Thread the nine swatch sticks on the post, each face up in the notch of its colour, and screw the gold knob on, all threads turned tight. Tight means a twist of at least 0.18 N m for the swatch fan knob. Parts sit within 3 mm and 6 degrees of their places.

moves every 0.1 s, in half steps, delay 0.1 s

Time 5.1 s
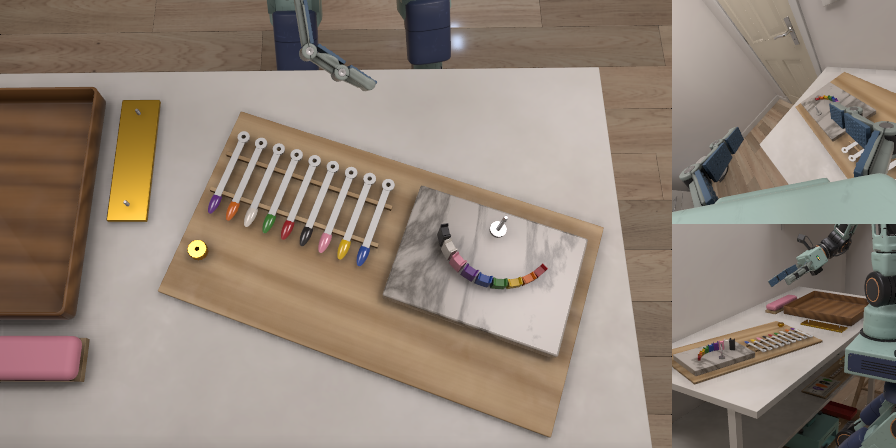C571 R514644355581542459445528421138e493549432

hold
R498500498
R496502489500504502500
R490508472497510506500
R483512455494518509500
R473514441494524513500
R463516431493532517500
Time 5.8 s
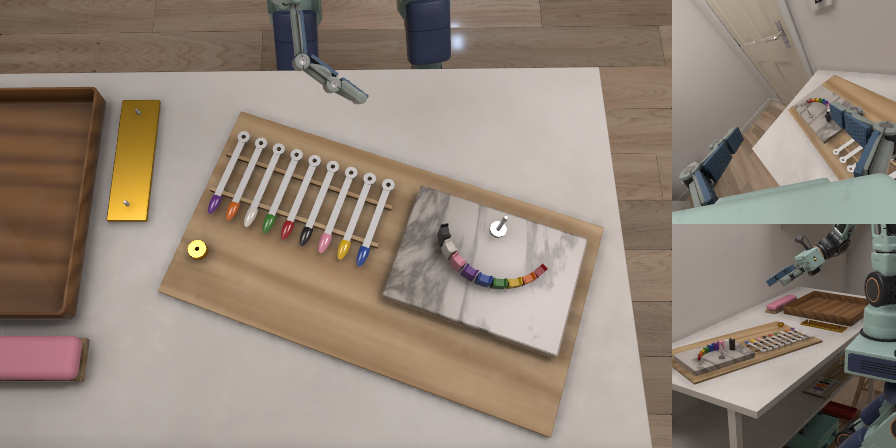C571 R512646349576544452439524425138e493549431

R450518421495538519500
R438520421499544520500e503498509
R427522425501548520500e502498511
R417522438505552521500e509498510
R418526454509554520500e511498510
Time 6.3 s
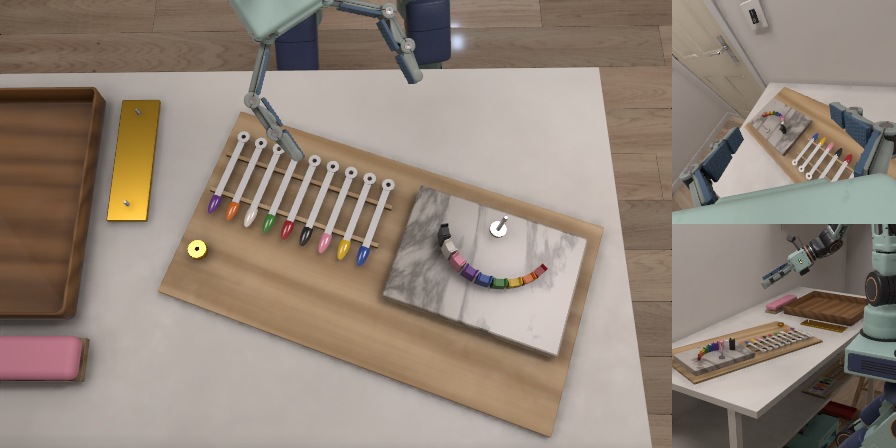C571 R498651329547553429414510451138e494549432

R415532472513556518500
R420536495520554515500
R442538509523550510500
R465540516526548502500e502500500
R486540526527542498500e496500499
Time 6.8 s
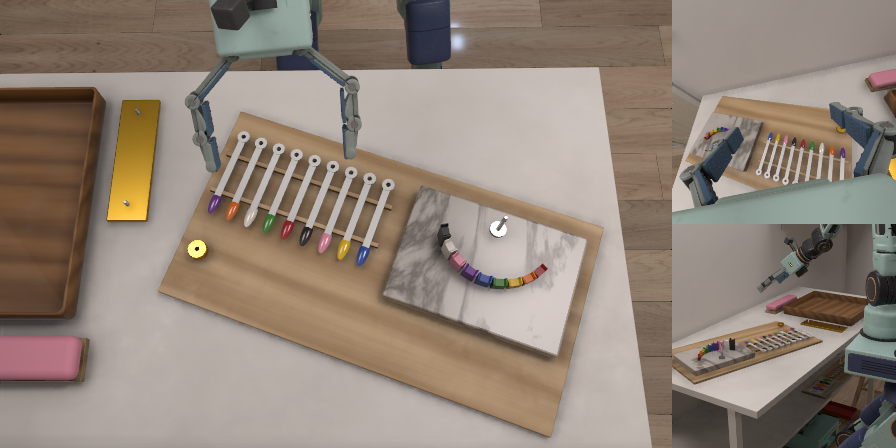C571 R478660323503568426400500496138e496549433

R494536536527538496500e496500499
R510534540527530494500
R510528538523526496500
R513524535519520497500
R512516526515512496500
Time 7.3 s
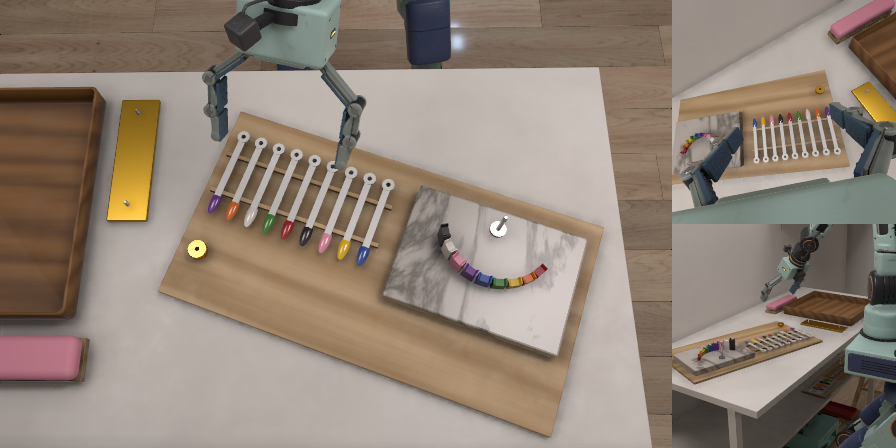C571 R477669332485583447404501529138e495549432

R507508517509508497500
R503504507504504499500
hold
hold
hold
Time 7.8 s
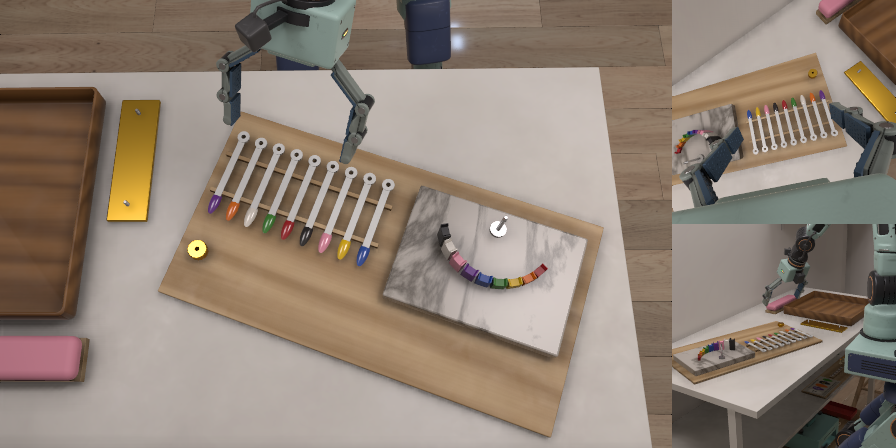C571 R479671336482587454407500536138e495549432

R500512500500500500460
R500526500500500500460
R498536500500500500460
R498538500500500500460
R500540500500500500460
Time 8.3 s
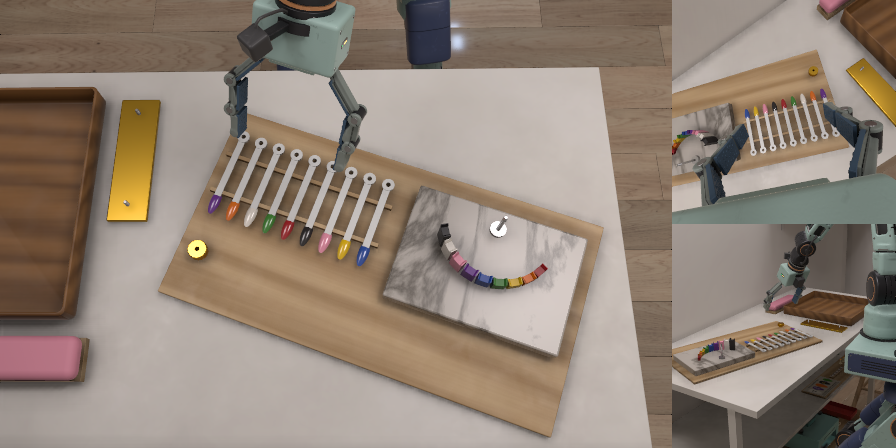C571 R479676336482587454407500536117e492550428

R500542500500500500460e480512464
R500542500500500500460e476514464
R500540500498500500460
R500534500498500500460
R500528500500498500470
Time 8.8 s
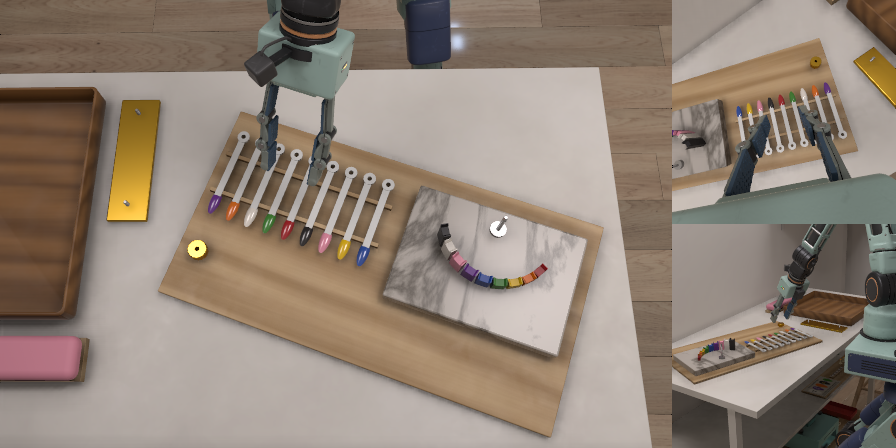C571 R479687336482587454407500535045e486554418

R500516498
R500504498500500500500
hold
hold
R502510502
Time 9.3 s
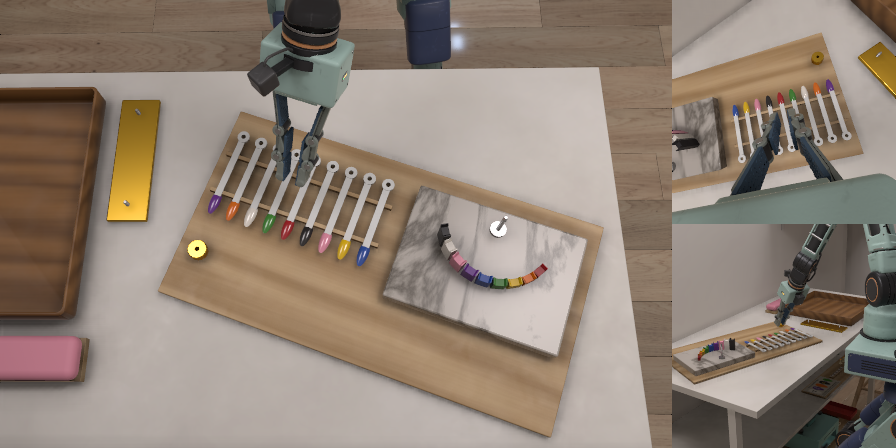C571 R479691335483587454406500535015e483555415

R502522502
R503538505502500500500
R506548503
R508550501
R506542503
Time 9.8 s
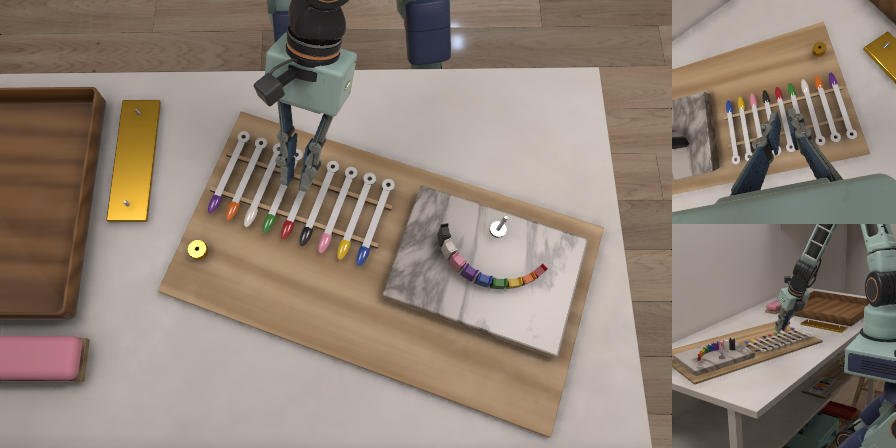C571 R480698336483587455406499535015e477560408

R504532503
R502522500
R500512500
hold
hold
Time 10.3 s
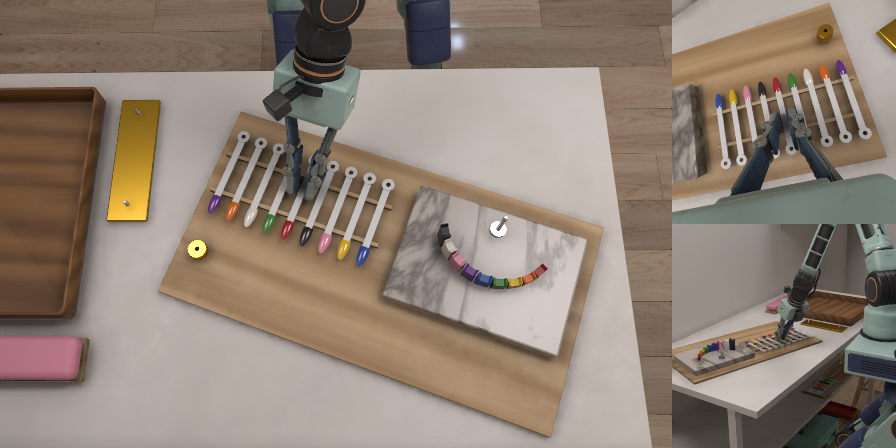C571 R481706336483587454406500535015e470566401

hold
R500500500500500500485
hold
hold
hold
hold
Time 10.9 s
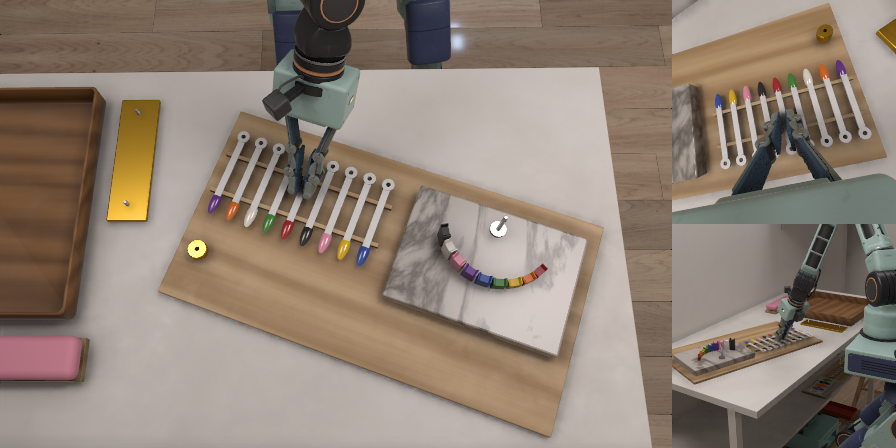C571 R481706337483587454406500535009e469566401

hold
R500498500
R502488498
R507474497500498500500
R521454493500490500500
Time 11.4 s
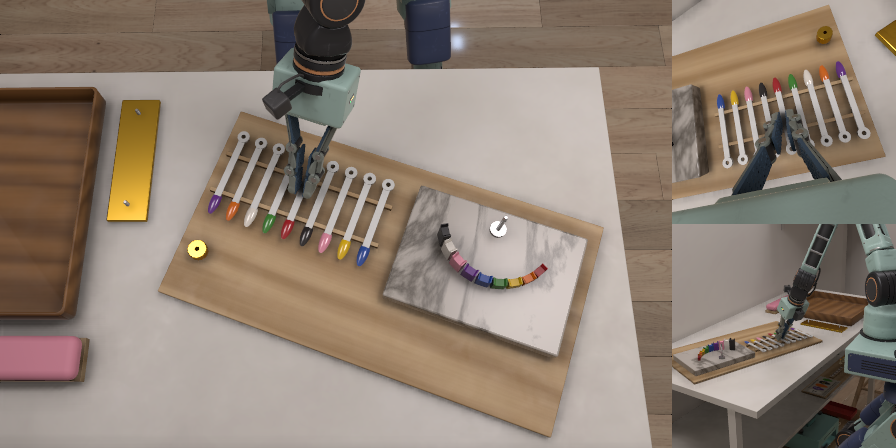C571 R481704336483587454406500535009e470565402

R541438486500482500500
R564438478500474500500
R582446471500468500500
R588458468500464500500
R591464466500464500500e525492506
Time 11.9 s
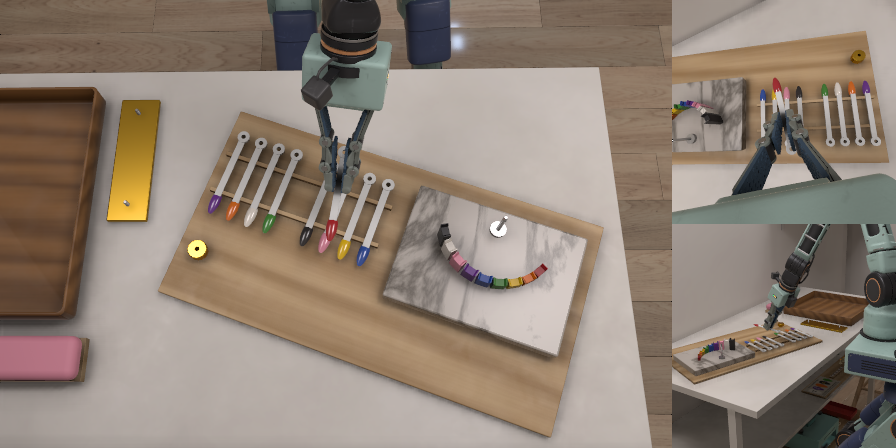C571 R496690331493587452401499513009e486556412

R591472466500464500500
R591478466500462498500
R588484468498462498500
R588486468498462498500
R590490468500462500500
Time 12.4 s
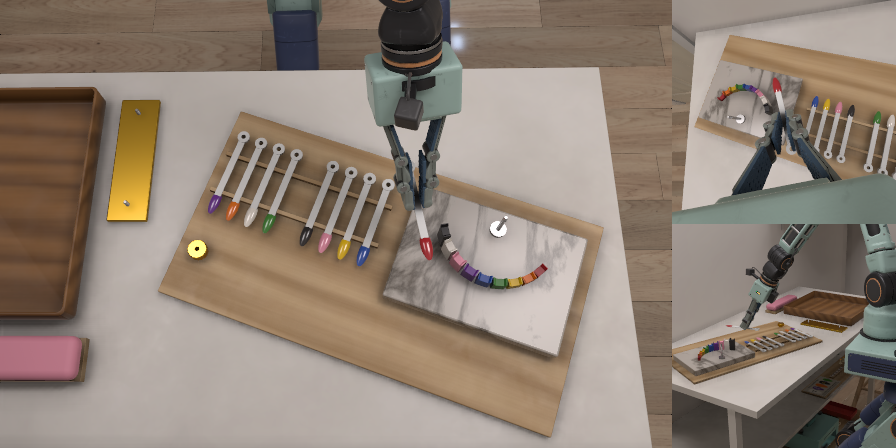C571 R521684322510587452402499479009e488556410

R590492468500462500500
R588498468498464498500
R588500470498464498500
R582506471500466498500
R573510474500470498500
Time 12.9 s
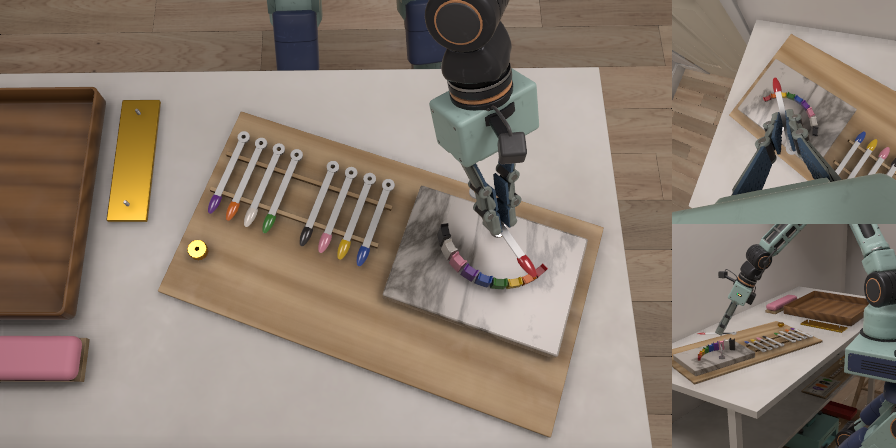C571 R545682314525587458415500447009e479567395

R550514482498478500500
R530516491498488500500
R513512496
R504506499
hold
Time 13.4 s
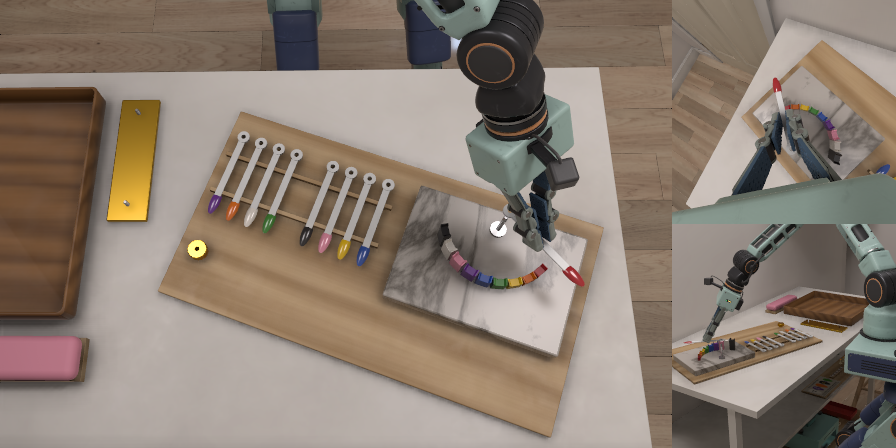C571 R555686310531587462423500436009e477576384

R498500500500498500500
hold
hold
R500504498
R498508498500502500500
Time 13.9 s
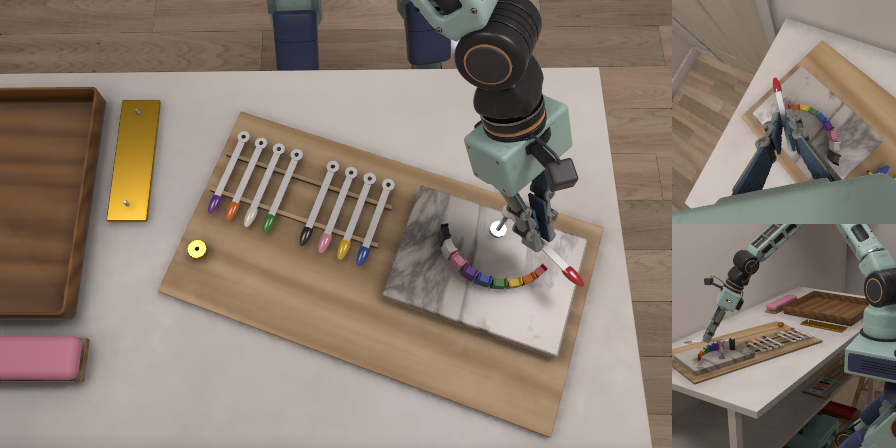C571 R555686310532587463423500436009e477576384

R496510497
R496508497
hold
R500502498
hold
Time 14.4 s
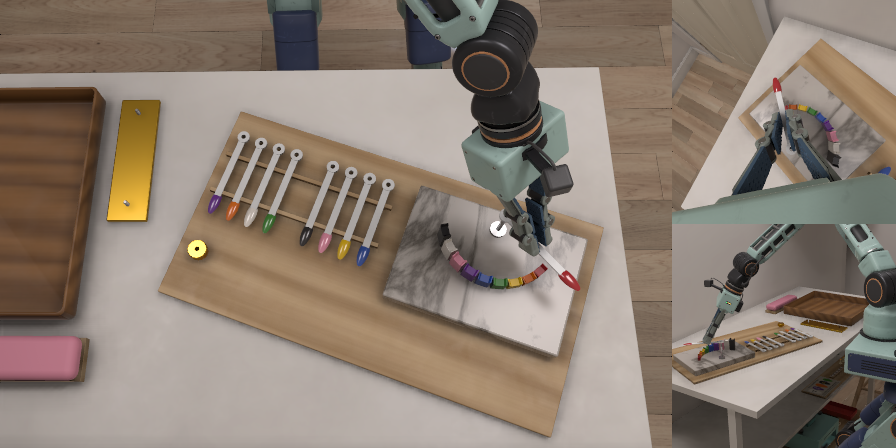C571 R554688309531587462423500436009e477577383

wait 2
R502502502
hold
R500502500
R500504500
R500510500
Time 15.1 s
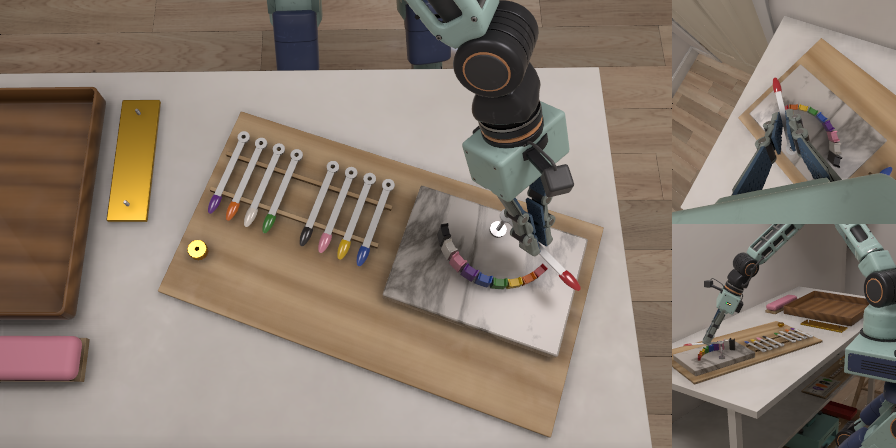C571 R554689309531587462423500436009e478577383

R500512500
R500514500
R500512500
R500508500
hold
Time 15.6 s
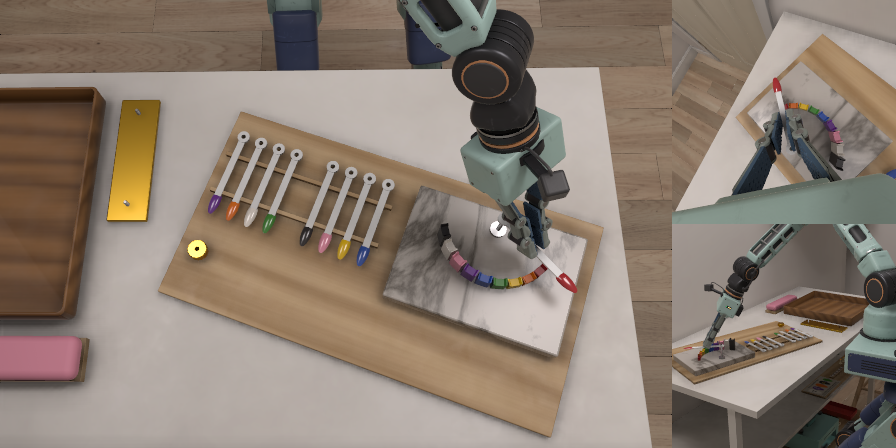C571 R554692309531587462423500436009e479578382

hold
R500504500
R500512498
R500522498
R500528500
R500530500
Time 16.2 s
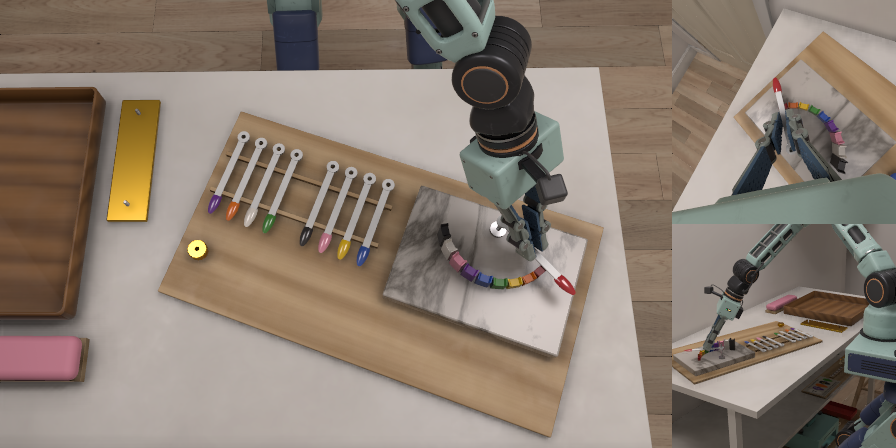C571 R554695309531587462423500436009e480579381

R500530500
R500524500
R500514500500500500500
R500506500
hold
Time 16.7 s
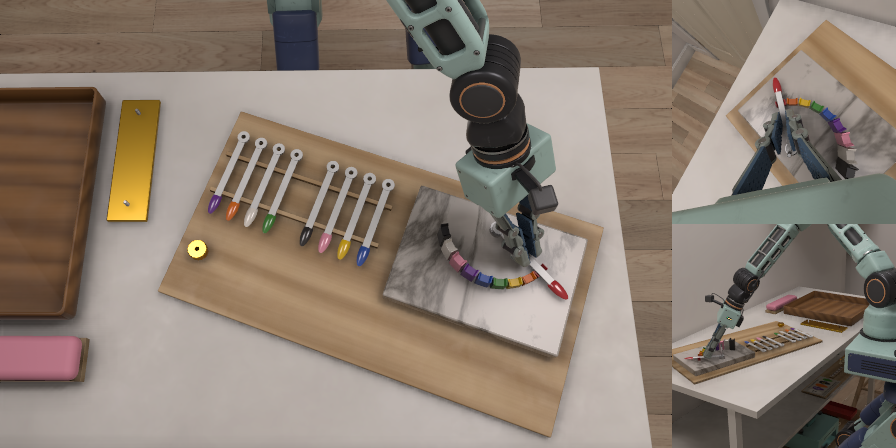C571 R554701309531587462423500436009e483580378

hold
R500500500500500500510
R500500500500500500506
hold
hold
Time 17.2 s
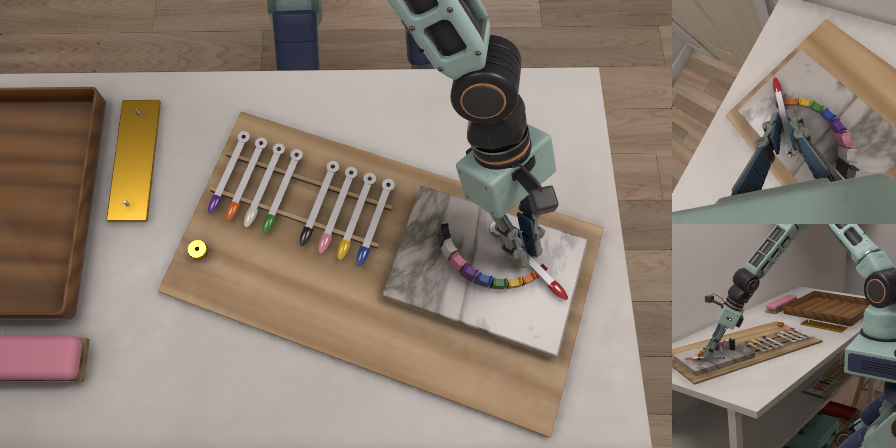C571 R554702309531587462423500436015e483580378

R500498500
R498486502
R493470503500502500500
R479448507500506500500
R461434514502512500500
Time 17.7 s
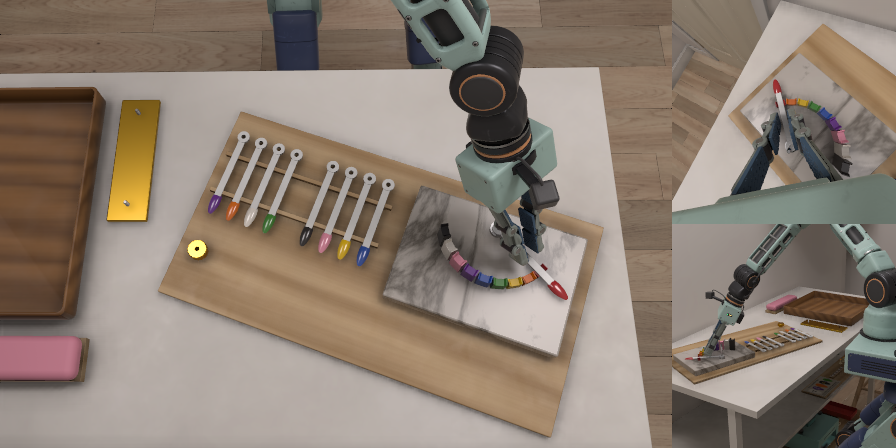C571 R553697310531587462422500437015e482579380

R435436526502522500500
R416450533502528500500
R403470537502530502500
R396486538502532502500
R396496538502534500500
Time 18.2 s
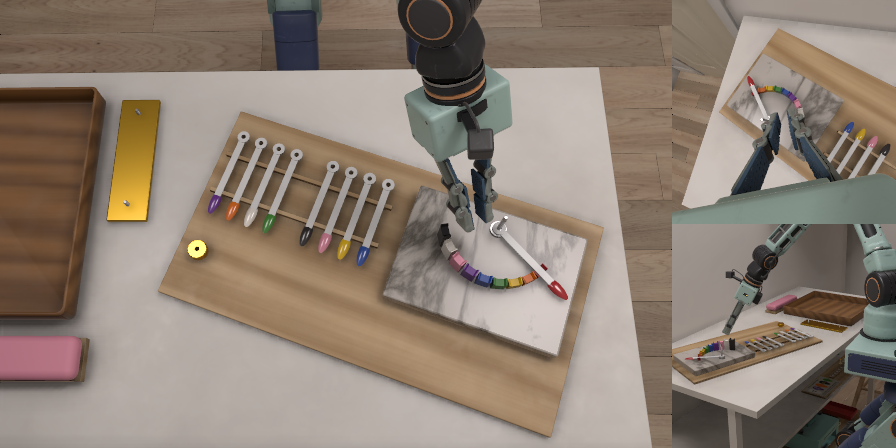C571 R532683318520588457410500457015e477565398

R395502537502534500500
R393508537502534500500
R393514537502534500500
R396518538502534502500
R399520536502532502500
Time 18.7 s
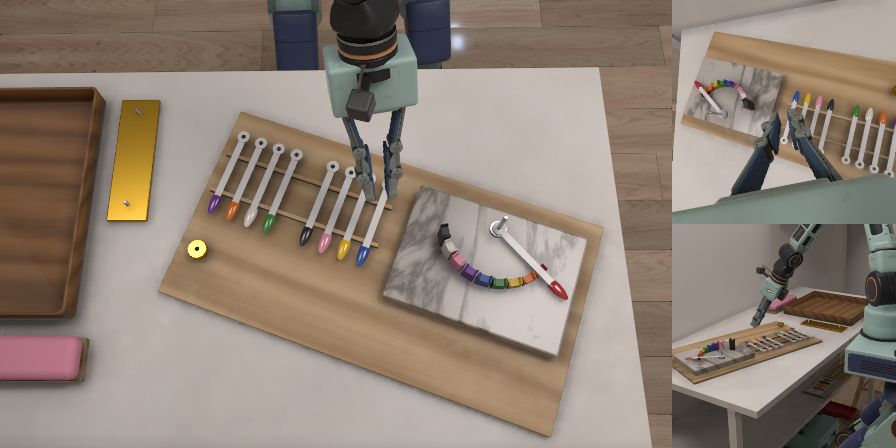C571 R504685328507588453401501487015e482556414

R405520533502530500500
R407524533504530501500e504498503
R414528532504528503500e480506499
R420528529502526502500e456510499
R422528528500526500500
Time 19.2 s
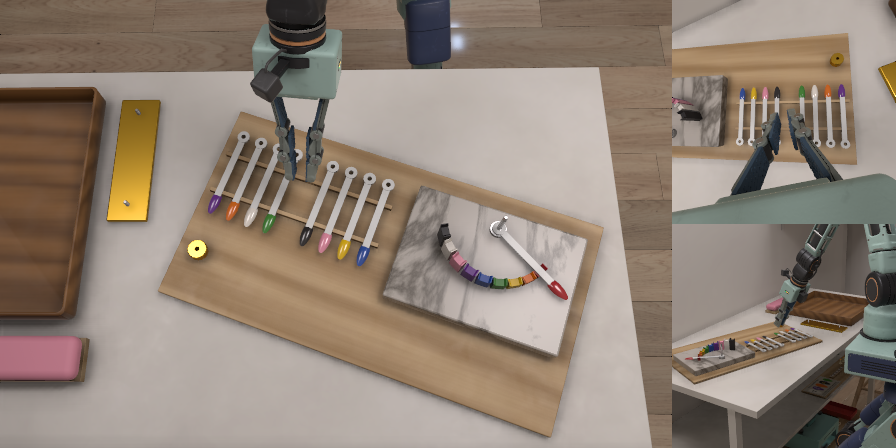C571 R479692337493589455401500514015e484555417

R420532527500526500500
R424538528502526500500
R446534519502518500500
R472524510500510502500
R489512504500504502500
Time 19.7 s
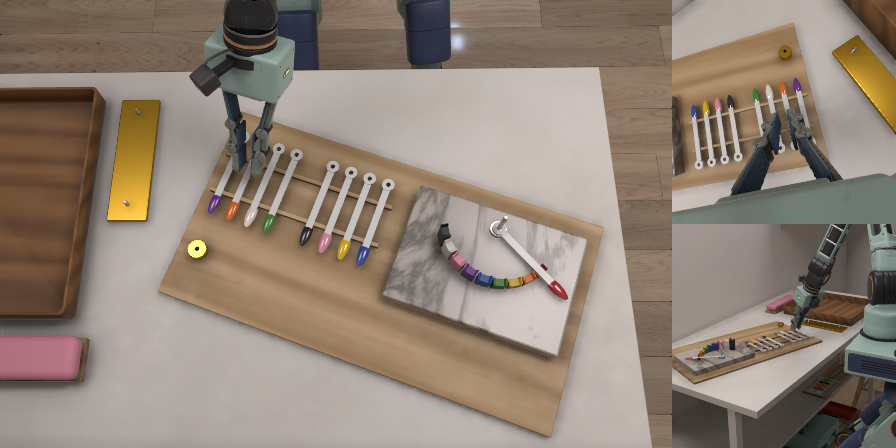C571 R461701343485589458406500534015e466561416

hold
R500500500
hold
R500502500
R500512500
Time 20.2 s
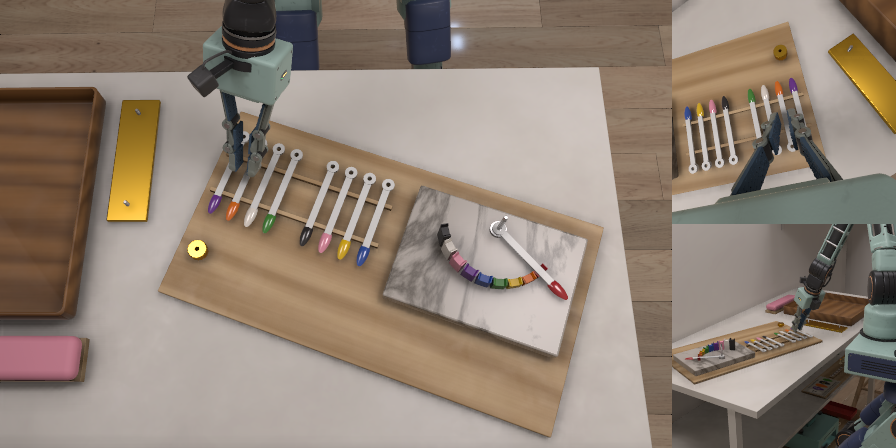C571 R461701344484589458406500535015e465561416

R500522500
R498524500
R500520500
hold
hold
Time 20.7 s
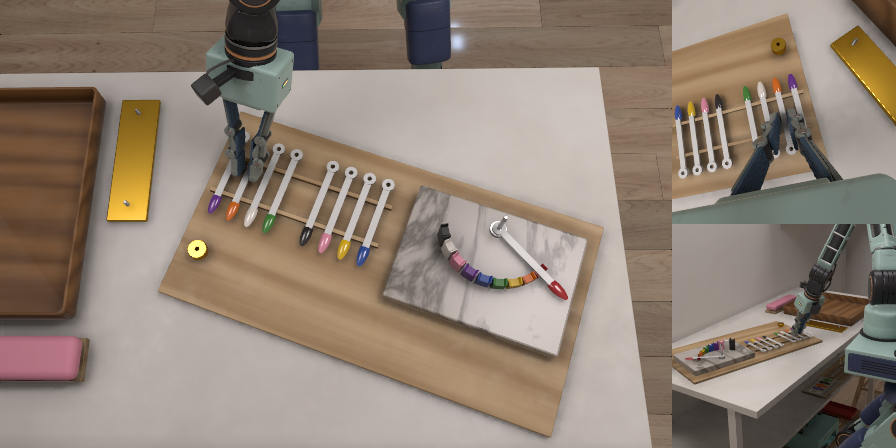C571 R461706344484589458406500535015e459566414

R500500502
hold
hold
R500500500500500500485
hold
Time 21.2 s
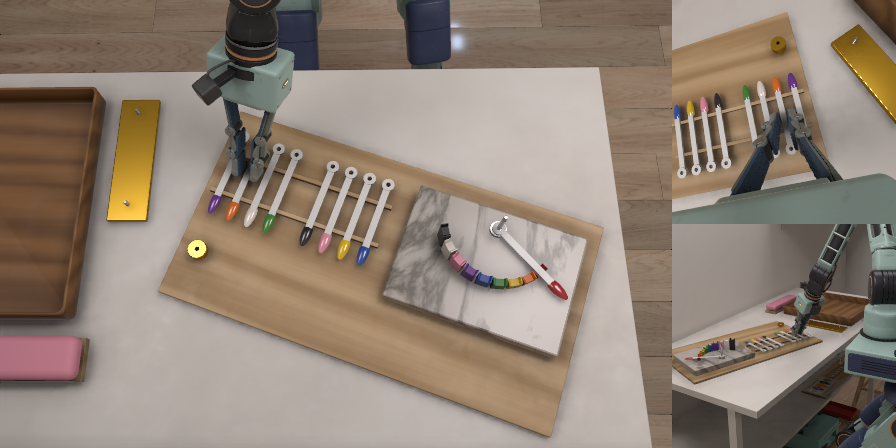C571 R461706344484589458406500535015e459566413

hold
hold
hold
hold
R500496500
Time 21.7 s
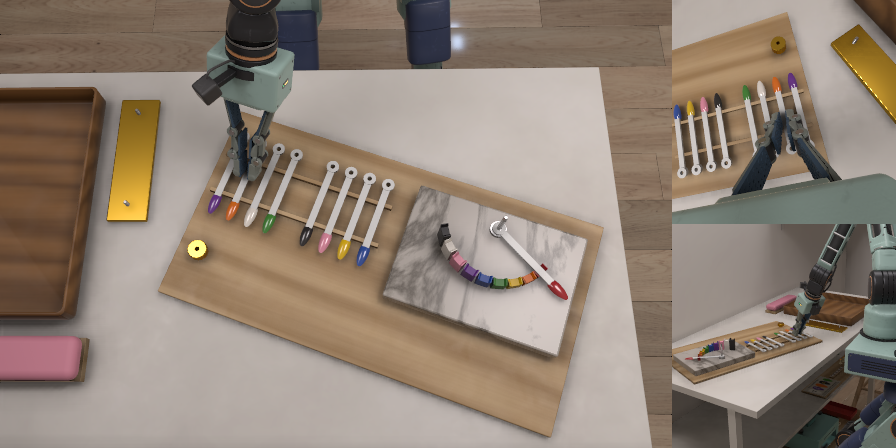C571 R461706344484589458406500535009e458566413

R502486498
R509470497500498500500
R526450492502494500500
R541438484502490500500
R555444477500486500500
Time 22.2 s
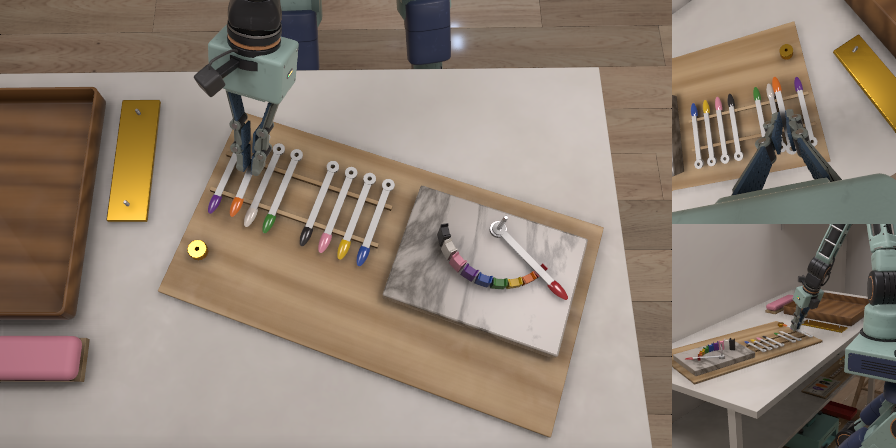C571 R464698343485590458405499532009e468560416

R561454474498484500500e569476513
R568464471498484500500e532488515
R582466467500480500500e510494512
R593470465500476500500
R599476464500476498500
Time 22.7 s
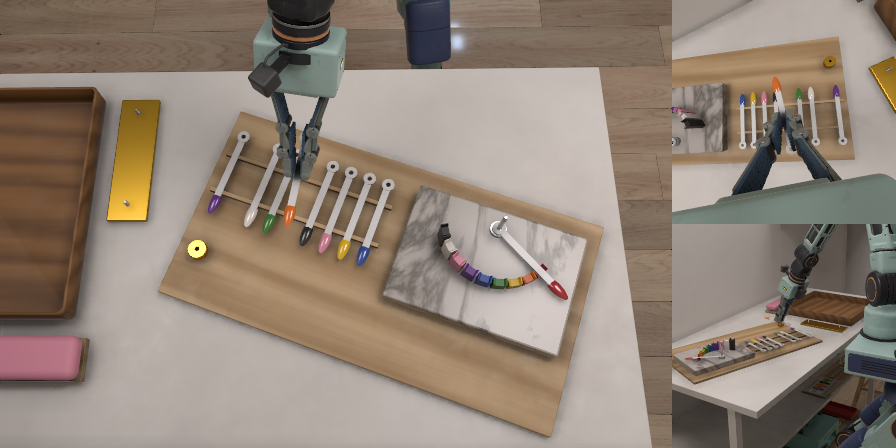C571 R486686334493589456401499514009e484554419

R600484462500476498500
R600488460500476498500
R602490460500474498500
R600492462500474498500
R600494460498474500500
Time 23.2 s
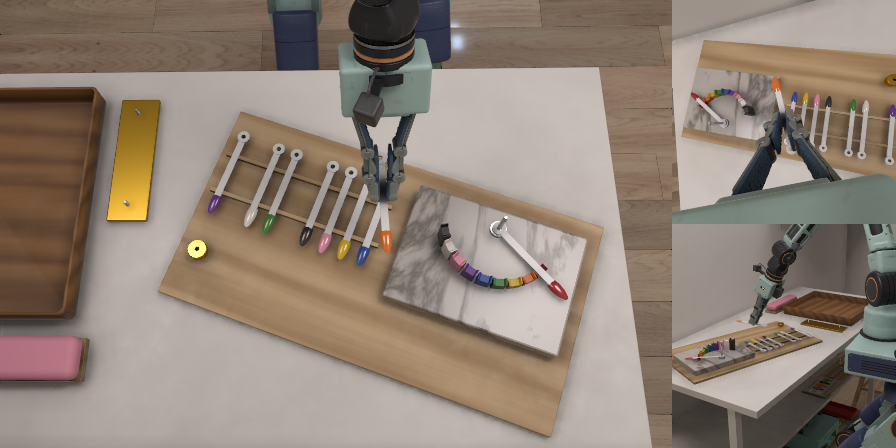C571 R510682324503590456400499493009e483556413

R602498460498476500500
R602502460498476500500
R600506462498476498500
R598508461500476498500
R591512464500476498500
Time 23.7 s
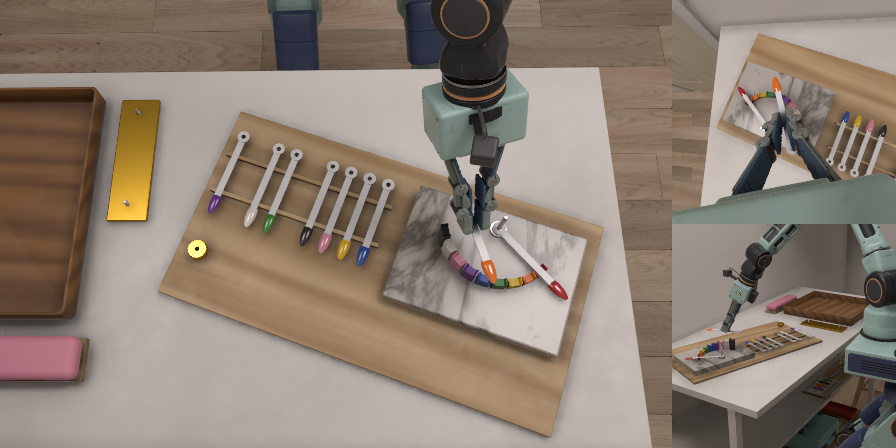C571 R538683314513590457404500471009e483564397

R576516470498480500500
R548518482498488500500
R524514490498494498500
R509510495498498498500
hold
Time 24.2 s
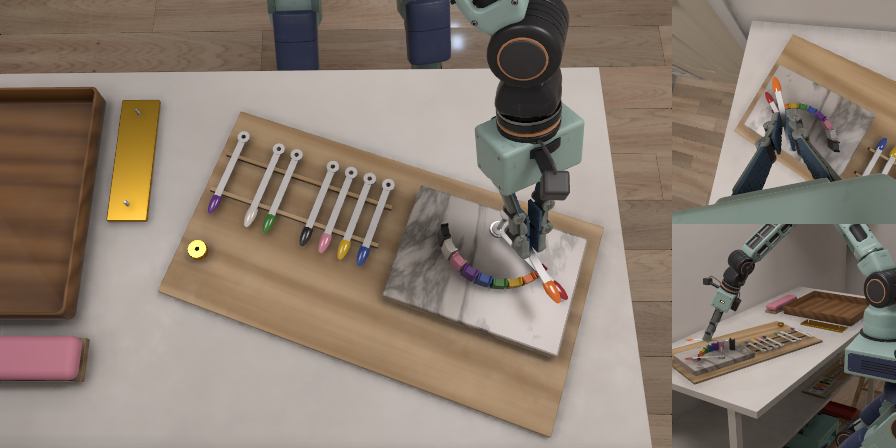C571 R552687308519589459409500459009e486573385

R500502502
hold
hold
R498500500
R498502498
R498506498
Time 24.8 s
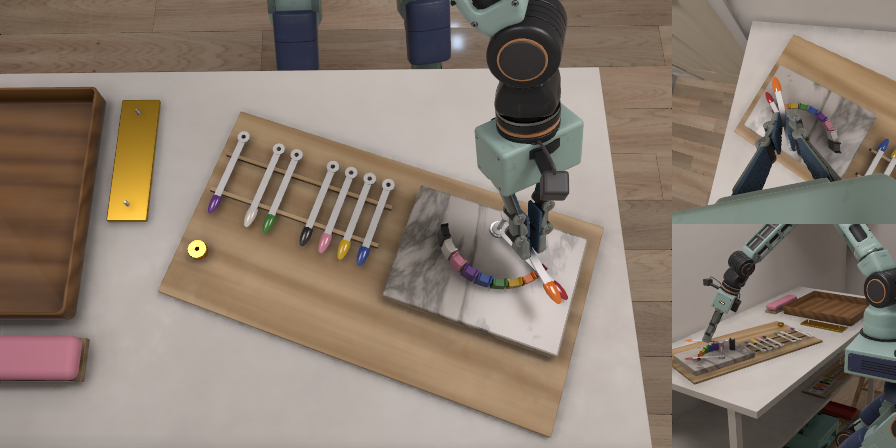C571 R552688308519589459409500459009e487573385

R500508500
R500510500
R500512500
R500514500
R500514502
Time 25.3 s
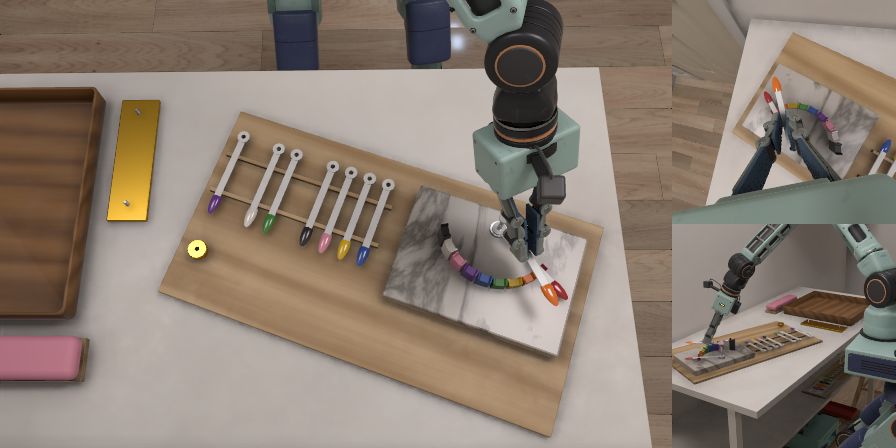C571 R552690308519589459409500459009e487573384

hold
R500502500
hold
hold
R500508500
R500518500
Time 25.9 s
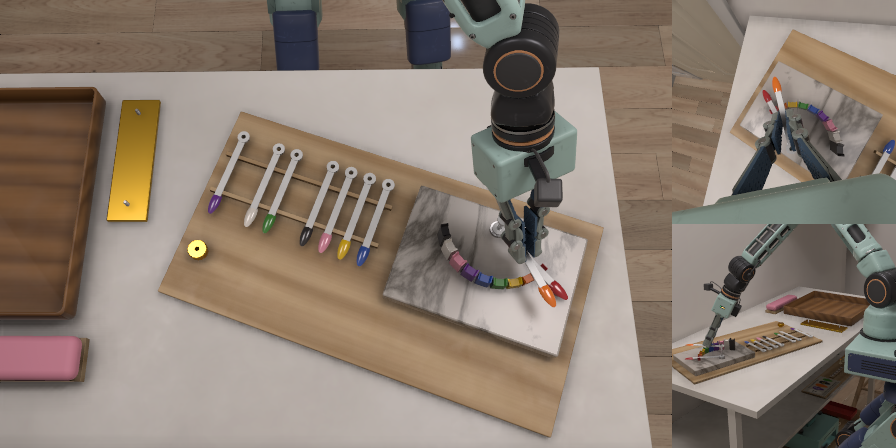C571 R552692308519589459409500459009e488574383

R500530500
R500534500
R500530500
R500520500
R500510500
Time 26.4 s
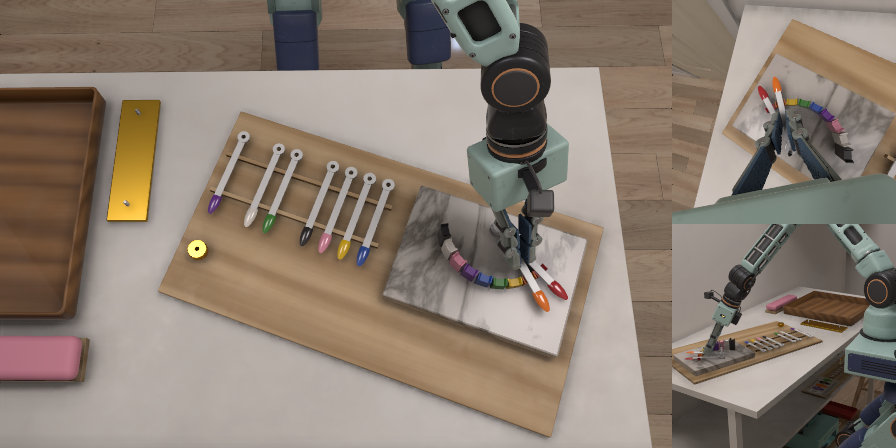C571 R552700308519589459409500459009e491576380

R500504500e491508494
Re490506496
hold
R500500500500498500510
R500500500500498500506
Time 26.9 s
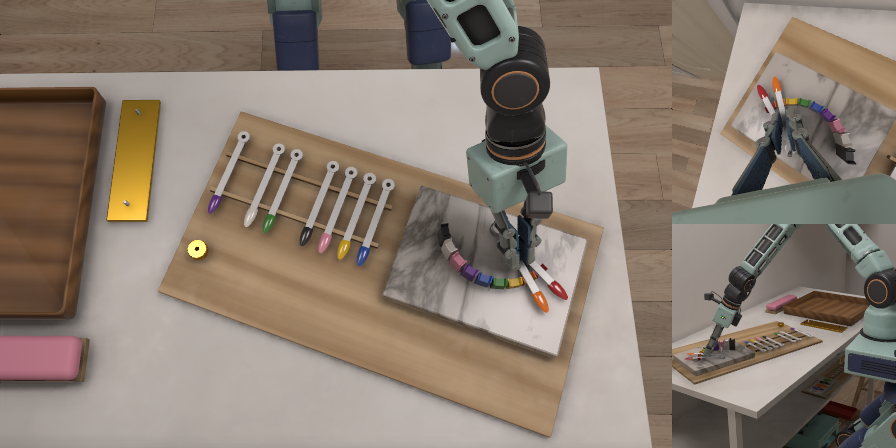C571 R552700308519589459409500458011e490578379

hold
hold
R500500500
R498490500500502500500
R493476503500504500500
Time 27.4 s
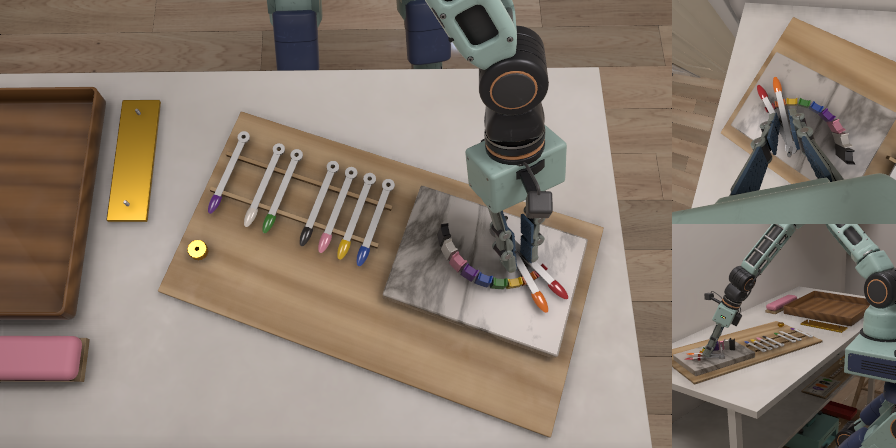C571 R552700308519589459409500458017e490578379

R474456512500512500500
R450446522498522500500
R430456529496530499500
R421472534496534499500
R415486535498536500500
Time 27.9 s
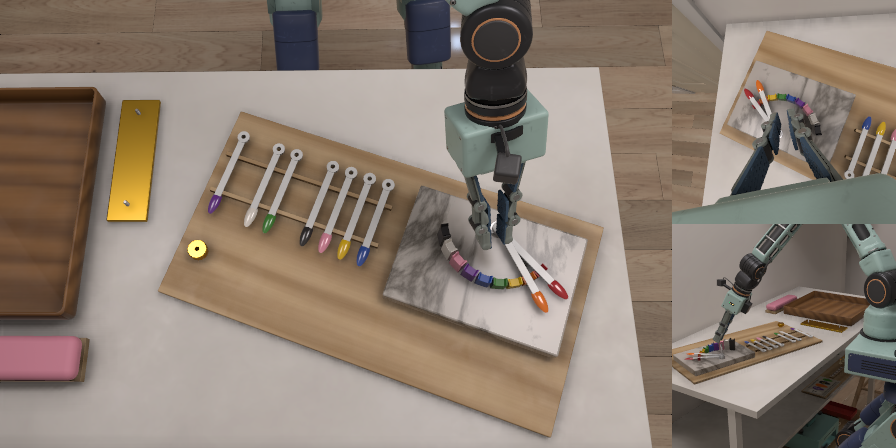C571 R540689313511588454403500475015e489567390

R417496535498538500500
R417506535498538500500
R417512535496536501500
R413520534496538501500
R417528535498538502500e488502500
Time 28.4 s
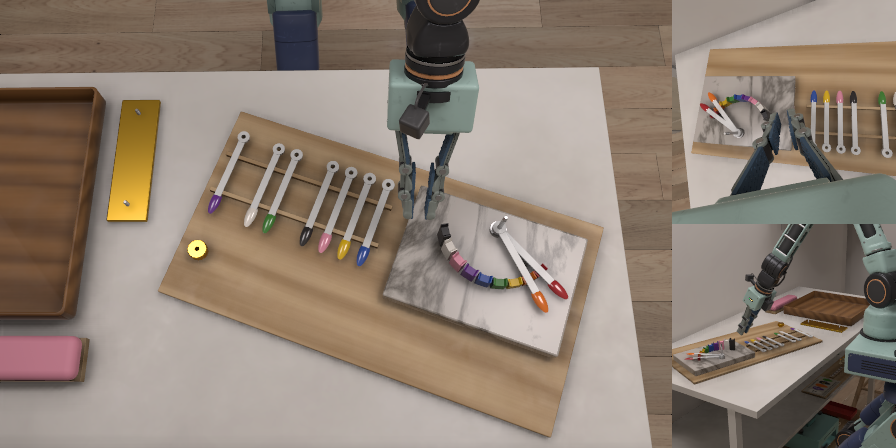C571 R517689322495586450400500509015e493559403

R424540532498534502500
R435550528498530502500
R461544516498518502500
R485532508500508500500
R495518503
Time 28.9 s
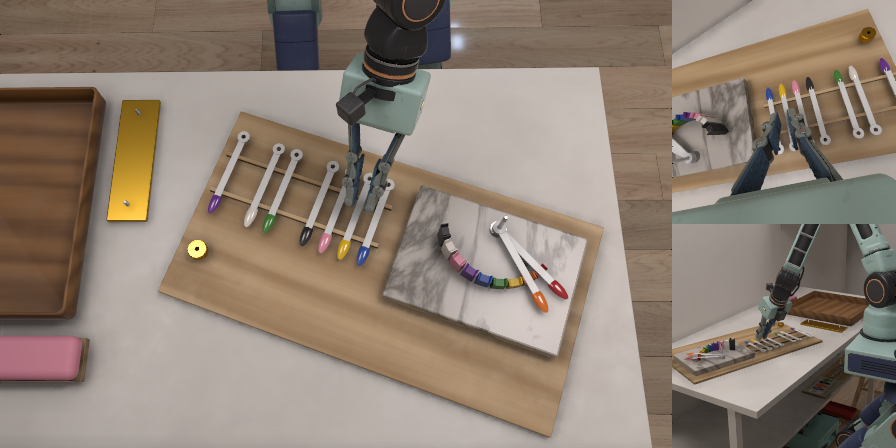C571 R501700329483585450406500533015e488562398

hold
hold
hold
R498510500500500502500
R498520498500502502500
R498524498
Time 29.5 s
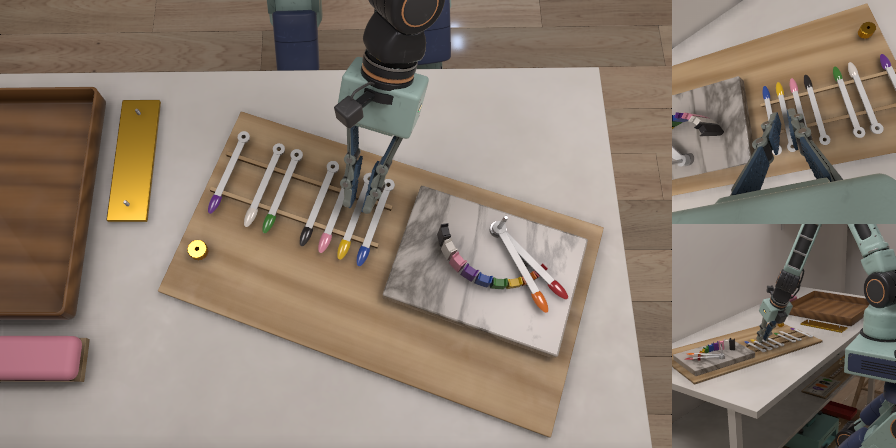C571 R501702329482585451406500534015e487564395

R498520498
R500510500
hold
hold
R500500500
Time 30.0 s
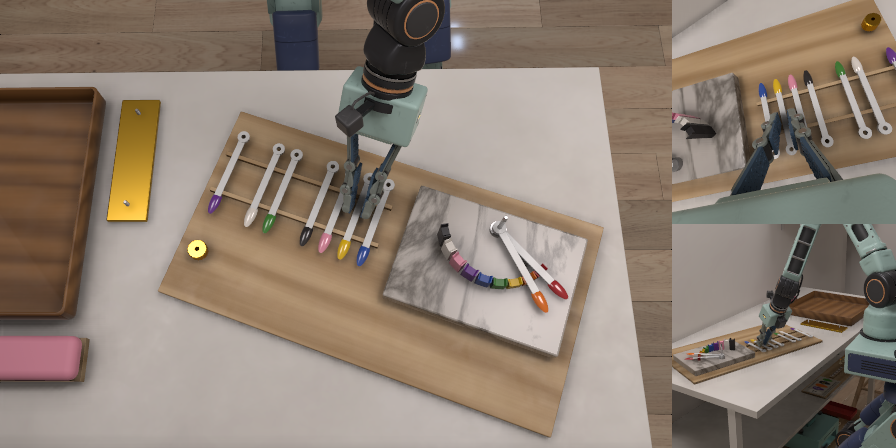C571 R501706329481585451406499535015e485568391

R500500500500500500485
hold
hold
hold
hold
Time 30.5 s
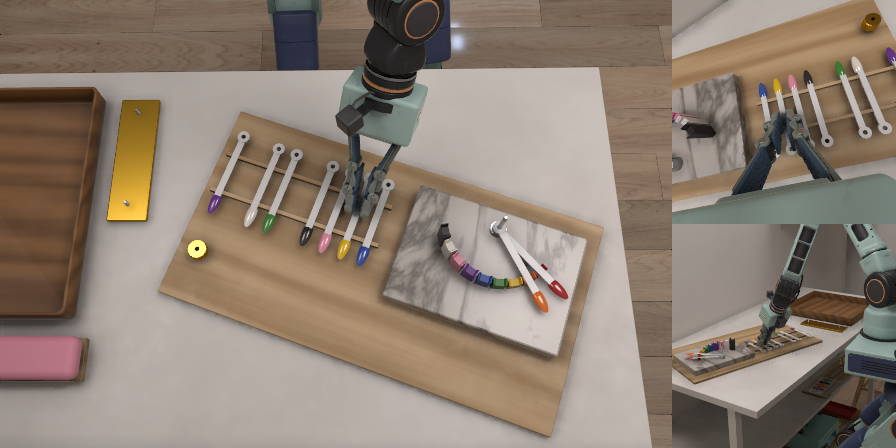C571 R501706329481585451406499535009e485568391

hold
R500498500
R502488500
R507472497500498500500
R524452490500492500500
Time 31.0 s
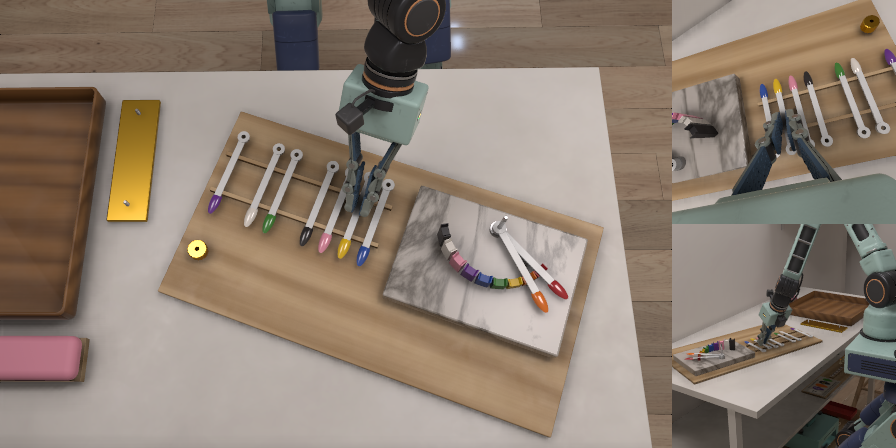C571 R501704329481585451406499535009e486567392

R546436479500486500500
R568438471500480500500
R585446463500474500500
R592456458500470500500
R596466457500470498500e506504489
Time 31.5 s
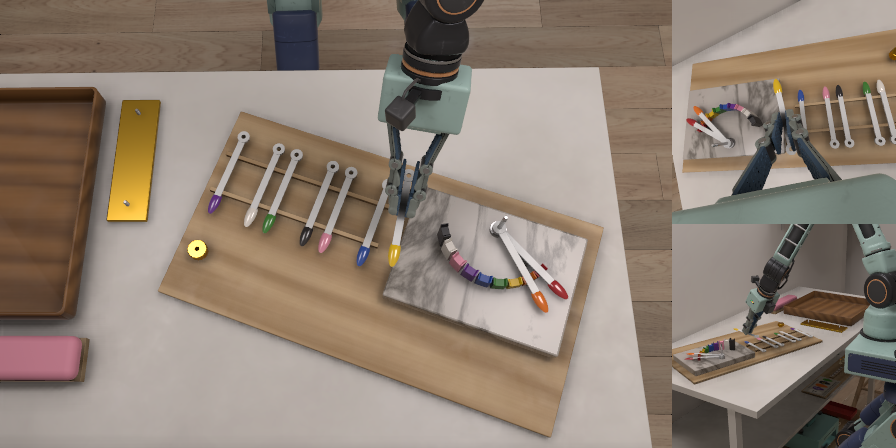C571 R517689322489585449402499518009e494559402

R599474455500468498500
R597484455500468500500
R594494457498470500500
R585502461498474498500
R557510473498482498500
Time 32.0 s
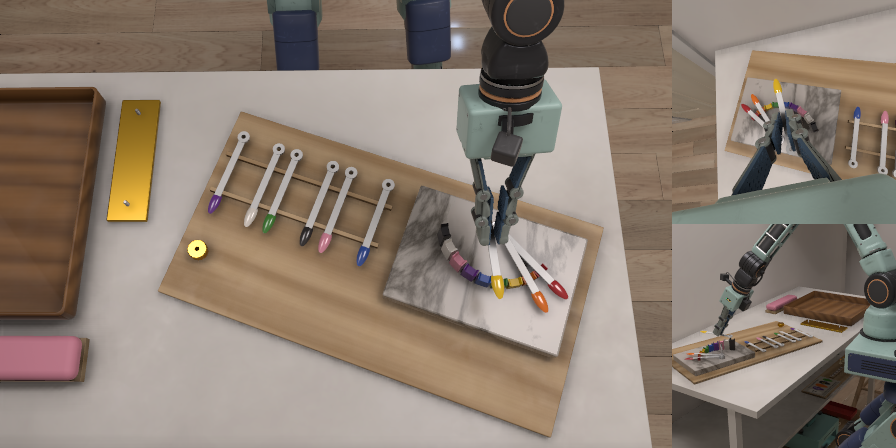C571 R543685310504586448400499490009e496563395

R529516484498490500500
R511512494
R502506498500498500500
R500502502
hold
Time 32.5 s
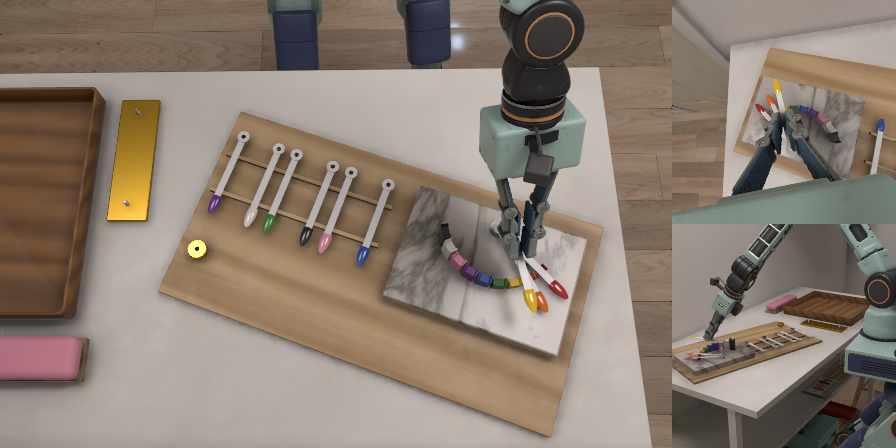C571 R549687307508585448401499483009e498567389

hold
hold
R498500500
R498502500498500500500
R498506500
R500508500
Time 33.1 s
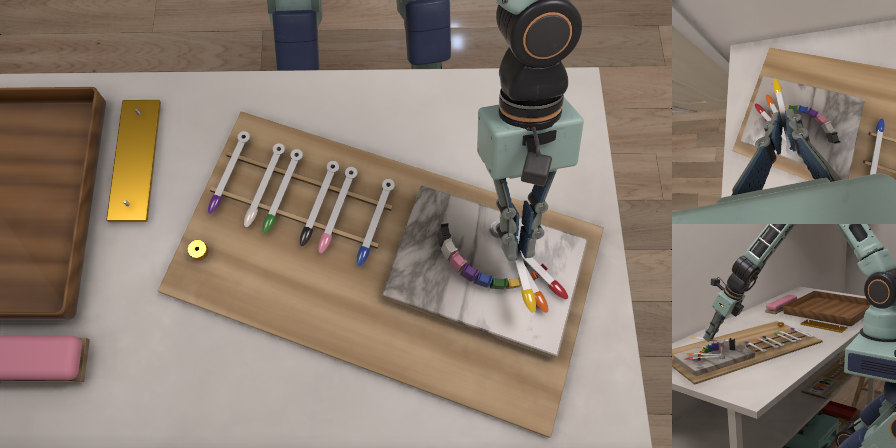C571 R549688307508585448401499483009e498567389

R500510500
R500512500
R500514500
R500514500
R500510500
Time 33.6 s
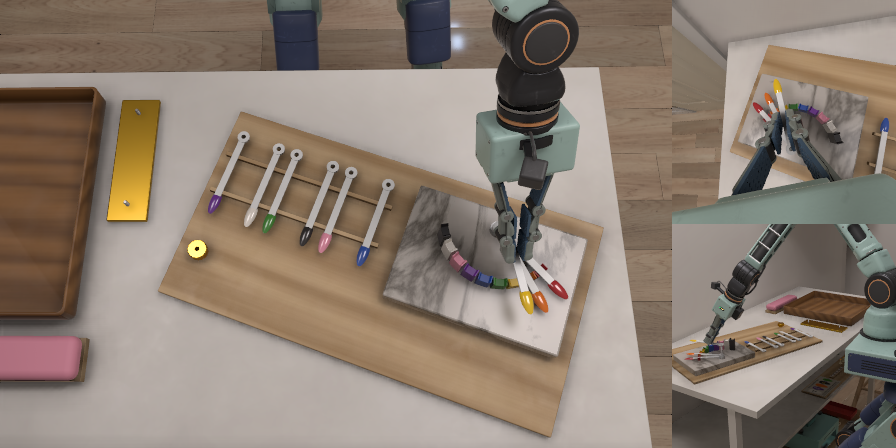C571 R549691307509585448401499483009e498568387

hold
hold
hold
R500506500
R500514500
R500526500
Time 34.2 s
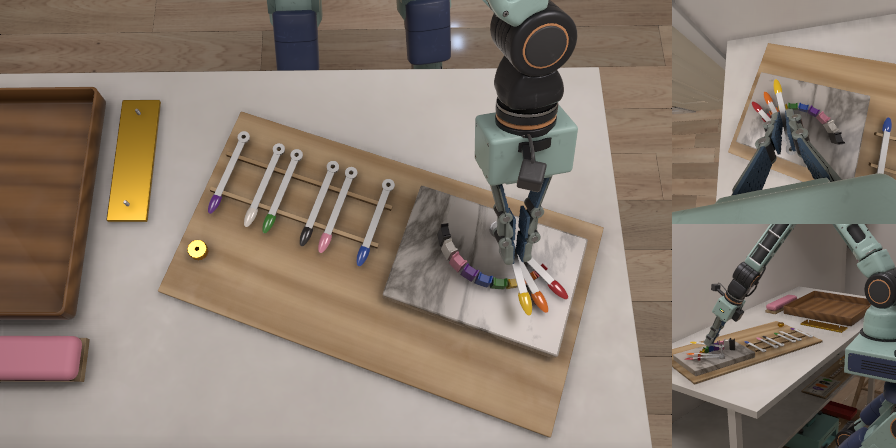C571 R549692307509585448401499483009e499569386

R500536500
R500530500
R500518500
hold
R500508500500500498500
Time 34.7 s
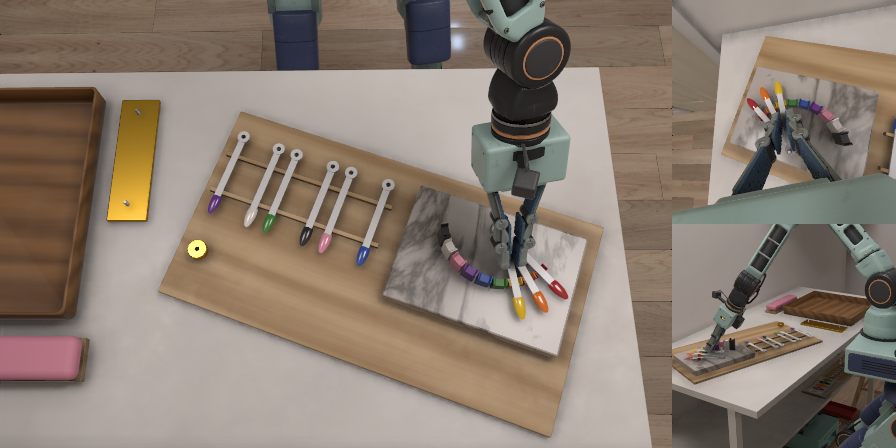C571 R549698307509584447401499483009e500573382

hold
R500506500502500500500
R500504500
hold
hold
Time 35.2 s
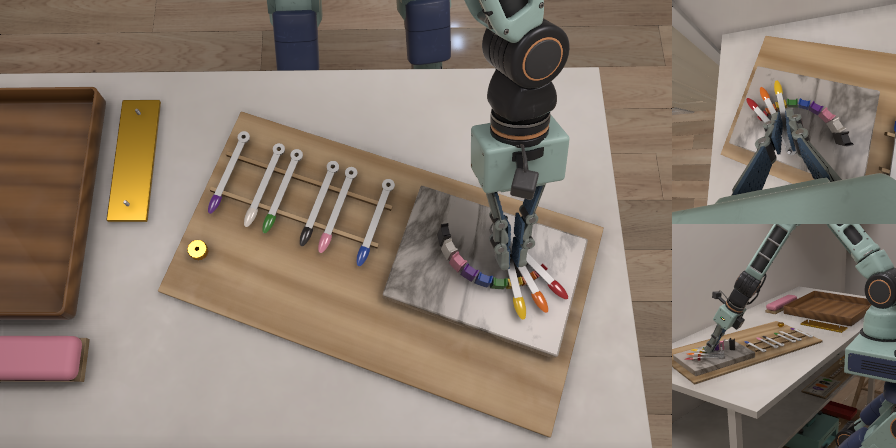C571 R549699307509584447401500483009e499573382

R500504500502500500510
R500504500502500500506
hold
hold
R500498500
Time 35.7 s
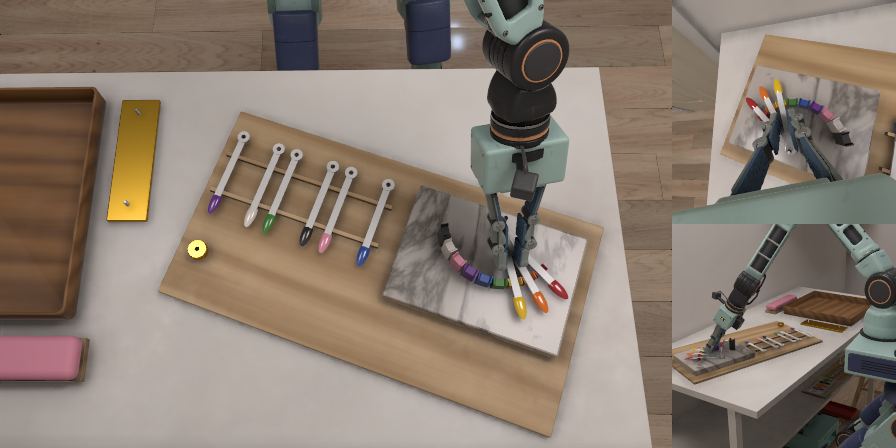C571 R549699307509585448401500483015e500573382

R498488502
R491472503500502500500
R467454513500506500500
R441446525502512500500
R417458535502516500500e473456564
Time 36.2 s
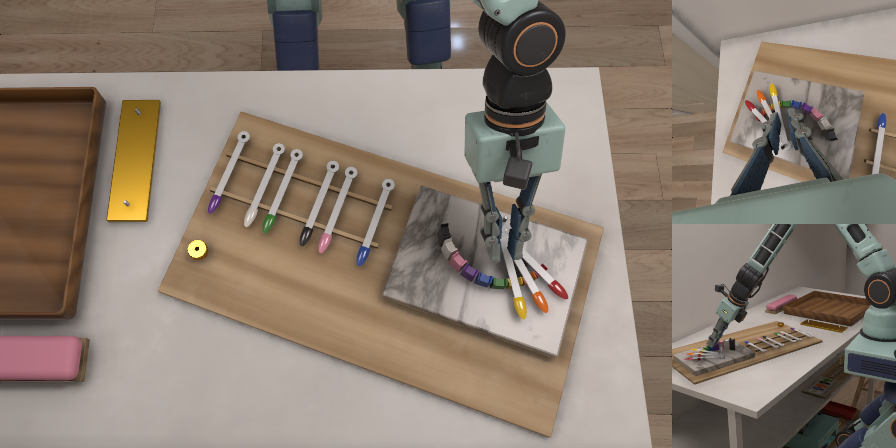C571 R544692309507585447401500486015e499569387

R406476541504518501500e474464559
R394492543504522501500e479468555
R394500543504522501500
R396508544506522501500
R396514544506522501500
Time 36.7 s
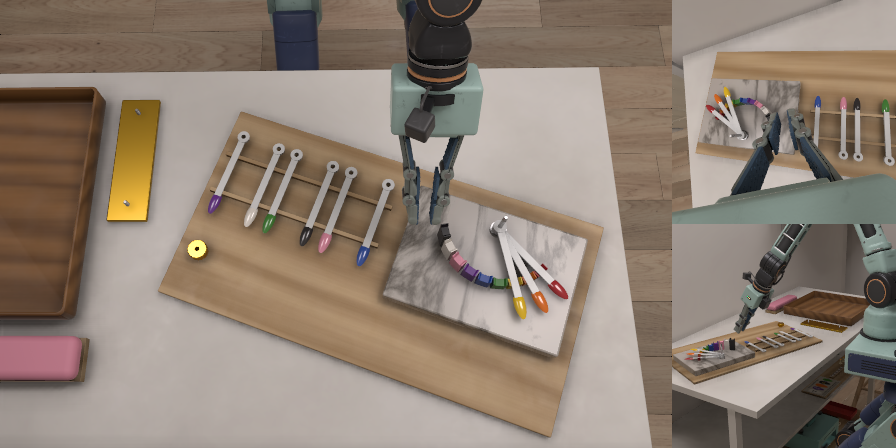C571 R515687321497586450400500507015e492558405

R396518544504520501500
R396522542504520501500
R396528544504522501500
R400530540504520501500
R406534539504518501500
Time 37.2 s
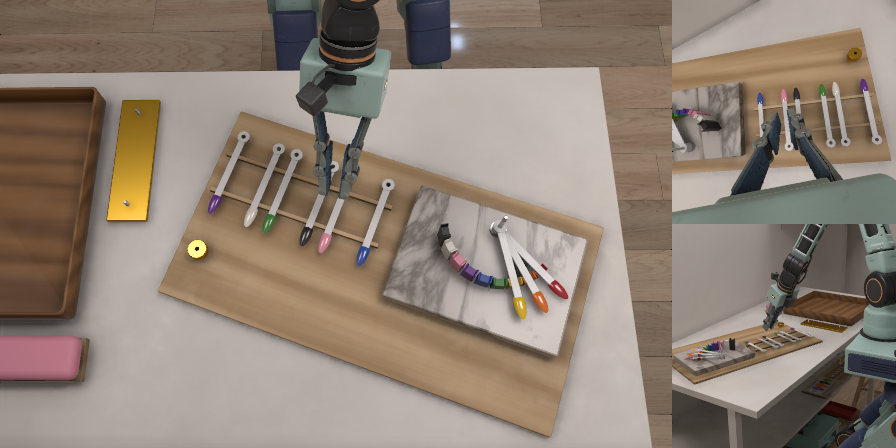C571 R487693333488588454403500525015e486556410

R415538537504518501500
R443534525502512500500
R469526513502506500500
R487514504
R496506501500502502500
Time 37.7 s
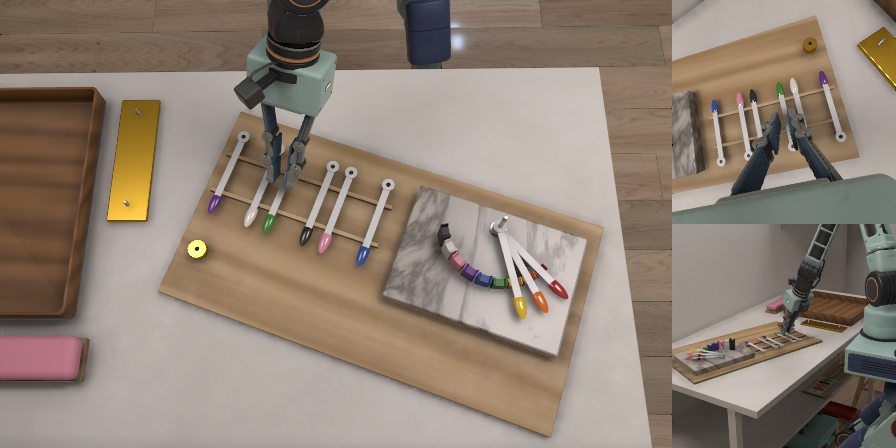C571 R474701339484589457406500534015e477560409

hold
hold
R502510500
R502522500e472518485
R500526500e468520483
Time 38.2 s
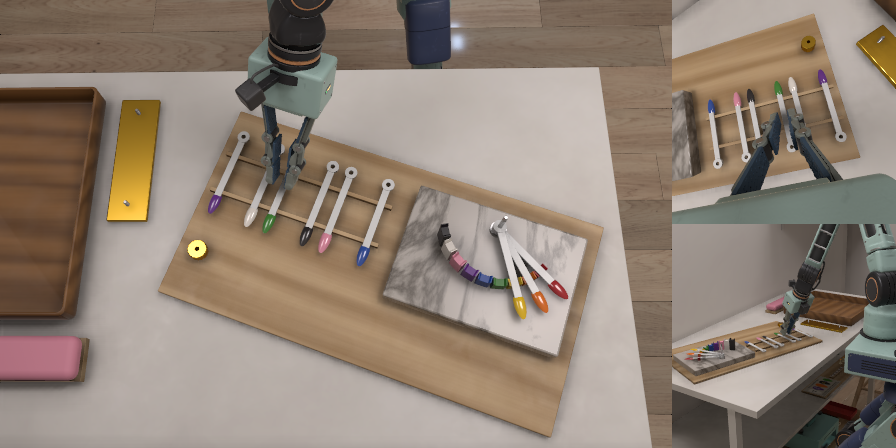C571 R474702339483589457406499535015e475561407

R500520500e474518486
R500510500
hold
R500500500
hold
R500500500500500500485
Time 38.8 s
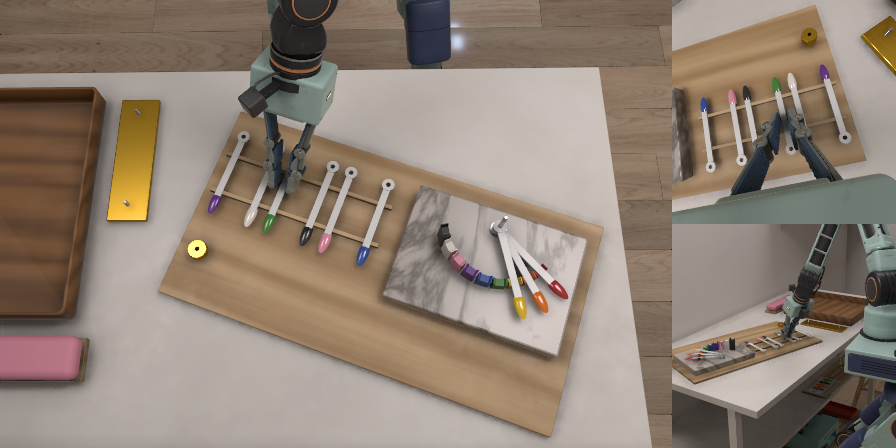C571 R474706339483589457406499535015e470564404

hold
hold
hold
hold
hold
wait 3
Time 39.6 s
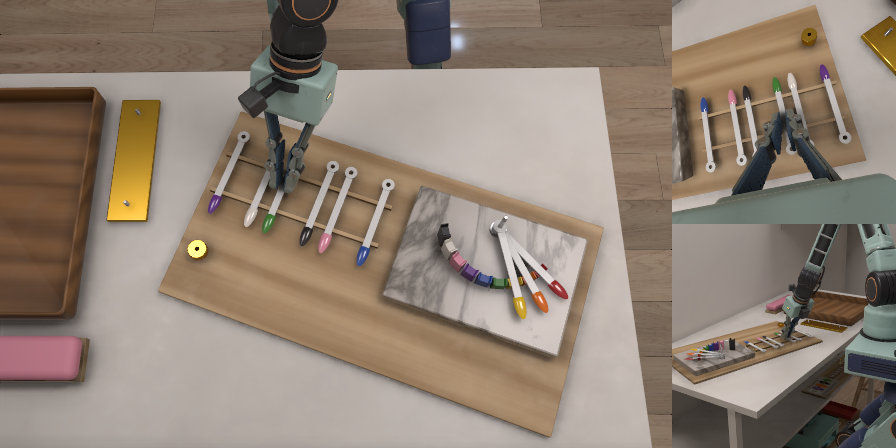C571 R474706339483589457406499535009e470564404

hold
R500498500
R502486498
R509472497
R526452490500498500500
R548436480500496500500
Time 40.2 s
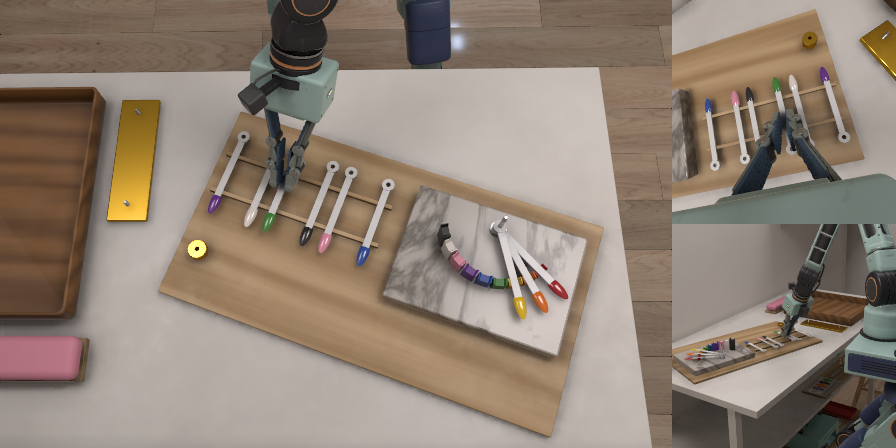C571 R475703338483589457406499535009e473562406

R572436469500492500500
R590446460500490500500
R594460457500490498500
R598468457500490498500
R603476456500490498500
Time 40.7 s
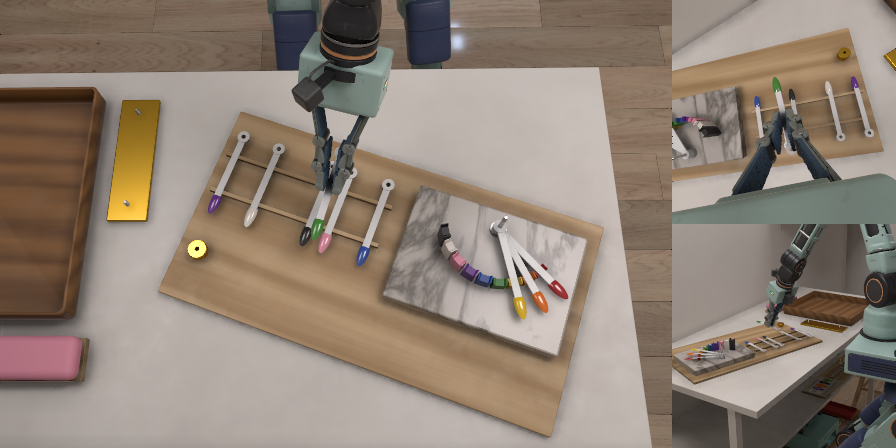C571 R494688330486589456404499528009e491555412

R603482456500490500500
R603486454500488500500
R603490454498488498500
R601496456498490498500
R601500456498490498500e515532444
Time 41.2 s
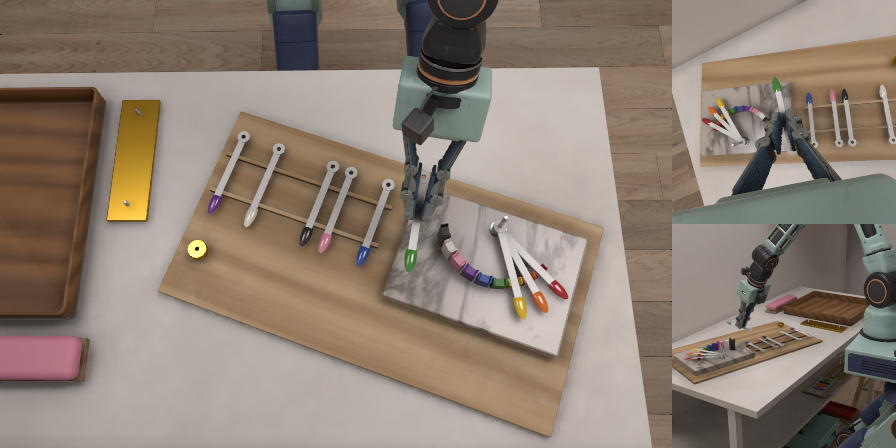C571 R522683318491589455402499518009e495559402

R598504457498488500500
R585512461498490500500
R559516473
R533518483498496498500
R513512494
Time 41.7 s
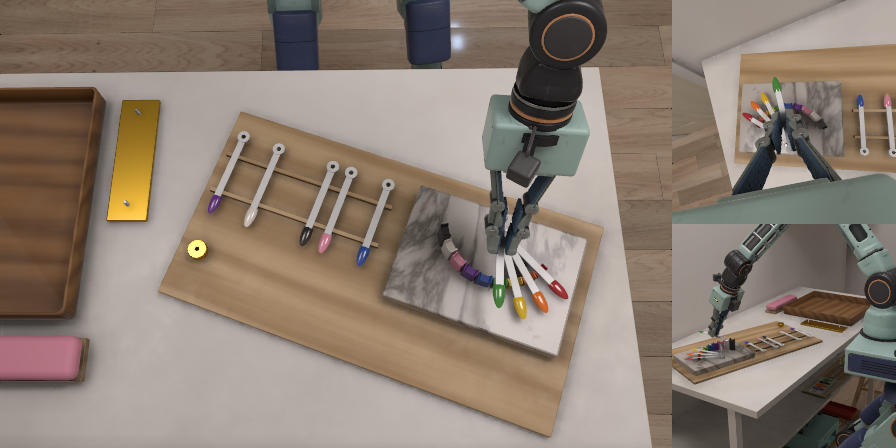C571 R545686308494589454401499511009e501568388

hold
R500502500
hold
hold
R498500500502500502500
R498502500
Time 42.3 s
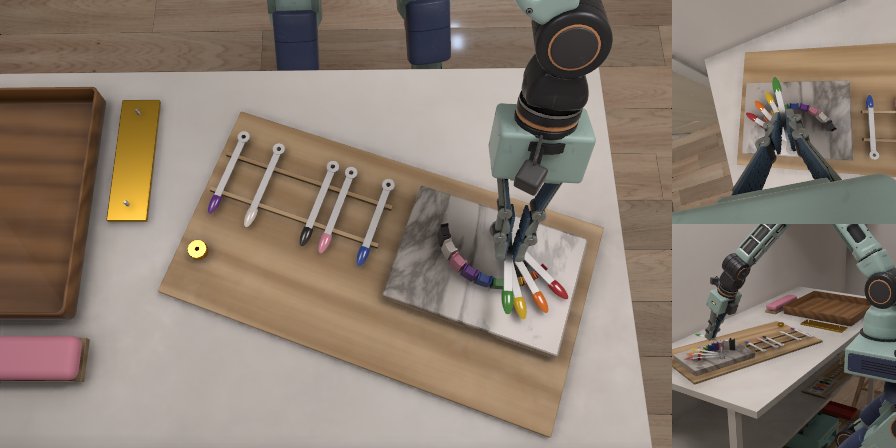C571 R547688307496589454400500509009e501569387

R498506500
R500508500500502500500
R500510500
R500512500
R500518500
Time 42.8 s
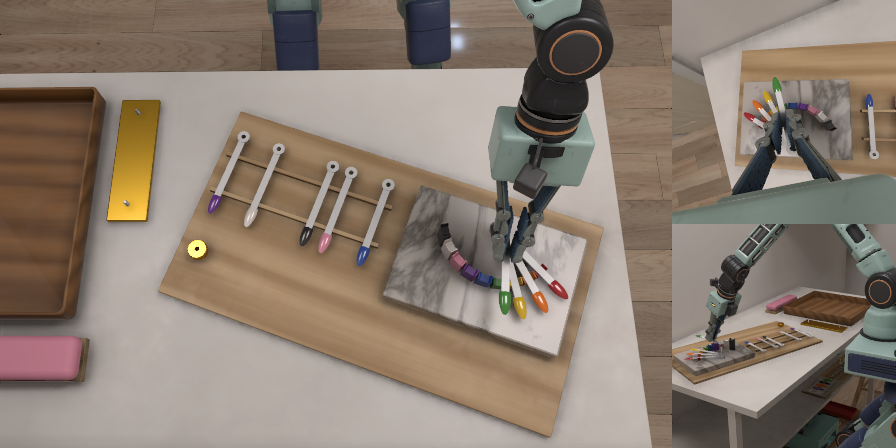C571 R546689307495589455401499510009e502570386

R500526500
R500530500
R500532500
R500526500
R498518500
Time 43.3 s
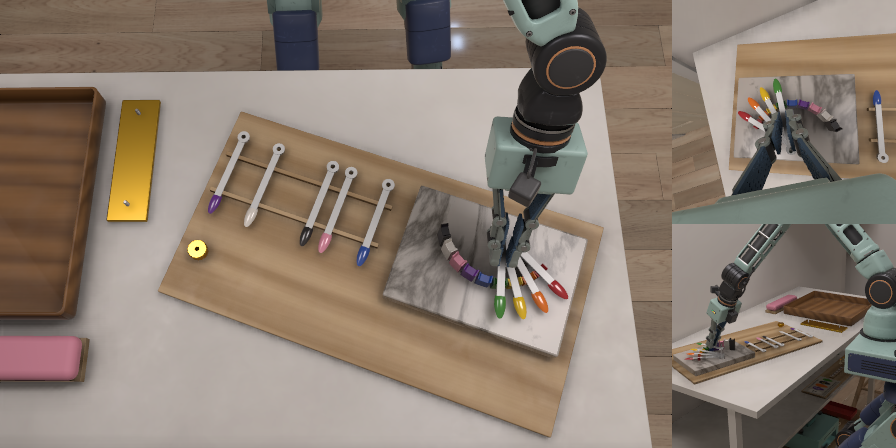C571 R546696307494589454401499510009e504573382

hold
hold
R500504500502500500510
R500504500502500500506
hold
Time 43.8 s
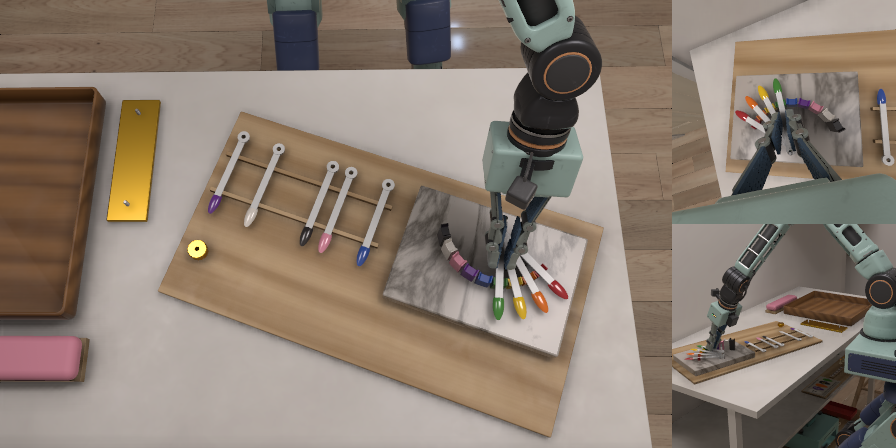C571 R546698307495589454401499510011e504573382

R500502500
R500500500
R500490500
R495478503
R480460511498504500500
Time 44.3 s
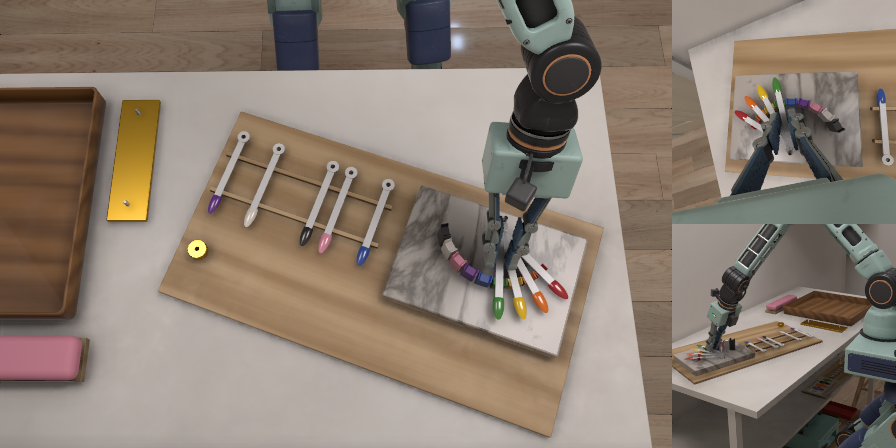C571 R546697307495589455401499510015e504573382

R460448520498508500500
R438454530496512499500
R420472542496514501500
R413492547496516501500
R409508546496518501500
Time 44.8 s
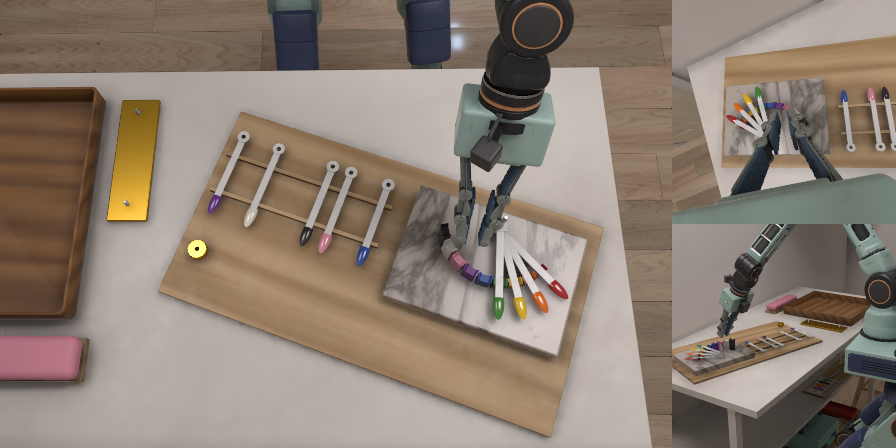C571 R534687313491588453402500518015e500563395

R414524543496518501500e490488523
R420538542496516501500
R431550535498512502500
R449554526500510502500
R471544514
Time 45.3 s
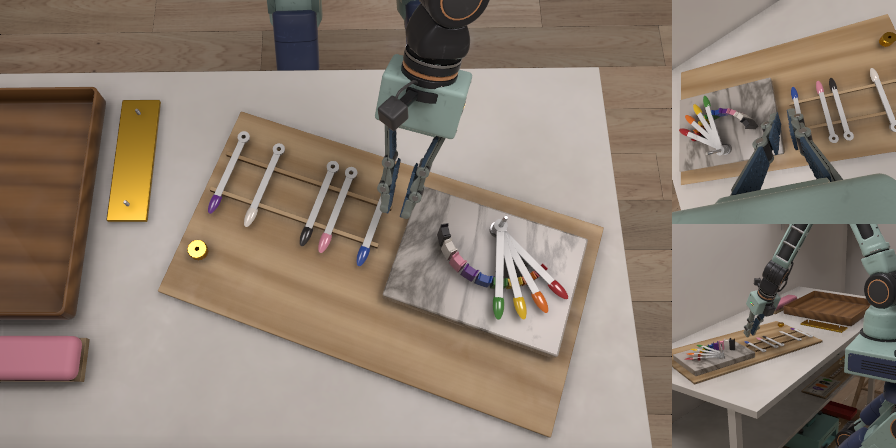C571 R511694325484585451405500532015e497560400

R489530506500504502500
R495516503
R500506500
hold
hold
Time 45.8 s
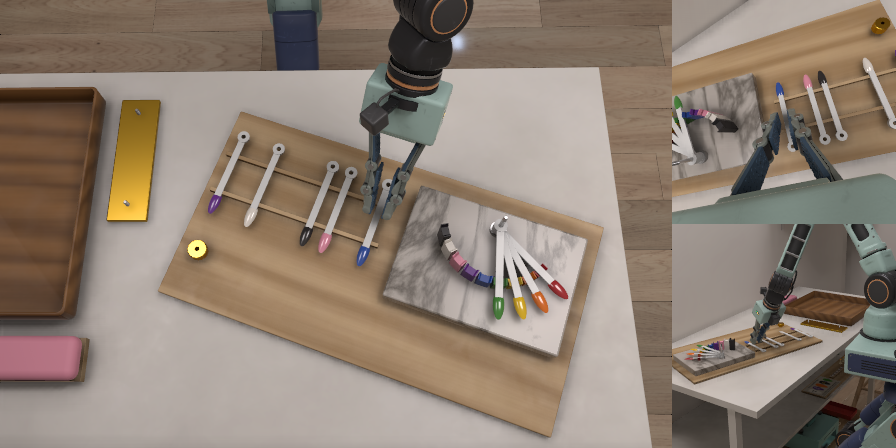C571 R508701327481585451406499535015e495564394

R498510500
R498520498
R498524498
R500520500
R500512500
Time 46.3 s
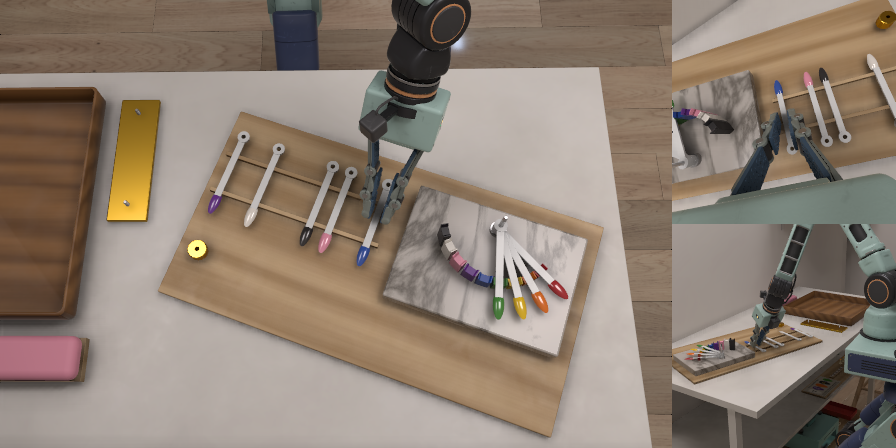C571 R507705326481585451406499535015e495566391

hold
hold
hold
R500500502500498500485
hold
hold
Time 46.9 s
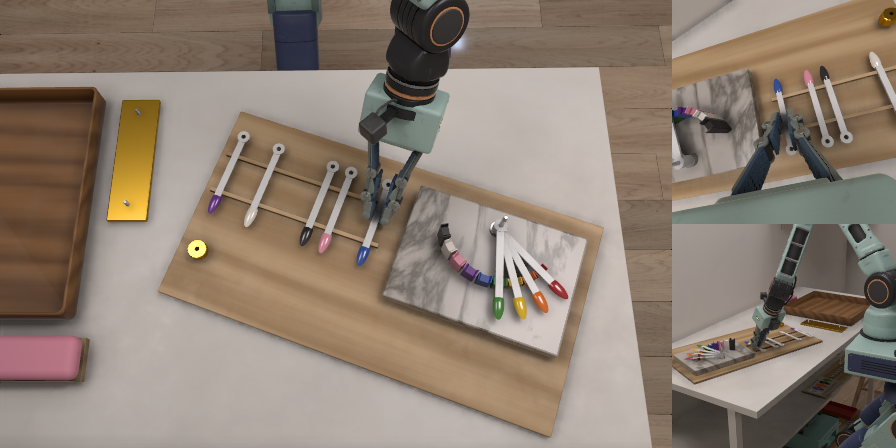C571 R507706327481585451406499534010e494567390

hold
hold
hold
R500492498
R502478498
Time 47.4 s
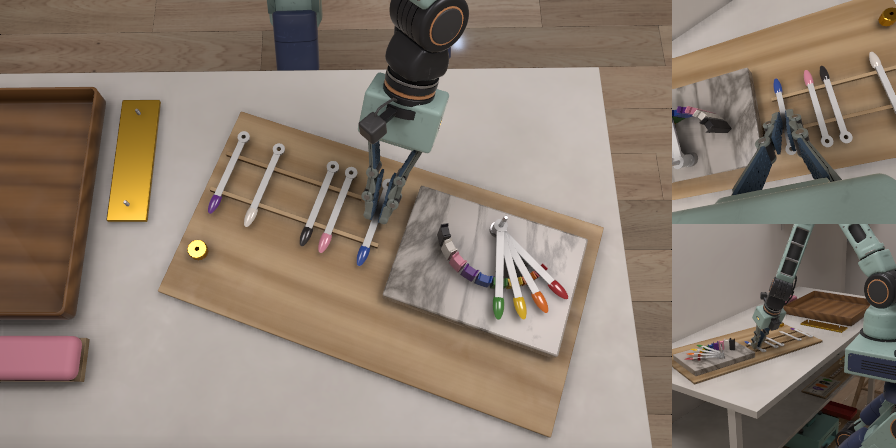C571 R507706327482585451406499534009e494567390

R513458494
R531438485
R553430472
R573434461500502500500
R586448455e519502495
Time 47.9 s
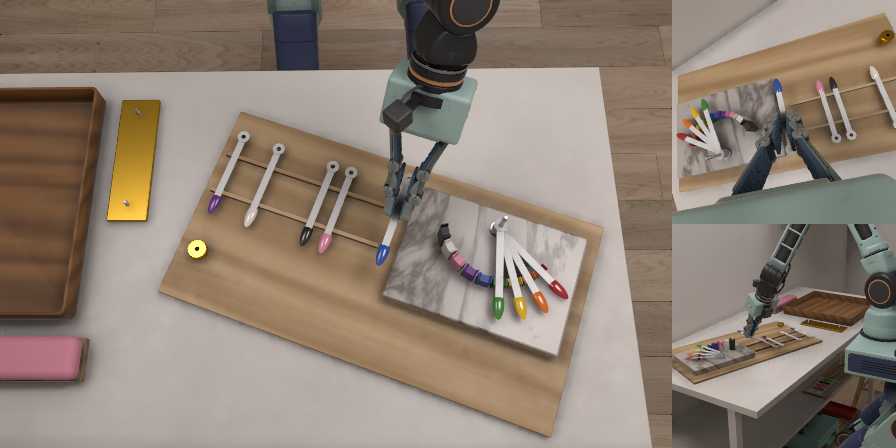C571 R515692322481585451406499534009e499561399

R593460452
R593476452
R591490452
R573504461
R542516477
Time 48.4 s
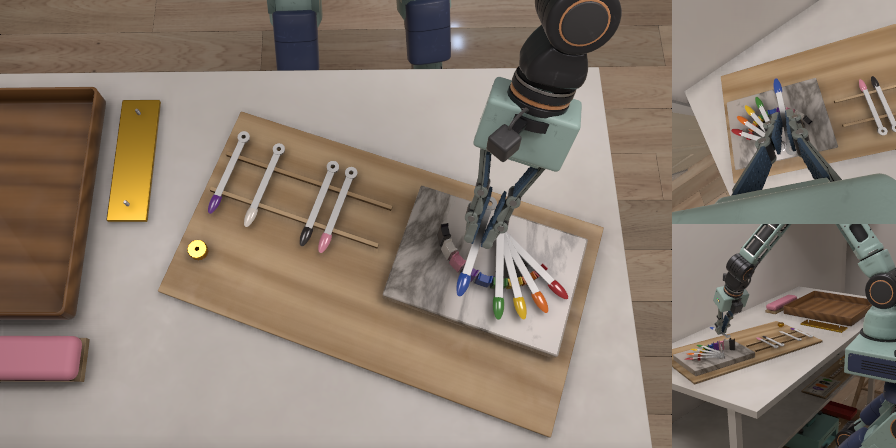C571 R540685310480585452406498535009e506565392

R520516489
R507510497
R500504500
R498502500
hold
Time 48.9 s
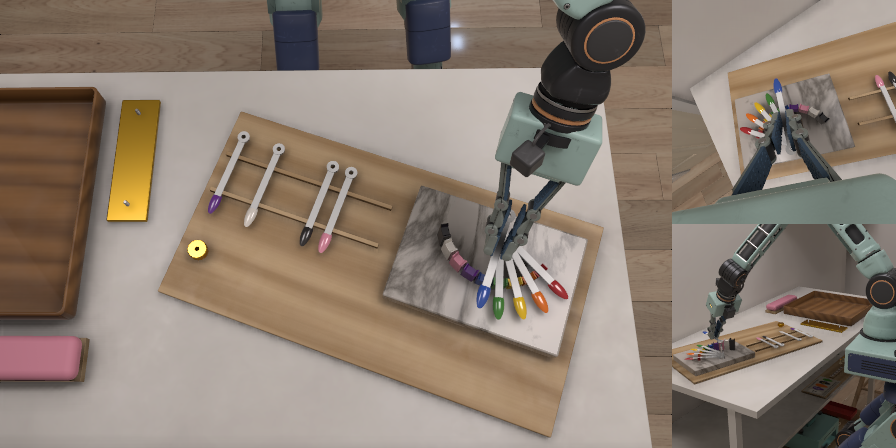C571 R544688308481585451406499535009e509569387

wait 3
R500502502500498498500
R500506502
R500508500
R500510500
R500512500
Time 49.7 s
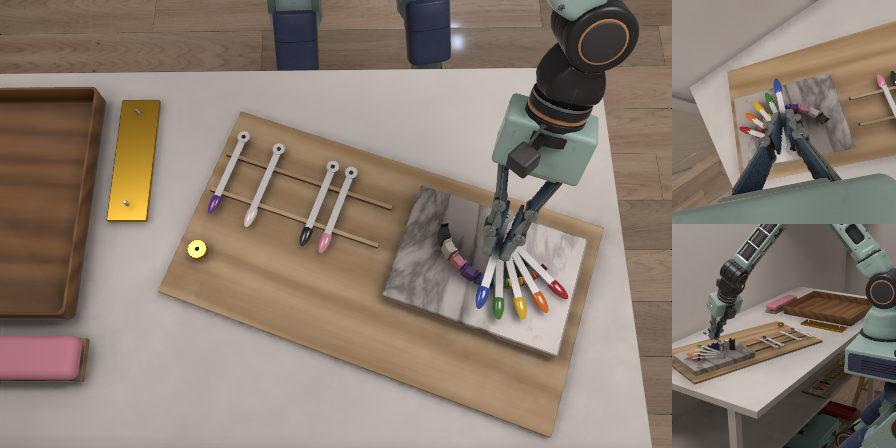C571 R544689308482585451406500534009e509569387

R500516500
R500522500
R500526500
R500528500
R498526500
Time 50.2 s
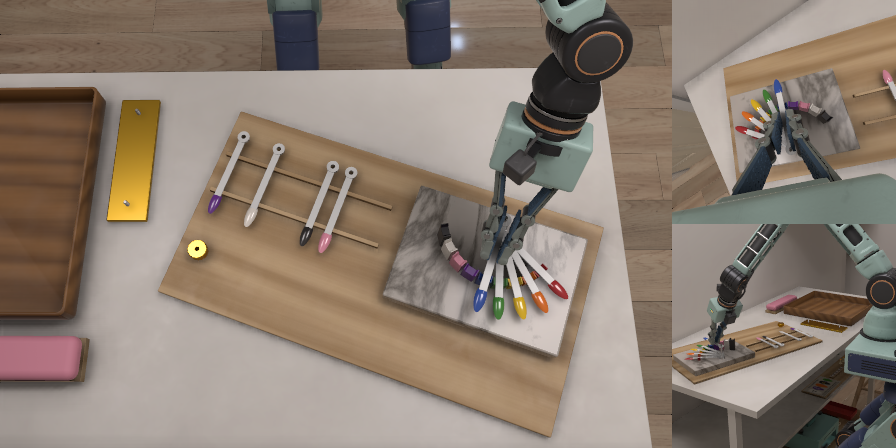C571 R544694308482585451406500534009e510572383

R500516500
hold
R500504500
R498504500502500500500
hold
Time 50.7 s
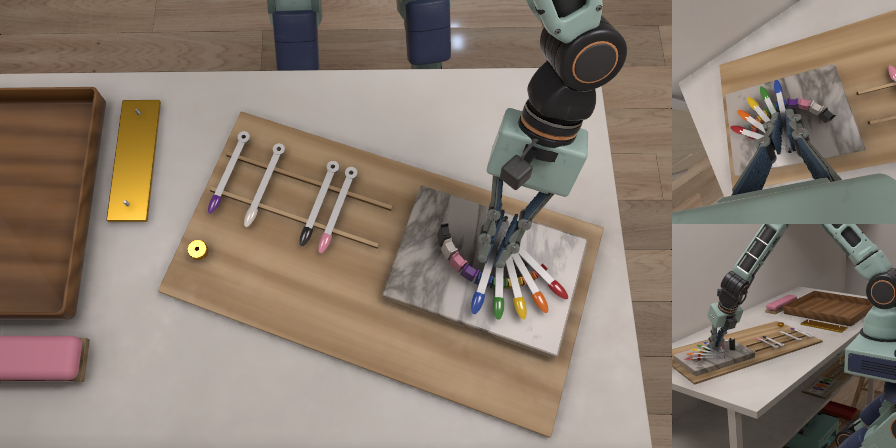C571 R544697308482585450406500534009e511573383

hold
R500504500502500500510
R500504500502500500506
hold
hold
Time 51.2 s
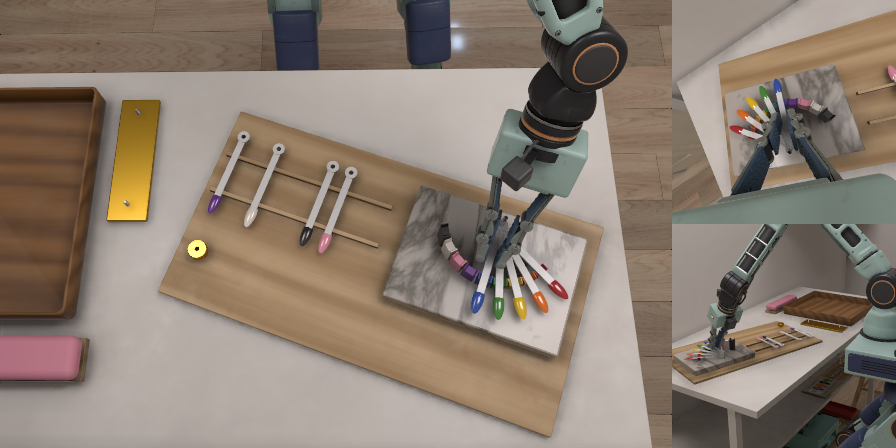C571 R544697308481585451406499534018e511573382

R498500500
R498490500
R491476503
R472460512
R450452522
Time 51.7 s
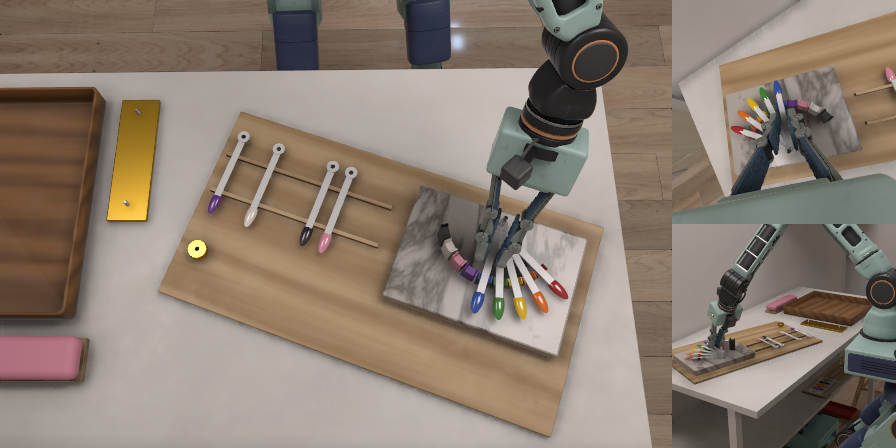C571 R543695308481585451406499534015e510572384

R428458533502500498500
R411472538
R404486539
R404496541504500501500
R402502541e466476545
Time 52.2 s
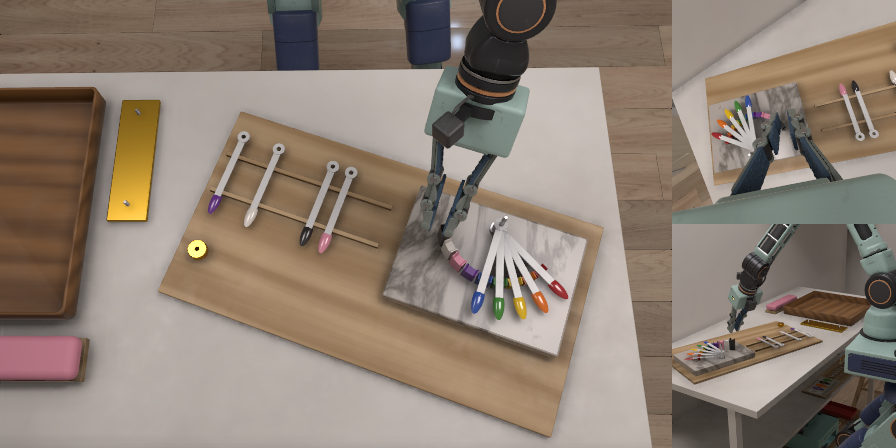C571 R523686317482586452406500534015e501560399

R400506542
R404510543502500500500
R404512543504502499500
R404516541
R404518539502500500500
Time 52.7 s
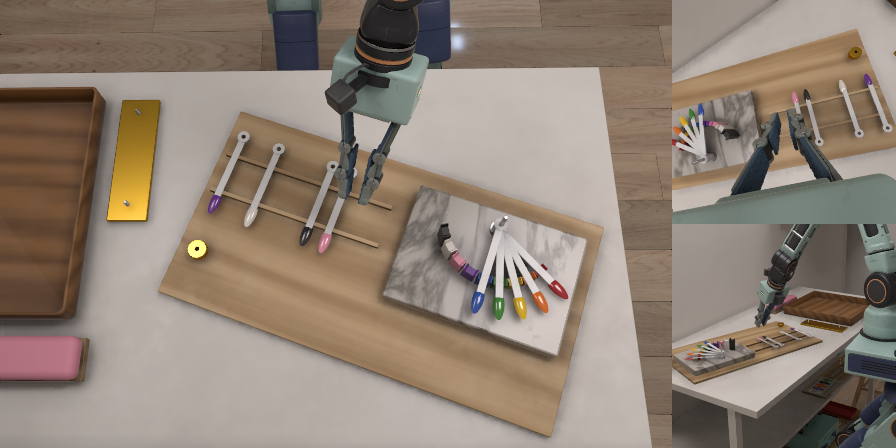C571 R497687328483587454406500534015e494555411

R404520541502500500500
R404522541
R404526541504500501500
R406530541504500501500
R413534538
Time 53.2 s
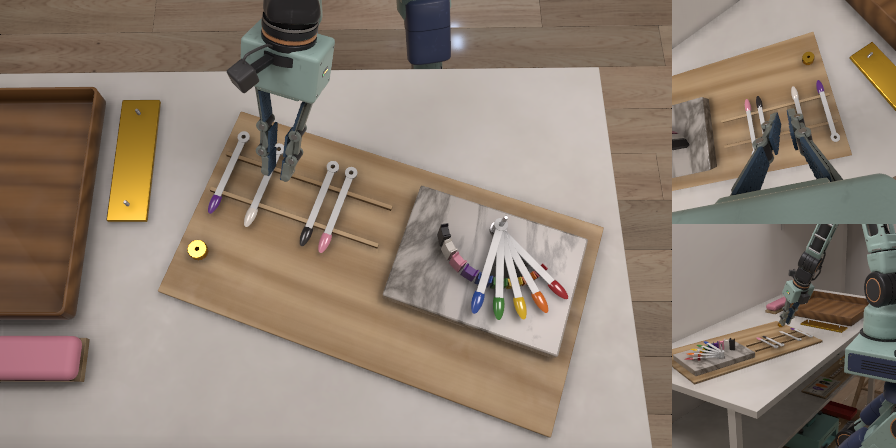C571 R471693339484588456406500534015e485555415

R424532532502502500500
R450526520
R472522512
hold
R498504502
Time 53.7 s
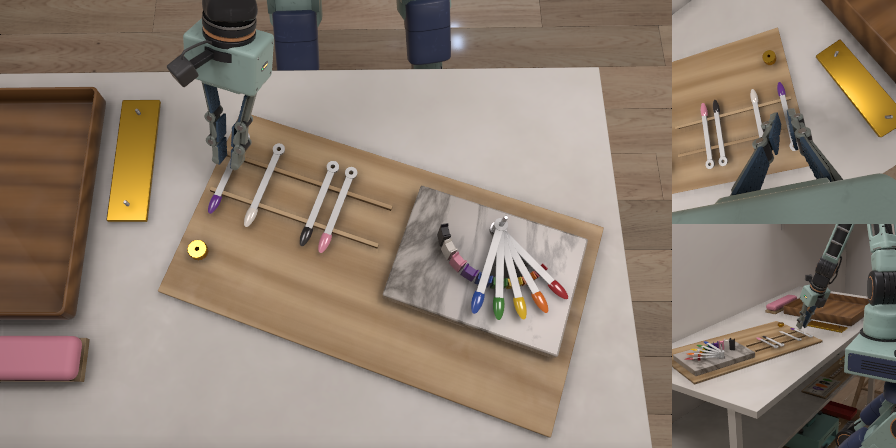C571 R454700346484589457406500535015e468560417

R500500500
hold
R500502500
R500510500
R500520500
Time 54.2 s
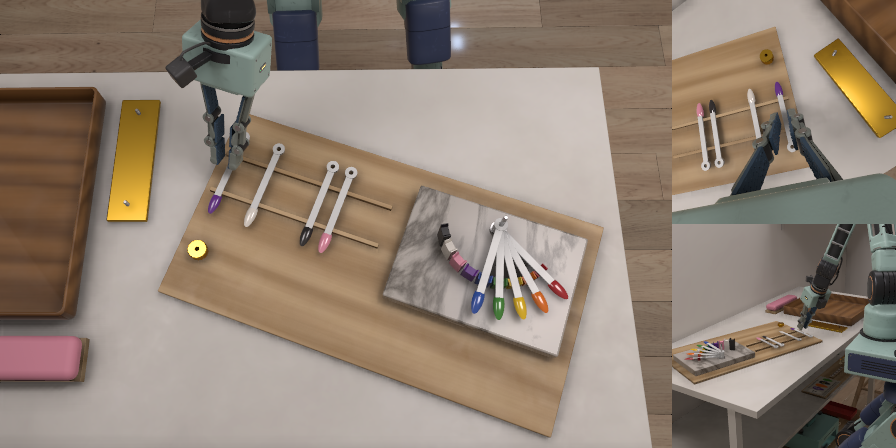C571 R454701346484589457406500535015e467560417

R500524500
R500520500
R502512500
R500504500
hold
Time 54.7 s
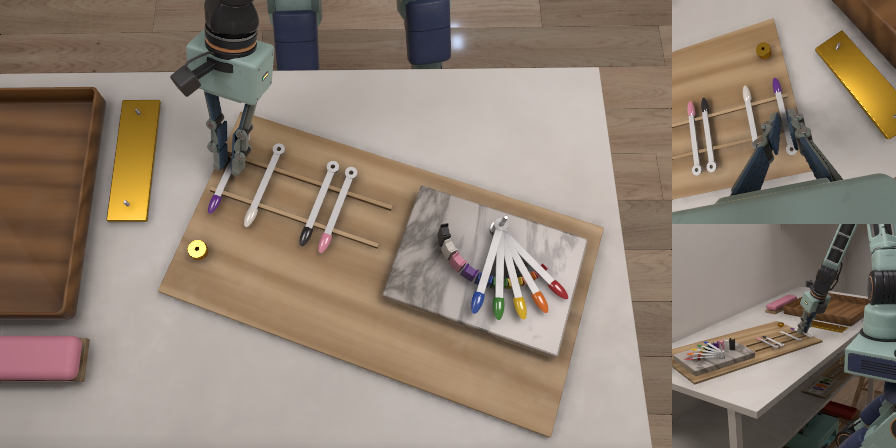C571 R454706346484589457406500535015e461564414

hold
R500500500500500500485
hold
hold
hold
hold
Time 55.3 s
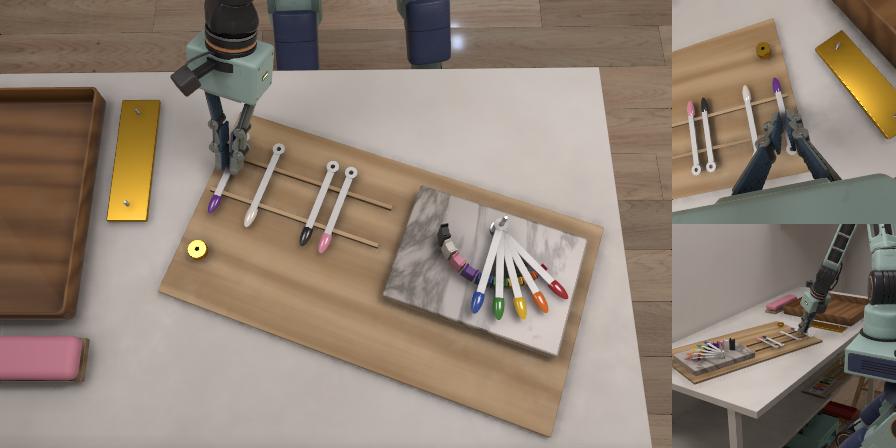C571 R454706346484589457406500535009e461564414

hold
R500498500
R502488498
R507476497
R524458492
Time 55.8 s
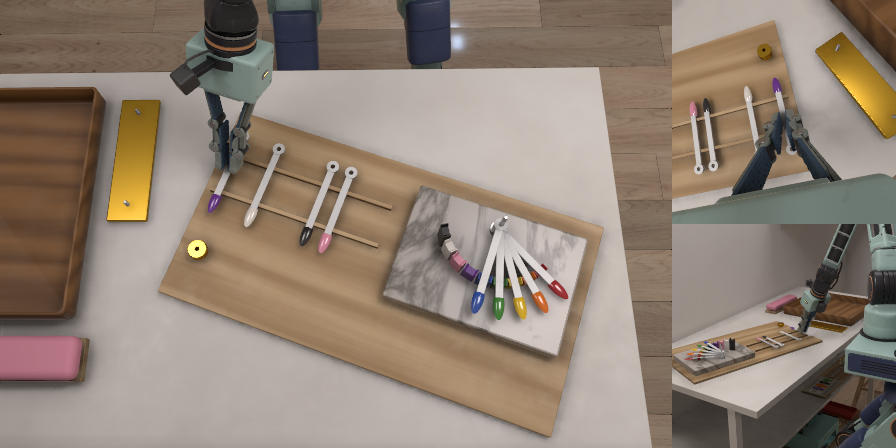C571 R454704346484589457406500535009e462563415

R541444483500502500500
R557448475500506500500e599466500
R566458470500506500500e592476497
R572464467500506500500e580484497
R581468463500508500500
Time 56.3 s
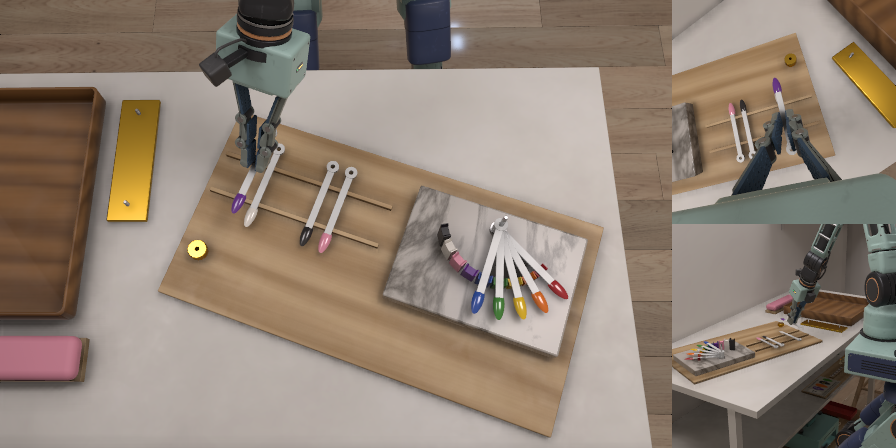C571 R467692340482589458407499538009e484555416

R589472462500508500500
R594478461500508500500
R596482461500508498500
R598486459500508498500
R598488459500508498500
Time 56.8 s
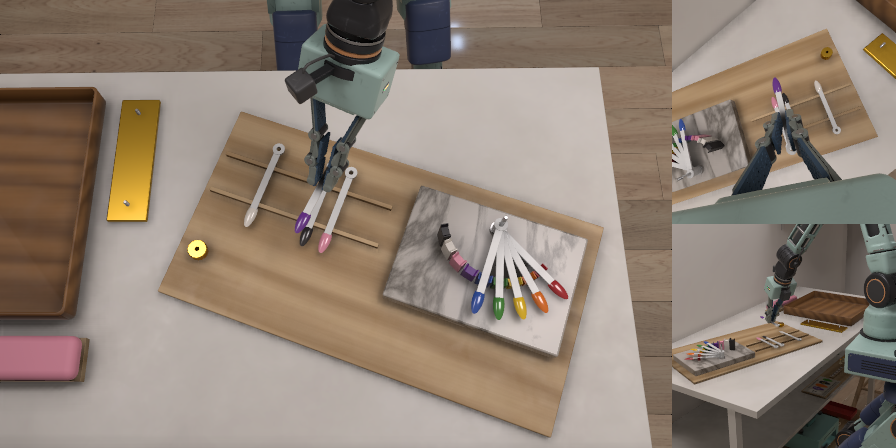C571 R492685330478589459411499545009e494554413

R596490459498508500500
R594492459498508500500
R594496457500508498500
R598498457500508498500
R596502459498508500500
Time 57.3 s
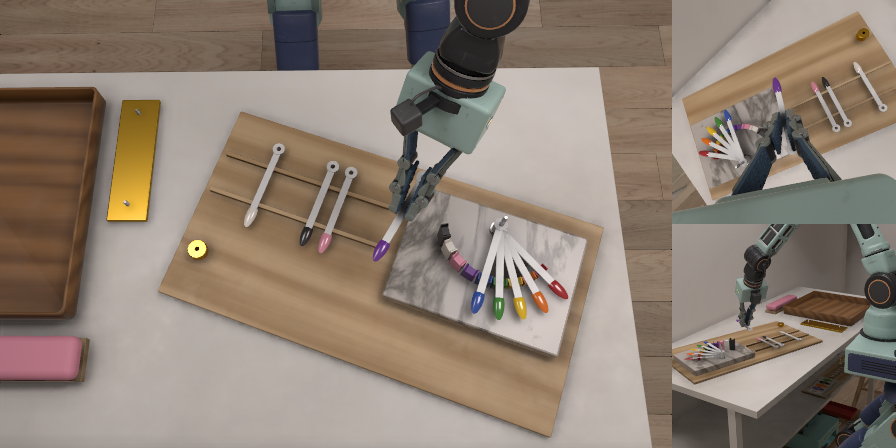C571 R518683319476589462415499552009e500559401

R592506460498506500500
R585510463498506500500
R568514471498506500500
R544516481
R522514489
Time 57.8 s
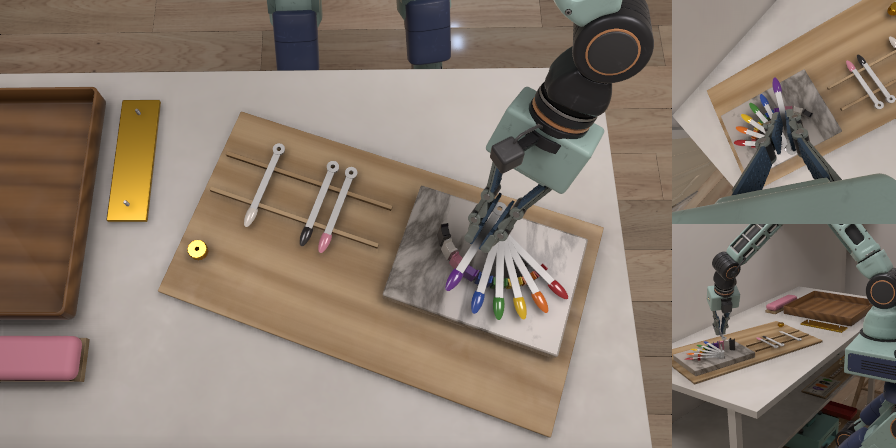C571 R540686309472588463418499558009e512570386

R505508497500500498500
R500504500
hold
hold
hold
hold
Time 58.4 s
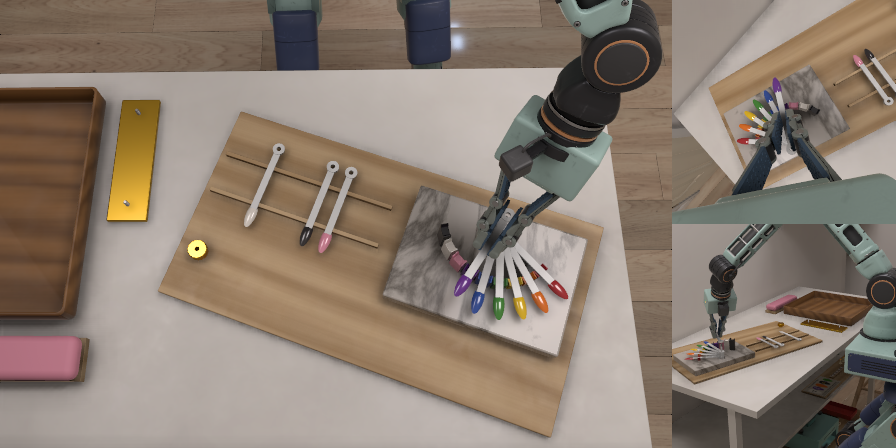C571 R541688309473589463418499558009e512571385

R498502500500502500500
R498506500
R500510500
R500512500
R500514500
R500522500
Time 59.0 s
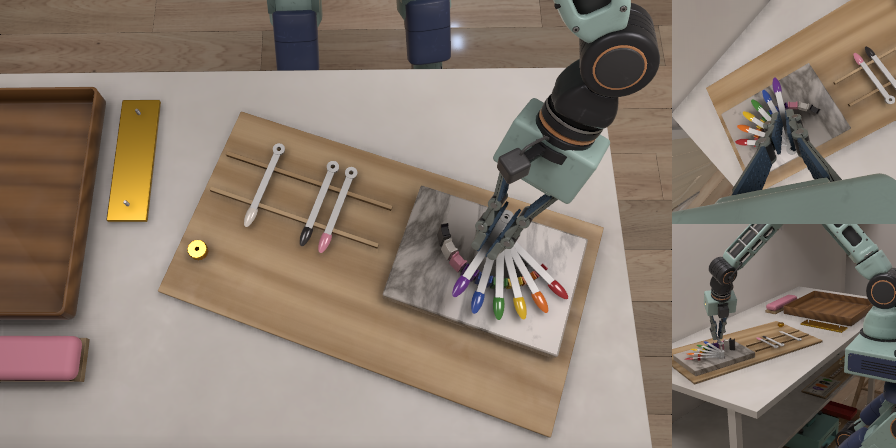C571 R541689309473589463419499558009e512572384

R500530500
R500528500
R500524500
hold
hold
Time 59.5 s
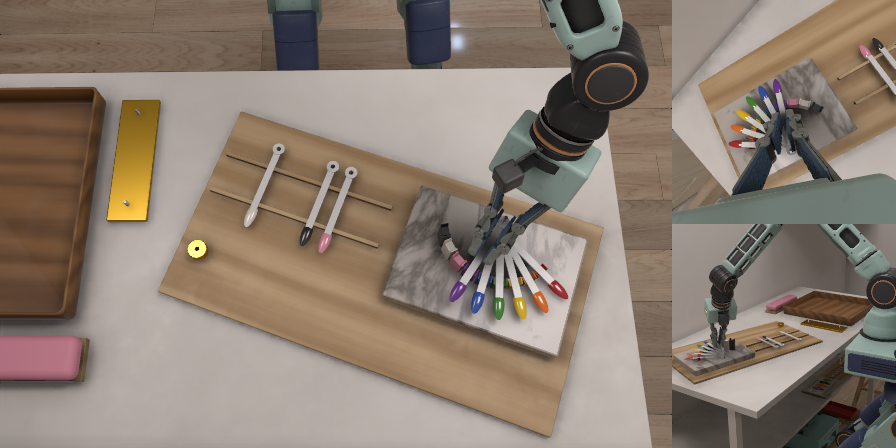C571 R541696309473589463419499558009e514574382

R498506500502500500500
hold
R498504500502500500510
R498504500502500500506
R500502500
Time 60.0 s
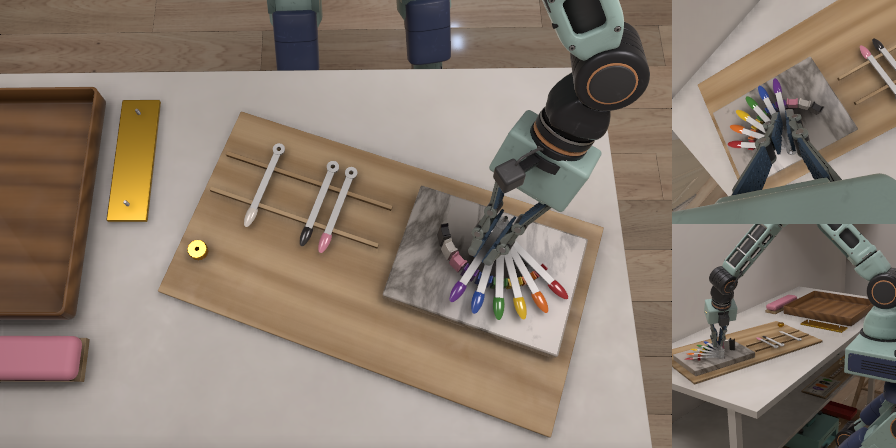C571 R541696309472588463419499558011e514575381

hold
R500500500
R498490502
R493476503
R471460514498496500500
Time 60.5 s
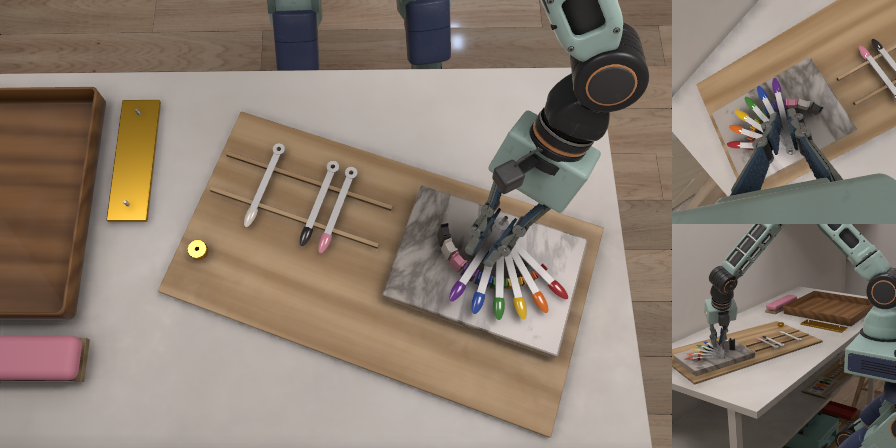C571 R541695309472589463419498558015e514574382

R447454526498490502500
R423468538498486502500
R410490544496486501500
R403508547496486501500
R405518547497484504500
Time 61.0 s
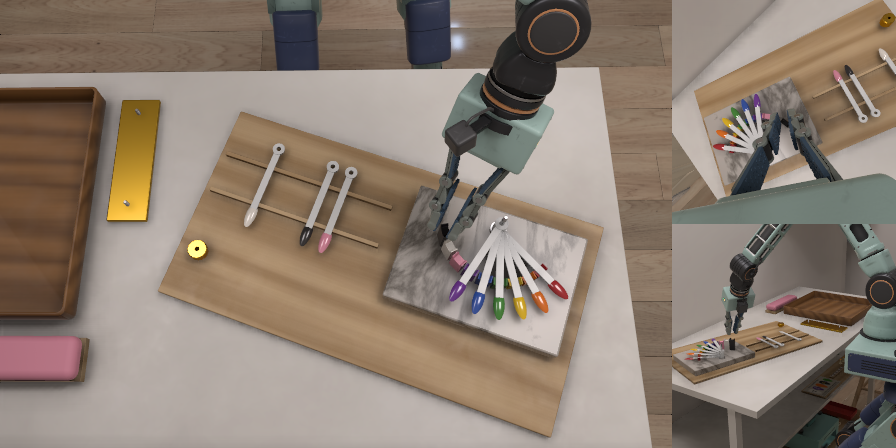C571 R525687316475587458414499551015e506563395

R408528544497484504500
R408536544498486502500
R416540543498488502500
R431542535498488502500
R456538523
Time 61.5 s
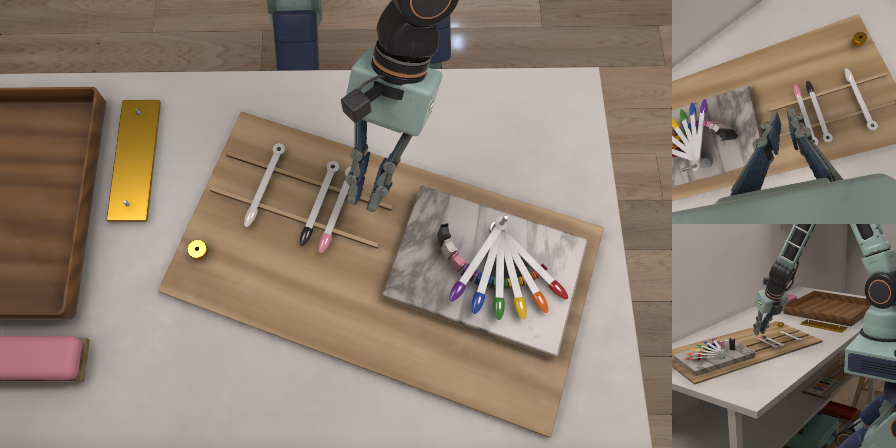C571 R501695328480586452408500538015e499558403

R478530513500496502500
R493514503
hold
R500500500500500500500
hold
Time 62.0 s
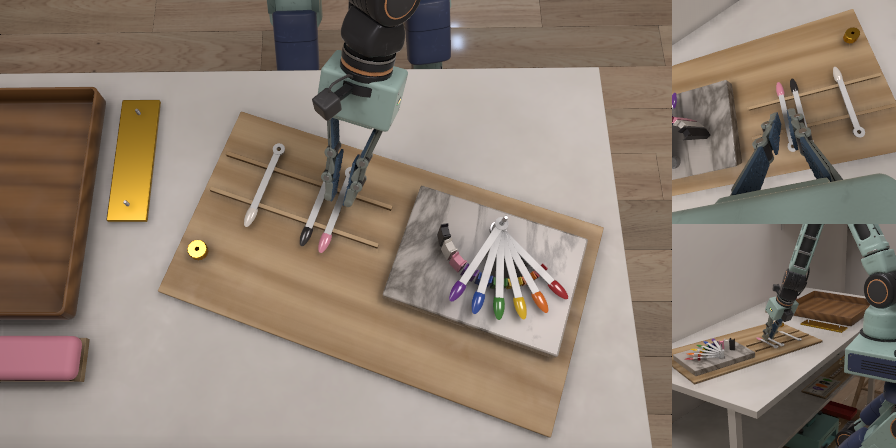C571 R494701332481585451406499534015e494561399

hold
R496510497
R496520497
R496524497
R500520500
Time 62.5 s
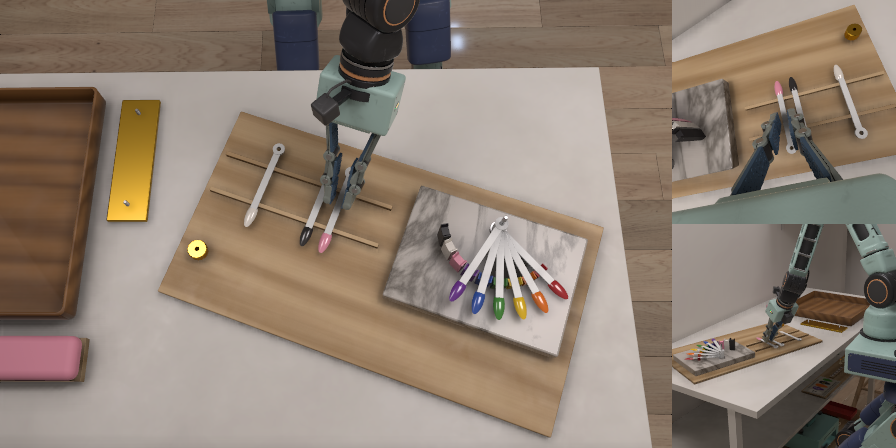C571 R494704332481585451406499534015e493562397

R502512500
hold
hold
R498500500500500500485
hold
hold
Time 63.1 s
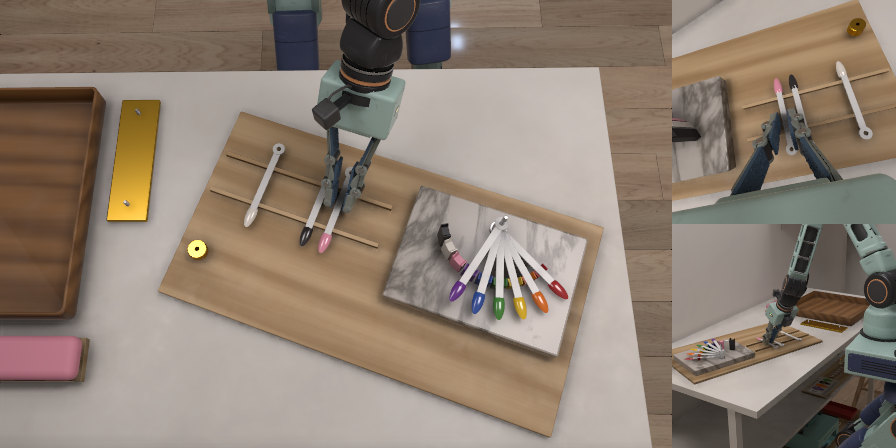C571 R494706331481585451406499534015e491564394

hold
hold
hold
R502498500
R502488500500502500500
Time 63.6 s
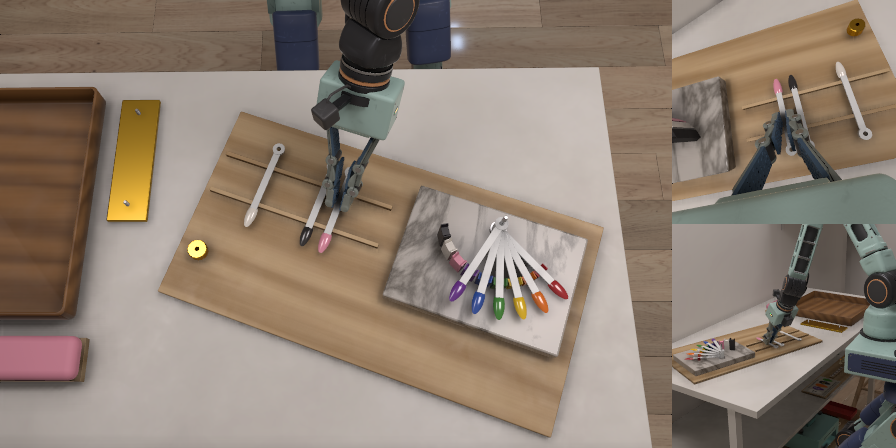C571 R494706331481585451406499534009e491564394

R506474499
R520452491500506500500
R540436480500514500500
R562436470500520500500e554480531
R577446466500524500500e537496508
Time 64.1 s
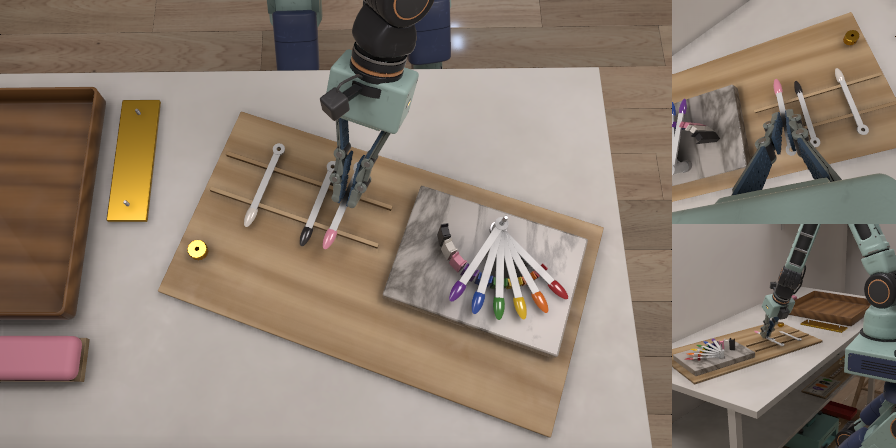C571 R500695329478585452409499541009e501558403

R585458461500528500500
R592466460500530500500
R594476461500532500500
R594484459500532500500
R590494460500530500500
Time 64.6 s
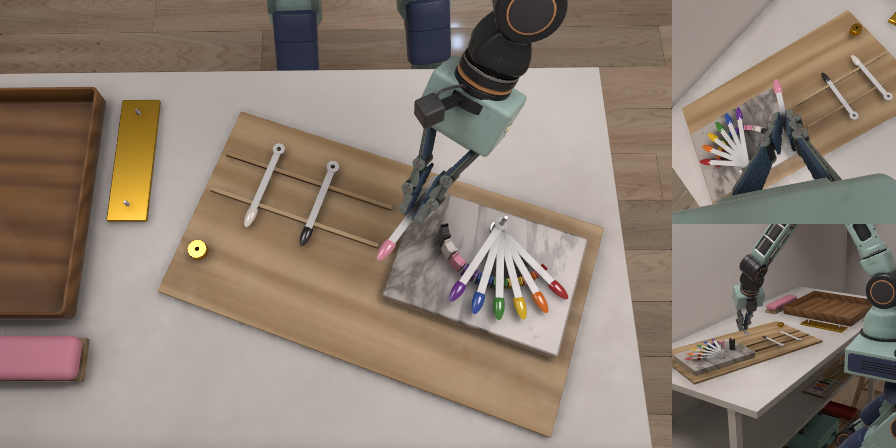C571 R521685319466585459422499562009e509562397

R581504463500526500500
R557512475498518500500
R531518487498510500500
R511514494
hold
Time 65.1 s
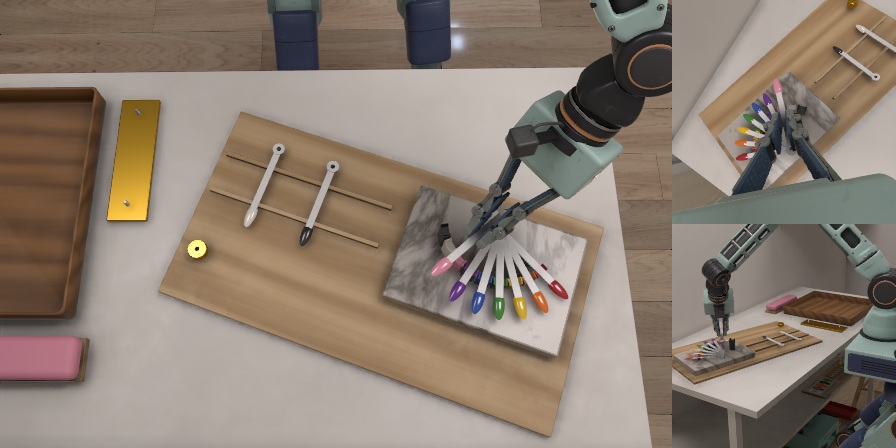C571 R539687311458585467436498577009e520574384

hold
R500500500
hold
hold
R498500500500500498500
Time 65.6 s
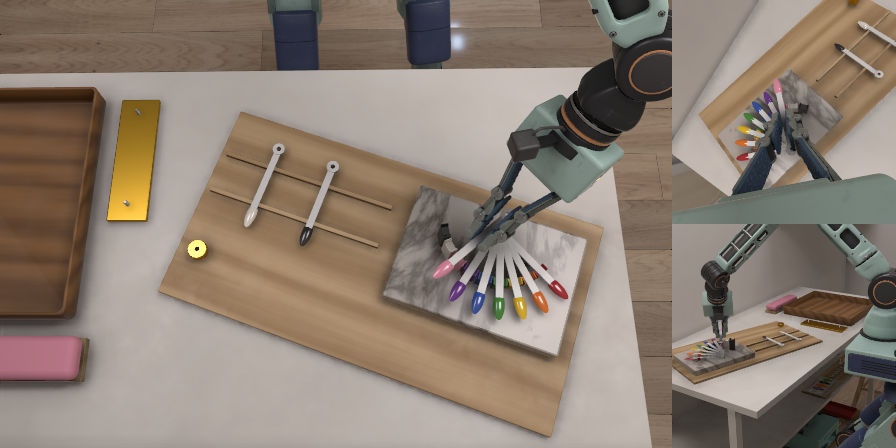C571 R539688311458585467436498577009e520574384

R498502498
R500504498
R500508500
R500510500
R500514500
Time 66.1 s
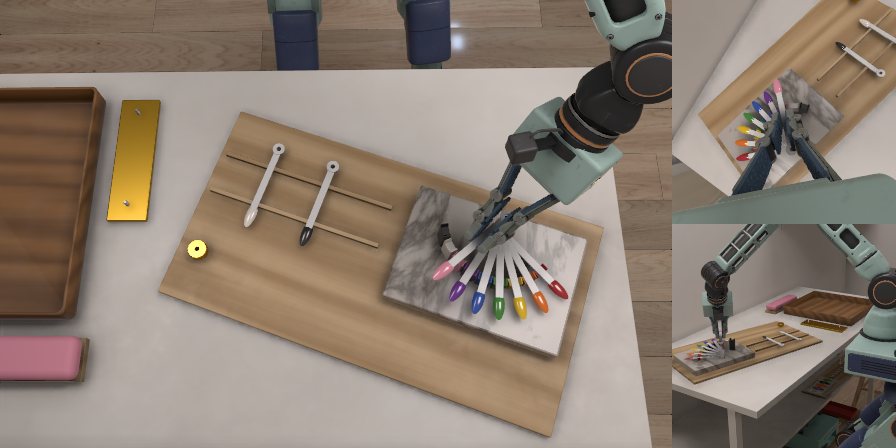C571 R539689311459585467436499577009e520574383

R500520500
R498526500
R500524500
R500518500
R500510500
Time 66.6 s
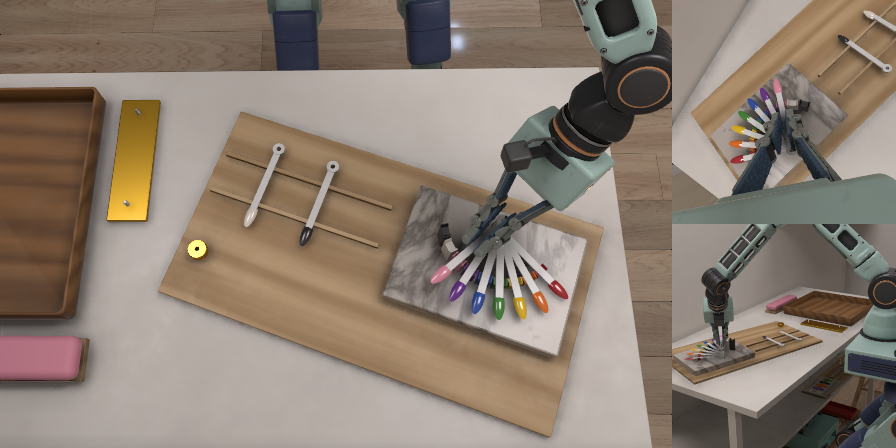C571 R539694311459585467436499577009e521576381

hold
hold
R500502500500500500510
R500502500500500500506
hold
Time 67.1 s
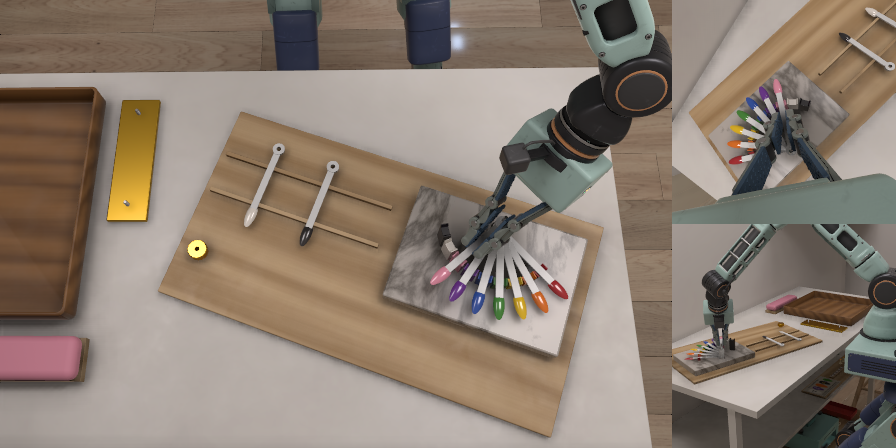C571 R539695311459585467436499577011e521577381

hold
hold
hold
R498494500
R496482501
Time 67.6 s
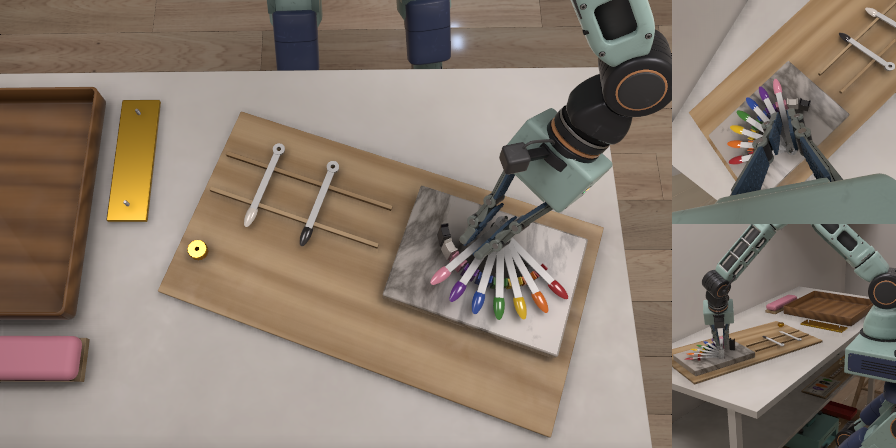C571 R539695311459585467436499577015e521576381

R481464507500496500500
R458450519500490498500
R430452529502486498500
R411470536502482498500
R402488541502480498500
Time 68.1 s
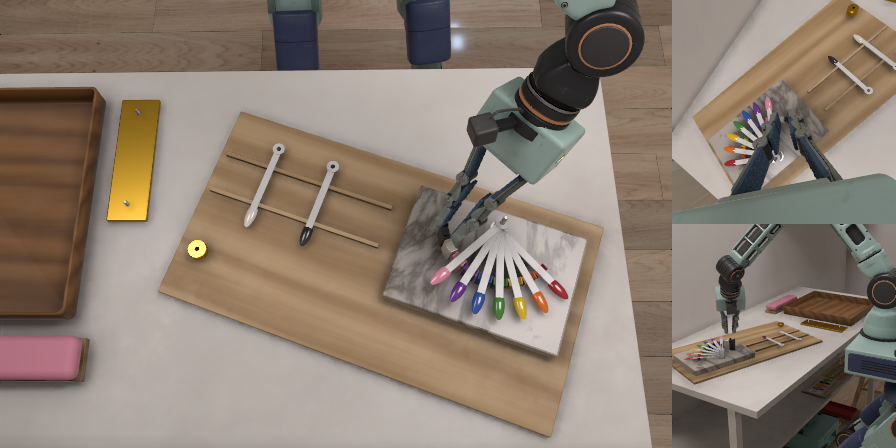C571 R528685315463586464430499571015e514567390

R397500544502480498500
R400508542504480499500
R398516542504478499500
R398520540502480498500
R400524540504480499500
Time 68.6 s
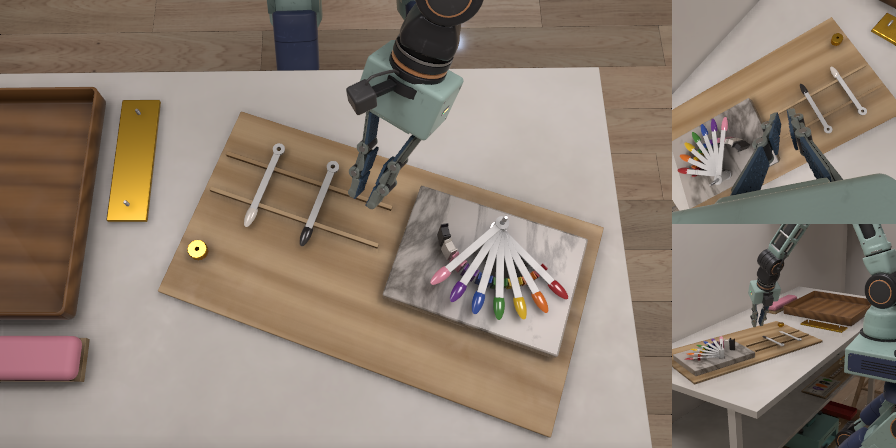C571 R500686327472587460417500556015e502557406

R402528541504480501500
R400532540502480500500e464500510
R410538540504482499500e447506499
R417542537504484499500e426512496
R435538528502486500500
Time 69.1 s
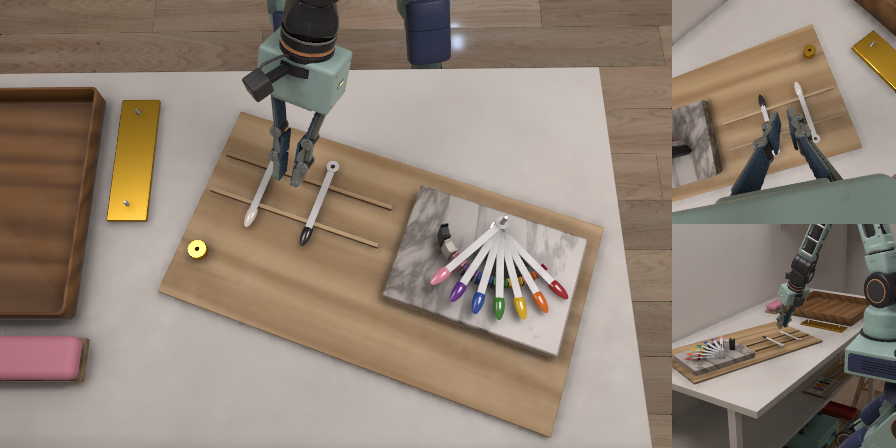C571 R475695338481589458408499540015e492555410

R456532519
R481520507500496500500
R494508501
hold
hold
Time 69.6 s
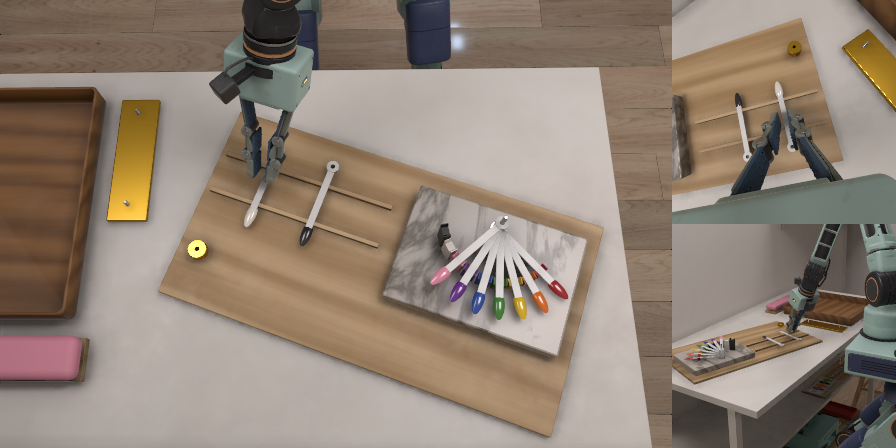C571 R467701341484589458406500535015e477559410

R500500500
R500506500
R500516502502500502500
R500524502
R500524500500500500500
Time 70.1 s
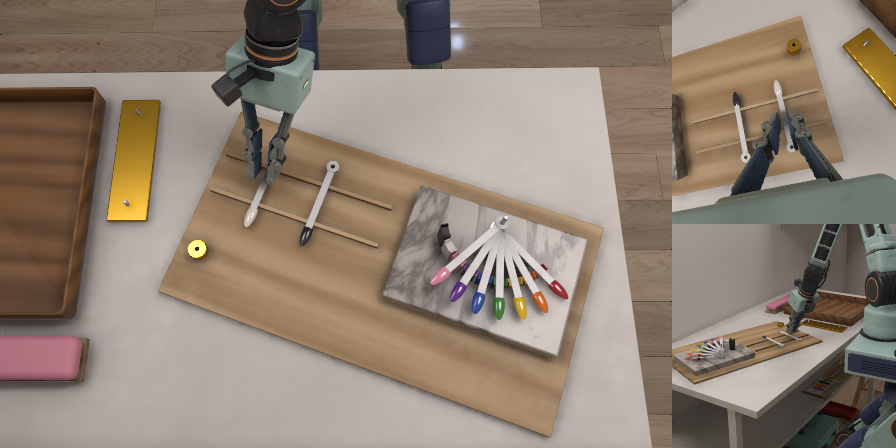C571 R467703341483589458406499535015e476560408

R500518500
hold
hold
hold
R500500500500500500485
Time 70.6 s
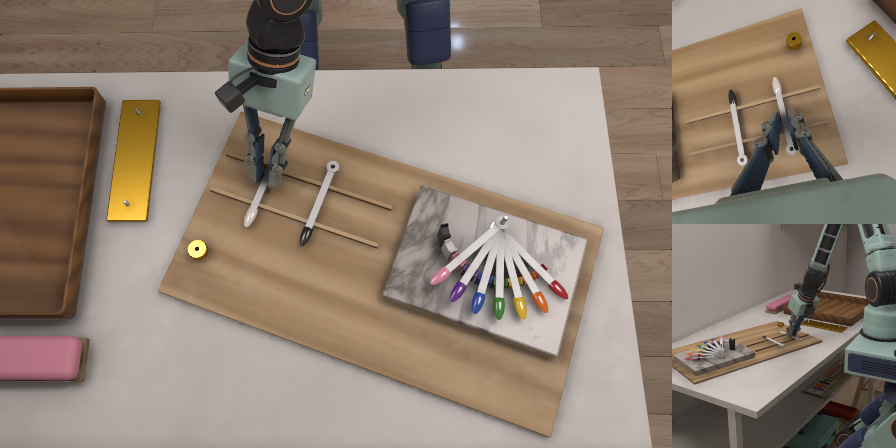C571 R467706341484589458406499535015e472563406

hold
hold
hold
hold
hold
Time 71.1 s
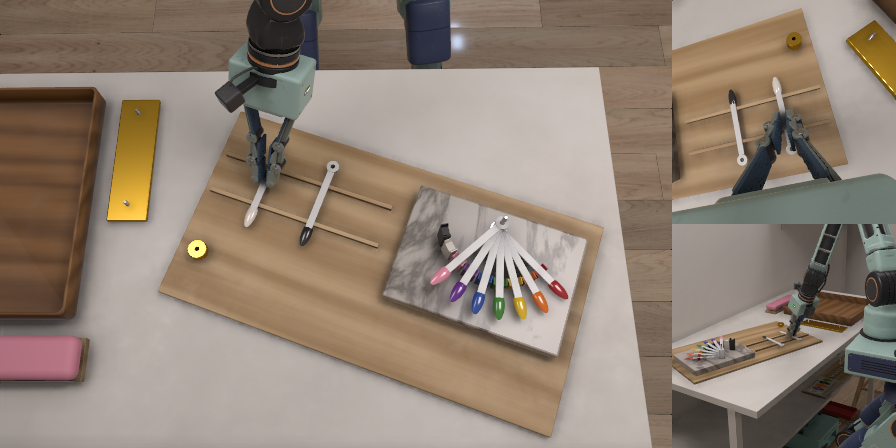C571 R467706341484589458406499535009e472563406

R500494500
R502482500
R511468498500504500500
R526454490500508500500
R537448486500512500500
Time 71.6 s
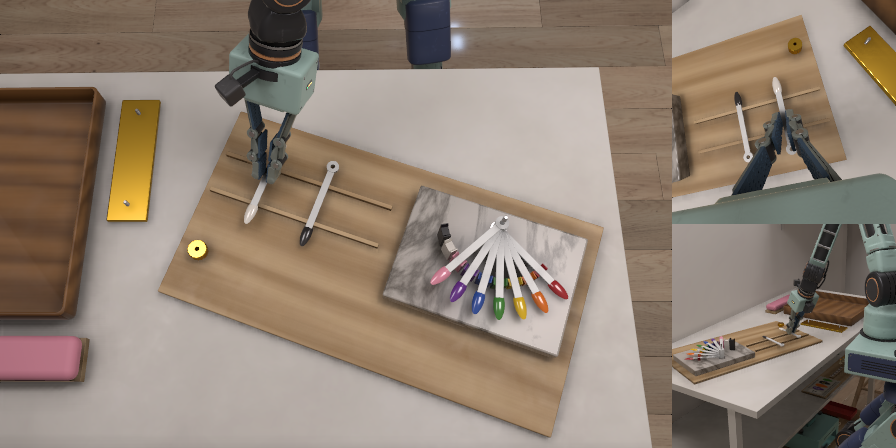C571 R469701341483589458407499537009e477560408

R546452479500514500500
R553462476500516500500e559486512
R555470477500518500500e525494508
R563472476500522500500e516498501
R582470469500526500500
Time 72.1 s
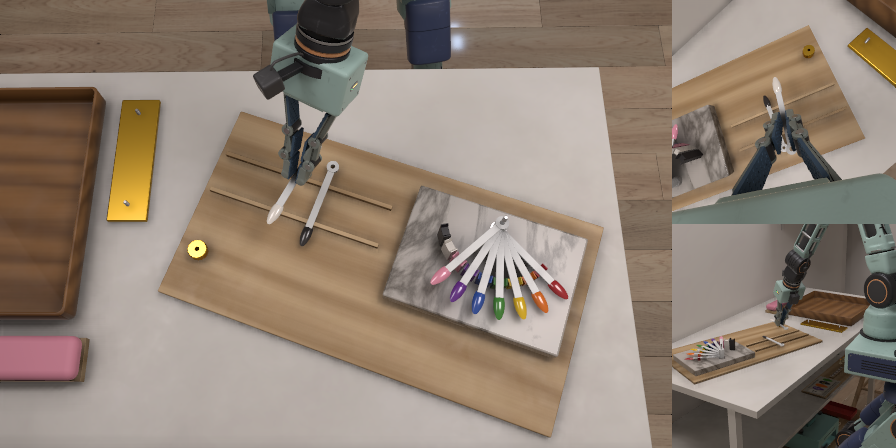C571 R482690335476589461413499550009e495554412

R597474463500530498500
R600480462500532498500
R600484460500532500500
R600488460500532500500
R600494460500530500500
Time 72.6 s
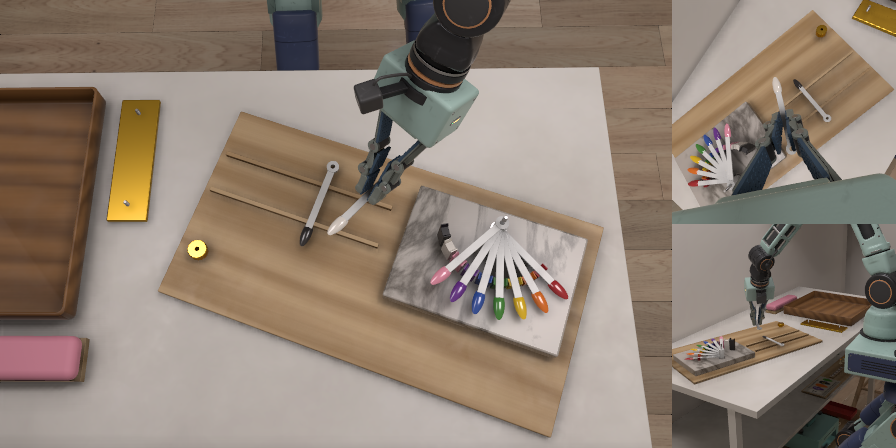C571 R508684325466589470431498572009e502558404

R600500460498530498500
R598506461498530498500
R591510464500528500500
R570514471500522500500
R542518481498514500500
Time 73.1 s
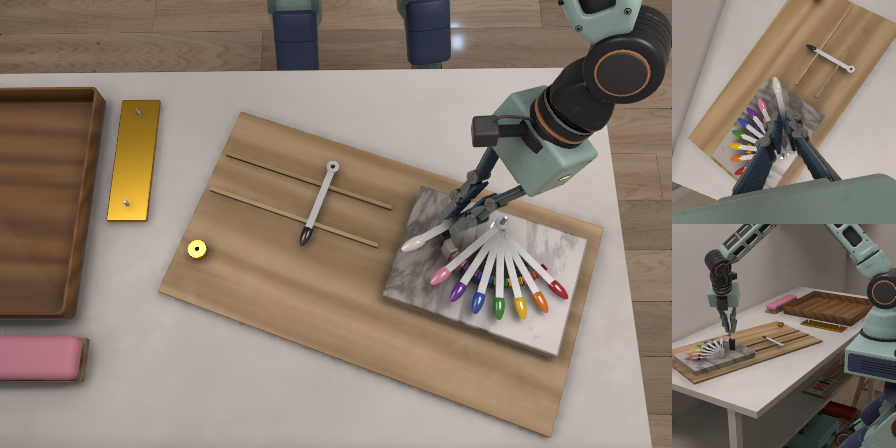C571 R533685315459589481454498589009e515570386

R520516491
R507510497
R500504500
hold
hold
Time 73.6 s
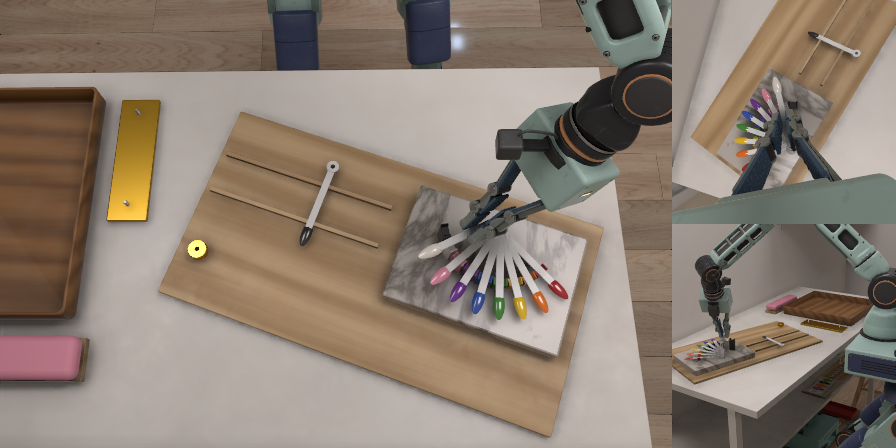C571 R537688313458589481458499591009e520575382

R500500500500502500500
R500502500
R500506500
R500508500
R500510500
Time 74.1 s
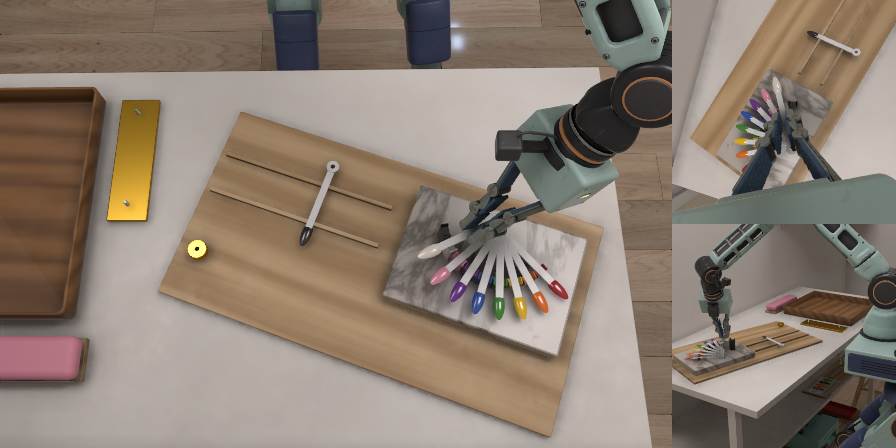C571 R537688313458589482458499591009e520576382

R500512500
R498516500
R498520500
R500520500
R500516500
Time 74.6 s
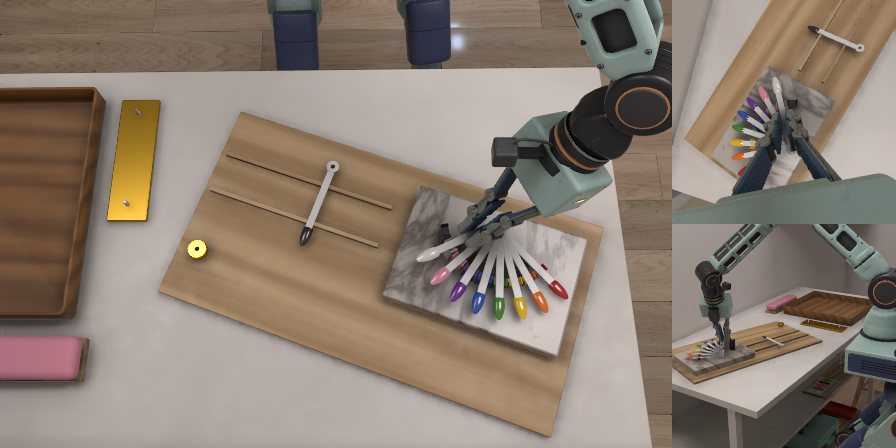C571 R537692313458589482458499591009e520577380

R500512500
R500504500500500500500
hold
hold
R500504500500500498510
R500504498500500498506
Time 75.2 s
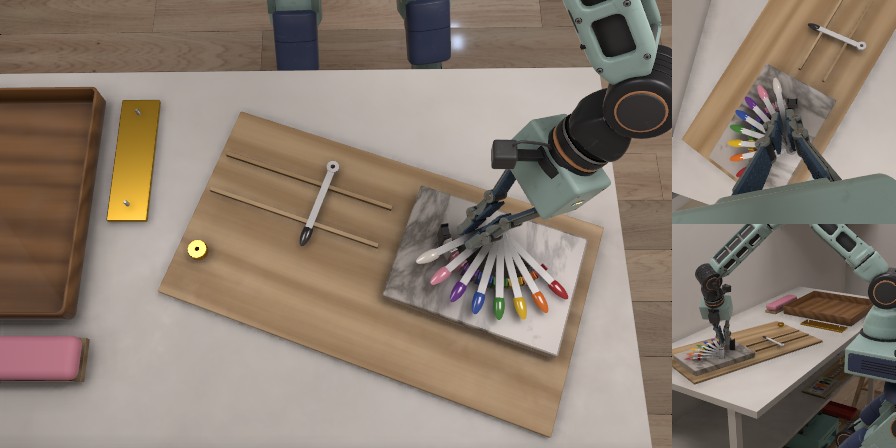C571 R537694313458589481458499591009e521578380

hold
hold
R498494500
R496482501
R483470507500492500500
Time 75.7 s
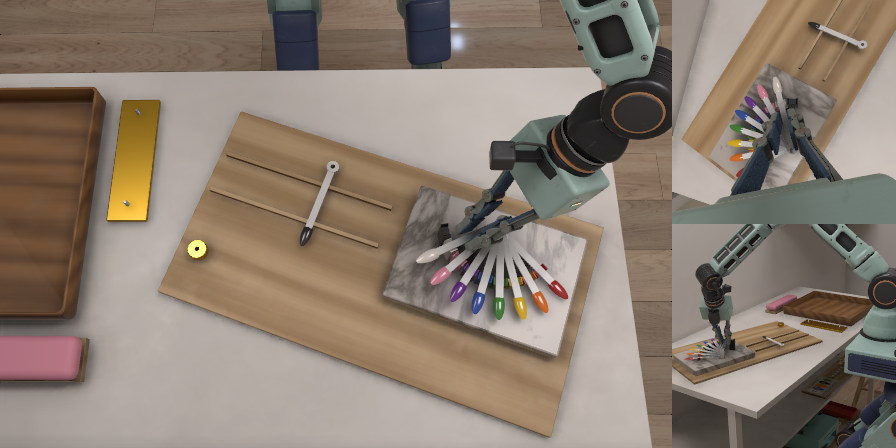C571 R537694313458589482458499591015e520578380

R461460516502482498500
R441464525502474498500
R428480531502468498500
R421496534502466498500
R418508533503464496500
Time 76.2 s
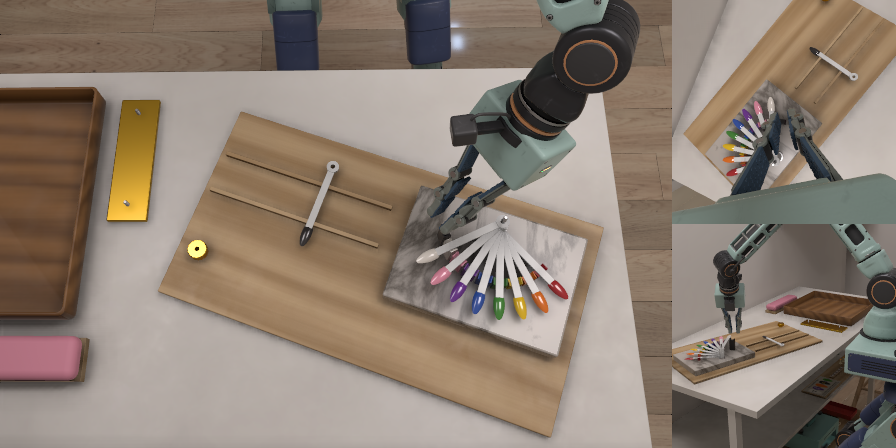C571 R526686318464590475442499582015e511567390

R420516531503464496500
R420522531504464499500
R422526532504466499500
R420532533504464499500
R424536530502466498500
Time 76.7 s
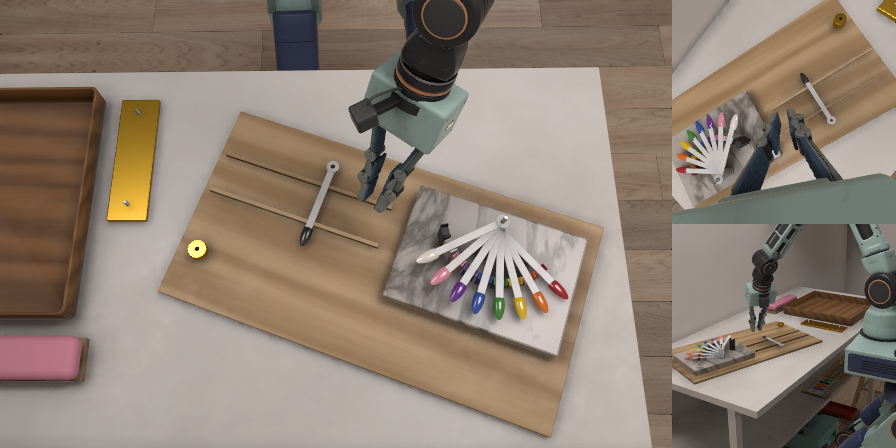C571 R504690327476592468418499558015e499559402

R428542529502468498500
R445538523502476500500
R467532515502486500500
R487520508502494500500
R495510503
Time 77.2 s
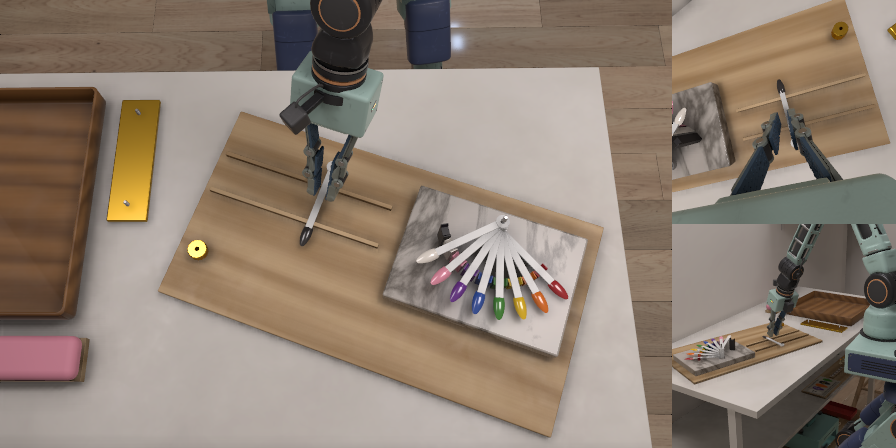C571 R488700333486592465406499535015e493559403

hold
hold
hold
R498510498e495506491
R496520497
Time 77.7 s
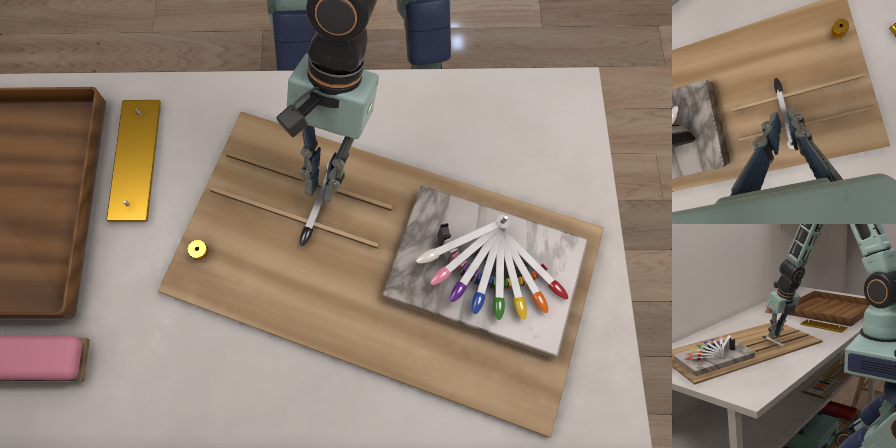C571 R487701334486593465406499535015e493559402

R498524500
R500520500
R500512500
hold
hold
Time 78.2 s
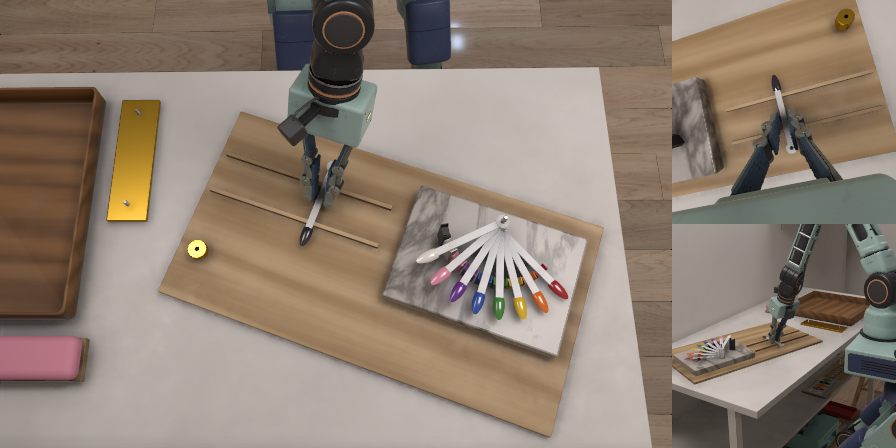C571 R487706334486593465406499535015e492562397

hold
R500500500500500500485
hold
hold
hold
hold
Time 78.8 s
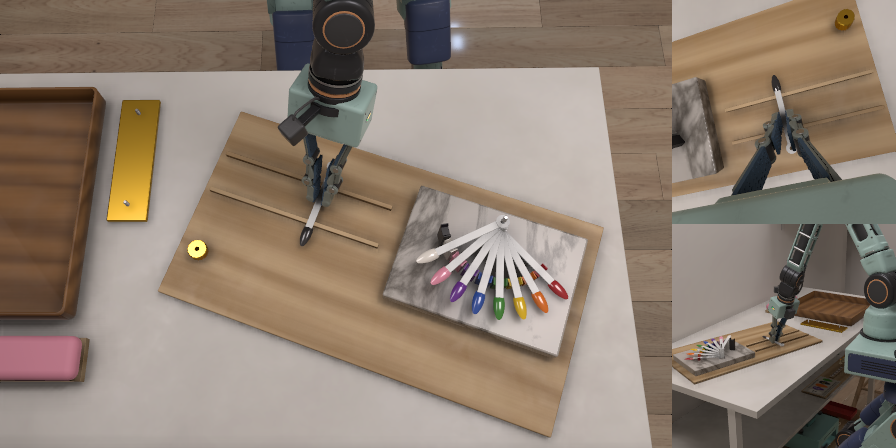C571 R487706334486593465406499535009e492562397

hold
R500494500
R502482500
R511464494500508500500
R526448488500518500500e503480533
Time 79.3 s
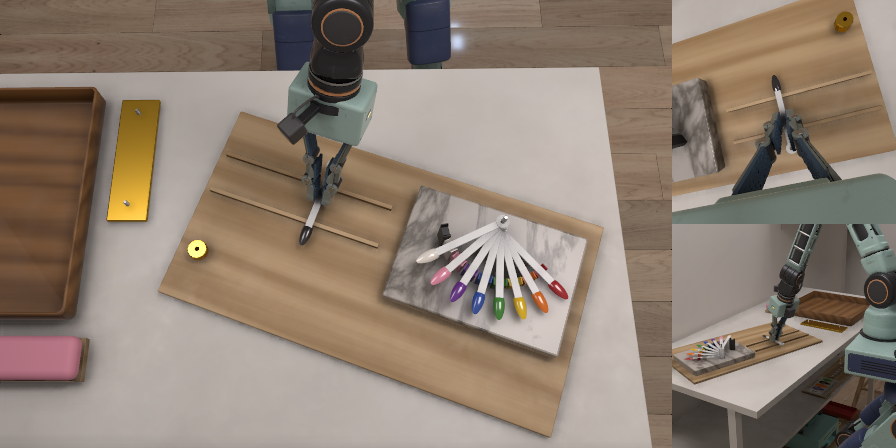C571 R487704334486593465406499535009e493561399

R543442485500526500500e503482529
R551448484500530500500
R558456479500534500500
R560466478500536500500
R560472480500536500500
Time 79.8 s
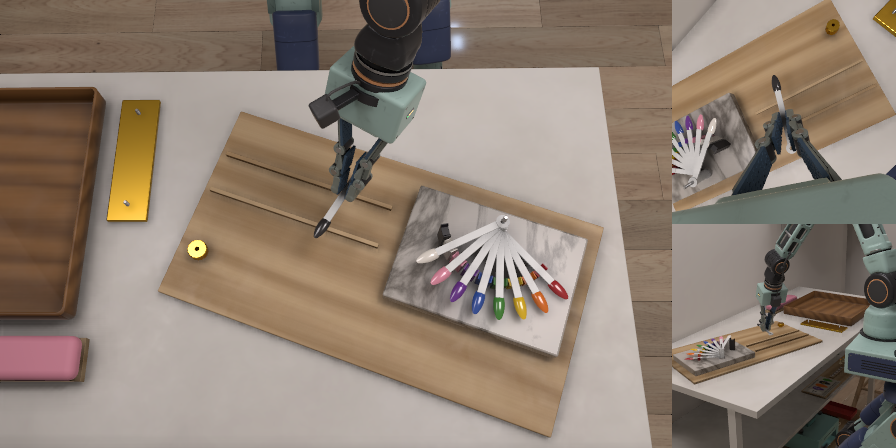C571 R498691329478592469417499556009e496558404

R560476480500536500500
R560480480500536498500
R560484478500536498500
R558486477500536500500
R558490477500536500500
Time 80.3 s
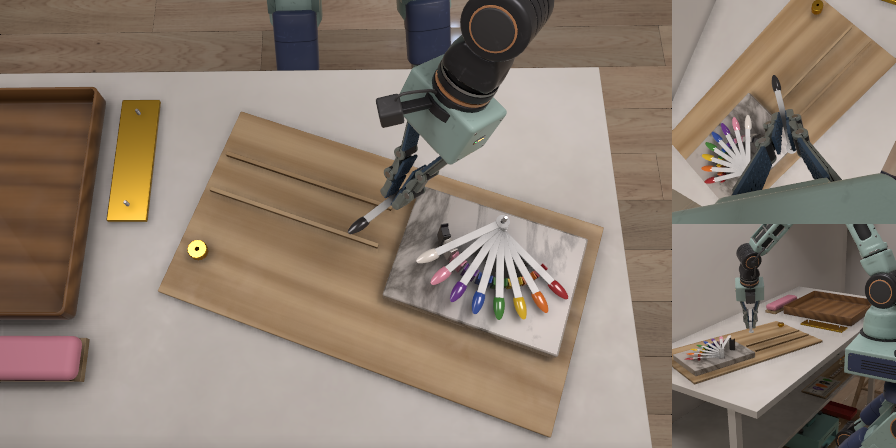C571 R514684324469593478441499581009e504561397

R558494479500534500500
R560498480500536500500
R556504479500534500500
R552512480500530500500
R541518484498524500500
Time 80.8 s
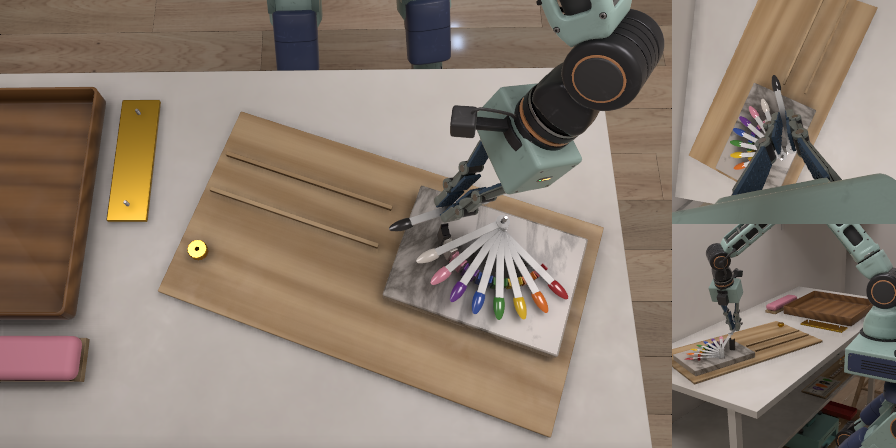C571 R530683318463592490471498596009e513570386

R524522490498514500500
R511518496498506500500
R502512498
R500504500500500498500
hold
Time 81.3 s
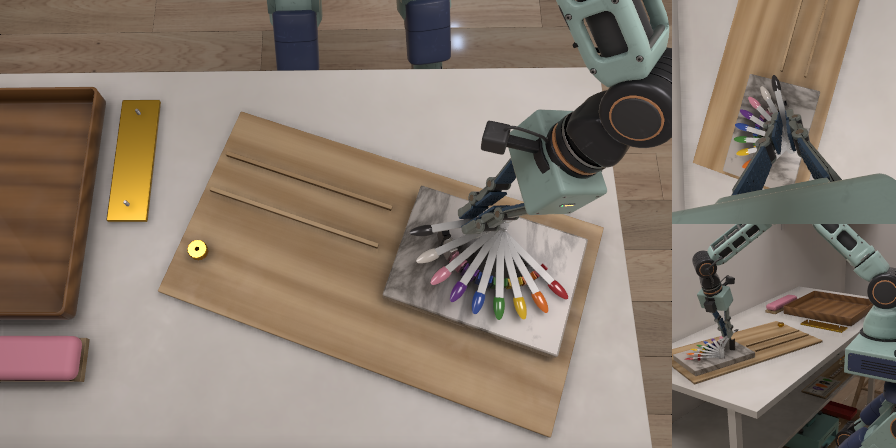C571 R536688315461592494483499599009e518577380

R500500500
hold
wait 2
R500502500500500502500
R500506500
R500508500
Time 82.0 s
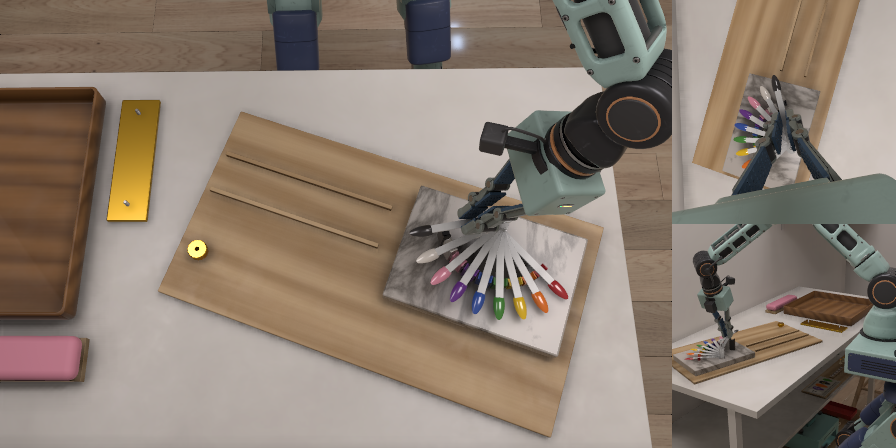C571 R536688316462592495483499599009e518577380

R500510500
R500510500
R500514500
R498516500
R500516500
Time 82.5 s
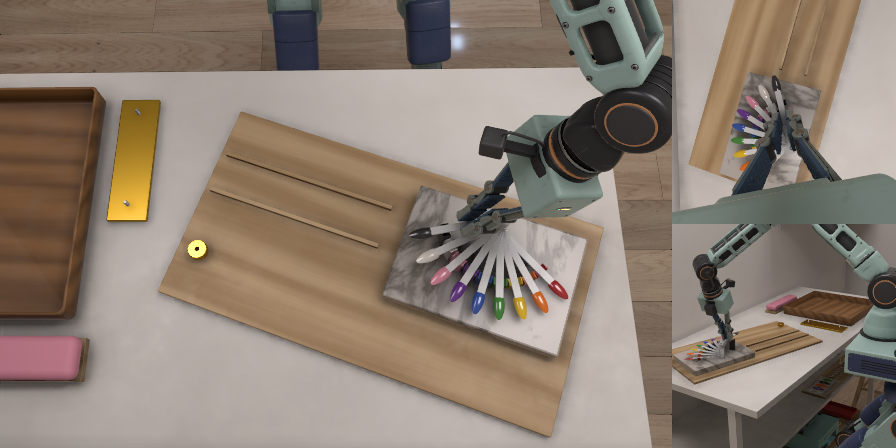C571 R536691316462592495483499599009e519578379

R500512500
hold
hold
hold
R496492499500500500535
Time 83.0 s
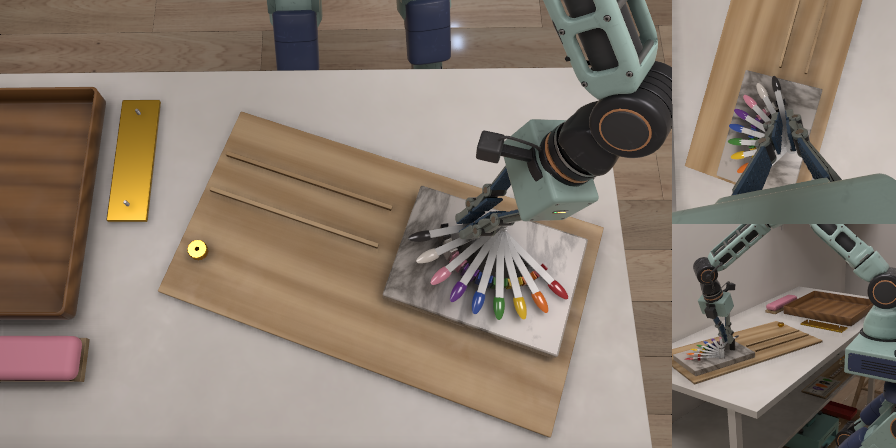C571 R536693316462592494483499599009e519579378

R486478500500496502500
R458464499500488502500
R431460499499478504500
R407470499497472504500
R397484497497468504500
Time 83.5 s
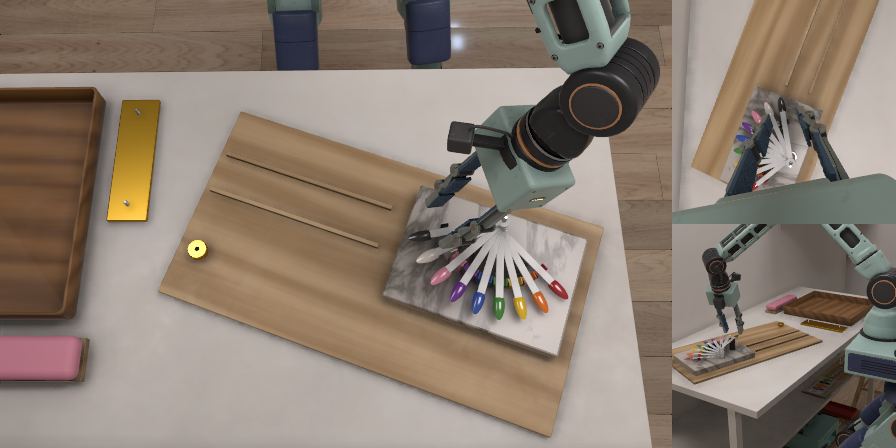C571 R525686315461592489472499596044e514573383

R389494496499468504500
R391502496499468506500
R391506498497466506500
R391510498497466504500
R387512498497468504500
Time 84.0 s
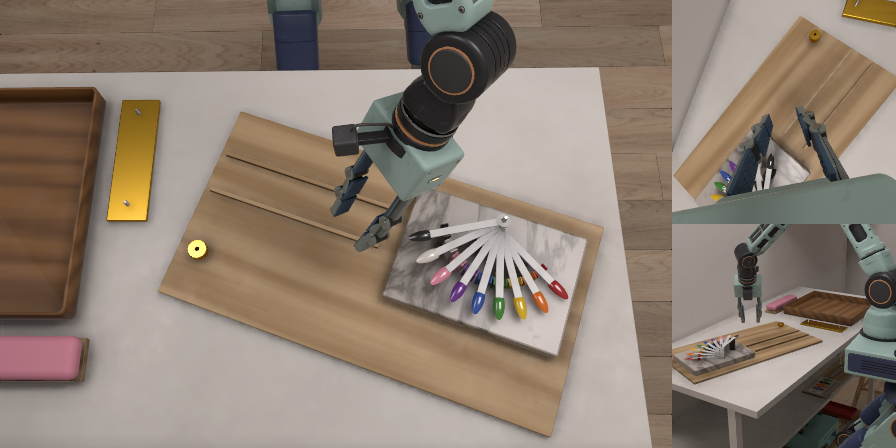C571 R496685315464590476444499583044e501564393

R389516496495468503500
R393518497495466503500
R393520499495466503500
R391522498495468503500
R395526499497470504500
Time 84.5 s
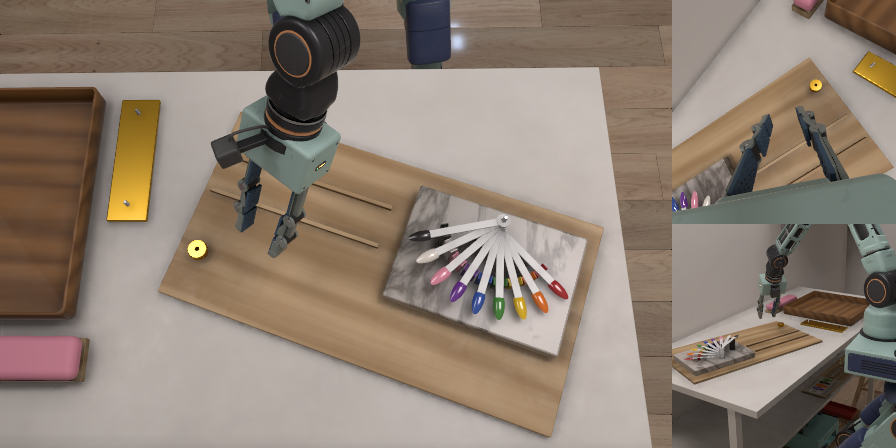C571 R466690314471588463421500561044e488562398

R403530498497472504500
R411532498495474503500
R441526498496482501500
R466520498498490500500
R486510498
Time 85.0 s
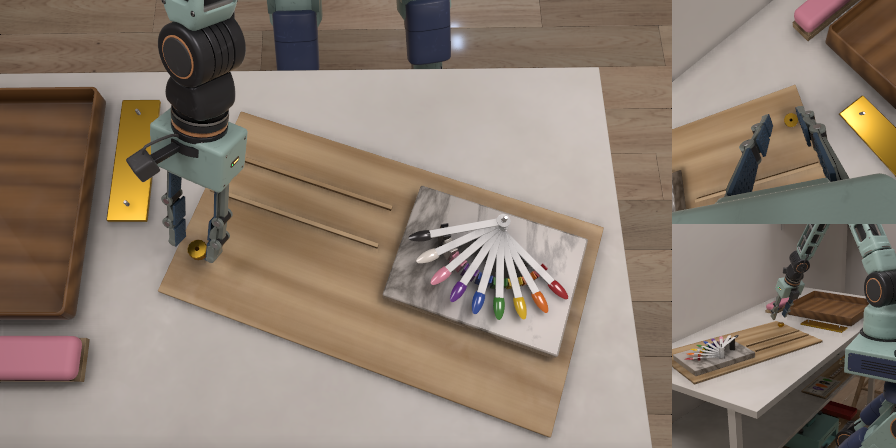C571 R444699314480587455409500541044e474567396

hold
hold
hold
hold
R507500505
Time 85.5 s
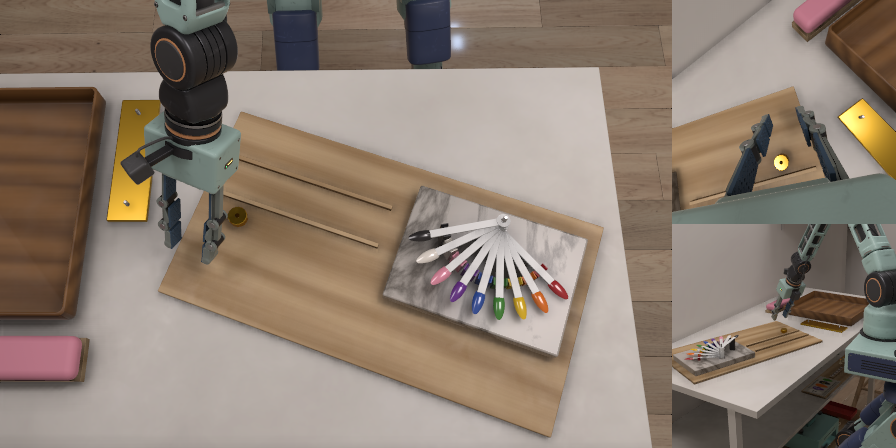C571 R444699314480587455409500541044e474568396

R514502512500498500500
R521502520502496500500e565490484
R524500524e578490482
R526498525500498500500e566492491
R528500529500498500500
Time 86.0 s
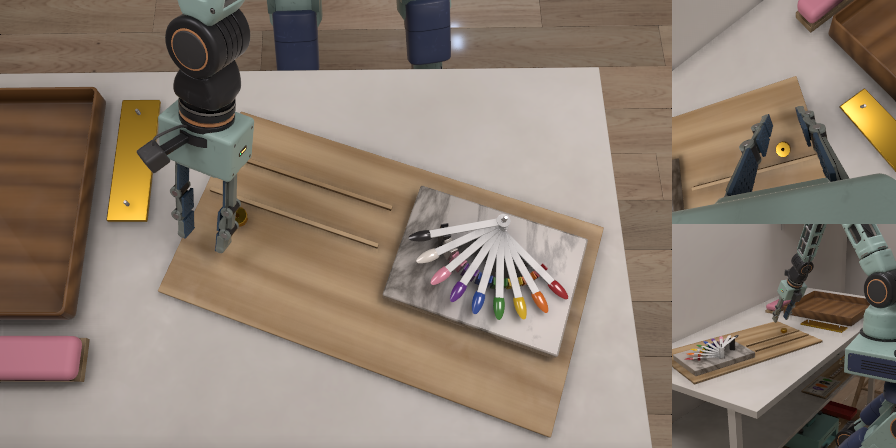C571 R449699319481587454408500539044e489565393

R537502536502496500500
R537500534502496500500
R528502527
R514502514500498500500
R505502505
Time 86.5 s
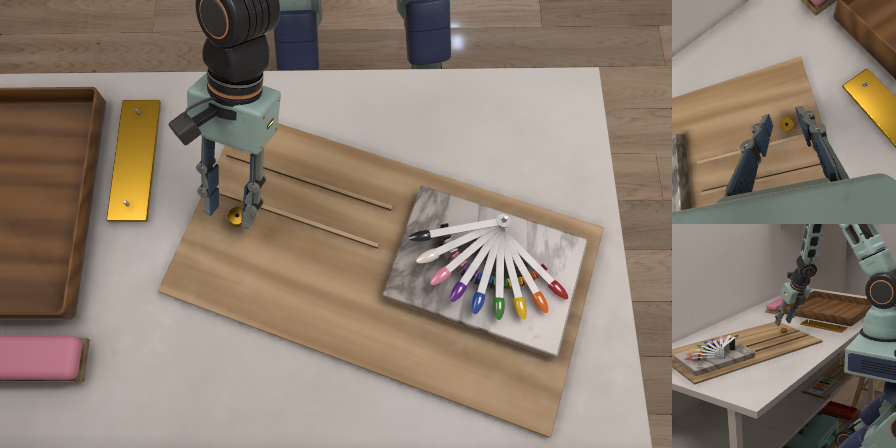C571 R456699326482587455407500537044e499563394

hold
hold
R500500500
R500504500
R500512502502500500500
R500522500
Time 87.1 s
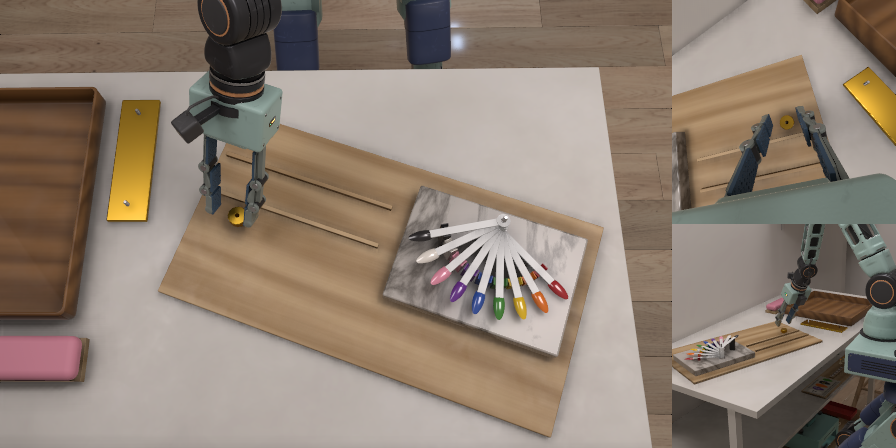C571 R457699326482587454407500536044e500563394

R500528500
R500528500
R500522500
R500514500
hold
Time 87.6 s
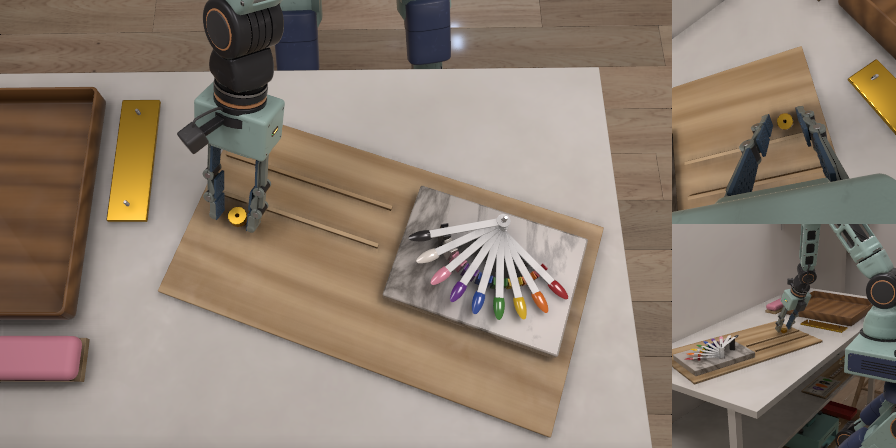C571 R457706326482588455407499536044e503568388

hold
hold
R500500500500500500460
R500500500500500500460
R500500500500500500460
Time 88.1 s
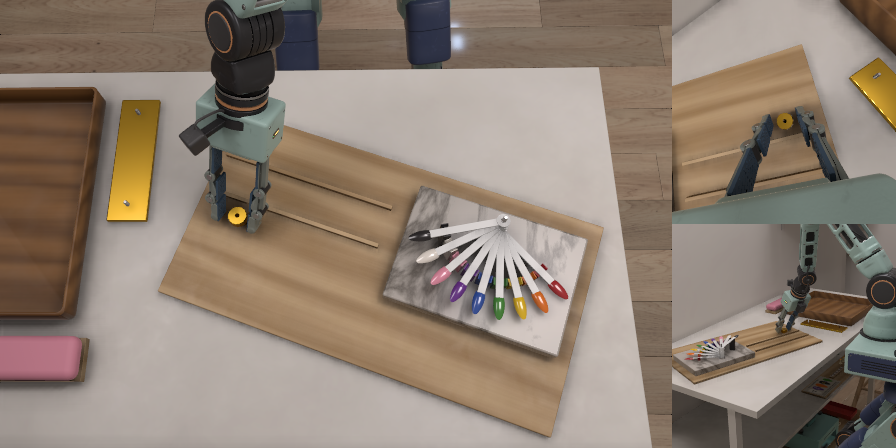C571 R457706326482587455407499536038e503569387

R500500502500500500467
hold
R500500500
R500494500
R500482500
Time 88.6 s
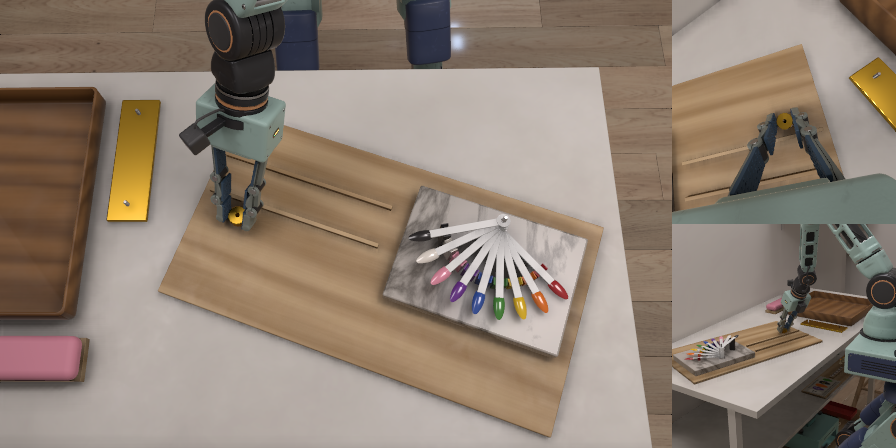C571 R457706326482587455407499536026e503568387

R510462500500498500500
R525442498500496498500
R529438499500494500500
R527454498500492500500
R529470499500492500500e445480550
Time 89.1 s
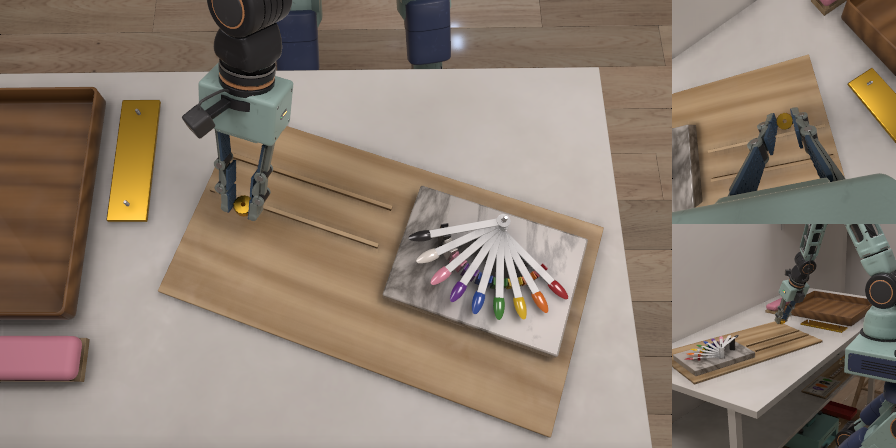C571 R462694326483587454406499533026e498560399

R527474494500494500500e433486548
R527472496500494500500e444490543
R539472496500490500500
R568468495500484498500
R590466493500480498500
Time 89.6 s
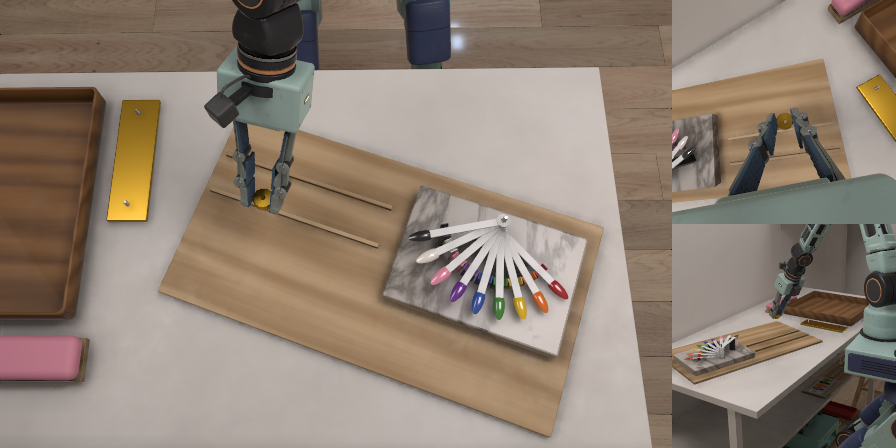C571 R471686325487587453403499526026e486556411

R601470492500478500500
R603478491500476500500
R605486489500476498500
R605490489500476498500
R605494491500476500500
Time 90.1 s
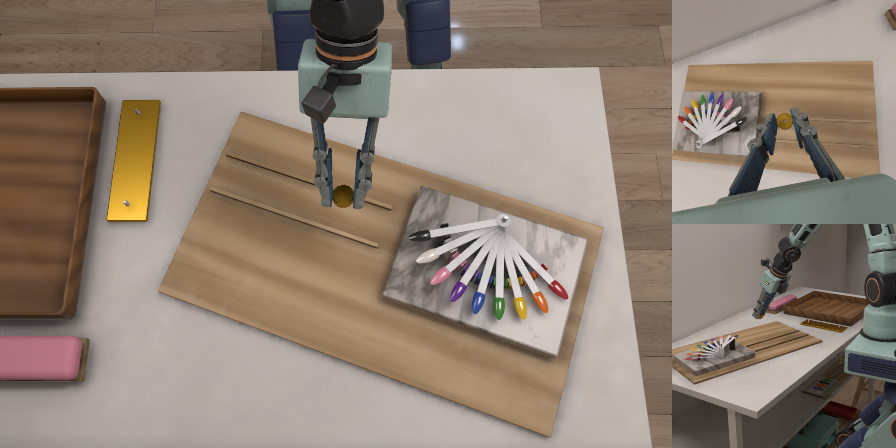C571 R498680323497588452400499505026e488554416

R605498491500474500500
R605502491500476498500
R607506489500476498500
R605510491500476500500
R601514490500476500500
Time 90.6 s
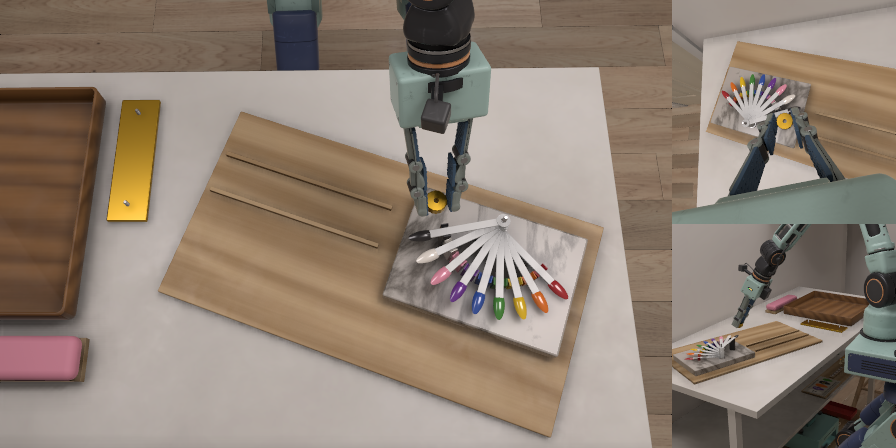C571 R527680320507588453402499483026e492556410

R593518491500478498500
R576520492500482498500
R551520496500488500500
R527518498500494500500
R510510500
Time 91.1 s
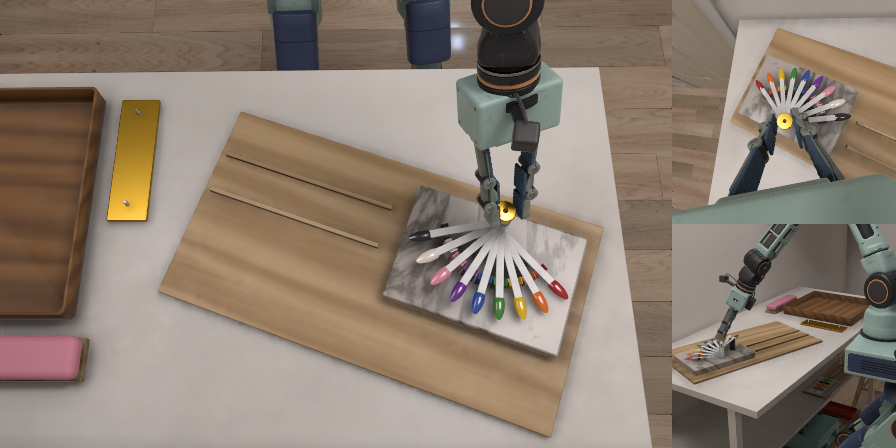C571 R547685318514588455406499467026e496561399

R502504500
hold
hold
R500500500498500500500
R502502502
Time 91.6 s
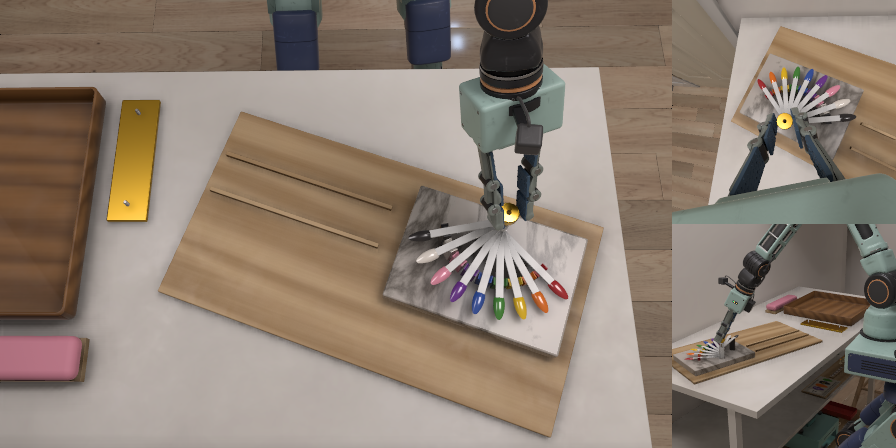C571 R547686318515588455406499467026e498561398

R502504502
R500506500
R500510500
R500510500
R500510500
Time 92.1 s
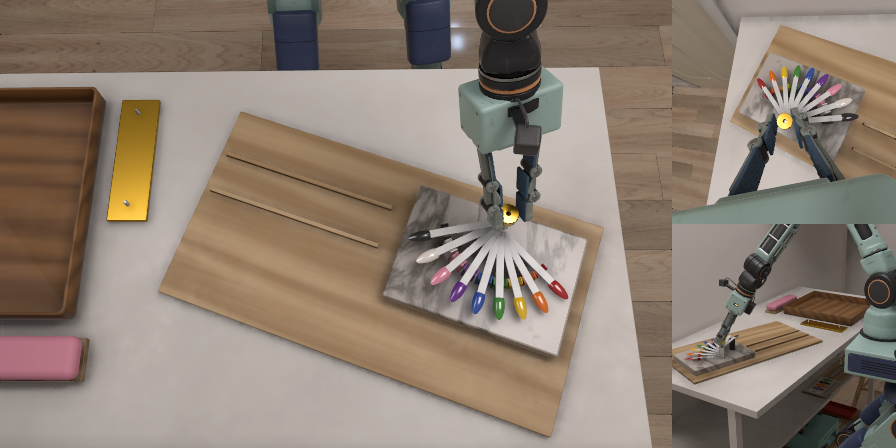C571 R547688318515588454406499467026e499561397

R500510500
R500508500
hold
hold
R500502500500500500540
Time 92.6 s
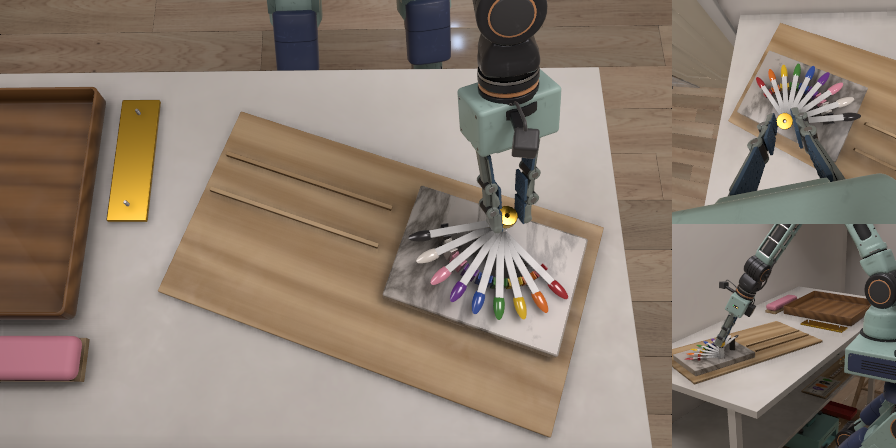C571 R547690318515588454406499467026e500562396

R500502500500500500540
R500500500500500500540
R500500500500500500536
hold
hold
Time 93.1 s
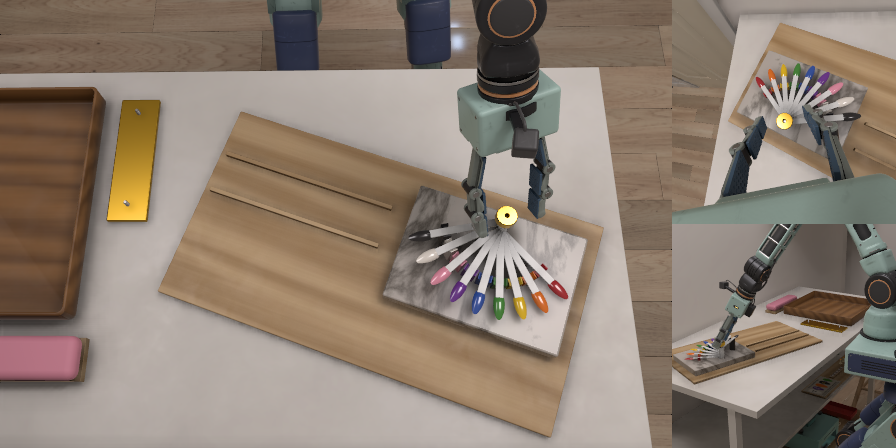C571 R547690318515588454406499467073e501562396

hold
R500498500504498501500
R498498498508496503500
R497500495515490507500
R500502498523486510500
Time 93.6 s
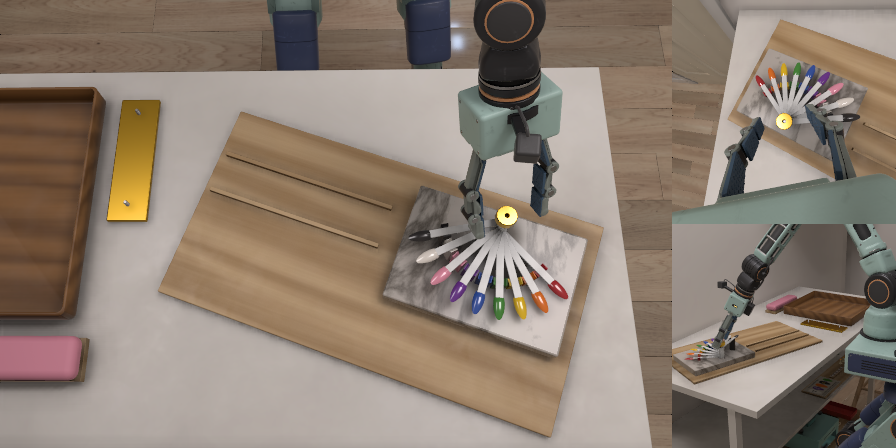C571 R547690318514590458406499465075e498563395

R500500498527484510500
R502500498528482513500
R500502498528480515500
R502504500528482515500
R502504500526484514500
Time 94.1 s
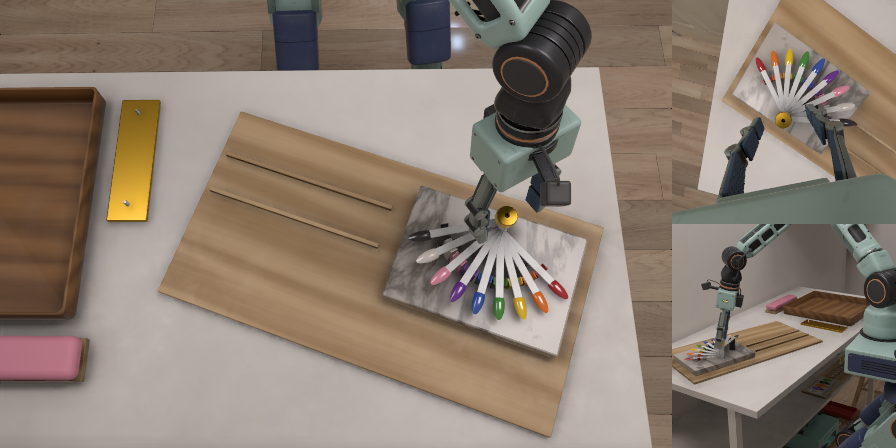C571 R547690318508598484414499450075e486575383

R502504498522484514500
R502504498516488511500
R500504500509494506500
R498502502504498503500
R500500500
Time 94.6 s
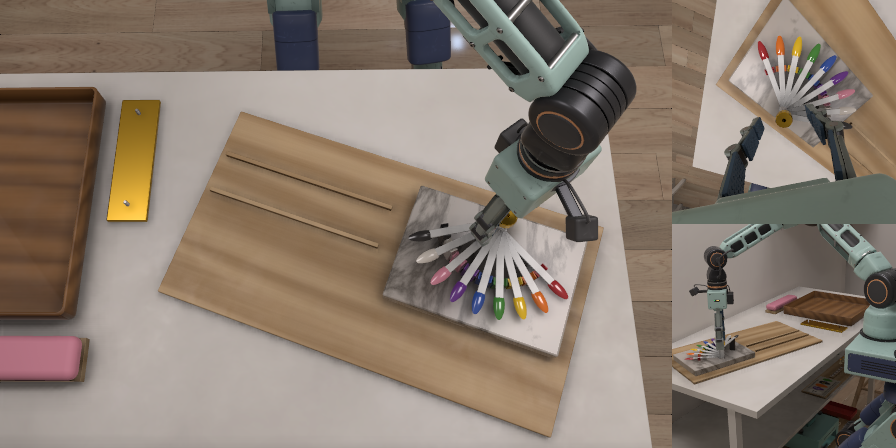C571 R547691318500600501419500441075e490584373

hold
R500500500
R500500500500492500500
R500500500500458500500
R500500500500422500500
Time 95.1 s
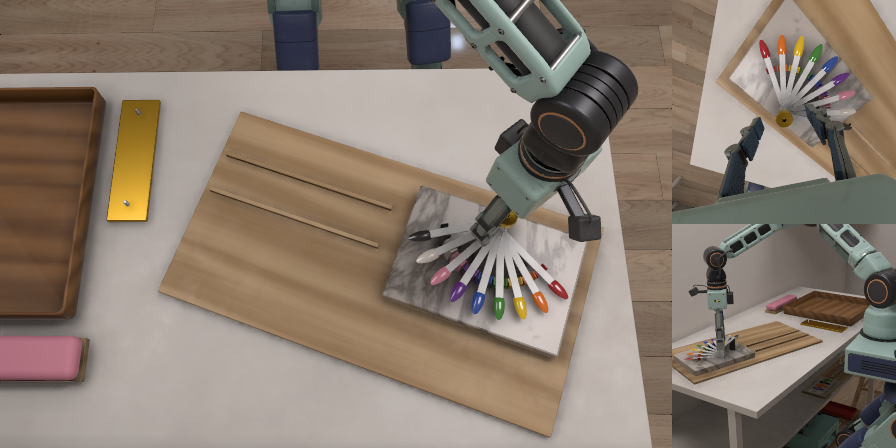C571 R548691318499600501423500436075e490585373

R498500500500406500500
R498500500500402500500
R500500500500402500500
R500502500500400500500
R502502500500402500500
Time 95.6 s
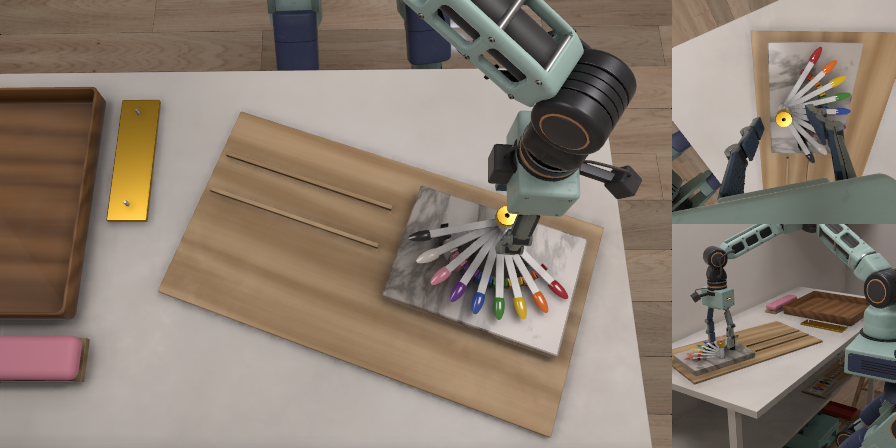C571 R547691318499600500501500400075e484590370

R500500500500402500500
R500500500500400500500
R500500500502400500500
R500500500502402502500
R500500500500402500500
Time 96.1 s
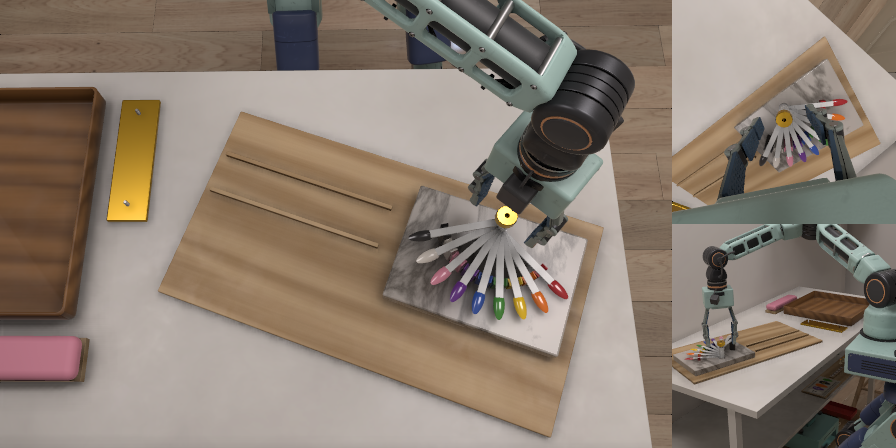C571 R548691318500600501581501441075e479597368

R500500500500402500500
R500500500500402500500
R500502500500402500500
R500502500500408500500
R500500500500442502500
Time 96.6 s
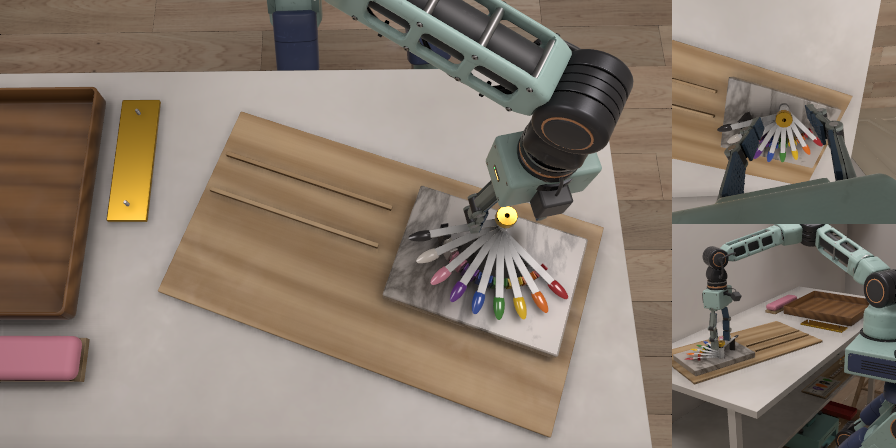C571 R547691318500600500596500529075e476603366

R500500500500480502500
hold
R500500500
R500500500500500500460
R500498500500500500460
R502498500500500500460
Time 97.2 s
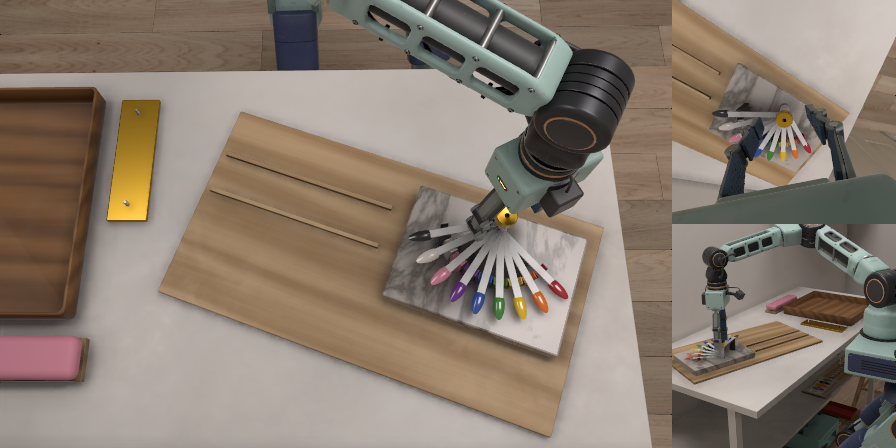C571 R548691318499600500590501545073e476605365

R502498500500500500460
R500500500500500500460
R500500500500500500463
R500500500
hold
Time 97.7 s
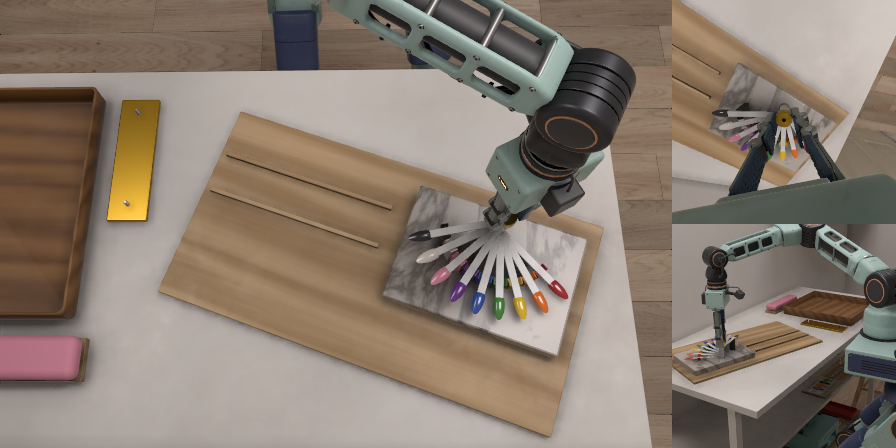C571 R548690318499600500590501545027e476605365

hold
hold
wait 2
R500500500500508500500
R500500500500546500500
R500502500500588498500e506486503
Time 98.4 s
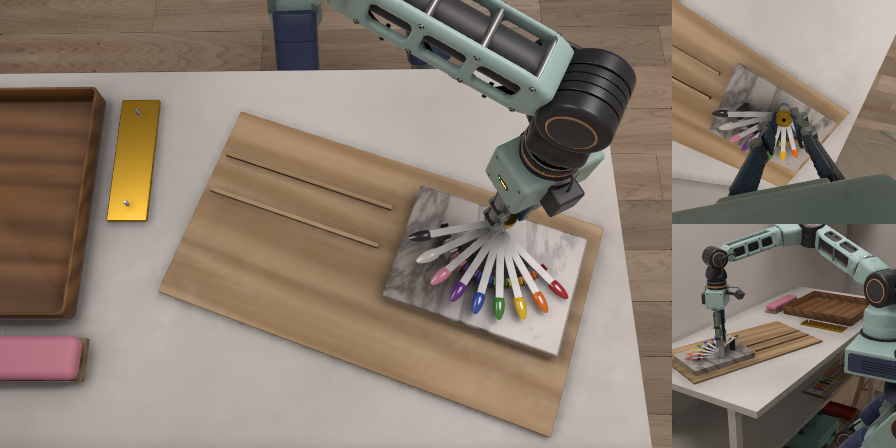C571 R548690318499600500590501543026e476605365

R500502500500608498500
R500502500500610500500
R500502500500612500500
R500502500498610500500
R500502500498610500500
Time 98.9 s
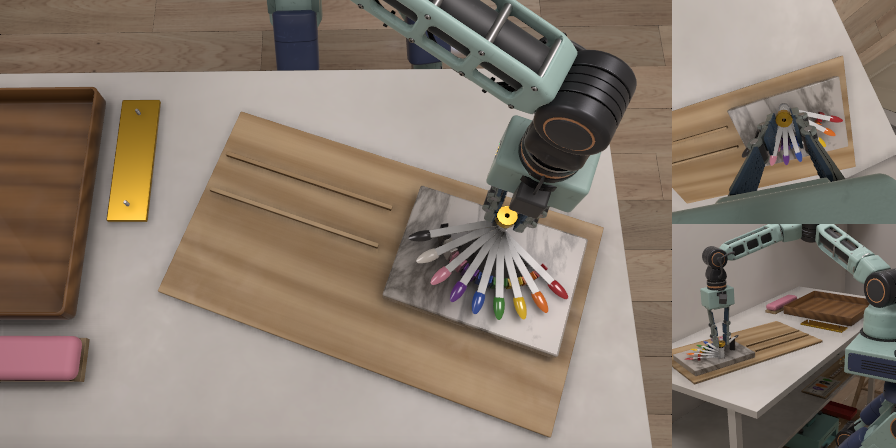C571 R548690318499600501588501452026e479599367

R500502500500610500500
R500502500500612500500
R500502500500612500500
R500502500500612500500
R500502500498610500500
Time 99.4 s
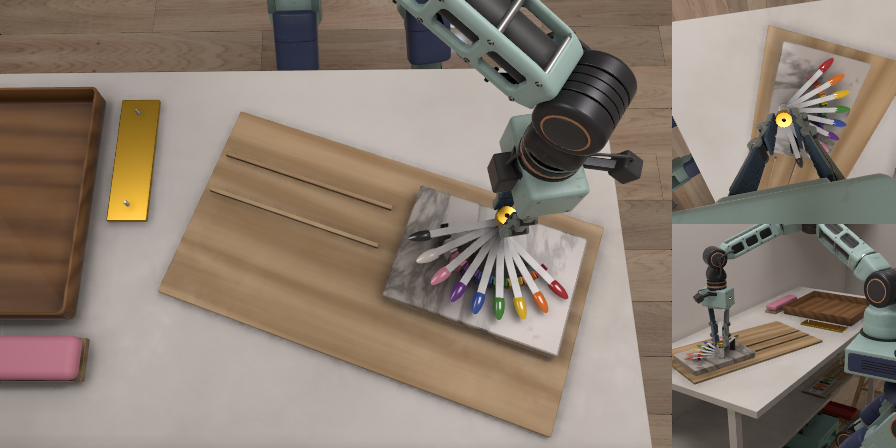C571 R548691318500600501503501400026e484591370

R500502500498610502500
R500502500500610500500
R500502500500610500500
R502502500500610502500
R502502500500610502500
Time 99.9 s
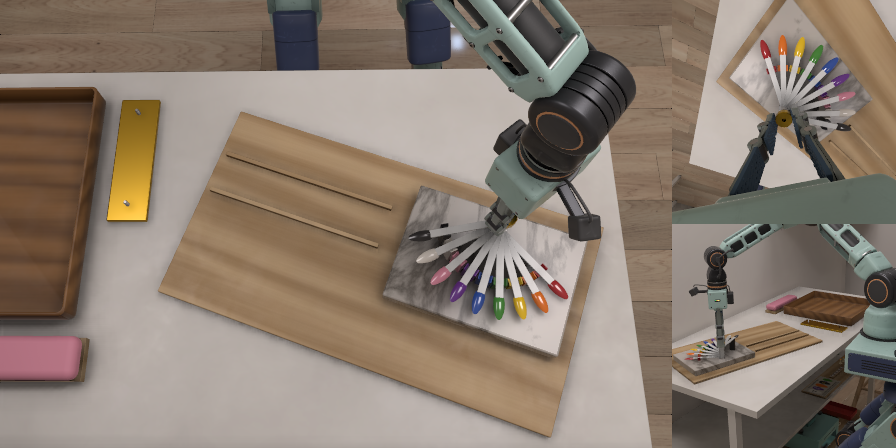C571 R548691318500600501416500446026e491583374

R502502500500612500500
R502502500500612500500
R502502500500610500500
R502502500500610500500e513494506
R502502500500612500500e500502500
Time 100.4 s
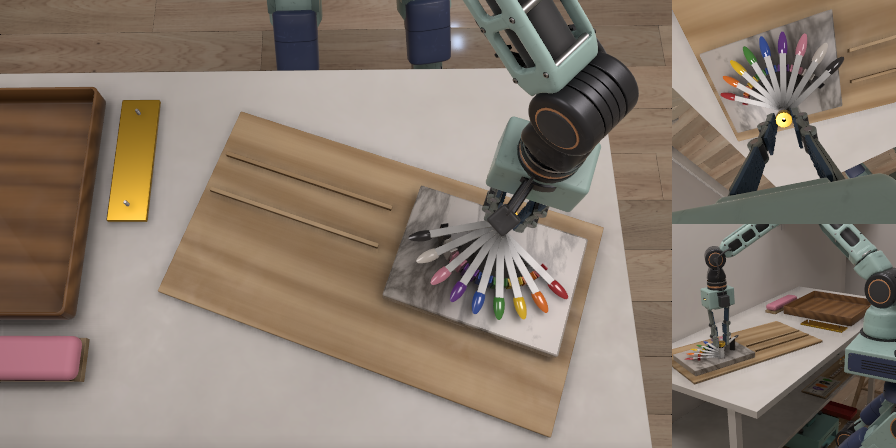C571 R547691318500600501411499545026e499578377

R502502500500610500500e498502498
R502502498500610500500e500502498
R502502498500610500500e496502497
R502502498500602500500
R502502498500564500500
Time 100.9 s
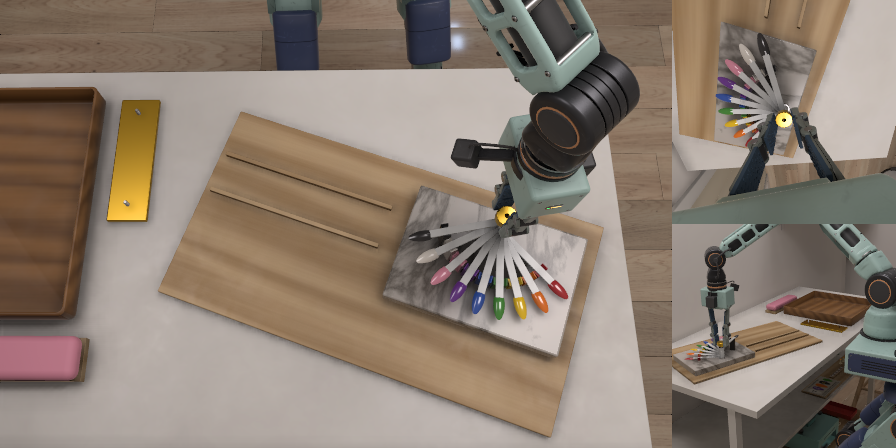C571 R547691318499600501503499600026e500578377

R502502498498524500500
hold
R502502498500500500500
hold
hold
R502502498500498500511
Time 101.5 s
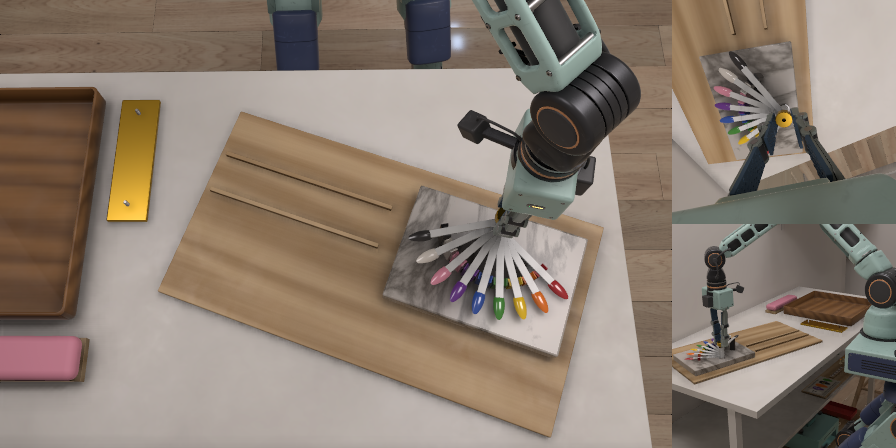C571 R547691318499600501523500597026e501577378

hold
hold
hold
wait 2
R498498500500492500500
R498500500500454500500e479510494
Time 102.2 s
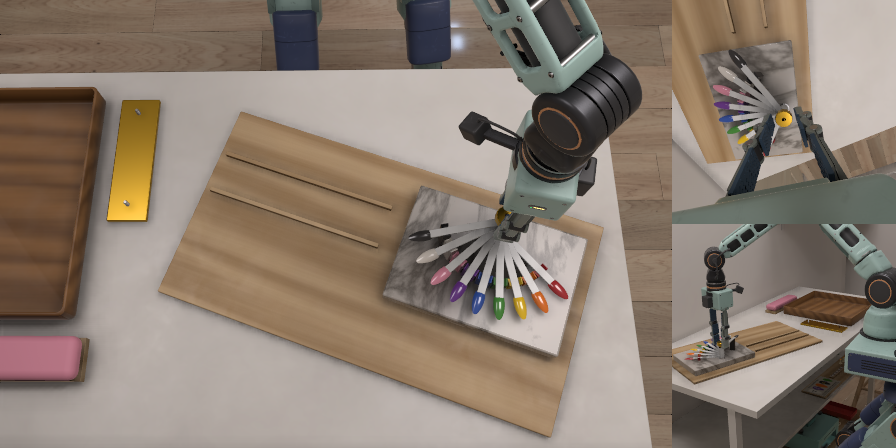C571 R548691318499600501522500598037e501577378

R500500500500412500500
R500500500500394500500
R500498500500388500500
R500500502500388500500
R500500500500390500500
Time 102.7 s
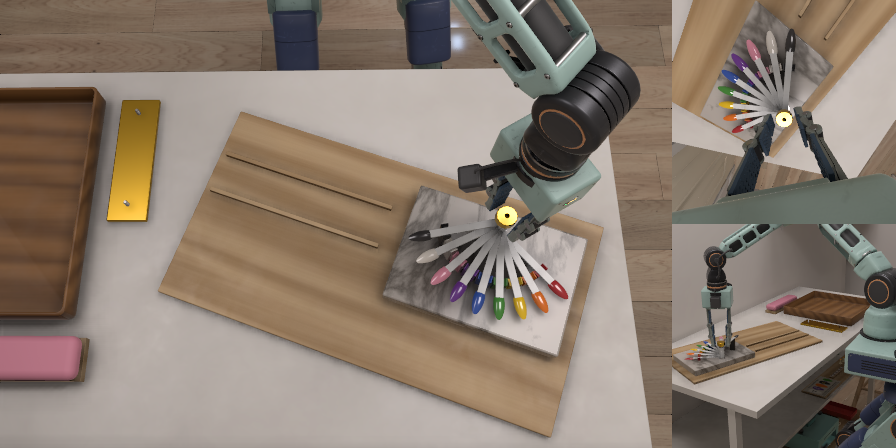C571 R548691318499600500441499581037e494581375

R500500500502390500500
R500500500502390500500
R498502500500390500500
R500500500500390500500
R500500500500388500500
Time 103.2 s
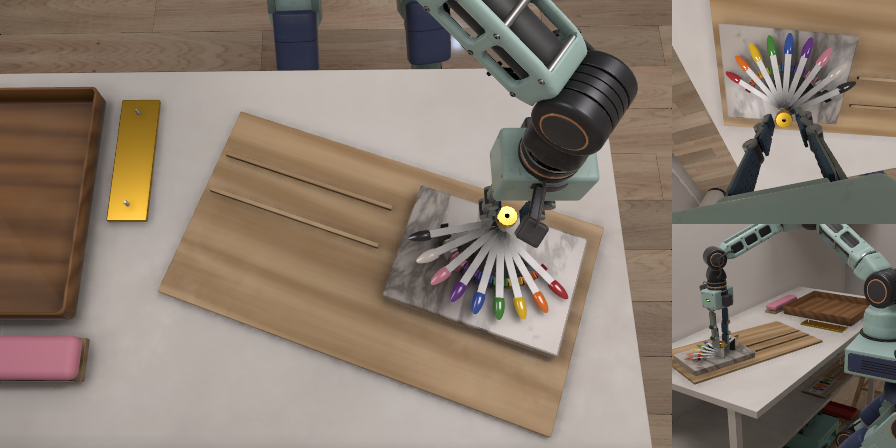C571 R548691318499600500400499491037e487588372

R500500500500390500500e474532486
R500502500500390500500
R500502500500390500500
R500500500502388500500
R500500500502390500500
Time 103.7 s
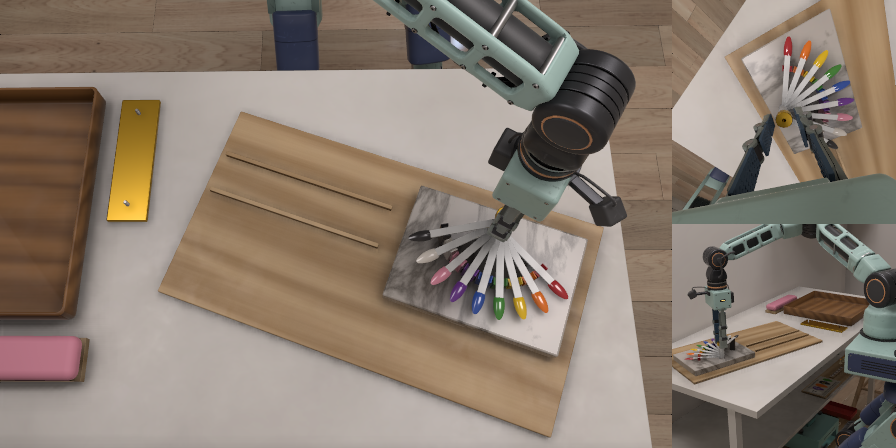C571 R548691318500600500458500409037e480595368

R500502500500390500500
R500500500500390500500
R500500500500388500500e486532490
R500500500500390500500
R500500500500390500500
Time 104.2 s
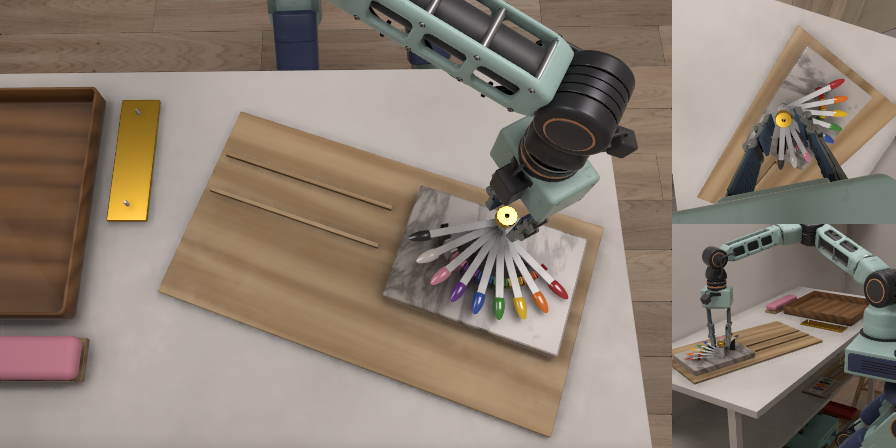C571 R548691318500600501557501418037e477603366

R500500500500390502500
R500502500500388502500
R500502500502388500500e491530492
R500500502502390500500
R500500500500398500500
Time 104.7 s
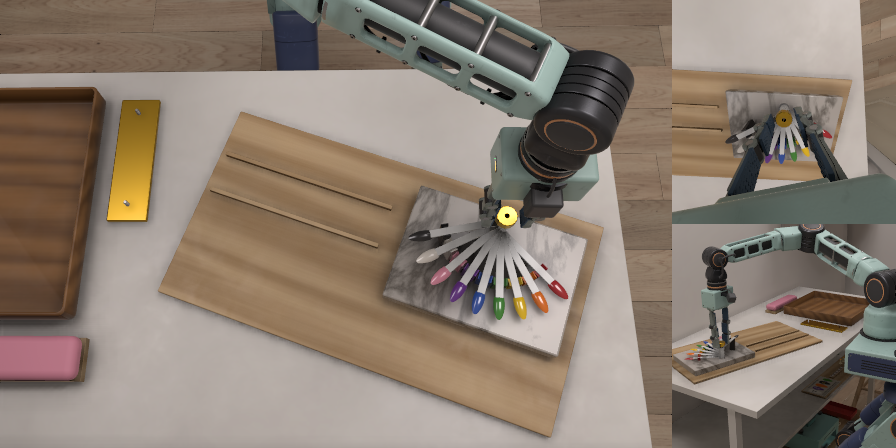C571 R548691318500600501600500507037e474610364

R500500500500436500500
hold
hold
hold
R500500500500500500463
hold
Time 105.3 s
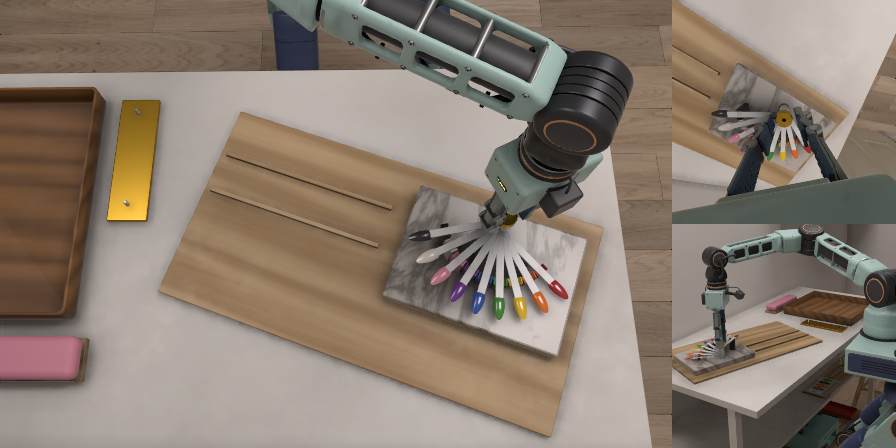C571 R548691318500600501590500544037e473612363

hold
hold
hold
hold
R500500500500524500500
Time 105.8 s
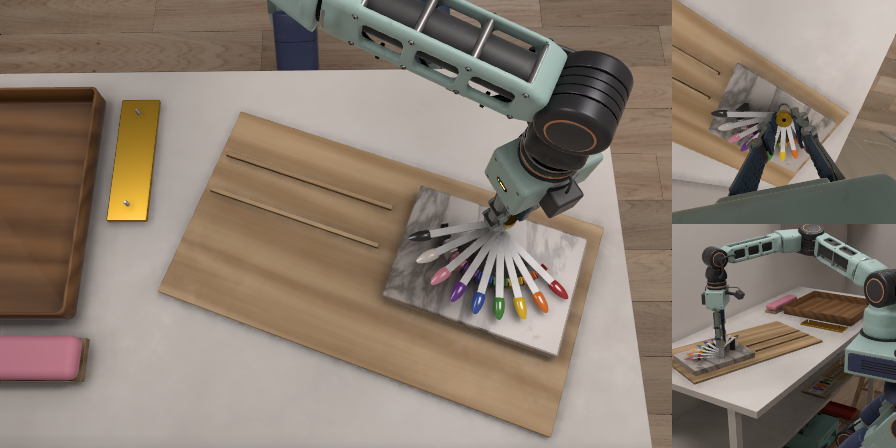C571 R548691318500600501590500544027e473612363

R500500500500568500500e504490503
R500500500500600500500
R500500500500610500500
R500500500500612500500e507478505
R500500500500610500500
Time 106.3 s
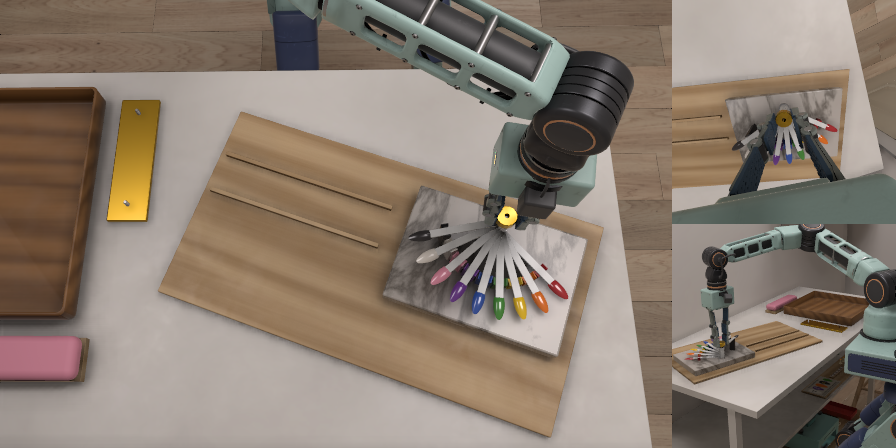C571 R548691318500600501592501462027e475608364

R500500500500612500500
R500500500498610500500e509476506
R500500500498610500500
R500500500500612500500
R500500500500612500500
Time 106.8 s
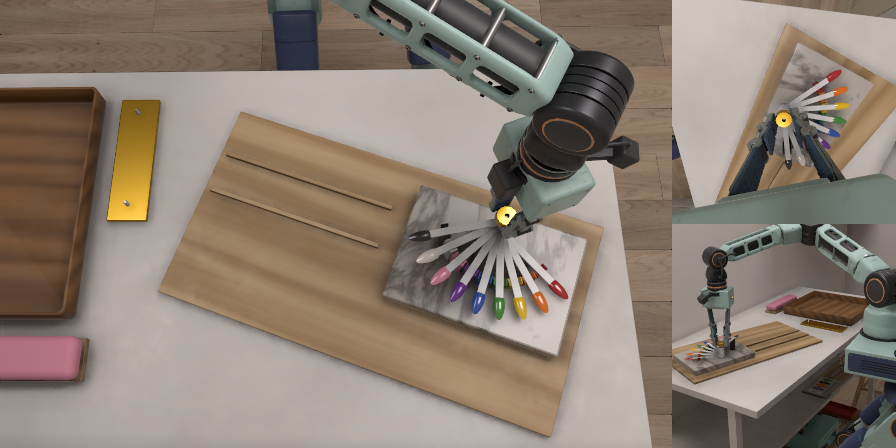C571 R548691318500600501524501403027e477602366

R500500500500610500500
R500500500500610500500
R500500500500612502500e516474511
R500500500500610502500
R500500500498610500500
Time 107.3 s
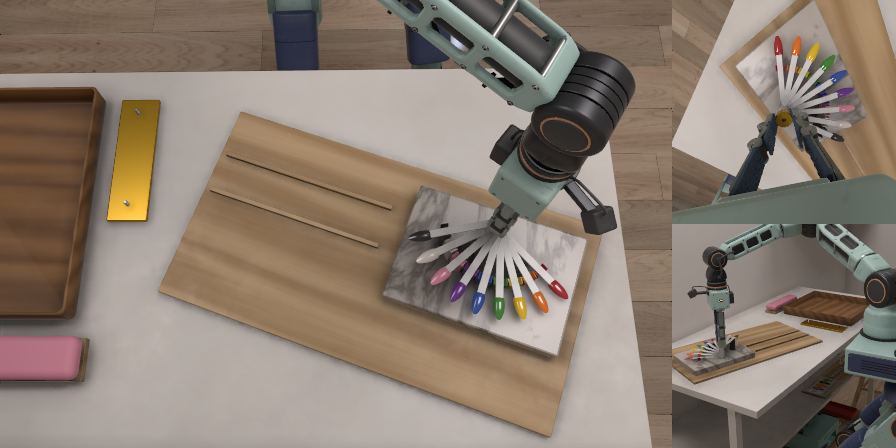C571 R548691318500600501429500430027e481595368

R500500500498612500500
R500500500500612500500
R502500500500610500500
R502500500500610500500e525478510
R502500498500610500500
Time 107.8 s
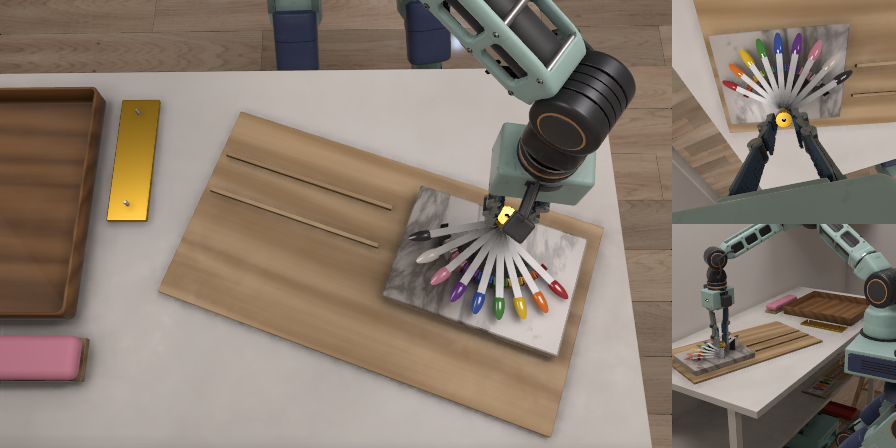C571 R548691318500600500403500526027e487587372

R500500498500610500500
R500500498500610500500
R502500500500612500500
R502500500500612500500
R502500500500610500500
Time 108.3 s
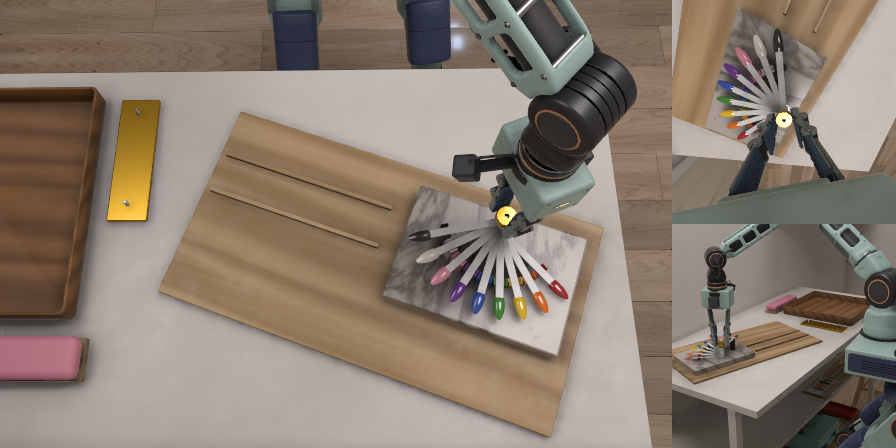C571 R547691318500600501483499599027e496580376

R502500498500586500500
R502500498500542502500
hold
hold
hold
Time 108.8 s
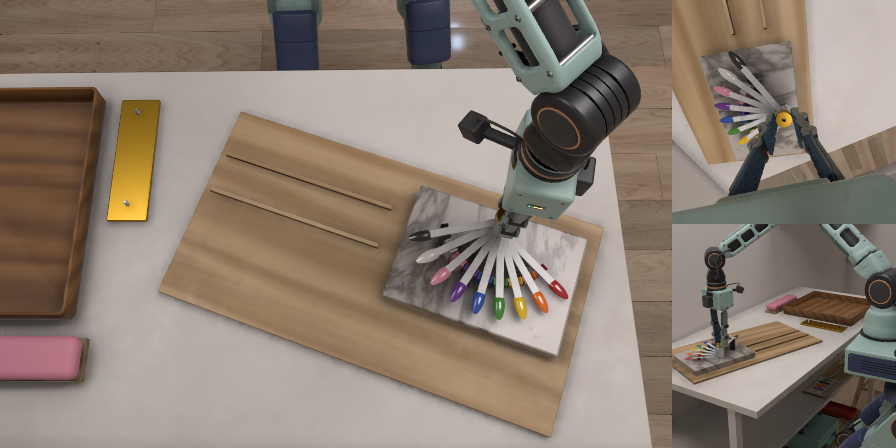C571 R548691318499600501523500597027e500578378

R500500500500498500510
hold
hold
R500500500
R500500500500474500500
R500500500500430500500
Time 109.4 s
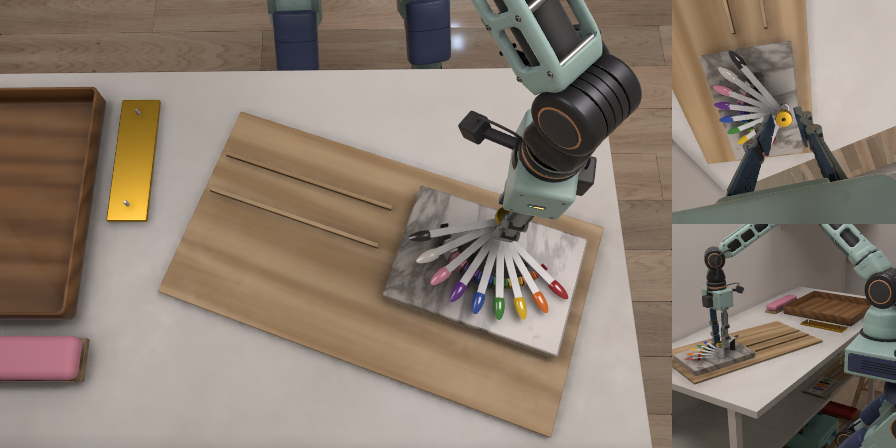C571 R548691318499600501523500597037e500578377

R498500500500400500500e464520486
R498500500500390500500
R500500500500388500500
R502500500500388500500
R500502500502390500500
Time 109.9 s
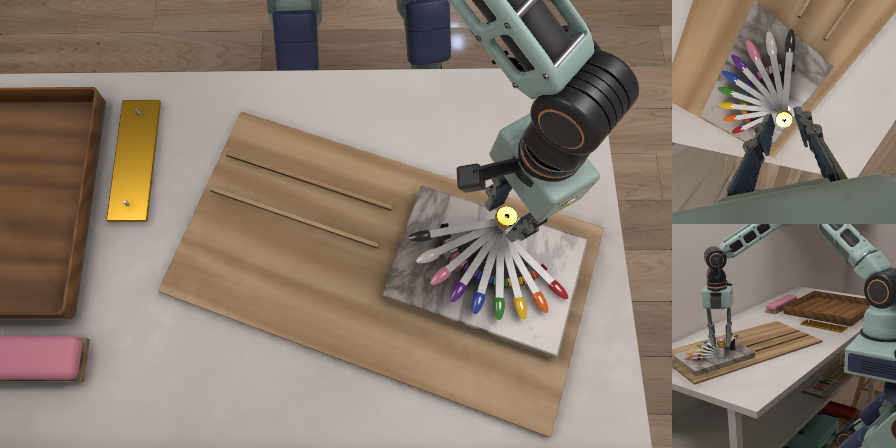C571 R548691318499600500441500581037e493582374

R498502500502390500500
R500500500500390500500
R500500500500390500500
R500500500500390500500
R500502500500390500500
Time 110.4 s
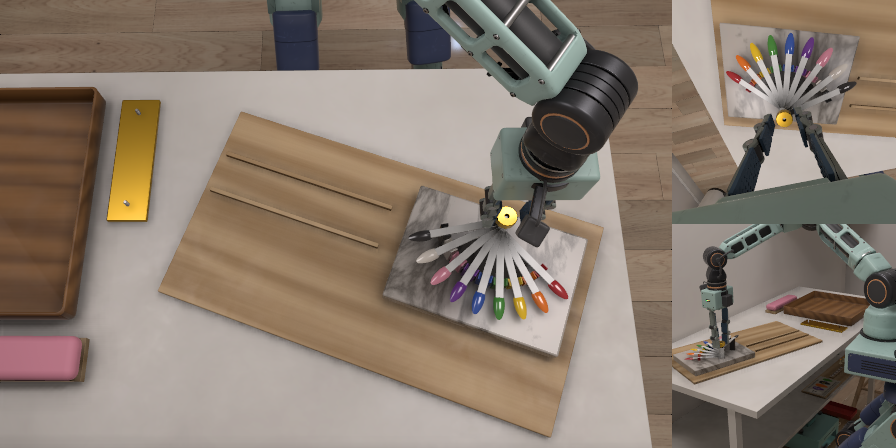C571 R548691318499600500402499480037e484590370

R500500500500392500500
R500500500502388500500e478534486
R500500500502388500500
R500502500500390500500
R500500500500392500500
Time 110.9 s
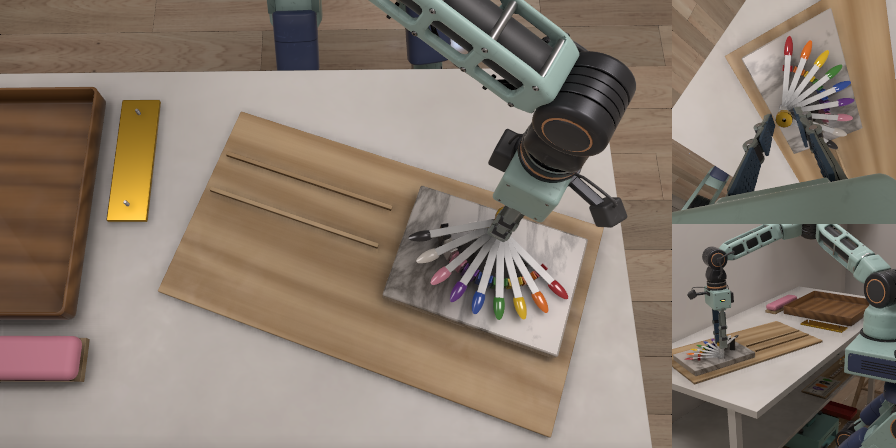C571 R548691317499600501458500409037e480597368

R500500500500390500500
R500502500500390500500e486532490
R500502502500388500500
R500500500500388500500
R500500500502388502500
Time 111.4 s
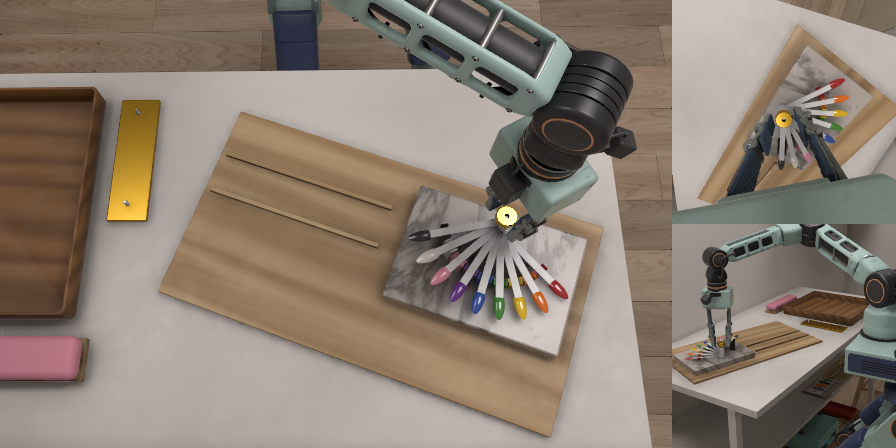C571 R548691318500600500556500417037e476604365

R500500500502390502500
R502500500500388500500e491528492
R500500500500388500500
R500502500500390500500
R500500500502414500500
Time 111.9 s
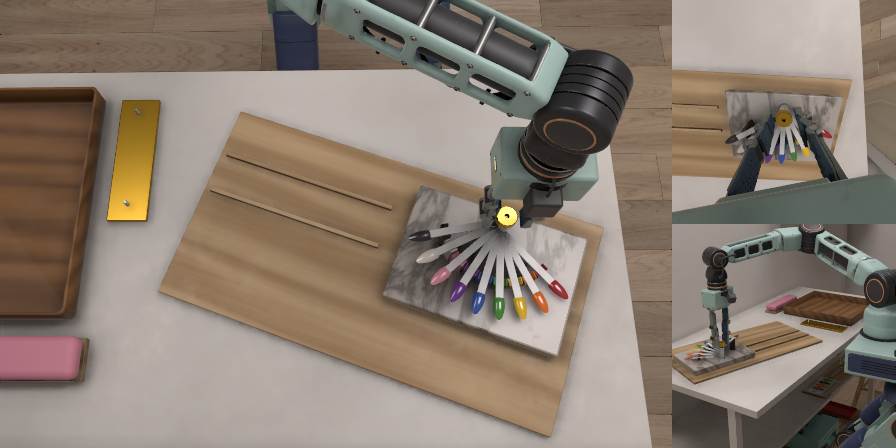C571 R548691318500600500600500507037e474611364

R500500500500460500500
R500500500500488500500
hold
hold
hold
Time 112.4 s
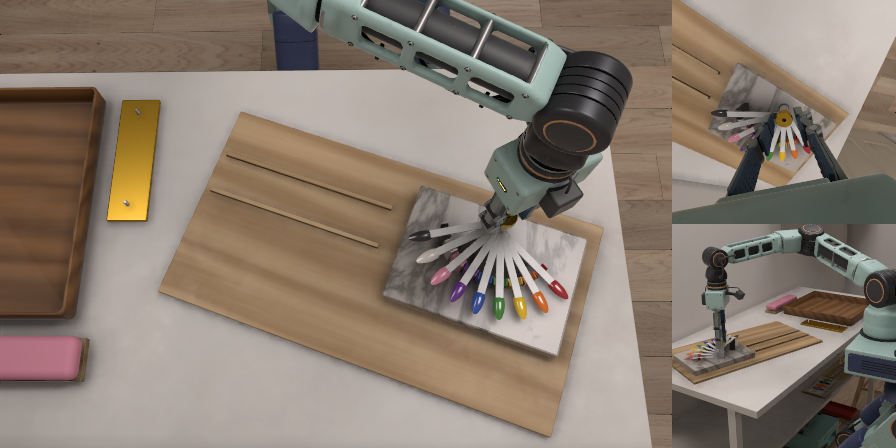C571 R548691318500600501589500545037e473613363

R500500500500502500463
hold
hold
hold
hold
hold
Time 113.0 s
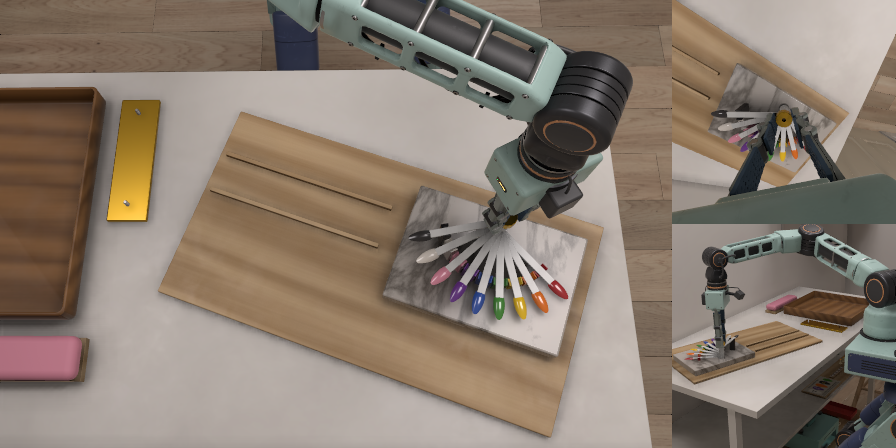C571 R548691318500600501590500544027e473613363

R500500500500524500500
R500500500500568500500e504492501
R500500500500600500500
R500500500500608500500
R500500500500610500500
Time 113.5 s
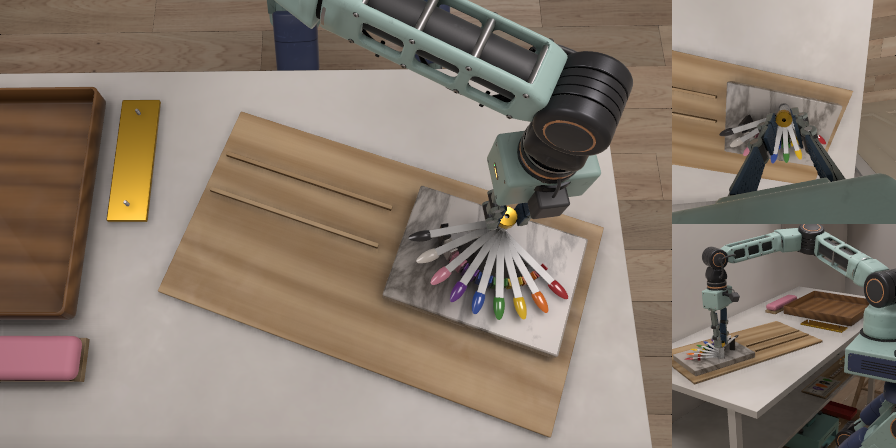C571 R548691318500600501600500502026e474611364

R500500500500612500500e507478505
R500500500500610500500
R500500500500610502500
R500500500500610502500e511476508
R500500500498612500500
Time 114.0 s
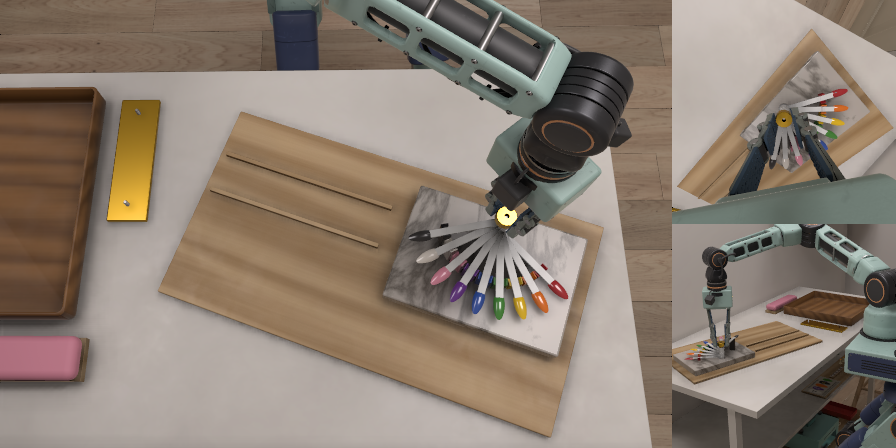C571 R548691318500600501553501415026e476604365

R500500500498612500500
R500500500500610500500
R500500500500610500500
R500500500498612502500e517474509
R500500500500612502500
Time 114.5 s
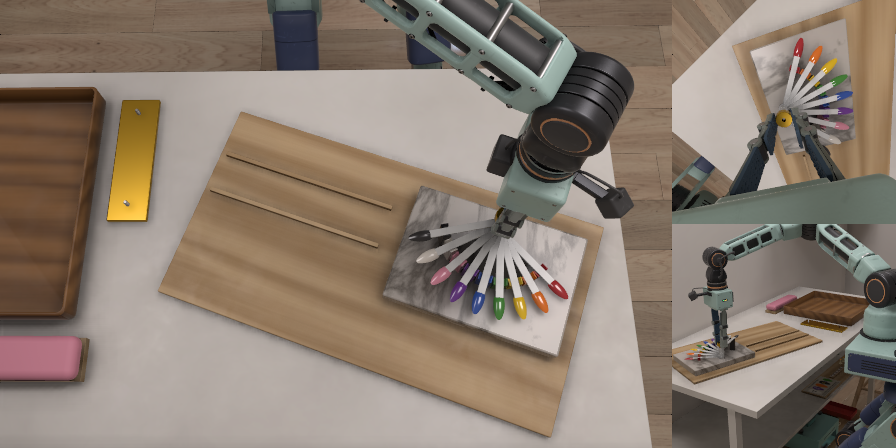C571 R548691318500600501454501411026e480596368

R500500500500610500500
R500500500498612500500
R500500500498610500500
R500500500500610500500
R502500500500610500500
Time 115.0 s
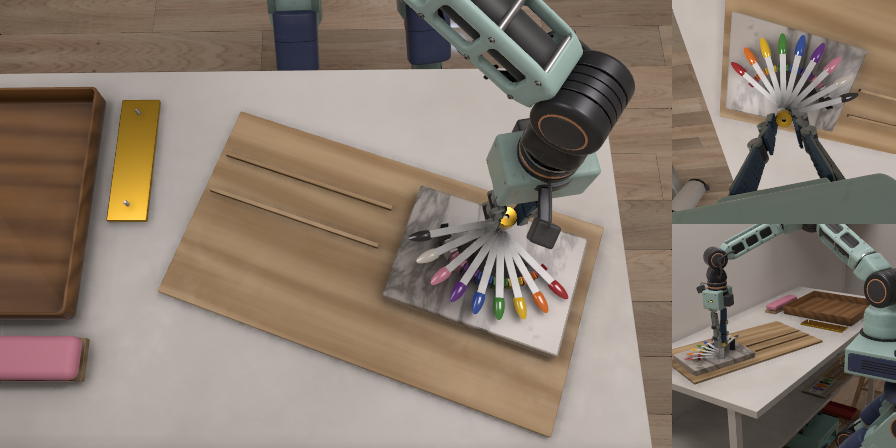C571 R548691318500600500400500495026e485589371

R502500500500612500500
R502500500500610500500
R500500500500610500500e524480512
R500500500500610500500
R502500500500610500500
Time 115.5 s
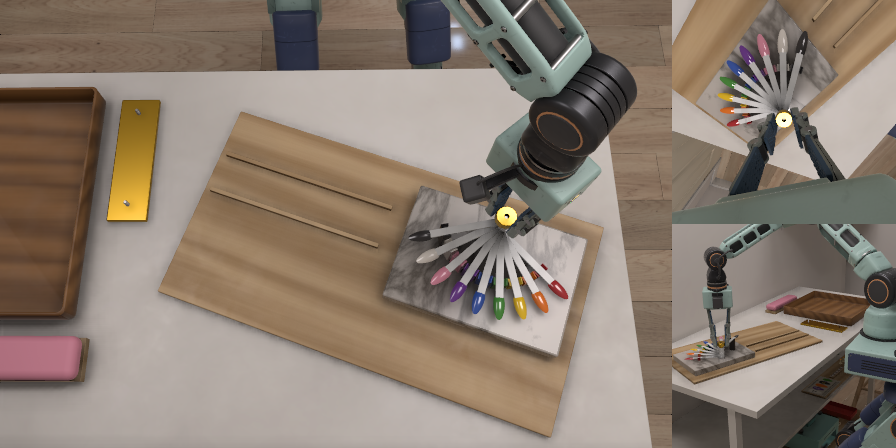C571 R548691318500600501446499584026e493582374

R502500500500610500500
R502500498500586500500
R502500498500540500500
hold
hold
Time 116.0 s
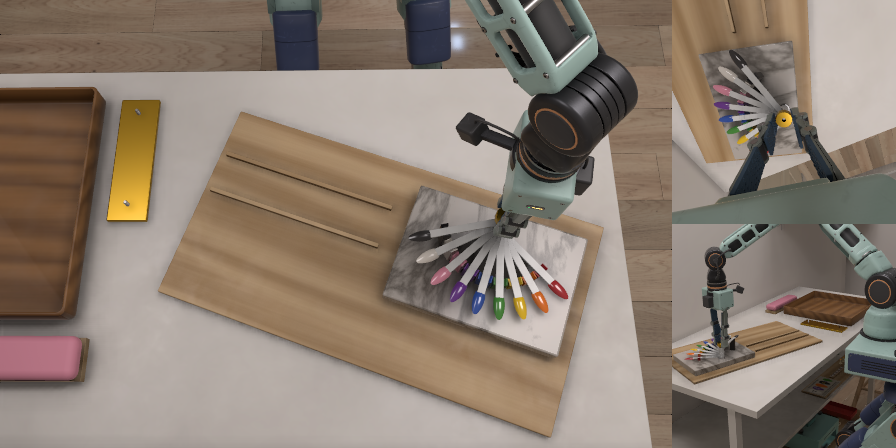C571 R547691318500600501523499597026e499578377

R502500500500498500510
hold
R500500500
hold
R498500500500492500500
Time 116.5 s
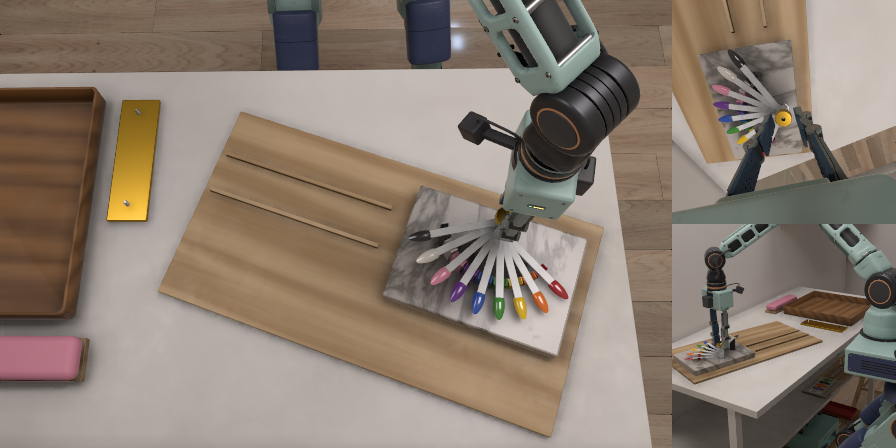C571 R548691318500600501522499597037e499578377

R500500500500454500500
R500500500500414500500
R498500500500394500500
R498500500500388500500
R500502500500390502500e468526485
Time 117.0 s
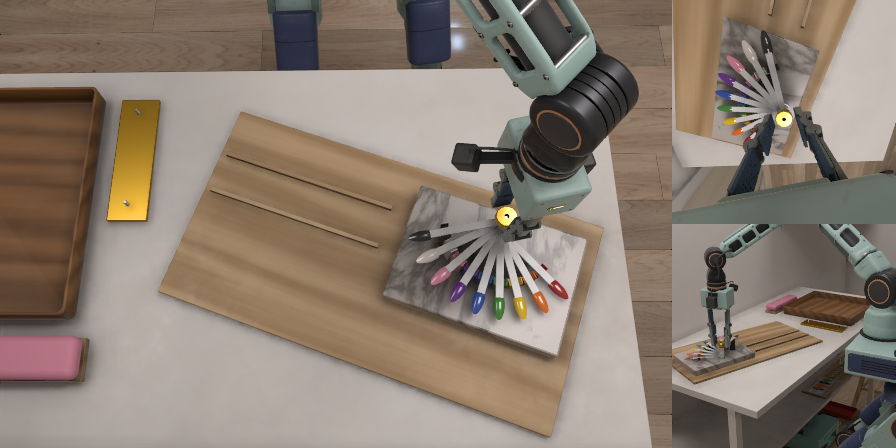C571 R548691318500600501469499595037e495581375

R500502500500390500500
R500500500500390500500
R500500500500390500500
R502500500500390500500
R500500500500390500500
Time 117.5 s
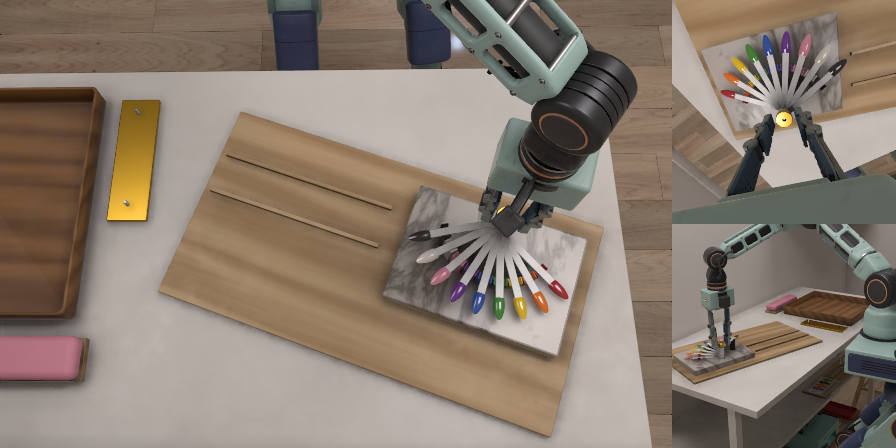C571 R548691318499600500402499522037e487588372

R500500500500388500500
R500502500502388500500
R500502500502390500500
R500500500500392500500e478532488
R500500500500390500500
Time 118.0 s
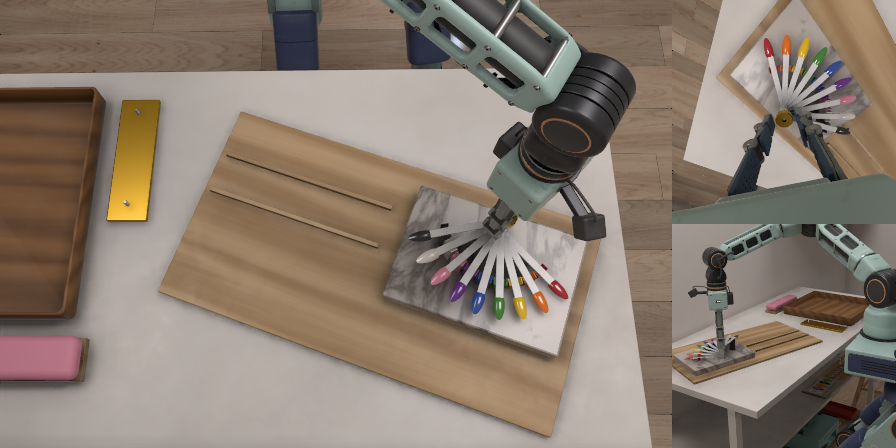C571 R548691318499600501432500426037e481595368

R498500500500390500500
R500500500500390500500
R500500500500388500500
R500502500500388500500
R500500500500388500500
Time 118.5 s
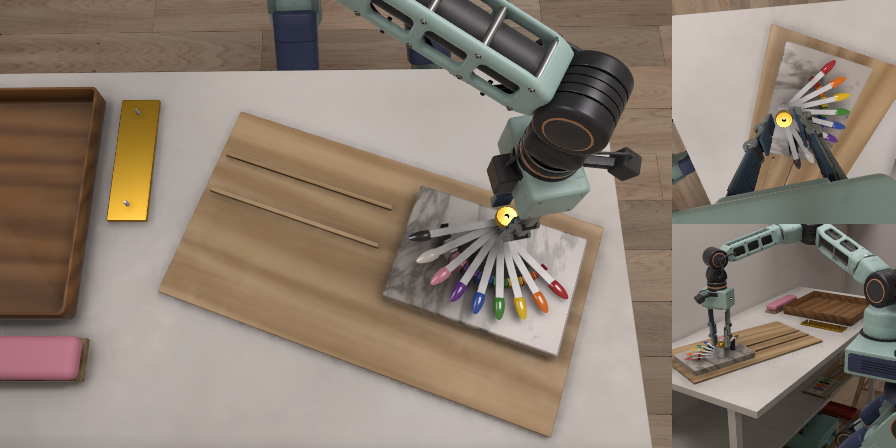C571 R548691318500600500528500404037e477602366

R500500500500388502500e491530490
R500500500502390502500
R500502500502390500500
R500500500500390500500
R500500500500390500500
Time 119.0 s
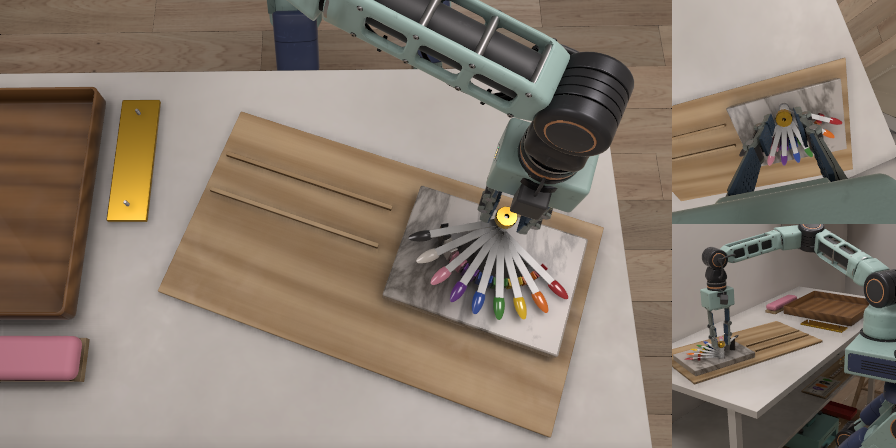C571 R548691317499600501597501476037e474610364

R500500500500396500500e495524493
R500502500500434500500
hold
hold
hold
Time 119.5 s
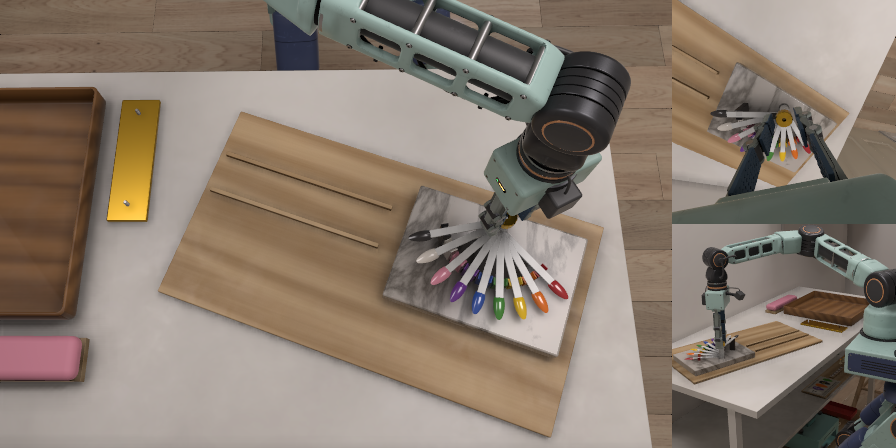C571 R548691317500600500589500545037e473614363

R500500500500500502463
hold
hold
hold
hold
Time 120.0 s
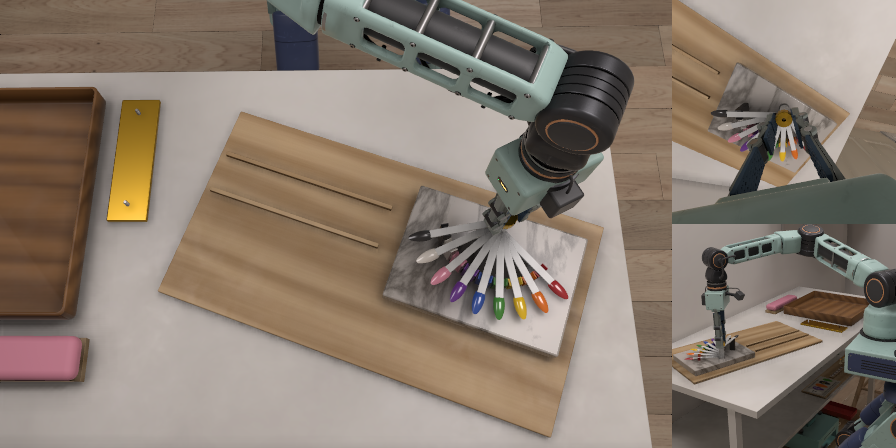C571 R548691317499600500589501545027e473613363

hold
R500500500500526500500
R500500500500570498500
R500500500500600498500e503484505
R500500500500608500500
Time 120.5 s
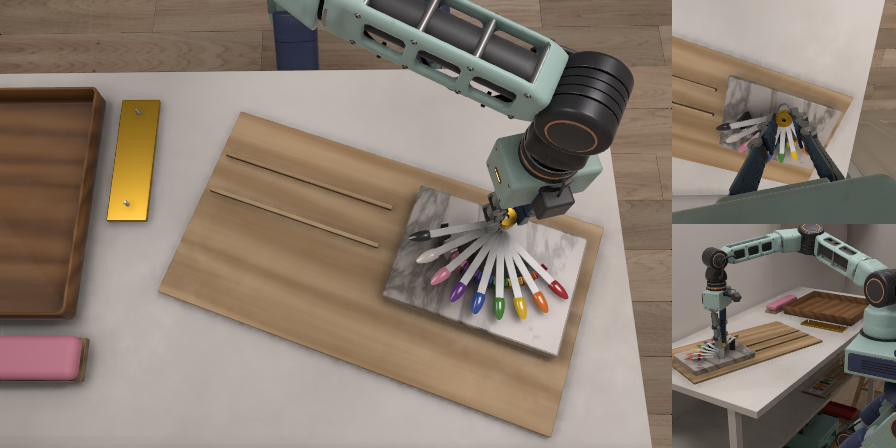C571 R548691317499600500600501502026e474611363

R500500500500612500500
R500500500500612500500e505478507
R500500500498612500500
R500500500498612500500
R500500500498610500500e507476507
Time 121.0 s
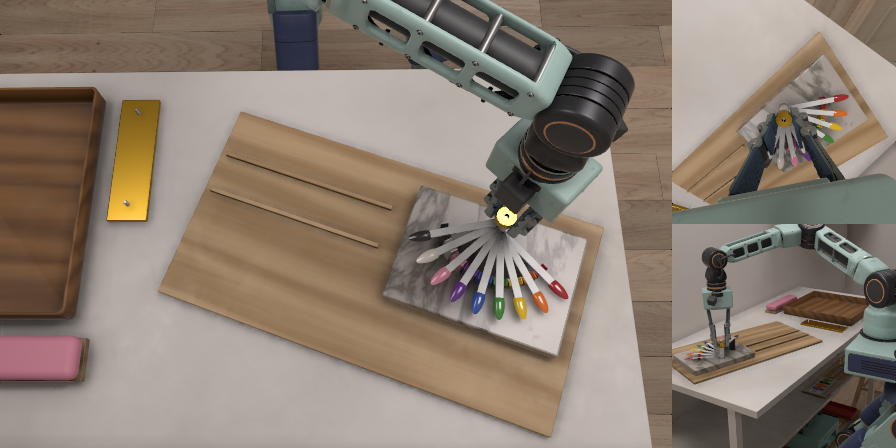C571 R548691318499600501552501415026e476604365

R500500500498610500500
R500500500498610500500
R500500500498612500500
R502500500498610500500
R502500500498612500500e514474510
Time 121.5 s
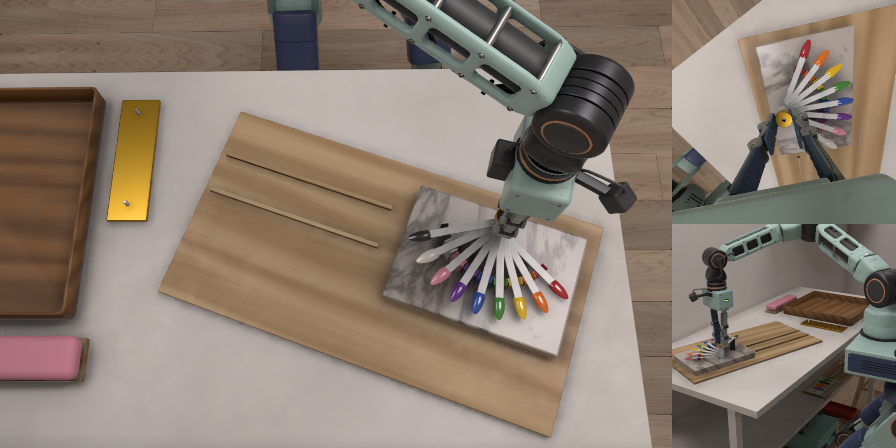C571 R548691318499600501463501407026e479599367

R502500500498610500500
R500500500498610502500
R500500498498610502500
R500500498498610502500
R500500498498610502500
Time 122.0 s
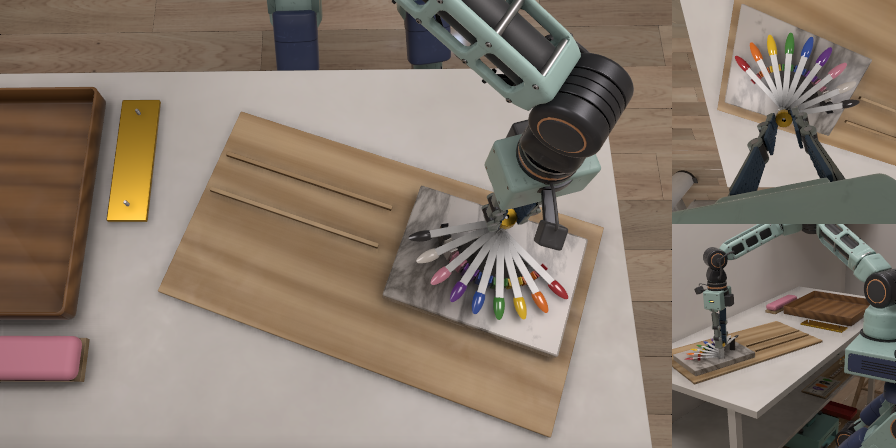C571 R548691318500600501401500485026e484591370

R500500498500612502500e525474510
R500500498500610502500
R500500498500612502500
R500500498500612502500
R500498498500612502500
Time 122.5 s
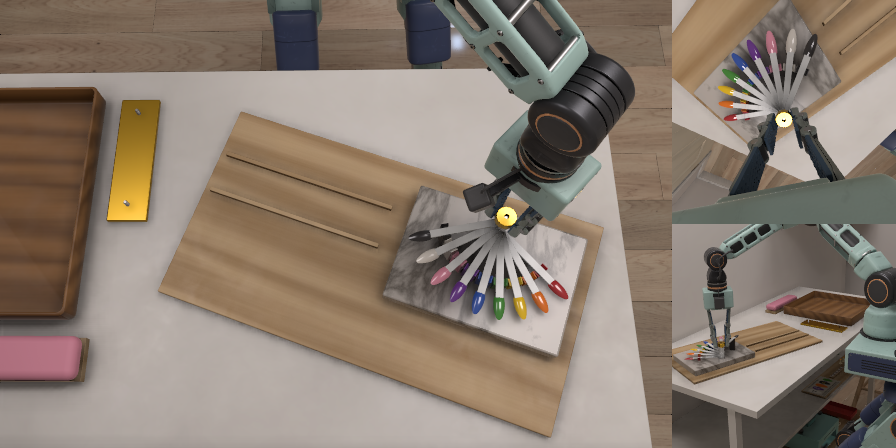C571 R548691318500600501436499577026e490584373

R500498500500612502500
R500498500500610500500
R500498500500586500500
R500498500500542500500
hold
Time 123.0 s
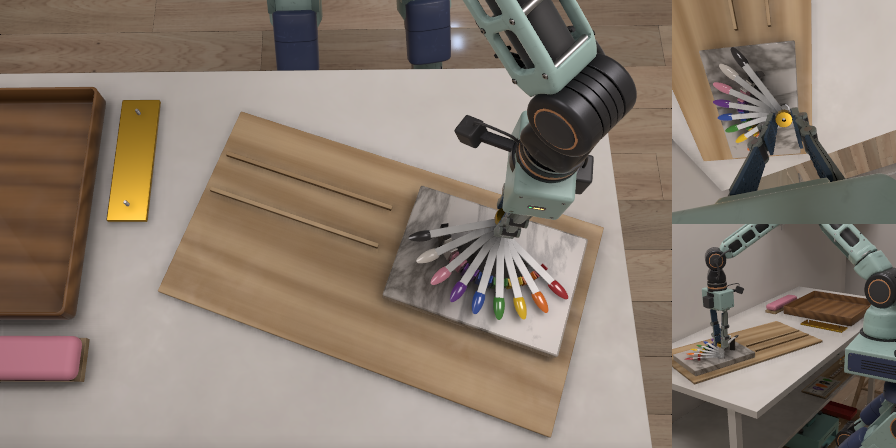C571 R548692318500600500522500598026e498578377

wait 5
R500496500
hold
hold
R500496500500500502511
hold
R500496500500500500500
hold
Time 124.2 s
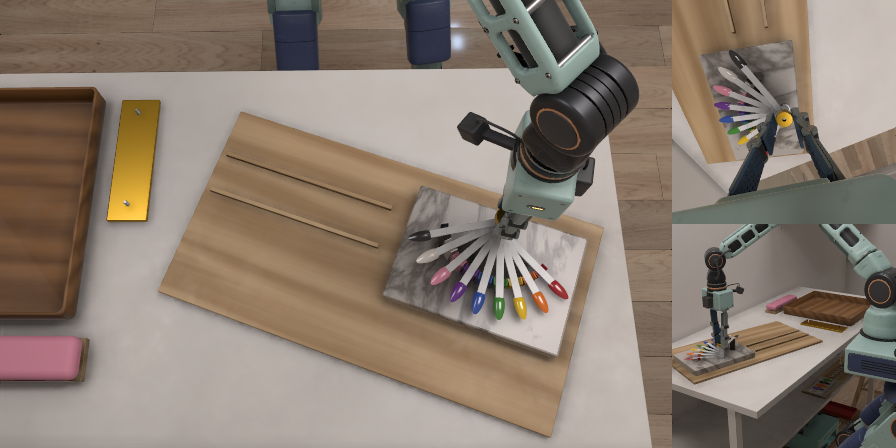C571 R547691317499600500523500597032e499578377

R500500500500476500500e487510494
R500502500502432500500
R498502502502400500500
R500502500500390500500
R500502500500390500500
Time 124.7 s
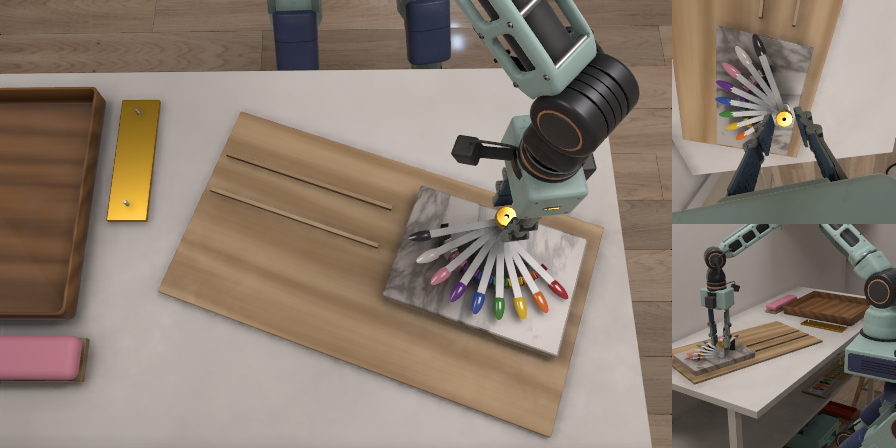C571 R548691318499600501479499598037e495581375

R500500500500388500500
R500500500500388500500
R500500500500390500500
R500500500500390500500
R498500500500390500500
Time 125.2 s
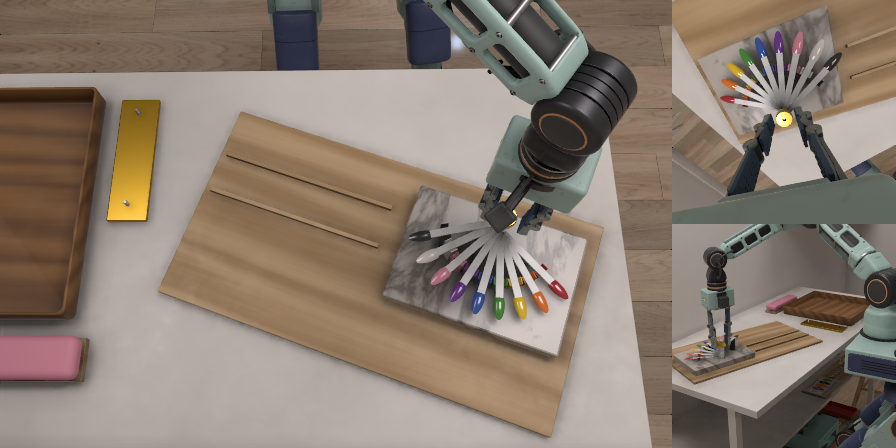C571 R548691318500600500405500531037e487587372

R500502500500390500500e474532486
R500502500500390502500
R500500500500390502500
R500500500502390500500
R500500500502388500500
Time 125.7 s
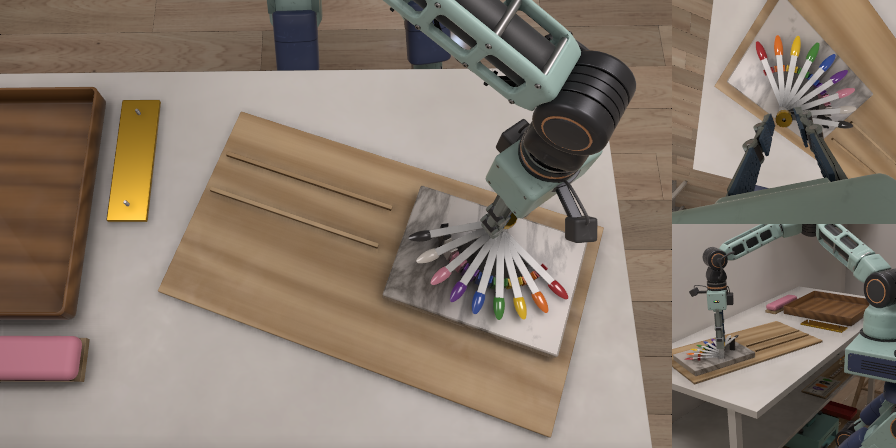C571 R548691317499600500424499435037e481594369

R500500500500390500500e482532489
R500500502500390500500
R500502500500388500500
R500502500502388500500
R500500500502390500500
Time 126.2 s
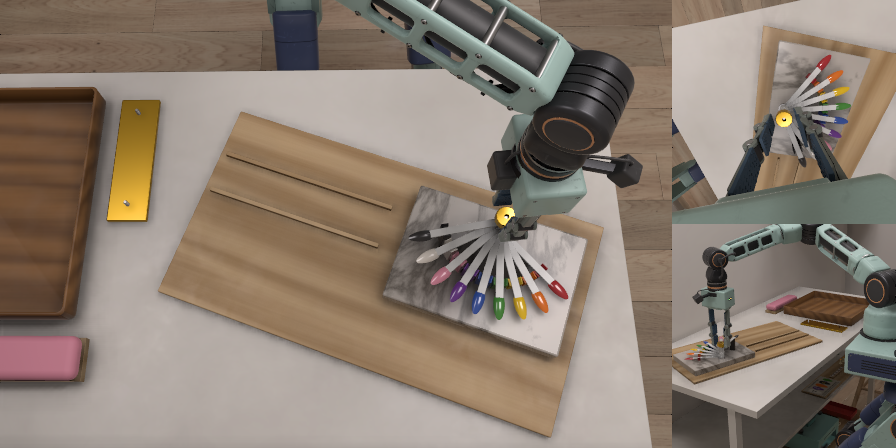C571 R548691318499600500519500402037e477602366

R500500500500390500500
R500500500500390500500e489528492
R500500500500388500500
R500500500500390500500
R500500500500388502500
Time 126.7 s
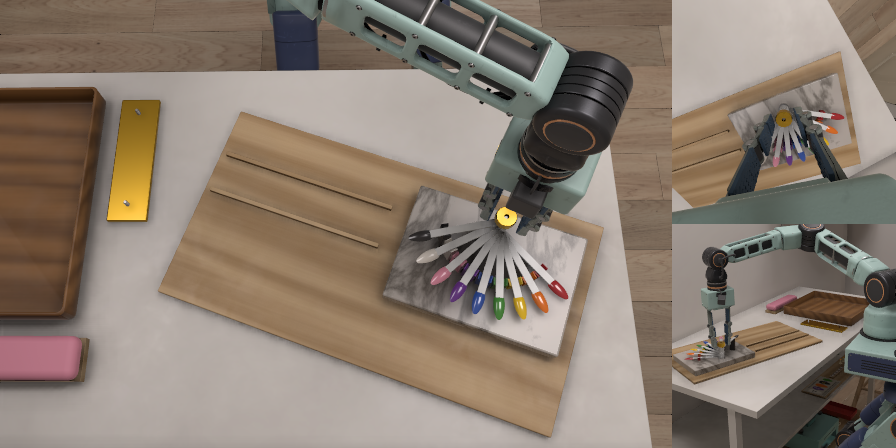C571 R548691317500600500594500465037e474609364

R500500500500388502500e497526493
R500502500502414500500
R500502500502458500500
R500500500500490500500
hold
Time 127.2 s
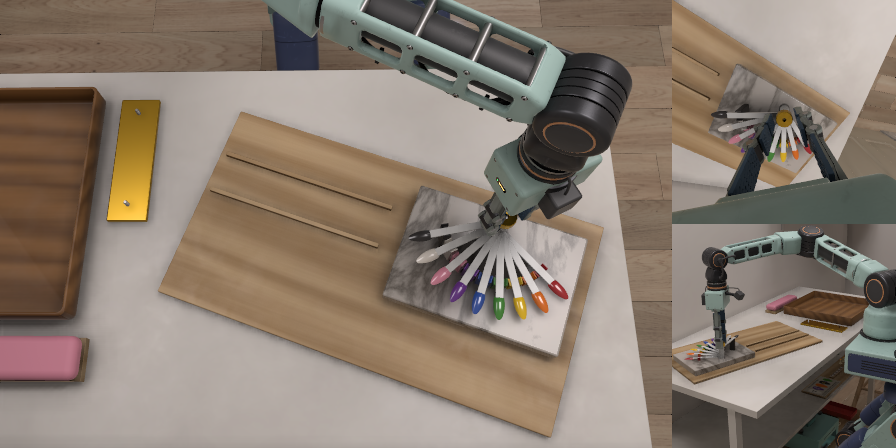C571 R548691318499600501590500544037e473614363

hold
R500500500500500500463
hold
hold
hold
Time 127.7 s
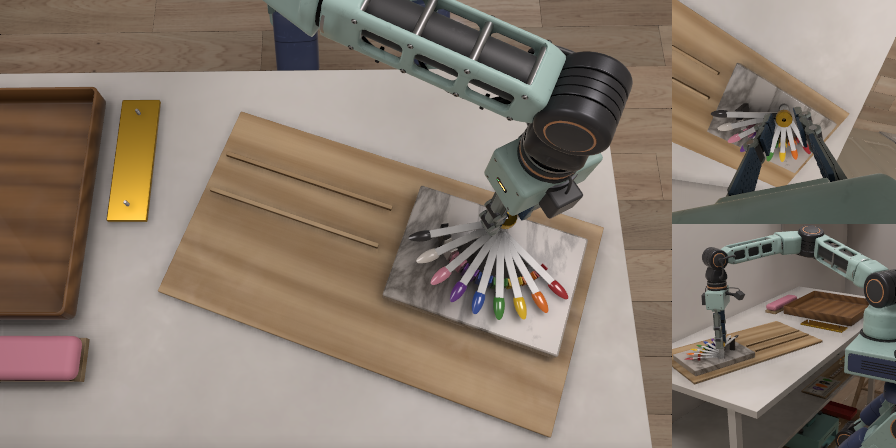C571 R548691318500600501589500545028e473614363

hold
hold
R500500500500526500500
R500500500500570500500
R500500500500600500500
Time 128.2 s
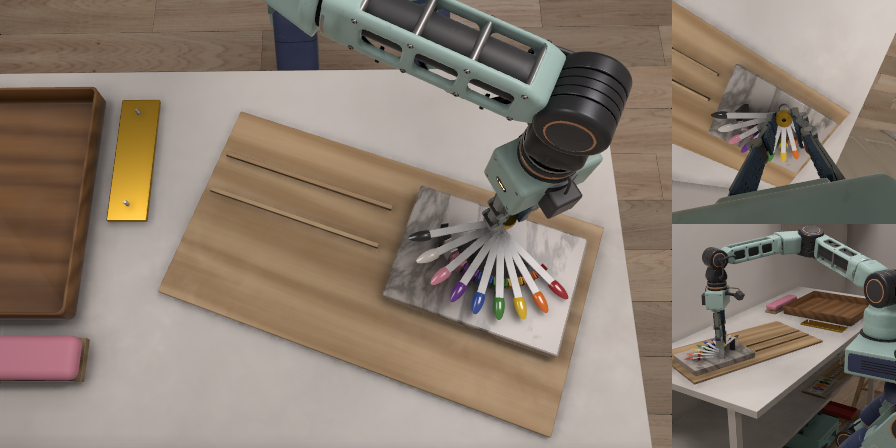C571 R548691318500600501592500538027e473614363

R500500500500610500500e505480505
R500500500500612500500
R500500500500610500500
R500500500498608500500e507478505
R500500500498610500500
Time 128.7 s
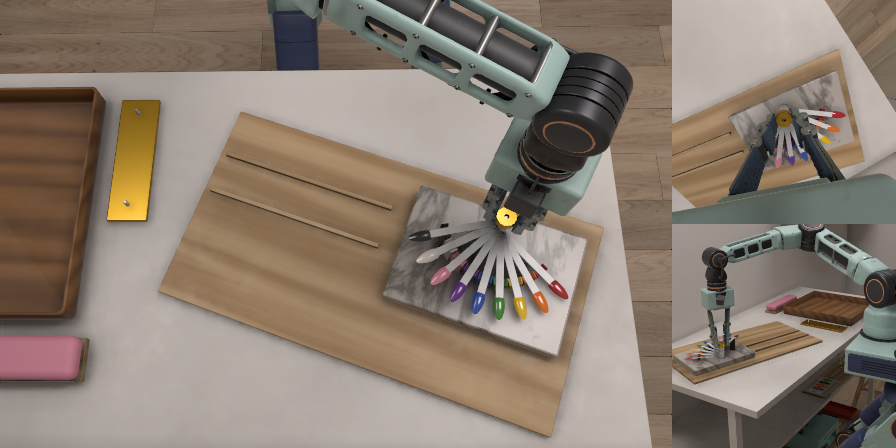C571 R548691318500600501583501444027e475608364

R500500500500610500500
R500500500500610500500
R500500500498612500500e511474508
R500500500498610500500
R500500500498612500500
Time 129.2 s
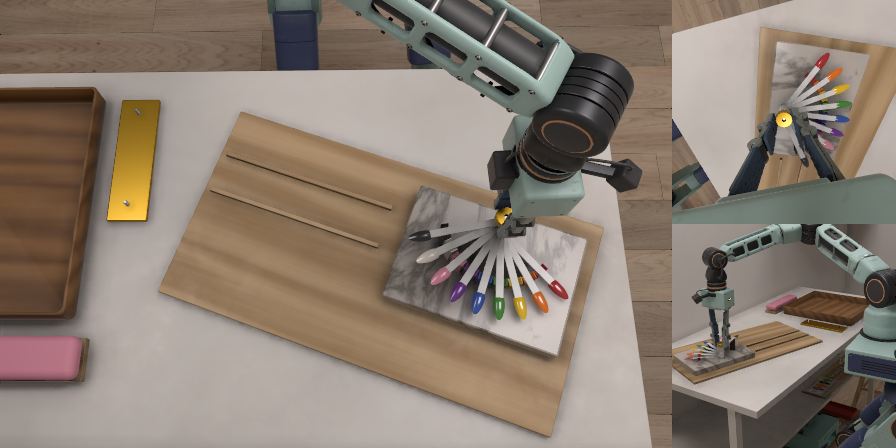C571 R548691318500600501483501401027e478600367

R500500500500612502500
R500500500500612502500
R500500500498612502500e518472511
R500500500498610500500
R500500500500612500500
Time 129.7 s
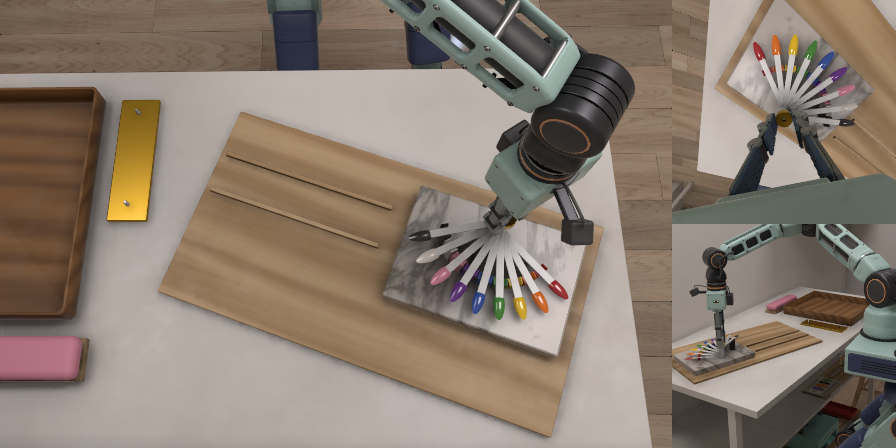C571 R548691318500600501411500455027e482593369

R500500500500610500500
R500500500500610500500
R502500500500612500500
R502500500500614500500
R502498500500610500500e526478512
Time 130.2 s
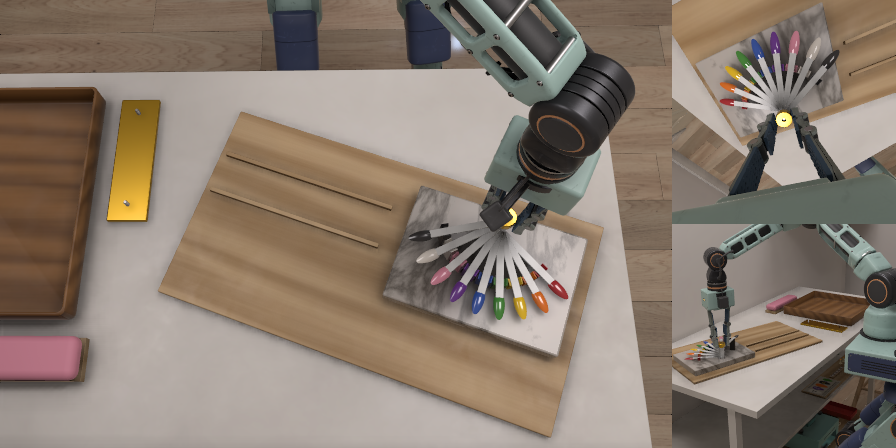C571 R548691318500600501416499554027e489586372

R500498498500612500500
R500498498500614500500
R500498500500614502500
R500498500500590502500
R500500500500546500500
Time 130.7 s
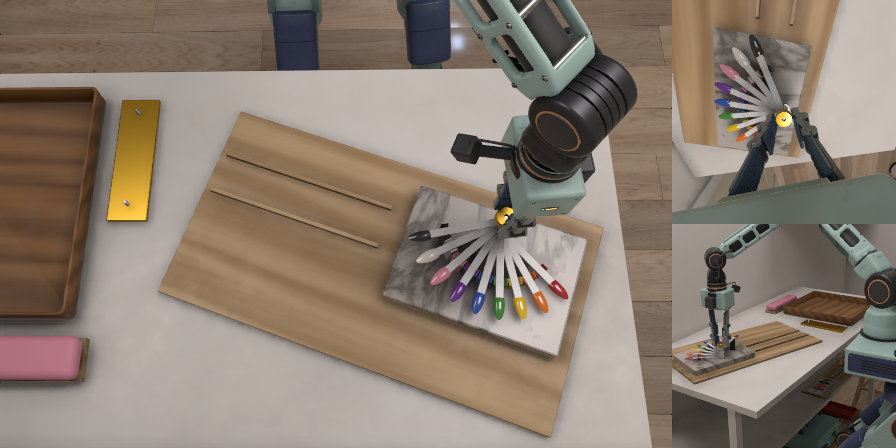C571 R548691318499600501503499600027e497580376

hold
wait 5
R498502500
hold
hold
R498502500500502500523
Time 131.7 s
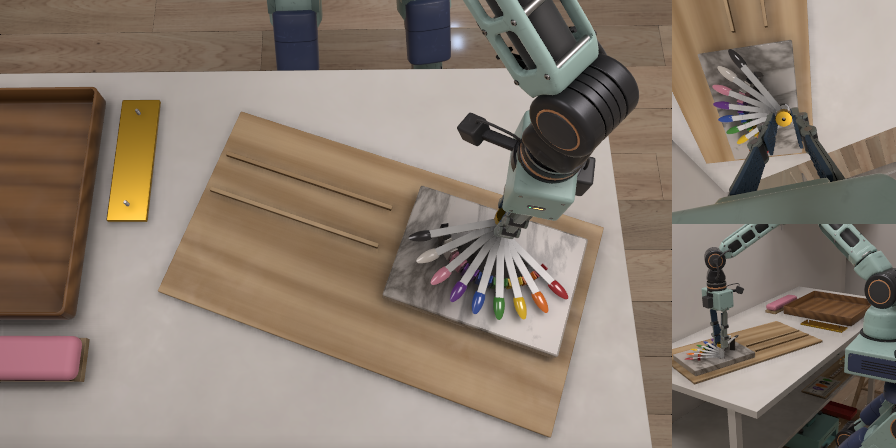C571 R548691318499600501522499598026e498579377

hold
R500500500
hold
hold
hold
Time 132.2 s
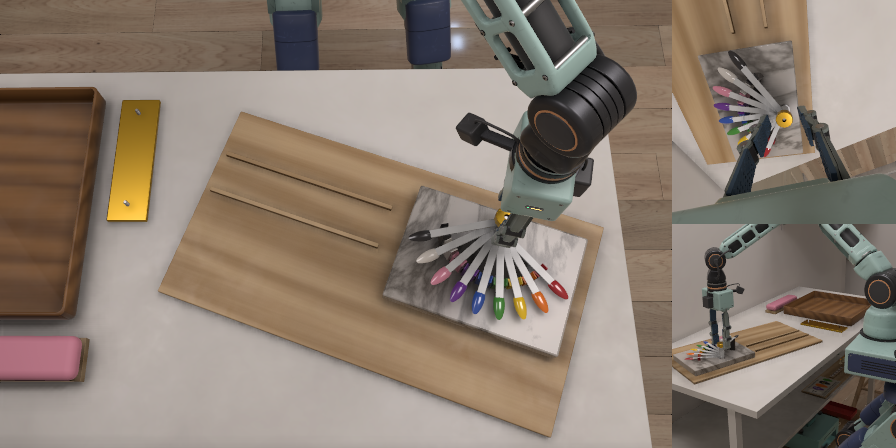C571 R547692318499600501523499597049e498579377

R500494500
R500486500
R500468502
R499448506
R493432519
R486428538e482454550
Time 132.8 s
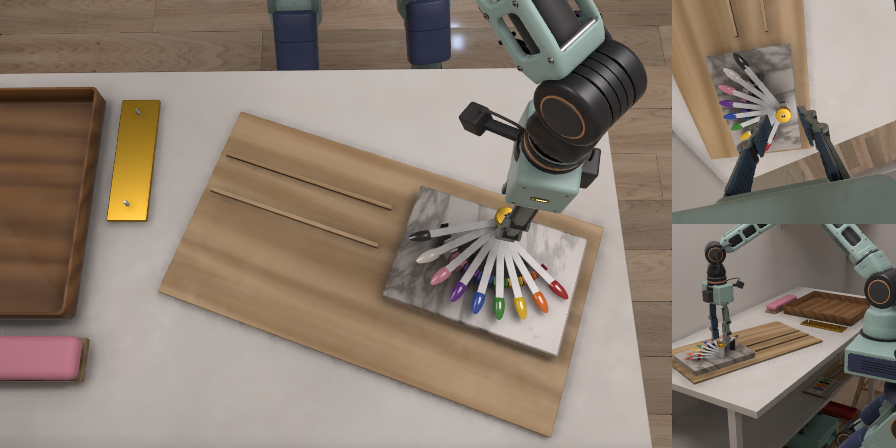C571 R547685318500600501523500597049e498576380

R481434552e481452556
R481444554e484456558
R485460544
R489474529
R495486515
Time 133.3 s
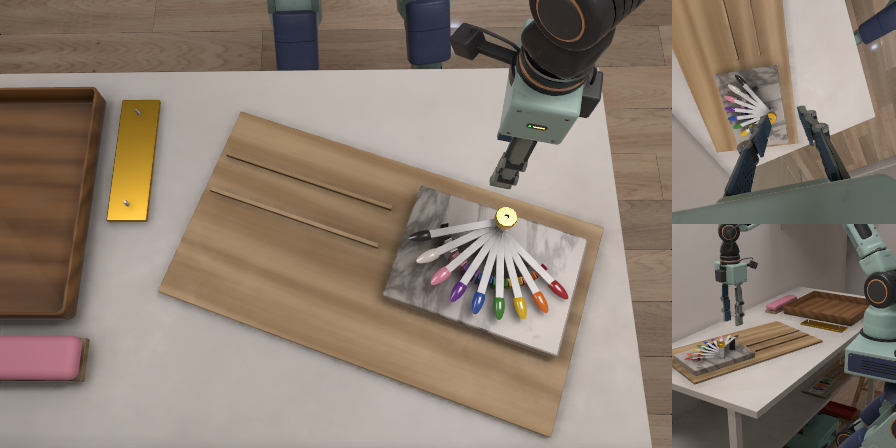C571 R543668331500600500523500597049e494563396

hold
hold
hold
hold
hold
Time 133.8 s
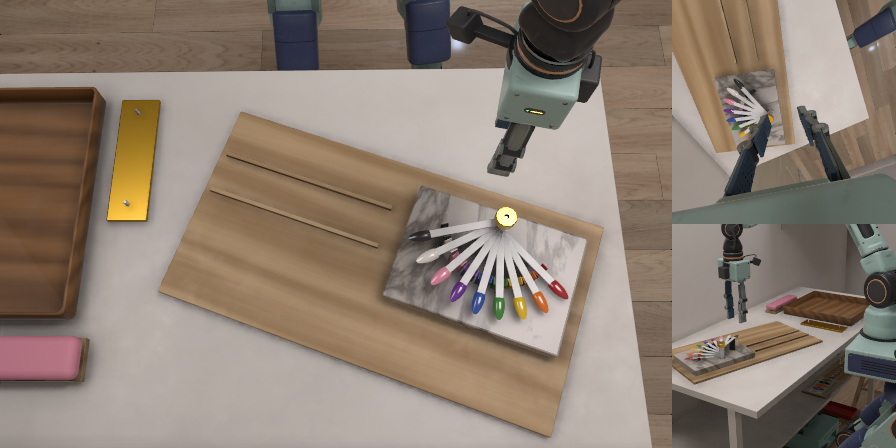C571 R543667332500600501523499597049e494563396

hold
hold
hold
hold
hold
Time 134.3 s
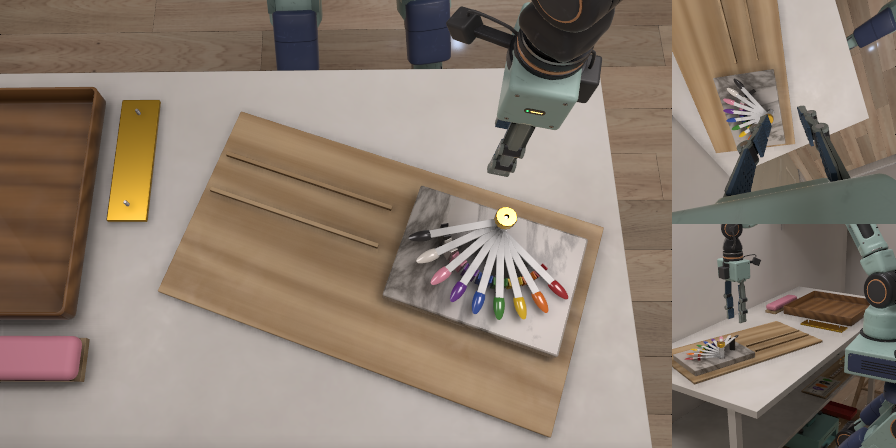C571 R543667332500600501523499597049e494563396

hold
hold
hold
hold
hold
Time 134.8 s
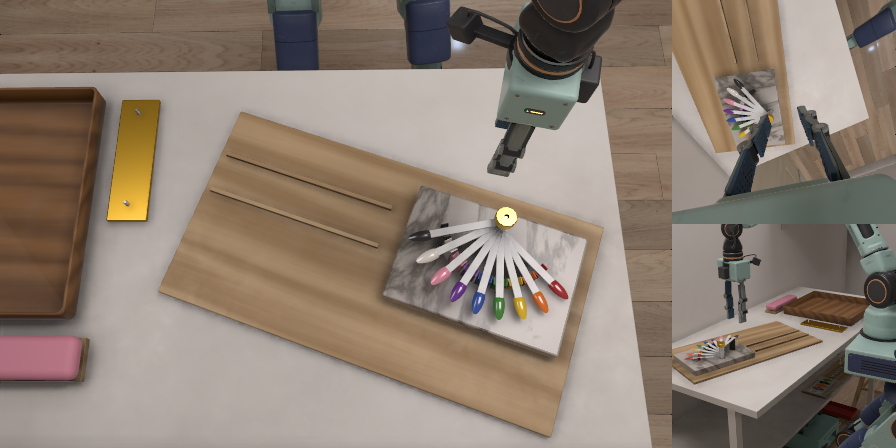C571 R543667332500600501523499597049e494563396

done
